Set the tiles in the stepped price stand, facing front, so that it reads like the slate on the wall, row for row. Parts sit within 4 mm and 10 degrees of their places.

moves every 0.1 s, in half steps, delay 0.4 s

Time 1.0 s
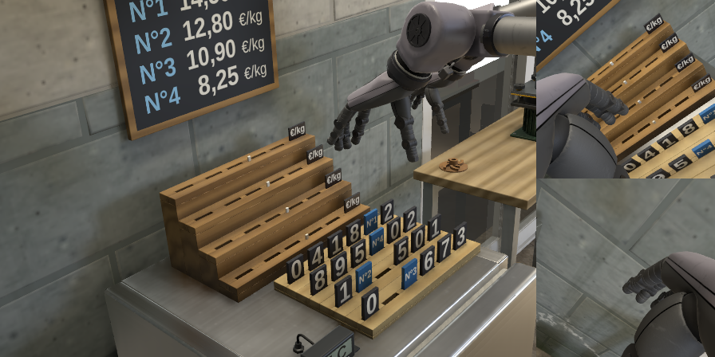C524 R578626590500600500429500571096t515488623i526605624m505606625r484606622l460602603e668541558 L537594481500600500571500429096t515512623i526395624m505394625r484394622l460398603e610537405

hold
R505502498499500497500
R511506496497502492500
R522514491493502486500
R534518489492502479500
R547522485491504473500
R552520485490506469500
R551516482490504469500
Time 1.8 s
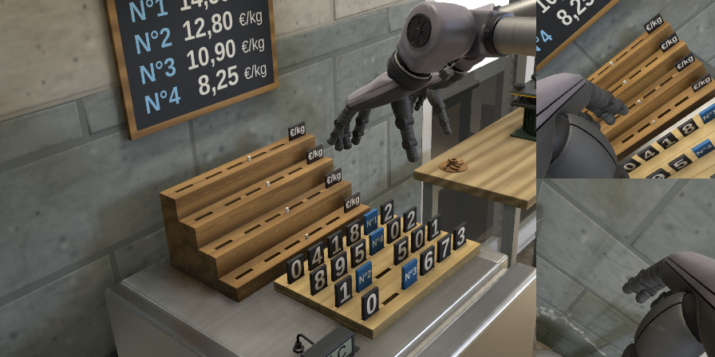C524 R580627589504600499430504571096t515488623i526605624m505606625r484606622l460602603e668541558 L537594481500600500571500429096t515512623i526395624m505394625r484394622l460398603e610537405

R550510484490504469500
R545508484492504474500
R530502492495502482500
R518502495496502489500
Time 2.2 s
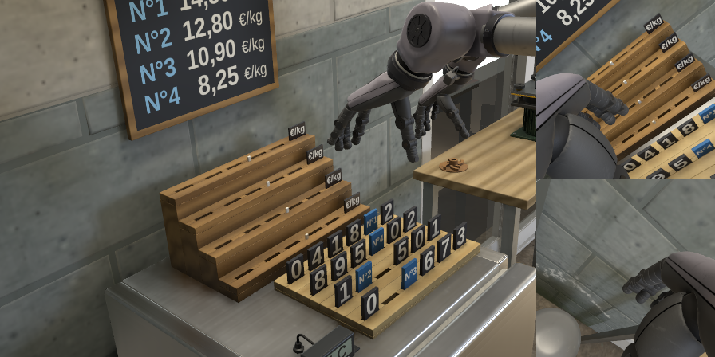C524 R590631586522597492434521572096t515488623i526605624m505606625r484606622l460602603e667539559 L537594481500600500571500429096t515512623i526395624m505394625r484394622l460398603e610537405

R508500497e500500500
Re502504496
hold
hold
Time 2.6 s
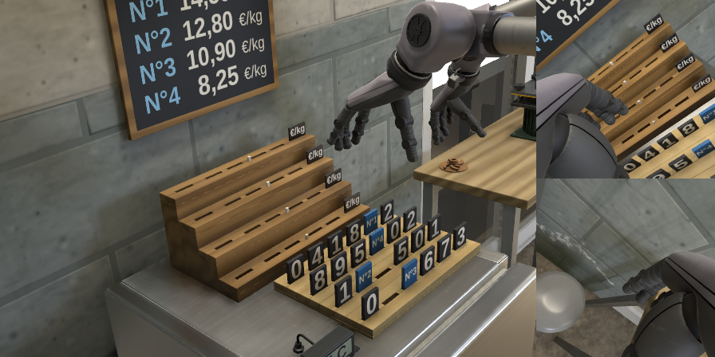C524 R598632583537592487440535572096t515488623i526605624m505606625r484606622l460602603e666537561 L537594481500600500571500429096t515512623i526395624m505394625r484394622l460398603e610537405

hold
Lr501511501l500502501
Lr504542494l505524507
Lr505563467l511553495
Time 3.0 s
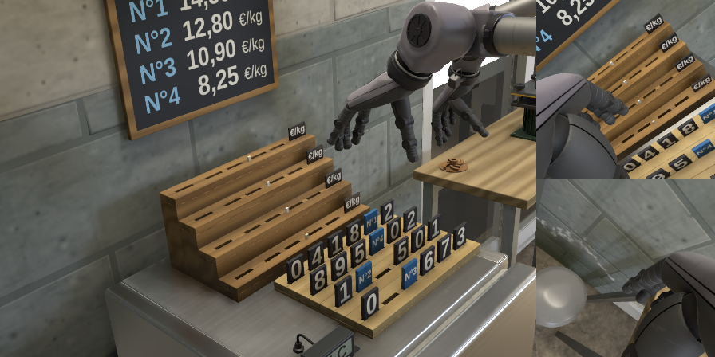C524 R599632583538591486441536573096t515488623i526605624m505606625r484606622l460602603e666537561 L537594481500600500571500429096t515512623i526395624m505394625r484394622l460398603e610537405

Lr503550447l512560467
Lr501521458l507537454
Lr500503480l501509466
Lr500501494l499498485
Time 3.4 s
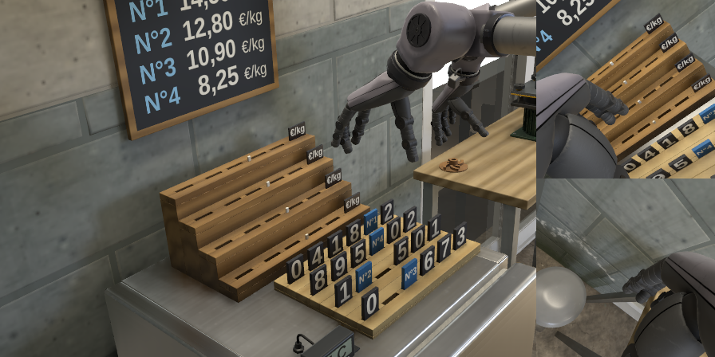C524 R599632583538591486441536573096t515488623i526605624m505606625r484606622l460602603e666537561 L537594481500600500571500429096t515512623i526395624m505394625r487424620l464414609e610537405

Lr500500495l500499494
B504503500
B514509500
B527518500
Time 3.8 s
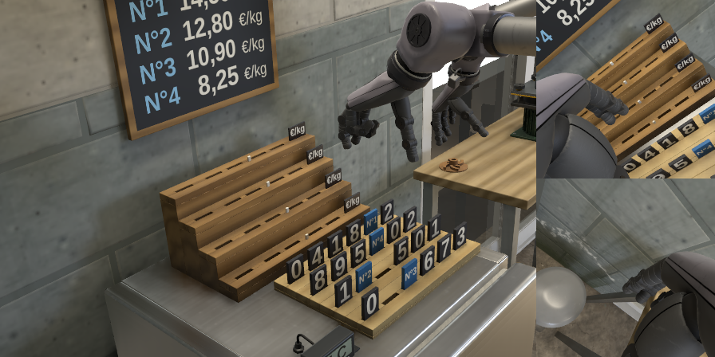C524 R599632583538591486441536573096t515488623i526605624m505606625r484606622l460602603e666537561 L537594481500600500571500429096t515512623i526395624m505394625r489460571l473463564e610537405

B539527500
B546532499
B549534499
B546531499
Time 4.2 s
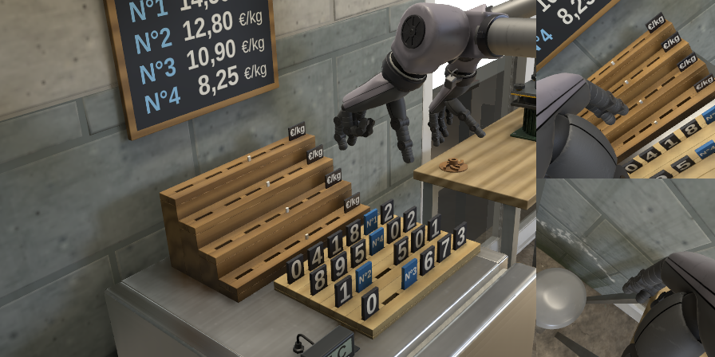C524 R597633583538591486441536573096t515488623i526605624m505606625r484606622l460602603e663537561 L535595482500600500571500429096t515512623i526395624m505394625r489460566l473462560e607537405

B538526500
B526518500
B512509500
hold
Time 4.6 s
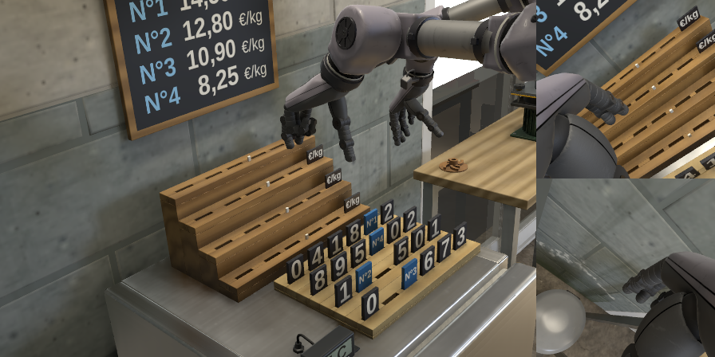C524 R572632588538591486441536573096t515488623i526605624m505606625r484606622l460602603e642537565 L510594487500600500571500429096t515512623i526395624m505394625r489460566l473462560e586537409

hold
hold
hold
hold
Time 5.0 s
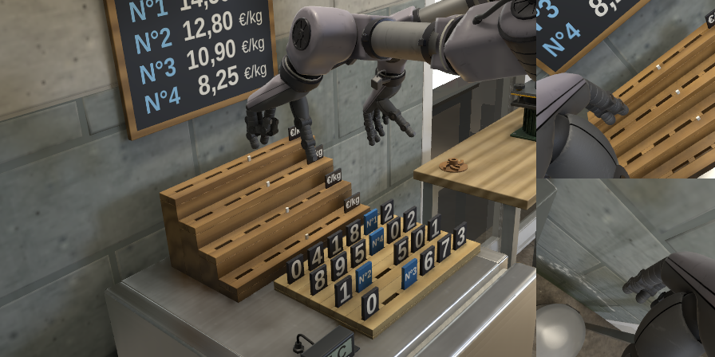C524 R561632590538591486441536573096t515488623i526605624m505606625r484606622l460602603e628536568 L499594489500600500571500429096t515512623i526395624m505394625r489460566l473462560e572537412

hold
L512506503t500497501i500503501m500503500
L523514508t500494501i499506501m500507500
L536528513t500491501i499509501m500510500
L543538516502502501500t500490501i499510500m500510500
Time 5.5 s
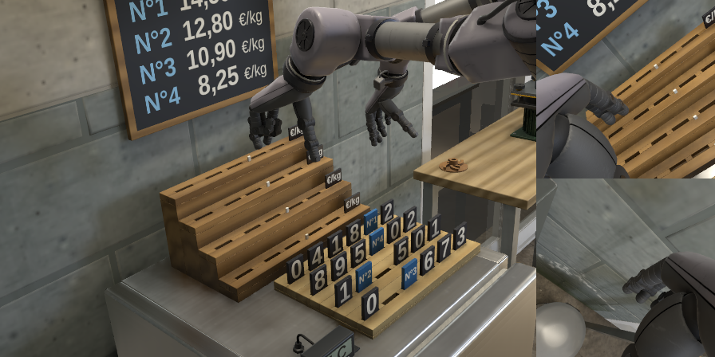C524 R562632590538591486441536573096t515488623i526605624m505606625r484606622l460602603e629537568 L500594489500600500571500429096t515512623i526395624m505394625r489460566l473462560e572537412

L548544516t500490500i499510500m500510500
L546546515503504504500t500489500i499510500m500510500
L543546516t500489500i499510500m500511500
L543548516502502501500t500489500i499510500m500511500
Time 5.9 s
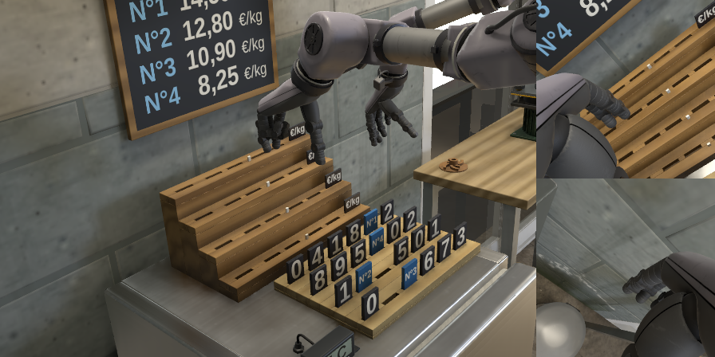C524 R562632590538591486441536573096t515488623i526605624m505606625r484606622l460602603e629537568 L503596490500600500571500429093t515508624i525400626m505399625r489460566l473462560e576541413

L544548514502502501500t500489500i499510500m500511500
L542548513t500490500i499511500m500511500
L542548513502502501500t500491500i499511500m500511500
L541548515504502502500t500491500i499511500m500511500
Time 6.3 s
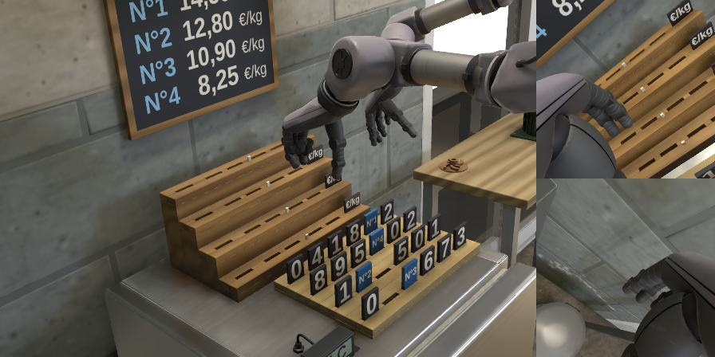C524 R562632590538591486441536573096t515488623i526605624m505606625r484606622l460602603e629536568 L513606493498600502569503428064t515493625i524415626m505414625r489460566l473462560e587551417

L540548514503504504500t500490500i499507500m500511500
L541550513t500490500i499507500m500505500
L540548514502502501500t500496500m500504500
L541552513502502501500i500503499
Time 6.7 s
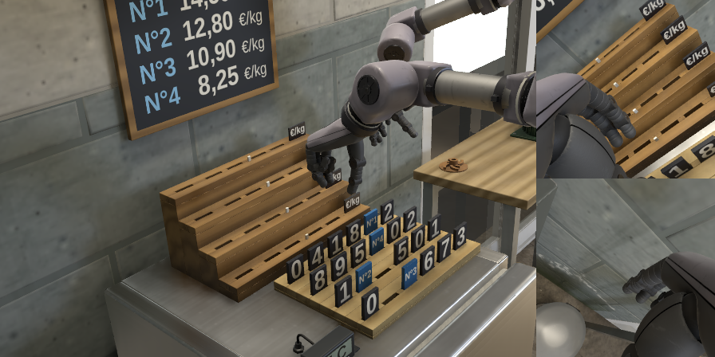C524 R562632590538591486441536573096t515488623i526605624m505606625r484606622l460602603e629536568 L522616497498600503568504427037t515480625i523428626m505428625r489460566l473462560e599558423

L539552512501502503500t500495499i500503499m500504499r500500499l500500499
L534550512504502502500t500498500i500500499m500500499r500499500
L526544510504502502500i500499500m500499500
L517534506502502501500
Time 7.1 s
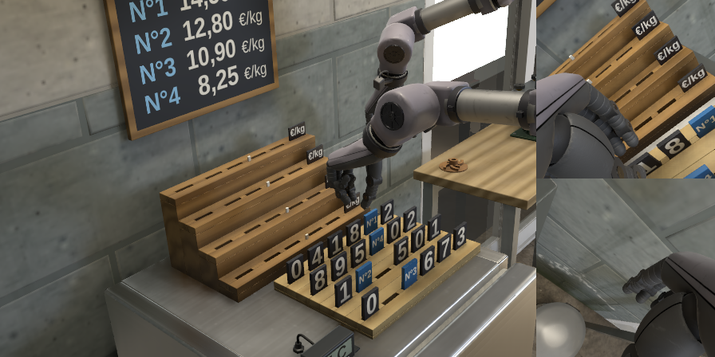C524 R562632590538591486441536573096t515488623i526605624m505606625r484606622l460602603e629536568 L530626500496600504567506426017t515470625i522438626m505437625r489460566l473462560e609563429

L508518502l500500501
L502506501r500501500
hold
hold
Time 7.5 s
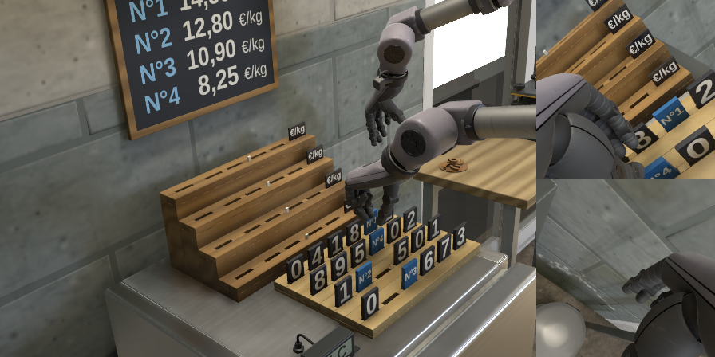C524 R562632590538591486441536573096t515488623i526605624m505606625r484606622l460602603e629536568 L537636502495600506566508425013t515467624i522439625m505440625r489460566l473462559e617565435

L500512500499502502500
L501522498t500497500i500501500m500502500
L501524498t500494500i500504500m500505500
L500516500t500494500m500505500
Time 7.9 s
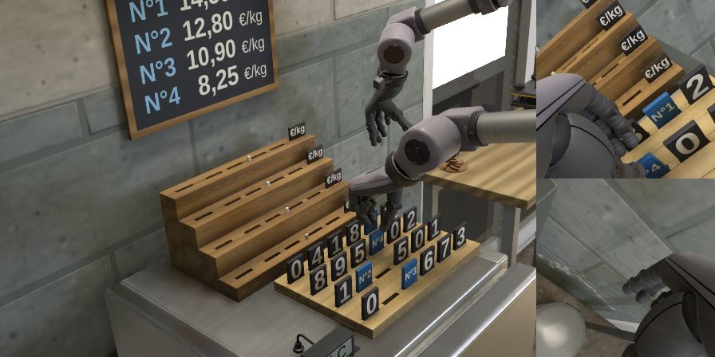C524 R562632590538591486441536573096t515488623i526605624m505606625r484606622l460602603e629536568 L538639502495600506565508425015t515468625i522438625m505438625r489460566l473462560e617566436

L500508500t500494500i500504500m500505500
L500502500t500494500i500504500m500505500
L500494500t500499500i500505500m500501500
L500482500t500494498i500501500m500502499l500500499
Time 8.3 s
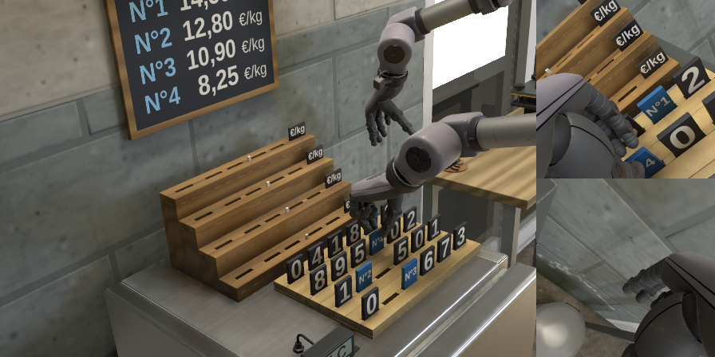C524 R562632590538591486441536573096t515488623i526605624m505606625r484606622l460602603e629536568 L538643502494600506564508424010t515465625i522440625m505441625r489460566l473462560e617566437

L501462498t501487495i500503498m500505497r500500498l500500498
L500440496t502481493i500506497m500507496r500500497l500500497
L498420486502500501500i499508497m500508496r500500497
L492412474i499509497r500500497l500500498
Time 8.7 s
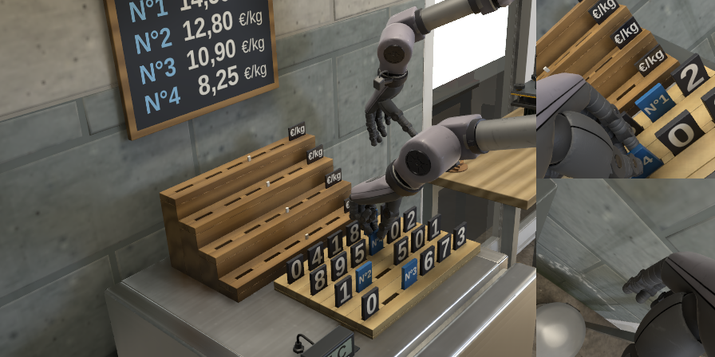C524 R562632590538591486441536573096t515488623i526605624m505606625r484606622l460602603e629536568 L538643502494600506564509424003t515462626i521443626m505444626r489460566l473462560e617566438

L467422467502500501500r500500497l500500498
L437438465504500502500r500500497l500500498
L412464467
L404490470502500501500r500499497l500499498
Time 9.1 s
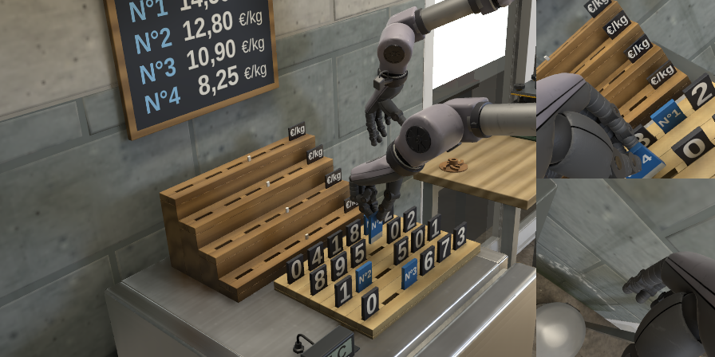C524 R562632590538591486441536573096t515488623i526605624m505606625r484606622l460602603e629536568 L538632501494600507564509424001t515459624i521442625m505444625r489460564l473462557e618564431

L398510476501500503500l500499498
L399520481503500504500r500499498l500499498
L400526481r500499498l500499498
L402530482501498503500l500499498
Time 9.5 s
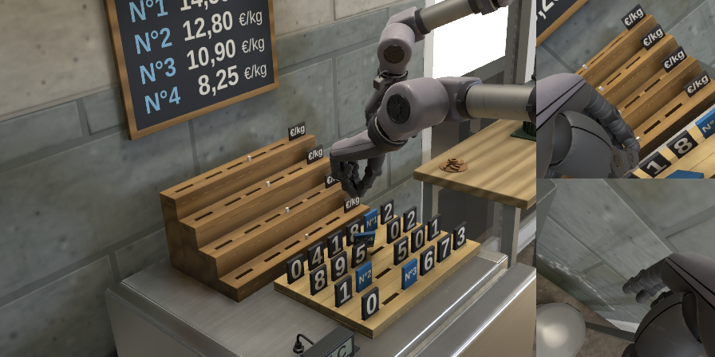C524 R562632590538591486441536573096t515488623i526605624m505606625r484606622l460602603e629536568 L527619494493599508564511424000t515454623i521445625m505448624r489460560l473462555e604556418

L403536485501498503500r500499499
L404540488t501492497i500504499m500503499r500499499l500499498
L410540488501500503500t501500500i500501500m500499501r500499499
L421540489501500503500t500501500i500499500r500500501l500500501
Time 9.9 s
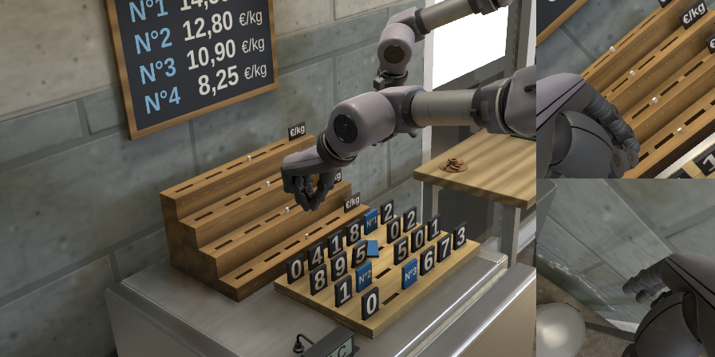C524 R562632590538591486441536573096t515488623i526605624m505606625r484606622l460602603e629536568 L506622490492599510564513424000t515454623i521445625m505448624r488459557l473461552e588554421

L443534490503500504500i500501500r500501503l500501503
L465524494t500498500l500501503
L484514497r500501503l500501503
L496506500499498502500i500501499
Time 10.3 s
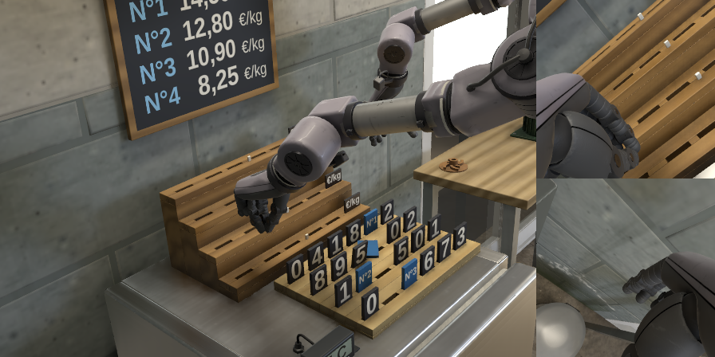C524 R562632590538591486441536573096t515488623i526605624m505606625r484606622l460602603e629536568 L487630487491599511564515425000t515455623i521445625m505448624r488458556l472460550e575555434

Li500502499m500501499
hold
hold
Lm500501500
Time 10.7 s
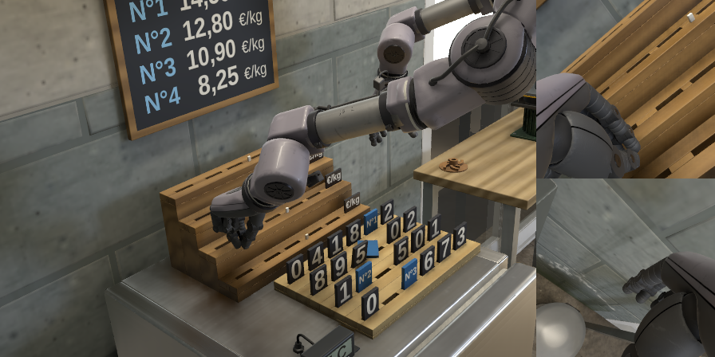C524 R562632590538591486441536573096t515488623i526605624m505606625r484606622l460602603e629536568 L478635486489599513564517425000t515456624i521444626m505447625r488459559l473461553e566553444

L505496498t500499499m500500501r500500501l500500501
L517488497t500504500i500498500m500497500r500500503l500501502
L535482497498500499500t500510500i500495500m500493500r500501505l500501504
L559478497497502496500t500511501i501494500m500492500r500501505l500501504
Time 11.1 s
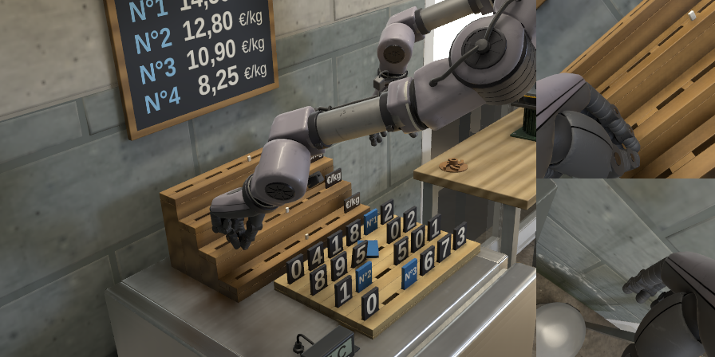C524 R562632590538591486441536573096t515488623i526605624m505606625r484606622l460602603e629536568 L478635486488599513565517426000t515455624i521444625m505447624r488459560l473461554e567553444

L574478498497502496500
L579480498497500496500
L580482498497500496500t500502500
L580486498497500496500
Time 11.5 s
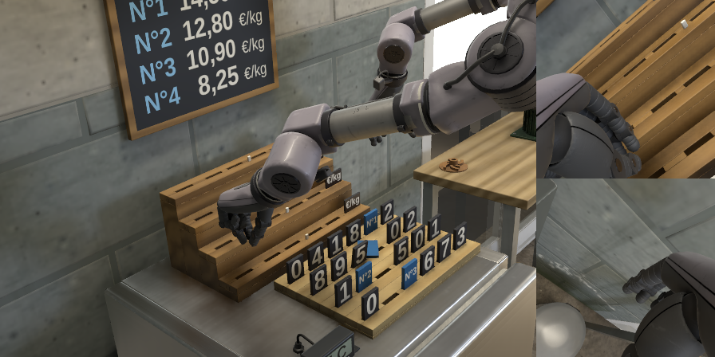C524 R562632590538591486441536573096t515488623i526605624m505606625r484606622l460602603e629536568 L483633485489599512565516425005t515461624i521441625m505443625r489460564l473462558e571554439

L579488498497500496500
L579492498497502496500
L570494498497502496500
L550500497497500496500
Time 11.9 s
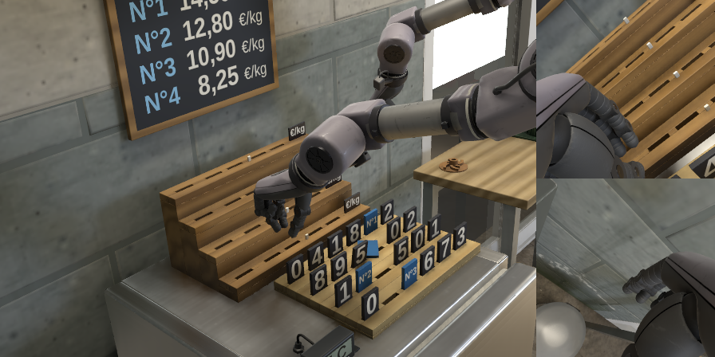C524 R562632590538591486441536573096t515488623i526605624m505606625r484606622l460602603e629536568 L497629485491599509564513425014t515467624i522438625m505439625r489460566l473462559e583554426

L529502500497500496500
L513502502
hold
hold
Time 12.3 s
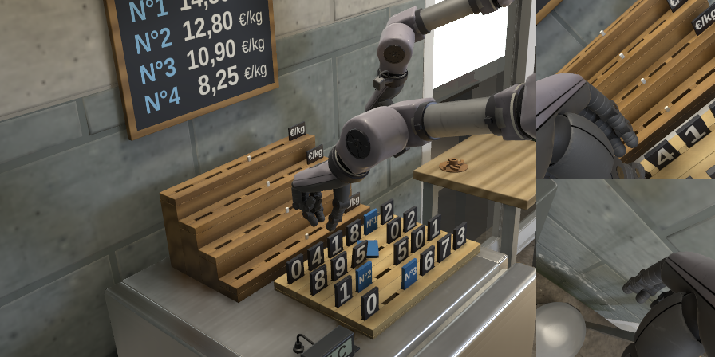C524 R562632590538591486441536573096t515488623i526605624m505606625r484606622l460602603e629536568 L515627484493600507564510424015t515468624i522438625m505439625r489460566l473462559e593553417

hold
L504498511
L511496528
L521504550
L530514567
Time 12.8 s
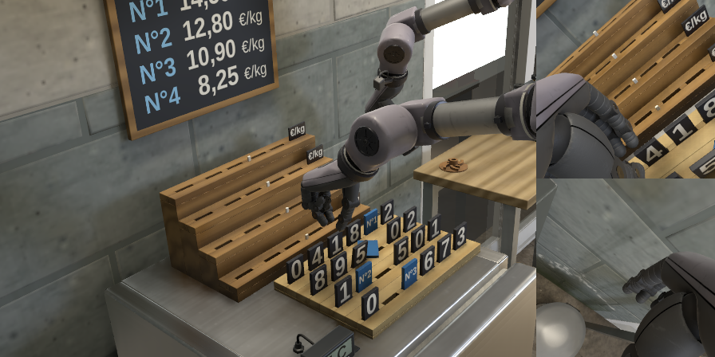C524 R562632590538591486441536573096t515488623i526605624m505606625r484606622l460602603e629536568 L517627484494600506564508424015t515468624i522438625m505439625r489460566l473462559e596553416

L532524577
L532530577502500501500
L532536573
L531538566
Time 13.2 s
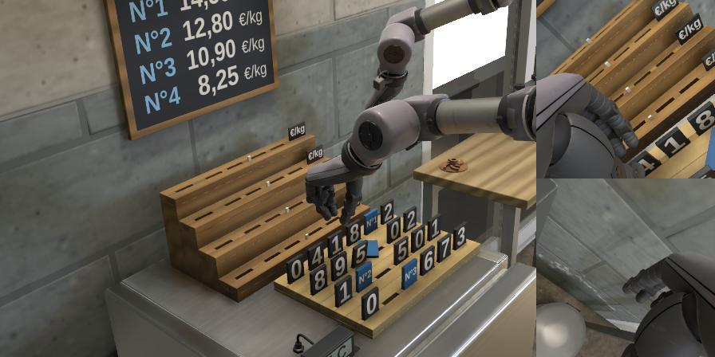C524 R562632590538591486441536573096t515488623i526605624m505606625r484606622l460602603e629536568 L519627489494600506564508424015t515468624i522438625m505439625r489460566l473462559e598556420

L522536548
L511530528
L503518508
hold
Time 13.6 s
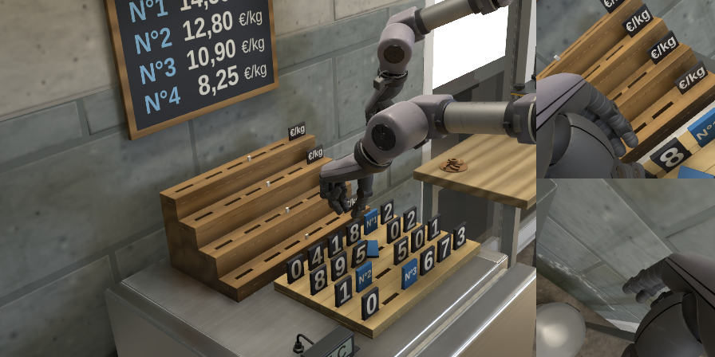C524 R562632590538591486441536573096t515488623i526605624m505606625r484606622l460602603e629536568 L527634507494600507564509424015t515468624i522438625m505439625r489460566l473462559e607566437

hold
hold
L500512500501500498500
L500524500t500498500i500501500m500501500
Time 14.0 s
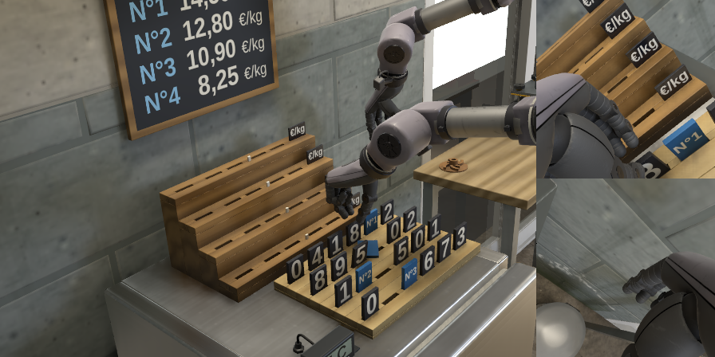C524 R562632590538591486441536573096t515488623i526605624m505606625r484606622l460602603e629536568 L529639512494600506564509424015t515468624i522438625m505439625r489460566l473462559e610568446

L500524500t500495500i500504500m500504500
L500516500
L500508500t500495500i500504500m500504500
Lt500496500i500504500m500504500
L500494500t500496500i500504500m500504500
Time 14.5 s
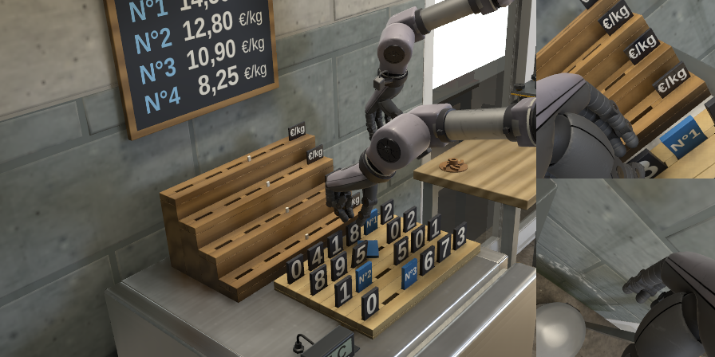C524 R562632590538591486441536573096t515488623i526605624m505606625r484606622l460602603e629536568 L529641512495600507564509424015t515468624i522438625m505439625r489460566l473462559e609569447

L500482500t500501500i500499500m500502500
L501460498t501493498i500502499m500502499r500500499
L502438496t501487495i500505498m500504497r500500497l500500498
L501420483502498501500t502483493i499508497m500506496
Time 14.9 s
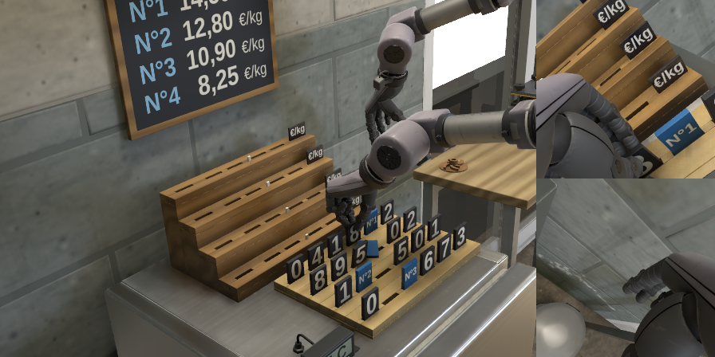C524 R562632590538591486441536573096t515488623i526605624m505606625r484606622l460602603e629536568 L529644512495600507564509424004t515462625i521443625m505444625r489460566l473462559e609569448

L493416472503498504500t501485494r500500497l500500497
L462436473503500504500i499509497m500507497r500500497
L427466481504500502500l500500498
L406502493504500502500r500500497l500500498
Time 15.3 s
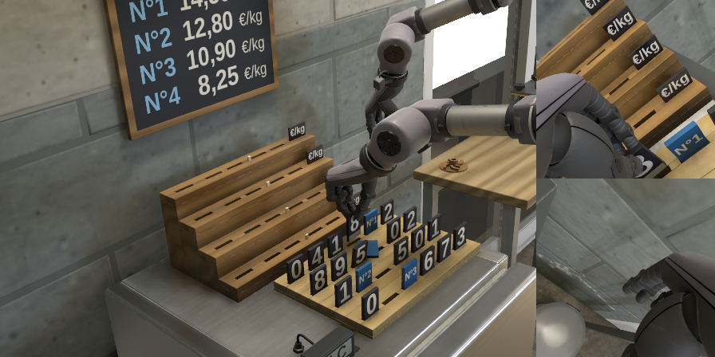C524 R562632590538591486441536573096t515488623i526605624m505606625r484606622l460602603e629536568 L529636511495600507564509424002t515461624i521443625m505445625r489460565l473462559e610568444

L405530499503500504500
L413546505503500504500t502486495r500499497l500499498
L426550507503498504500
L452544504503498504500r500499498l500499498
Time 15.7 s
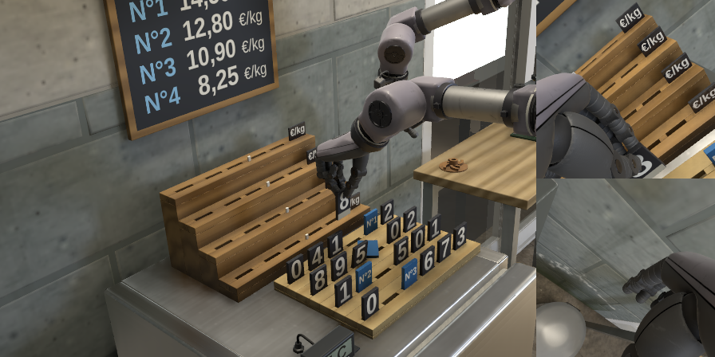C524 R562632590538591486441536573096t515488623i526605624m505606625r484606622l460602603e629536568 L524624507493599509565511425001t515460624i521443625m505445625r489460561l473462556e603564435

L475534501503498504500
L491520500
L497506501501500503500r500499499l500499499
hold
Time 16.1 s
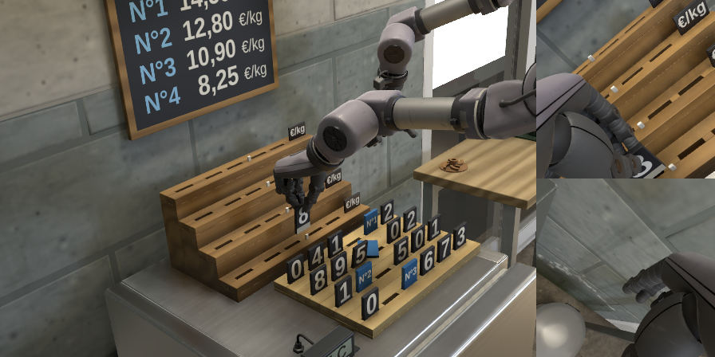C524 R562632590538591486441536573096t515488623i526605624m505606625r484606622l460602603e629536568 L504631507491599511565514425001t515460624i521444625m505445625r488459558l473462554e589564443

hold
hold
hold
L500504500500502500500
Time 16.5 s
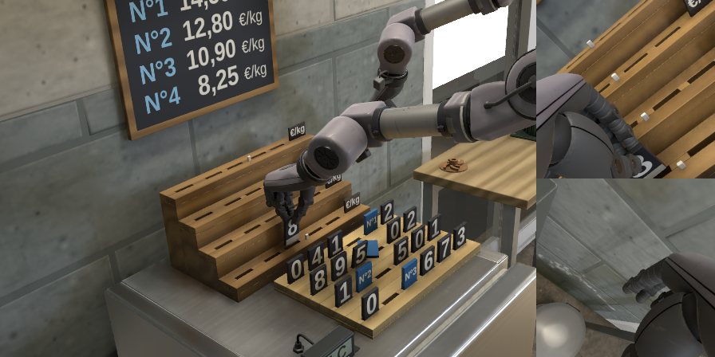C524 R562632590538591486441536573096t515488623i526605624m505606625r484606622l460602603e629536568 L500636507489599513565517426001t515461624i521444625m505445625r488458556l473461552e587564447

L501508498500504500500
L501510498500506500500
L500510500
L500510500
L500512500
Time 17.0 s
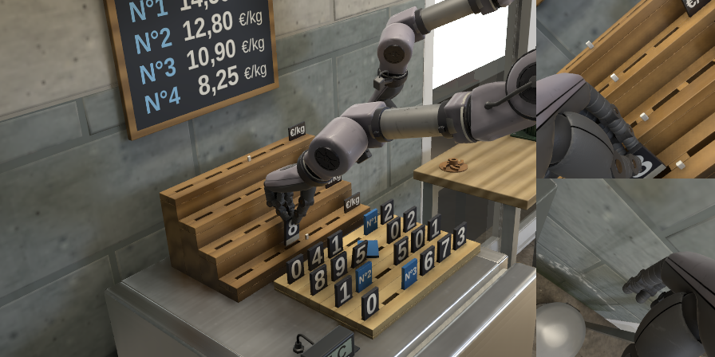C524 R562632590538591486441536573096t515488623i526605624m505606625r484606622l460602603e629536568 L500636507489599513564517425001t515461624i521444625m505445625r488458556l472460552e587564447

L500510500
L499510502
L500510500t501493498i500504499m500503499
L500508500t500501500i500501500m500501500
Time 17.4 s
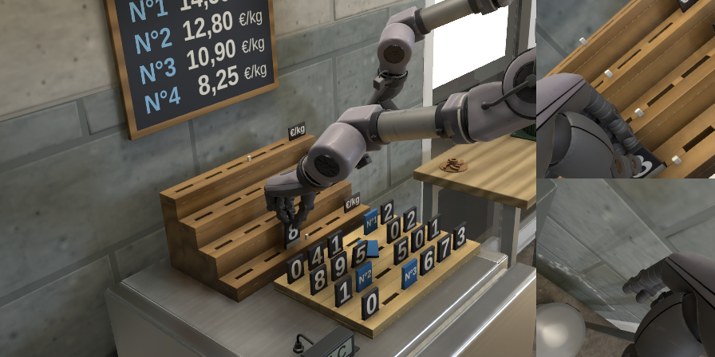C524 R562632590538591486441536573096t515488623i526605624m505606625r484606622l460602603e629536568 L500638507489599513563517424001t515461624i521444625m505445625r488458556l472460552e586564447

Li500499500m500499500
hold
Lt500500499i500499500m500499500
Lt500501500i500498500m500499500
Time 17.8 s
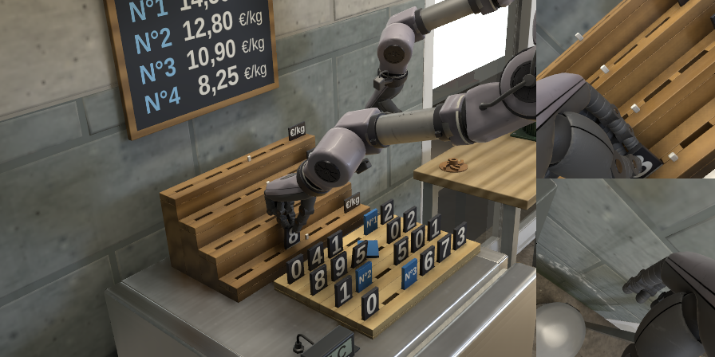C524 R562632590538591486441536573096t515488623i526605624m505606625r484606622l460602603e629536568 L500640507489599513563517424002t515461624i521443625m505445625r488458556l472460552e586564449

Lt500503500i500497500m500497500
hold
Li500499500r500501504l500501503
Lt500501500m500499500r500502506l500501504
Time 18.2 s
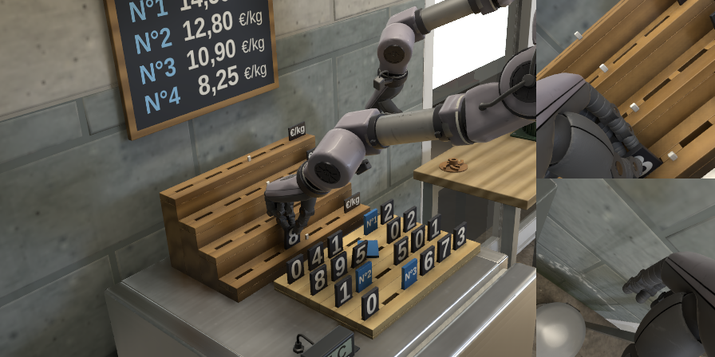C524 R562632590538591486441536573096t515488623i526605624m505606625r484606622l460602603e629536568 L500641507489599513563517424005t515463624i521442626m505443625r488458556l472460552e585564449

L503494499t500501500m500499500r500502506l500501505
L503484499r500501506l500501504
L513470495501498498500t500502500i500499500m500498500l500501504
L529458490499498497500
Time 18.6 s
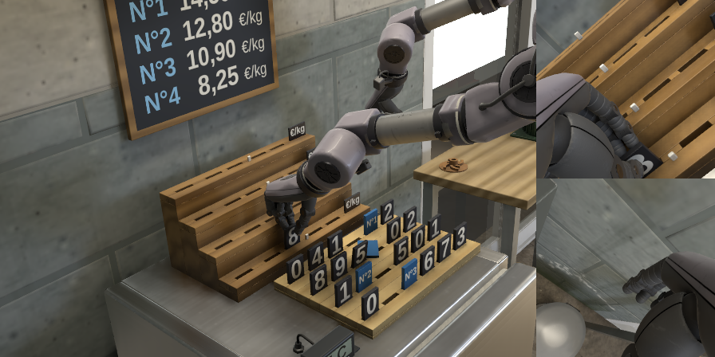C524 R562632590538591486441536573096t515488623i526605624m505606625r484606622l460602603e629536568 L500641507489599513563517424010t515465624i522440626m505441625r488459558l473461553e585564449

L558460481496498498500m500499500r500500501
L584470471496500498500
L604484468497500496500
L609494466497500496500
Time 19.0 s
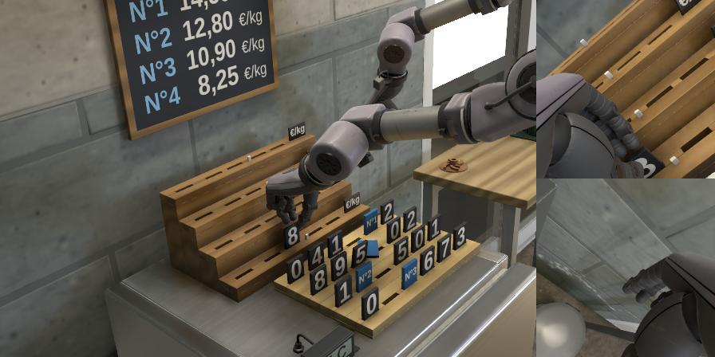C524 R562632590538591486441536573096t515488623i526605624m505606625r484606622l460602603e629536568 L502636507490599513563517424013t515467624i522439625m505439625r489460565l473462559e587564447

L608504469
L610512468497500496500
L599522469
L585530474497500496500
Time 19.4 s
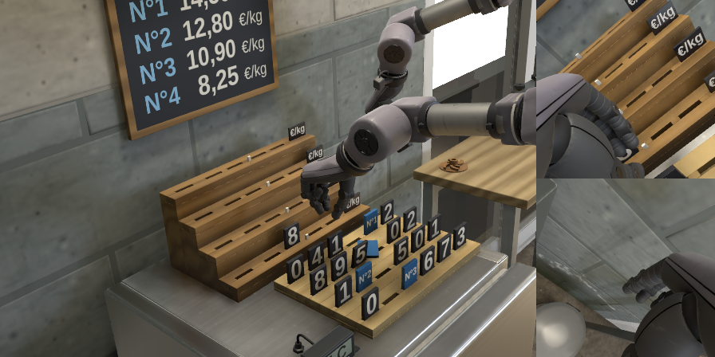C524 R562632590538591486441536573096t515488623i526605624m505606625r484606622l460602603e629536568 L520631501491599510564513424014t515468624i522439625m505439625r489460566l473462559e600563434

L561534483497500496500
L533532491497500496500
L511522496
L503510499498500499500
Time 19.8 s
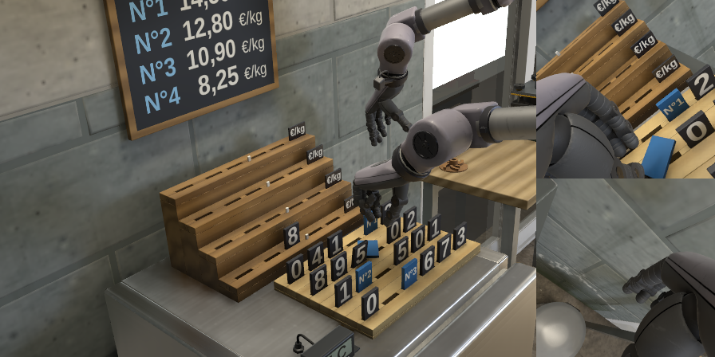C524 R562632590538591486441536573096t515488623i526605624m505606625r484606622l460602603e629536568 L539633495493599509564511424014t515468624i522439625m505439625r489460566l473462559e618561425

hold
hold
hold
L498510499
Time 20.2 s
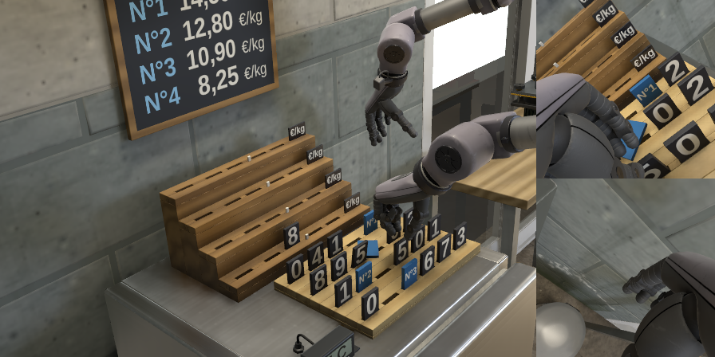C524 R562632590538591486441536573096t515488623i526605624m505606625r484606622l460602603e629536568 L548639493495600507565509424014t515468624i522439625m505439625r489460566l473462559e625561426

L499522497t500499500i500502500m500502500
L500524500t500496500i499506500m500505500
L500516500
L500510500t500496500i499506500m500505500
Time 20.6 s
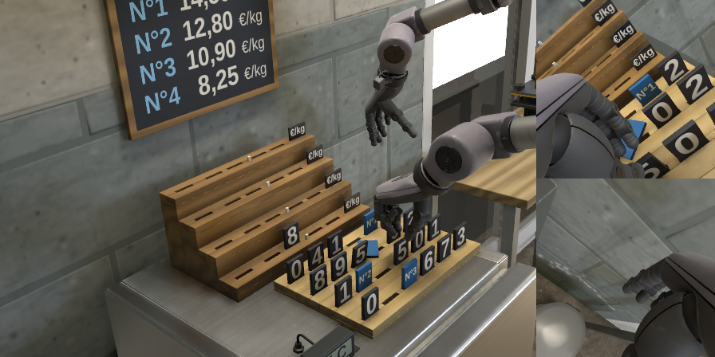C524 R562632590538591486441536573096t515488623i526605624m505606625r484606622l460602603e629536568 L548639493495600507565508424014t515468624i522439625m505439625r489460566l473462559e625561426

Lt500496500i499506499m500505500
L500494500t500501500i500502499m500505500
L500482500t500498499i500503499m500501499
L500460500t501491497i500505498m500502498r500500499l500500499
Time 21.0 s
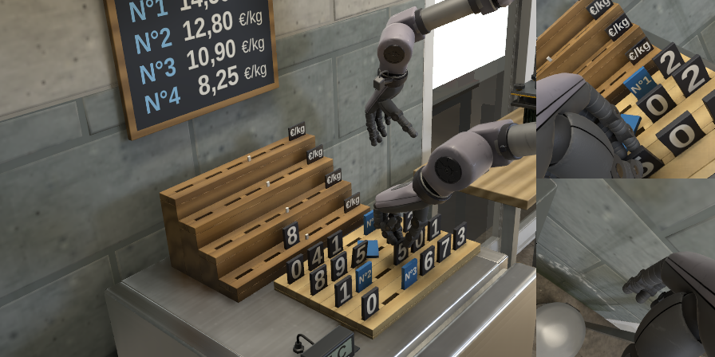C524 R562632590538591486441536573096t515488623i526605624m505606625r484606622l460602603e629536568 L548643493495600507565508424006t515464624i521444626m505443625r489460566l473462559e624562428

L497442505t502484495i499507498m500504497r500500497l500500497
L482438525501500503500t502483494i499508497m500506497
L469444547503500504500t502485495i499509497r500500497l500500497
L456456565r500500497l500500498
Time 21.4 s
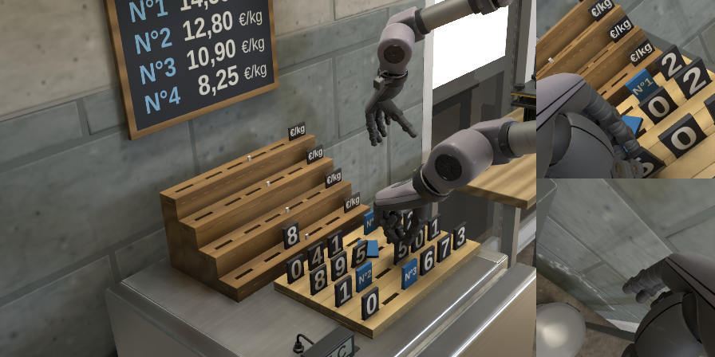C524 R562632590538591486441536573096t515488623i526605624m505606625r484606622l460602603e629536568 L548641493495600507565508424004t515465624i521446625m505446625r489460566l473462559e624562428

L452468573504498502500l500500498
L450482573504498502500r500500497l500500498
L450492572503500504500
L449502571503500504500r500499497l500499498
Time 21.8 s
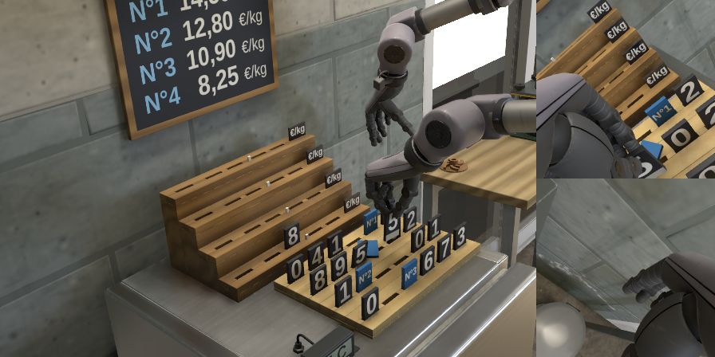C524 R562632590538591486441536573096t515488623i526605624m505606625r484606622l460602603e629536568 L543629499493599508564510424001t515462624i521446626m505446625r489460562l473462556e623561427

L449512571
L450528567503500504500
L454540560503500504500r500499499l500499499
L468540540503500504500
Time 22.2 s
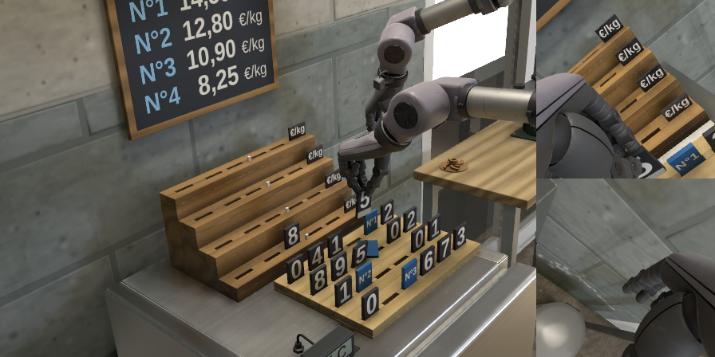C524 R562632590538591486441536573096t515488623i526605624m505606625r484606622l460602603e629536568 L533626514491599510565513425001t515463624i521447626m505446625r489460559l473462554e616567440

L480530524
L493518506r500498499l500499499
L497506501
hold
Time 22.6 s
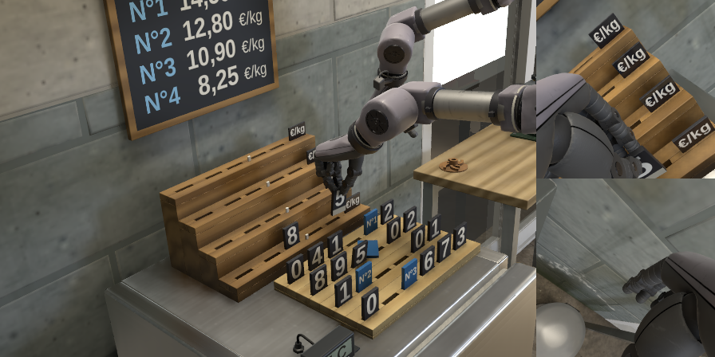C524 R562632590538591486441536573096t515488623i526605624m505606625r484606622l460602603e629536568 L523633527490599511565515425001t515463624i521447626m505446625r488459557l473461552e608570456

hold
hold
hold
hold
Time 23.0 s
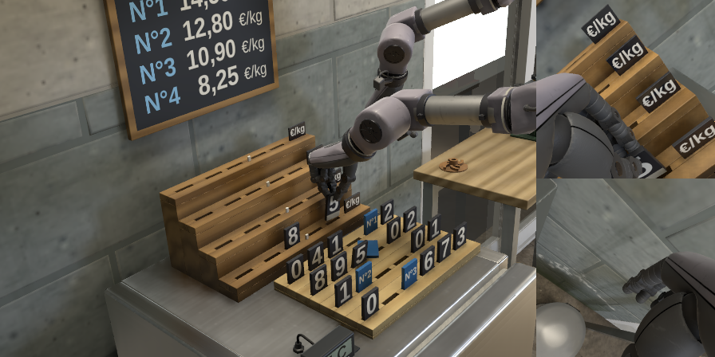C524 R562632590538591486441536573096t515488623i526605624m505606625r484606622l460602603e629536568 L521636529489599512565516425001t515463624i521447626m505446625r488457556l472460551e605570461

hold
L500500500502498501500
L500504500503494499500
L500508500506488496500
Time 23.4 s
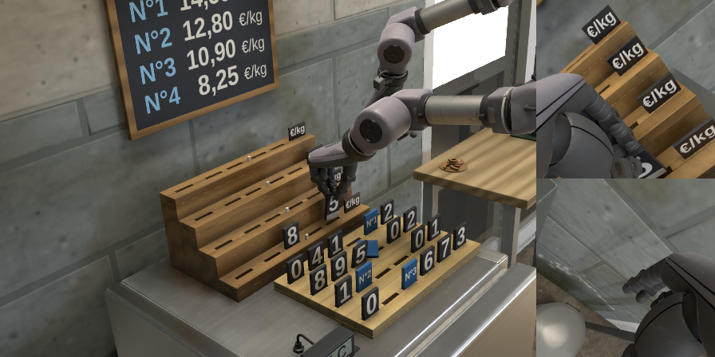C524 R562632590538591486441536573096t515488623i526605624m505606625r484606622l460602603e629536568 L521635529489599512565516425001t515463624i521447626m505446625r488457556l472460551e605570461

L499510502506488496500
L500510500
L500512500
L500512500
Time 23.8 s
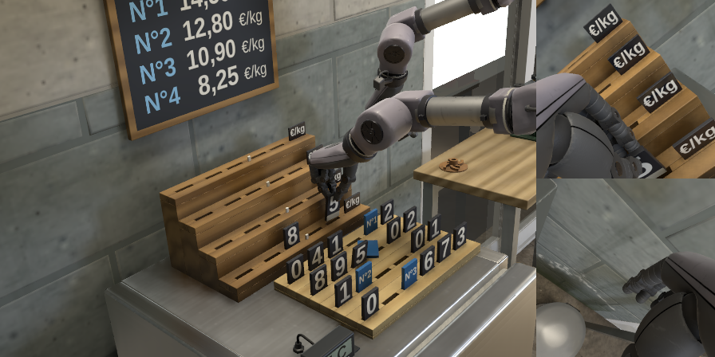C524 R562632590538591486441536573096t515488623i526605624m505606625r484606622l460602603e629536568 L521636529489599513567517427001t515463624i521447626m505446625r488457556l472460551e606570461

L499512502
L500512500t502486496m500505498
L500508500t501494498i500504499m500502499
L500506500t500501500i500499500m500500499
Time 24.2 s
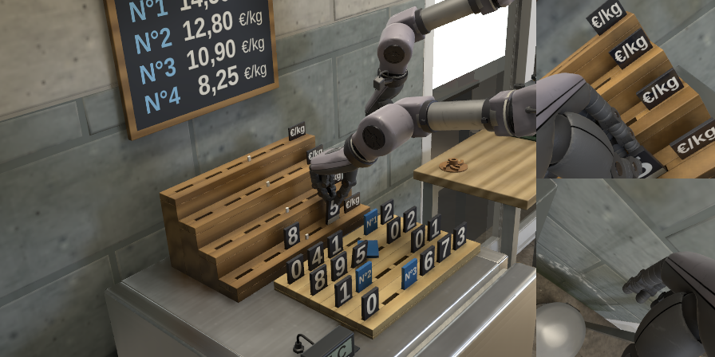C524 R562632590538591486441536573096t515488623i526605624m505606625r484606622l460602603e629536568 L521638529490598515570518431001t515463624i521447626m505446625r488457556l472460551e606570461

Lm500499500
Li500499500
Lt500500499i500499500m500499500
Lt500502500i500498500m500498500
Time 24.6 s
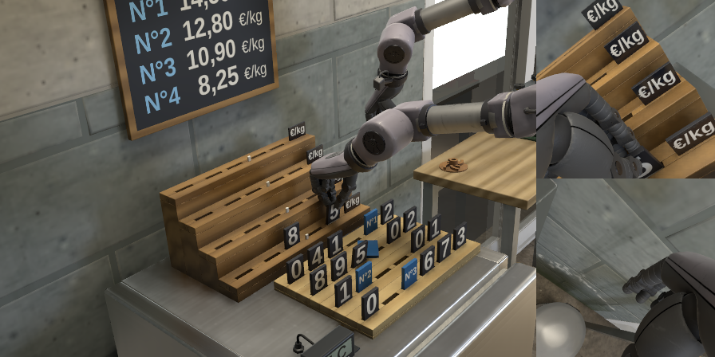C524 R562632590538591486441536573096t515488623i526605624m505606625r484606622l460602603e629536568 L521640529490598515570518431002t515463624i521446626m505446625r488457556l472460551e606570462

Lt500504500i500497500m500497500
Lt500503500i500497500m500497500
Lt500501500i500496499m500497500r500502504l500501504
L500498500t500499500r500503506l501503505
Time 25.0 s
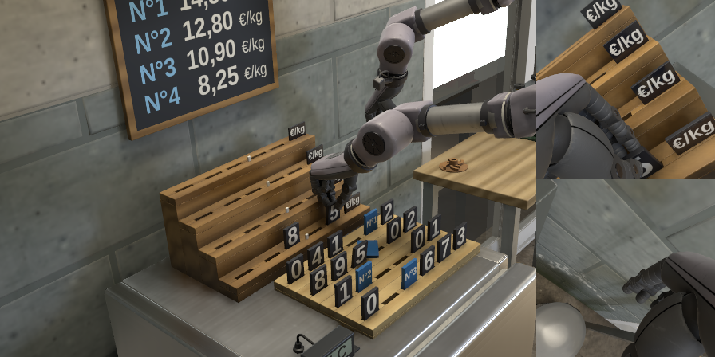C524 R562632590538591486441536573096t515488623i526605624m505606625r484606622l460602603e629536568 L521641529490598515570518431005t515465624i521444626m505444625r488457556l472460551e605570462

L500490500r500502507l501502506
L504478497499500497500t501500500i500498500m500498500r500501506l500501504
L513464491496502498500l500500503
L526454482496502498500r500501503l500500502
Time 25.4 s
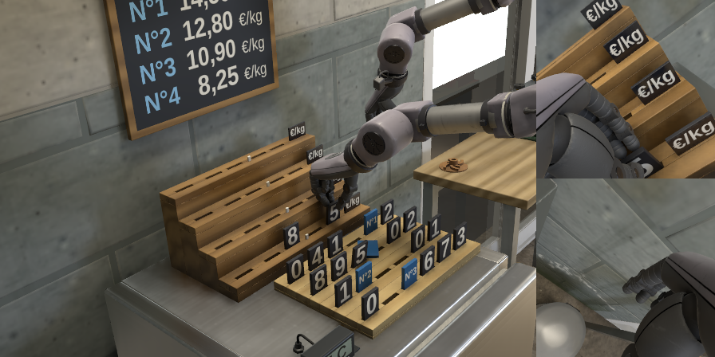C524 R562632590538591486441536573096t515488623i526605624m505606625r484606622l460602603e629536568 L521641529490598515570518431012t514468624i522441625m505441625r488458558l472461553e605570462

L549462468495504497500
L567476457495504497500r500500501
L576494452495504497500
L576506452496504498500
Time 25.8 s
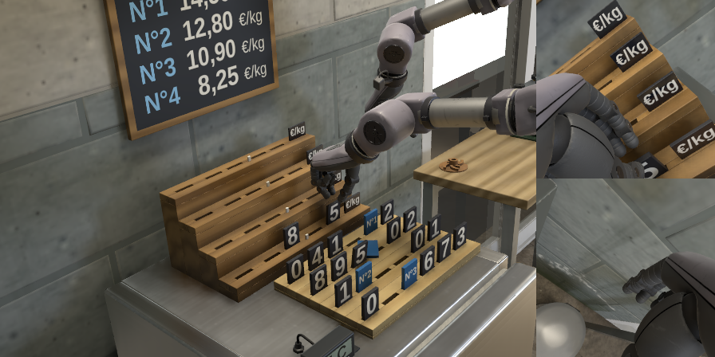C524 R562632590538591486441536573096t515488623i526605624m505606625r484606622l460602603e629536568 L523635528490599513569516430014t515467624i522438625m505439625r489460565l473462558e607570460

L570522456496506498500
L564534458495506497500
L543538474495504497500
L520534490496504498500
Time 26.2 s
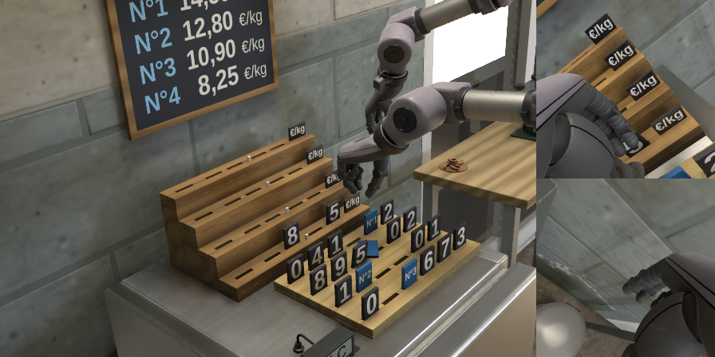C524 R562632590538591486441536573096t515488623i526605624m505606625r484606622l460602603e629536568 L536631519492599510568513428014t515467624i522438625m505438625r489460566l473462559e618569451

L505520498
hold
hold
hold
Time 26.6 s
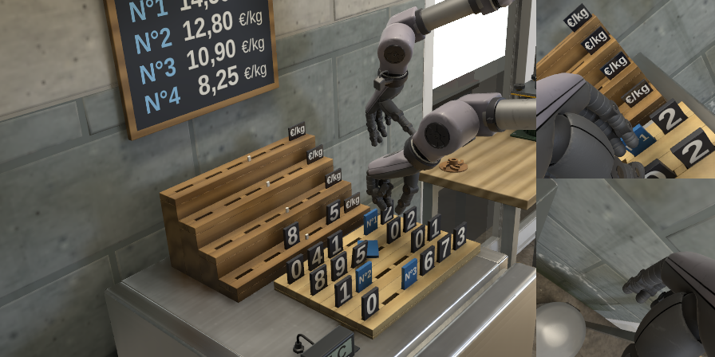C524 R562632590538591486441536573096t515488623i526605624m505606625r484606622l460602603e629536568 L548637512494600507566510425014t515467624i522438625m505438625r489460566l473462559e628567445

L500514500499500497500
L499526497i500501500m500501500
L499526497t500496500i500504500m500504500
L500516500
Li500504500m500505500
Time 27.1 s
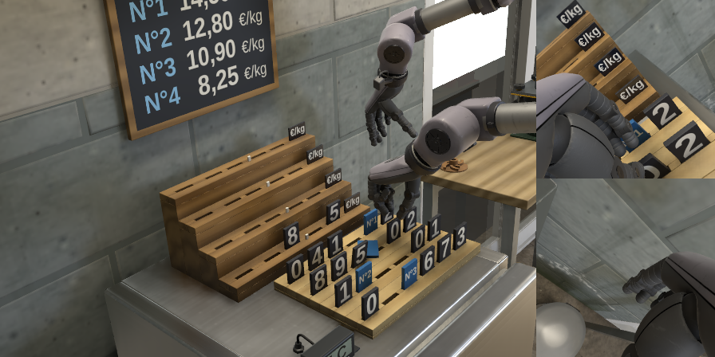C524 R562632590538591486441536573096t515488623i526605624m505606625r484606622l460602603e629536568 L548639512494600507565509424014t515467624i522438625m505438625r489460566l473462559e628567445

Lt500497500i500505500m500505500
L500494500t500497500m500505500
L500482500t500501500i500505500m500505500
L497462501t500497499i500502499m500501499
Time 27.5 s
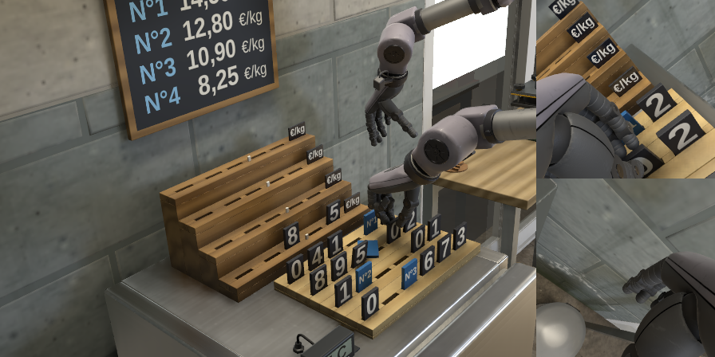C524 R562632590538591486441536573096t515488623i526605624m505606625r484606622l460602603e629536568 L548643511495600506565508424010t515465624i522441625m505441625r489460566l473462559e626568446

L491444505t501490497i500504498m500503498r500500498l500500498
L466436521t502483494i500505497m500504497r500500497
L441438541501500503500i500506497m500506497r500500497l500500497
L421442555503500504500i499508497r500500497
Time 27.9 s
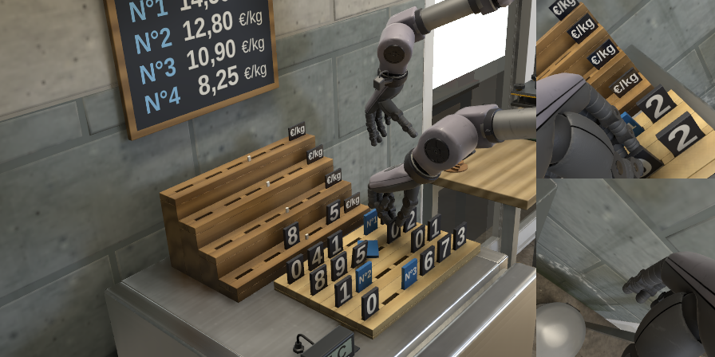C524 R562632590538591486441536573096t515488623i526605624m505606625r484606622l460602603e629536568 L548642512495600507565508424004t515464625i521445626m505446626r489460566l473462559e627568446

L417454558503500504500t501486495m500507496r500500497l500500498
L417466558503500504500r500500497l500500498
L414474563505500504500r500500497l500500498
L421492560
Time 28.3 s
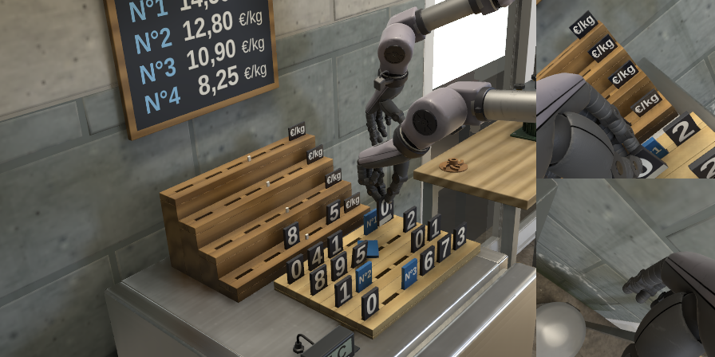C524 R562632590538591486441536573096t515488623i526605624m505606625r484606622l460602603e629536568 L542630516494600507565509424001t516461624i521445625m505446625r489460563l473462557e623568447

L430506553503498504500m500507497r500499497l500499498
L452514539503498504500
L473518525503500504500
L490514511503500504500r500499499l500499498
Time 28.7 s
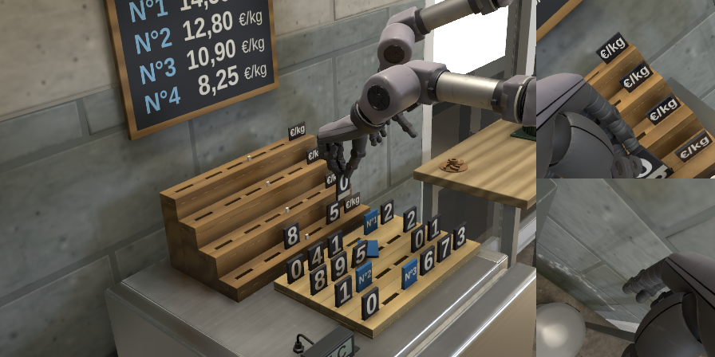C524 R562632590538591486441536573096t515488623i526605624m505606625r484606622l460602603e629536568 L524622528492599509565512425001t516461624i521445625m505446625r489460560l473462554e608570458

L496504503
hold
hold
L500500500
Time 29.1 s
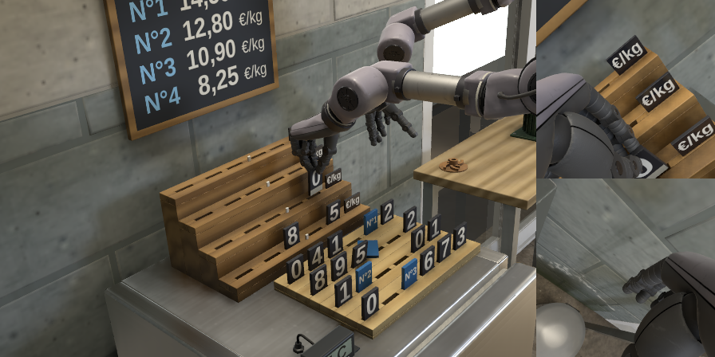C524 R562632590538591486441536573096t515488623i526605624m505606625r484606622l460602603e629536568 L514624537490599511565514425001t515461624i521445625m505446625r488459557l473462553e598569467

L502502501499500502500
L502504501497502505500
L502508501
L500510500
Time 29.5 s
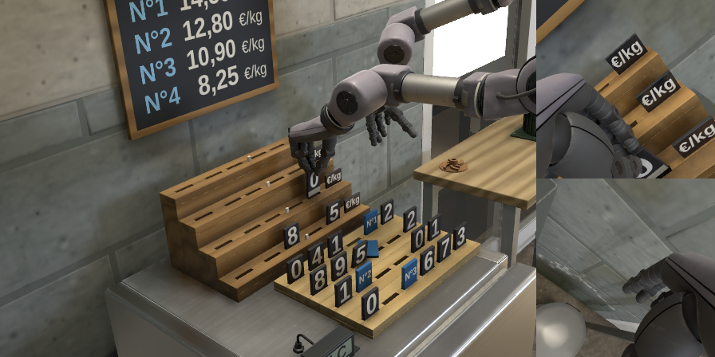C524 R562632590538591486441536573096t515488623i526605624m505606625r484606622l460602603e629536568 L513625537489599512565516425001t515461624i521445625m505446625r488458556l472461551e598569468

L500510500
L500510500
L502512501
L500510500t501490497i499506498m500505498r500499500l500499500
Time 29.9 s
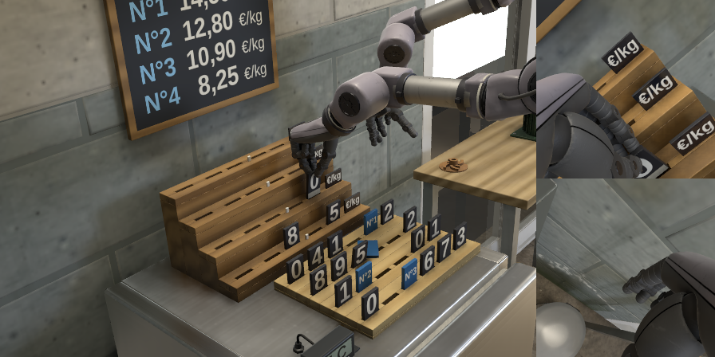C524 R562632590538591486441536573096t515488623i526605624m505606625r484606622l460602603e629536568 L513626537487599511564517425001t515461624i521445625m505446625r488458556l472461551e599569468

L500508500t500496499i500502499m500502499
Lt500501500i500499500m500499500r500501500l500501500
L500502500r500501500l500501500
Li500499500m500499500
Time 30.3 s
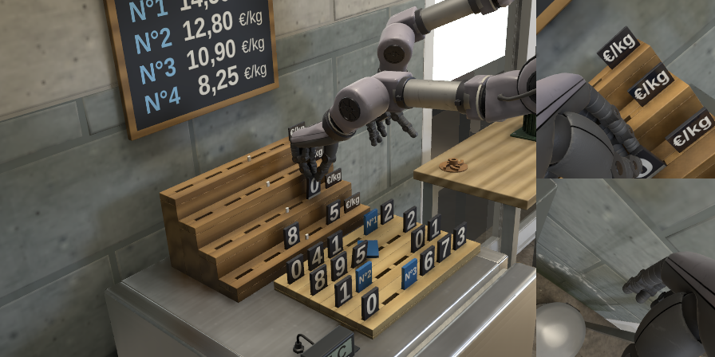C524 R562632590538591486441536573096t515488623i526605624m505606625r484606622l460602603e629536568 L513628537487599511564517425001t515461624i521445625m505446625r488458556l472461551e599569469

Lt500501500i500499500
Lt500503500i500497500m500497500
hold
Lm500496500r500501502l500500502
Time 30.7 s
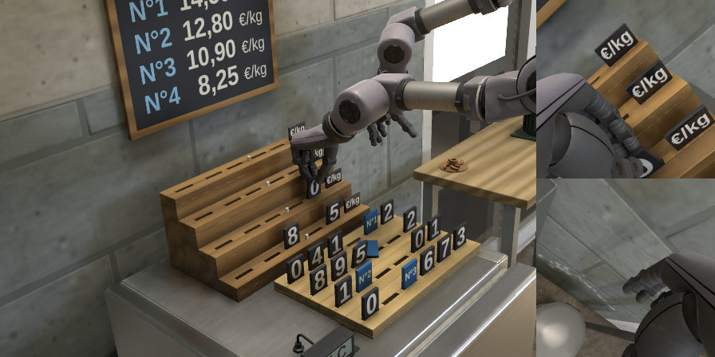C524 R562632590538591486441536573096t515488623i526605624m505606625r484606622l460602603e629536568 L513630537487599511564517425005t515463624i521443625m505445626r488458556l472461551e599569469

Li500499500r500501505l500501504
L500498500i500499500r500500506l501502505
L502488501498500499500r500501506l500501505
L508476497t500501500i500498500m500499500r500501505l500500504
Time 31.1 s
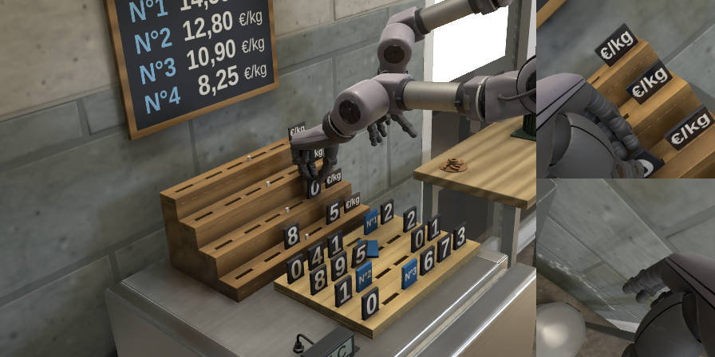C524 R562632590538591486441536573096t515488623i526605624m505606625r484606622l460602603e629536568 L513629537487599511564517425010t515466624i522441625m505442626r488458556l472461551e599569469

L520462492498500499500i500499500l500500503
L541462484499500497500
L569484475497500496500t500501500
L591510468497500496500
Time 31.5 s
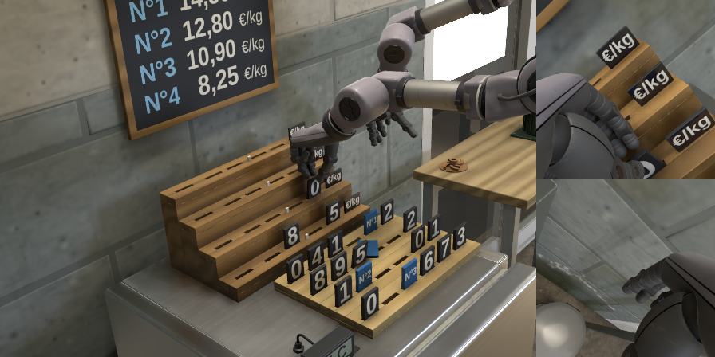C524 R562632590538591486441536573096t515488623i526605624m505606625r484606622l460602603e629536568 L513629537487599510564516425012t515466624i522440625m505440626r489459563l473463556e599569469

L599528463498500495500
L599538463
L596544466500500496500
L593548467497500496500
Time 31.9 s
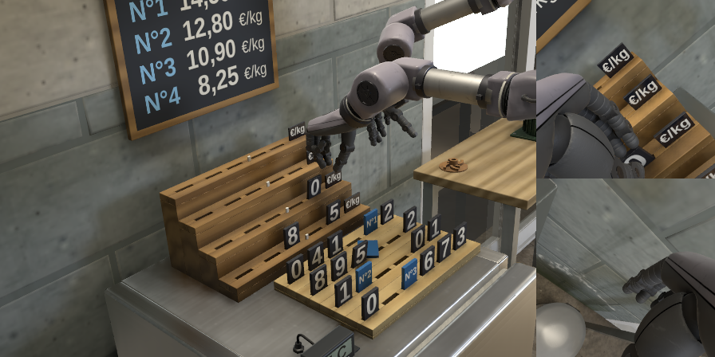C524 R562632590538591486441536573096t515488623i526605624m505606625r484606622l460602603e629536568 L523623533488599508564514424014t515467624i522439625m505439626r489460566l473463559e607570464

L583546469497500496500
L570542474498500495500
L546532482
L527522491499500497500
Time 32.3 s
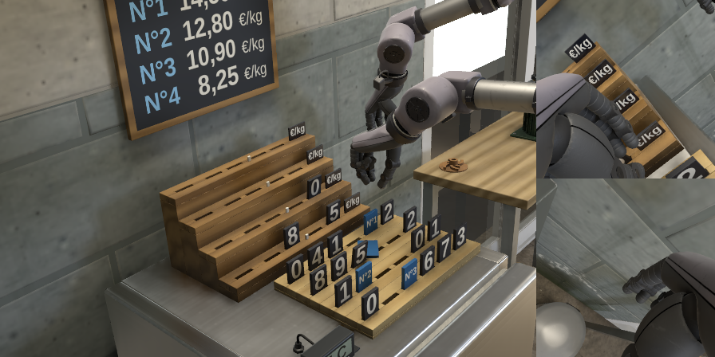C524 R562632590538591486441536573096t515488623i526605624m505606625r484606622l460602603e629536568 L544630526491599508565512424014t515468624i522439625m505439626r489460566l473463559e625570458

hold
hold
hold
L500514500501502498500
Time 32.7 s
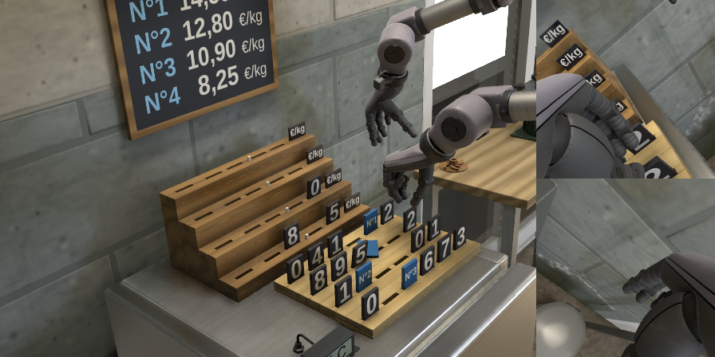C524 R562632590538591486441536573096t515488623i526605624m505606625r484606622l460602603e629536568 L557638521494600507565509424014t515468624i522439625m505439626r489460566l473463559e637567455

L500524500t500499500i500502500m500502500
L498524499t500496500i500505500m500506500
L499516502
L500510500t500496501i499505500m500506500
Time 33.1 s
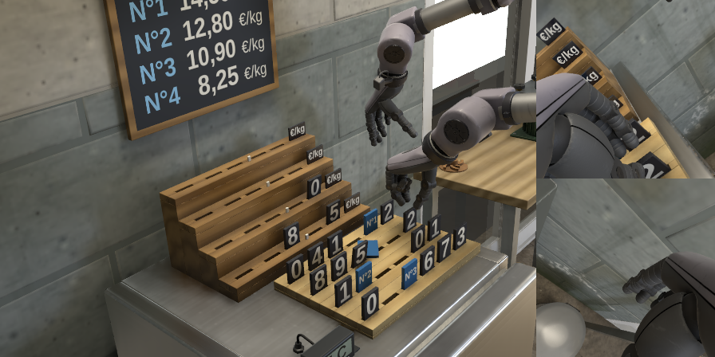C524 R562632590538591486441536573096t515488623i526605624m505606625r484606622l460602603e629536568 L557639521494600506565509424014t515468624i522439625m505439626r489460566l473463559e637567455

L500502500t500496501i499505500m500506500
L500492500t500495500i499506500
L500482500t500495498i500502499m500502498
L500462500t501489495i500504497m500504496r500499498l500499498
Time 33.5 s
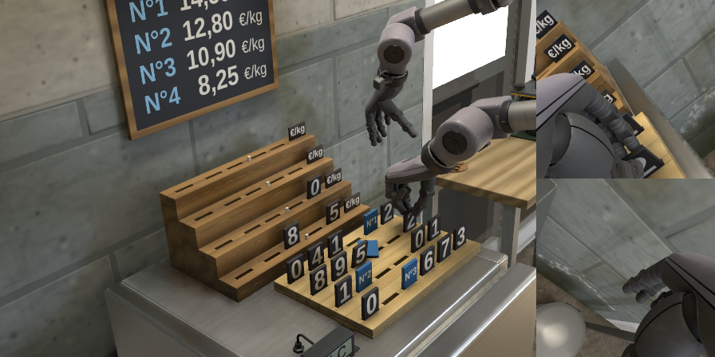C524 R562632590538591486441536573096t515488623i526605624m505606625r484606622l460602603e629536568 L557643521495600507564508424007t515465624i521443625m505444626r489460566l473463559e635568455

L492444498t502483493i500506496m500506495r500500497l500500497
L468438493i499507497r500500497
L440446487501500503500i499508497m500507497r500500497l500500498
L418458486503500504500t501486495r500500497l500500498
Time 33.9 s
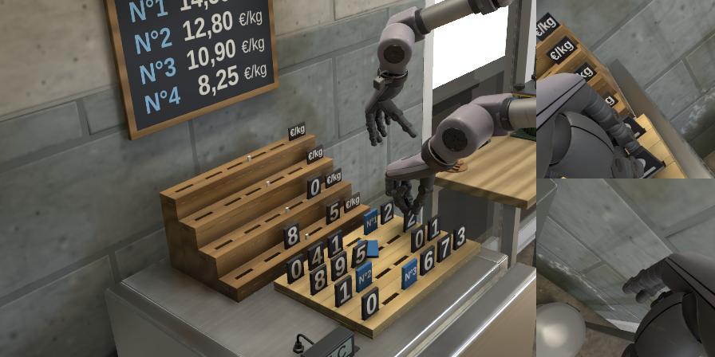C524 R562632590538591486441536573096t515488623i526605624m505606625r484606622l460602603e629536568 L557641521495600507564508424003t515464625i521446626m505447626r489460566l473463559e636567455

L411470487r500500497l500500498
L409482488504500502500r500499497l500500498
L408490489503498504500
L409500492503498504500r500499498l500499498
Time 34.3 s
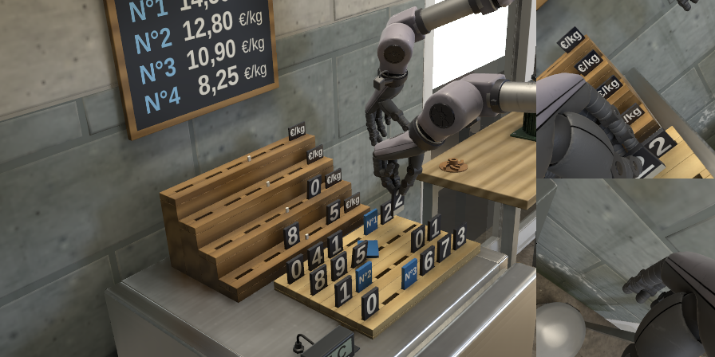C524 R562632590538591486441536573096t515488623i526605624m505606625r484606622l460602603e629536568 L549630519494600507564510424001t515462624i521445625m505447625r489460562l473462556e633568452

L410512499
L416528504503500504500r500499498
L426540511l500499499
L452542513503500504500
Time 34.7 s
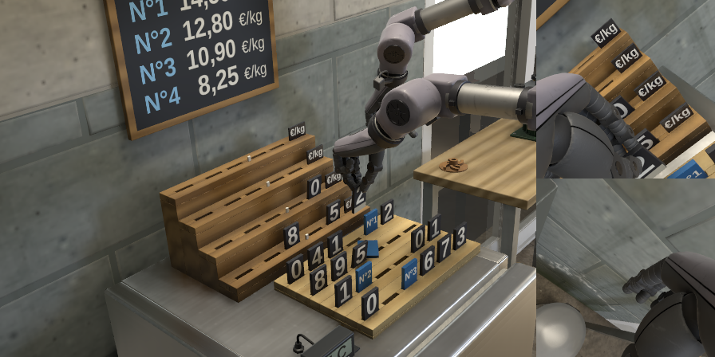C524 R562632590538591486441536573096t515488623i526605624m505606625r484606622l460602603e629536568 L533626517492599509564512424001t515462624i521445625m505447625r488459558l473462554e615569446

L474530512
L493518506501498503500
hold
hold
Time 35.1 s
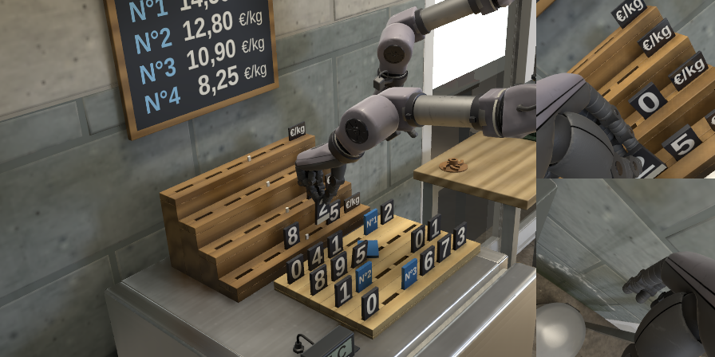C524 R562632590538591486441536573096t515488623i526605624m505606625r484606622l460602603e629536568 L514633518491599511564514425001t515462624i521445625m505447625r488458556l473461552e600568450

L500500500
L500500500500502500500
L500504500500504500500
L500508500502508501500
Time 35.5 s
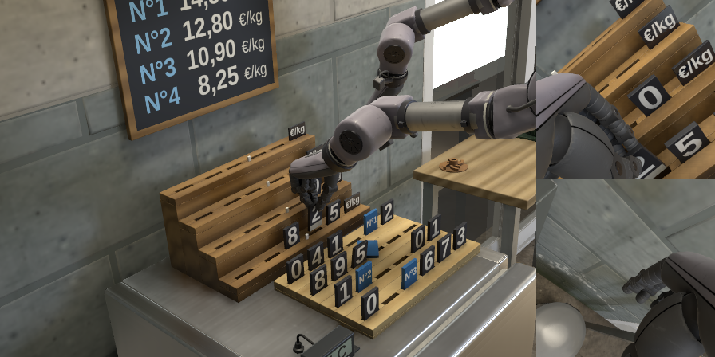C524 R562632590538591486441536573096t515488623i526605624m505606625r484606622l460602603e629536568 L512636519489599512565516425001t515462624i521445625m505447625r488458556l472461551e597568454

L500512500
L500512500
L500510500
L500510500
L500512500
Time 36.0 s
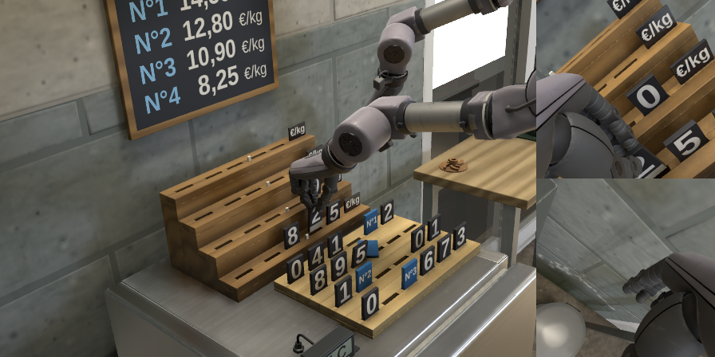C524 R562632590538591486441536573096t515488623i526605624m505606625r484606622l460602603e629536568 L512636519489599512563516424001t515462624i521445625m505447625r488458556l472461551e596568454

L500512500t501489497i500506498m500505498r500499500l500499499
L500508500t500496499i500502499m500502499r500499500l500499500
L500504500t500501500i500499500m500499500r500501500l500501500
L500502500r500501500l500501501
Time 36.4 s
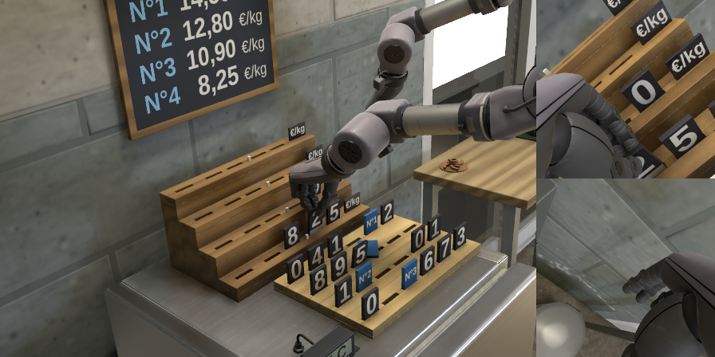C524 R562632590538591486441536573096t515488623i526605624m505606625r484606622l460602603e629536568 L512639519489599513562517423001t515462624i521445625m505447625r488458556l472461551e596568454

Li500499500m500499500
Lt500501500i500499500m500499500
Lt500503500i500497500m500497500
hold
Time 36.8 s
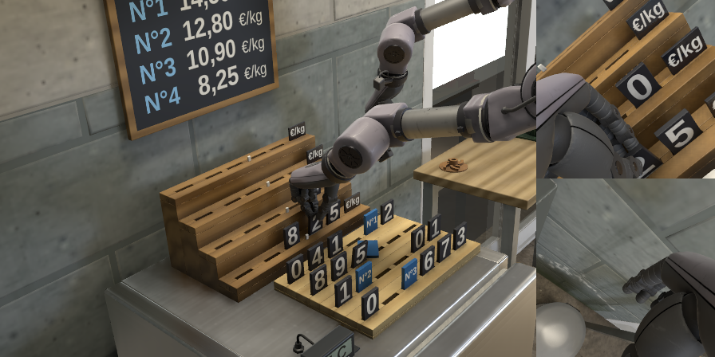C524 R562632590538591486441536573096t515488623i526605624m505606625r484606622l460602603e629536568 L512641519489599513562517423003t515463624i521444625m505446625r488457556l472460551e595568455

Li500497500m500497500r500500502l500500501
L500498500t500499500m500497500
L500490500t500499500m500497500
L502480496498500499500t500500499i500499500m500497500r500501502l500501502
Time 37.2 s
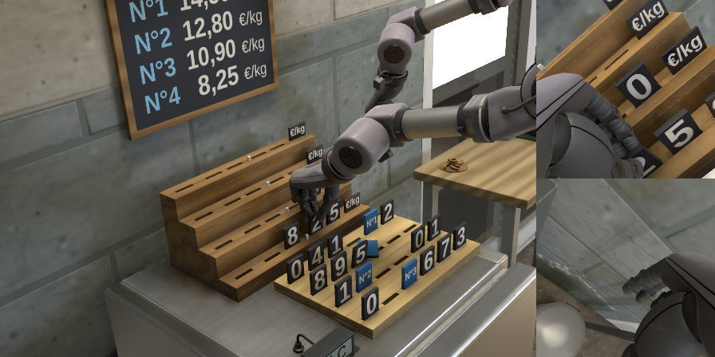C524 R562632590538591486441536573096t515488623i526605624m505606625r484606622l460602603e629536568 L512641519489599513562517423007t515465624i521443625m505444625r488458556l472461552e595568455

L504464482496498498500t500501500i500499500r500502504l500501504
L508454464497498496500r500501505l500501504
L514460434497498496500r500501505l500501504
L517476408t500501500r500500504
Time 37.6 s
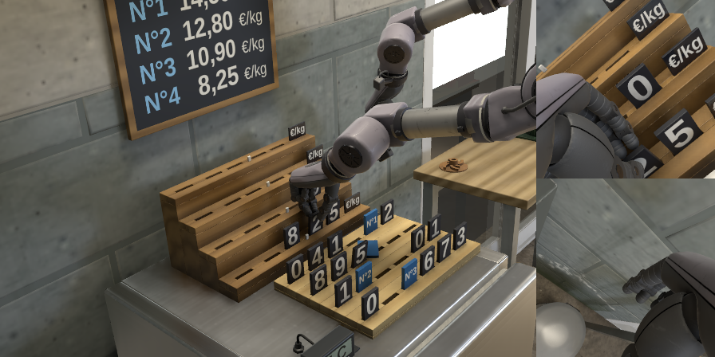C524 R562632590538591486441536573096t515488623i526605624m505606625r484606622l460602603e629536568 L512640520489599513562517423011t515466624i522440625m505441625r488458558l473461553e595568455

L521494395497500496500l500500502
L521506390497498496500
L518522402497498496500r500500501
L514534418497498496500
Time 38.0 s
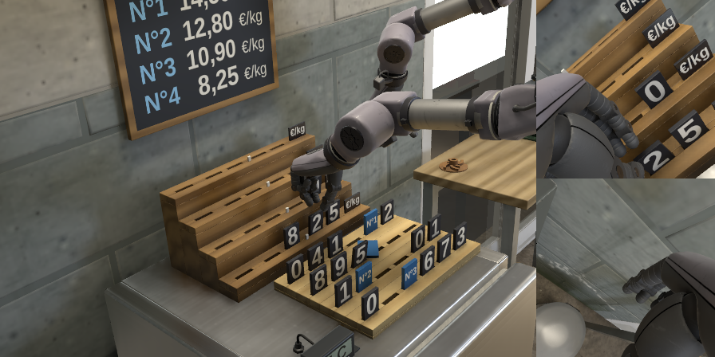C524 R562632590538591486441536573096t515488623i526605624m505606625r484606622l460602603e629536568 L513633514491599511563515423013t515467624i522439625m505439625r489460562l473462557e597566445

L509536449497498496500
L505532476496500498500
L503520495496500498500
hold
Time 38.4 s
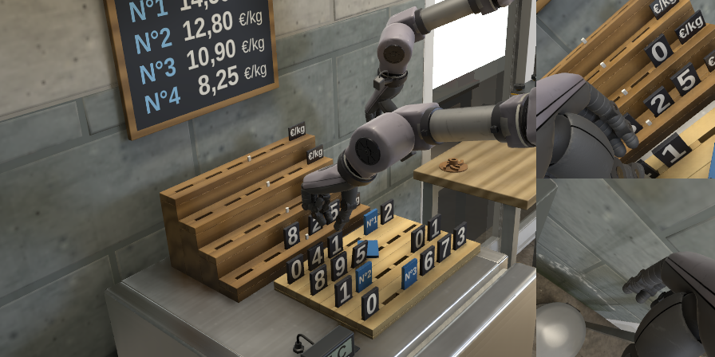C524 R562632590538591486441536573096t515488623i526605624m505606625r484606622l460602603e629536568 L518633491493599509564511424014t515468624i522439625m505439625r489460566l473462559e598559425

hold
hold
hold
hold
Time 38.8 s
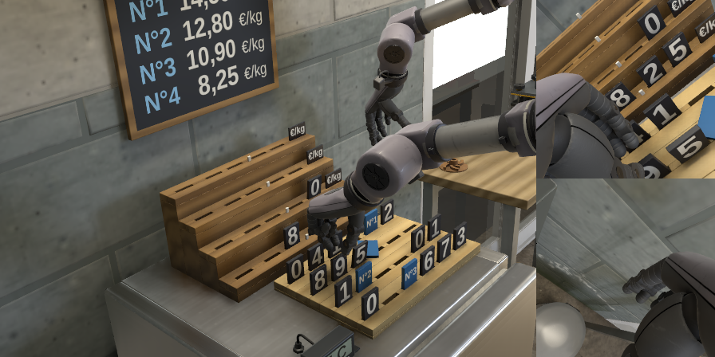C524 R562632590538591486441536573096t515488623i526605624m505606625r484606622l460602603e629536568 L519639484494600507564509424014t515468624i522439625m505439625r489460566l473462559e598558423

hold
hold
hold
hold
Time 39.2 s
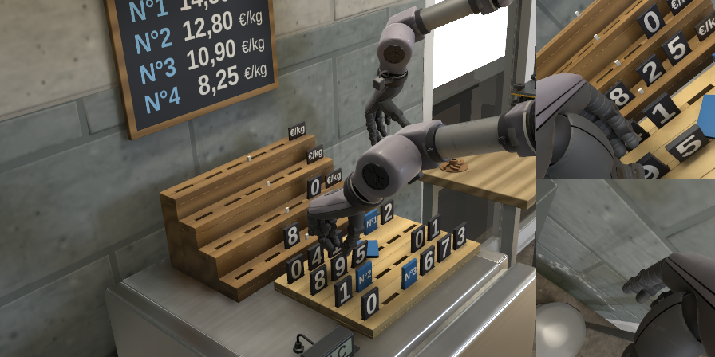C524 R562632590538591486441536573096t515488623i526605624m505606625r484606622l460602603e629536568 L519639483495600506565508424014t515468624i522439625m505439625r489460566l473462559e598558423

hold
hold
hold
hold
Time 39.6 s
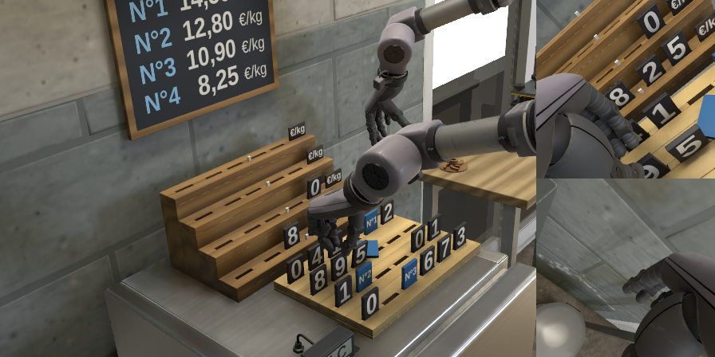C524 R562632590538591486441536573096t515488623i526605624m505606625r484606622l460602603e629536568 L519639484495600506565508424014t515468624i522439625m505439625r489460566l473462559e598558423

hold
L498512499
L499524497502500501500t500499500i500501500m500502500
L500524500t500496500i500505500m500505500
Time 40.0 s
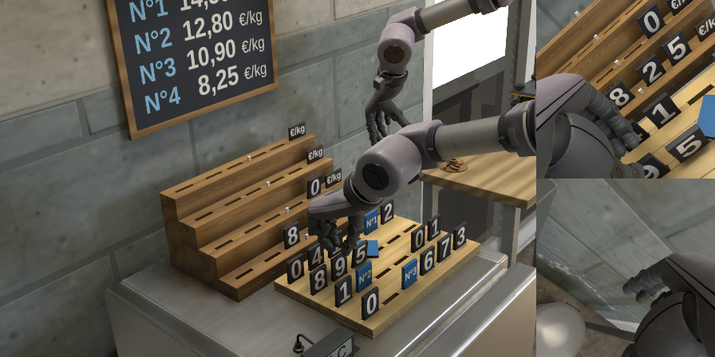C524 R562632590538591486441536573096t515488623i526605624m505606625r484606622l460602603e629536568 L519639484495600506565508424014t515468624i522439625m505439625r489460566l473462559e598558423

L501516498m500505500
L500508500t500496500i500505500m500505500
Lt500496500i500505500m500505500
L499494502t500496500i500505500m500505500
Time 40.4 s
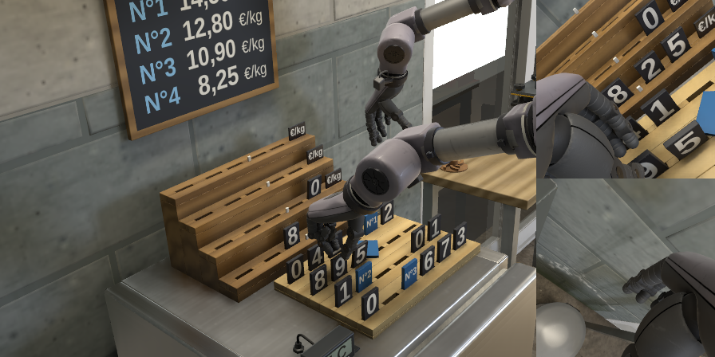C524 R562632590538591486441536573096t515488623i526605624m505606625r484606622l460602603e629536568 L519642483495600507565509424014t515468624i522439625m505439625r489460566l473462559e598559424

L500482500t501497499i500502499m500501499
L500460500t501491497i500504498m500503498r500500498l500500499
L497442505t502485494i500506497m500505496r500500497l500500497
L488438530t502485494i499507497m500507496r500500497
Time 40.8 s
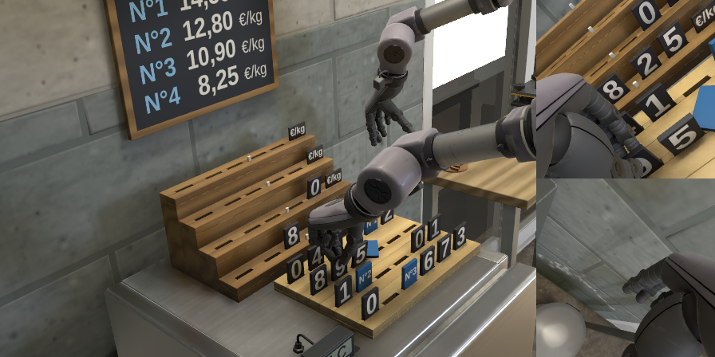C524 R562632590538591486441536573096t515488623i526605624m505606625r484606622l460602603e629536568 L519644483494600507565509424004t515464624i521444626m505445626r489460566l473462559e598559426

L480444557501500503500t502485495i499509497r500500497l500500498
L475452577503500504500m500507497r500500497l500500498
L473460580504500502500r500500497l500500498
L471468584504500502500r500500497l500500498
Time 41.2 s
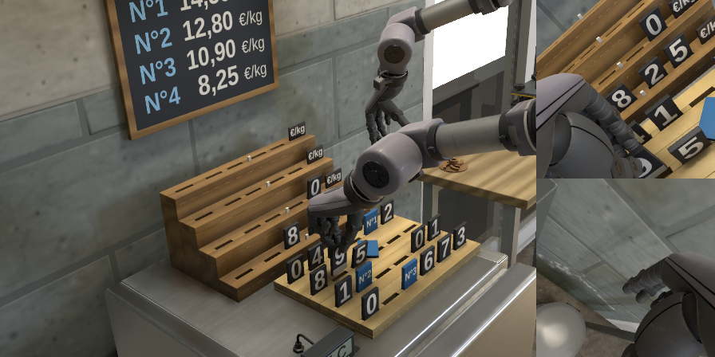C524 R562632590538591486441536573096t515488623i526605624m505606625r484606622l460602603e629536568 L519636484494600507565509424002t515462624i521445625m505446625r489460564l473462558e598557421

L470470587503498504500
L470478587503498504500r500499497l500499498
L470484586503500504500
L470494586503500504500
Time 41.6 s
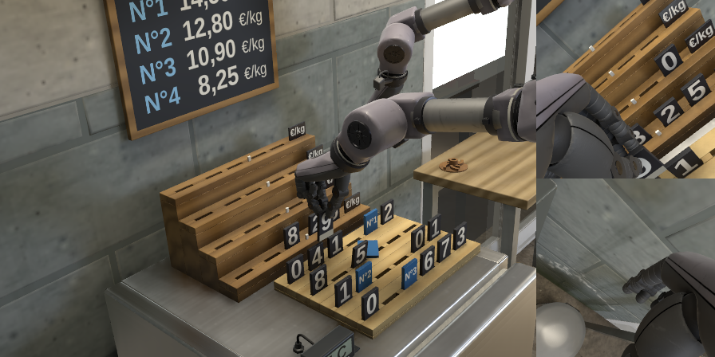C524 R562632590538591486441536573096t515488623i526605624m505606625r484606622l460602603e629536568 L514626497493599508565511424001t515462624i521446626m505446625r489460561l473462555e596560428

L473504580r500499499l500499498
L481516558504500502500
L490522531503500504500
L498518508
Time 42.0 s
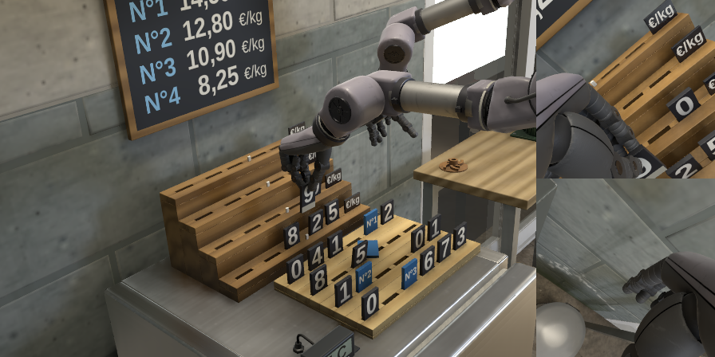C524 R562632590538591486441536573096t515488623i526605624m505606625r484606622l460602603e629536568 L507621515491599510565514425001t515462624i521446626m505447625r488459557l473461553e593566446

hold
hold
hold
hold
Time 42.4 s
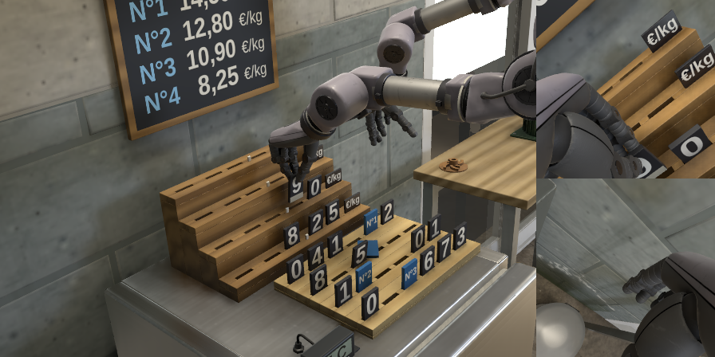C524 R562632590538591486441536573096t515488623i526605624m505606625r484606622l460602603e629536568 L503624527489599512565516425001t515462624i521446626m505447625r488458556l472461551e590567460

hold
hold
L498504499
L498508499503498499500
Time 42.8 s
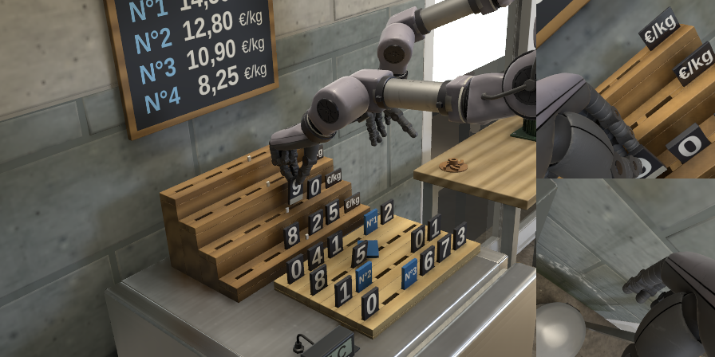C524 R562632590538591486441536573096t515488623i526605624m505606625r484606622l460602603e629536568 L503625528488599512565517425001t515462624i521446626m505447625r488458556l472461551e591567460

L498510499504498497500
L500508500
L499508502
L499510502
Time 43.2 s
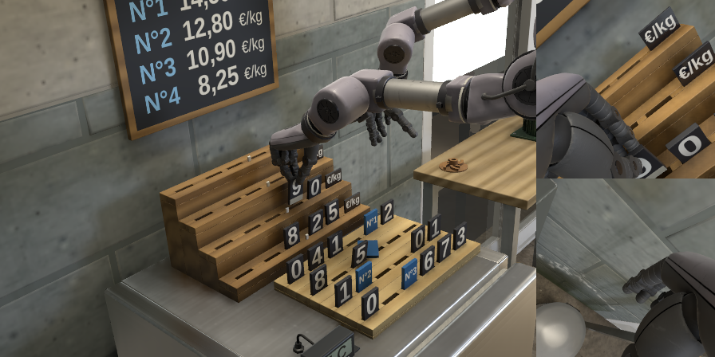C524 R562632590538591486441536573096t515488623i526605624m505606625r484606622l460602603e629536568 L503625528488599512565517425001t515462624i521446626m505447625r488458556l472461551e591567460

L500510500
L500508500
L500508500
L500508500
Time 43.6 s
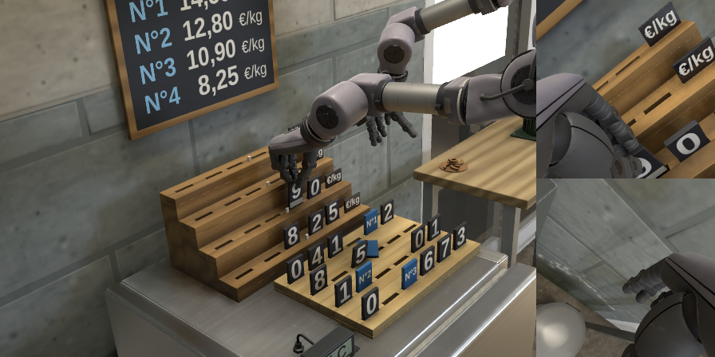C524 R562632590538591486441536573096t515488623i526605624m505606625r484606622l460602603e629536568 L503627528490599514565517426001t515462624i521446626m505447625r488458556l472461551e590567461

L500508500t500492498i500504499m500503499
Lt500501500i500501500m500501500
L499502502i500499500m500499500
hold
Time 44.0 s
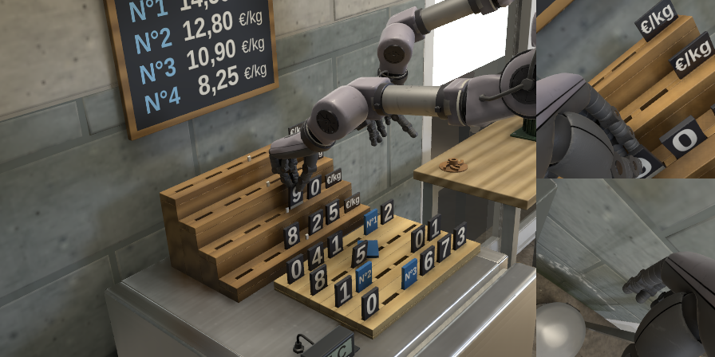C524 R562632590538591486441536573096t515488623i526605624m505606625r484606622l460602603e629536568 L503629528490599514565517426001t515462624i521446626m505447625r488458556l472461551e590567461

Lt500500499i500499500m500499500
Lt500501500i500499500m500499500
Lt500504500i500496500m500496500
hold
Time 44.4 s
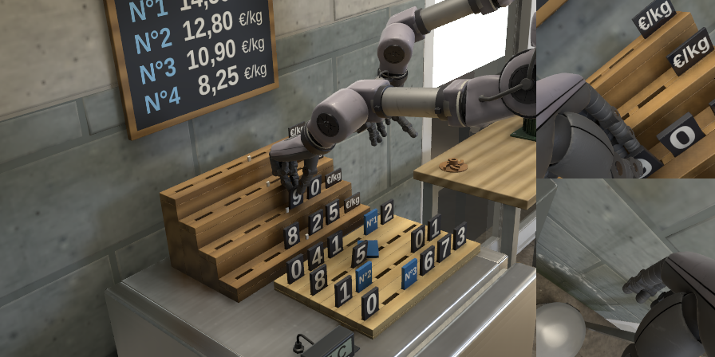C524 R562632590538591486441536573096t515488623i526605624m505606625r484606622l460602603e629536568 L503630528490599514565517426004t515464625i521445626m505446626r488458556l472461551e590567462

Lt500502500i500496500m500496500r500501503l500501503
Lt500499500r500501505l500501504
L501492498r500501505l500501505
L502482496t500499500m500498500
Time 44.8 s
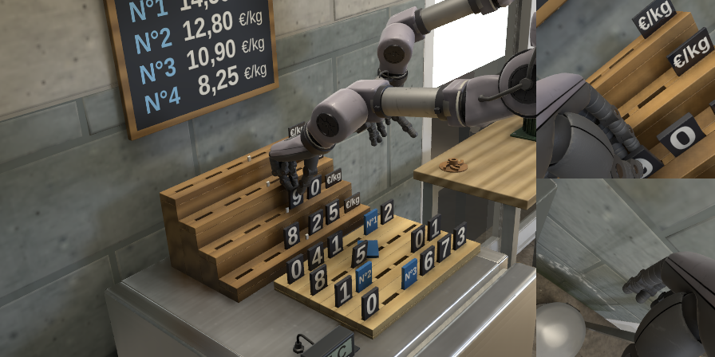C524 R562632590538591486441536573096t515488623i526605624m505606625r484606622l460602603e629536568 L503630528490599514565517426007t515466624i521443626m505444626r488458556l472461551e590567462

L504466486499502502500t500501500m500498500r500501503l500501503
L505456471498502499500r500501504l500501503
L508466442
L508488418496500498500r500500502
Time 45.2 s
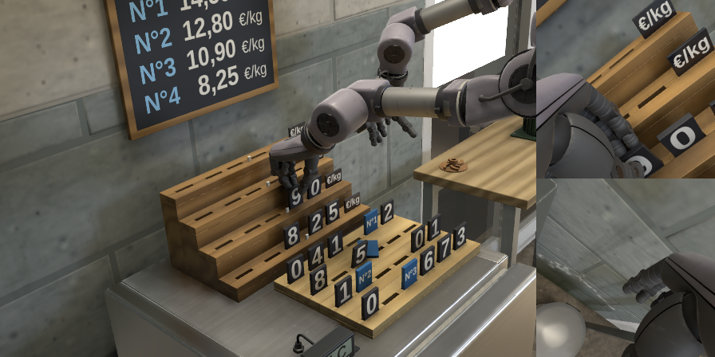C524 R562632590538591486441536573096t515488623i526605624m505606625r484606622l460602603e629536568 L503629528490599514565517426012t515467624i522439626m505440625r489459561l473462555e590567462

L511508403496500498500
L509518402497500496500
L510526405497502496500l500500501
L510530405
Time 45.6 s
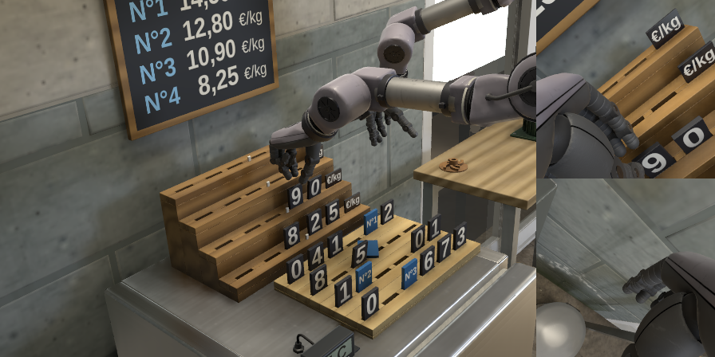C524 R562632590538591486441536573096t515488623i526605624m505606625r484606622l460602603e629536568 L504622522490599513565517426014t515468624i522439626m505438625r489460565l473463559e591566453

L509534407496500498500
L508538409496500498500
L508542413
L507544419496500498500
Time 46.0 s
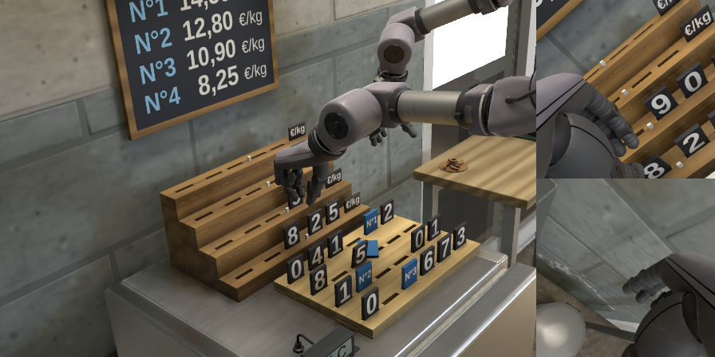C524 R562632590538591486441536573096t515488623i526605624m505606625r484606622l460602603e629536568 L506625502491599510565514425014t515468624i522439626m505438625r489460566l473463559e591561434

L507538439
L505530467497500496500
L501518485
L500508496
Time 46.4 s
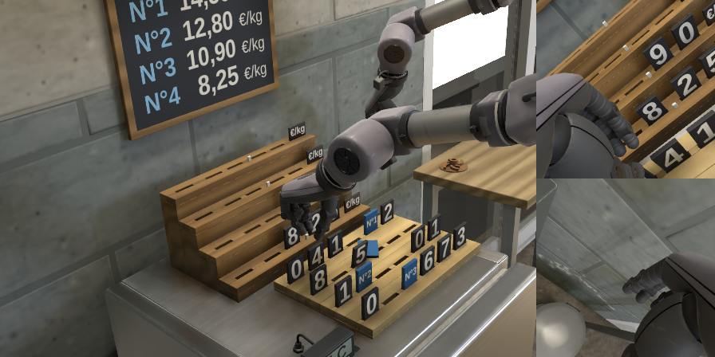C524 R562632590538591486441536573096t515488623i526605624m505606625r484606622l460602603e629536568 L508633483492599509565512425014t515468624i522439626m505438625r489460566l473463560e590555422

hold
hold
hold
hold
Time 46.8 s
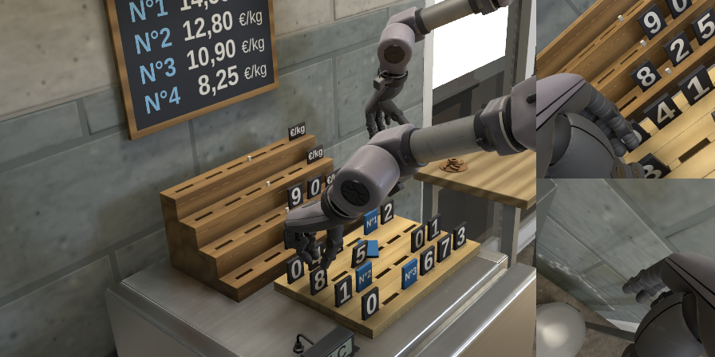C524 R562632590538591486441536573096t515488623i526605624m505606625r484606622l460602603e629536568 L509639474494600507565509424014t515468624i522439626m505438625r489460566l473463560e590553419

hold
hold
hold
hold
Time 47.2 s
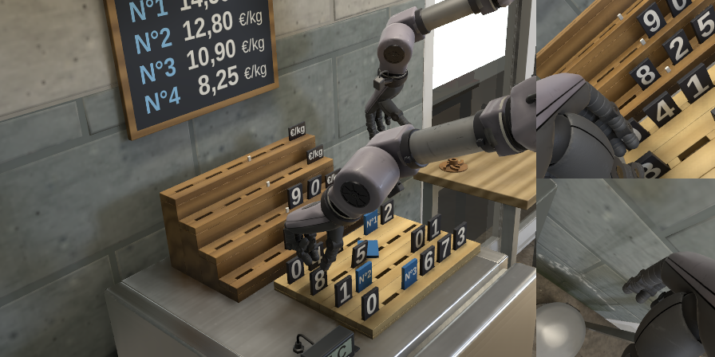C524 R562632590538591486441536573096t515488623i526605624m505606625r484606622l460602603e629536568 L509639474494600507565509424014t515468624i522439626m505438625r489460566l473463560e590553420

hold
hold
hold
hold
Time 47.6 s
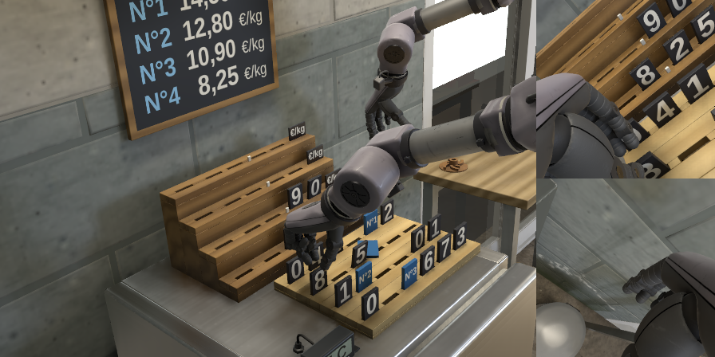C524 R562632590538591486441536573096t515488623i526605624m505606625r484606622l460602603e629536568 L509639474494600507565509424014t515468624i522439626m505438625r489460566l473463560e590553420

hold
L500512500
L500522500500502500500t500499500i500504499m500502500
L500524500t500495500i499507499m500505500
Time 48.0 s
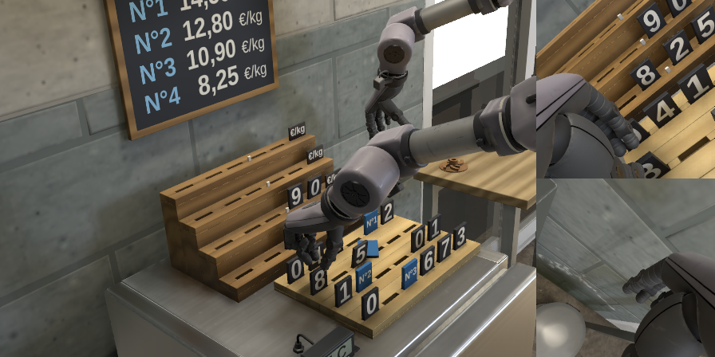C524 R562632590538591486441536573096t515488623i526605624m505606625r484606622l460602603e629536568 L509639474494600507565509424014t515468624i522439626m505438625r489460566l473463560e590553420

L500516500m500505500
L500510500t500495500i500505500m500505500
L500502500t500501500i500499500m500505500
L501494498t500501500i500499500m500505500
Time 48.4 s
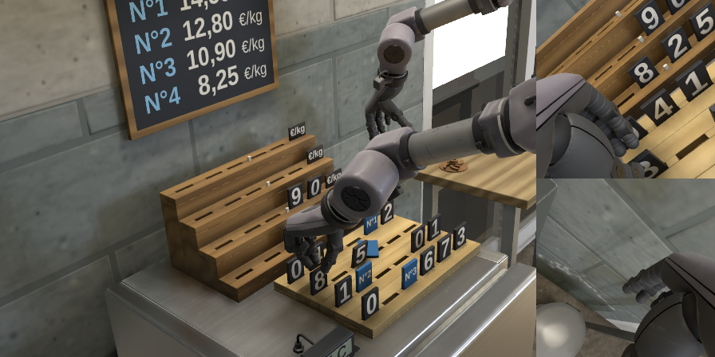C524 R562632590538591486441536573096t515488623i526605624m505606625r484606622l460602603e629536568 L509642474494600507564509424013t515467624i522440626m505439625r489460566l473463560e589554421

L500482500t501496499i500503499m500501499
L499462502t501488497i499507499m500502498r500500499l500499498
L498444510t502483494i499509497m500504497r500500497l500500497
L495436539t502483494m500506497
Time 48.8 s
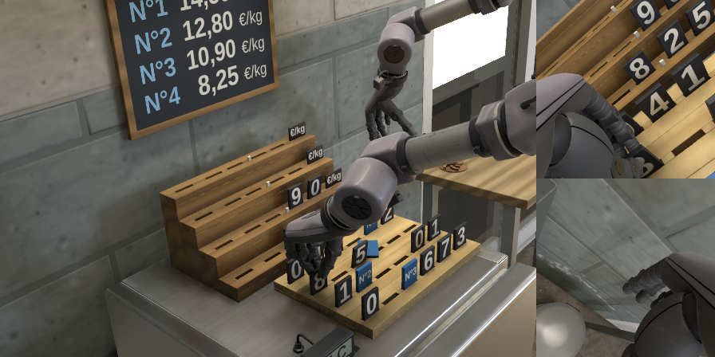C524 R562632590538591486441536573096t515488623i526605624m505606625r484606622l460602603e629536568 L509644474494600507564509424004t515464625i521445626m505444625r489460566l473463560e589555423

L490438573501500503500i499509496m500507496r500500497l500500498
L486442595503498504500r500500497l500500498
L488448596l500500498
L485452597504500502500m500507497r500500497l500500498
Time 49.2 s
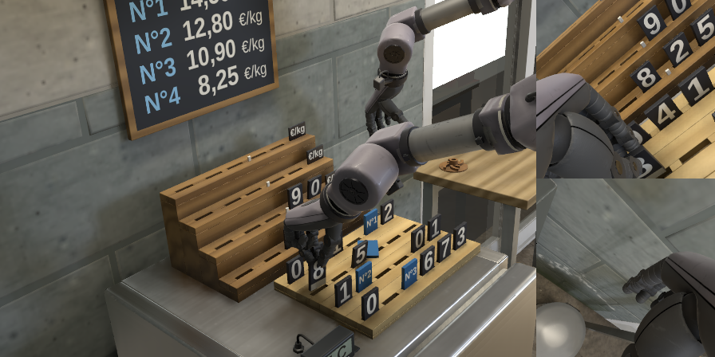C524 R562632590538591486441536573096t515488623i526605624m505606625r484606622l460602603e629536568 L509637474494600507564509424002t515462624i521446626m505446625r489460564l473462558e589552418

L482454598
L481456601503500504500r500499497l500499498
L481460601
L481468601504500502500
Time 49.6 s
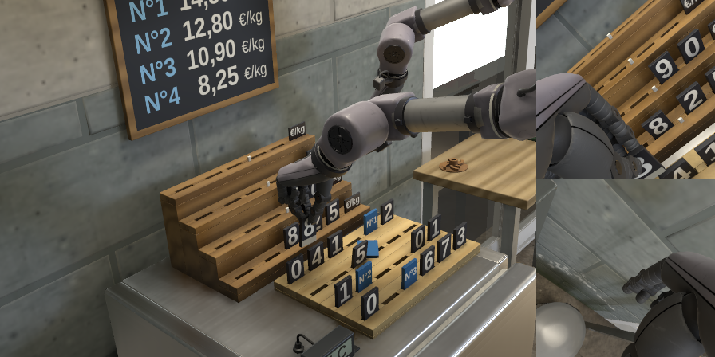C524 R562632590538591486441536573096t515488623i526605624m505606625r484606622l460602603e629536568 L507625491493599508565510424001t515462624i521446625m505446625r489460561l473462555e589556425

L476472602504500502500i499510497r500499499l500499498
L473486594
L472496586501500503500
L475508561503500504500r500499499l500499499
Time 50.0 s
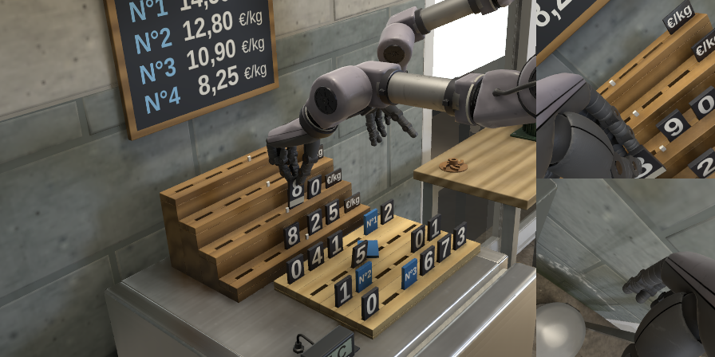C524 R562632590538591486441536573096t515488623i526605624m505606625r484606622l460602603e629536568 L503616512491599509564513425001t515462624i521446625m505446625r488459557l473462553e588563442

L483514536
L492512512
hold
hold
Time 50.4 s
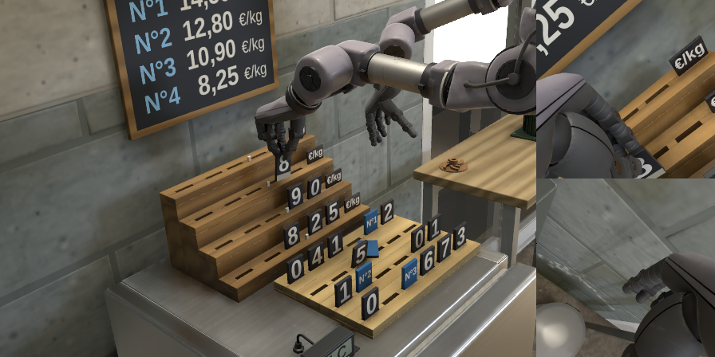C524 R562632590538591486441536573096t515488623i526605624m505606625r484606622l460602603e629536568 L497612532490599511564515425001t515462624i521446626m505446625r488458556l472461551e584565463

hold
hold
hold
hold
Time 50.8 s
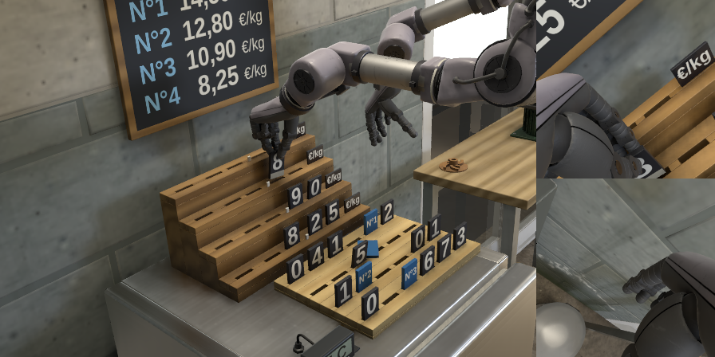C524 R562632590538591486441536573096t515488623i526605624m505606625r484606622l460602603e629536568 L495614536489599512564516425001t515462624i521446626m505446625r488457556l472460551e583565468

L500500500500498500500
L497504501505494498500
L496508500512490494500
L496512498
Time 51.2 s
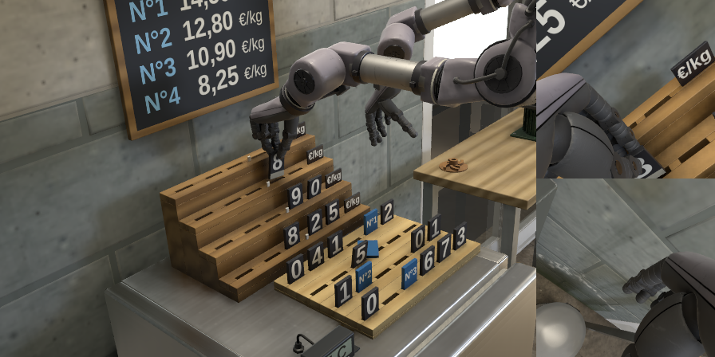C524 R562632590538591486441536573096t515488623i526605624m505606625r484606622l460602603e629536568 L495614536489599512564516425001t515462624i521446626m505446625r488457556l472460551e583565468

L498512499505496498500
L502512501
L502512501i499510495m500506497
L500510500
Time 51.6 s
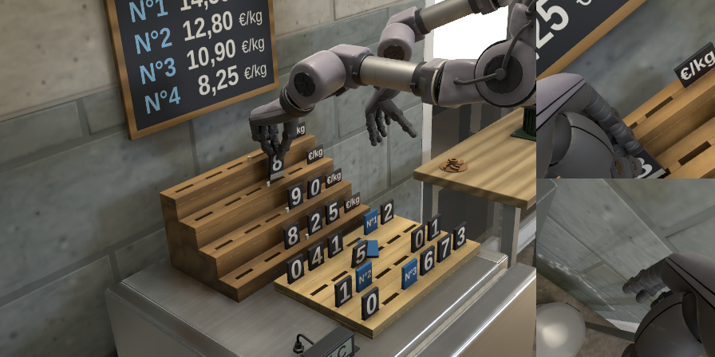C524 R562632590538591486441536573096t515488623i526605624m505606625r484606622l460602603e629536568 L495615536490598515567518428001t515462624i521446626m505446625r488457556l472460551e583565468

L499510502t502487496i499509497m500505498
L500508500t501494498i500504499m500502499
L500506500t500501500i500500501m500500499
Li500499500m500499500
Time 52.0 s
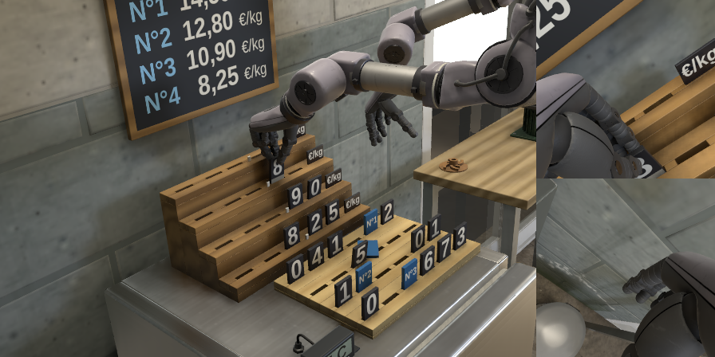C524 R562632590538591486441536573096t515488623i526605624m505606625r484606622l460602603e629536568 L495617536491598517569519430001t515462624i521446626m505446625r488457556l472460551e583565468

hold
Lt500500499i500499499m500499500
L500500500t500502500i500498500m500498500
Lt500504500i500495500m500496500
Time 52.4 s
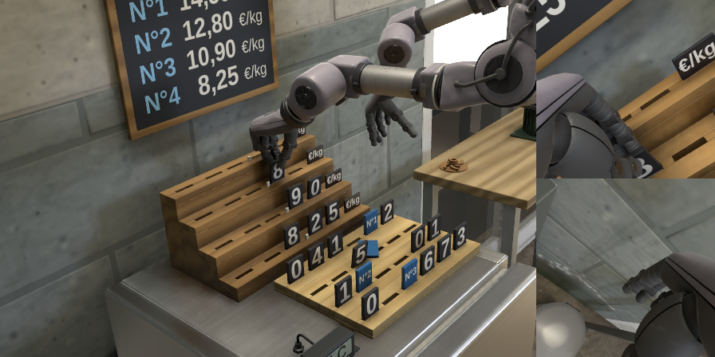C524 R562632590538591486441536573096t515488623i526605624m505606625r484606622l460602603e629536568 L495619536491598517569519430003t514463624i521445626m505445625r488457556l472460551e583565469

Li500496500r500500501
Lt500501500i500496500r500502505l500501504
L500498500t501499500m500499500r500501505l501502505
L500490500m500498500r500501505l500501504
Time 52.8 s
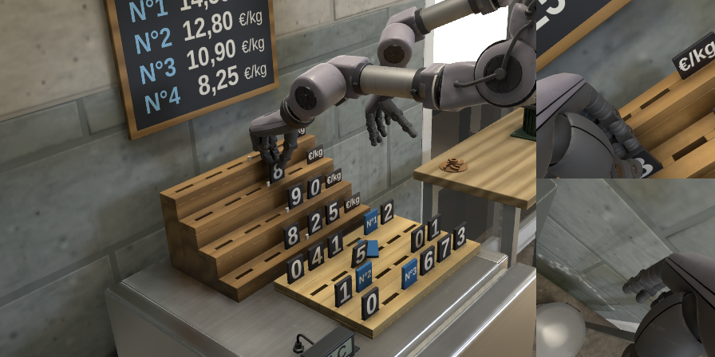C524 R562632590538591486441536573096t515488623i526605624m505606625r484606622l460602603e629536568 L495619536491598517569519430005t514464624i521444626m505444625r488457556l472460551e583565469

L504478497498502499500t500501500m500498500r500501504l500501503
L511460485t500501500r500501504l500501503
L521452470496502498500i500500499l500501503
L537466449496502498500r500500502
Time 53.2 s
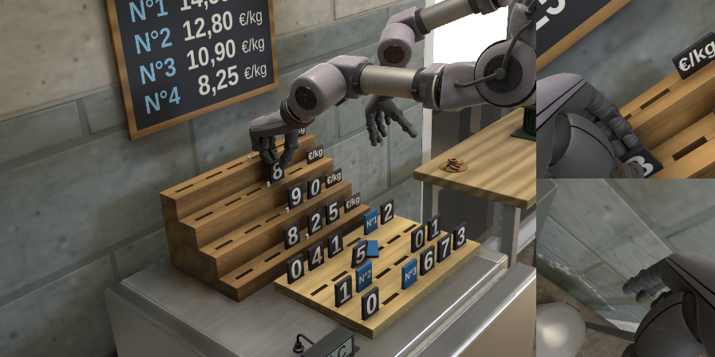C524 R562632590538591486441536573096t515488623i526605624m505606625r484606622l460602603e629536568 L495619536491598517569519430012t514467624i522439626m505441625r488459559l472461553e583565469

L551486434496502498500l500500501
L561506423496502498500r500500501l500500501
L561516423496502498500
L558526424496502498500
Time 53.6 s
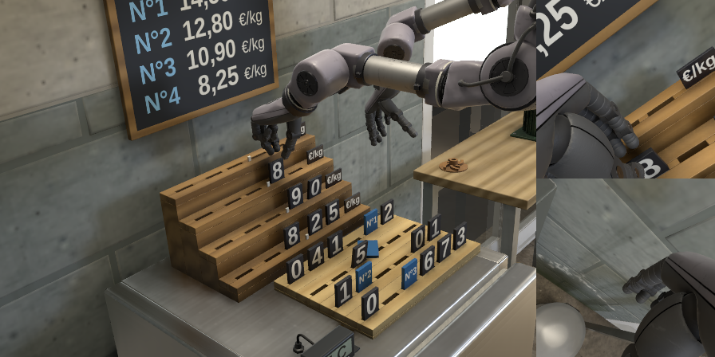C524 R562632590538591486441536573096t515488623i526605624m505606625r484606622l460602603e629536568 L496613535491598517568518429014t515468624i522439626m505439625r489460564l473462557e584565463

L557532427496502498500
L554540428496502498500
L554550428496502498500
L551558435496502498500
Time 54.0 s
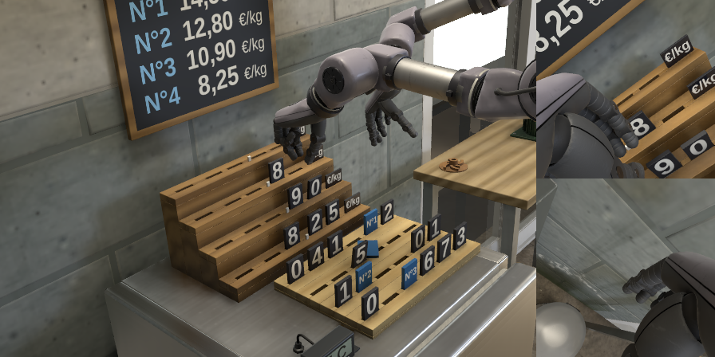C524 R562632590538591486441536573096t515488623i526605624m505606625r484606622l460602603e629536568 L508611519492599513567515428014t515468624i522439625m505439625r489460566l473463559e592565445

L545564444496502498500
L534572456496502498500
L525576466496502500500
L516562481496502500500
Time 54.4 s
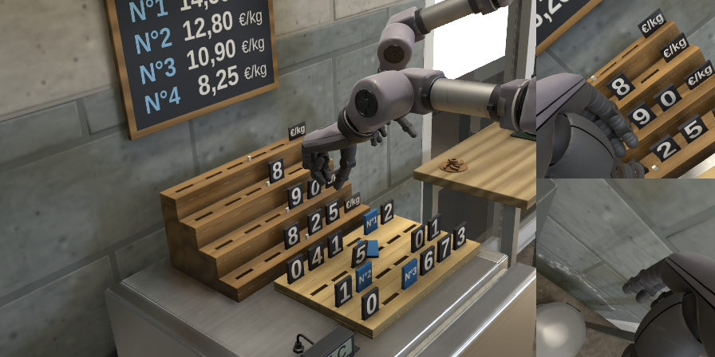C524 R562632590538591486441536573096t515488623i526605624m505606625r484606622l460602603e629536568 L518618505493599511566513426014t515468624i522439625m505439625r489460566l473463559e601562429

L508540493496502498500
L500516500
hold
L500500500
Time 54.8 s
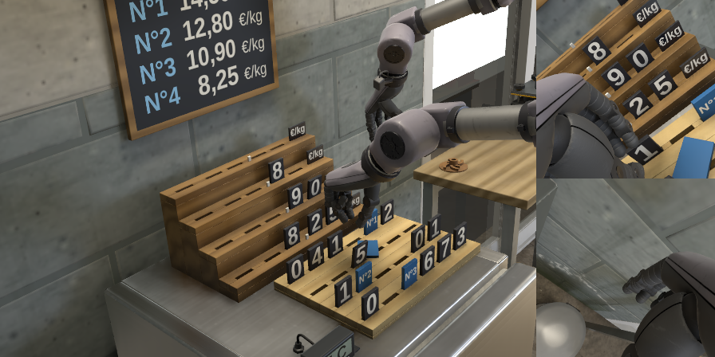C524 R562632590538591486441536573096t515488623i526605624m505606625r484606622l460602603e629536568 L528634494494599508565510425014t515468624i522439625m505439625r489460566l473463559e607561426

hold
L500504500
L500514500
L500524500499500502500t500498500i500501500m500502500
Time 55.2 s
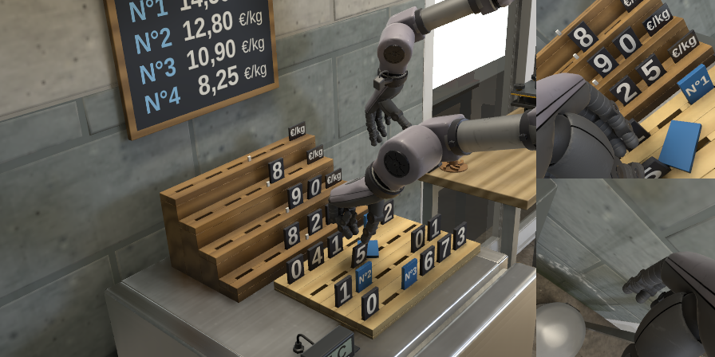C524 R562632590538591486441536573096t515488623i526605624m505606625r484606622l460602603e629536568 L529639493495600507565509424014t515468624i522439625m505439625r489460566l473463559e608562428

L500524500t500495500i500504500m500505500
L500516500
L500508500t500496500i500504500m500505500
L500502500t500496500i500504500m500505500
L500492500t500499500i500504500m500505500
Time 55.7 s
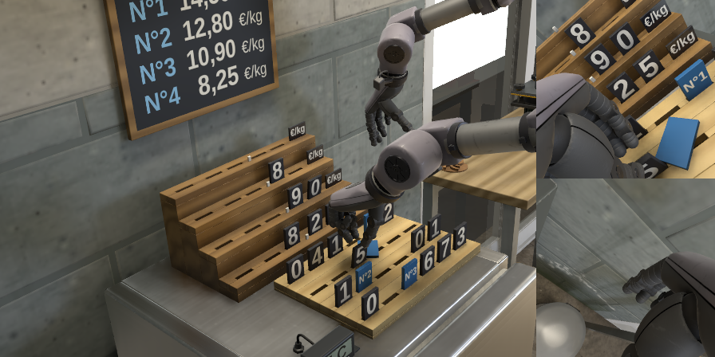C524 R562632590538591486441536573096t515488623i526605624m505606625r484606622l460602603e629536568 L529641493495600507565509424014t515467624i522439625m505439625r489460566l473463559e608563430

L500480500i500502500m500501500
L500458500t501492498i500502499m500503498
L495440506t502485495i500504498m500505497r500500497l500500498
L478430527t502482493i499506497m500507496
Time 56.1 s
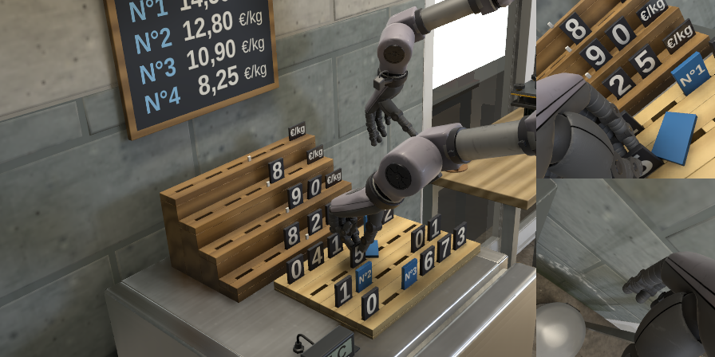C524 R562632590538591486441536573096t515488623i526605624m505606625r484606622l460602603e629536568 L528644493494600506565509424004t515463625i521443625m505445626r489460566l473463559e608563431

L464428547502500501500t501484494i499508497r500500497l500500497
L453432562i499509497m500508496r500500497
L449436565502500501500l500500498
L448442568504500502500r500500497l500500498
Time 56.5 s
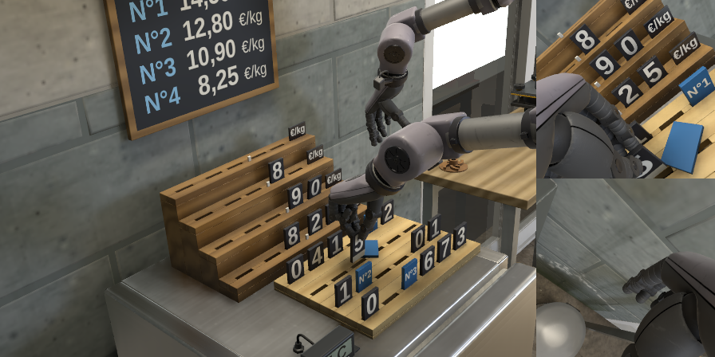C524 R562632590538591486441536573096t515488623i526605624m505606625r484606622l460602603e629536568 L528636493494600506565509424002t515462625i521444625m505446626r489460565l473463559e608561427

L445444569
L444448571501500503500r500499497l500499498
L443448573501500503500
L443452573503500504500r500499498l500499498
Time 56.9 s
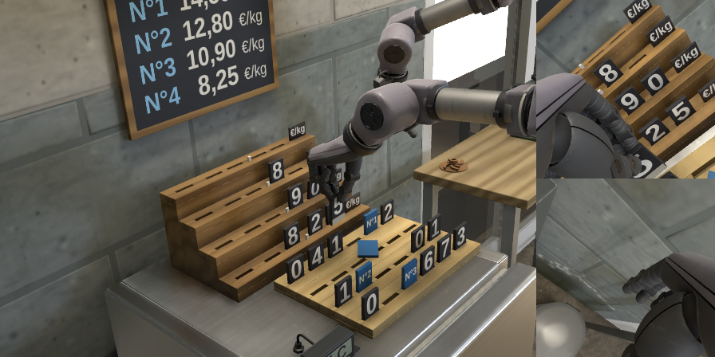C524 R562632590538591486441536573096t515488623i526605624m505606625r484606622l460602603e629536568 L520622504493600507565510424001t515461624i521444625m505446625r489460561l473463556e601563432

L441456574
L440460575
L440466575501500503500r500499499l500499499
L441480574503498504500
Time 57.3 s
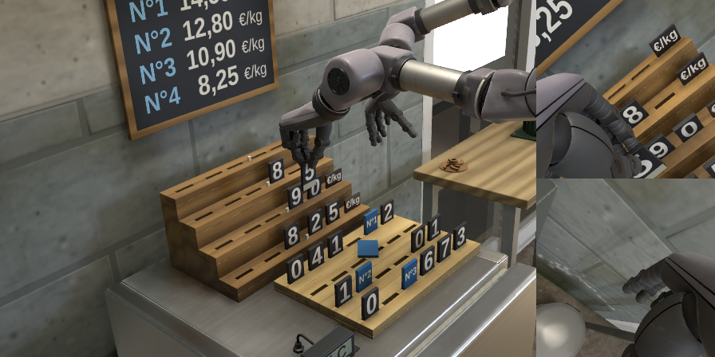C524 R562632590538591486441536573096t515488623i526605624m505606625r484606622l460602603e629536568 L508611519492599509564512425001t515461624i521444625m505446625r488459558l473462553e592566447

L446494567
L460504547
L474510527503500504500
L489510508
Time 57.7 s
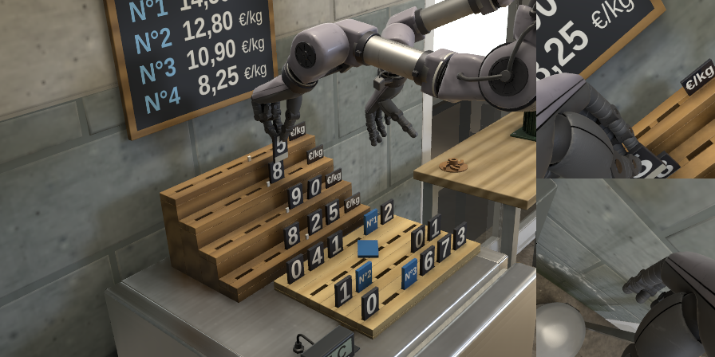C524 R562632590538591486441536573096t515488623i526605624m505606625r484606622l460602603e629536568 L496603534490599510564514425001t515461624i521444625m505446625r488458556l473461552e582564465

hold
L502500501500500500500
hold
L500500500
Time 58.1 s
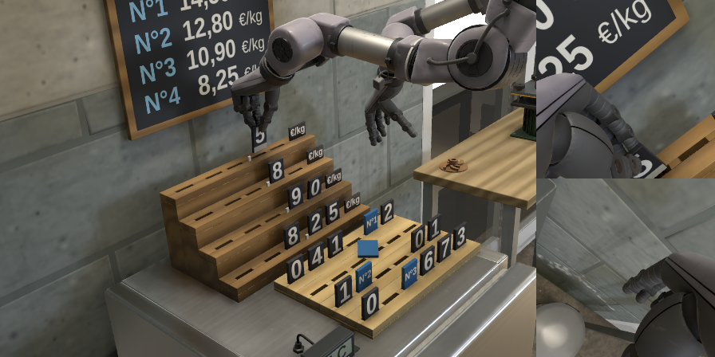C524 R562632590538591486441536573096t515488623i526605624m505606625r484606622l460602603e629536568 L487603544489599511565516425001t515461624i521444625m505446625r488458556l472460552e575560477

hold
L499504497502504501500
L501510498504506502500
L501512498502506501500
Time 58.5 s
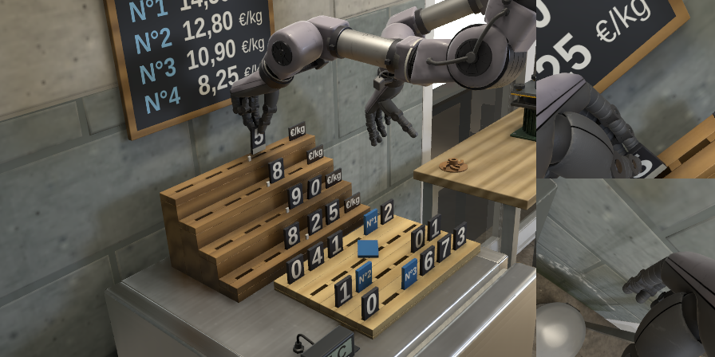C524 R562632590538591486441536573096t515488623i526605624m505606625r484606622l460602603e629536568 L487603545489599512564516425001t515461624i521444625m505446625r488458556l472460551e575560478

L501512498
L498510499
L500512500
L500510500
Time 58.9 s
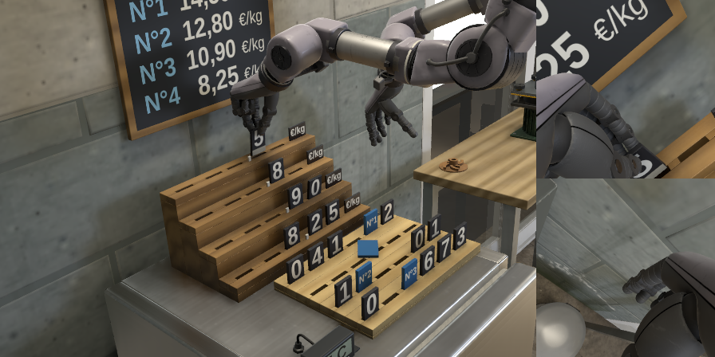C524 R562632590538591486441536573096t515488623i526605624m505606625r484606622l460602603e629536568 L486604545488598513563518424001t515461624i521444625m505446625r488458556l472460551e575560477

L500510500t501490497i500506498m500506498
L500508500t500497499i500502499m500502499
Lt500501500i500499500m500499500
L500502500
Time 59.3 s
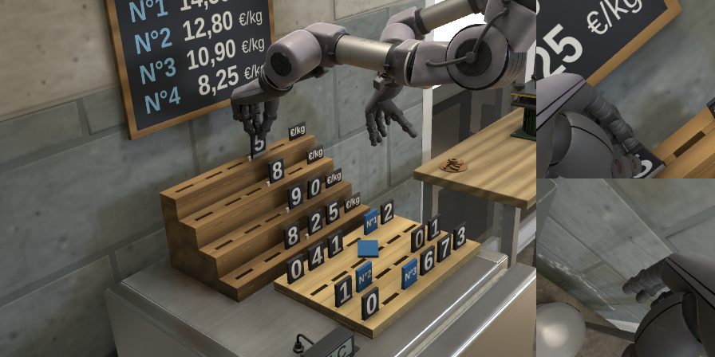C524 R562632590538591486441536573096t515488623i526605624m505606625r484606622l460602603e629536568 L486607545489598513562518423001t515461624i521444625m505446625r488458556l472460551e575560477

Li500499500m500499500
Lt500500499i500499500m500499500
Lt500503500i500497500m500496500
Lt500504500i500497500
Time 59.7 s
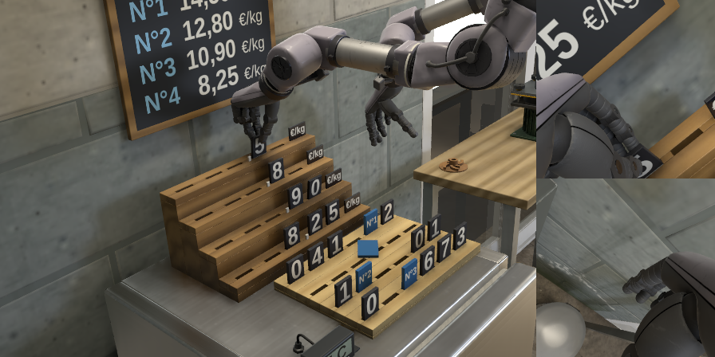C524 R562632590538591486441536573096t515488623i526605624m505606625r484606622l460602603e629536568 L486608545489598514562518423003t515463625i521444625m505445626r488458556l472460551e575560477

Lt500503500m500497500r500501502l500500501
L500498500r500501505l500501504
L500490500m500499499r500501505l501502505
L504478497500502500500t500501500i500499500m500498499r500501506l500502505
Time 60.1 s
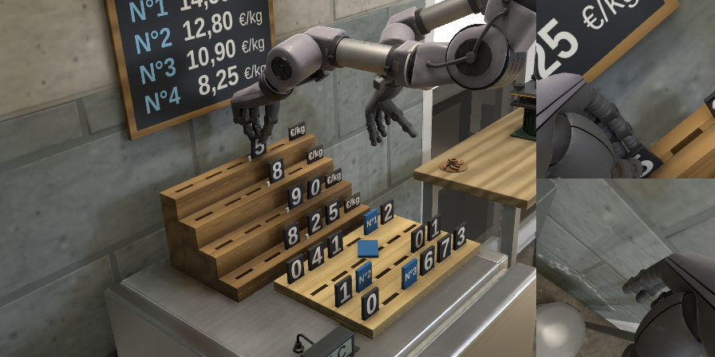C524 R562632590538591486441536573096t515488623i526605624m505606625r484606622l460602603e629536568 L486608545488598514562518423008t515464624i522441625m505442626r488458556l472460551e575560477

L515462487498510499500r500501505l500501504
L529452476498518499500m500499500r500501504
L548460459498522499500
L568476446496524498500r500500501l500500501
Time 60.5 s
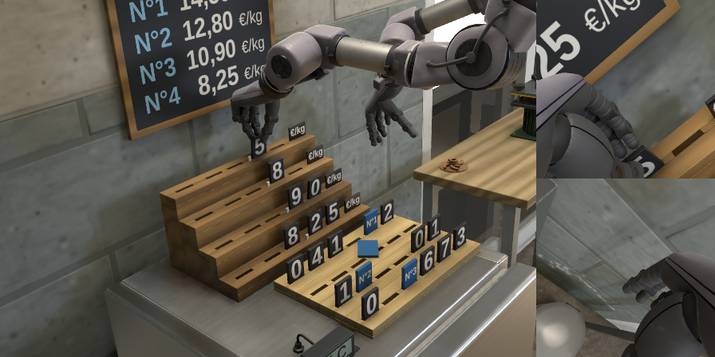C524 R562632590538591486441536573096t515488623i526605624m505606625r484606622l460602603e629536568 L486607545488598514561518423012t515466624i522439625m505440625r488459561l473462556e575560477

L581490437496526498500
L580496438497524496500
L579500436497524496500
L579504436497524496500
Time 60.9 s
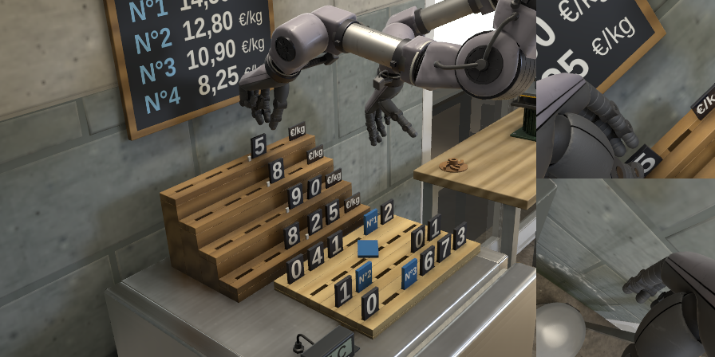C524 R562632590538591486441536573096t515488623i526605624m505606625r484606622l460602603e629536568 L492599540490599514554517417014t515467624i522439625m505438625r489460565l473463559e576562469

L579506436499524497500
L581510437498526499500
L579512436496526498500
L578514438497524496500
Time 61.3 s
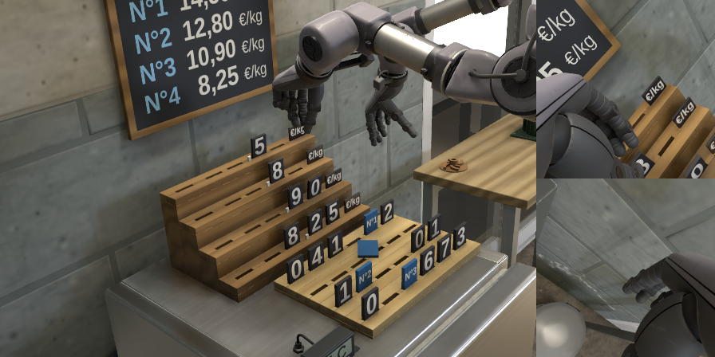C524 R562632590538591486441536573096t515488623i526605624m505606625r484606622l460602603e629536568 L509598527493599512539514409014t515467624i522439625m505438625r489460566l473463560e582563448

L579516436497524496500
L577518437499524497500
L572522441499524497500
L564524449497524496500
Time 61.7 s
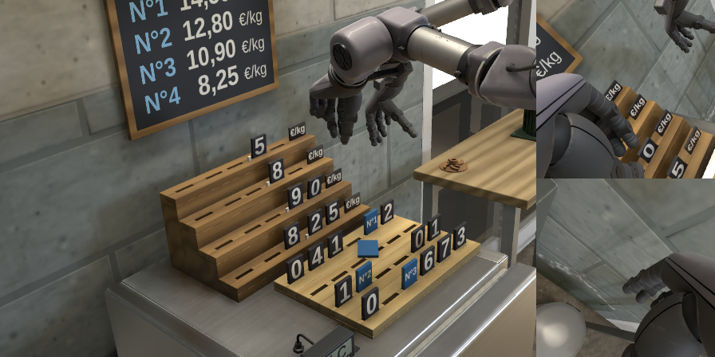C524 R562632590538591486441536573096t515488623i526605624m505606625r484606622l460602603e629536568 L527600513495599511520512403014t515467624i522439625m505438625r489460566l473463560e586556426

L546524464496522498500
L527520480498520499500
L511512492498514499500
hold
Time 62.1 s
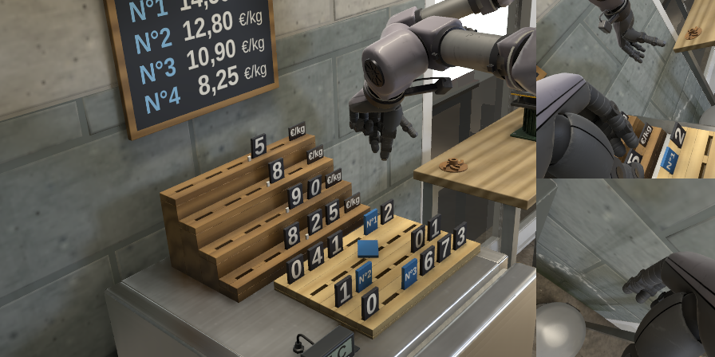C524 R562632590538591486441536573096t515488623i526605624m505606625r484606622l460602603e629536568 L541603501498599510505511401014t515467624i522439625m505438625r489460566l473463560e588543408

hold
L500500500
B500501499
B500507493
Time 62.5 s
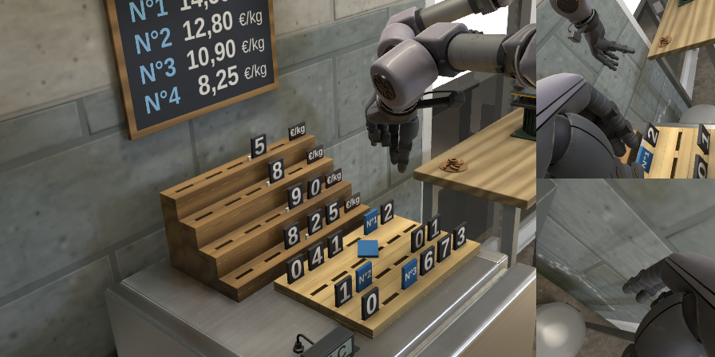C524 R562632590538591486441536573096t515488623i526605624m505606625r484606622l460602603e629536568 L548607496500600509491509401014t515467624i522439625m505438625r489460566l473463560e588539404

B501519482
B502532469
B503545458
B504555449
B505562442
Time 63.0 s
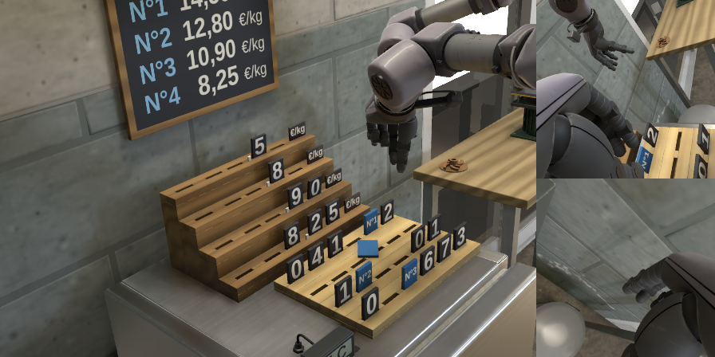C524 R562632590538591485442536573096t515488623i526605624m505606625r484606622l460602603e628536567 L547607497500600509490509401014t515467624i522439625m505438625r489460566l473463560e586539404

B506564439
B506566437
B506565438
B505562441
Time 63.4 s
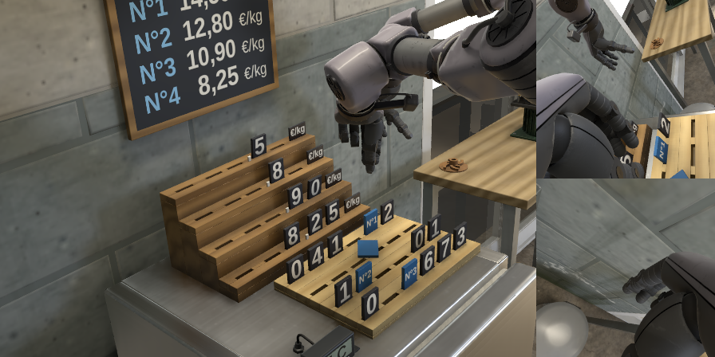C524 R559632589536591481452536580096t515488623i526605624m505606625r484606622l460602603e623536560 L533607498501600508478508403014t515467624i522439625m505438625r489460566l473463560e563539402

B505555447
B504546456
B503534468
B501521480
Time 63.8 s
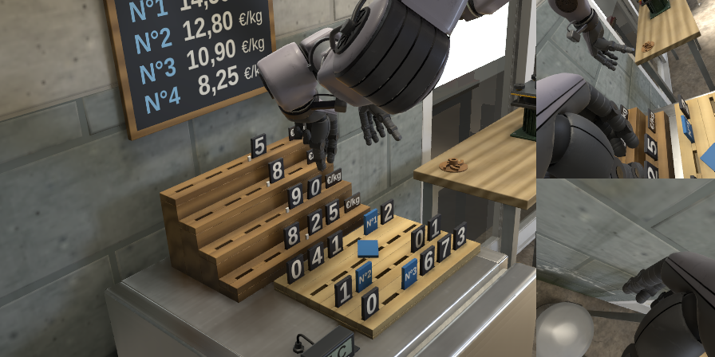C524 R556632589532591475465536587096t515488623i526605624m505606625r484606622l460602603e614536549 L516607504503600508463508407014t515467624i522439625m505438625r489460566l473463560e527539404

hold
hold
hold
hold
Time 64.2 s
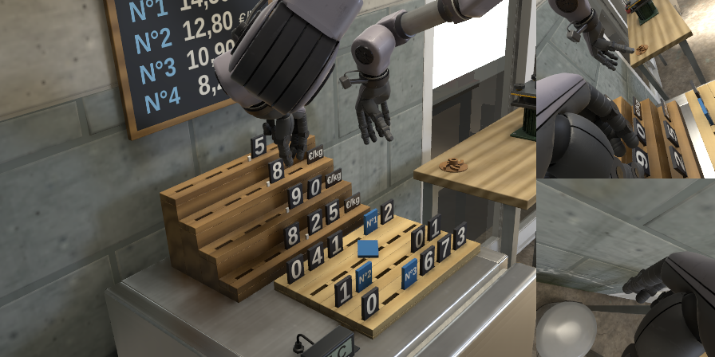C524 R553632590529591471477536591096t515488623i526605624m505606625r484606622l460602603e605536542 L501607511504600507451508413014t515467624i522439625m505438625r489460566l473463560e500539410

hold
hold
hold
Lt500506502i501492502m500504497
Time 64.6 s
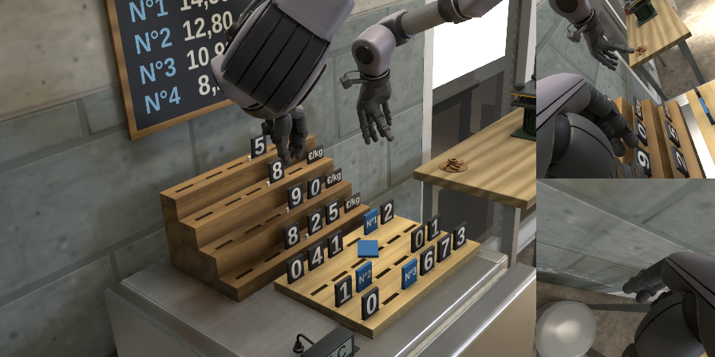C524 R554632590529591471478536591096t515488623i526605624m505606625r484606622l460602603e605536541 L501607511504600508450508414014t515467624i522439625m505438625r489460566l473463560e498539411

Lt500520503i502478503m500515484
Lt500533501i503465501m500517467
Lt501535497i503467497m500511463
Lt501526496i502479496m500503472
Lm500501486
Lm500502493
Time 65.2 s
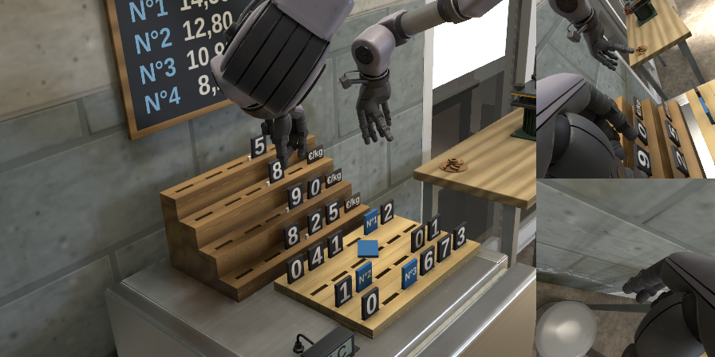C524 R554632590529591471478536591096t515488623i526605624m505606625r484606622l460602603e605536541 L501607511504600508450508414029t515480627i523423628m505450614r489460566l473463560e498539411

Lm500500495
Lm500499496
hold
hold
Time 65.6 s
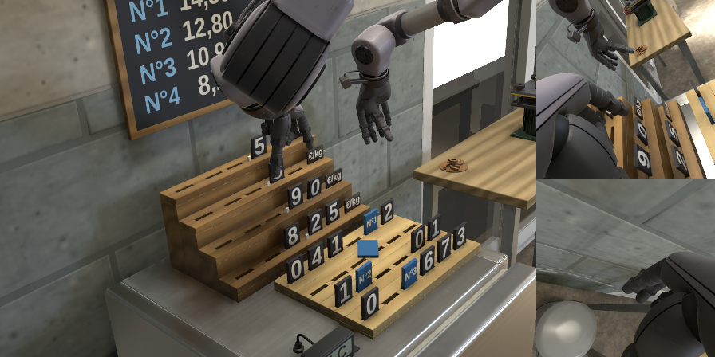C524 R554632590529591471478536591096t515488623i526605624m505606625r484606622l460602603e605536541 L501607511504600508450508414069t515511623i526396625m505457580r489460566l473463560e498539411

L511506496t500493501i500505501
L521514492502502501500t500489501i499509501
L530524488507510503500t500487501i499511501
L531530486513518506500t500489498i499510500
L531532486514522507500t500489492i499510495
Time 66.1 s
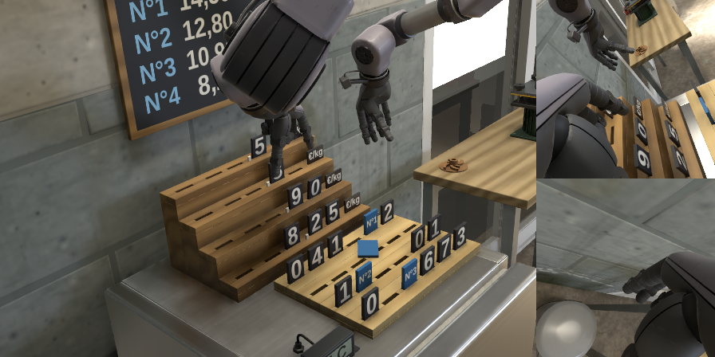C524 R554632590529591471478536591096t515488623i526605624m505606625r484606622l460602603e605536541 L501607511504600508450508414072t515512623i526395625m505456574r489460566l473463560e498539411

L531532486516524508500t500489487i499510490
L529534485516524508500t500492488i500510487
L529536485516524508500t500497493i500504493
L529536485516524508500t500498496i500503494
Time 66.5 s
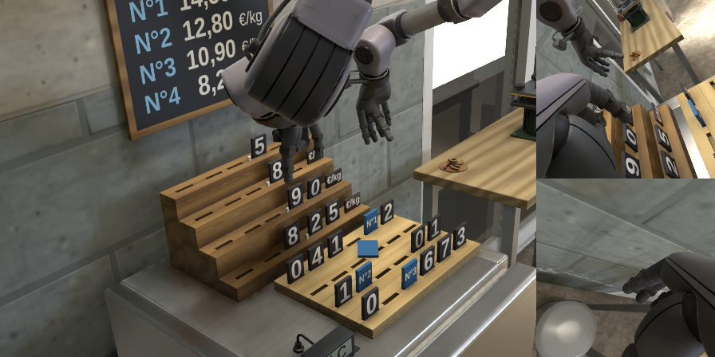C524 R554632590529591471478536591096t515488623i526605624m505606625r484606622l460602603e605536541 L506612509502599512444511418051t516498624i525407626m505456574r489460566l473463560e505543408

L529536485518524509500t500497499i500502500
L527536484516524508500t500499499i500501499
L527536486516524508500i500501498
L528536487516524508500
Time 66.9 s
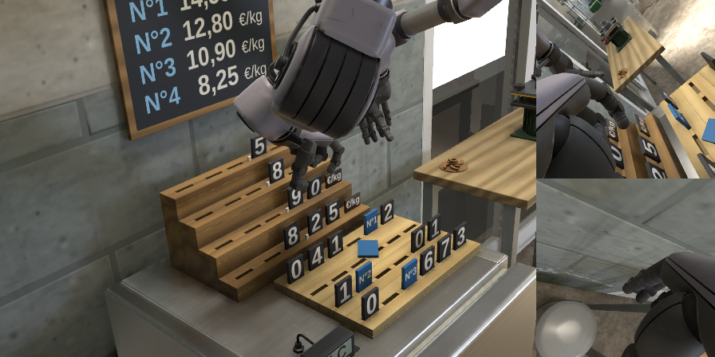C524 R554632590529591471478536591096t515488623i526605624m505606625r484606622l460602603e605536541 L512618507500598522432516428033t516486611i524420614m505456574r489460566l473463560e512546407

L527536486515524510500
L527536486515524510500
L526536488516524508500
L527538486516524508500
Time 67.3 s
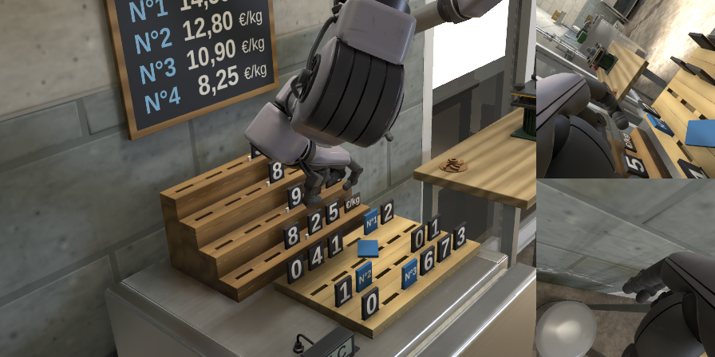C524 R554632590529591471478536591096t515488623i526605624m505606625r484606622l460602603e605536541 L518625504499594534420519443030t516484609i524422612m505456574r489460566l473463560e518549406

L524538487516524508500
L524538487516524508500
L523540489516526508500
L523540489516524508500
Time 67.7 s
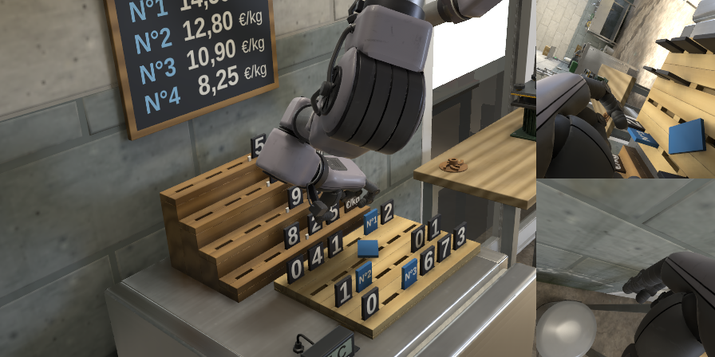C524 R554632590529591471478536591096t515488623i526605624m505606625r484606622l460602603e605536541 L524633502500589546410520462030t516485609i524423610m505456574r489460566l473463560e523552407

L520540490516524508500
L516536490515524510500
L511532492515522510500
L506518496509514504500
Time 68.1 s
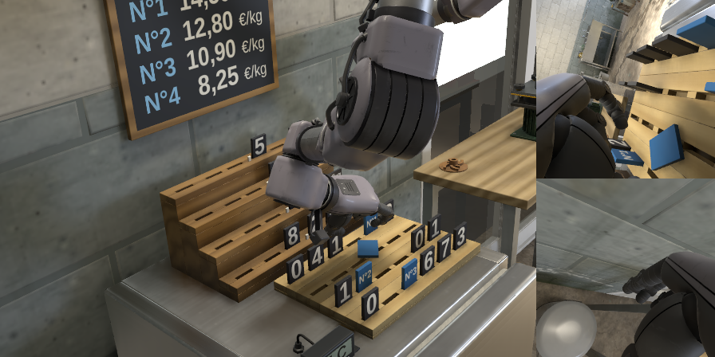C524 R554632590529591471478536591096t515488623i526605624m505606625r484606622l460602603e605536541 L529641499504583556403518481030t516485609i524423610m505456574r489460566l473463560e528556411

L501508498504506502500
L500500500
hold
hold
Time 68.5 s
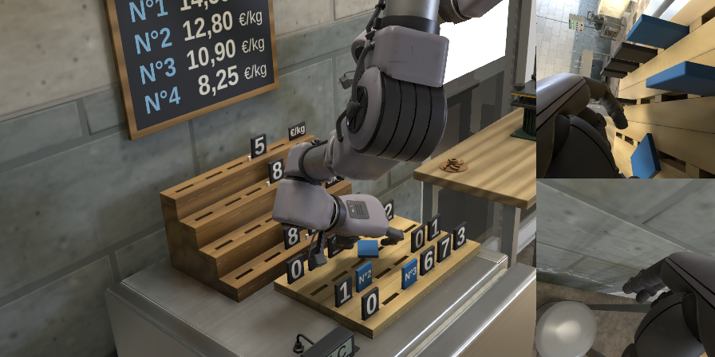C524 R554632590529591471478536591096t515488623i526605624m505606625r484606622l460602603e605536541 L533648498509576564401513499030t516485609i524423610m505456574r489460566l473463560e530559415

L500502504
L501506507
L500508509
L500508509
L500506509
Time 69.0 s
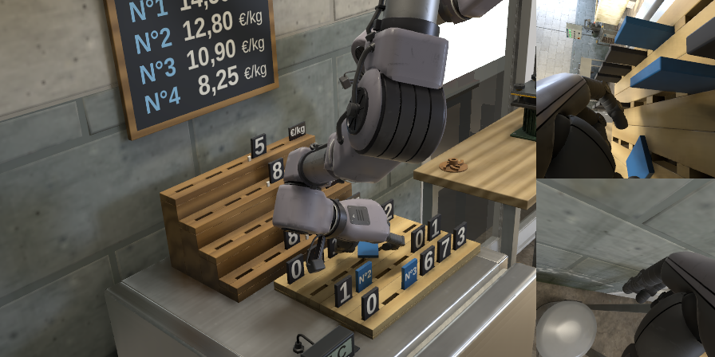C524 R554632590529591471478536591096t515488623i526605624m505606625r484606622l460602603e605536541 L533649497510575565401512502030t516485609i524423610m505456574r489460566l473463560e530560416

L500506509
L501506507498500499500
L501508507
L500506504
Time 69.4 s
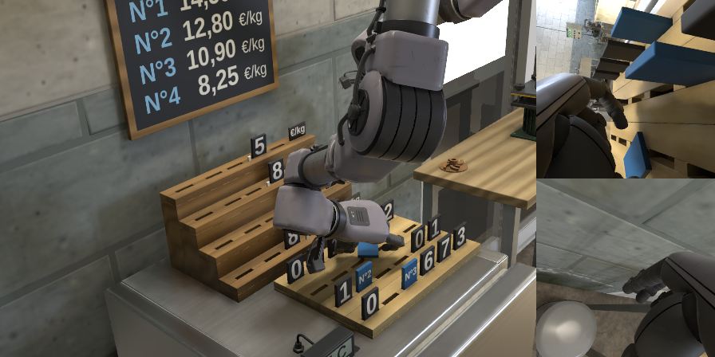C524 R554632590529591471478536591096t515488623i526605624m505606625r484606622l460602603e605536541 L533651499510575565401512502030t516485609i524423610m505456574r489460566l473463560e531561418

L499504502
L500504500
L500506500
hold
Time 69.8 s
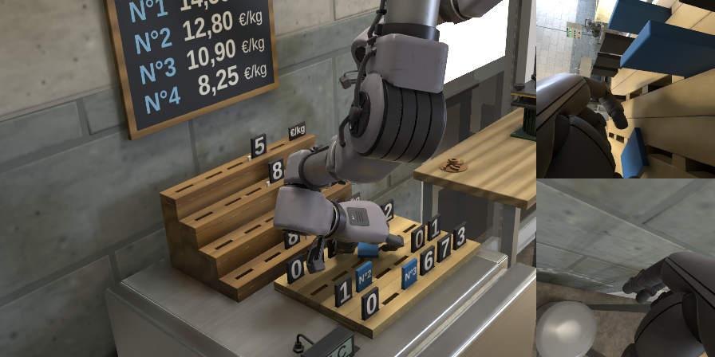C524 R554632590529591471478536591096t515488623i526605624m505606625r484606622l460602603e605536541 L534652501510575565401512502030t516485609i524423610m505456574r489460566l473463560e532562421

L500500500
hold
hold
hold
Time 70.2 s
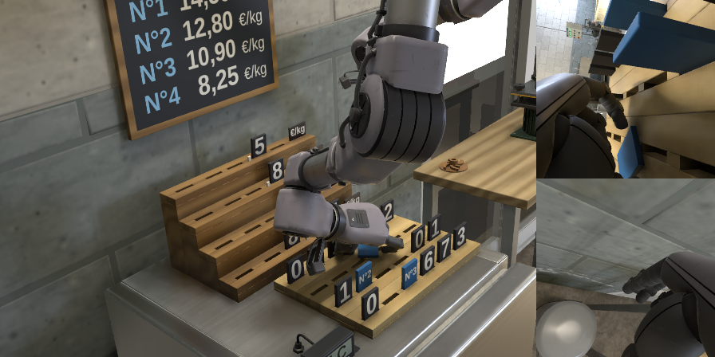C524 R554632590529591471478536591096t515488623i526605624m505606625r484606622l460602603e605536541 L534653501510575565401512502030t516485608i524423610m505456574r489460566l473463560e532562421

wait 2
Lt500499500i500501500
L502500501t500496500i500505500
hold
Lt500496500i500505500
Lt500495500i500505500
Li500505500
Lt500497500i500505500
Lt500499499i500502499
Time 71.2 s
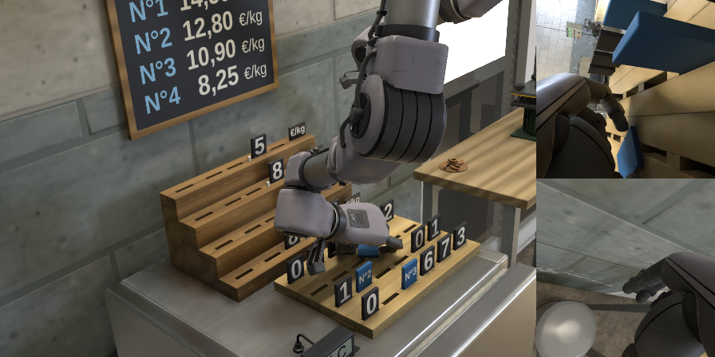C524 R554632590529591471478536591096t515488623i526605624m505606625r484606622l460602603e605536541 L534653501510575565401512502025t516482609i523427610m505456574r489460566l473463560e532562421

Lt501498499i500503498m500500498r500500499l500500499
Lt501496499i500505498m500500497r500500498l500500498
Lt501495499r500500497
Li500506499m500500497l500500498
Lt501494498i500507498m500500497r500500497l500500498
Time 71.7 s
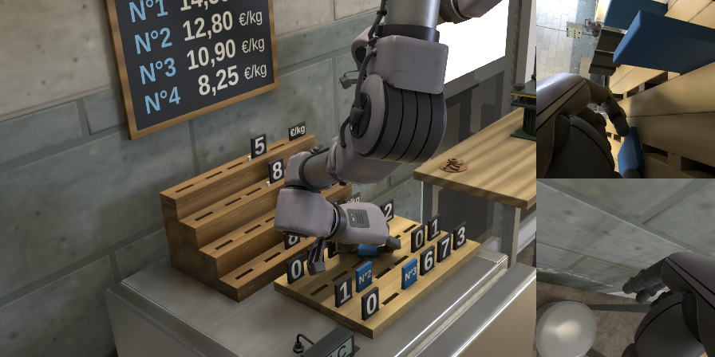C524 R554632590529591471478536591096t515488623i526605624m505606625r484606622l460602603e605536541 L534653501511575565401513502019t515478609i523431610m505456574r489460566l473463560e532562421

Lt501493498m500500497r500500497l500500498
Lt501492498i500508497m500500497l500500498
Li499509497m500500497r500499497l500500498
Lt501491497i499509496m500500497l500499498
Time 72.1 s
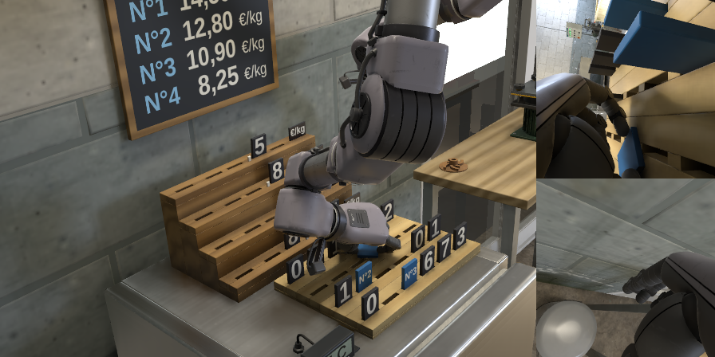C524 R554632590529591471478536591096t515488623i526605624m505606625r484606622l460602603e605536541 L534653501510575565401512502019t515478609i523432610m505456570r489460563l473463557e532562421

Lt501490497i499510496m500499498l500499498
Lt501489497r500499499
Li499511495m500499499r500499499l500499499
Lt502488496i499512495m500500499l500499499
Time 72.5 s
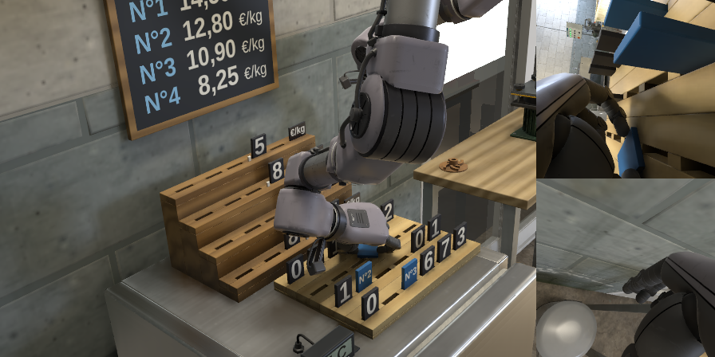C524 R554632590529591471478536591096t515488623i526605624m505606625r484606622l460602603e605536541 L534653501511575565401513502019t515478609i523432610m505456566r488459559l473463554e532562421

Lt502487496
Li499513494l500499499
L500500500t502486495
L500498500t503485495i499514494
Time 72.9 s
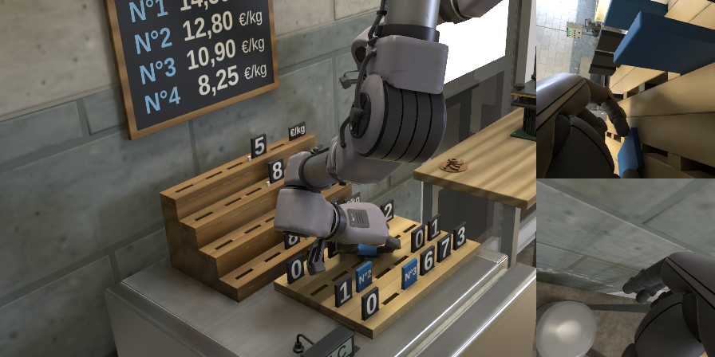C524 R554632590529591471478536591096t515488623i526605624m505606625r484606622l460602603e605536541 L534653501511575565401513501020t515478609i523432610m505455564r488458557l473461553e532562421

L498494499i499515493
L500488500t502489496i499511495m500500499r500499499
L500482500t501492497i499508496l500500499
L500476500i499508497
L498474499r500500499
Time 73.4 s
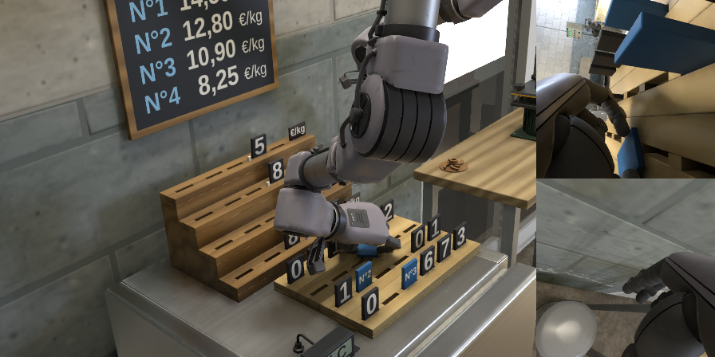C524 R554632590529591471478536591096t515488623i526605624m505606625r484606622l460602603e605536541 L534653501511575565401513502019t515478609i523432610m505455564r488458557l472460552e532562421

L500472500t502492497
L502474501
L502482501
hold
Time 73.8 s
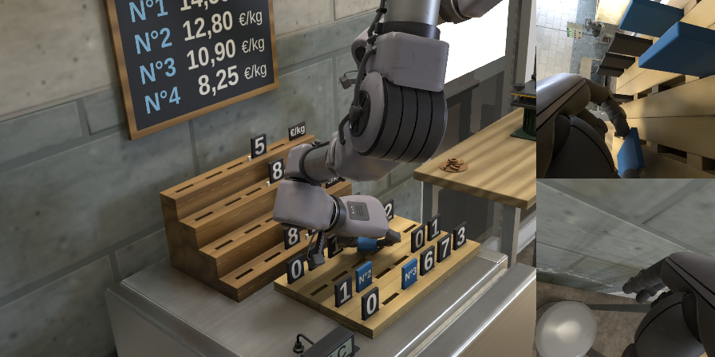C524 R554632590529591471478536591096t515488623i526605624m505606625r484606622l460602603e605536541 L534649501510576565401512502019t515478609i523432610m505455563r488457556l472460551e531561419

hold
hold
L500498500
hold
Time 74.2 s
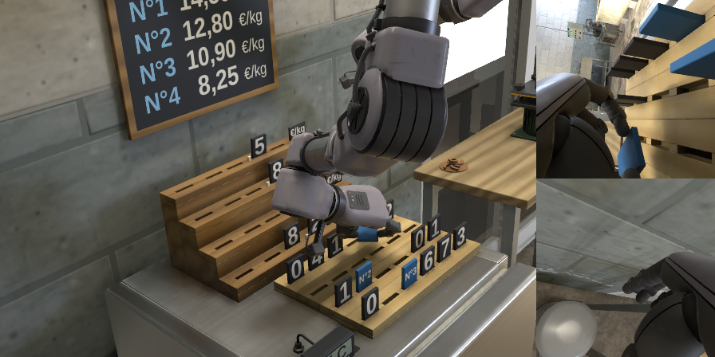C524 R554632590529591471478536591096t515488623i526605624m505606625r484606622l460602603e605536541 L534644501510576565401512501019t516478609i523432610m505455563r488457556l472460551e531559415

L500496500490496498500
L501494503480490495500
L500492504475488492500
L501494503474488490500
L501494503474488490500
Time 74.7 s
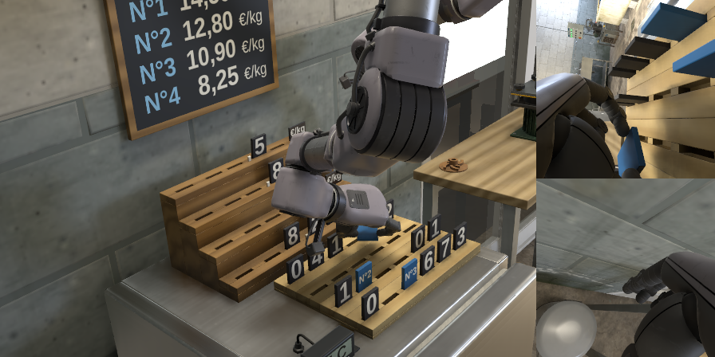C524 R554632590529591471478536591096t515488623i526605624m505606625r484606622l460602603e605536541 L534644501510576564401513501019t516478609i523432610m505455563r488457556l472460551e530559415

L502496505475486492500
L502494505475486492500
L503494504475488492500
L501496503474488490500
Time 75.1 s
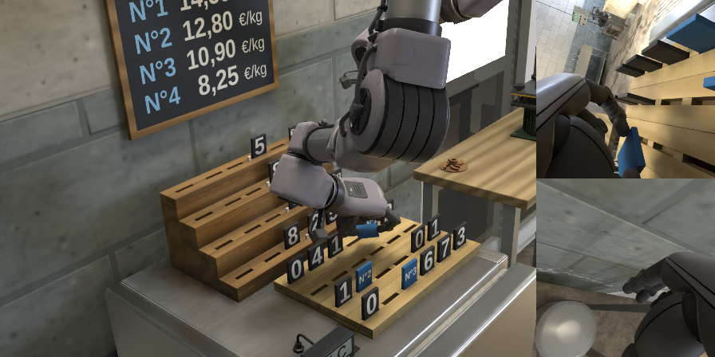C524 R554632590529591471478536591096t515488623i526605624m505606625r484606622l460602603e605536541 L534643501510584553402517492019t516478609i523432610m505455563r488457556l472460551e531560416

L503496504474488490500
L502496505475488492500
L503496504475488492500
L503498504473488492500
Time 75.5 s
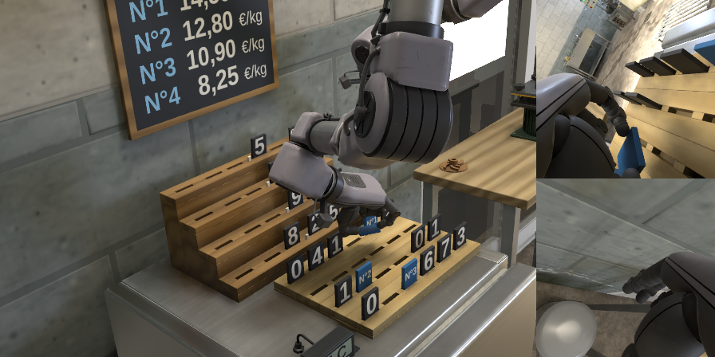C524 R554632590529591471478536591096t515488623i526605624m505606625r484606622l460602603e605536541 L534642501512593535405520478019t516478609i523432610m505455563r488457556l472460551e533561418

L502498505474488490500
L502500505476488491500
L503500504475488492500
L503500504475488492500
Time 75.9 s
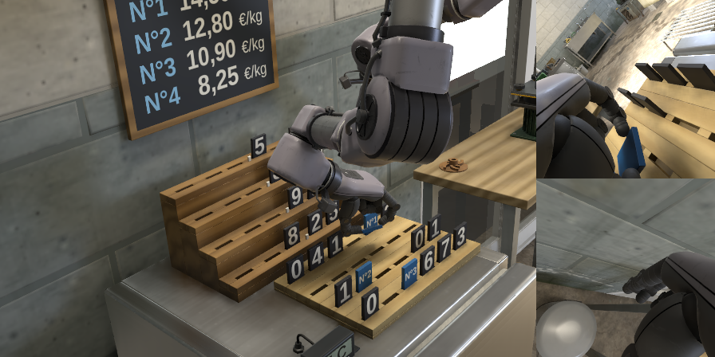C524 R554632590529591471478536591096t515488623i526605624m505606625r484606622l460602603e605536541 L535642501515597521408521467019t516478609i523432610m505455563r488457556l472460551e534563421

L503500504474488490500
L502500505474486490500
L502500505473486492500
L503502504473488492500
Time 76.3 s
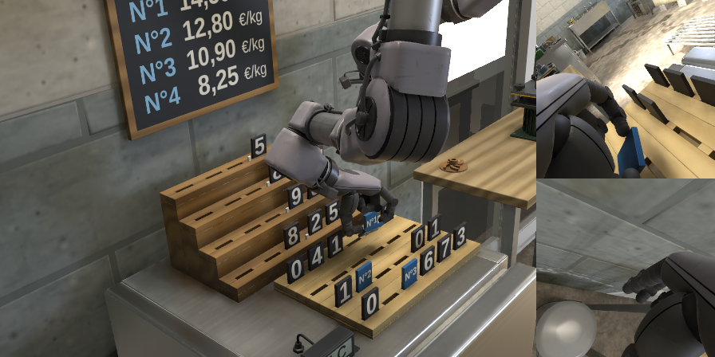C524 R554632590529591471478536591096t515488623i526605624m505606625r484606622l460602603e605536541 L535642502520598505413520455019t516478609i523432610m505455563r488457556l472460551e534565426

L503504504475488492500
L500504504475488492500
L501504503476488491500
L500504504476488491500
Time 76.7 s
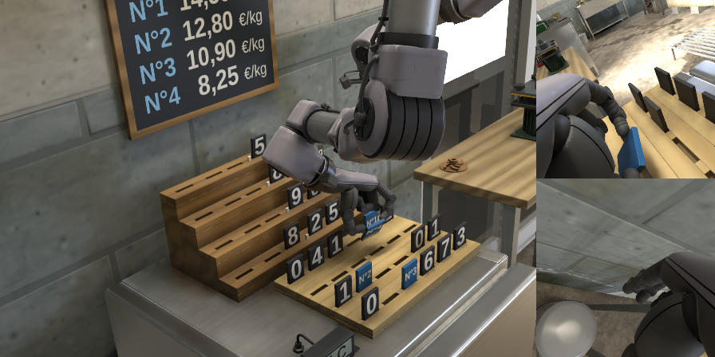C524 R554632590529591471478536591096t515488623i526605624m505606625r484606622l460602603e605536541 L536642502528595487420515443019t516478609i523432610m505455563r488457556l472460551e534566431

L501504503475488492500
L500504504473488492500
L501504503476488491500
L500506504476488491500
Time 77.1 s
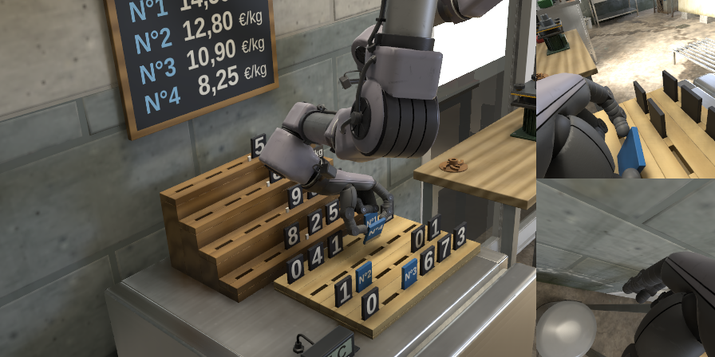C524 R554632590529591471478536591096t515488623i526605624m505606625r484606622l460602603e605536541 L537642502535590473426509434019t516478609i523432610m505455563r488457556l472460551e534568437

L499506502475488492500
L498506504473488492500
L497506501475488492500
L500504500485492495500
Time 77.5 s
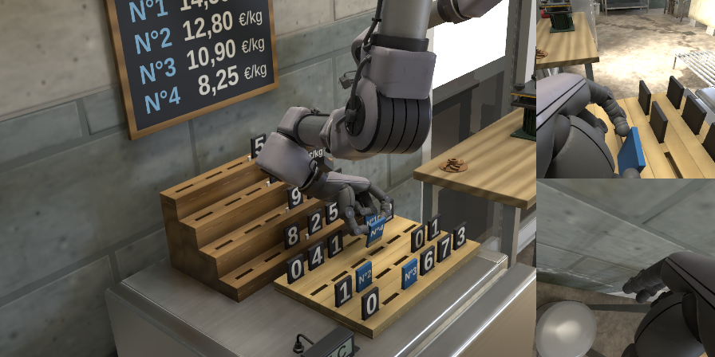C524 R554632590529591471478536591096t515488623i526605624m505606625r484606622l460602603e605536541 L537643502544581461432501427019t516478609i523432610m505455563r488457556l472460551e533568442

hold
L500500500
hold
hold
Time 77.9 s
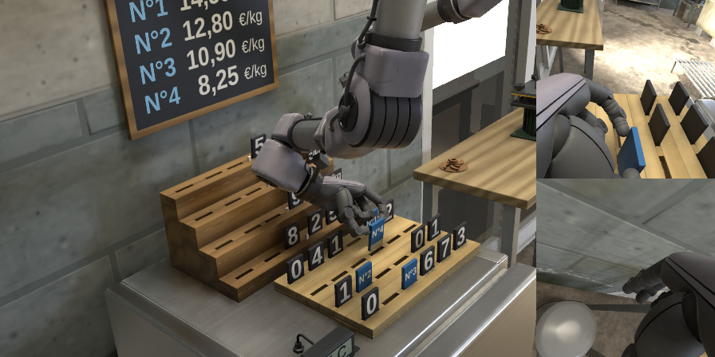C524 R554632590529591471478536591096t515488623i526605624m505606625r484606622l460602603e605536541 L537644502552570451438491422019t516478609i523432610m505455563r488457556l472460551e531569448

L501504498
L501508498
L501510498
L500510500
L500510500
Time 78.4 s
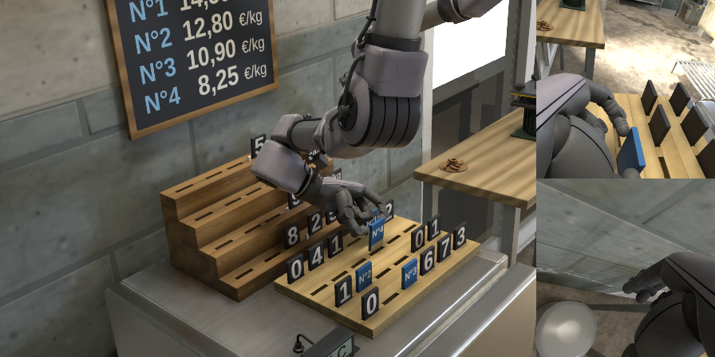C524 R554632590529591471478536591096t515488623i526605624m505606625r484606622l460602603e605536541 L537644502552570451439491422019t516478609i523432610m505455563r488457556l472460551e531569449

L500512500
L499510502
L499510502
Lt500492498i499509495
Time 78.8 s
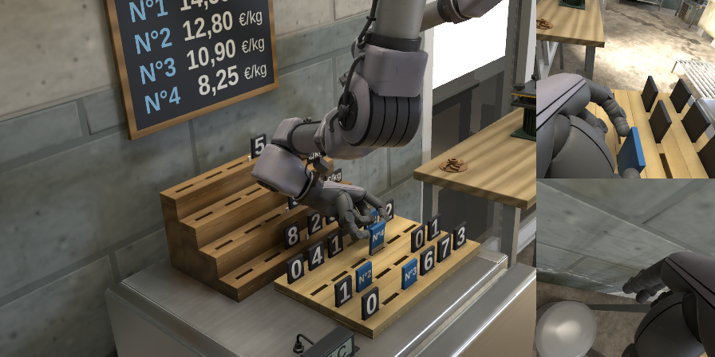C524 R554632590529591471478536591096t515488623i526605624m505606625r484606622l460602603e605536541 L538646502552570451439491422019t516478609i523432610m505455563r488457556l472460551e531569450

hold
hold
Lt501496499i500504499
Lt501500500i500500501
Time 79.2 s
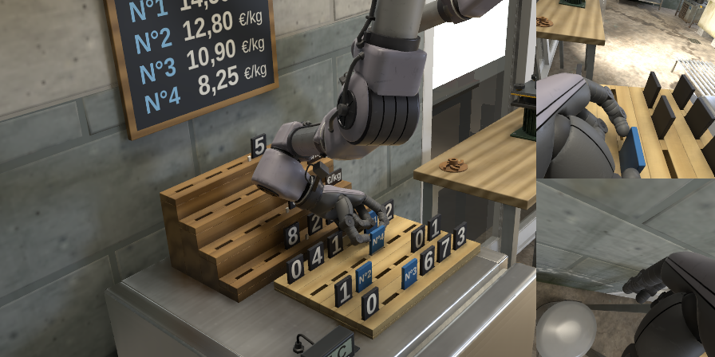C524 R554632590529591471478536591096t515488623i526605624m505606625r484606622l460602603e605536541 L538648502552570451439491422019t516478609i523432610m505455563r488457556l472460551e531569452

Li500499501
Lt500501500i500498500
Lt500502500i500496500m500501502r500501502l500501502
Lt500506500i501493499m500501506r500501505l500501504
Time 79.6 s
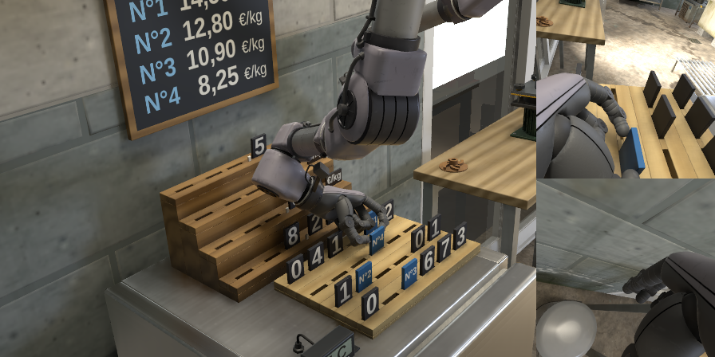C524 R554632590529591471478536591096t515488623i526605624m505606625r484606622l460602603e605536541 L538648502552570451439491422020t515478609i523432610m505455563r488457556l472460551e531569452

Lt500507501i501492500m500502507r500501505l501502505
Lt500504499m500500506r500501505l500502505
Li500498500m500500505r500501505l500501504
Lm500499504r500501504l500500503
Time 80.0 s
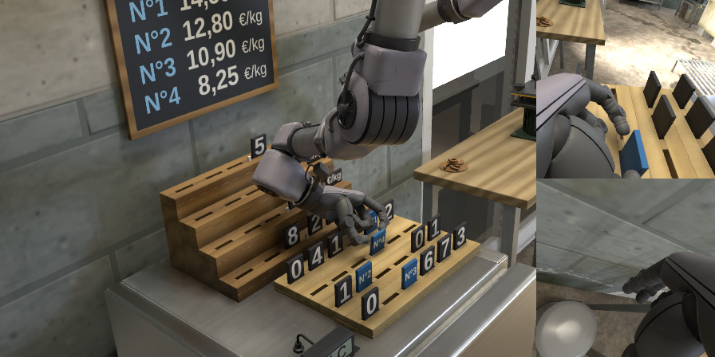C524 R554632590529591471478536591096t515488623i526605624m505606625r484606622l460602603e605536541 L538648502552570451439491422022t515480609i523429610m505456564r488458557l472461552e531569452

Lr500501503
Ll500500501
hold
hold
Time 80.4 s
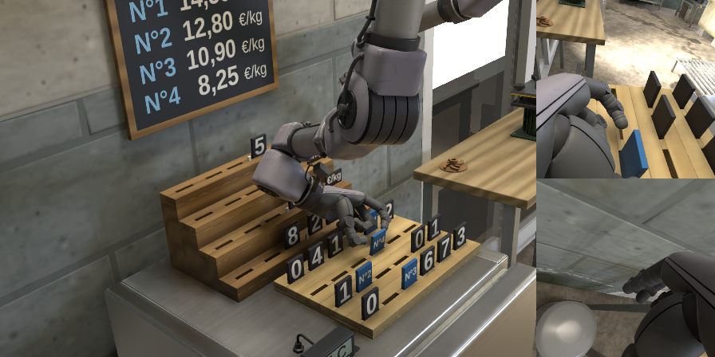C524 R554632590529591471478536591096t515488623i526605624m505606625r484606622l460602603e605536541 L538648502552570451439491422030t515485608i524422610m505457572r489459564l473463558e531569452

L497496501
L496488505
L491478509
L487470514
L486470511
L490476506
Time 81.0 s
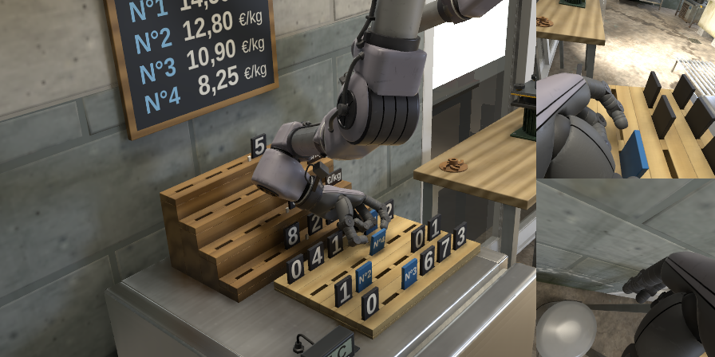C524 R554632590529591471478536591096t515488623i526605624m505606625r484606622l460602603e605536541 L537648502552570451439491422030t515485608i524423610m505456574r489460566l473463559e531569452

L495484497499494502500
L494488495500484509500
L493488492502476514500
L493486492503474517500
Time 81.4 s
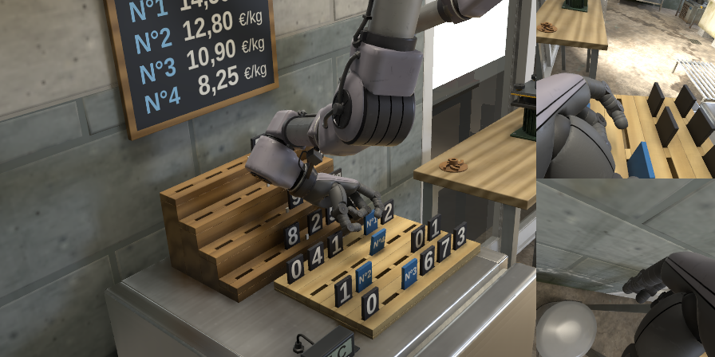C524 R554632590529591471478536591096t515488623i526605624m505606625r484606622l460602603e605536541 L535642505552570451439491422030t515485608i524423610m505456574r489460566l473463559e529569451

L494486493505474518500
L494486495505474518500
L493488492503474517500
L493488492503474517500
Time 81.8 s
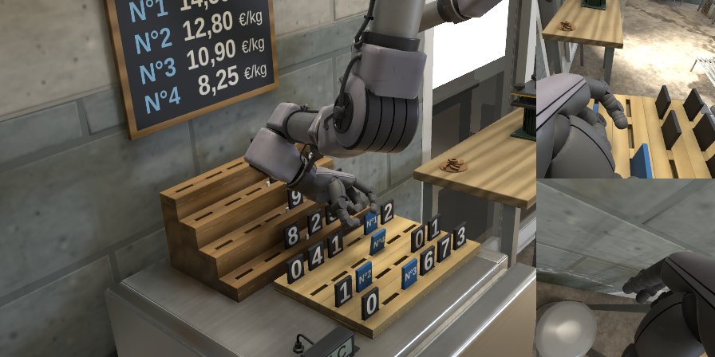C524 R554632590529591471478536591096t515488623i526605624m505606625r484606622l460602603e605536541 L533639504552574458449487415030t515485608i524423610m505456574r489460566l473463559e529568443

L492488494503474517500
L493488492503474517500
L493490492503474517500
L494490493503476517500
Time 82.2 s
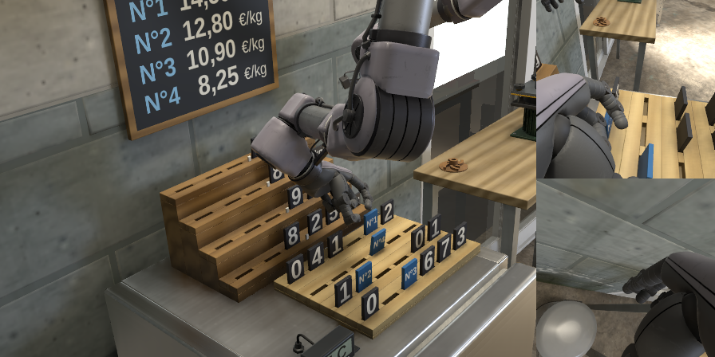C524 R554632590529591471478536591096t515488623i526605624m505606625r484606622l460602603e605536541 L532637503550581468465484408030t515485608i524423610m505456574r489460566l473463559e531565430

L494490495505474518500
L494488495505474518500
L493490492503474517500
L493490492503476517500
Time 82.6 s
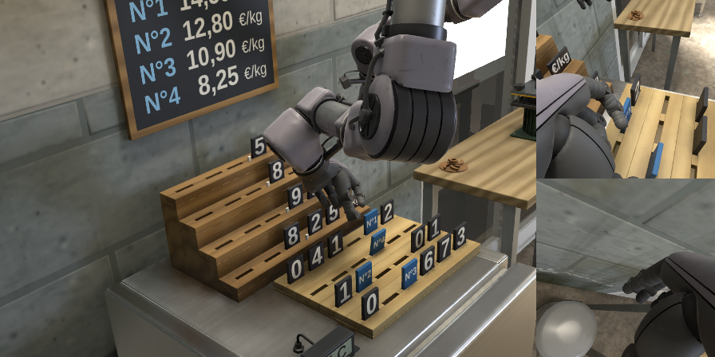C524 R554632590529591471478536591096t515488623i526605624m505606625r484606622l460602603e605536541 L530635502544588480487483402030t515485608i524423610m505456574r489460566l473463559e534562419

L493490492503476517500
L494488493502474519500
L494490495502474519500
L494490495504474520500
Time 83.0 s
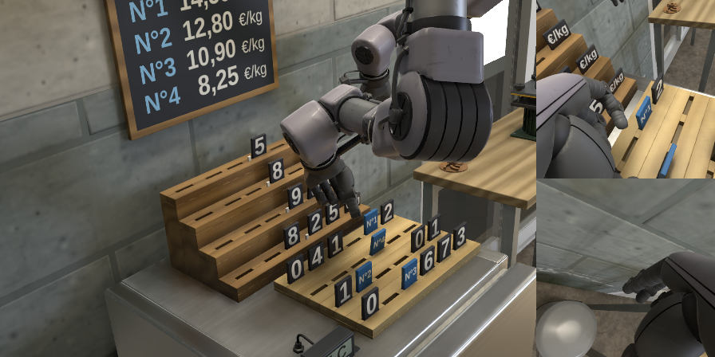C524 R554632590529591471478536591096t515488623i526605624m505606625r484606622l460602603e605536541 L528632501536593489508486401030t515485608i524423610m505456574r489460566l473463559e542559412

L492490494505474518500
L494490493503474517500
L492492494503474517500
L492494494502474519500
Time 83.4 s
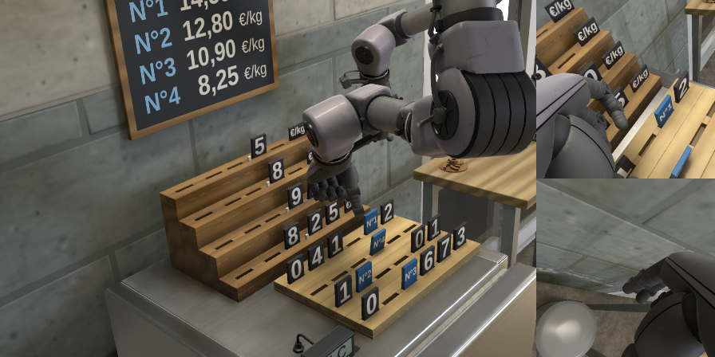C524 R554632590529591471478536591096t515488623i526605624m505606625r484606622l460602603e605536541 L526630500525597496527490404030t515485608i524423610m505456574r489460566l473463559e553558409

L493494492502476519500
L494492495503474517500
L492494494503474517500
L494498495503478517500
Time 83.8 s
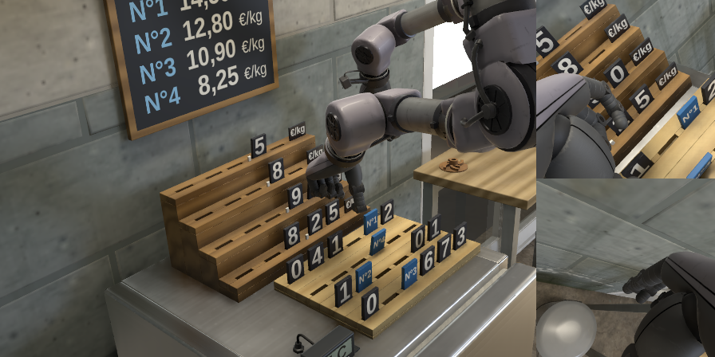C524 R554632590529591471478536591096t515488623i526605624m505606625r484606622l460602603e605536541 L524628499514599502543496410030t515485608i524423610m505456574r489460566l473463559e565555408

hold
L500500500500496504500
hold
hold
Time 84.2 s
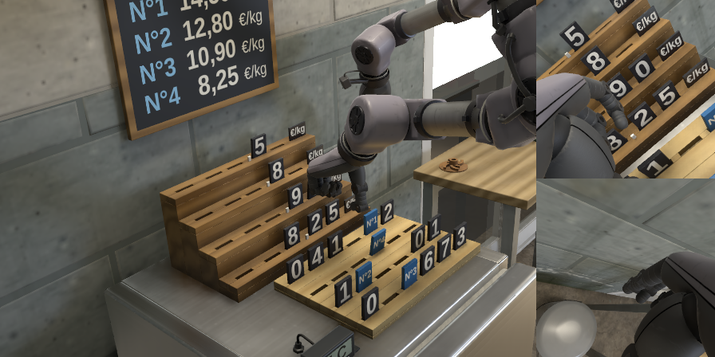C524 R554632590529591471478536591096t515488623i526605624m505606625r484606622l460602603e605536541 L522627497500600506561505421030t515485608i524423610m505456574r489460566l473463559e576553410

hold
Lt500500501i500499502m500500501
Lt500504508i500493509m500499512
Lt500513514i501483514m500490532
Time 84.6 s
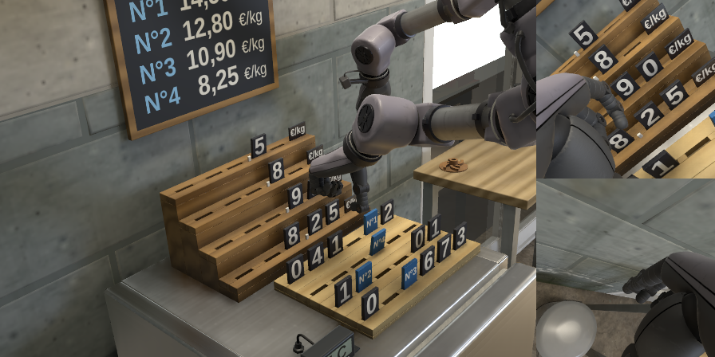C524 R554632590529591471478536591096t515488623i526605624m505606625r484606622l460602603e605536541 L522627497496600506563507423030t515485608i524423610m505456574r489460566l473463559e579553411

Lt500523513i502478511m500461546
Lt500522506i501484505m500441536
Lm500456517
Li500497500m500476501
Lt500502500i500497500m500490500
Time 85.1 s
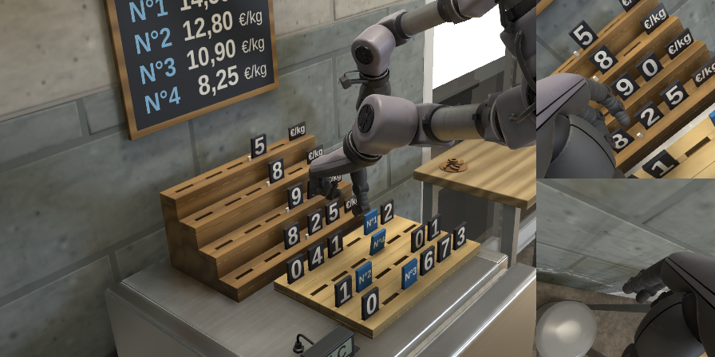C524 R554632590529591471478536591096t515488623i526605624m505606625r484606622l460602603e605536541 L522627497496600506563507423041t515490617i524413620m505455589r489460566l473463559e579553411

Lm500493500
hold
hold
B500497503
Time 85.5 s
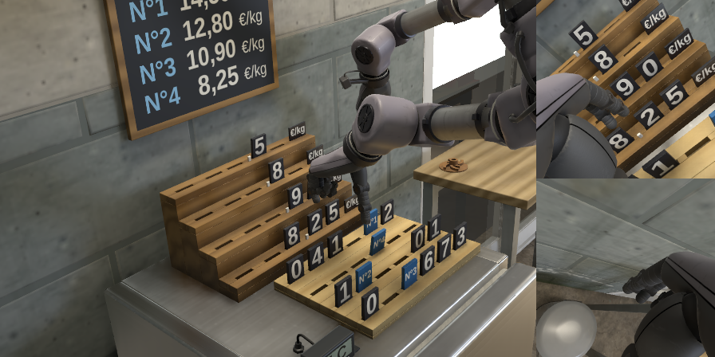C524 R554632590529591471478536591096t515488623i526605624m505606625r484606622l460602603e605536541 L522627497496600506563507423096t515512623i526396625m505399625r489460566l473463559e579553411

B500488511
B501476522
B502463534
B502452544
B503443552
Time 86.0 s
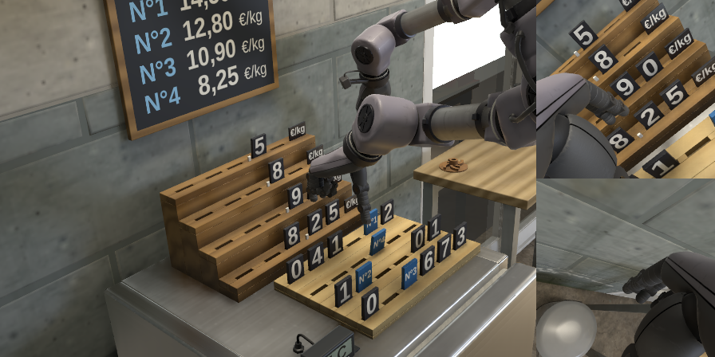C524 R553632590529591471478536591096t515488623i526605624m505606625r484606622l460602603e605536541 L522627497496600506563507423096t515512623i526396625m505394625r489460566l473463559e579553411

B504436559
B504434561
B504433562
B504435561
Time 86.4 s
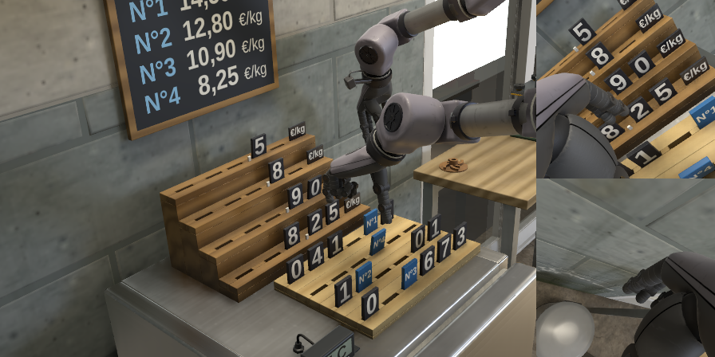C524 R555632590531591474470536588096t515488623i526605624m505606625r484606622l460602603e610536546 L531627495496600506570507429096t515512623i526396625m505394625r489460566l473463559e596553415

B504441555
B504449548
B503459538
B501470528
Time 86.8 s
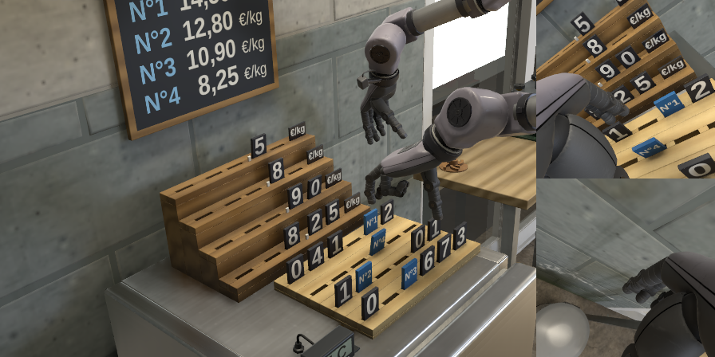C524 R559632591535591479455536582096t515488623i526605624m505606625r484606622l460602603e621536558 L552627493495600505581507442096t515512623i526396625m505394625r489460566l473463559e630553425

B500483516
L497500496
hold
hold
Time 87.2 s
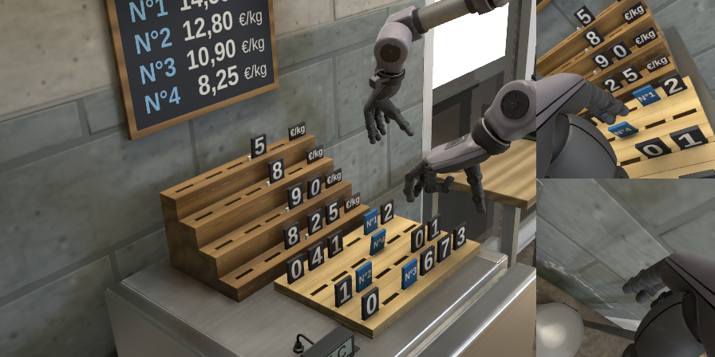C524 R561632593538591484445536575096t515488623i526605624m505606625r484606622l460602603e627536569 L567627495494600504588507453096t515512623i526396625m505394625r489460566l473463559e655553439

hold
hold
hold
L487498500t500499501i500502501m500501500
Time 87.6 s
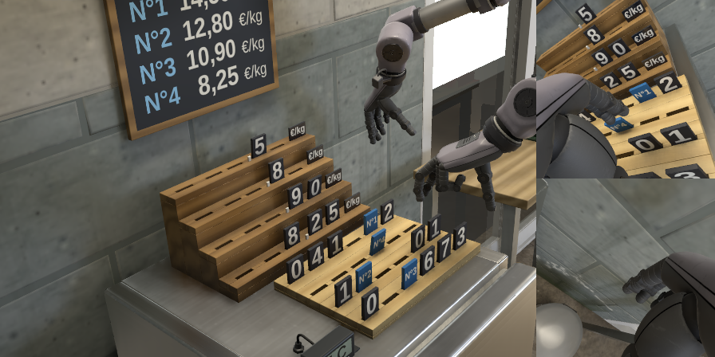C524 R562632593538591486442536573096t515488623i526605624m505606625r484606622l460602603e628536571 L572627496494600504590507457096t515512623i526396625m505394625r489460566l473463559e660553442

L473496501t500496502i500505501m500505500
L464498501500506500500t500492502i499508501m500508500
L464504501500510500500t500490501i499509500m500510500
L464508501500512500500t500490500i499510499m500511500
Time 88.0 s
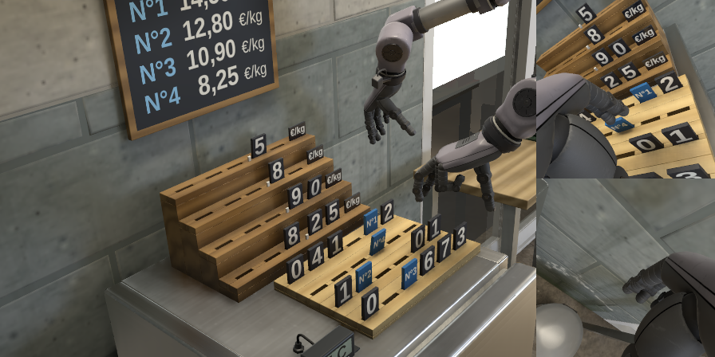C524 R562632593538591486442536573096t515488623i526605624m505606625r484606622l460602603e628536571 L571627496494600504590507457096t515512623i526396625m505394625r489460566l473463559e659553442

L463510503500512500500t500490500i499509500m500511500
L465510503499514502500t500490500i499509500m500511500
L465512503499514502500t500490500i499510500m500511500
L468512502500512500500t500490500i499510500m500511500
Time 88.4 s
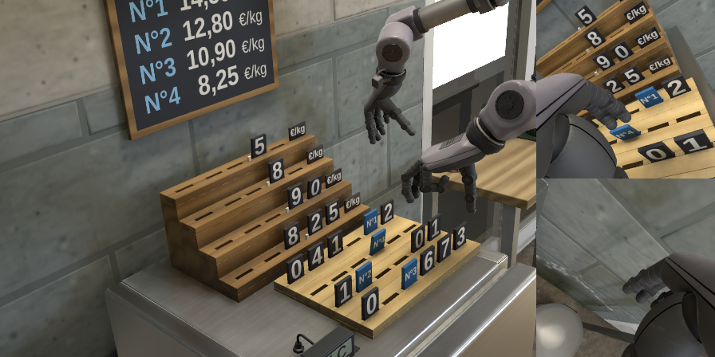C524 R562632593538591486442536573096t515488623i526605624m505606625r484606622l460602603e628536571 L565627496494600504588507453086t515504625i525405626m505402625r489460566l473463559e652556438

L465512503502512501500t500490500i499510500m500511500
L466512506502512501500t500490500i499510500m500511500
L466514506500514500500t500491500i499510500m500511500
L466514506499514502500t500490500i499508500m500511500
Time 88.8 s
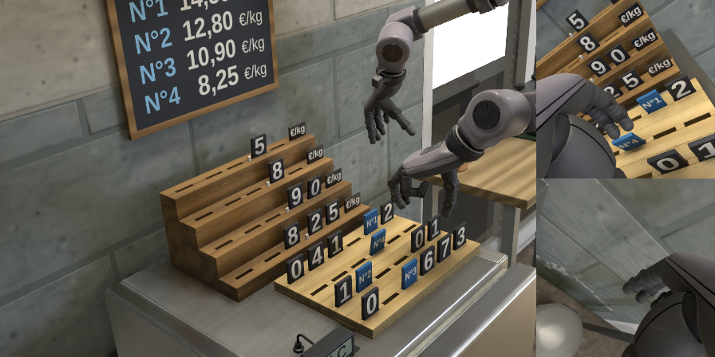C524 R562632593538591486442536573096t515488623i526605624m505606625r484606622l460602603e628536571 L557630496494600504583507444057t515490625i524419626m505418625r489460566l473463559e643558435

L466516506499512502500t500490500i499507500m500506500
L467516509500512500500t500495500i499506500m500505500
L468516511500512500500t500495500
L470516512500514500500t500496499i500503499m500503499
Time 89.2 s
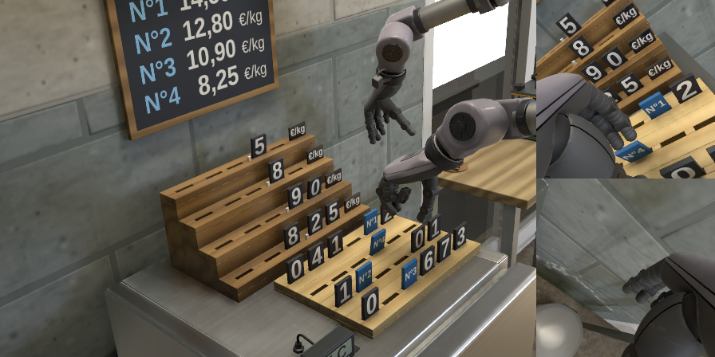C524 R562632593538591486442536573096t515488623i526605624m505606625r484606622l460602603e628536571 L550632498495600505577508437032t515478625i522432626m505432626r489460566l473463559e633561433

L472516513502514501500t501490497i500505498m500505498r500500498l500500499
L473516514502512501500t500498500i500499500m500500499r500500501l500500501
L478516514499512502500m500499501r500500501l500500501
L486510511
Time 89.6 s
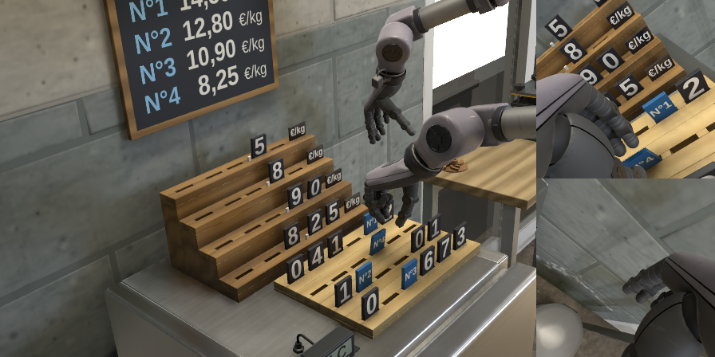C524 R561632593538591486442536573096t515488623i526605624m505606625r484606622l460602603e628536571 L543636499494600506571508430017t515470625i522439626m505438626r489460566l473463559e625562433

hold
hold
hold
L501512498501500498500
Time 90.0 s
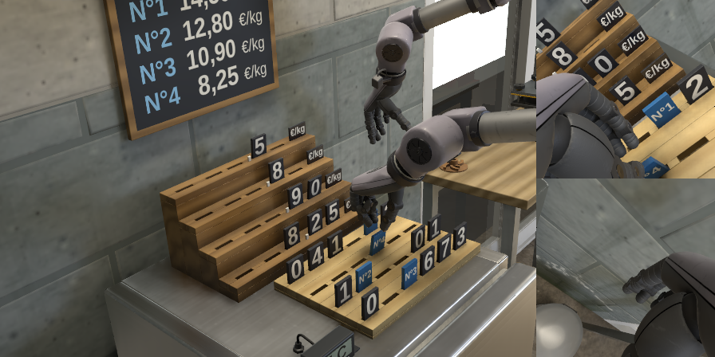C524 R562632593538591486442536573096t515488623i526605624m505606625r484606622l460602603e628536571 L539639502494600507565509425012t515466624i522439625m505440625r489460566l473463560e618564436

L501524498t500497500i500503500m500503500
L501526498t500494500i499506500m500506500
L500518500t500494500
Lt500494500i499506500m500506500
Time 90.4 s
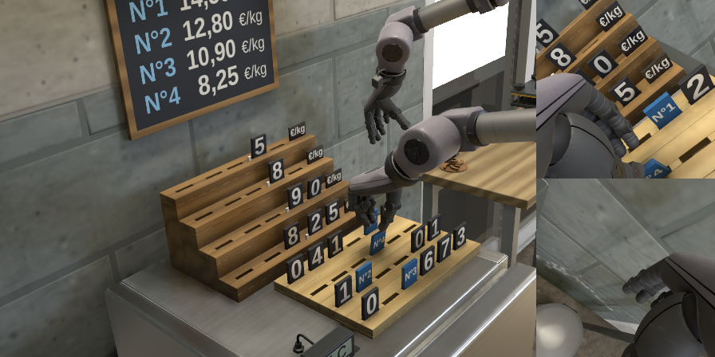C524 R562632593538591486442536573096t515488623i526605624m505606625r484606622l460602603e628536571 L538639503494600506564509424014t515467625i522438626m505439626r489460566l473463560e617564436

Lt500499500i500505500m500506500
L503494499t500493497i500504498m500503498r500500499l500500499
L501484498t501487495i500506497m500504496r500500497l500500497
L498462499t502481493i500506497m500505496
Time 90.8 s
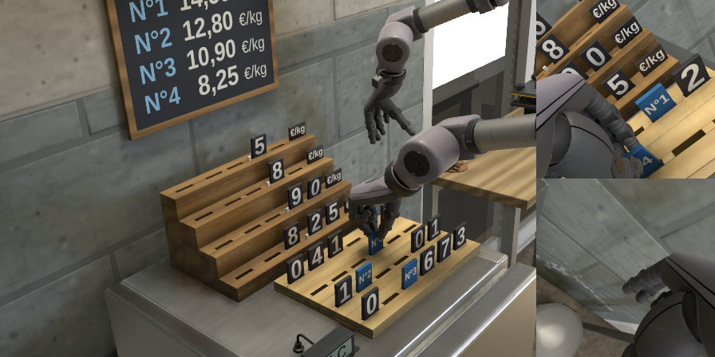C524 R562632593538591486442536573096t515488623i526605624m505606625r484606622l460602603e628536571 L538644502495600507564509424004t515463625i521443626m505444626r489460566l473463560e616565438

L489442499t502483494i499507497r500500497l500500497
L459442489502500501500i499508497m500507497r500500497l500500498
L426450478r500500497l500500498
L403462472503500504500r500500497l500500498
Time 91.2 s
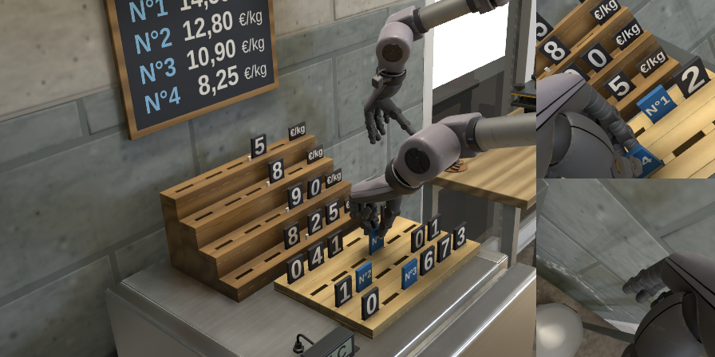C524 R562632593538591486442536573096t515488623i526605624m505606625r484606622l460602603e628536571 L538642502495600507564508424002t515462624i521445625m505445625r489460564l473463558e616565437

L398472472
L399480470r500499497l500499498
L398484472503498504500
L397490471
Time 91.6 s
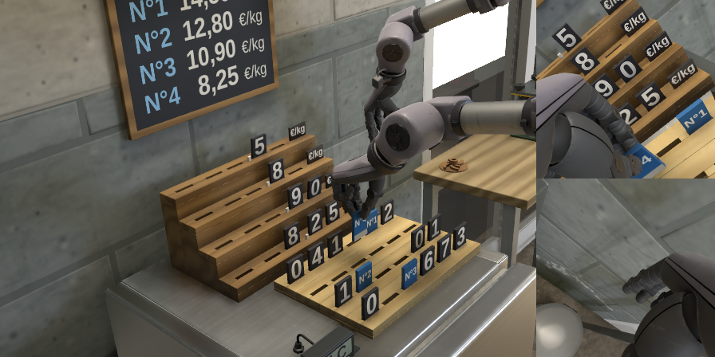C524 R562632593538591486442536573096t515488623i526605624m505606625r484606622l460602603e628536571 L528631499494600508564510424001t515461624i521444625m505445625r489460561l473463555e609562430

L399498470r500499499l500499498
L397504471501500503500
L397512471503500504500
L408526474r500499499l500499499
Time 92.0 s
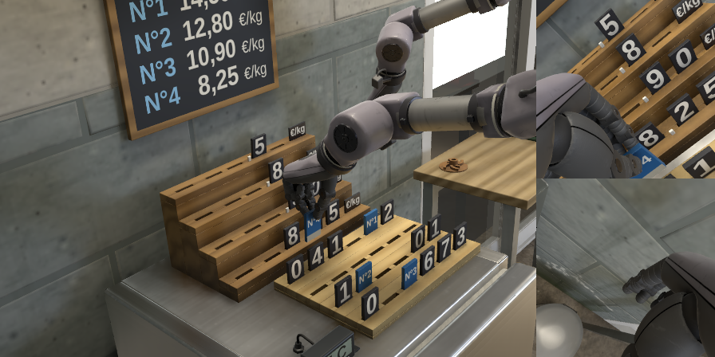C524 R561632593538591486442536573096t515488623i526605624m505606625r484606622l460602603e628536571 L507627493492599509565512425001t515461624i521444625m505445625r488459557l473462553e591557427

L426538478501500503500
L455540487503500504500
L481534493
L495522496
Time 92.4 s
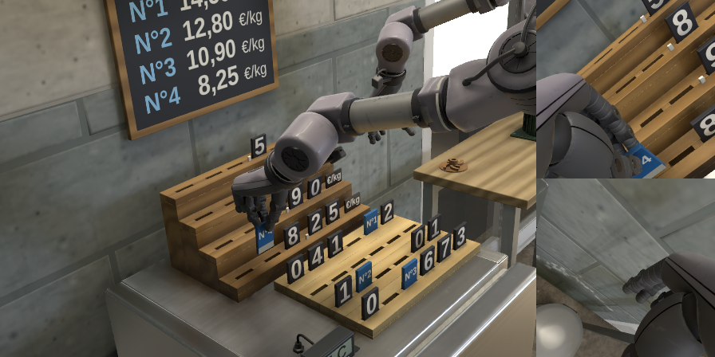C524 R562632593538591486442536573096t515488623i526605624m505606625r484606622l460602603e628536571 L488628488491599511564514425001t515461624i521444625m505445625r488458557l472461551e576553433

hold
hold
hold
hold
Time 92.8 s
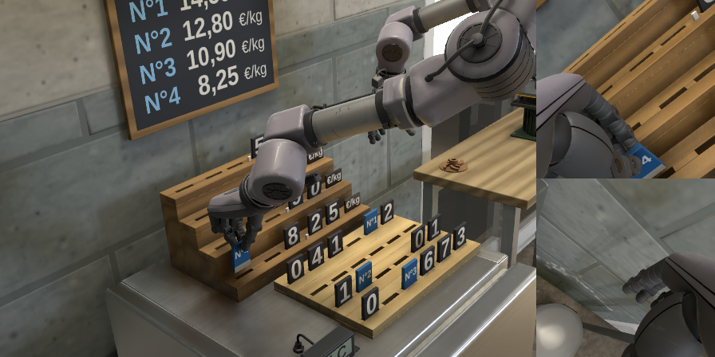C524 R562632593538591486442536573096t515488623i526605624m505606625r484606622l460602603e628536571 L477636485489599513564517425001t515461624i521444625m505445625r488457556l472460551e565552444

L504504502500498500500
L505508503
L507510503
L502510501
L500510500
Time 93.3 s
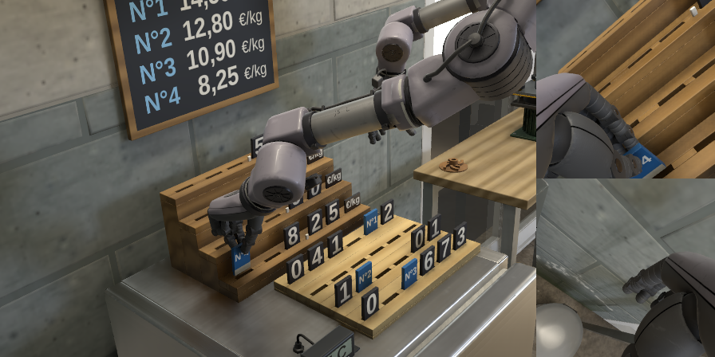C524 R562632593538591486442536573096t515488623i526605624m505606625r484606622l460602603e628536571 L477636485489599512564516425001t515461624i521444625m505445625r488457556l472460551e565552445

L500510500
L500512500
L498512499
L498508499t501492497i500505498m500504498
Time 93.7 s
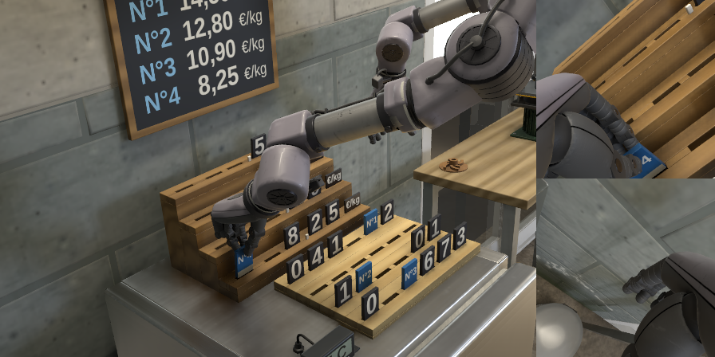C524 R562632593538591486442536573096t515488623i526605624m505606625r484606622l460602603e628536571 L478638485489599512565516426001t515461624i521444625m505445625r488457556l472460551e566553446

L500506500t500501500i500501500m500501500
Li500499500m500499500
hold
Lt500500499i500498500m500498500
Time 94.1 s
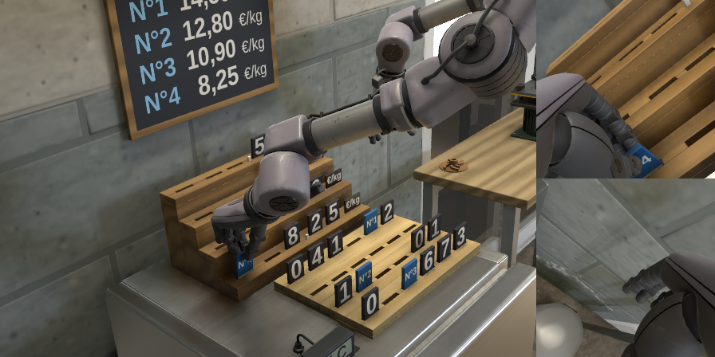C524 R562632593538591486442536573096t515488623i526605624m505606625r484606622l460602603e628536571 L478640485489599512565516426001t515461624i521444625m505445625r488457556l472460551e564552449

Lt500501500
Lt500504500i500496500m500496500
Lm500495500
Lt500502500m500495500
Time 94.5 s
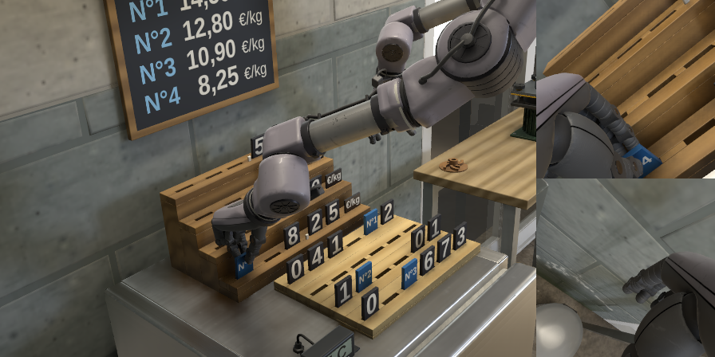C524 R562632593538591486442536573096t515488623i526605624m505606625r484606622l460602603e628536571 L478641485489599512565516426005t515463625i521443626m505444626r488457556l472460551e564552449

hold
L500494500m500497500
L503484499t500501500i500499500m500496501
L513466495498502499500m500498501r500502505l500501504
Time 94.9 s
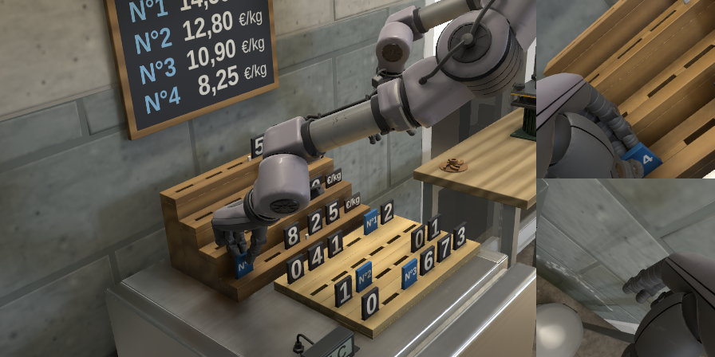C524 R562632593538591486442536573096t515488623i526605624m505606625r484606622l460602603e628536571 L478641485489599512565516426010t515466624i522440626m505442625r488457556l472460551e564552449

L526452492m500501500r500501505l501503505
L554458488498500499500r500501505l501502506
L584470487499500497500r500501505l500501505
L604486485499500497500r500501505
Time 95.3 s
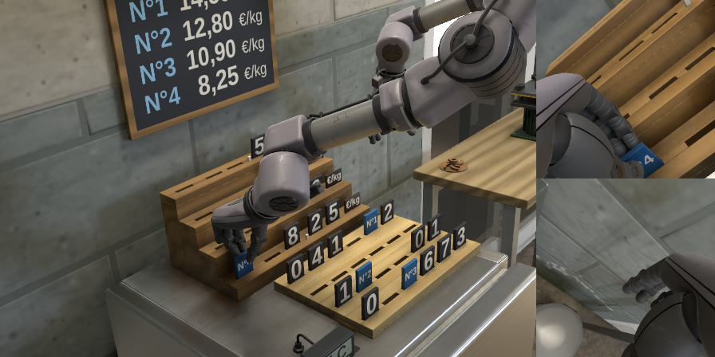C524 R562632593538591486442536573096t515488623i526605624m505606625r484606622l460602603e628536571 L478640485489599512565516426013t515466624i522439626m505438625r488457556l472460551e565552448

L610494484499500497500l500500502
L610502484499500497500
L608506483
L606510482499502497500
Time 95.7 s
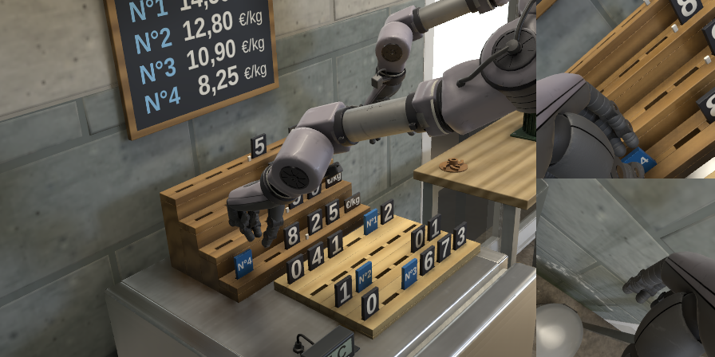C524 R562632593538591486442536573096t515488623i526605624m505606625r484606622l460602603e628536571 L488631483490599511565514425014t515467624i522438626m505438625r489459562l473463557e576552431

L603512483i500501500
L601514484499500497500
L603518483499500497500
L599522483496500498500
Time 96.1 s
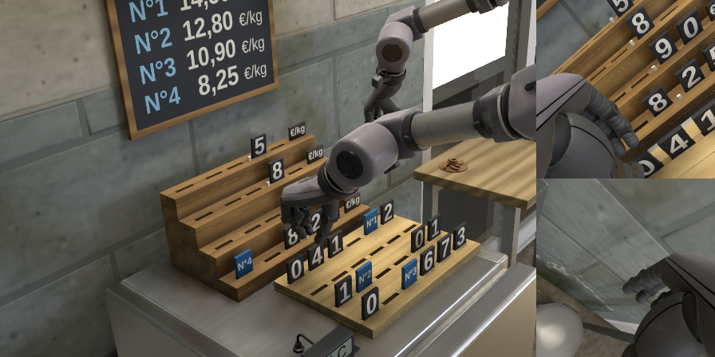C524 R562632593538591486442536573096t515488623i526605624m505606625r484606622l460602603e628536571 L511631480491599509565513425014t515467624i522438626m505438625r489460566l473463559e591550417

L591526486
L564526491499500497500
L540522495499502497500
L517514497
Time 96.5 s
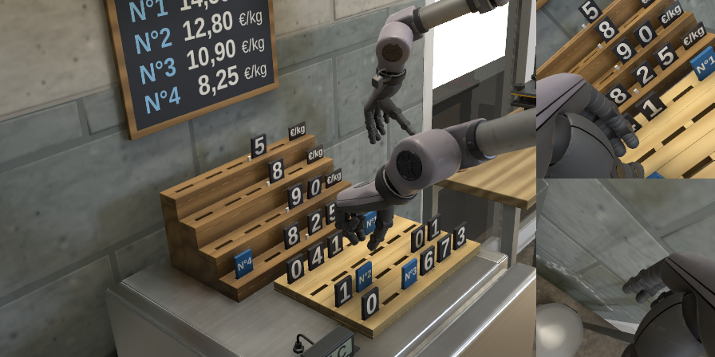C524 R562632593538591486442536573096t515488623i526605624m505606625r484606622l460602603e628536571 L532634476493599508565511425014t515467624i522439626m505438625r489460566l473463559e606548410

hold
hold
hold
L500500500
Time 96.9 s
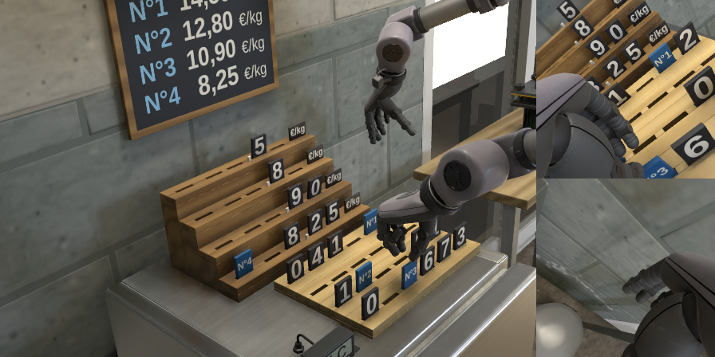C524 R562632593538591486442536573096t515488623i526605624m505606625r484606622l460602603e628536571 L546639474494600507565509424014t515467624i522439626m505438625r489460566l473463559e618548411

hold
L500510500
L500522500501498498500t500499500i500502500m500501500
L500524500t500496500i499506500m500504500
L500518500t500495500i499506500m500505500
L500510500t500495500i499507499m500505500
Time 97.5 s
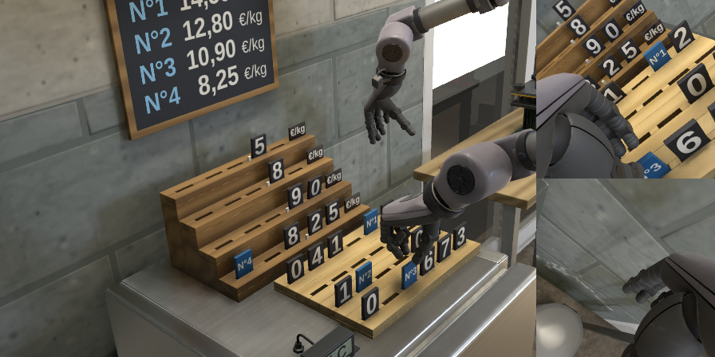C524 R562632593538591486442536573096t515488623i526605624m505606625r484606622l460602603e628536571 L547639474494600507564509424014t515467624i522439626m505438625r489460566l473463559e619549411

L500504500t500495500i499506499m500505500
L500496500t500501500i500502499m500505500
L500486500m500505500
L500466500t501492498i500504499m500502499
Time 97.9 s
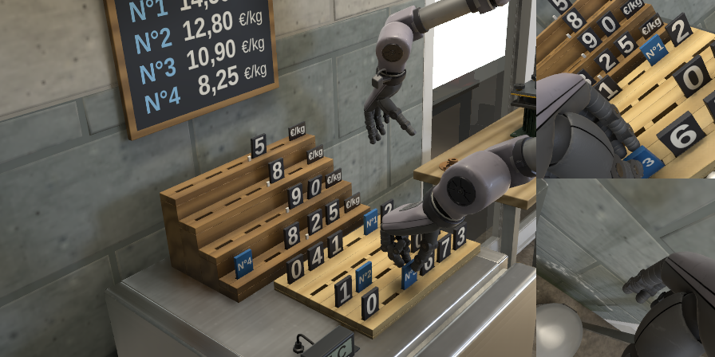C524 R562632593538591486442536573096t515488623i526605624m505606625r484606622l460602603e628536571 L547644473495600507565509424007t515464624i521444626m505442625r489460566l473463559e619551413

L496444500t502484495i499506498m500502497r500500497l500500498
L474434503t502480493i499509497m500504496
L444434511m500506496r500500497l500500497
L422444516501500503500t502484494i499510496m500507497r500500497
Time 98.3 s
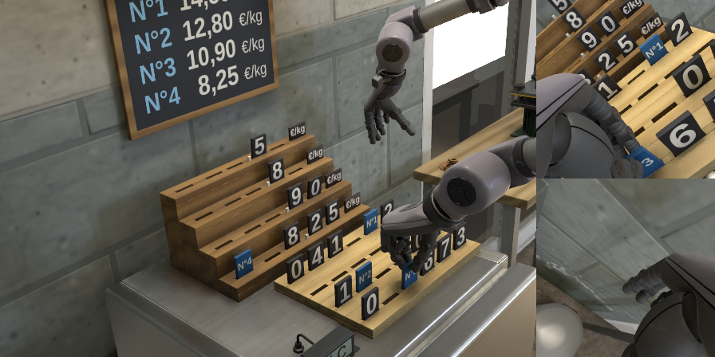C524 R562632593538591486442536573096t515488623i526605624m505606625r484606622l460602603e628536571 L547643474495600507565509424004t514465625i521446625m505447626r489460566l473463559e619550413

L409452519l500500498
L407464518501500503500r500500497l500500498
L404470521503500504500
L403474523r500499497l500499498
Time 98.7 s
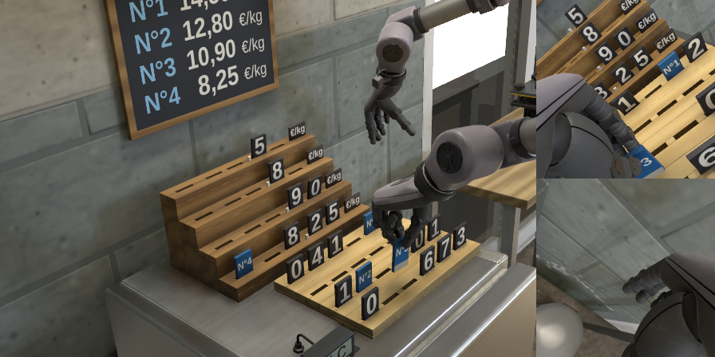C524 R562632593538591486442536573096t515488623i526605624m505606625r484606622l460602603e628536571 L544632474495600507565509424001t514462624i521446626m505446625r489460563l473463557e613544406

L404478521
L401482522502500501500
L403486523501498503500r500499498l500499498
L402490524501498503500
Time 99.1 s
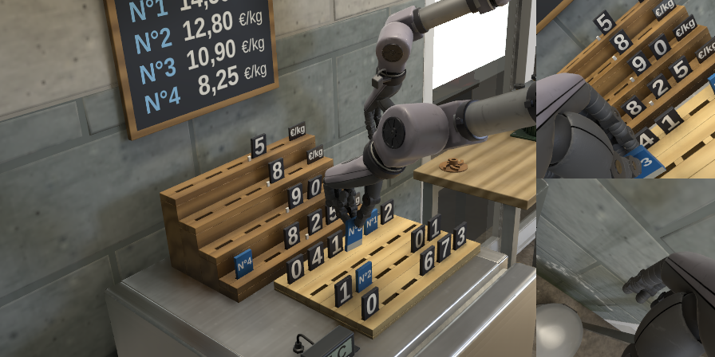C524 R562632593538591486442536573096t515488623i526605624m505606625r484606622l460602603e628536571 L523622478493599508565511424001t514462624i521446626m505446625r489460559l473463554e596542407

L402494524501500503500
L402500524501500503500
L403508527501498503500r500499500l500499499
L411518529501498503500
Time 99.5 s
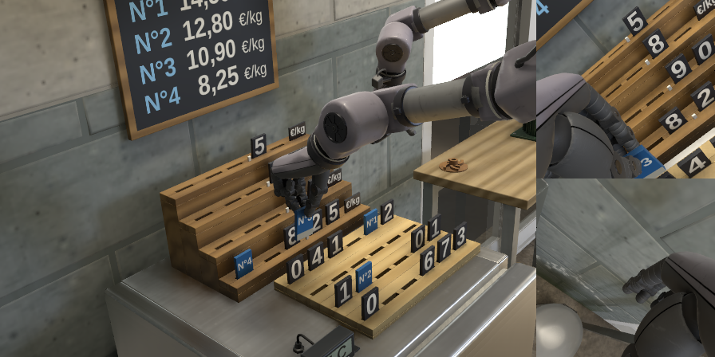C524 R562632593538591486442536573096t515488623i526605624m505606625r484606622l460602603e628536571 L503619483492599509565512425001t514462624i521446626m505446625r488458557l473461553e583545415

L419530530501500503500
L444532524501500503500
L469528519501500503500
L488520507
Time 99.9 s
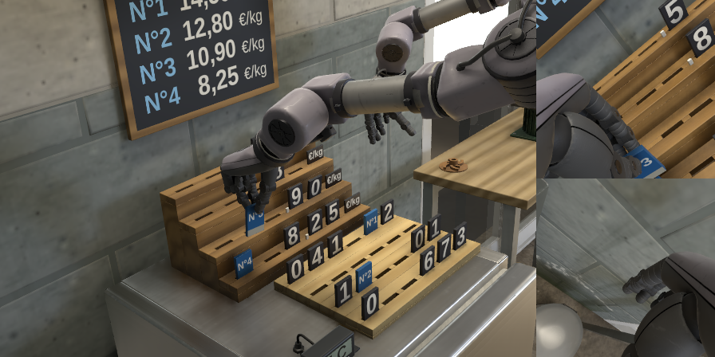C524 R562632593538591486442536573096t515488623i526605624m505606625r484606622l460602603e628536571 L485618487491599510565514425001t514462624i521446626m505446625r488458556l472461551e571550431

hold
hold
hold
hold
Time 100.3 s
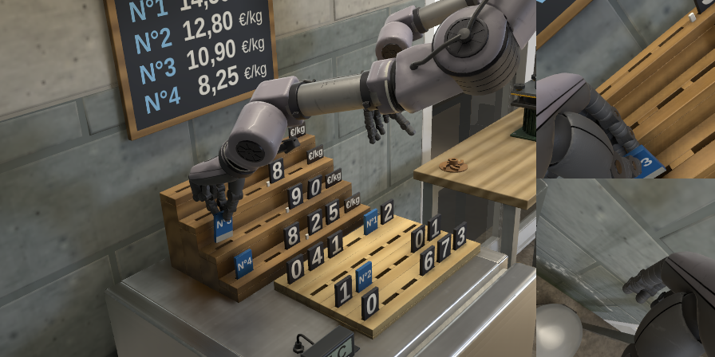C524 R561632593538591486442536573096t515488623i526605624m505606625r484606622l460602603e628536571 L470624493490599512565516425001t514462624i521446626m505446625r488457556l472460551e562551449

hold
hold
L498500499
hold
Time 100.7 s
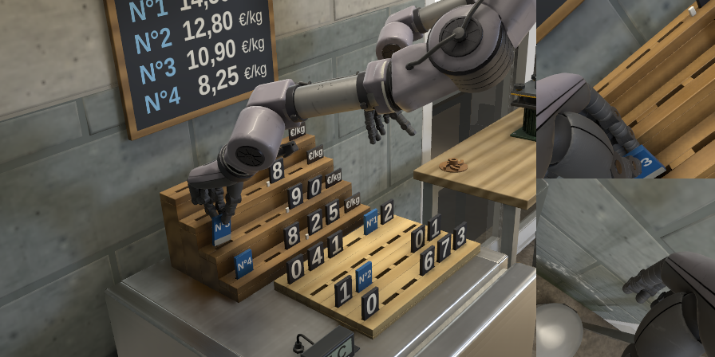C524 R562632593538591486442536573096t515488623i526605624m505606625r484606622l460602603e628536571 L469625494489599512565516425001t514462624i521446626m505446625r488457556l472460551e561551451

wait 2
L500500500503498499500
L500504500506492496500
L503508499507488494500
L502510501
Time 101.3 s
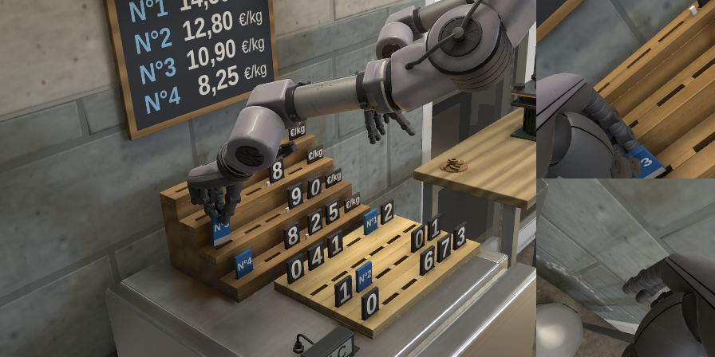C524 R562632593538591486442536573096t515488623i526605624m505606625r484606622l460602603e628536571 L469625494489599512565516425001t514462624i521446626m505446625r488457556l472460551e561550451

L502512501
L500510500
L500510500
L500512500
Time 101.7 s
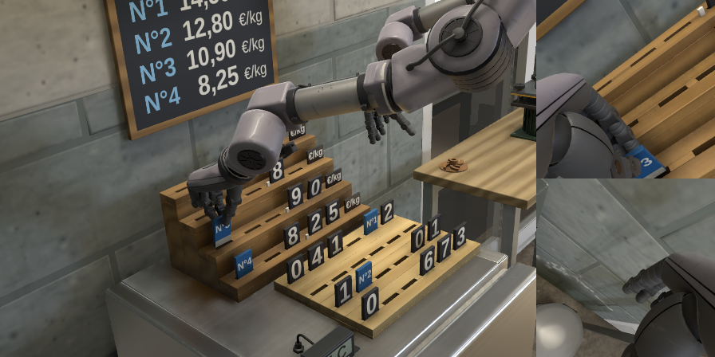C524 R562632593538591486442536573096t515488623i526605624m505606625r484606622l460602603e628536571 L469626494491599515569517430001t514462624i521446626m505446625r488457556l472460551e561551451

L499510502t502490497i499506498m500504498
L500506500t500498500i500501500m500501500
L500504500t500501500i500499500m500499500
hold
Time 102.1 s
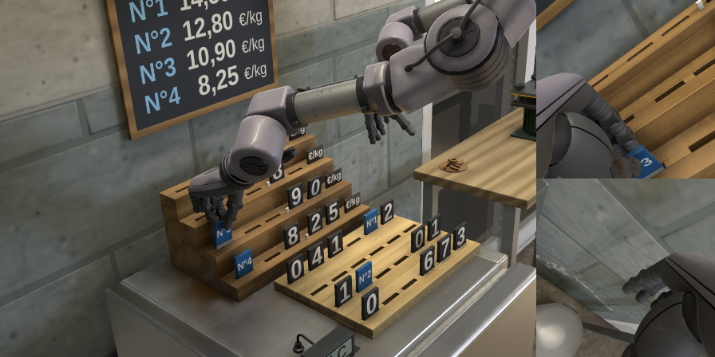C524 R562632593538591486442536573096t515488623i526605624m505606625r484606622l460602603e628536571 L469629494491599515569517430001t514462624i521446626m505446625r488457556l472460551e561551452

Lt500500499i500499499m500499499
Lt500501500i500499500m500499500
Lt500504500i500496500m500496500
hold
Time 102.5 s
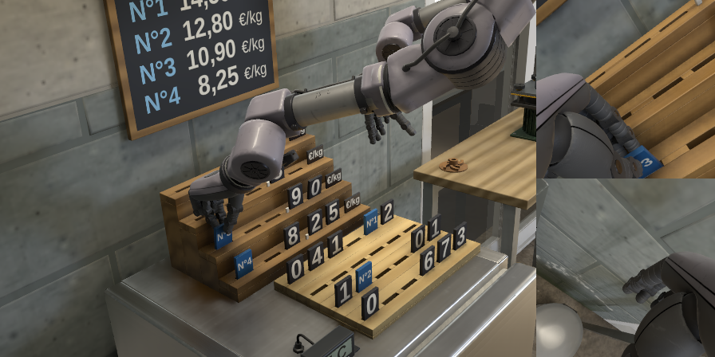C524 R562632593538591486442536573096t515488623i526605624m505606625r484606622l460602603e628536571 L469630494491599515569517430004t514464625i521445626m505445625r488457556l472460551e560550454

Lt500502500i500496500r500501503l500501502
Lr500502504l500501504
Lm500499500l500501503
hold
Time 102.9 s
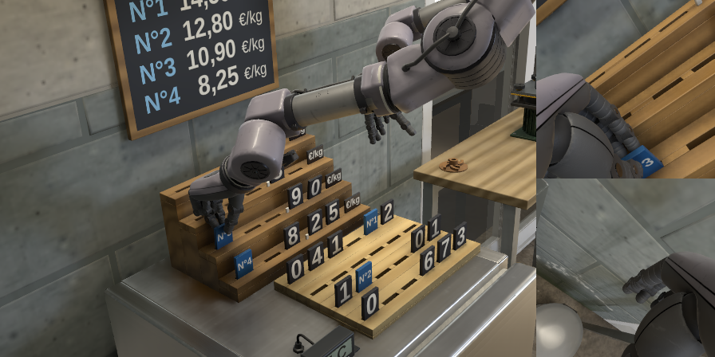C524 R562632593538591486442536573096t515488623i526605624m505606625r484606622l460602603e628536571 L469630494491599515569517430009t514466625i521442626m505442625r488457556l472460551e560550454

hold
L501492498
L503480499t501500500i500499500m500498501r500500501l500501501
L515464501r500501504l500501503
L533454505498502499500m500499500r500501505l500501504
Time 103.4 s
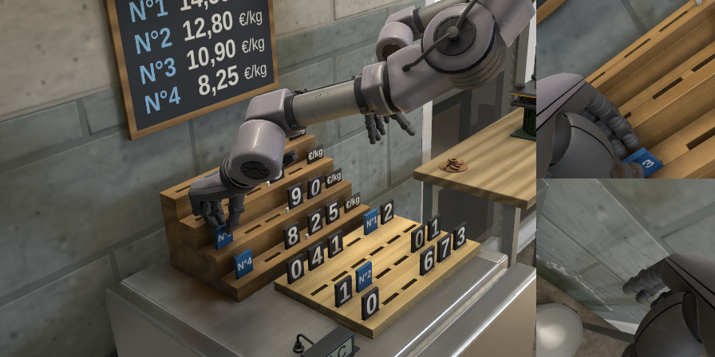C524 R562632593538591486442536573096t515488623i526605624m505606625r484606622l460602603e628536571 L469630494491599515569517430013t514467625i522439626m505441625r488459560l473461554e560550454

L560468509496502498500l500500504
L579492515496502498500r500500502
L591512519498502499500r500500501
L589520518498504499500r500500501
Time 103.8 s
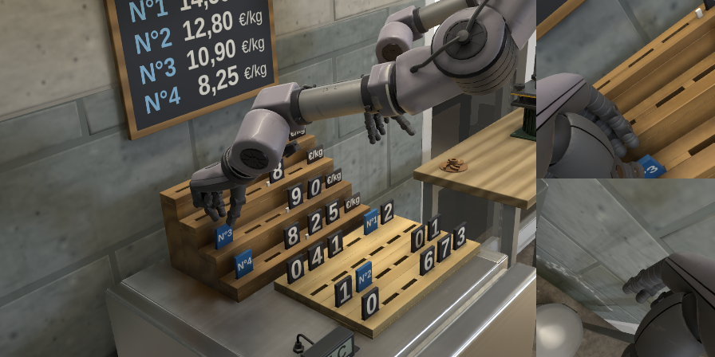C524 R561632593538591486442536573096t515488623i526605624m505606625r484606622l460602603e628536571 L470626494491599515569517430014t515467625i522439626m505439626r489459561l473462555e562551450

L585526516496504498500
L587532517
L587534517498502499500
L582536514496504498500
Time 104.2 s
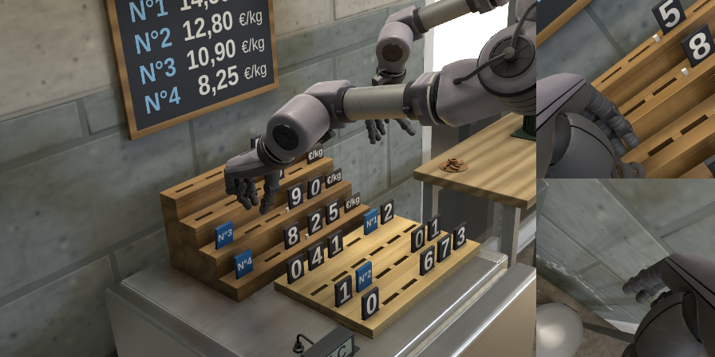C524 R562632593538591486442536573096t515488623i526605624m505606625r484606622l460602603e628536571 L487623497492599512568514428014t515467625i522438626m505439625r489460565l473462559e574555438

L577542515496504498500
L573544515496504498500
L557540511
L532530507498502499500
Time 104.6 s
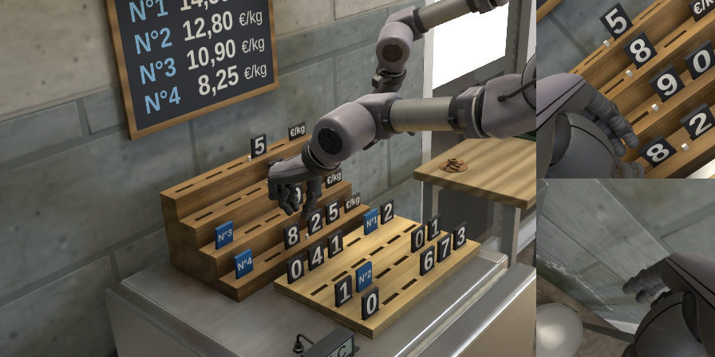C524 R562632593538591486442536573096t515488623i526605624m505606625r484606622l460602603e628536571 L505630500493599510567512427014t515467625i522438626m505439625r489460566l473462559e588560436

L510516502498502499500
hold
hold
L500500500
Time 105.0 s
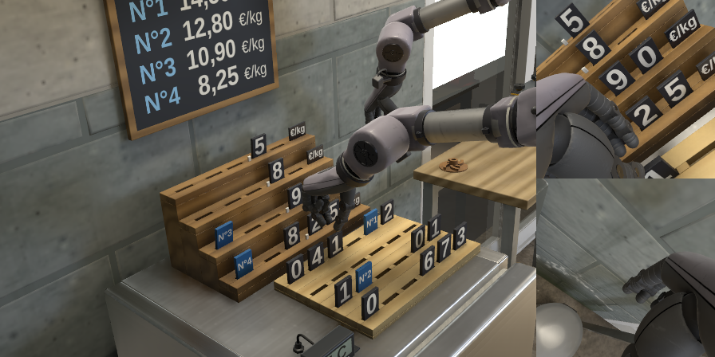C524 R562632593538591486442536573096t515488623i526605624m505606625r484606622l460602603e628536571 L518638502494600508565510425014t515467625i522438626m505439625r489460566l473462559e599564438

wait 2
L500512500
L500524500498500499500t500498500i500503500m500501500
L500526500t500494500i499506500m500505500
L500518500i499507500
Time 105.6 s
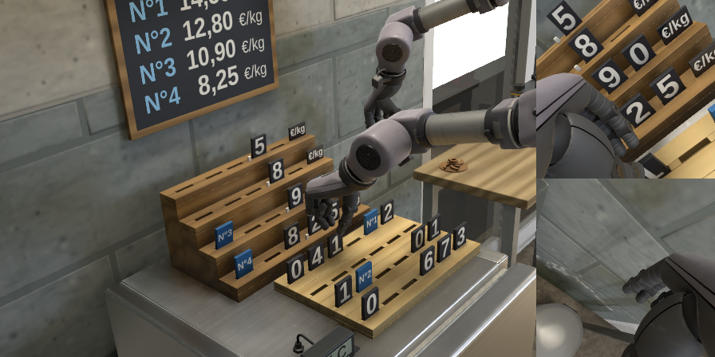C524 R562632593538591486442536573096t515488623i526605624m505606625r484606622l460602603e628536571 L519639503494600507565509424014t515467625i522438626m505439625r489460566l473462559e600565439

Lt500495500i499507499m500505500
Lt500498500i500504499m500505500
L500492500t500500499i500501499m500505500
L500482500t500496499i500503499m500500499
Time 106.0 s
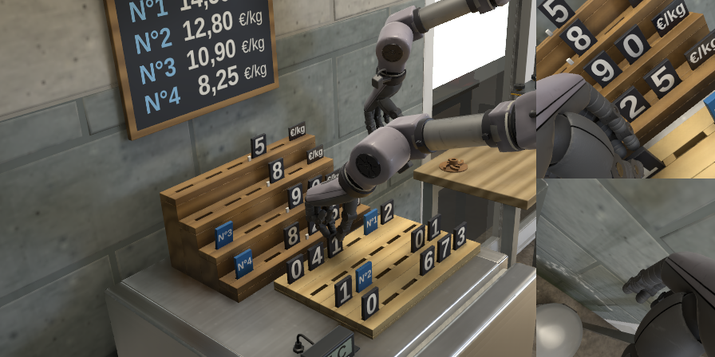C524 R562632593538591486442536573096t515488623i526605624m505606625r484606622l460602603e628536571 L519643503494600506565508424007t515464625i521442626m505442625r489460566l473462559e600565442

L498462499t501489497i500505499m500501499r500500499
L491444500t502483495i499508498m500504498r500500497l500500497
L465438503502500501500t502481493i499510496m500508496
L437444508504500502500t502483494r500500497
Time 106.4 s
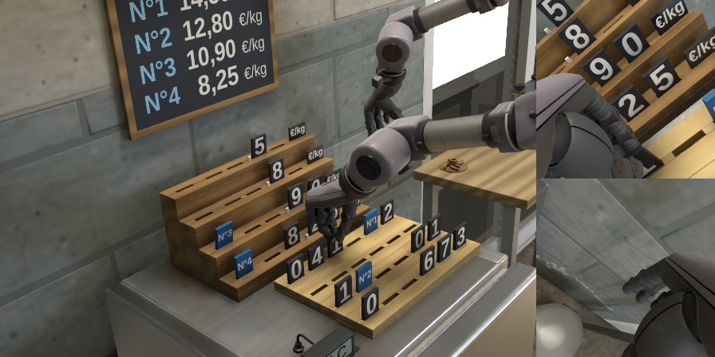C524 R562632593538591486442536573096t515488623i526605624m505606625r484606622l460602603e628536571 L519644503494600506565508424004t515464625i521445626m505446626r489460566l473462559e600565442

L420450511504500502500i499510496r500500497l500500498
L419458508503500504500l500500498
L416464509503500504500r500500497l500500498
L413470510503498504500
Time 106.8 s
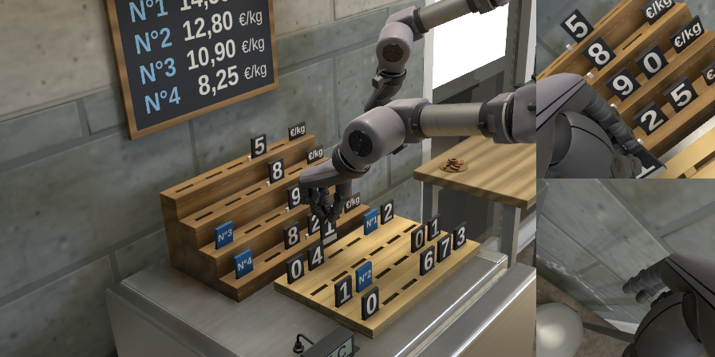C524 R562632593538591486442536573096t515488623i526605624m505606625r484606622l460602603e628536571 L515632503494600507565509424001t514461625i521445626m505445625r489460563l473462556e598563437

L409480510503498504500r500499497l500499498
L418494510503500504500
L442510506503500504500
L471518501503498504500r500499499l500499498
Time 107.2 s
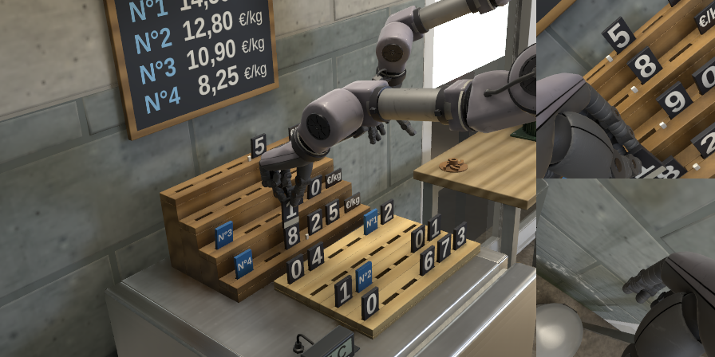C524 R562632593538591486442536573096t515488623i526605624m505606625r484606622l460602603e628536571 L497624505492599509565512425001t514461625i521445626m505445625r489460559l473462554e585561440

L491518500
hold
hold
hold
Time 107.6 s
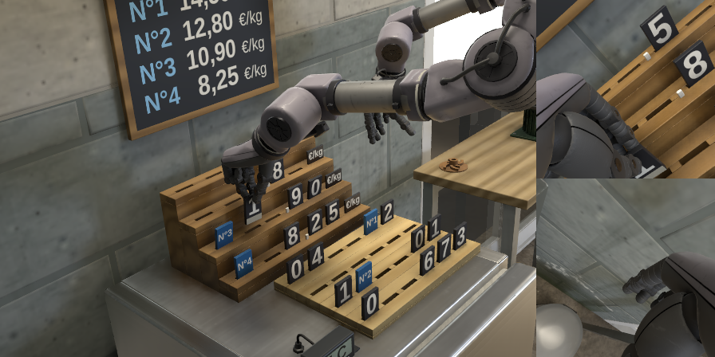C524 R561632593538591486442536573096t515488623i526605624m505606625r484606622l460602603e628536571 L482624507490599511565515425001t514461625i521445626m505445625r488459557l473461552e573558448

L503500499
hold
L500502500502498501500
L500506500503494499500
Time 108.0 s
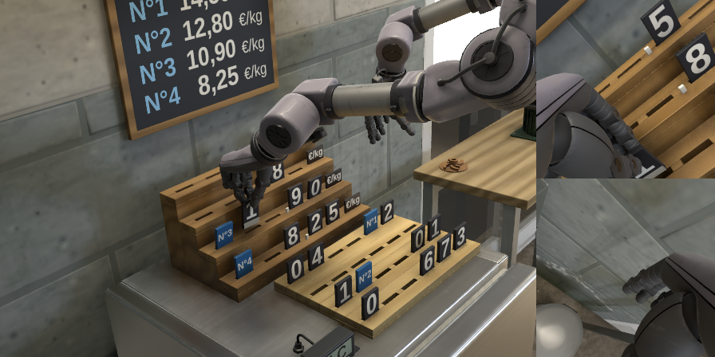C524 R562632593538591486442536573096t515488623i526605624m505606625r484606622l460602603e628536571 L482625507489599512565516426001t514461625i521445626m505445625r488458556l472460551e572558450

L503512499504492497500
L503512499
L500512500
L499510502
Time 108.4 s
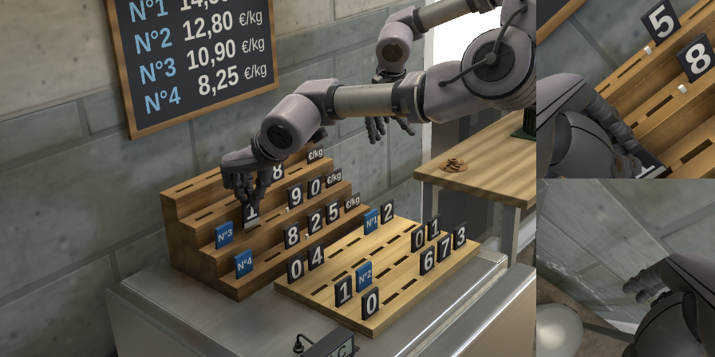C524 R562632593538591486442536573096t515488623i526605624m505606625r484606622l460602603e628536571 L482625507489599512566517427001t514461625i521445626m505445625r488458556l472460551e573558450

L499512502
L500512500
L498510499t502491497i500505498m500504498
Lt499500500i500501500m500501500
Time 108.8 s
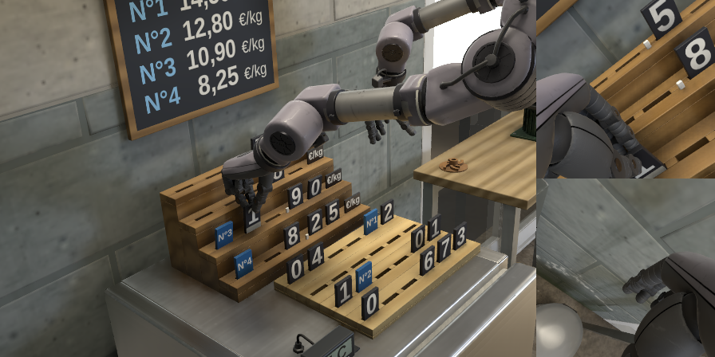C524 R562632593538591486442536573096t515488623i526605624m505606625r484606622l460602603e628536571 L482628507490599513568517429001t514461625i521445626m505445625r488458556l472460551e573559451

L500502500t500501500i500499500m500499500
hold
Lt500500499i500499500m500499500
Lt500501500i500499500m500498500
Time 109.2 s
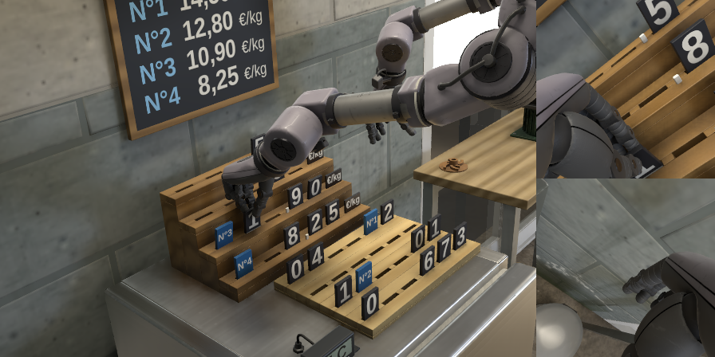C524 R562632593538591486442536573096t515488623i526605624m505606625r484606622l460602603e628536571 L482630507490599513568517429002t515462625i521445626m505445625r488458556l472460551e573559453

Lt500505500i500495500m500494500
Lm500493500r500501504l500501504
Lt501502499i500497499m500493500r500501505l501502505
Lr500501505l500502506
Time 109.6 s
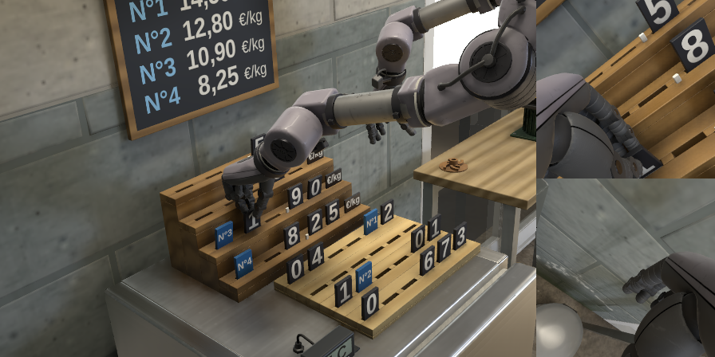C524 R562632593538591486442536573096t515488623i526605624m505606625r484606622l460602603e628536571 L482630507490599513568517429005t514464625i521443626m505444625r488458556l472460551e573559453

L500494500t500499500m500495501r500501505l500501505
L500484500t500501500i500499500m500495501r500501504
L506470492498500499500m500496501r500500503
L516458481496502498500m500502500r500500502
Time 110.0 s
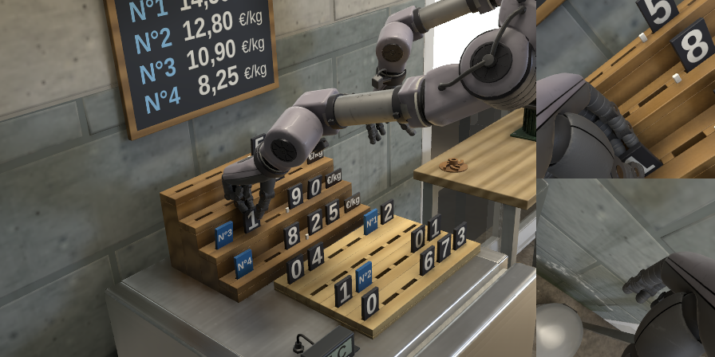C524 R562632593538591486442536573096t515488623i526605624m505606625r484606622l460602603e628536571 L482630506490599513568517429013t515467624i522440625m505440624r489459561l473462555e573559453

L529472463496502498500
L541504446496502498500m500503500
L547534438496504498500m500502500
L547546438497504496500
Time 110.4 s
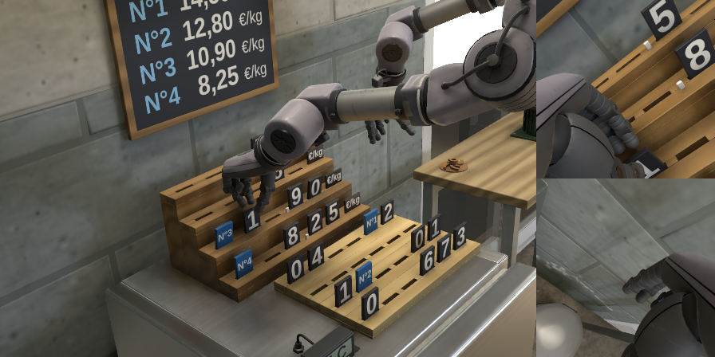C524 R562632593538591486442536573096t515488623i526605624m505606625r484606622l460602603e628536571 L483626506490599512568516429016t515468624i522439625m505435625r489460565l473462559e574559450

L543552443497504496500
L541556446495504497500
L533548458495504497500
L522536473
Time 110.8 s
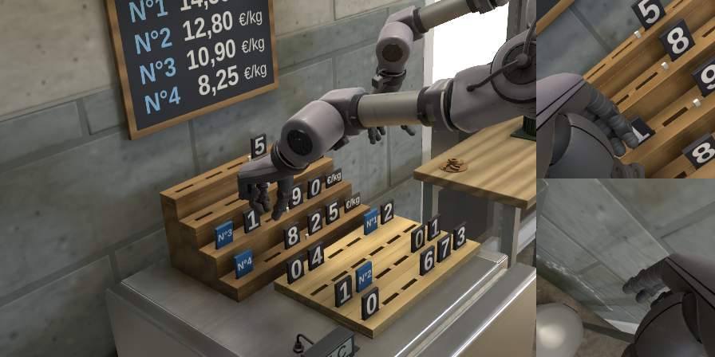C524 R562632593538591486442536573096t515488623i526605624m505606625r484606622l460602603e628536571 L491627495491599510567513427015t515468624i522439625m505438625r489460566l473462559e578557438

L509520486499502497500
hold
hold
hold
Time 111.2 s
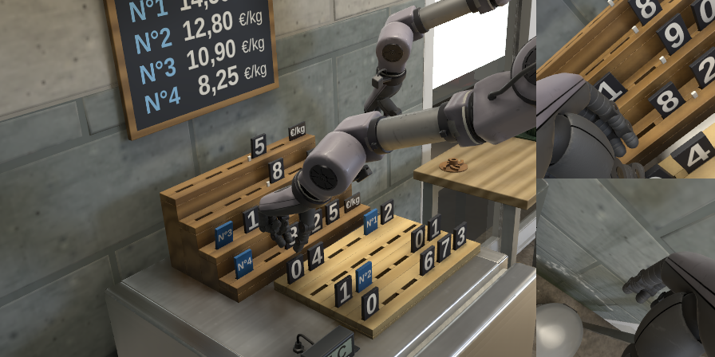C524 R562632593538591486442536573096t515488623i526605624m505606625r484606622l460602603e628536571 L499638485493600507565510425014t515468624i522439625m505439625r489460566l473462559e583556432

L499512502
L500524500497500501500t500499500i500501500m500501500
L500524500t500496500i500504500m500504500
L500516500m500504500
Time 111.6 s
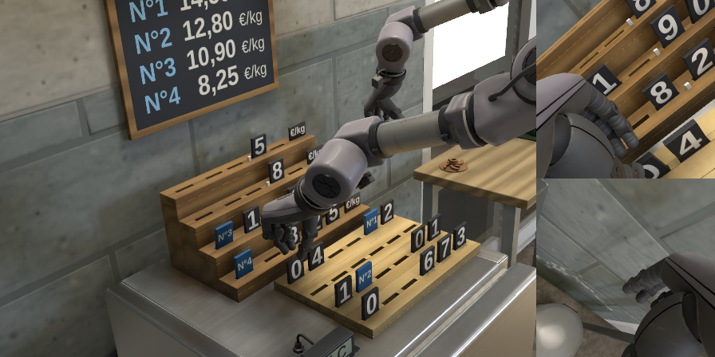C524 R562632593538591486442536573096t515488623i526605624m505606625r484606622l460602603e628536571 L500639484494600507565509424014t515468624i522439625m505439625r489460566l473462559e583556432

L498508499t500496500i500505500m500505500
L500502500t500497500i500505500m500505500
L500494500t500497500i500505500m500505500
L502482501t500501500i500501500m500505500
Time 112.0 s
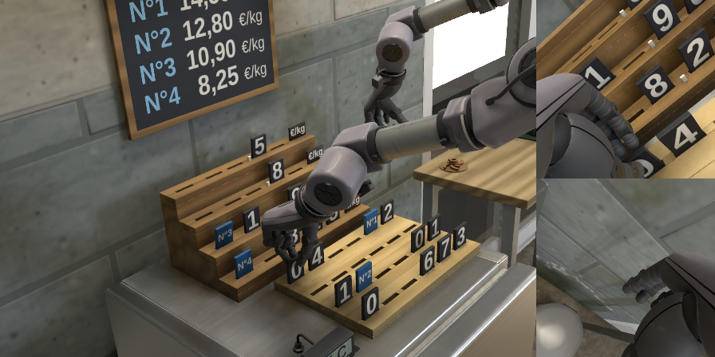C524 R562632593538591486442536573096t515488623i526605624m505606625r484606622l460602603e628536571 L500643484494600506565508424010t515466624i522441625m505441625r489460566l473462559e583558435

L499462502t501495498i500502499m500501499r500500499
L498444508t501488496i500505498m500503498r500500497l500500498
L493440528502500501500t502483494i499507497m500504497
L487446551504500502500m500506497r500500497l500500497
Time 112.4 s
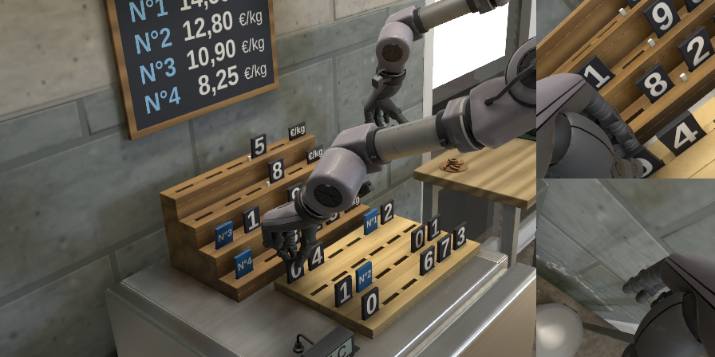C524 R562632593538591486442536573096t515488623i526605624m505606625r484606622l460602603e628536571 L500643484494600506565508424004t515464625i521445626m505446626r489460566l473462559e583558435

L483452569504500502500i499508497m500507496r500500497
L483458574503500504500l500500498
L482464576503500504500r500500497l500500498
L482472576503498504500
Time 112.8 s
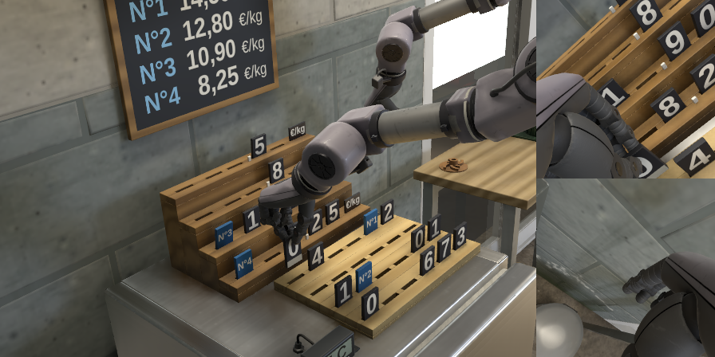C524 R562632593538591486442536573096t515488623i526605624m505606625r484606622l460602603e628536571 L499632487493600506565509424001t515462624i521445625m505446625r489460563l473462557e583555430

L480480579505498504500m500506497r500499497l500499498
L482492576
L488510554504500502500
L493520528503500504500t501486495r500499498l500499498
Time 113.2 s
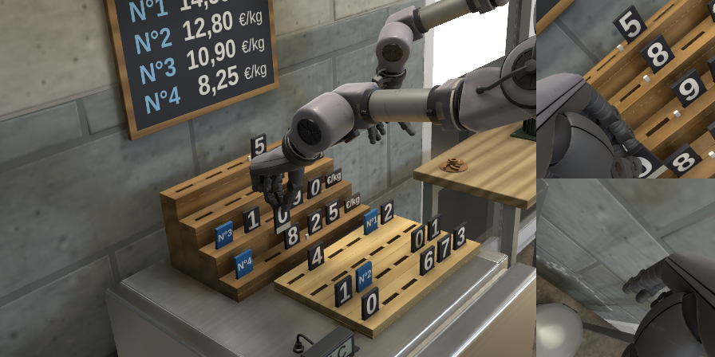C524 R562632593538591486442536573096t515488623i526605624m505606625r484606622l460602603e628536571 L495624502491599508564512424001t515462624i521445625m505447625r489460560l473462555e582559438

L499518506
hold
hold
L500500500
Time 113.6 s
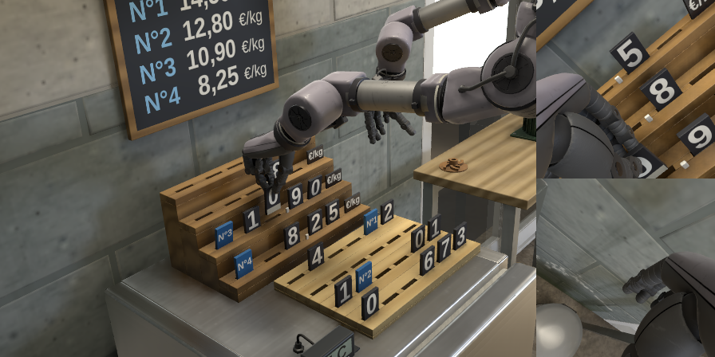C524 R561632593538591486442536573096t515488623i526605624m505606625r484606622l460602603e628536571 L492624516490599511565515425001t515462624i521445625m505447625r488459557l473461553e580562452

hold
hold
L500502500502500501500
L500508500504502502500
L501512498
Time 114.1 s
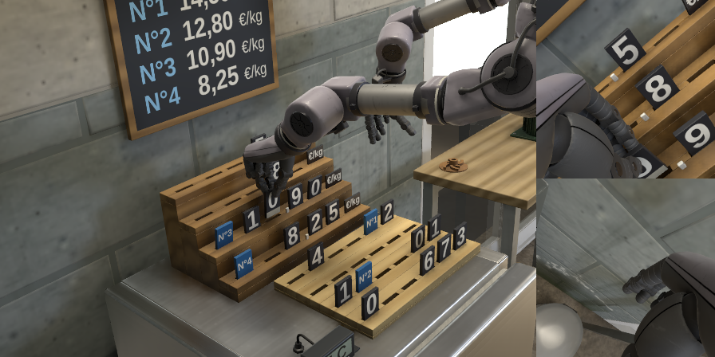C524 R562632593538591486442536573096t515488623i526605624m505606625r484606622l460602603e628536571 L491625516488599511565516425001t515462624i521445625m505447625r488458556l472461551e581563454

L500510500
L500510500
L500512500501500498500
L500512500
L500510500
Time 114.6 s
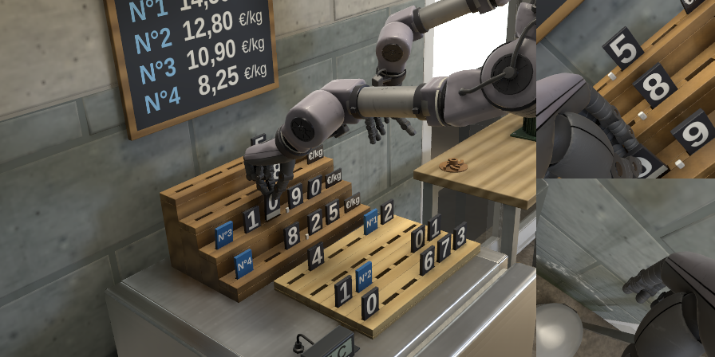C524 R562632593538591486442536573096t515488623i526605624m505606625r484606622l460602603e628536571 L491627516488598513564518425001t515462624i521445625m505447625r488458556l472461551e581563454

L500508500t501493498i500504499m500503499r500499500
L498506499t501500500i500501500m500501500r500501500
Lt500501500i500499500m500499500r500501500
Lr500501500
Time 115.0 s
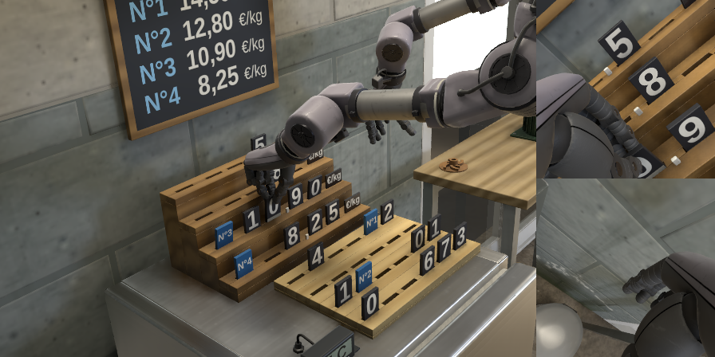C524 R562632593538591486442536573096t515488623i526605624m505606625r484606622l460602603e628536571 L492629516488598513564518425001t515462624i521445625m505447625r488458556l472461551e580563455

Lt500500499i500499500m500499500r500499500
L500500500t500501500i500499500m500499500
Lt500503500i500497500m500497500
hold
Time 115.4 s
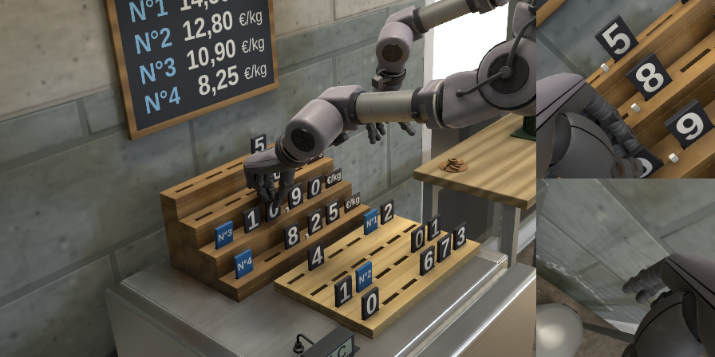C524 R562632593538591486442536573096t515488623i526605624m505606625r484606622l460602603e628536571 L491630516488598513564518425004t515464624i521445626m505446625r488459556l472461551e580563455

Lt500501500m500498500
Lt500499500m500498500
L502494501t500498500
L503484499499500502500
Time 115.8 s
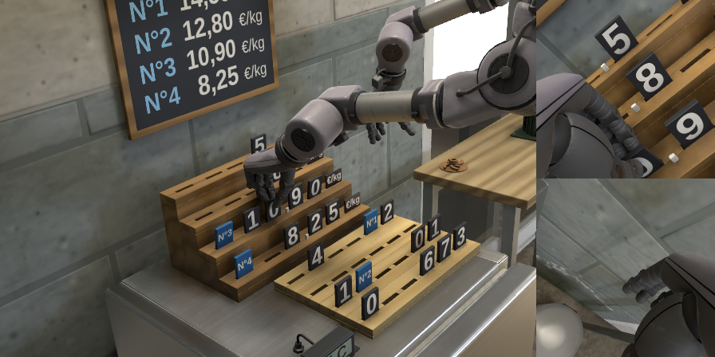C524 R562632593538591486442536573096t515488623i526605624m505606625r484606622l460602603e628536571 L491630516488598513564518425007t515465624i521443626m505444625r488458556l472461551e580563455

L509468491t500501500i500498500m500497500r500501503l500501502
L517456479498500499500r500501505l500501504
L536464457497500496500t500502500r500501505l500502505
L554486437497500496500i500499500r500501506l500501505
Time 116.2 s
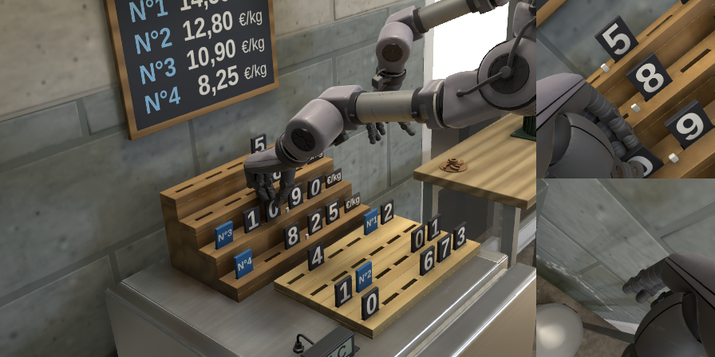C524 R562632593538591486442536573096t515488623i526605624m505606625r484606622l460602603e628536571 L491630516488598513564518425009t515466624i521441626m505443625r488458556l472461551e580563455

L567508425497500496500r500501505l500500504
L567518424
L564524426499500497500r500500502
L562530425497500496500l500500501
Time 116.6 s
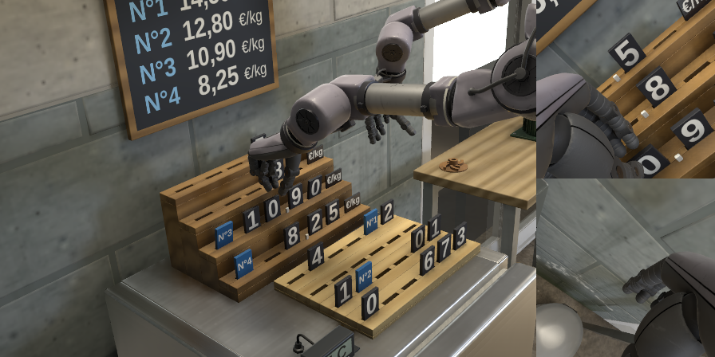C524 R561632593538591486442536573096t515488623i526605624m505606625r484606622l460602603e628536571 L495622512488599512564517425012t515467624i522439626m505439625r488459560l473462555e583562446

L565534424497500496500
L563538428497500496500
L559540433
L555544435497500496500
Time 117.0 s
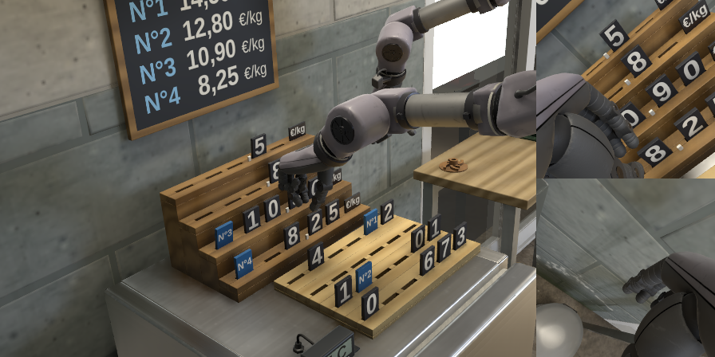C524 R562632593538591486442536573096t515488623i526605624m505606625r484606622l460602603e628536571 L507624498490599511564515425013t515467624i522439626m505439625r489460565l473462559e592557427

L541540451
L524532472497502496500
L510520487
L502508496498500499500
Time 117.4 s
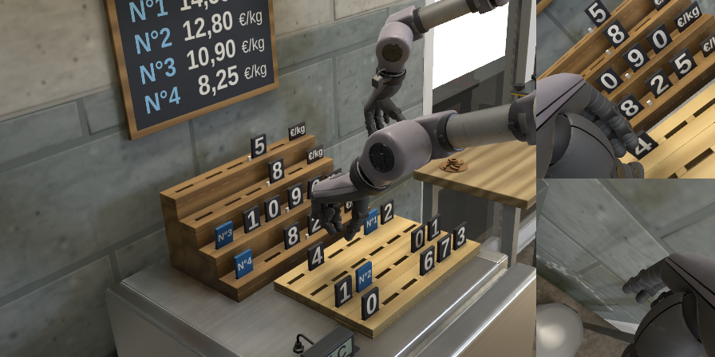C524 R562632593538591486442536573096t515488623i526605624m505606625r484606622l460602603e628536571 L520632483492599509565512425013t515467624i522439626m505439625r489460566l473462560e600552416

hold
hold
L500512500
L500522500i500503500m500501501
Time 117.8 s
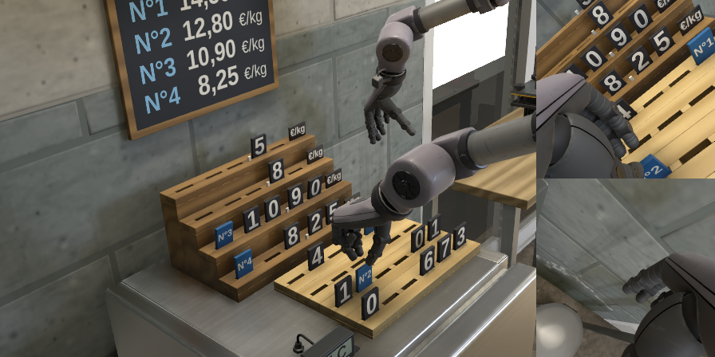C524 R562632593538591486442536573096t515488623i526605624m505606625r484606622l460602603e628536571 L528639474494600507564509424013t515467624i522439626m505439625r489460566l473462560e603550414

L500524500501500498500t500497501i499506500m500504501
L500516500m500505500
L500508500t500496500i499507499m500506499
Lt500494500i499506500m500506500
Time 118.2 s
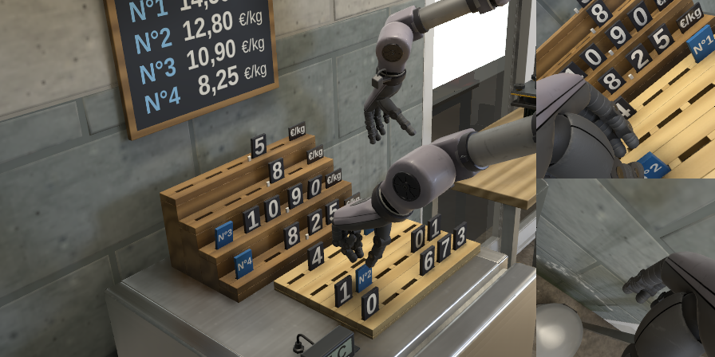C524 R562632593538591486442536573096t515488623i526605624m505606625r484606622l460602603e628536571 L528640474494600507565509424013t515467624i522439626m505439625r489460566l473462560e603551414

L500494500t500499500i500501500m500505500
L500482500t501496498i500503498m500501499
L498462499t501490496i500506496m500502497r500500498l500500498
L492442503t502483494i499507496m500504497r500500497
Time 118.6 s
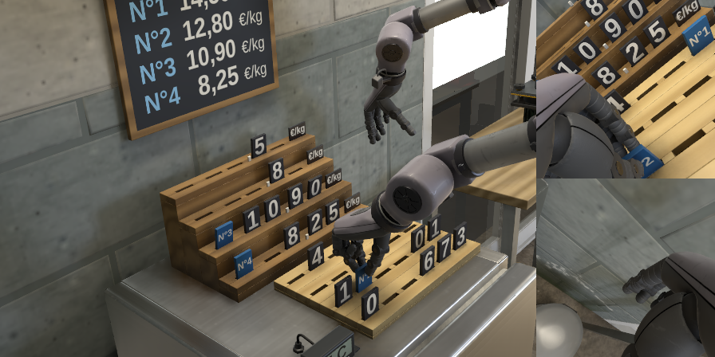C524 R562632593538591486442536573096t515488623i526605624m505606625r484606622l460602603e628536571 L528644474495600507565509424005t515465625i521445626m505444625r489460566l473462560e603553417

L465436512t502483494i499508497m500506497l500500497
L436442523501500503500r500500497
L416448533t502485495r500500497l500500498
L411456533502500501500i499509496l500500498
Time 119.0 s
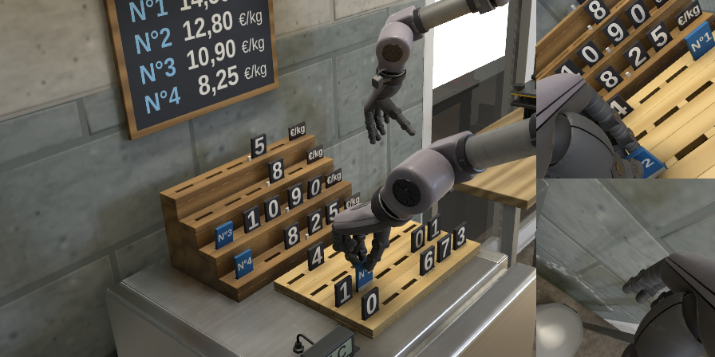C524 R562632593538591486442536573096t515488623i526605624m505606625r484606622l460602603e628536571 L528640474495600507565509424003t515464624i521447626m505446625r489460566l473462559e603551414

L409460534504500502500r500500497l500500498
L409464534
L408466536501498503500r500499497l500499498
L407468538501498503500
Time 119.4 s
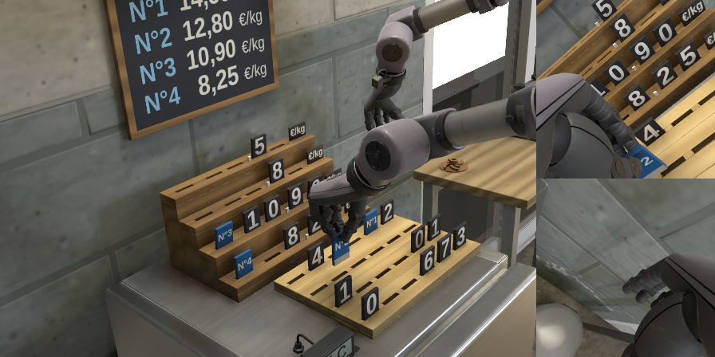C524 R562632593538591486442536573096t515488623i526605624m505606625r484606622l460602603e628536571 L517628478494600507565510424001t515462624i521446626m505446625r489460561l473462556e594547412

L409472538503500504500
L409476537r500499499l500499498
L409478538501500503500
L408480540501498503500
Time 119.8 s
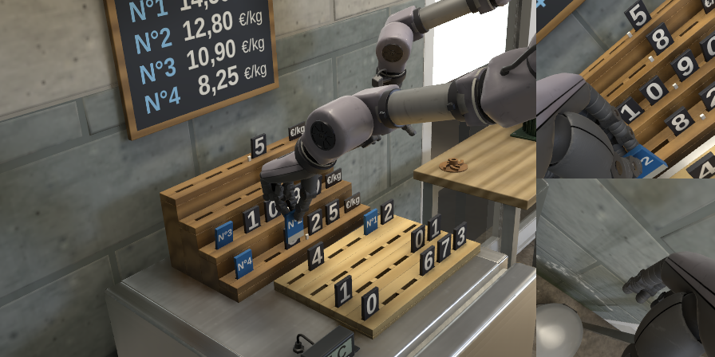C524 R562632593538591486442536573096t515488623i526605624m505606625r484606622l460602603e628536571 L498621485493599509565512425001t515462624i521446625m505446625r488459558l473462554e581548420

L411486542501498503500
L421494540501498503500
L442502532501500503500
L464506525503500504500
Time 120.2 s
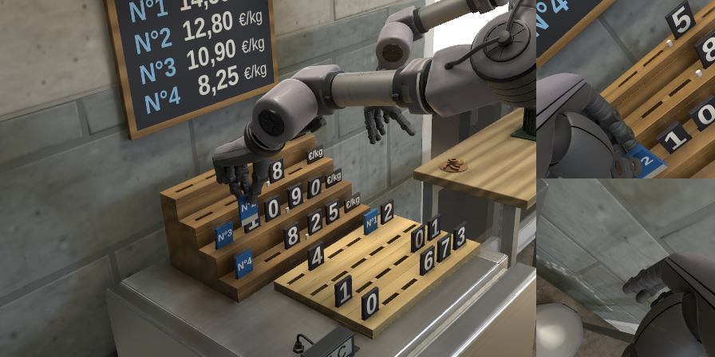C524 R562632593538591486442536573096t515488623i526605624m505606625r484606622l460602603e628536571 L481616492491599510564513425001t515462624i521446625m505446625r488458557l472461552e569550435

L486506511
hold
hold
hold
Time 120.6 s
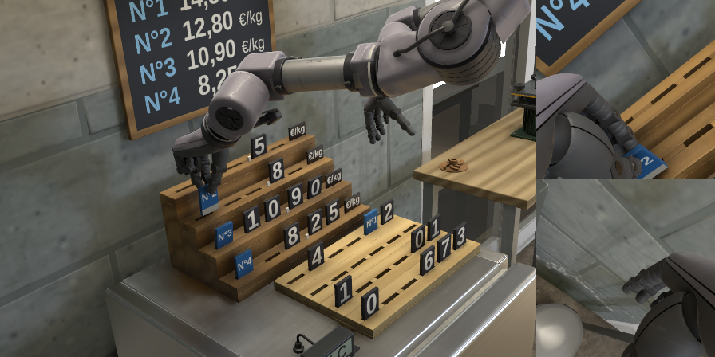C524 R561632593538591486442536573096t515488623i526605624m505606625r484606622l460602603e628536571 L463614501490599512565516425001t515462624i521446625m505446625r488458556l472460551e557548455

L500502500497496501500
L498508499494492499500
L498512499494490499500
L498510499496494500500
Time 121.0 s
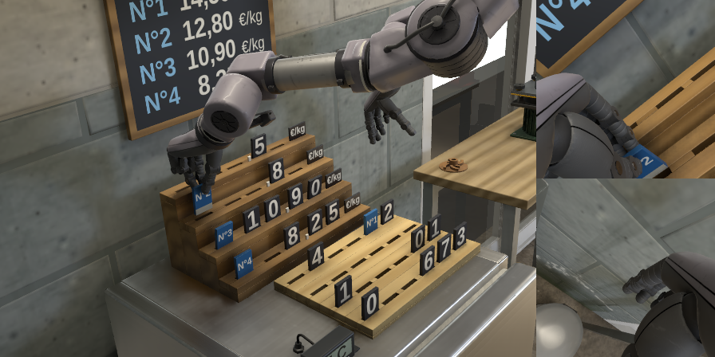C524 R562632593538591486442536573096t515488623i526605624m505606625r484606622l460602603e628536571 L461614503489599512565517426001t515462624i521446625m505446625r488458556l472460551e555547458

L500510500
L500512500
L500512500
L500512500
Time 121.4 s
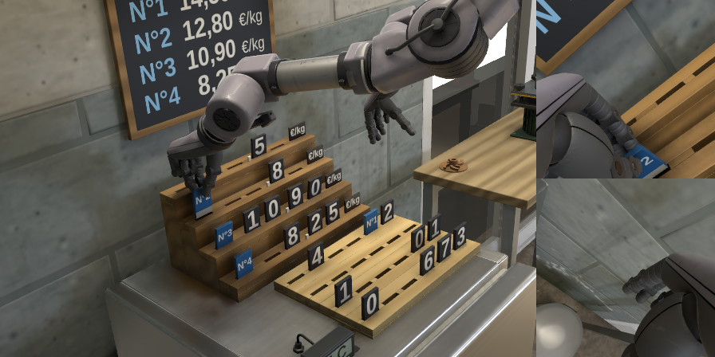C524 R562632593538591486442536573096t515488623i526605624m505606625r484606622l460602603e628536571 L461616502489599509568514428001t515462624i521446625m505446625r488458556l472460551e556548460

L500510500t501493498i500505499m500503499
L500506500t501500500i500501500m500501500
L500502500t500501500i500499500m500499500
L500502500
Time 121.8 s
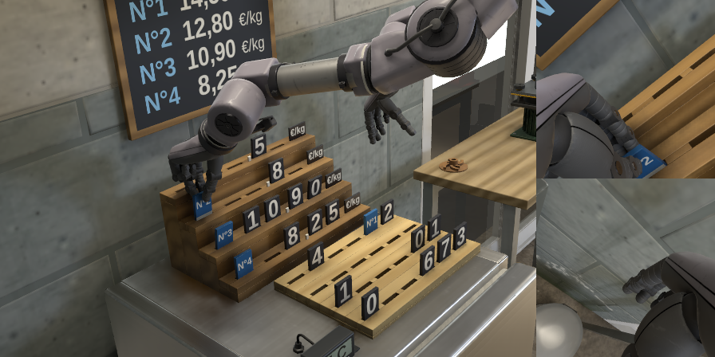C524 R562632593538591486442536573096t515488623i526605624m505606625r484606622l460602603e628536571 L461618502488599508568514428001t515462624i521446625m505446625r488458556l472460551e556548461

Lt500500499i500499500m500499500
Lt500501500i500499500m500498500
Lt500503500i500497500m500495500
Lt500503500m500494500
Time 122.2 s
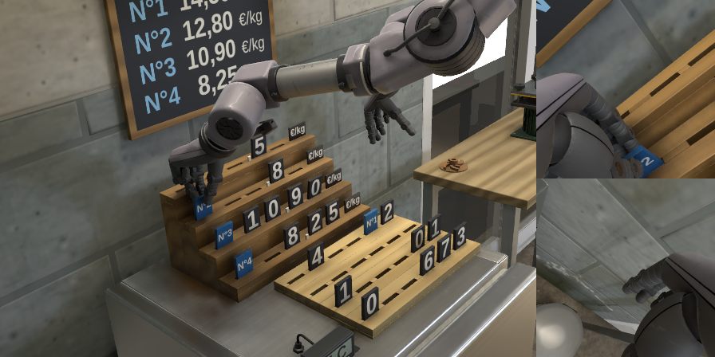C524 R562632593538591486442536573096t515488623i526605624m505606625r484606622l460602603e628536571 L461620502488599508568514428004t515464625i521445626m505445625r488458556l472460551e556548462

Lt500502500m500494501
Lt500499500m500494502
L499498502m500494502
L500492500m500494502
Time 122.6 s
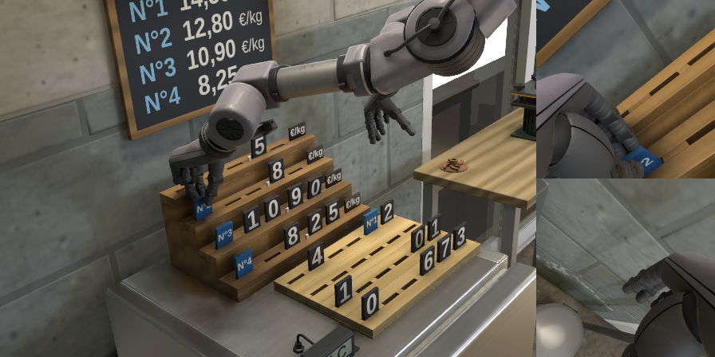C524 R562632593538591486442536573096t515488623i526605624m505606625r484606622l460602603e628536571 L461620502488599508568514428006t515466624i521444626m505445624r488458556l472460551e556548462

L504480497t500501500i500499500m500495501
L511462492501502498500i500497500m500496501r500501504l500501504
L524450483m500501500r500501505l501502505
L548464465r500501505l501502505
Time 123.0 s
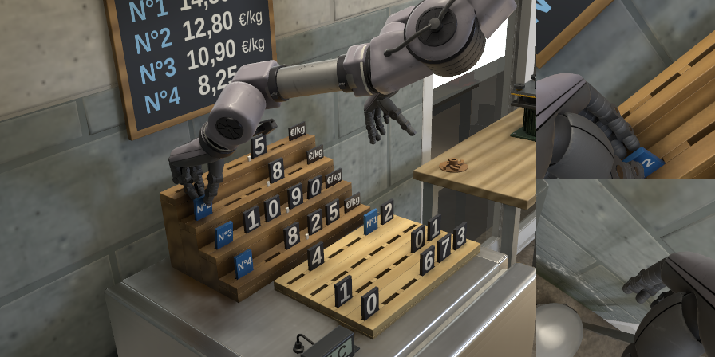C524 R562632593538591486442536573096t515488623i526605624m505606625r484606622l460602603e628536571 L461619502488599508568514429010t515467624i521442626m505441624r488458556l472460551e556548462

L570490451499502497500r500501505l500501504
L581514446r500501504l500500503
L581522446501502498500
L579528447501502498500r500500502l500500501
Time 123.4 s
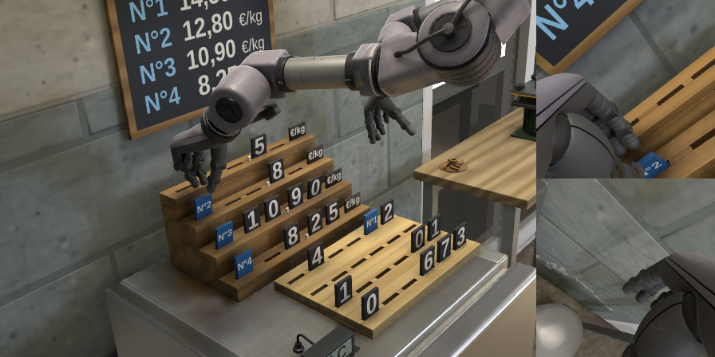C524 R561632593538591486442536573096t515488623i526605624m505606625r484606622l460602603e628536571 L464611500489599508568514428014t515467624i522439626m505437626r488459561l473462555e559549454

L579534445499502497500l500500501
L576538447499502497500
L576540447
L574542451501502498500
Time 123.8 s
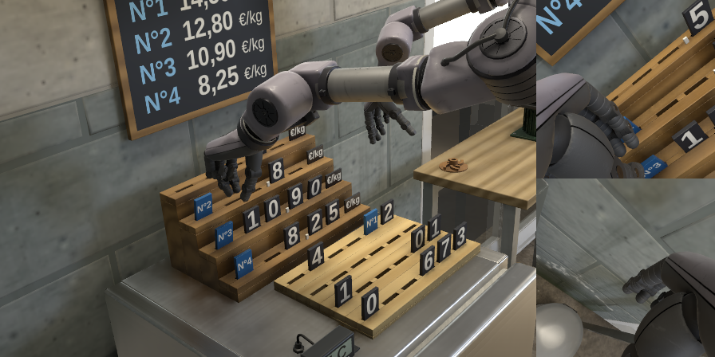C524 R562632593538591486442536573096t515488623i526605624m505606625r484606622l460602603e628536571 L480614489490599508567513427014t515467624i522439626m505438625r489460565l473463559e569549433

L575546449499504497500
L574548451
L574550451499502497500
L571552454
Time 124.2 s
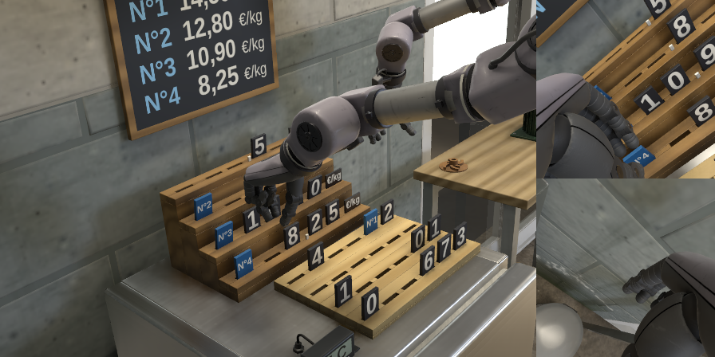C524 R562632593538591486442536573096t515488623i526605624m505606625r484606622l460602603e628536571 L496621478491599507567512426014t515467624i522439626m505438625r489460566l473463560e579546418

L560552462499502497500
L538542480
L518530495499502497500
L503514504
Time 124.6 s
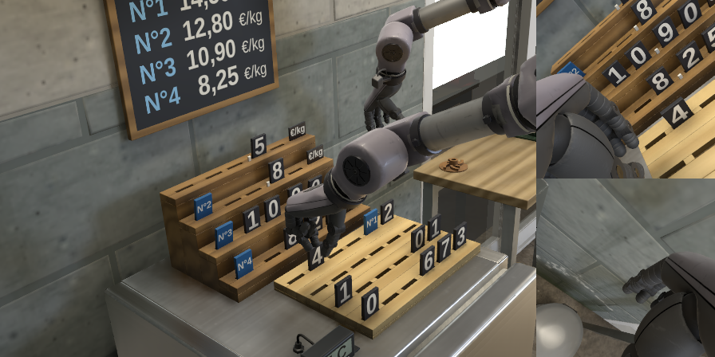C524 R562632593538591486442536573096t515488623i526605624m505606625r484606622l460602603e628536571 L512631468493599507565510425014t515467624i522439626m505438625r489460566l473463560e588543410

hold
hold
hold
L500512500
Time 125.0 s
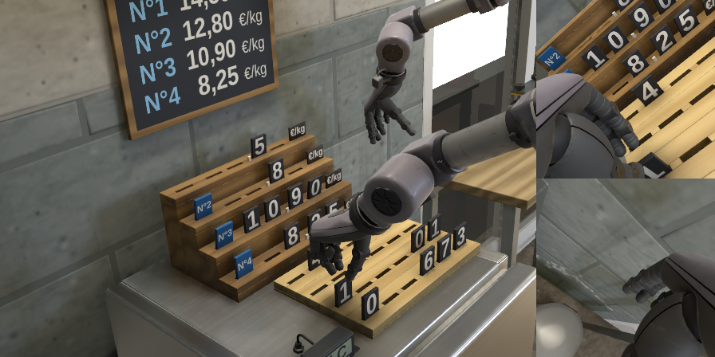C524 R562632593538591486442536573096t515488623i526605624m505606625r484606622l460602603e628536571 L519639464494600507565509424014t515467624i522439626m505438625r489460566l473463560e594545410

L501524498t500499500i500503500m500502500
L500524500t500495500i499506500m500505500
L498516499i499507500m500505500
Lt500495500i499507499m500505500
Lt500495500i499506499m500505500
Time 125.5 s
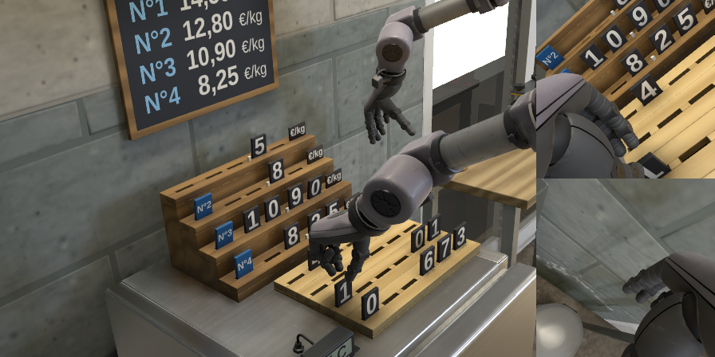C524 R562632593538591486442536573096t515488623i526605624m505606625r484606622l460602603e628536571 L518640464494600507565509424014t515467624i522439626m505438625r489460566l473463560e594546411

L500494500t500501500i500502499m500505500
L500484500t501495499i500504499m500501499
L499462502t502488496i499506498m500503497r500500497l500500498
L495442506t502482493i499509497m500505496
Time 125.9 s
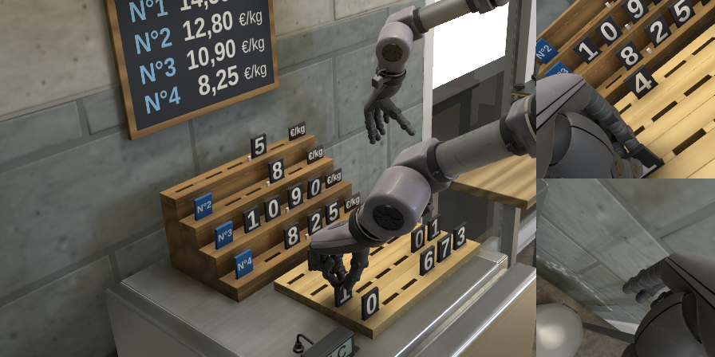C524 R562632593538591486442536573096t515488623i526605624m505606625r484606622l460602603e628536571 L518644464494600507565509424004t515464625i521445626m505444626r489460566l473463560e594548414

L473432529502502501500i499509496r500500497l500500497
L451434556t502484494i499511496m500507497r500500497
L436442574504500502500r500500497l500500498
L434452577503498504500r500500497l500500498
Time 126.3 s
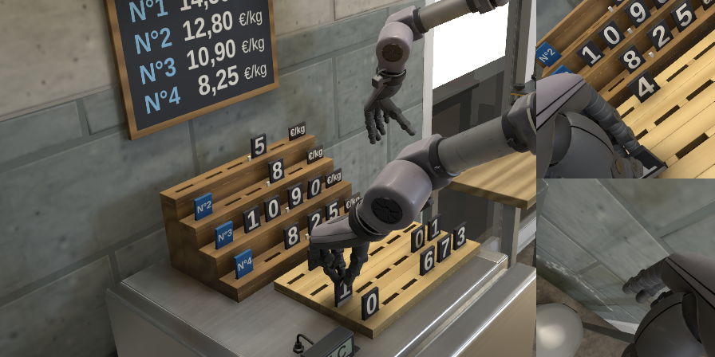C524 R562632593538591486442536573096t515488623i526605624m505606625r484606622l460602603e628536571 L519640464494600506565509424002t515463625i521446626m505446625r489460565l473463559e593546411

L433458581r500499497l500500498
L430460582503500504500
L425462584r500499497l500499498
L427466583503500504500
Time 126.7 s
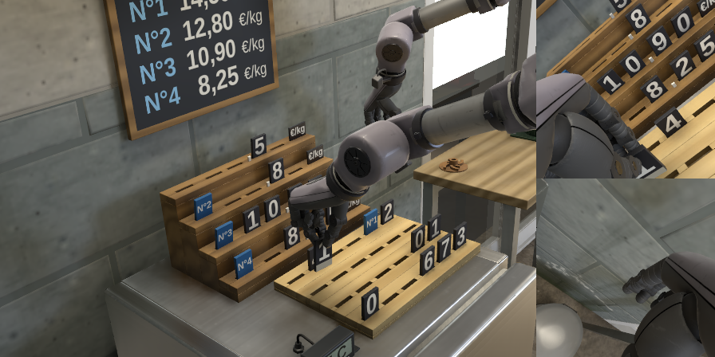C524 R561632593538591486442536573096t515488623i526605624m505606625r484606622l460602603e628536571 L510627474494600508564510424001t515462624i521446626m505446625r489460561l473463556e587543411

L427470583
L427476583r500499499l500499498
L430484577501498503500
L439492568503498504500
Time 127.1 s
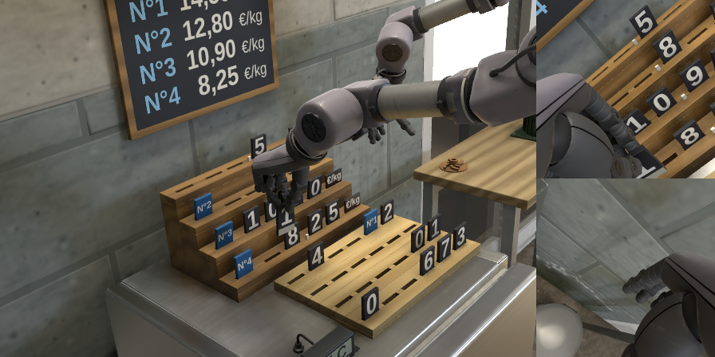C524 R562632593538591486442536573096t515488623i526605624m505606625r484606622l460602603e628536571 L495619490492599509564512425001t514462624i521446626m505446625r488459558l473462554e580551425

L456502550503500504500
L471506533503500504500
L487506514
hold
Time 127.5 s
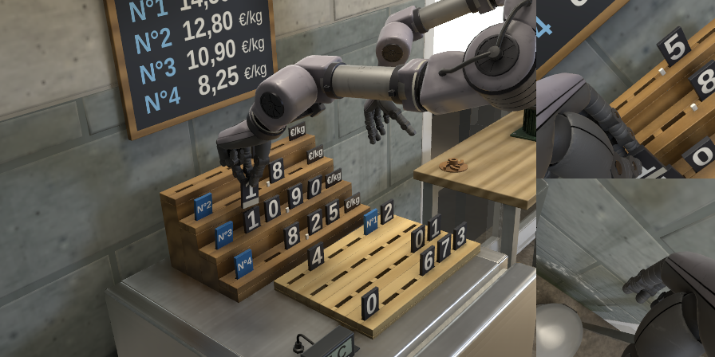C524 R561632593538591486442536573096t515488623i526605624m505606625r484606622l460602603e628536571 L480614508491599511565514425001t514462624i521446626m505446625r488458556l472461551e570556446

hold
hold
hold
hold
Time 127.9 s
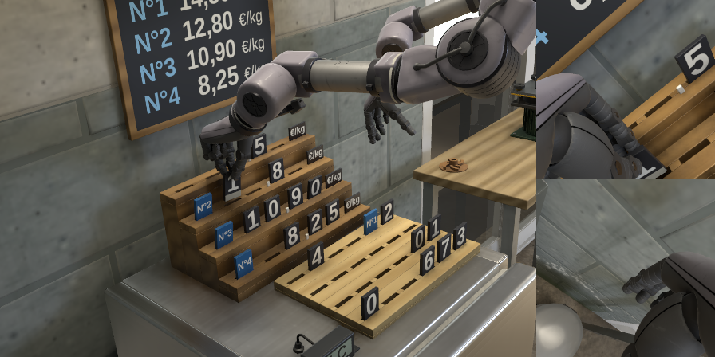C524 R562632593538591486442536573096t515488623i526605624m505606625r484606622l460602603e628536571 L474614515489599512564517425001t514462624i521446626m505446625r488458556l472461551e566555458

L500502500501496498500
L498506499504488495500
L498510499506488496500
L498512499
L500512500500498500500
L500510500
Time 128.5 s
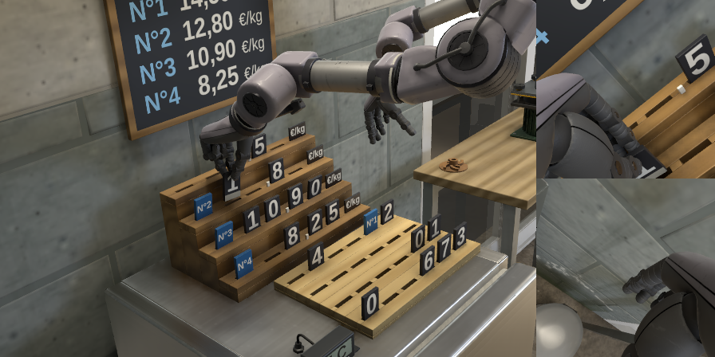C524 R562632593538591486442536573096t515488623i526605624m505606625r484606622l460602603e628536571 L473614515489599512565517426001t514462624i521446626m505446625r488458556l472461551e566556458

L500512500
L500512500
L500510500t501492498i500505498m500503499
Lt501500500i500501500m500501500
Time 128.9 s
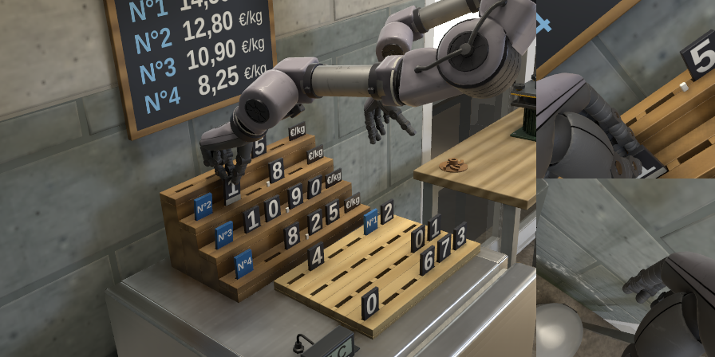C524 R562632593538591486442536573096t515488623i526605624m505606625r484606622l460602603e628536571 L473617515490598514570517430001t514462624i521446626m505446625r488458556l472461551e567556459

L500504500t500501500i500499500m500499500
Li500499500
Li500499500m500499500
Lt500500499i500498500m500498500
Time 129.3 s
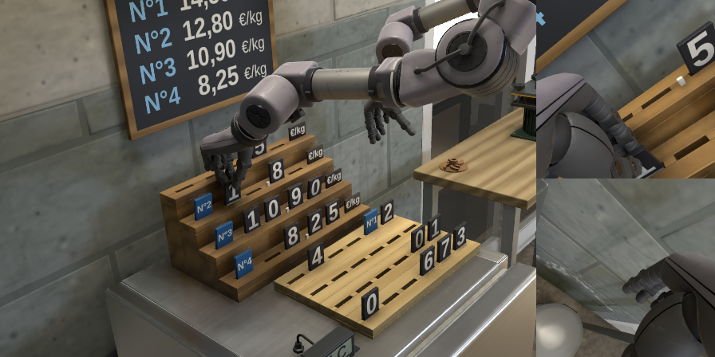C524 R562632593538591486442536573096t515488623i526605624m505606625r484606622l460602603e628536571 L473619515490598514570517430002t514463624i521446626m505446625r488458556l472461551e566556460

Lt500504500i500496500m500495500
Lt500505500m500494500
Lt500503500m500494500
L501500503t500499500
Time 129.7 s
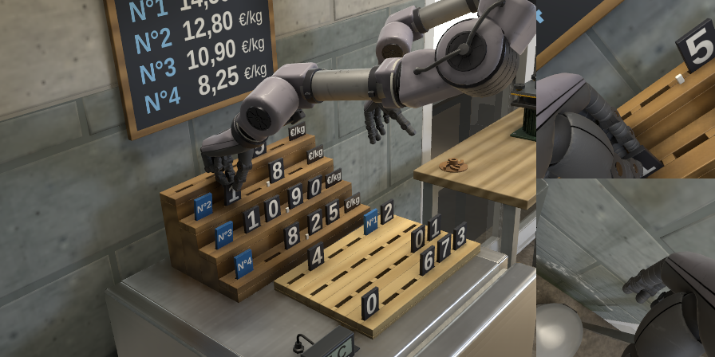C524 R562632593538591486442536573096t515488623i526605624m505606625r484606622l460602603e628536571 L473619515490598514570517430005t514465625i521445626m505445625r488458556l472461551e566556460

Lm500496501
hold
hold
L500492500501500498500
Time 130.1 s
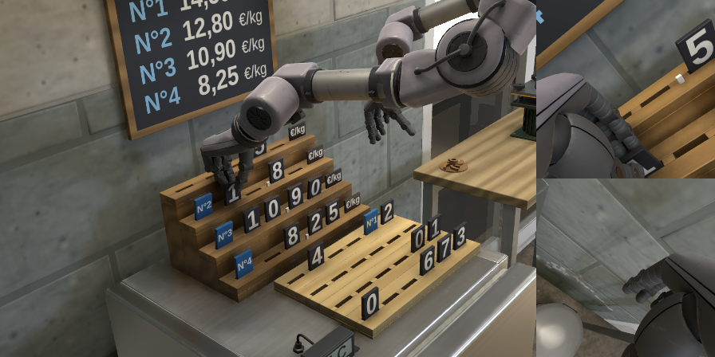C524 R562632593538591486442536573096t515488623i526605624m505606625r484606622l460602603e628536571 L473619515490598514570517430013t514469624i521441626m505441624r488458556l472461551e567556460

L504480500t500501500i500498500m500496502r500501502l500500501
L517466501498502499500i500497499r500501505l500501504
L536460504m500501500r500502506l501502505
L563472512498502499500r500501506l500502505
L589494518499502497500r500501505l500500504
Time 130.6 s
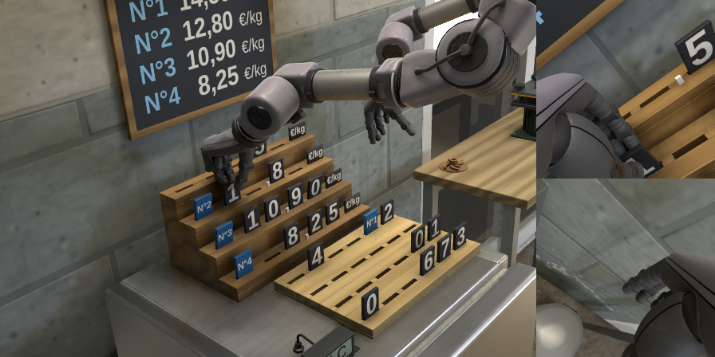C524 R562632593538591486442536573096t515488623i526605624m505606625r484606622l460602603e628536571 L474619515490598515570517431012t514467624i521441626m505439625r488458556l472461551e567556460

L604512523497504496500l500500503
L604522523r500500502
L602526524498502499500i500501500l500500501
L602530522498502499500
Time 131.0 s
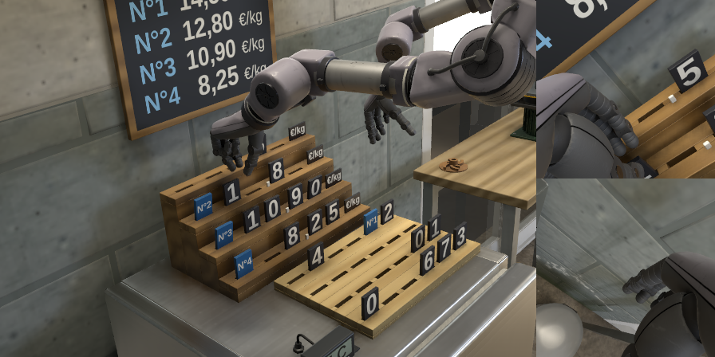C524 R561632593538591486442536573096t515488623i526605624m505606625r484606622l460602603e628536571 L480612516490599513569516430015t514467624i522438625m505438626r489460562l473463556e572558454

L602532522496504498500
L598534522
L596536521498502499500
L598542522496502498500
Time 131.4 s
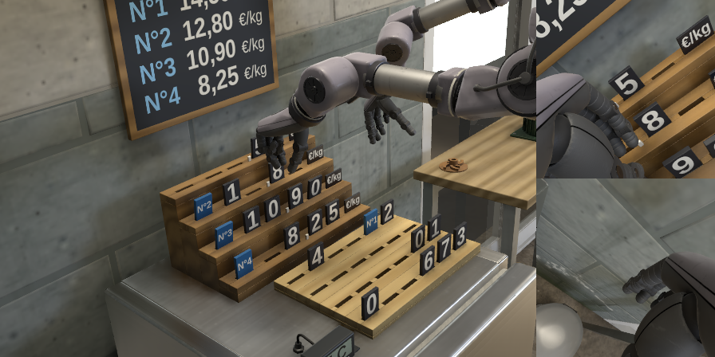C524 R562632593538591486442536573096t515488623i526605624m505606625r484606622l460602603e628536571 L501615521492599512568514428014t514467624i522438625m505438625r489460566l473463559e587565451

L594544520497504496500
L592546521
L585552516498502499500
L571552514496502498500
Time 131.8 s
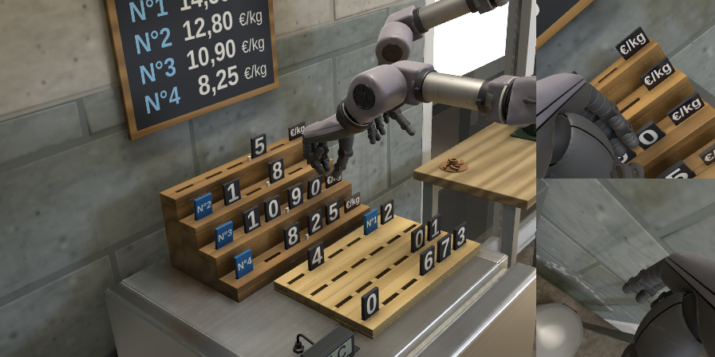C524 R562632593538591486442536573096t515488623i526605624m505606625r484606622l460602603e628536571 L522622525492599510567513427014t514467624i522439625m505438625r489460566l473463559e606569454

L548544512
L525534508498502499500
L510518502
L502504501500502500500
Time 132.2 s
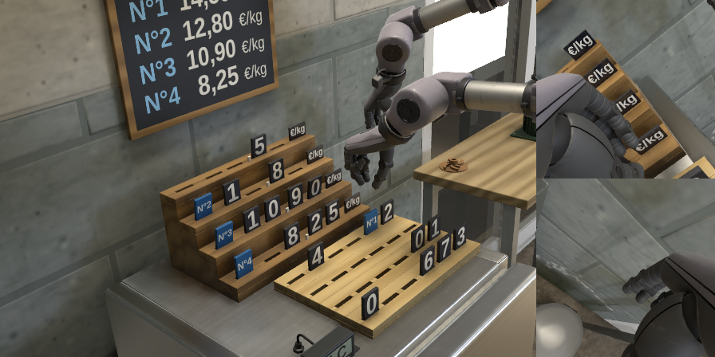C524 R562632593538591486442536573096t515488623i526605624m505606625r484606622l460602603e628536571 L541632529494599508566510425014t514467624i522439625m505438625r489460566l473463559e623570460

hold
hold
hold
hold
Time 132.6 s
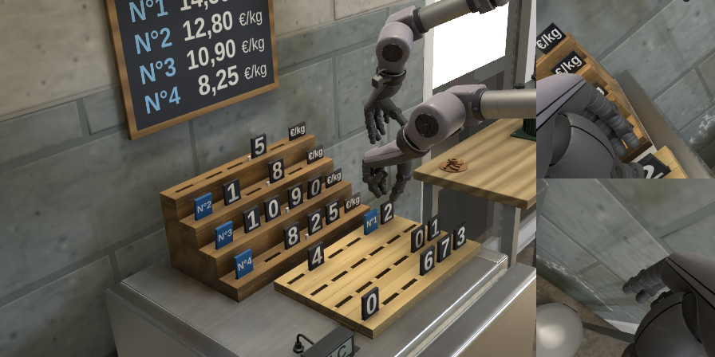C524 R562632593538591486442536573096t515488623i526605624m505606625r484606622l460602603e628536571 L548639531494600507565509424014t514467624i522439625m505438625r489460566l473463559e628569464

L498514499
L496528498497500501500t501498500i500502500m500502500
L498528499t501495500i500505500m500505500
L500516500m500505500
L500508500t500495500i500505500m500506500
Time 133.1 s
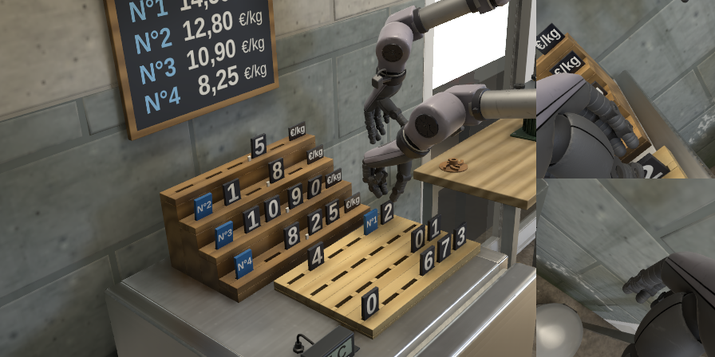C524 R562632593538591486442536573096t515488623i526605624m505606625r484606622l460602603e628536571 L548639531495600507564509424014t514467624i522439625m505438625r489460566l473463559e628569463

Lt500496500i500505500m500506500
L500494500t500501500i500501500m500506500
L501482498t500495499i500503499m500502499
L501460498t501488496i500505498m500503497r500500498l500500498
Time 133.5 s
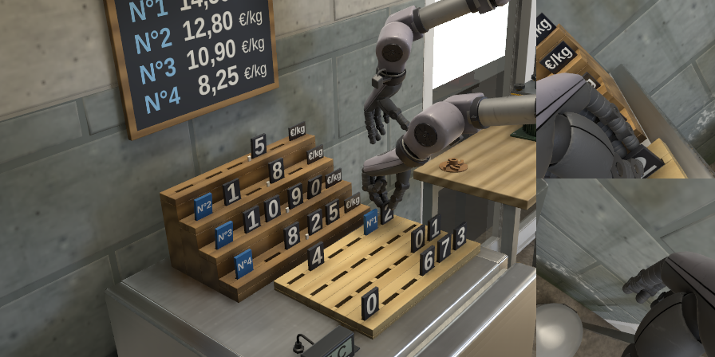C524 R562632593538591486442536573096t515488623i526605624m505606625r484606622l460602603e628536571 L548644531494600506564508424008t515465624i521442625m505441626r489460566l473463559e626570464

L500440496t502482493i499507497m500504496r500500497
L495418487502500501500i499508497m500506496l500500497
L483406476t502484494i499509496m500508496r500500497
L456404477502498501500r500500497l500500498
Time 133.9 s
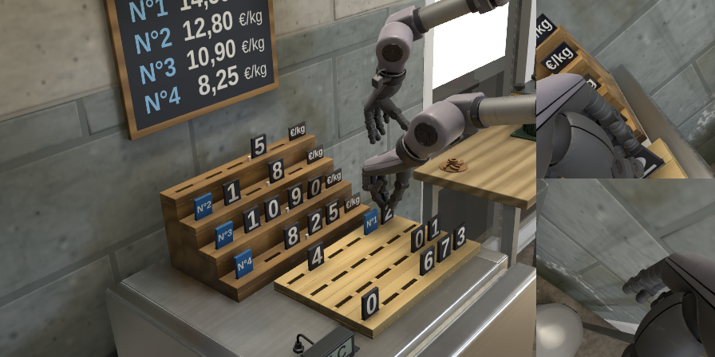C524 R562632593538591486442536573096t515488623i526605624m505606625r484606622l460602603e628536571 L548642531494600506564508424003t515464625i521445626m505447626r489460566l473463559e627570464

L429418482502498501500l500500498
L409432488i499509497r500500497l500500498
L401446490502500501500
L394456494503500504500m500507497r500499497l500499498
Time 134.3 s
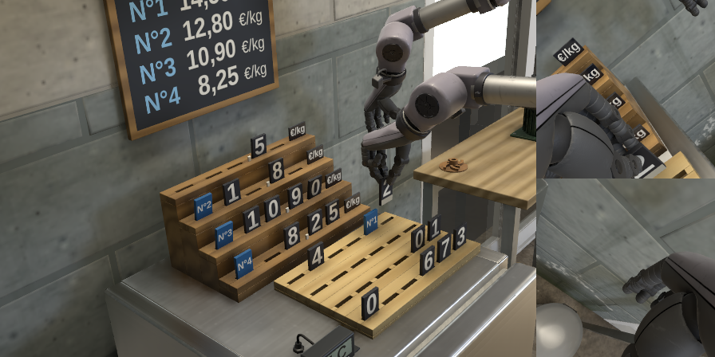C524 R562632593538591486442536573096t515488623i526605624m505606625r484606622l460602603e628536571 L547627528494600507564509424001t515461624i521445626m505446625r489460562l473462556e629569459

L393466496
L387474495
L388484498501500503500r500499499l500499498
L387494500503500504500
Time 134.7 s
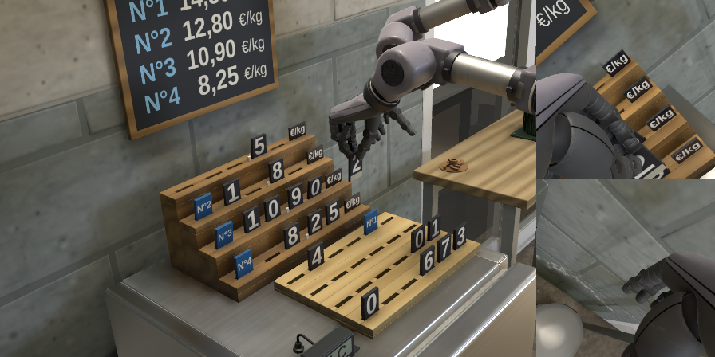C524 R562632593538591486442536573096t515488623i526605624m505606625r484606622l460602603e628536571 L529612525493599508565511425001t515461624i521445626m505446625r489460559l473462554e611569452

L391504501
L400518501503498504500
L417532503
L451538501503500504500
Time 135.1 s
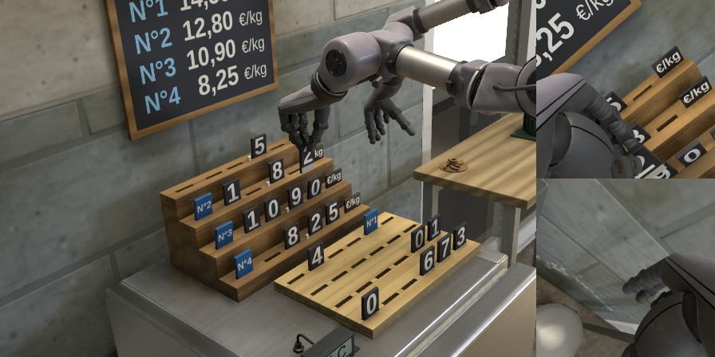C524 R561632593538591486442536573096t515488623i526605624m505606625r484606622l460602603e628536571 L506607524492599509565512425001t515461624i521445626m505446625r488459557l473461552e589565451

L479534501
L496522500
hold
hold
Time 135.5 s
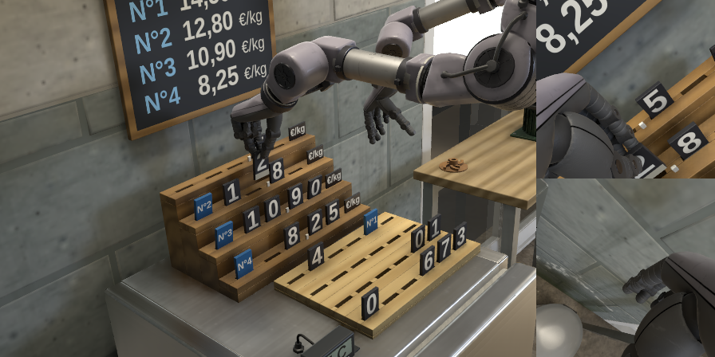C524 R561632593538591486442536573096t515488623i526605624m505606625r484606622l460602603e628536571 L486610524490599511565515426001t515461624i521445626m505446625r488458556l472461551e575561459

L502502501
hold
L503506499502500501500
L503508499502502501500
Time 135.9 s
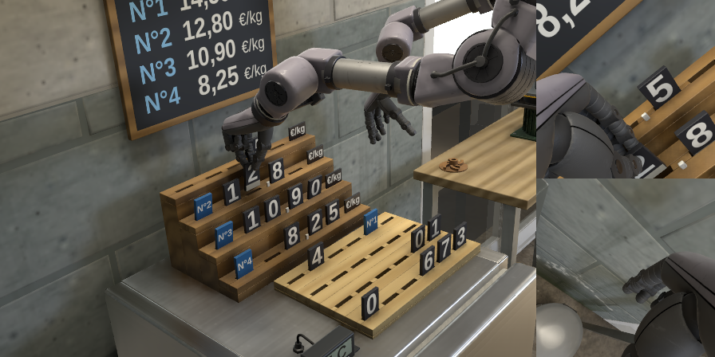C524 R562632593538591486442536573096t515488623i526605624m505606625r484606622l460602603e628536571 L483614524489599512565516425001t515461624i521445626m505446625r488458556l472461551e573560461

L503510499
L500508500
L500508500
L500510500
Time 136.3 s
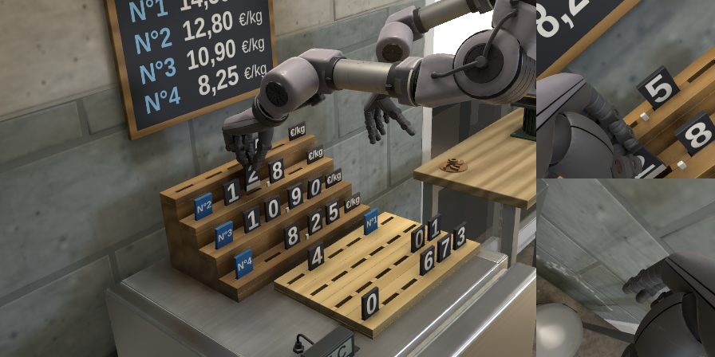C524 R562632593538591486442536573096t515488623i526605624m505606625r484606622l460602603e628536571 L483615525489599512565517425001t515461624i521445626m505446625r488458556l472461551e573560461

L500510500
L500508500
L500508500
L500508500t501488496i499507497m500505497r500499500l500499500
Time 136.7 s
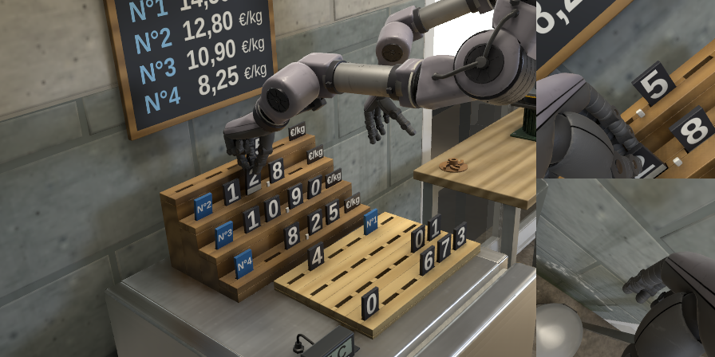C524 R562632593538591486442536573096t515488623i526605624m505606625r484606622l460602603e628536571 L483616524489599513564517425001t515461624i521445626m505446625r488458556l472461551e573560461

L500506500t500496499i500503499m500502499
L500504500t500501500i500499500m500499500r500501500l500501500
Lr500501500l500501500
Li500499500m500499500
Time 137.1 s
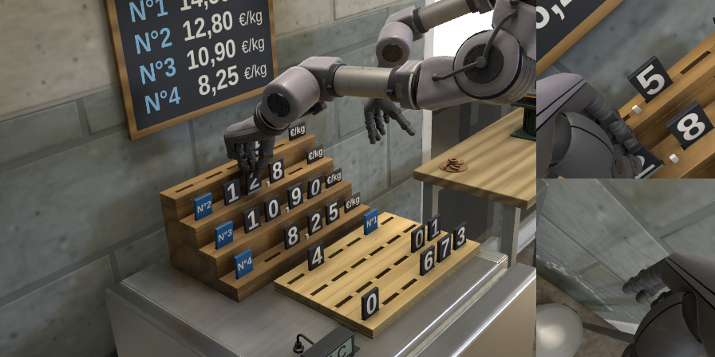C524 R562632593538591486442536573096t515488623i526605624m505606625r484606622l460602603e628536571 L483619524489599513564517425001t515461624i521445626m505446625r488458556l472461551e573561462

Lt500500499i500499500m500499500
Lt500503500i500497500m500497500
Lt500504500i500496500m500496500
Lt500503500i500497500m500496500
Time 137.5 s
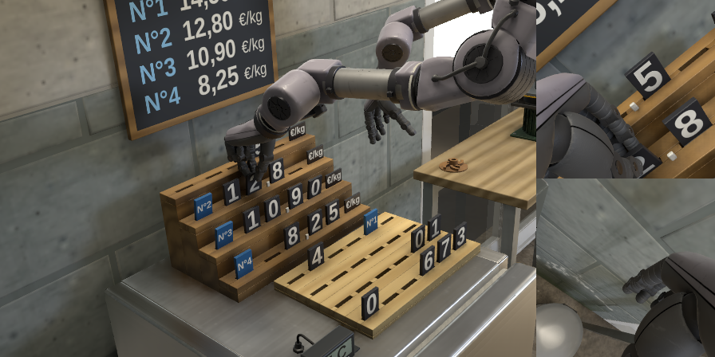C524 R562632593538591486442536573096t515488623i526605624m505606625r484606622l460602603e628536571 L483620524489599513564517425004t515463624i521444626m505445625r488458556l472461551e573561463

Lt500501500
L500498500t500499500m500497500
L500488500501500498500
L504474497t500501500i500499500m500497500r500501502l500500502
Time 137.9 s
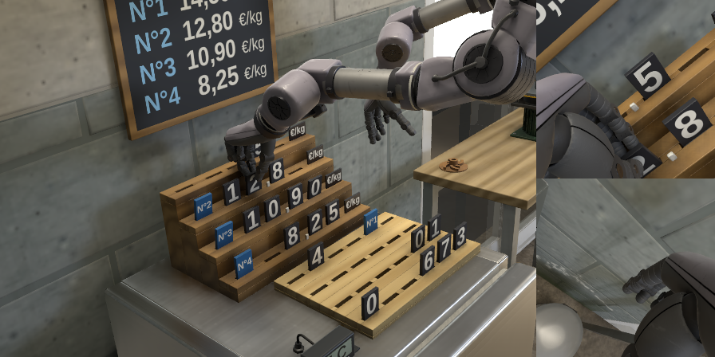C524 R562632593538591486442536573096t515488623i526605624m505606625r484606622l460602603e628536571 L483620524489599513564517425009t515466624i522441626m505443625r488458556l472461551e574561463

L512458493m500499500r500501505l500501505
L532454489499500497500r500501505
L565470480r500501506l500501505
L591496472499500497500r500501505l500501504
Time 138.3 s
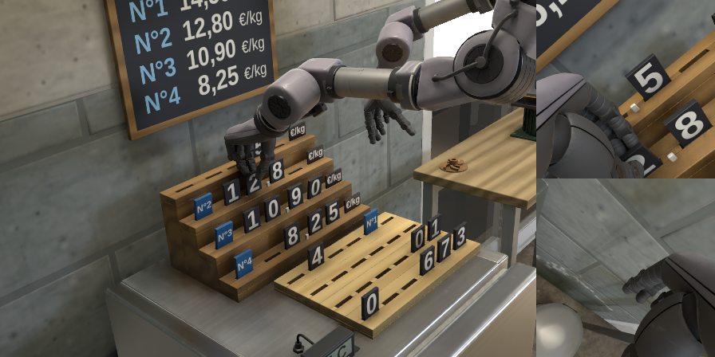C524 R562632593538591486442536573096t515488623i526605624m505606625r484606622l460602603e628536571 L483619525489599513564517425012t515466624i522439626m505439625r488458556l472461551e573561462

L604518468
L602528471498500499500r500500502
L600534472496500498500
L597538473
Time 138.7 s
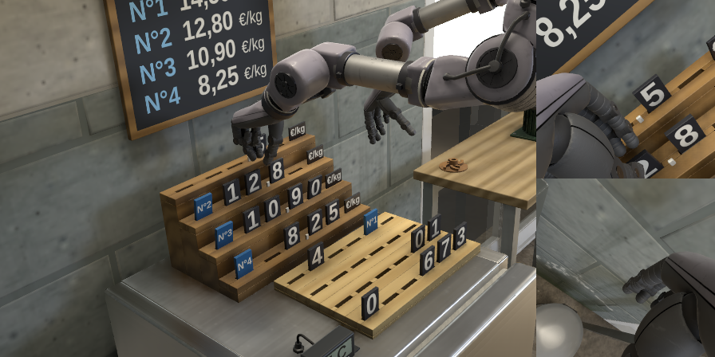C524 R561632593538591486442536573096t515488623i526605624m505606625r484606622l460602603e628536571 L490610522490599513564516425014t515467624i522438626m505438625r489460562l473462556e578561454

L595540472499502497500
L596544470499502497500
L596546470497500496500
L595548472
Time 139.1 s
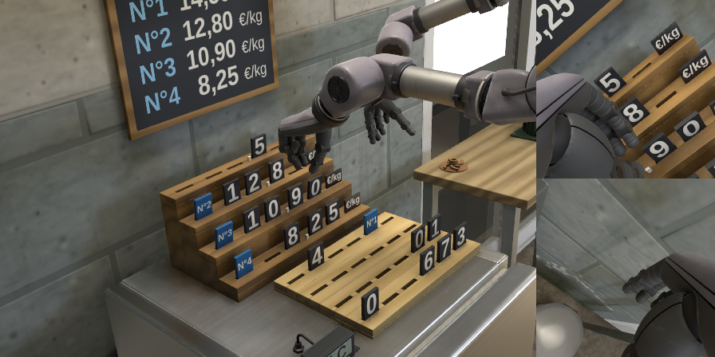C524 R562632593538591486442536573096t515488623i526605624m505606625r484606622l460602603e628536571 L509614517490599511565515425014t515467624i522438626m505438625r489460566l473463559e594564442

L592548475
L590550474499500497500
L585550474497500496500
L570544478
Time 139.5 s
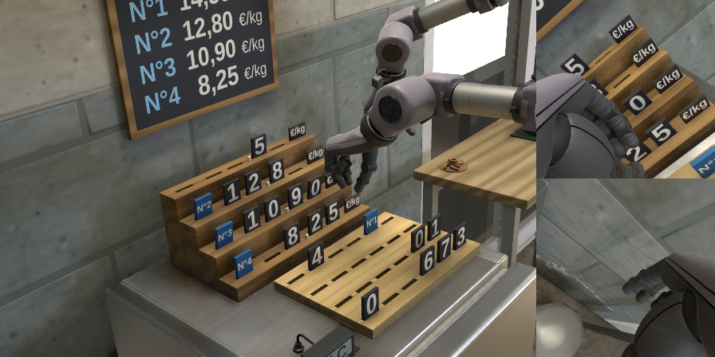C524 R562632593538591486442536573096t515488623i526605624m505606625r484606622l460602603e628536571 L531624510492599509564512425014t515467624i522438626m505438625r489460566l473463559e612565437

L549534486498500499500
L530522492498500499500
L512510497
hold
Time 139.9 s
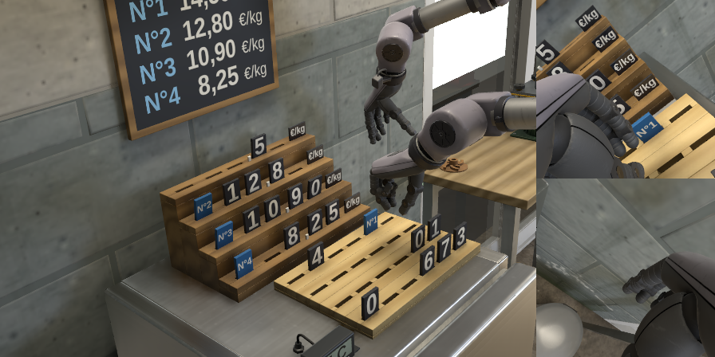C524 R562632593538591486442536573096t515488623i526605624m505606625r484606622l460602603e628536571 L548633505493599509565511425014t515467624i522438626m505438625r489460566l473463559e629563435

hold
L500512500
L498524499498502499500t500499500i500503499m500501500
L500526500t500496500i499506499m500504500
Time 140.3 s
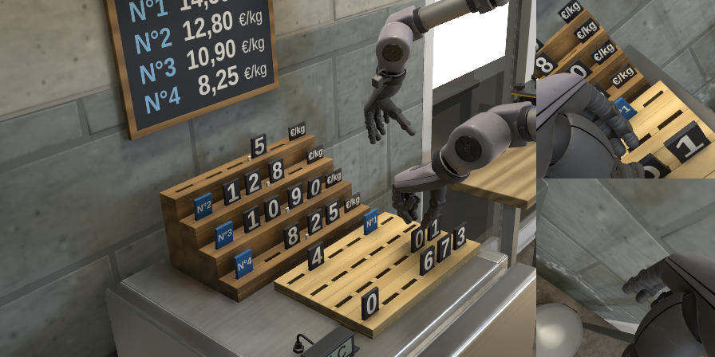C524 R562632593538591486442536573096t515488623i526605624m505606625r484606622l460602603e628536571 L557639502494600507565509424014t515467624i522438626m505438625r489460566l473463559e635562436

L500518500
Lt500496500i500504500m500504500
Lt500496500i500503500m500504500
L497492501t500500501i500500501m500504500
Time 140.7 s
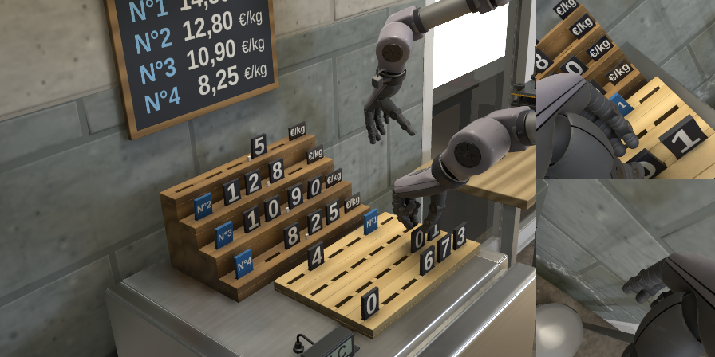C524 R562632593538591486442536573096t515488623i526605624m505606625r484606622l460602603e628536571 L557642502495600506564508424012t515467624i522440625m505439625r489460566l473463559e634562437

L497482501t500501500i500499500m500504500
L497460501m500505500
L494442504t500494498i500503499m500501499
L470434526502500501500t501487496i499507498m500502498r500499498l500499499
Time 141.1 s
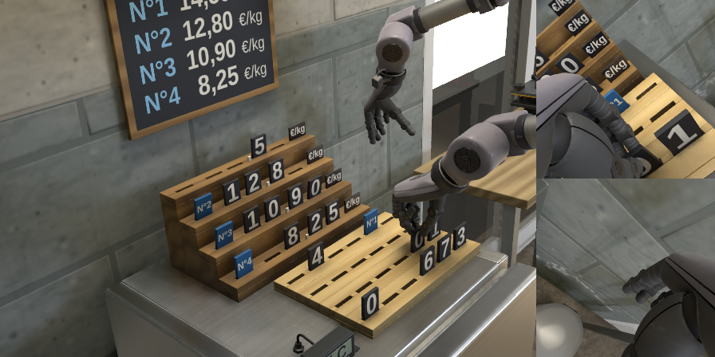C524 R562632593538591486442536573096t515488623i526605624m505606625r484606622l460602603e628536571 L557644502495600506564508424005t515463624i521444625m505443625r489460566l473463559e634563438

L442436548t502482494i499509497m500504497r500500497l500500497
L421440564504500502500t502483494m500506496r500500497
L415448568m500507496r500500497l500500498
L416458569501498503500r500500497l500500498
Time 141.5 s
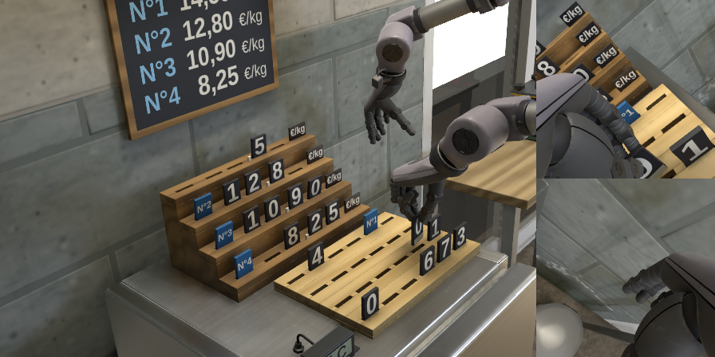C524 R562632593538591486442536573096t515488623i526605624m505606625r484606622l460602603e628536571 L556635503495600506564508424003t515463624i521444625m505446625r489460566l473463559e634562436

L416460571503498504500r500500497l500500498
L416462571i499509497r500500497l500500498
L415466568503500504500
L413472572m500506497r500499497l500499498
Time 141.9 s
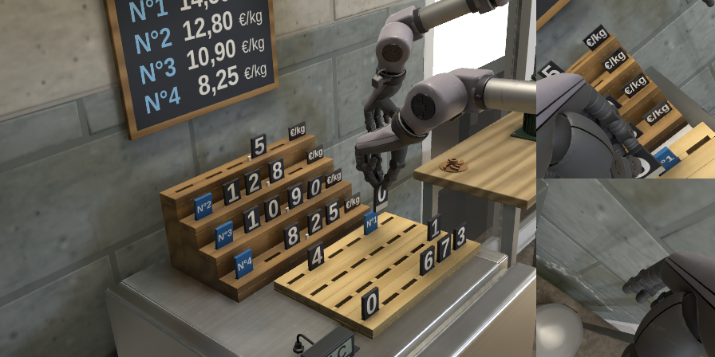C524 R562632593538591486442536573096t515488623i526605624m505606625r484606622l460602603e628536571 L540624516494599508564510424001t515461624i521445625m505446624r489460562l473463556e623566442

L415476572
L421484569503500504500
L431492560r500499499l500499499
L453502542503498504500
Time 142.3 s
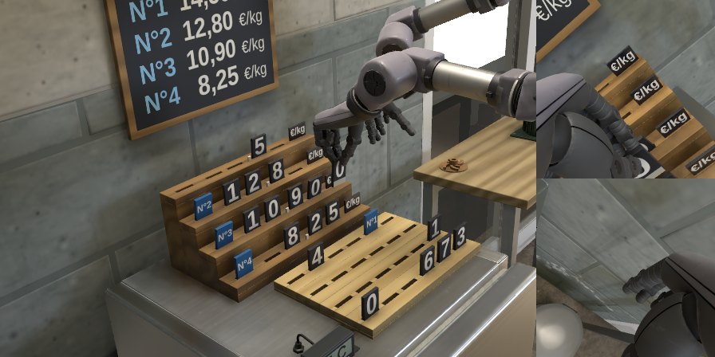C524 R562632593538591486442536573096t515488623i526605624m505606625r484606622l460602603e628536571 L523616530492599510565513425001t514462624i521445625m505446624r489460558l473462554e608570456

L468506529
L488508512r500499500l500499499
L496502505
hold
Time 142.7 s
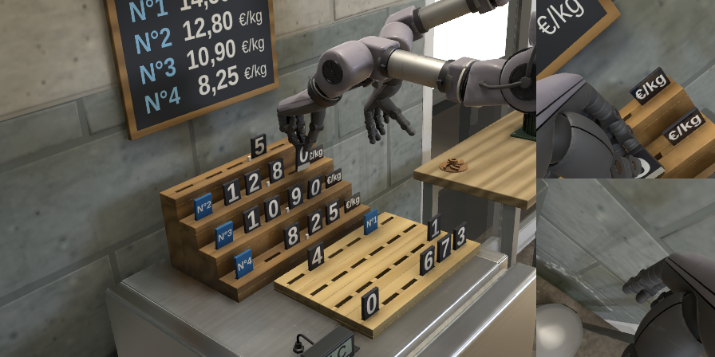C524 R562632593538591486442536573096t515488623i526605624m505606625r484606622l460602603e628536571 L507614544490599511564515425001t514462624i521445625m505446624r488458556l473461552e594568471

hold
L501502498502500501500
L501504498505500498500
L502508496507500494500
L499510497506502496500
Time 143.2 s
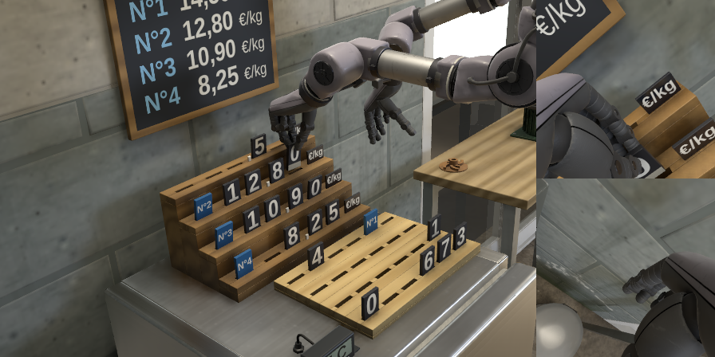C524 R562632593538591486442536573096t515488623i526605624m505606625r484606622l460602603e628536571 L504614546489599512565516426001t514462624i521445625m505446624r488457556l472460551e590567476

L499512497
L500512500
L502512501
L499510502
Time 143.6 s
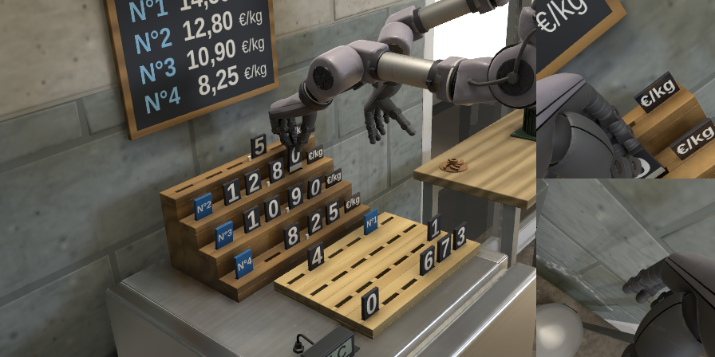C524 R562632593538591486442536573096t515488623i526605624m505606625r484606622l460602603e628536571 L504615546491598515565517426001t514462624i521445625m505446624r488457556l472460551e590567475

L500510500t502489496i499507497m500505498
L500508500t501496499i500502499m500502499
Lt500501500i500499500m500499500
L500502500
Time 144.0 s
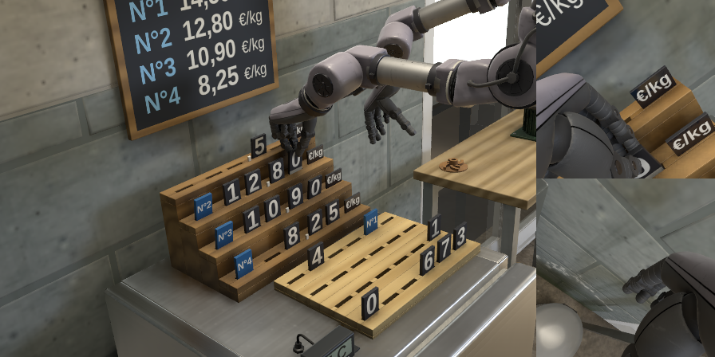C524 R562632593538591486442536573096t515488623i526605624m505606625r484606622l460602603e628536571 L504618546491598516564518426001t514462624i521445625m505446624r488457556l472460551e590567474

Li500499500m500499500
Lt500501500i500499500m500499500
Lt500503500i500497500m500497500
hold
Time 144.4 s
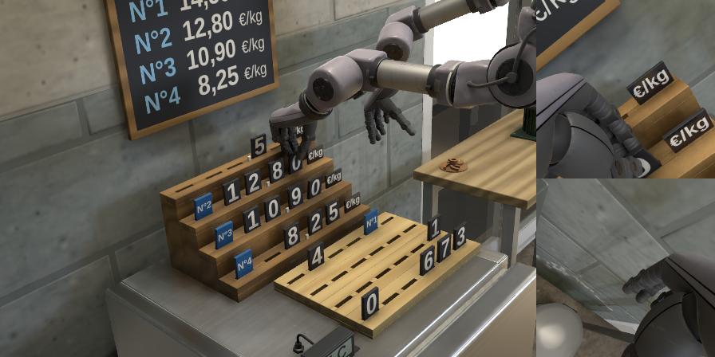C524 R562632593538591486442536573096t515488623i526605624m505606625r484606622l460602603e628536571 L504619546491598516565518426004t515463624i521444626m505445625r488457556l472460551e590567475

hold
Lm500498500
hold
hold
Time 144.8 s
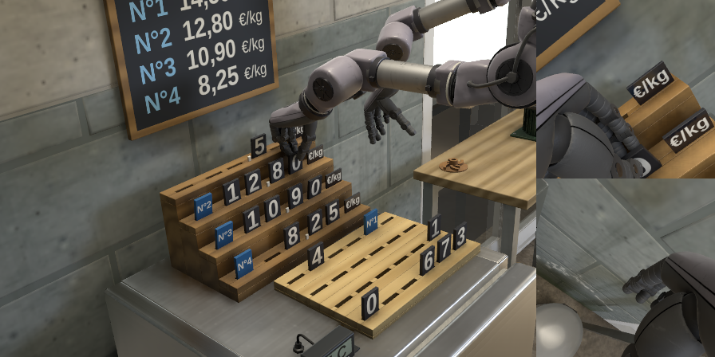C524 R562632593538591486442536573096t515488623i526605624m505606625r484606622l460602603e628536571 L504619546491598516565518426008t514465624i521442626m505443625r488457556l472460551e590567475

L500492500499498497500
L504480497i500499500m500498500
L511462490t500501500i500498500r500501503l500501502
L525454481496500498500r500502506l501502505
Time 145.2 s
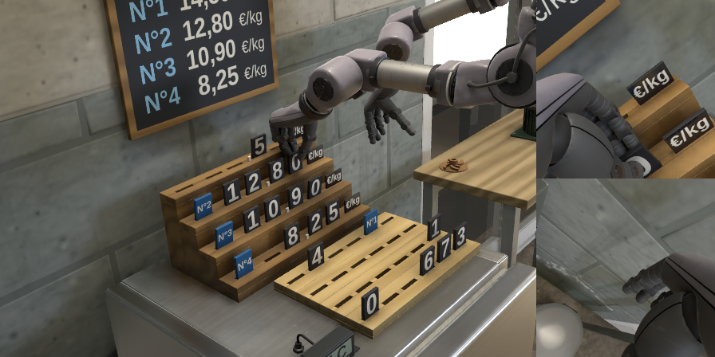C524 R562632593538591486442536573096t515488623i526605624m505606625r484606622l460602603e628536571 L504619546491598516565518426011t514466624i522440626m505441625r488457556l472460551e590567475

L545470466m500499501r500502507l501502506
L563498457496500498500t501501500r500501505l500501505
L573524448496502498500r500501504l500500504
L569534453496502500500
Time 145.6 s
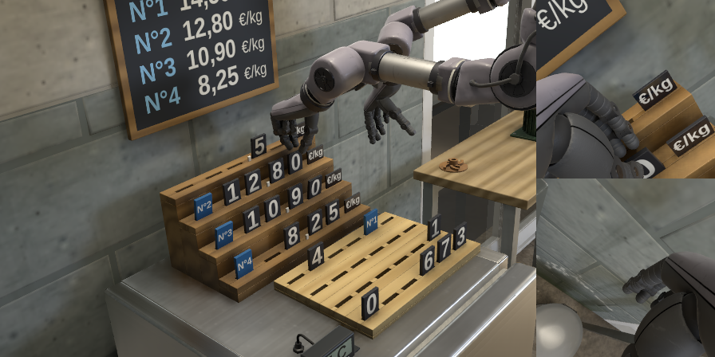C524 R562632593538591486442536573096t515488623i526605624m505606625r484606622l460602603e628536571 L506614545492598515565517426013t514467624i522439626m505439625r488458558l472461552e591567473

L564542453496500500500
L561548456496500498500
L560554458496500498500
L554560461496500498500
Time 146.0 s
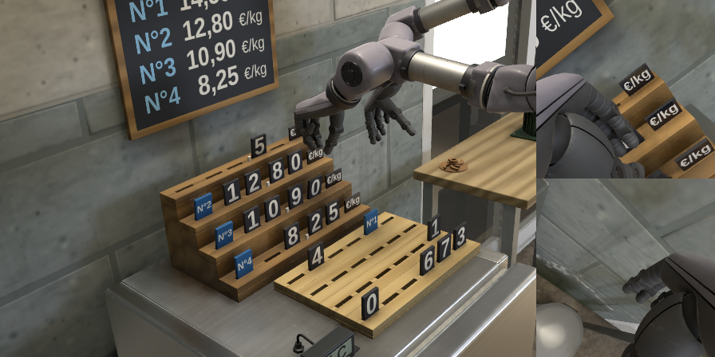C524 R562632593538591486442536573096t515488623i526605624m505606625r484606622l460602603e628536571 L519614536493599513565514425014t515468624i522439626m505438625r489460565l473462559e600570464

L547568467496502498500
L540574472496502498500
L526560483496500498500
L512540494496500498500
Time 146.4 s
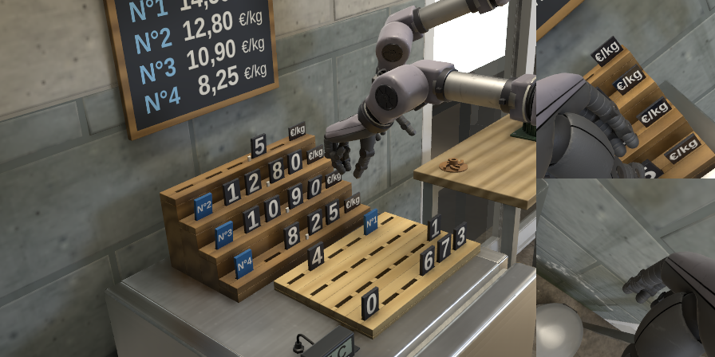C524 R562632593538591486442536573096t515488623i526605624m505606625r484606622l460602603e628536571 L531624526493599510565512425014t515468624i522439626m505438626r489460566l473462559e613570456

L500520500
hold
hold
hold
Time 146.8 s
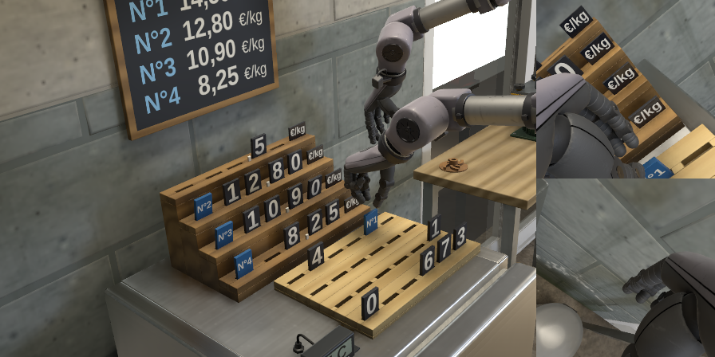C524 R562632593538591486442536573096t515488623i526605624m505606625r484606622l460602603e628536571 L538638521495600507565509425015t515468624i522439626m505438625r489460566l473462559e619569454

L500512500
L501524498499500502500t500498500i500503500m500502500
L501524498t500495500i499506500m500505500
L500516500i499506500m500506500
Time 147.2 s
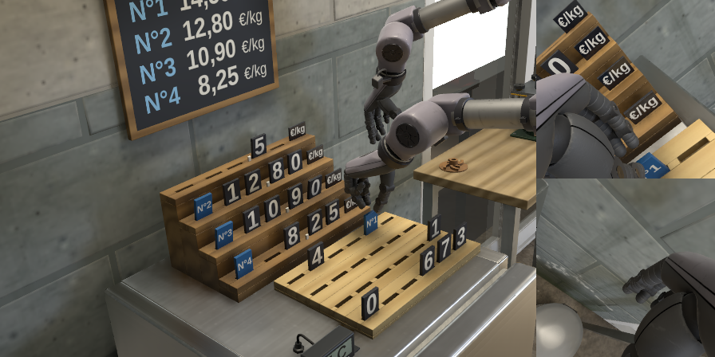C524 R562632593538591486442536573096t515488623i526605624m505606625r484606622l460602603e628536571 L538639522495600507565508424015t515468624i522439626m505438625r489460566l473462559e618570455

L497508501t500495500i499507500m500506500
Lt500496500i499506500m500506500
L500494500t500499500i500503499m500501500
L501482498t501493497i500505497m500502498r500500499l500500499
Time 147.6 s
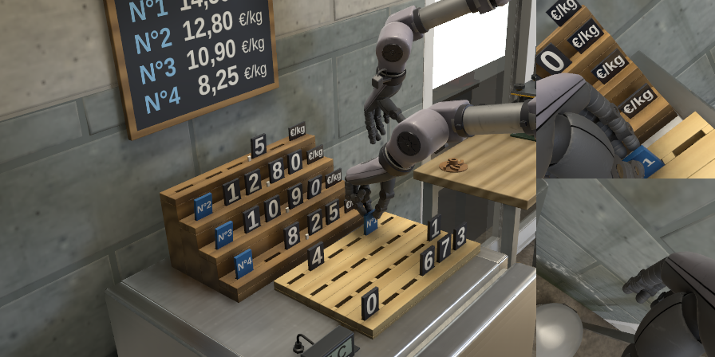C524 R562632593538591486442536573096t515488623i526605624m505606625r484606622l460602603e628536571 L538643521494600506565508424008t515465624i521442626m505442626r489460566l473462559e618570456

L498460499t501486494i500507496m500505496r500500497l500500497
L490442498t502482493i499507496m500506496
L461434493t502484495r500500497l500500498
L430432484502500501500i499509497r500500497l500500498
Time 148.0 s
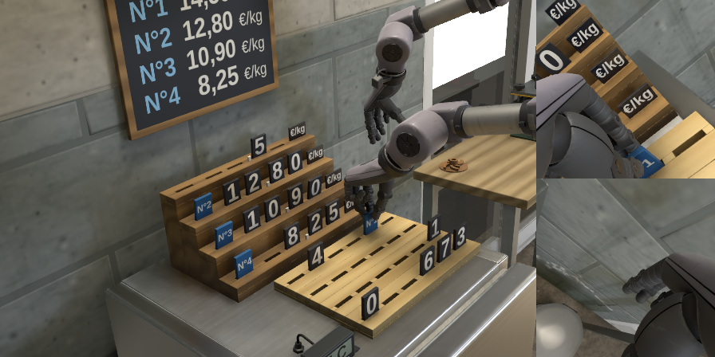C524 R562632593538591486442536573096t515488623i526605624m505606625r484606622l460602603e628536571 L538643521494600506565509424003t515465625i521447626m505446626r489460566l473462559e618570456

L407434480t502486495m500507497l500500498
L401440480502500501500r500500497l500500498
L400448481502500501500
L400450481503500504500r500499497l500499498
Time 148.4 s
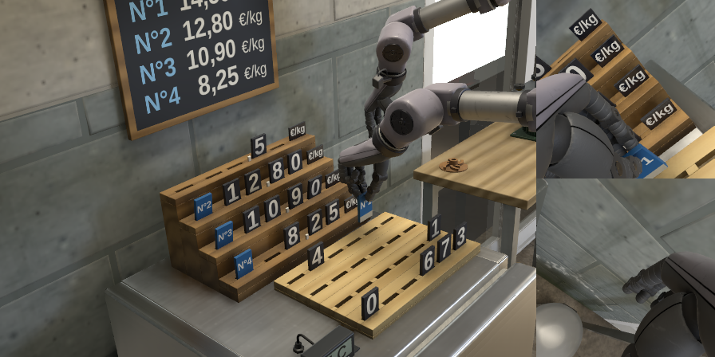C524 R562632593538591486442536573096t515488623i526605624m505606625r484606622l460602603e628536571 L536633521494600506565509424001t515462624i521446626m505446625r489460562l473462556e617569452

L400452481
L398454482501498503500
L398456482m500506497r500499499l500499498
L396458481501500503500
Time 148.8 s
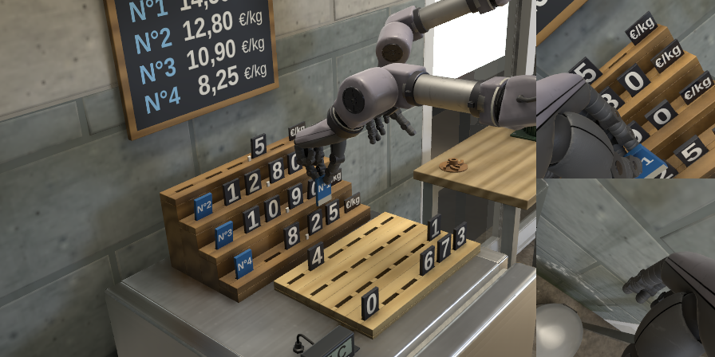C524 R562632593538591486442536573096t515488623i526605624m505606625r484606622l460602603e628536571 L513620516493599508565511424001t515462624i521446626m505446625r489460559l473462554e598566446

L395460483503500504500
L396464486r500498499l500499499
L395468488
L393472491501500503500
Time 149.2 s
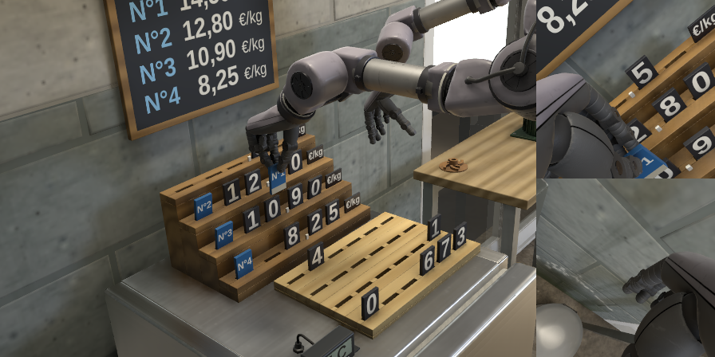C524 R562632593538591486442536573096t515488623i526605624m505606625r484606622l460602603e628536571 L492610512492599509565512425001t515462624i521446626m505446625r488459557l472461552e580560444

L400484497
L409494501501498503500
L435506507501498503500
L464512510501500503500
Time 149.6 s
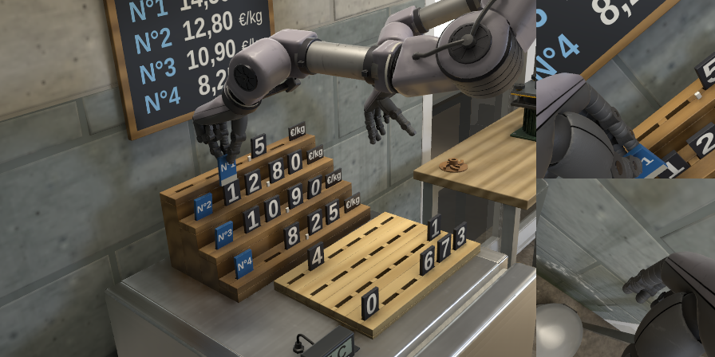C524 R562632593538591486442536573096t515488623i526605624m505606625r484606622l460602603e628536571 L470603510491599510565514425001t515462624i521446626m505446625r488457556l472460550e564553450

L485512508
hold
hold
hold
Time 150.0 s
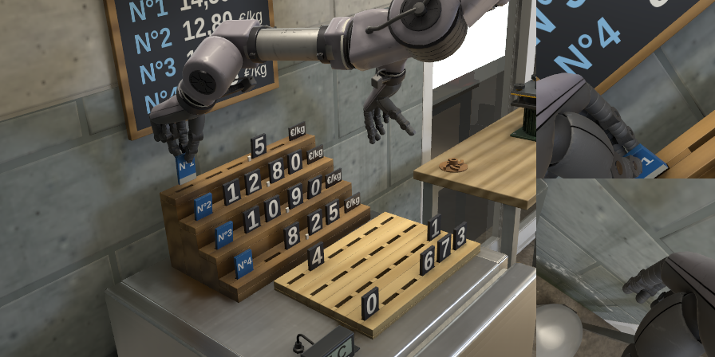C524 R561632593538591486442536573096t515488623i526605624m505606625r484606622l460602603e628536571 L454602510489599512565516426001t515462624i521446626m505446625r488457555l472460550e551543464

hold
hold
L500504500500498500500
L500508500500496500500
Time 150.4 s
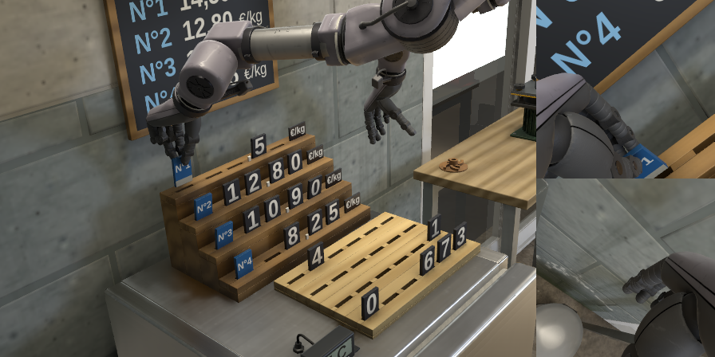C524 R562632593538591486442536573096t515488623i526605624m505606625r484606622l460602603e628536571 L452603511489599512565516425001t515462624i521446626m505446625r488457555l472460550e548541468

L500510500499494502500
L500510500
L502510501
L500508500
L500508500
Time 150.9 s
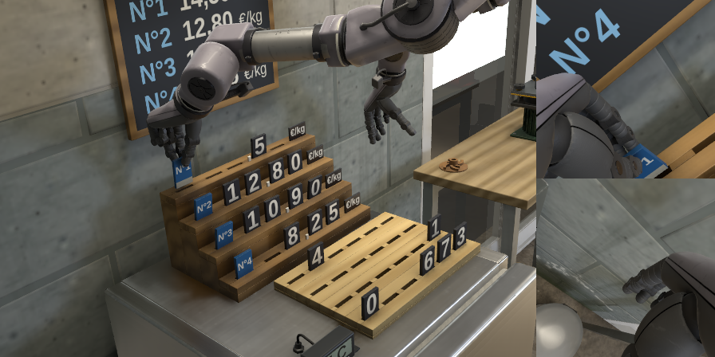C524 R562632593538591486442536573096t515488623i526605624m505606625r484606622l460602603e628536571 L452604511489599512566516426001t515462624i521446626m505446625r488457555l472460550e549541468

L500508500
L500510500
L500510500
L498508499t501493498i500505498m500503499
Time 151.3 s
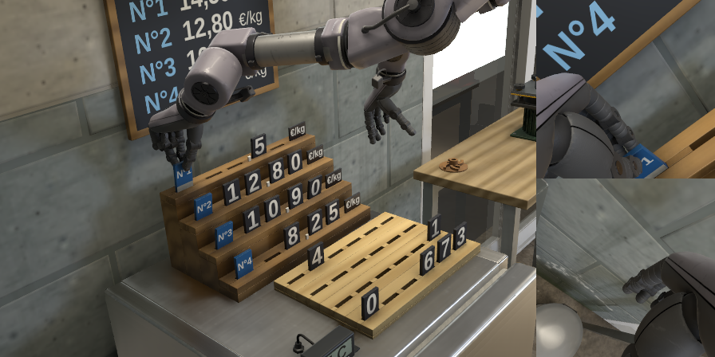C524 R562632593538591486442536573096t515488623i526605624m505606625r484606622l460602603e628536571 L452606511488599511567516427001t515462624i521446626m505446625r488457555l472460550e549542469

L498504499t500500499i500501500m500501500
L499502502t500501500i500499500m500499500
Li500499500
Lt501500500i500499500m500499500
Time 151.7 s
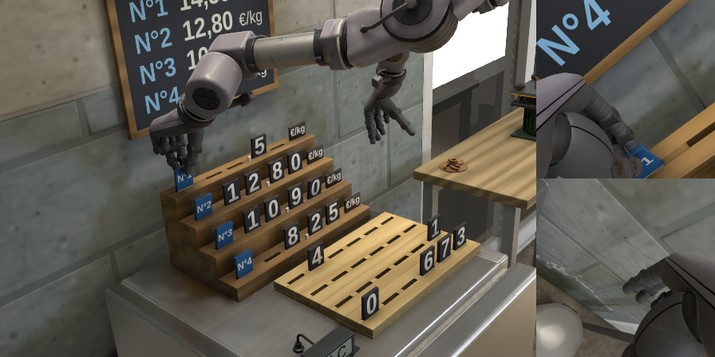C524 R562632593538591486442536573096t515488623i526605624m505606625r484606622l460602603e628536571 L452608511488599511567516427001t515462624i521446626m505446625r488457555l472460550e549541470

Lt500501500i500498500m500498500
Lt500504500i500496500m500496500
Lt500503500
Li500496500m500497500r500502504l500502504
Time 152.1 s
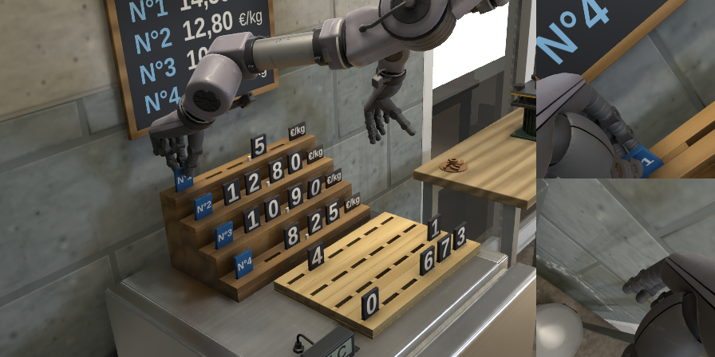C524 R562632593538591486442536573096t515488623i526605624m505606625r484606622l460602603e628536571 L452609511488599511567517427005t515464624i521444626m505445625r488457555l472460550e549541471

L501494498t500499500i500498499r500503506l500501504
L501486498498502499500t500499500r500503507l500501504
L508472497t500501500i500499500m500498500r500501506l500501505
L521456499499502497500t500501500i500499500r500500504
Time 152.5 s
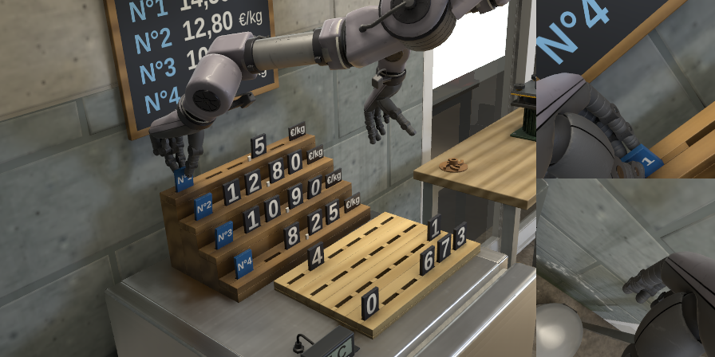C524 R562632593538591486442536573096t515488623i526605624m505606625r484606622l460602603e628536571 L452609511488599511567517427011t515467624i521441626m505441625r488457555l472460550e549541471

L548460496m500499500l500501504
L582478499r500500501
L608502501499500497500r500500501
L616516502
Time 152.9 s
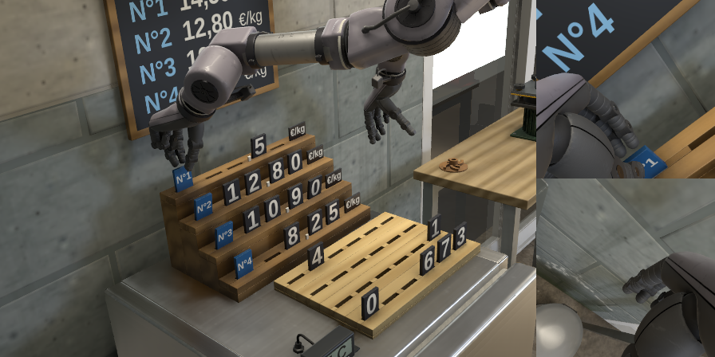C524 R561632593538591486442536573096t515488623i526605624m505606625r484606622l460602603e628536571 L453605511488599510566516427013t515467624i522439625m505439625r489460564l473462557e550542469

L612522502
L612530502501502498500
L613534500499502497500
L610536501
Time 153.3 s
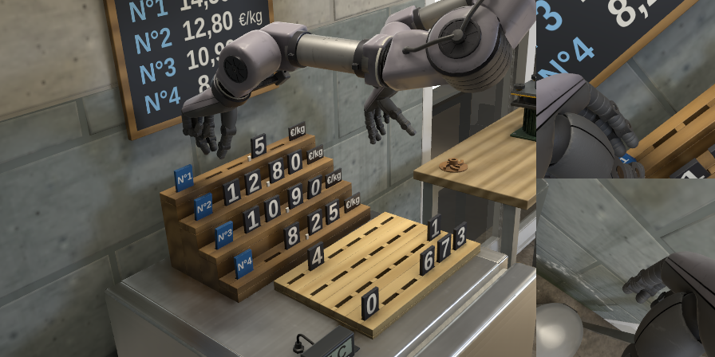C524 R562632593538591485442536573096t515488623i526605624m505606625r484606622l460602603e628536571 L471601510489599509566514426014t515468624i522438625m505439625r489460566l473462560e561551453

L608536501499502497500
L606538500
L606538501
L606540501499502497500
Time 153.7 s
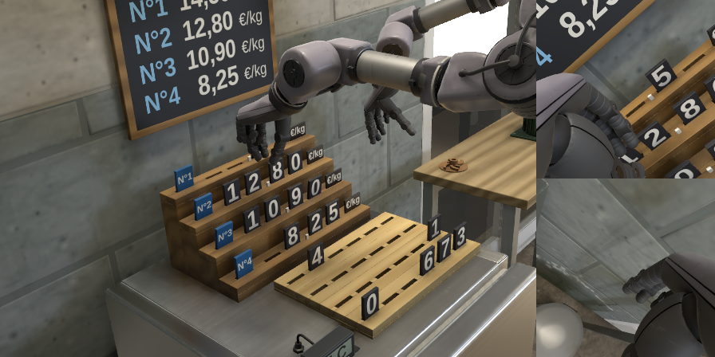C524 R562632593538591486442536573096t515488623i526605624m505606625r484606622l460602603e628536571 L494607511490599509566513426014t515468624i522438625m505439625r489460566l473462560e577558441

L606542501
L604542501499500497500
L604544501499500497500
L604544501499502497500
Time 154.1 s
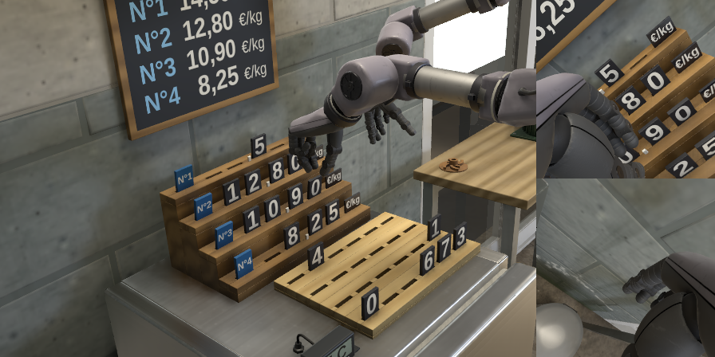C524 R562632593538591486442536573096t515488623i526605624m505606625r484606622l460602603e628536571 L513613511491599508565512425014t515468624i522438625m505439625r489460566l473462560e595563437

L604546501
L602548500
L595548501499500497500
L588546502
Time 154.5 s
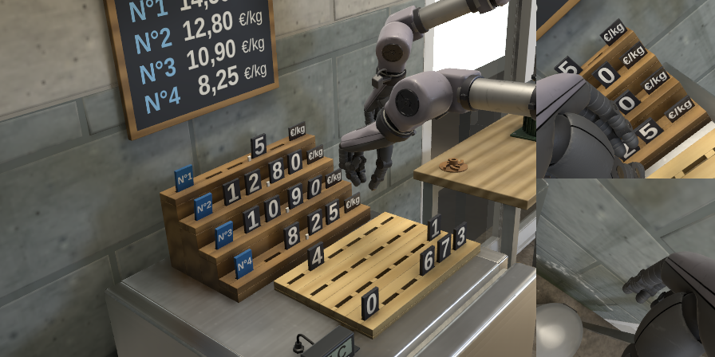C524 R562632593538591486442536573096t515488623i526605624m505606625r484606622l460602603e628536571 L535622511492599507565511425014t515468624i522438625m505439625r489460566l473462560e616565438

L568540501499502497500
L547534500
L522522500
hold
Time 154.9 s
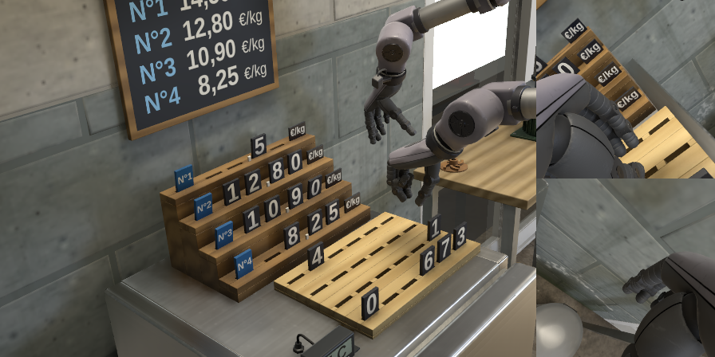C524 R562632593538591486442536573096t515488623i526605624m505606625r484606622l460602603e628536571 L558633511493600507565510425014t515468624i522438625m505439625r489460566l473462560e637564443

hold
hold
hold
L499514502
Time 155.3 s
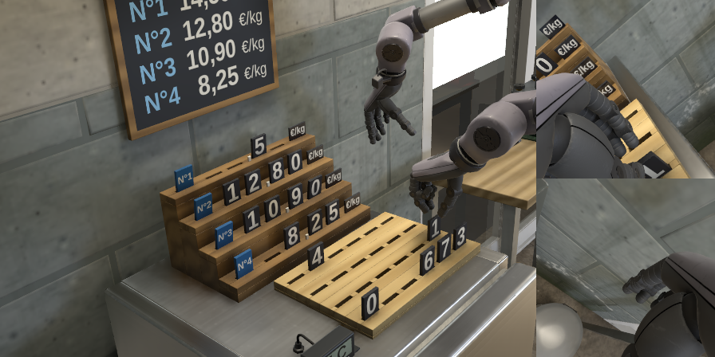C524 R562632593538591486442536573096t515488623i526605624m505606625r484606622l460602603e628536571 L567639511494600507564509424014t515468624i522438625m505439625r489460566l473462560e645562447

L499526502t500499500i500501500m500502500
L499526502t500496500i500505500m500505500
L500518500m500505500
Lt500496500i500505500m500505500
Lt500496500i500505500m500505500
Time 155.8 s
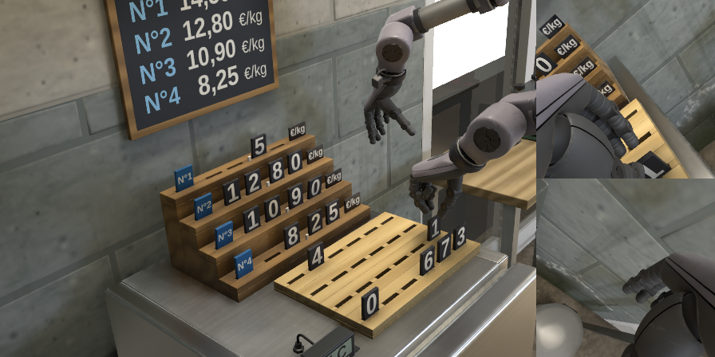C524 R562632593538591486442536573096t515488623i526605624m505606625r484606622l460602603e628536571 L567640511494600507564509424014t515468624i522438625m505439625r489460566l473462560e645562447

L500492500t500496500i500505500m500505500
L500482500t500498499i500502499m500501499
L497462501t501491497i500503498m500503498r500500499l500500499
L487446500t501485494i500506497m500505496r500500497l500500497
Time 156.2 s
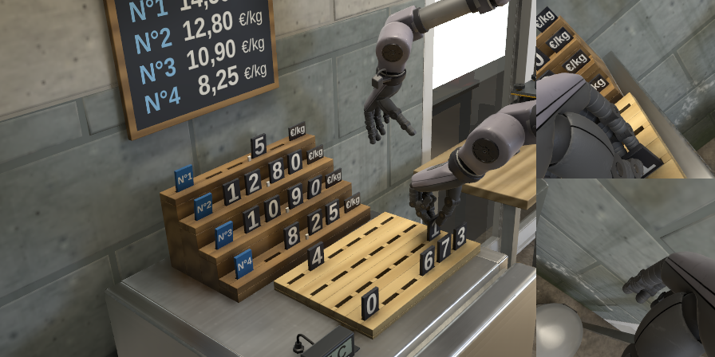C524 R562632593538591486442536573096t515488623i526605624m505606625r484606622l460602603e628536571 L567644511494600507564509424005t515464624i521443625m505444625r489460566l473462560e644563448

L454438503t502484494i499507497m500507496
L419444503i499508497r500500497l500500497
L395446507502498501500r500500497l500500498
L395450507m500507497l500500498
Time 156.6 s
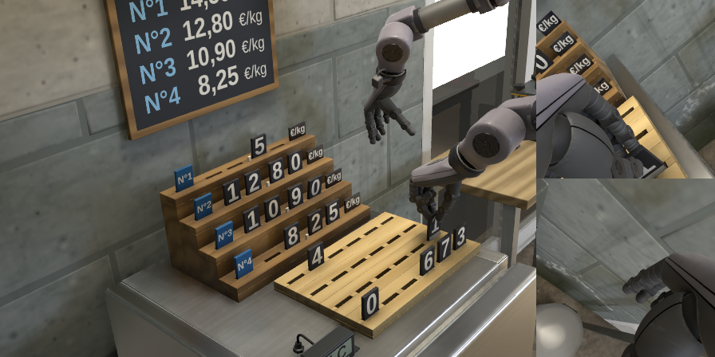C524 R562632593538591486442536573096t515488623i526605624m505606625r484606622l460602603e628536571 L567640512494600507564509424003t515463624i521445625m505446625r489460566l473462559e645562447

L395452507502500501500r500500497l500500498
L392454508501500503500
L392458508501500503500t501486495r500499497l500499498
L395460507
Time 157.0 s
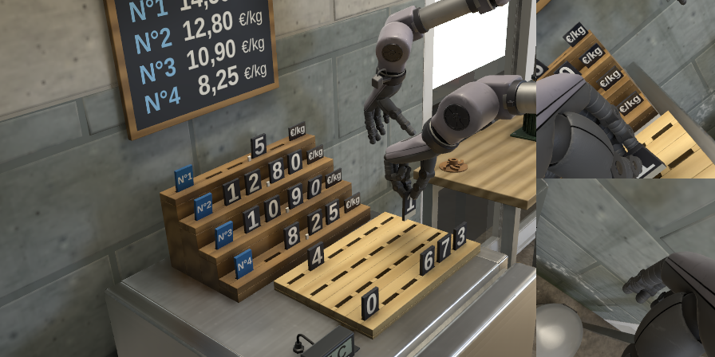C524 R561632593538591486442536573096t515488623i526605624m505606625r484606622l460602603e628536571 L553628512494600507565509424001t515462624i521445625m505446625r489460562l473462556e633565443

L390458508503500504500
L389460509r500499498l500499498
L393462511
L393462511501498503500
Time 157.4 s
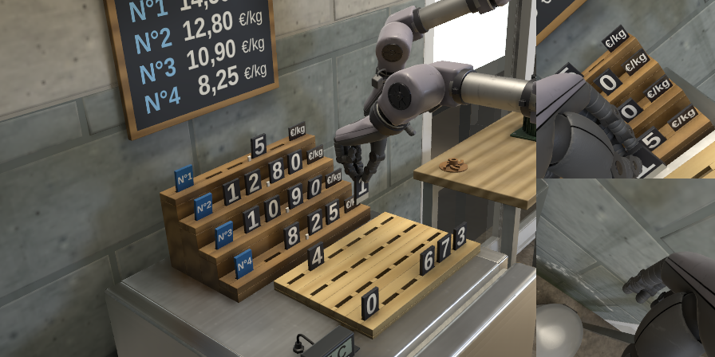C524 R561632593538591486442536573096t515488623i526605624m505606625r484606622l460602603e628536571 L531619514493599508565510424001t515462624i521445625m505446625r488459559l473462554e611566440

L393466511
L392470513502500501500
L388472516503500504500
L390474516
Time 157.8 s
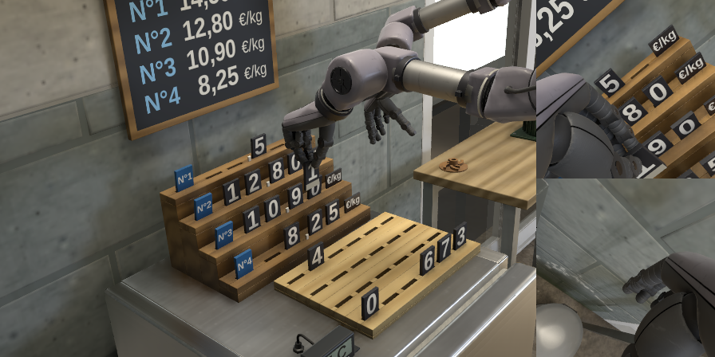C524 R562632593538591486442536573096t515488623i526605624m505606625r484606622l460602603e628536571 L508611516492599509565512425001t515462624i521445625m505446625r488458556l472461551e590563442

L400484519
L413496521501500503500
L438506519
L466512515501498503500
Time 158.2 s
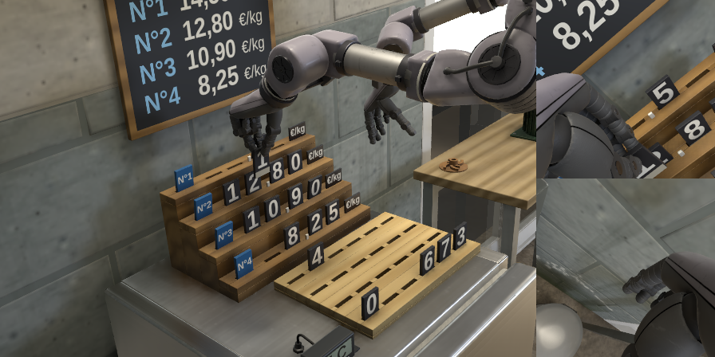C524 R562632593538591486442536573096t515488623i526605624m505606625r484606622l460602603e628536571 L485604518491599511565514425001t515462624i521445625m505446625r488458556l472461551e572558451

L485512508
hold
hold
hold
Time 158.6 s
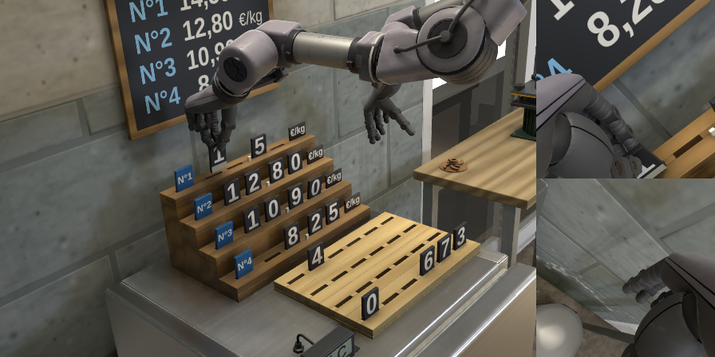C524 R561632593538591486442536573096t515488623i526605624m505606625r484606622l460602603e628536571 L468602522490599512565515425001t515462624i521445625m505446625r488458556l472461551e560552465

hold
L502504501500502500500
L502508501500504500500
L502510501
L502510501
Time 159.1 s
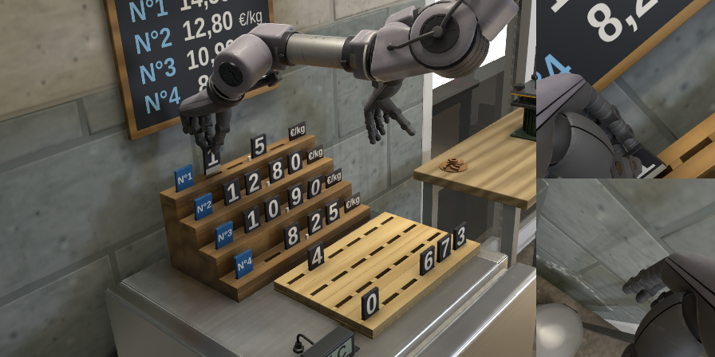C524 R562632593538591486442536573096t515488623i526605624m505606625r484606622l460602603e628536571 L465604523489599512565516426001t515462624i521445625m505446625r488458556l472461551e559551468

L502510501
L500510500
L497510501
L499510502t502489497i499506498m500505498r500499500l500499500
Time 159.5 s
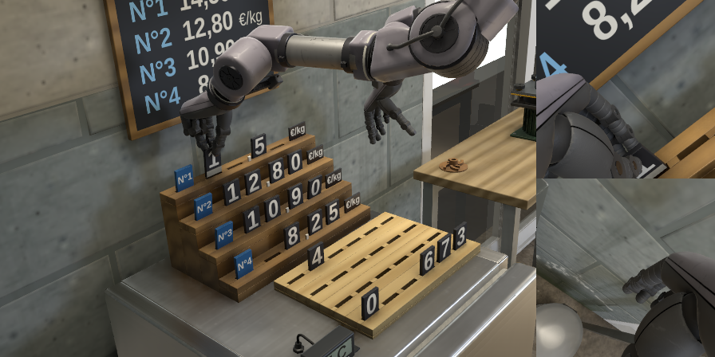C524 R562632593538591486442536573096t515488623i526605624m505606625r484606622l460602603e628536571 L465605523489599512564516425001t515462624i521445625m505446625r488458556l472461551e559551468

L500508500t501496499i500502499m500502499r500499500
L501506498t500501500i500499500m500499500r500501500l500501500
Lr500501500l500501500
Li500499500m500499500
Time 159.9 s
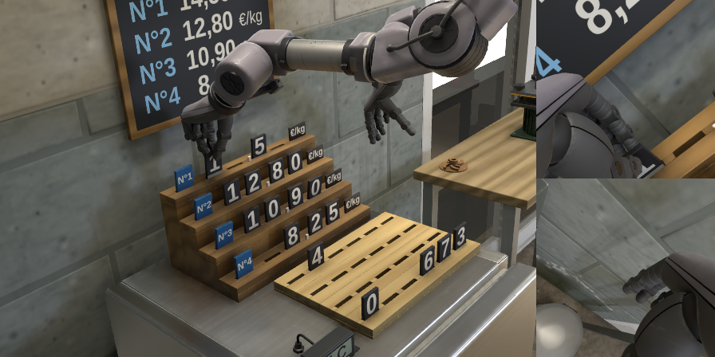C524 R562632593538591486442536573096t515488623i526605624m505606625r484606622l460602603e628536571 L465607523489599512564516425001t515462624i521445625m505446625r488458556l472461551e559551469

Lt500501500i500499500m500499500
Lt500503500i500497500m500497500
hold
Lm500497500r500501503l500501502
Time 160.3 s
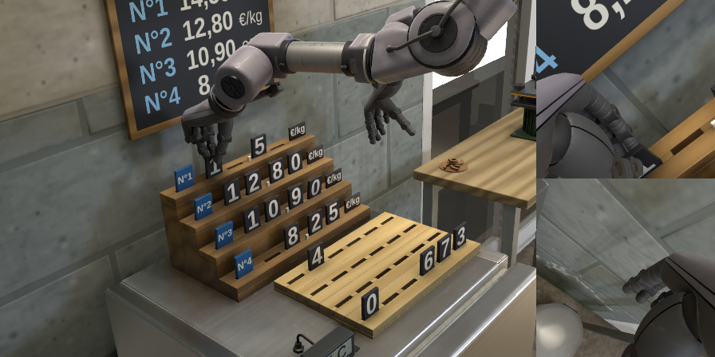C524 R562632593538591486442536573096t515488623i526605624m505606625r484606622l460602603e628536571 L465609524489599512564516425004t515464624i521444625m505445625r488458556l472461551e559551470

L500498500i500499500m500498500r500501505l500501504
L500490500i500499500m500498500r500500507l500501505
L502480496t500501500i500498500m500498500r500501506l500501505
L511462492498500499500r500501505l500500504
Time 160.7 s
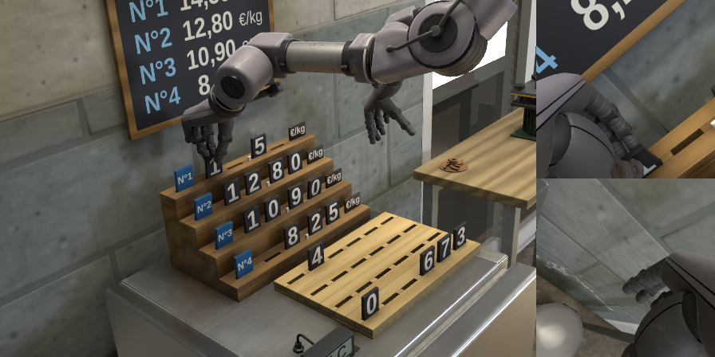C524 R562632593538591486442536573096t515488623i526605624m505606625r484606622l460602603e628536571 L465609524489599512564516425009t515466624i521441625m505442625r488458556l472461551e559551470

L523454484l500500503
L546478469499500497500
L565510451497500496500
L577540446
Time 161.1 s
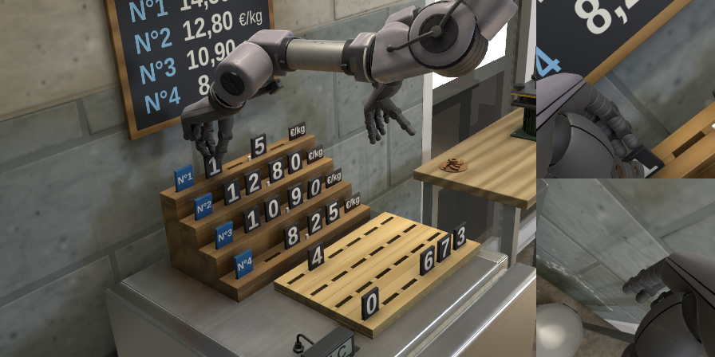C524 R562632593538591486442536573096t515488623i526605624m505606625r484606622l460602603e628536571 L465607523489599512564516425012t515467624i522440625m505440625r489459563l473462556e559551468

L572550452
L571558454499500497500
L566562454
L564564455499500497500
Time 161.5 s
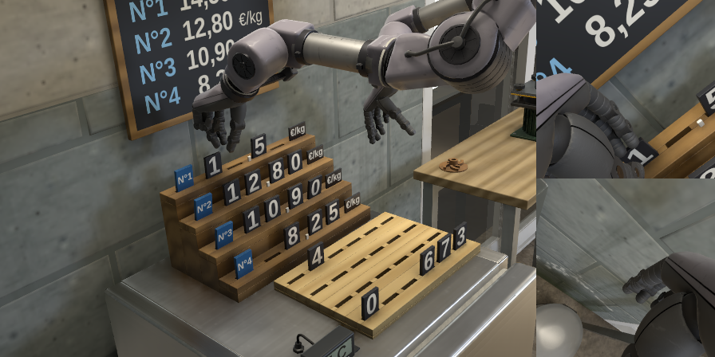C524 R561632593538591486442536573096t515488623i526605624m505606625r484606622l460602603e628536571 L472601519490599511564515425014t515467624i522439625m505439625r489460566l473462559e565554456

L565566456
L563568457497500496500
L557568459
L553568463
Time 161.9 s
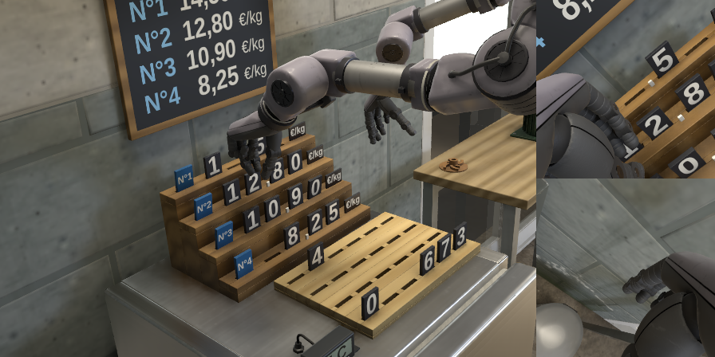C524 R562632593538591486442536573096t515488623i526605624m505606625r484606622l460602603e628536571 L488613508491599509564513425014t515467624i522439625m505439625r489460566l473462559e576557442

L551568467498500499500
L535552477498500499500
L519536487499500497500
L507518494
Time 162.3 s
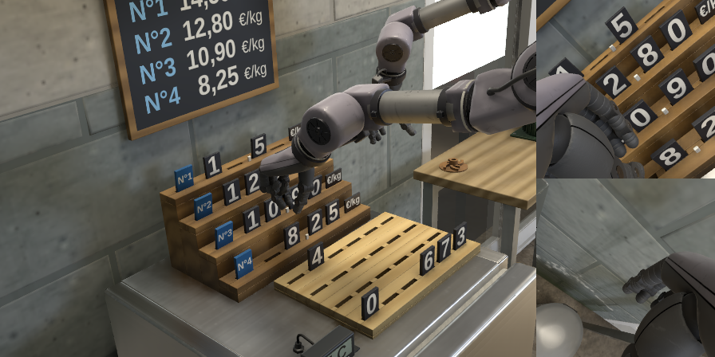C524 R562632593538591486442536573096t515488623i526605624m505606625r484606622l460602603e628536571 L501627499493599508565511424014t515467624i522439625m505439625r489460566l473462559e586559435

L501506498498500499500
hold
hold
L500512500
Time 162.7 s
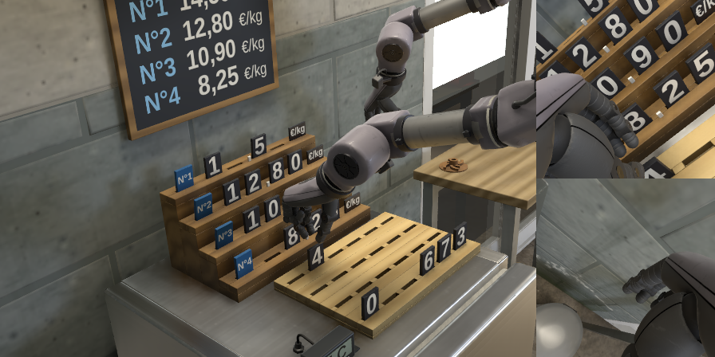C524 R562632593538591486442536573096t515488623i526605624m505606625r484606622l460602603e628536571 L509638493494600507565510424014t515467624i522439625m505439625r489460566l473462559e591560434

L500524500t500499500i500502500m500502500
L501524503t500495500i500505500m500505500
L499516502m500505500
L500508500t500496500i499505500m500505500
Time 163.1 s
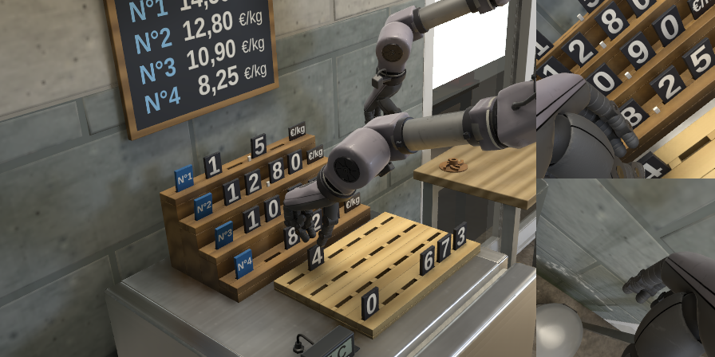C524 R562632593538591486442536573096t515488623i526605624m505606625r484606622l460602603e628536571 L509639493494600506565508424014t515467624i522439625m505439625r489460566l473462559e591561434

Lt500496500i499505500m500505500
L501494498t500501500m500506500
L501484498t501494498i500503498m500502498
L498462499t501487496i500504498m500503497r500500497l500500498
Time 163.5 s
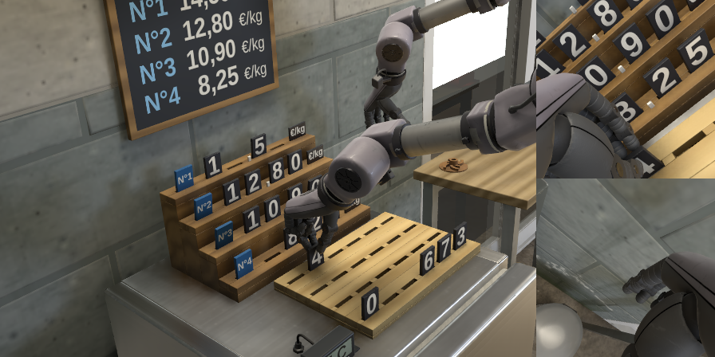C524 R562632593538591486442536573096t515488623i526605624m505606625r484606622l460602603e628536571 L509643493494600506565509424008t515465624i521442625m505442626r489460566l473462559e591562437

L496440505t502482493i500505497m500504496
L482424520502500501500t502484494i499507497m500506497r500500497l500500497
L469422536504500502500i499509497m500508497r500500497
L457424553l500500498
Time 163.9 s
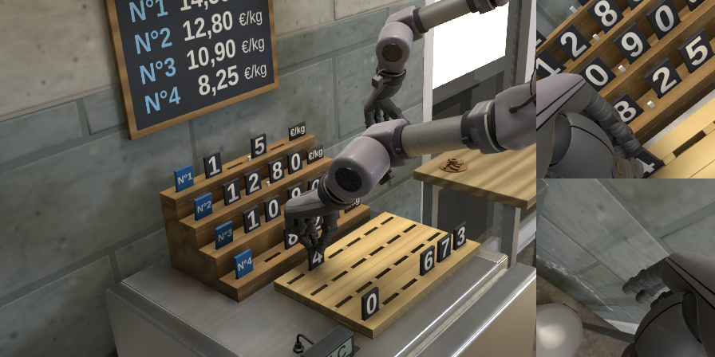C524 R562632593538591486442536573096t515488623i526605624m505606625r484606622l460602603e628536571 L509642493494600506565508424003t515464625i521446626m505447626r489460566l473462559e591561436

L454428555502500501500r500500497l500500498
L450434558502500501500
L447436561503500504500m500507496r500499497l500499498
L448440564
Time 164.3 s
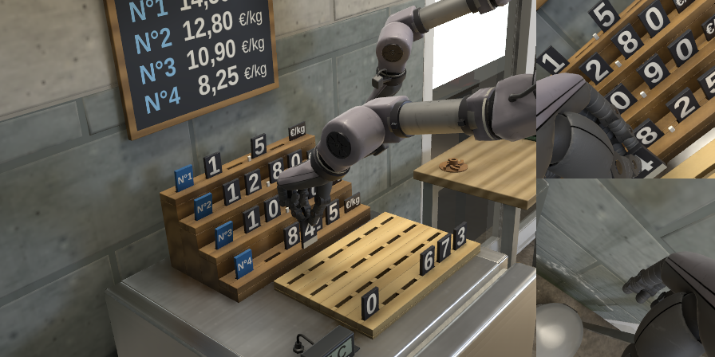C524 R562632593538591486442536573096t515488623i526605624m505606625r484606622l460602603e628536571 L506629497494600507565510424001t515461624i521444625m505446625r489460562l473462556e589559432

L448444564503500504500t501485495r500499498l500499498
L444450566
L441458567
L439470568503500504500r500498499l500499499
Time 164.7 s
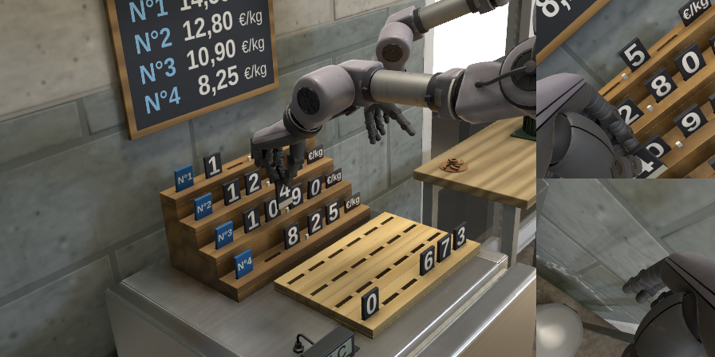C524 R562632593538591486442536573096t515488623i526605624m505606625r484606622l460602603e628536571 L496614509492599509565512425001t515461624i521445626m505446625r489460558l473462554e581559440

L443484564
L457500548503498504500
L472508531
L490512513
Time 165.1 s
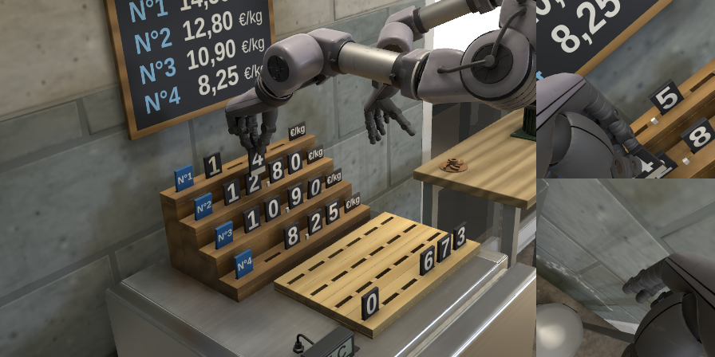C524 R562632593538591486442536573096t515488623i526605624m505606625r484606622l460602603e628536571 L484604522491599510564514425001t515462624i521445625m505446625r488459557l473461552e572559456

hold
hold
hold
L501502498502500501500
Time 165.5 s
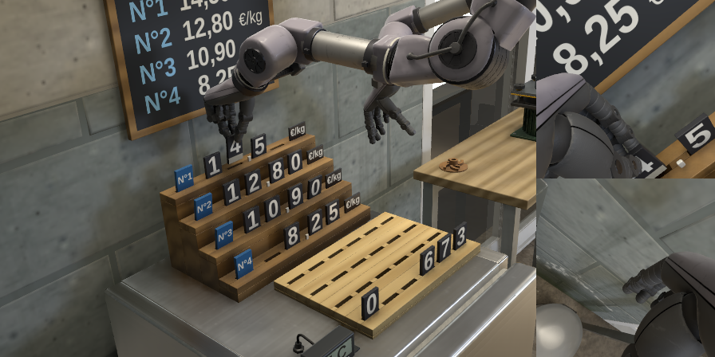C524 R561632593538591486442536573096t515488623i526605624m505606625r484606622l460602603e628536571 L475602532489599512565516425001t515462624i521445625m505446625r488457556l472460551e566556470

L501506498502502501500
L501510498502502501500
L500510500
L500512500
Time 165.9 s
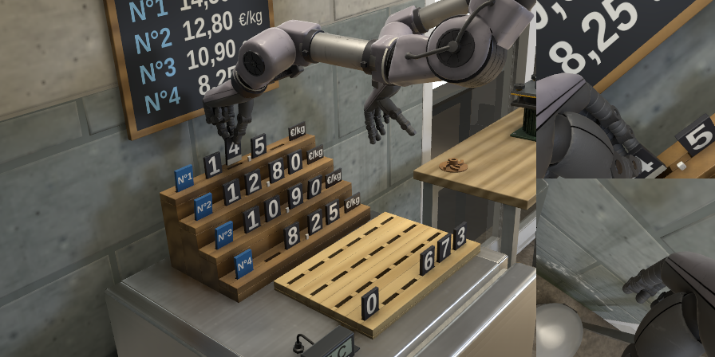C524 R562632593538591486442536573096t515488623i526605624m505606625r484606622l460602603e628536571 L474604533489599512565516426001t515462624i521445625m505446625r488457556l472460551e566556471

L500512500
L500512500
L500510500
L500508500t501492498i500504499m500503499
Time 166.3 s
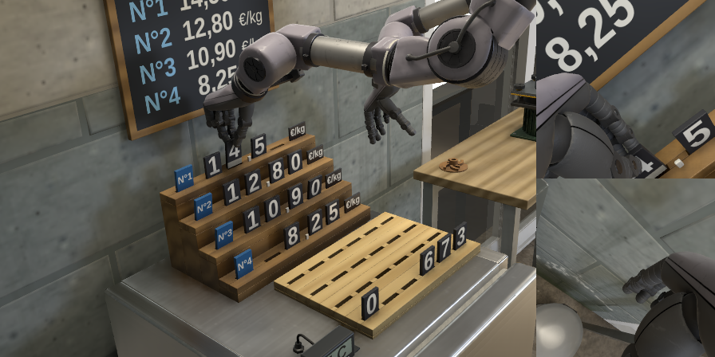C524 R562632593538591486442536573096t515488623i526605624m505606625r484606622l460602603e628536571 L475605533489598513564517425001t515462624i521445625m505446625r488457556l472460551e566556470

L500506500t500501500i500501500m500501500
Li500499500m500499500
hold
Lt500500499i500499500m500499500
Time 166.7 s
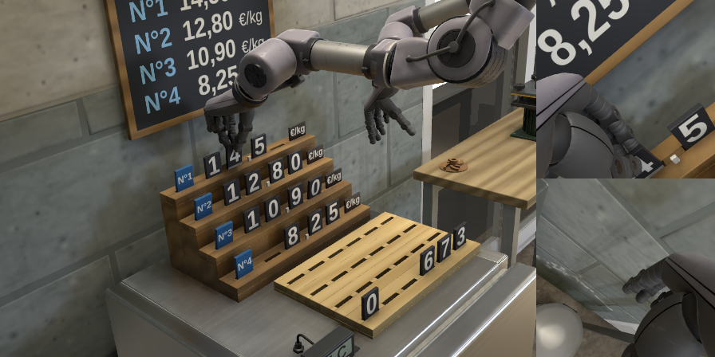C524 R562632593538591486442536573096t515488623i526605624m505606625r484606622l460602603e628536571 L475608533489598513564517425001t515462624i521445626m505446625r488457556l472460551e566556471

Lt500501500i500499500m500499500
Lt500504500i500496500m500496500
hold
Lt500502500m500497500r500501503l500501503
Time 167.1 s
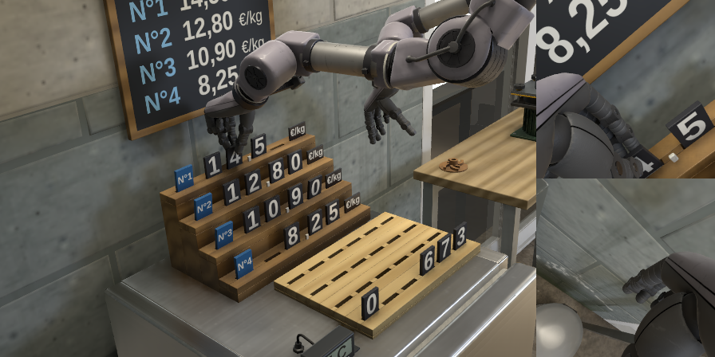C524 R562632593538591486442536573096t515488623i526605624m505606625r484606622l460602603e628536571 L475608533489598513564517425005t515464624i521443626m505445626r488457556l472460551e566556471

L500496500r500501505l500502505
L501486498m500499500r500501505l501502505
L508472493t500501500i500499500m500498500r500501505l500501504
L520458485r500501505l500500503
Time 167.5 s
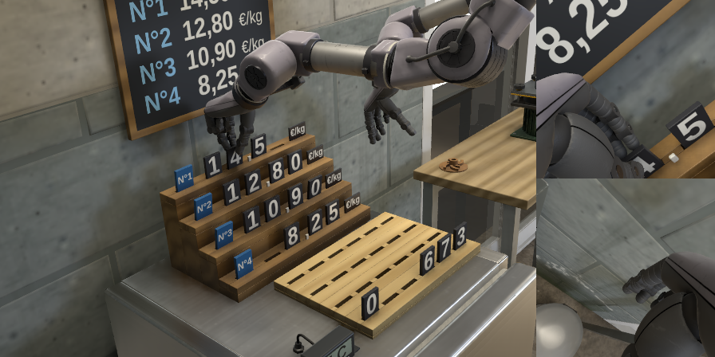C524 R562632593538591486442536573096t515488623i526605624m505606625r484606622l460602603e628536571 L475608533489598513564517425012t515467624i522440626m505441626r488457556l472460551e566556471

L539462474r500501504
L559480459r500501503
L574506451501502498500l500500501
L580518449
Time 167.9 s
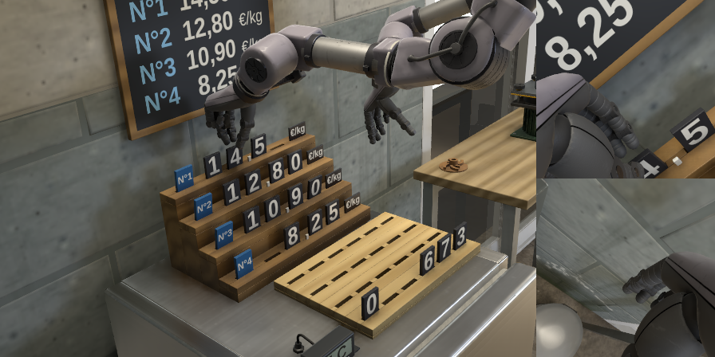C524 R562632593538591486442536573096t515488623i526605624m505606625r484606622l460602603e628536571 L475605533488598513564518425013t515467624i522439626m505440626r488458562l473462557e567557470

L577524450
L574526451
L573530453
L574534451
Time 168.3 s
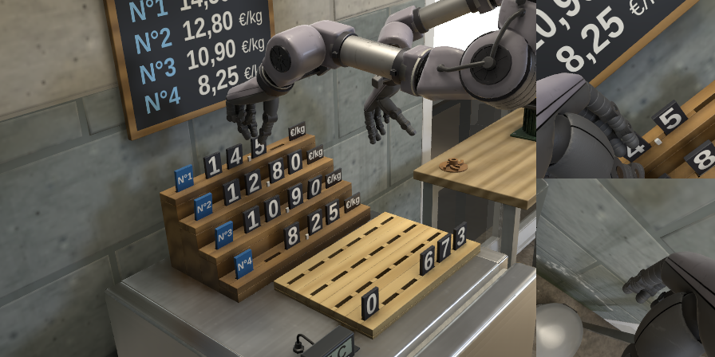C524 R562632593538591486442536573096t515488623i526605624m505606625r484606622l460602603e628536571 L488601524489598513564517425014t515468624i522439626m505439626r489460566l473462559e574560456

L572536452
L571538454
L559534464
L543528474
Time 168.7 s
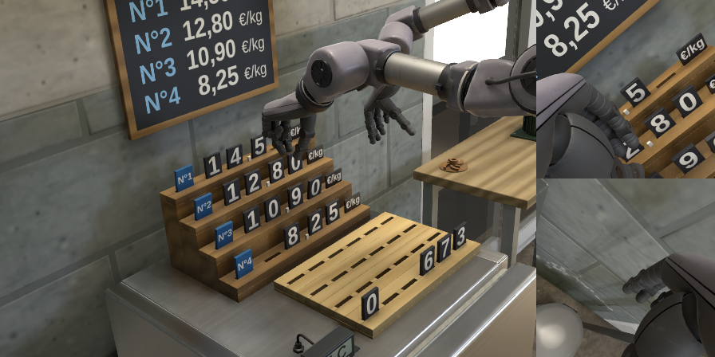C524 R562632593538591486442536573096t515488623i526605624m505606625r484606622l460602603e628536571 L502606515489598513564518425014t515468624i522439626m505439626r489460566l473462559e585561439

L522518486
L507508494
L501502498
hold
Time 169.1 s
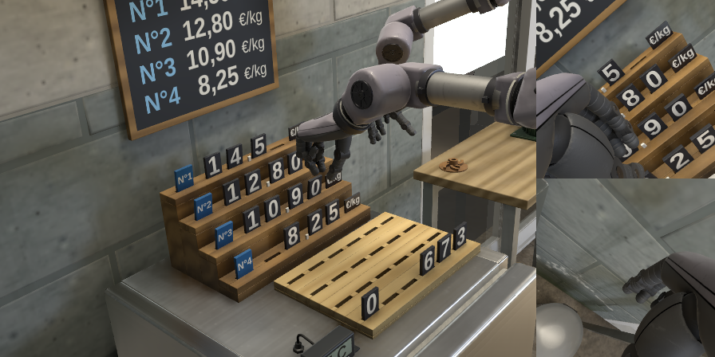C524 R562632593538591486442536573096t515488623i526605624m505606625r484606622l460602603e628536571 L517614506489598514563518425014t515468624i522439626m505439626r489460566l473462559e597559428

hold
B500498505
B502492519
B504484537
B506478551
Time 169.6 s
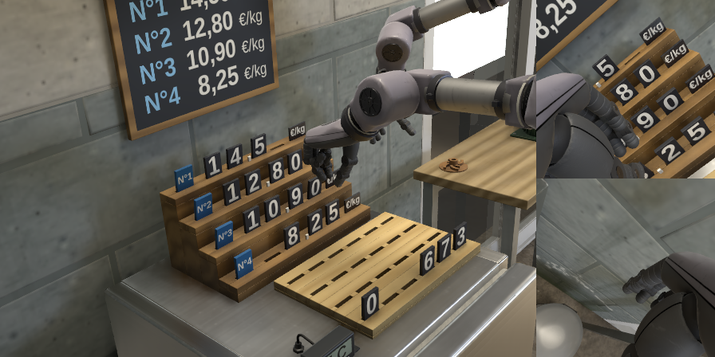C524 R562632593538591486442536573096t515488623i526605624m505606625r484606622l460602603e628536571 L519616504489598514563518425014t515468624i522439626m505439626r489460566l473462559e599558426

B506477554
B505481544
B503488528
hold
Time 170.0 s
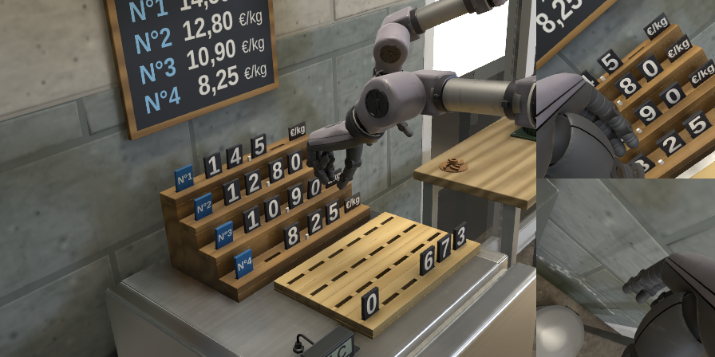C524 R559632590539591488438536570096t515488623i526605624m505606625r484606622l460602603e626536571 L520616500488598513567517428014t515468624i522439626m505439626r489460566l473462559e604558426

hold
L498500499
hold
hold
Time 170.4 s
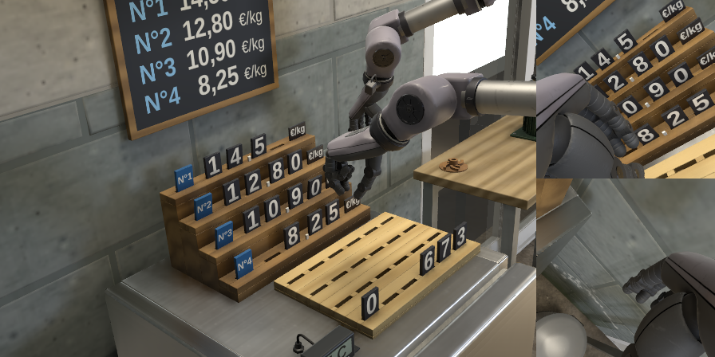C524 R552632584540591493430536561096t515488623i526605624m505606625r484606622l460602603e622536574 L526616489487598512576518437014t515468624i522439626m505439626r489460566l473462559e618558426

hold
L502502487
L502504472
L503518448498504499500
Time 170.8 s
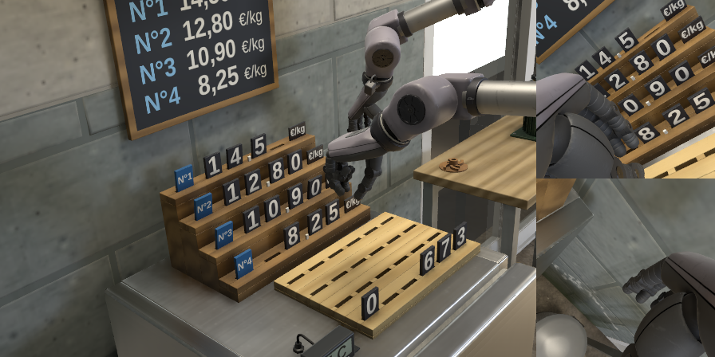C524 R552632584540591493430536561096t515488623i526605624m505606625r484606622l460602603e622536574 L526616489487598511576517437014t515468624i522439626m505439626r489460566l473462559e618558427

L503532433497508496500
L505540425497510496500
L505544425497508496500
L506548427497508496500
L504550431495510497500
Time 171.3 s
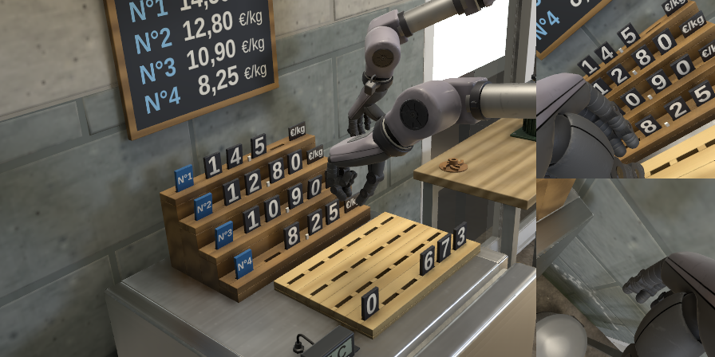C524 R552632584540591493430536561096t515488623i526605624m505606625r484606622l460602603e622536574 L526617484487599511575517436014t515468624i522439626m505438626r489460566l473462559e618555421

L503554433495510497500
L502554439497510496500
L503546457497510496500
L502534477497510496500
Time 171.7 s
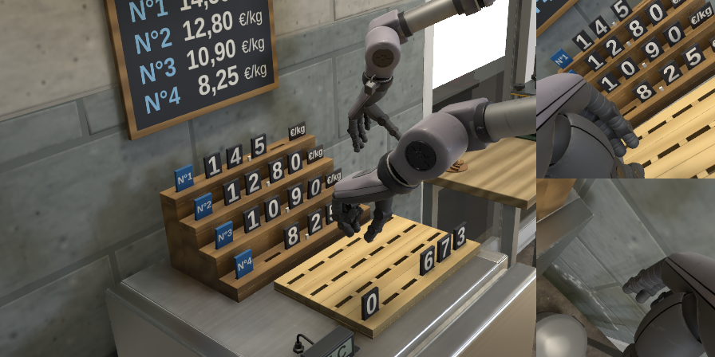C524 R552632584540591493430536561096t515488623i526605624m505606625r484606622l460602603e622536574 L527626468490599510571514431014t515468624i522439626m505438626r489460566l473462559e614547413

L502518492
L499506497498502499500
hold
hold
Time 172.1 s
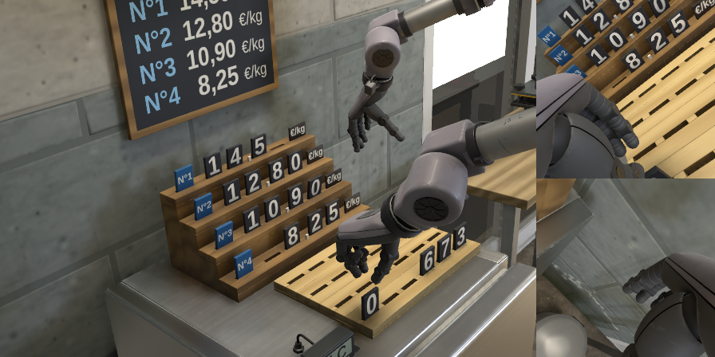C524 R552632584540591493430536561096t515488623i526605624m505606625r484606622l460602603e622536574 L528636457493599508567511427014t515468624i522439626m505438626r489460566l473462559e609545411

L502512501
L500524500t500499500i500504500m500502500
L502526501t500495500i499507499m500506499
L500516500i499507499m500506500
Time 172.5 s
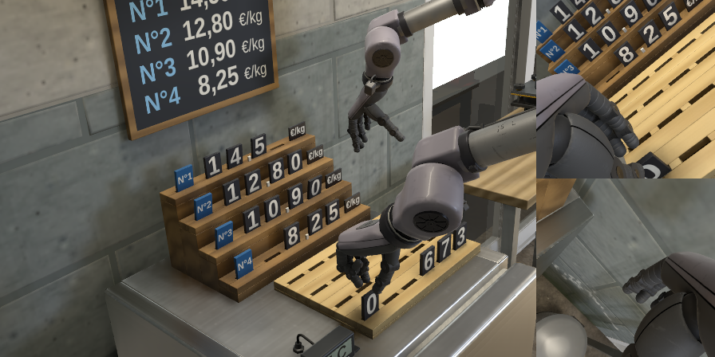C524 R552632584540591493430536561096t515488623i526605624m505606625r484606622l460602603e622536574 L528639455494600507565509424014t515468624i522439626m505438626r489460566l473462559e608546412

L501508498t500495500i499506500m500505500
Lt500499500i500502500m500505500
L500494500499500497500m500501500
L500484500t501493498i500504498m500502499r500500499l500500499
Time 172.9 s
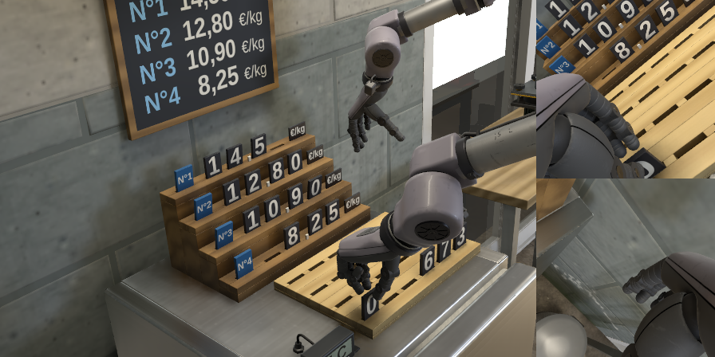C524 R552632584540591493430536561096t515488623i526605624m505606625r484606622l460602603e622536574 L528643455494600507564509424010t515466624i521442626m505441625r489460566l473462559e608548415

L498462504500500500500t502486495i500506497m500504497r500500497l500500497
L497446512t502483494i499508497m500506496
L486440544r500500497l500500498
L473444580502500501500i499509497m500507497r500500497l500500498
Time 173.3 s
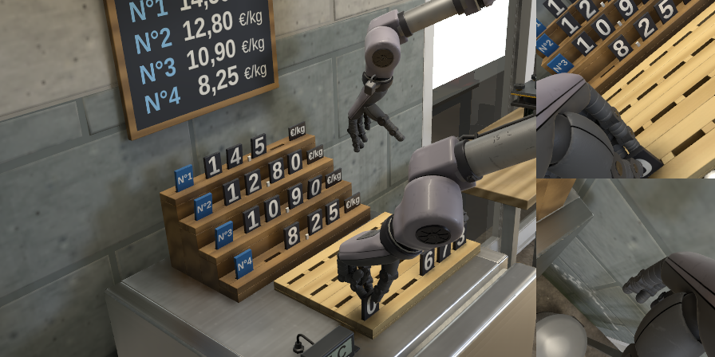C524 R552632584540591493430536561096t515488623i526605624m505606625r484606622l460602603e622536574 L528644455495600507565509424004t515465625i521446626m505446626r489460566l473462559e608549415

L466450604r500500497l500500498
L466454604501498503500r500500497l500500498
L465456605501498503500
L465456605504500502500m500506497r500499497l500499498
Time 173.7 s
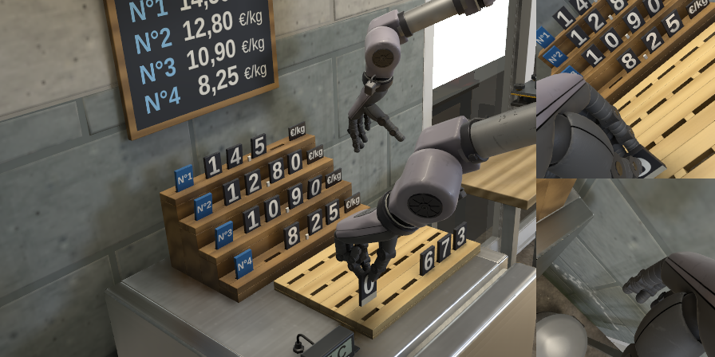C524 R552632584540591493430536561096t515488623i526605624m505606625r484606622l460602603e622536574 L528635456495600506565508424001t515462624i521446625m505446625r489460563l473462557e608545411

L465456607
L466460604501500503500
L467462606501500503500r500499498l500499498
L466462608
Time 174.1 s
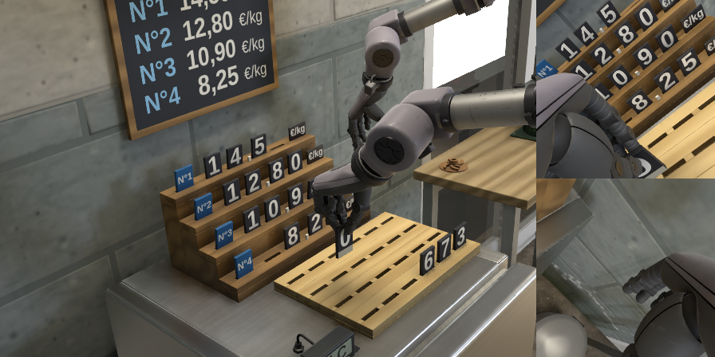C524 R552632584540591493430536561096t515488623i526605624m505606625r484606622l460602603e622536574 L521625476494600507565510425001t515462624i521446625m505446625r489460560l473462554e607554422

L466462604502500501500
L465462605
L467466606501500503500
L466466610503500504500
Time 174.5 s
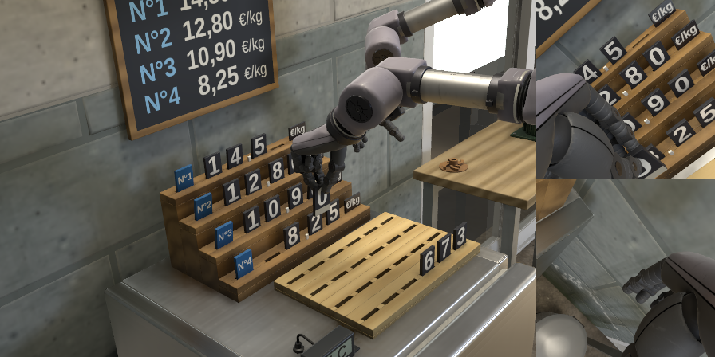C524 R552632584540591493430536561096t515488623i526605624m505606625r484606622l460602603e622536574 L514617498492599509565512425001t515462624i521446625m505446625r488459557l473461553e603563442

L466468610
L465474605
L467480602501498503500
L471488588
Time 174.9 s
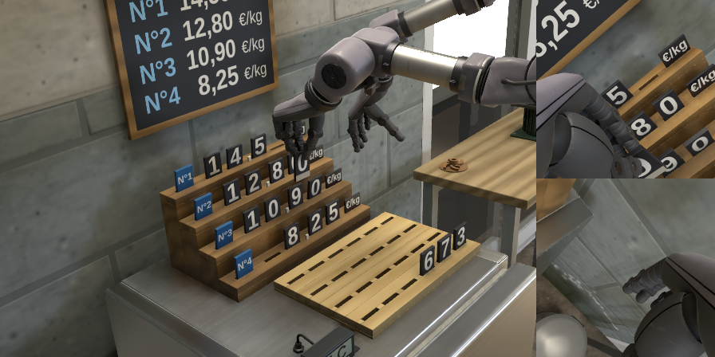C524 R552632584540591493430536561096t515488623i526605624m505606625r484606622l460602603e622536574 L506608523491599510565513425001t515462624i521446625m505446625r488458556l472460551e597566465

L482502560501500503500
L490512535
L496512514502500501500
L498504504
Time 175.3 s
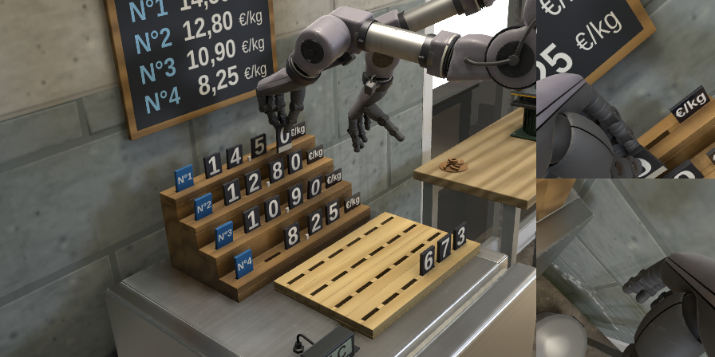C524 R552632584540591493430536561096t515488623i526605624m505606625r484606622l460602603e622536574 L499603543491599511565514425001t515462624i521446625m505446625r488458556l472460551e591562487

hold
hold
hold
L500504500500496500500
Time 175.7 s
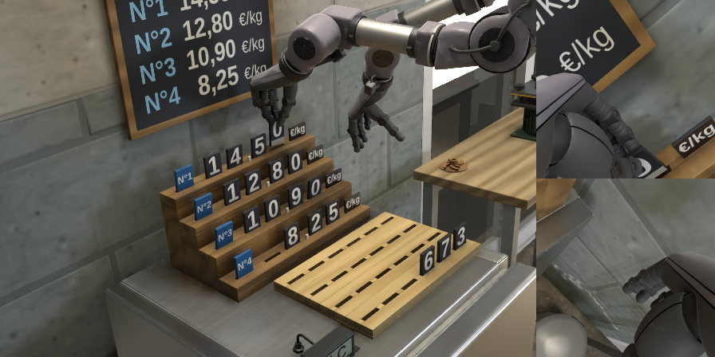C524 R552632584540591493430536561096t515488623i526605624m505606625r484606622l460602603e622536574 L496604554490599512565516425001t515462624i521446625m505446625r488458556l472460551e588558495

L500510500500492500500
L500512500
L500512500
L498512499
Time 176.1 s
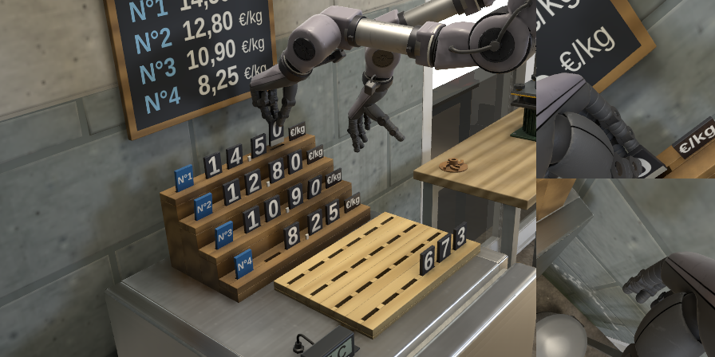C524 R552632584540591493430536561096t515488623i526605624m505606625r484606622l460602603e622536574 L496604554489599512565516426001t515462624i521446625m505446625r488458556l472460551e588558495

L500512500
L500510500
L500510500t501489496i499507497m500504498r500499500
L500508500t500496499i500502499m500501499
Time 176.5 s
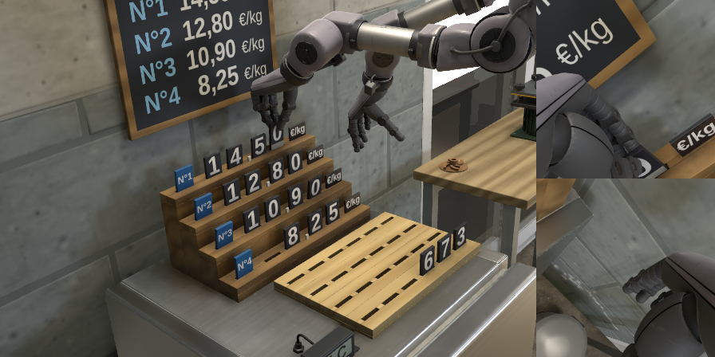C524 R552632584540591493430536561096t515488623i526605624m505606625r484606622l460602603e622536574 L496606554489599512567516428001t515462624i521446625m505446625r488458556l472460551e588558495

Lt500501500i500499500m500499500r500501500
L499502502r500501500
Lt500501500i500499500m500499500
L500500500i500499500
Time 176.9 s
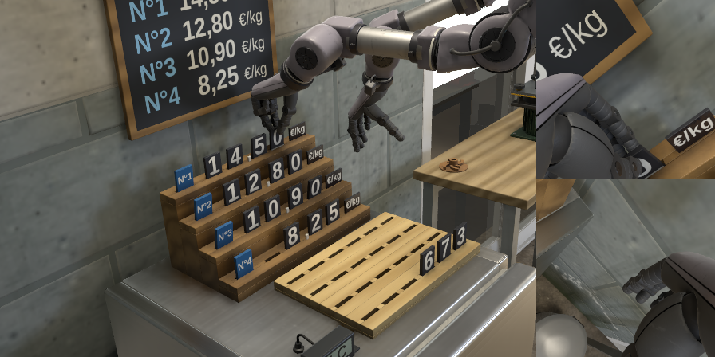C524 R552632584540591493430536561096t515488623i526605624m505606625r484606622l460602603e622536574 L496608554489599512567516428002t514463624i521446625m505446625r488457556l472460551e588558495

Lt500503500i500497500m500497500
Li500497500
Li500496500m500497500r500500502l500501502
L500498500t501500500m500498500r500501505l500501504
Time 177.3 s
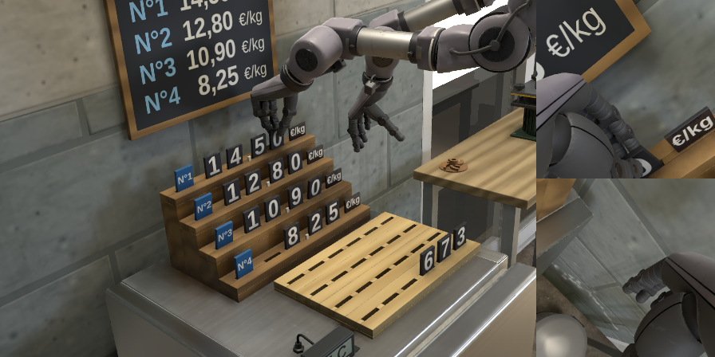C524 R552632584540591493430536561096t515488623i526605624m505606625r484606622l460602603e622536574 L495609554489599512567516428005t514465624i521444626m505444625r488458556l472460551e588558496

L501490498m500498500r500502507l501502505
L504480495t500501500i500498500m500498500r500502506l500501505
L511464485501500498500t500501500r500500505l500501504
L520454472m500498500
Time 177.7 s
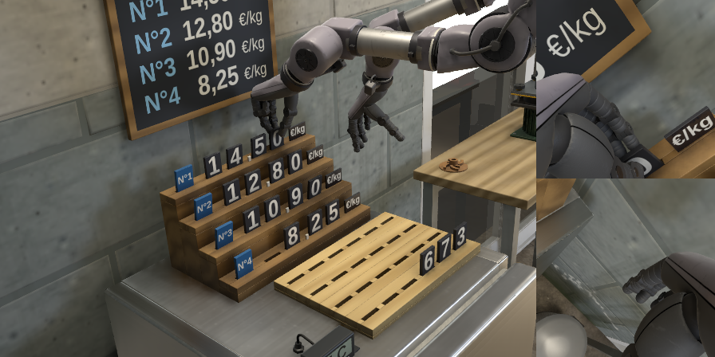C524 R552632584540591493430536561096t515488623i526605624m505606625r484606622l460602603e622536574 L495609554489599512567516428011t514467624i522441625m505441625r488458557l473461552e588558495

L535464446498500499500t500504500i500496500m500495500
L549480421496500498500t500508500i501493500m500492500r500500501l500500501
L558498410497502496500t500510500i501490500m500490500
L559506408t500511500i501489500m500490500
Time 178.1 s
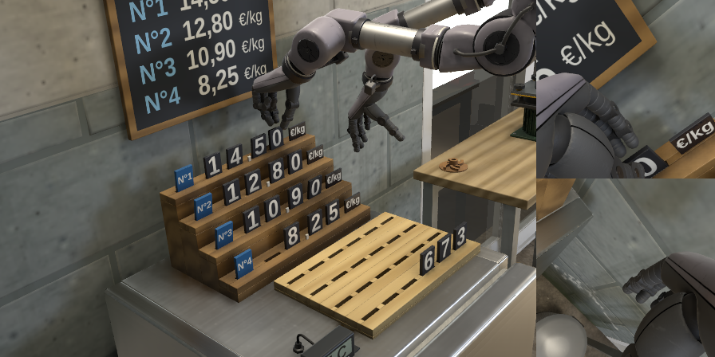C524 R552632584540591493430536561096t515488623i526605624m505606625r484606622l460602603e622536574 L497603552490599512568516428014t515468624i522438626m505439625r489460564l473463558e590559494

L559514408499502497500t500511500i501489500m500489500
L559520408497502496500
L558524410m500496500
L556526414
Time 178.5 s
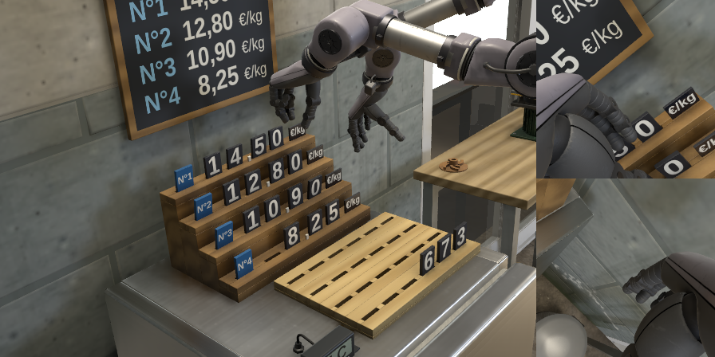C524 R552632584540591493430536561096t515488623i526605624m505606625r484606622l460602603e622536574 L507599537490599510567514427032t515476624i523430626m505430625r489460566l473463559e598565481

L558532410499502497500
L554534415497502496500
L548540423
L542544436
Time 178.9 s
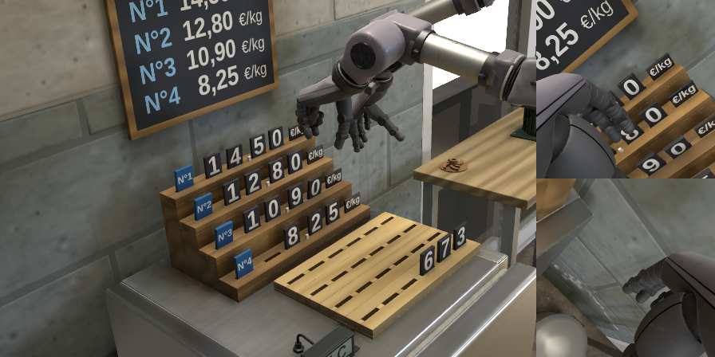C524 R552632584540591493430536561096t515488623i526605624m505606625r484606622l460602603e622536574 L519603518491599509567513427049t515485624i523421625m505421625r489460566l473463559e608568460

L528542456499502497500
L514532476
L503518493498502499500
L503506499498500499500
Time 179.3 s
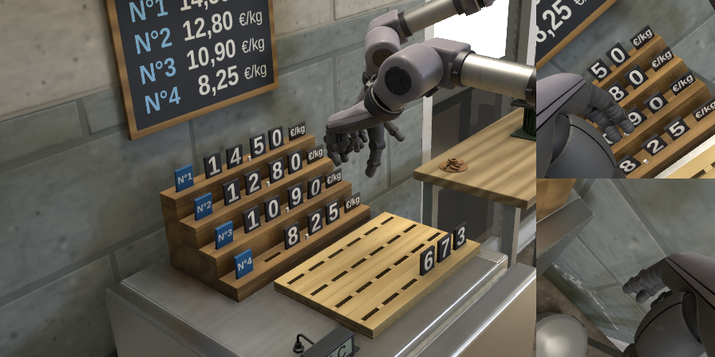C524 R552632584540591493430536561096t515488623i526605624m505606625r484606622l460602603e622536574 L530611501493599508566511426050t515485624i523421625m505421625r489460566l473463559e617564438

hold
hold
hold
hold
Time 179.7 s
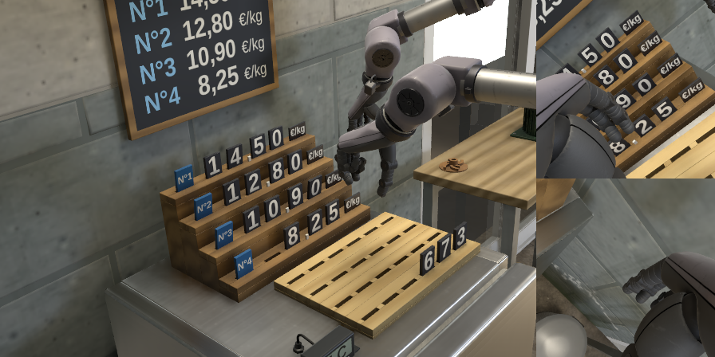C524 R552632584540591493430536561096t515488623i526605624m505606625r484606622l460602603e622536574 L533617496494600507566509425050t515485624i523421625m505421625r489460566l473463559e620561432

hold
hold
hold
hold
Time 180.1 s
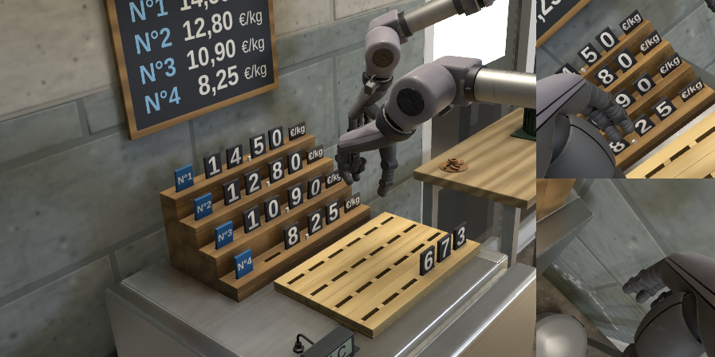C524 R552632584540591493430536561096t515488623i526605624m505606625r484606622l460602603e622536574 L533616497494600507566509425050t515485624i523421625m505421625r489460566l473463559e620562432

hold
hold
hold
hold
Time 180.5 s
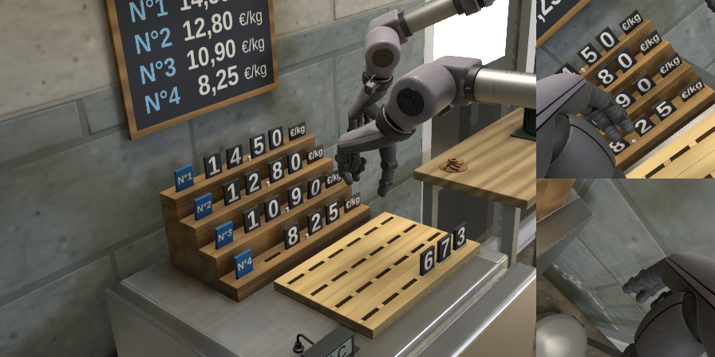C524 R552632584540591493430536561096t515488623i526605624m505606625r484606622l460602603e622536574 L533616497494600507566509425050t515485624i523421625m505421625r489460566l473463559e620562432

done
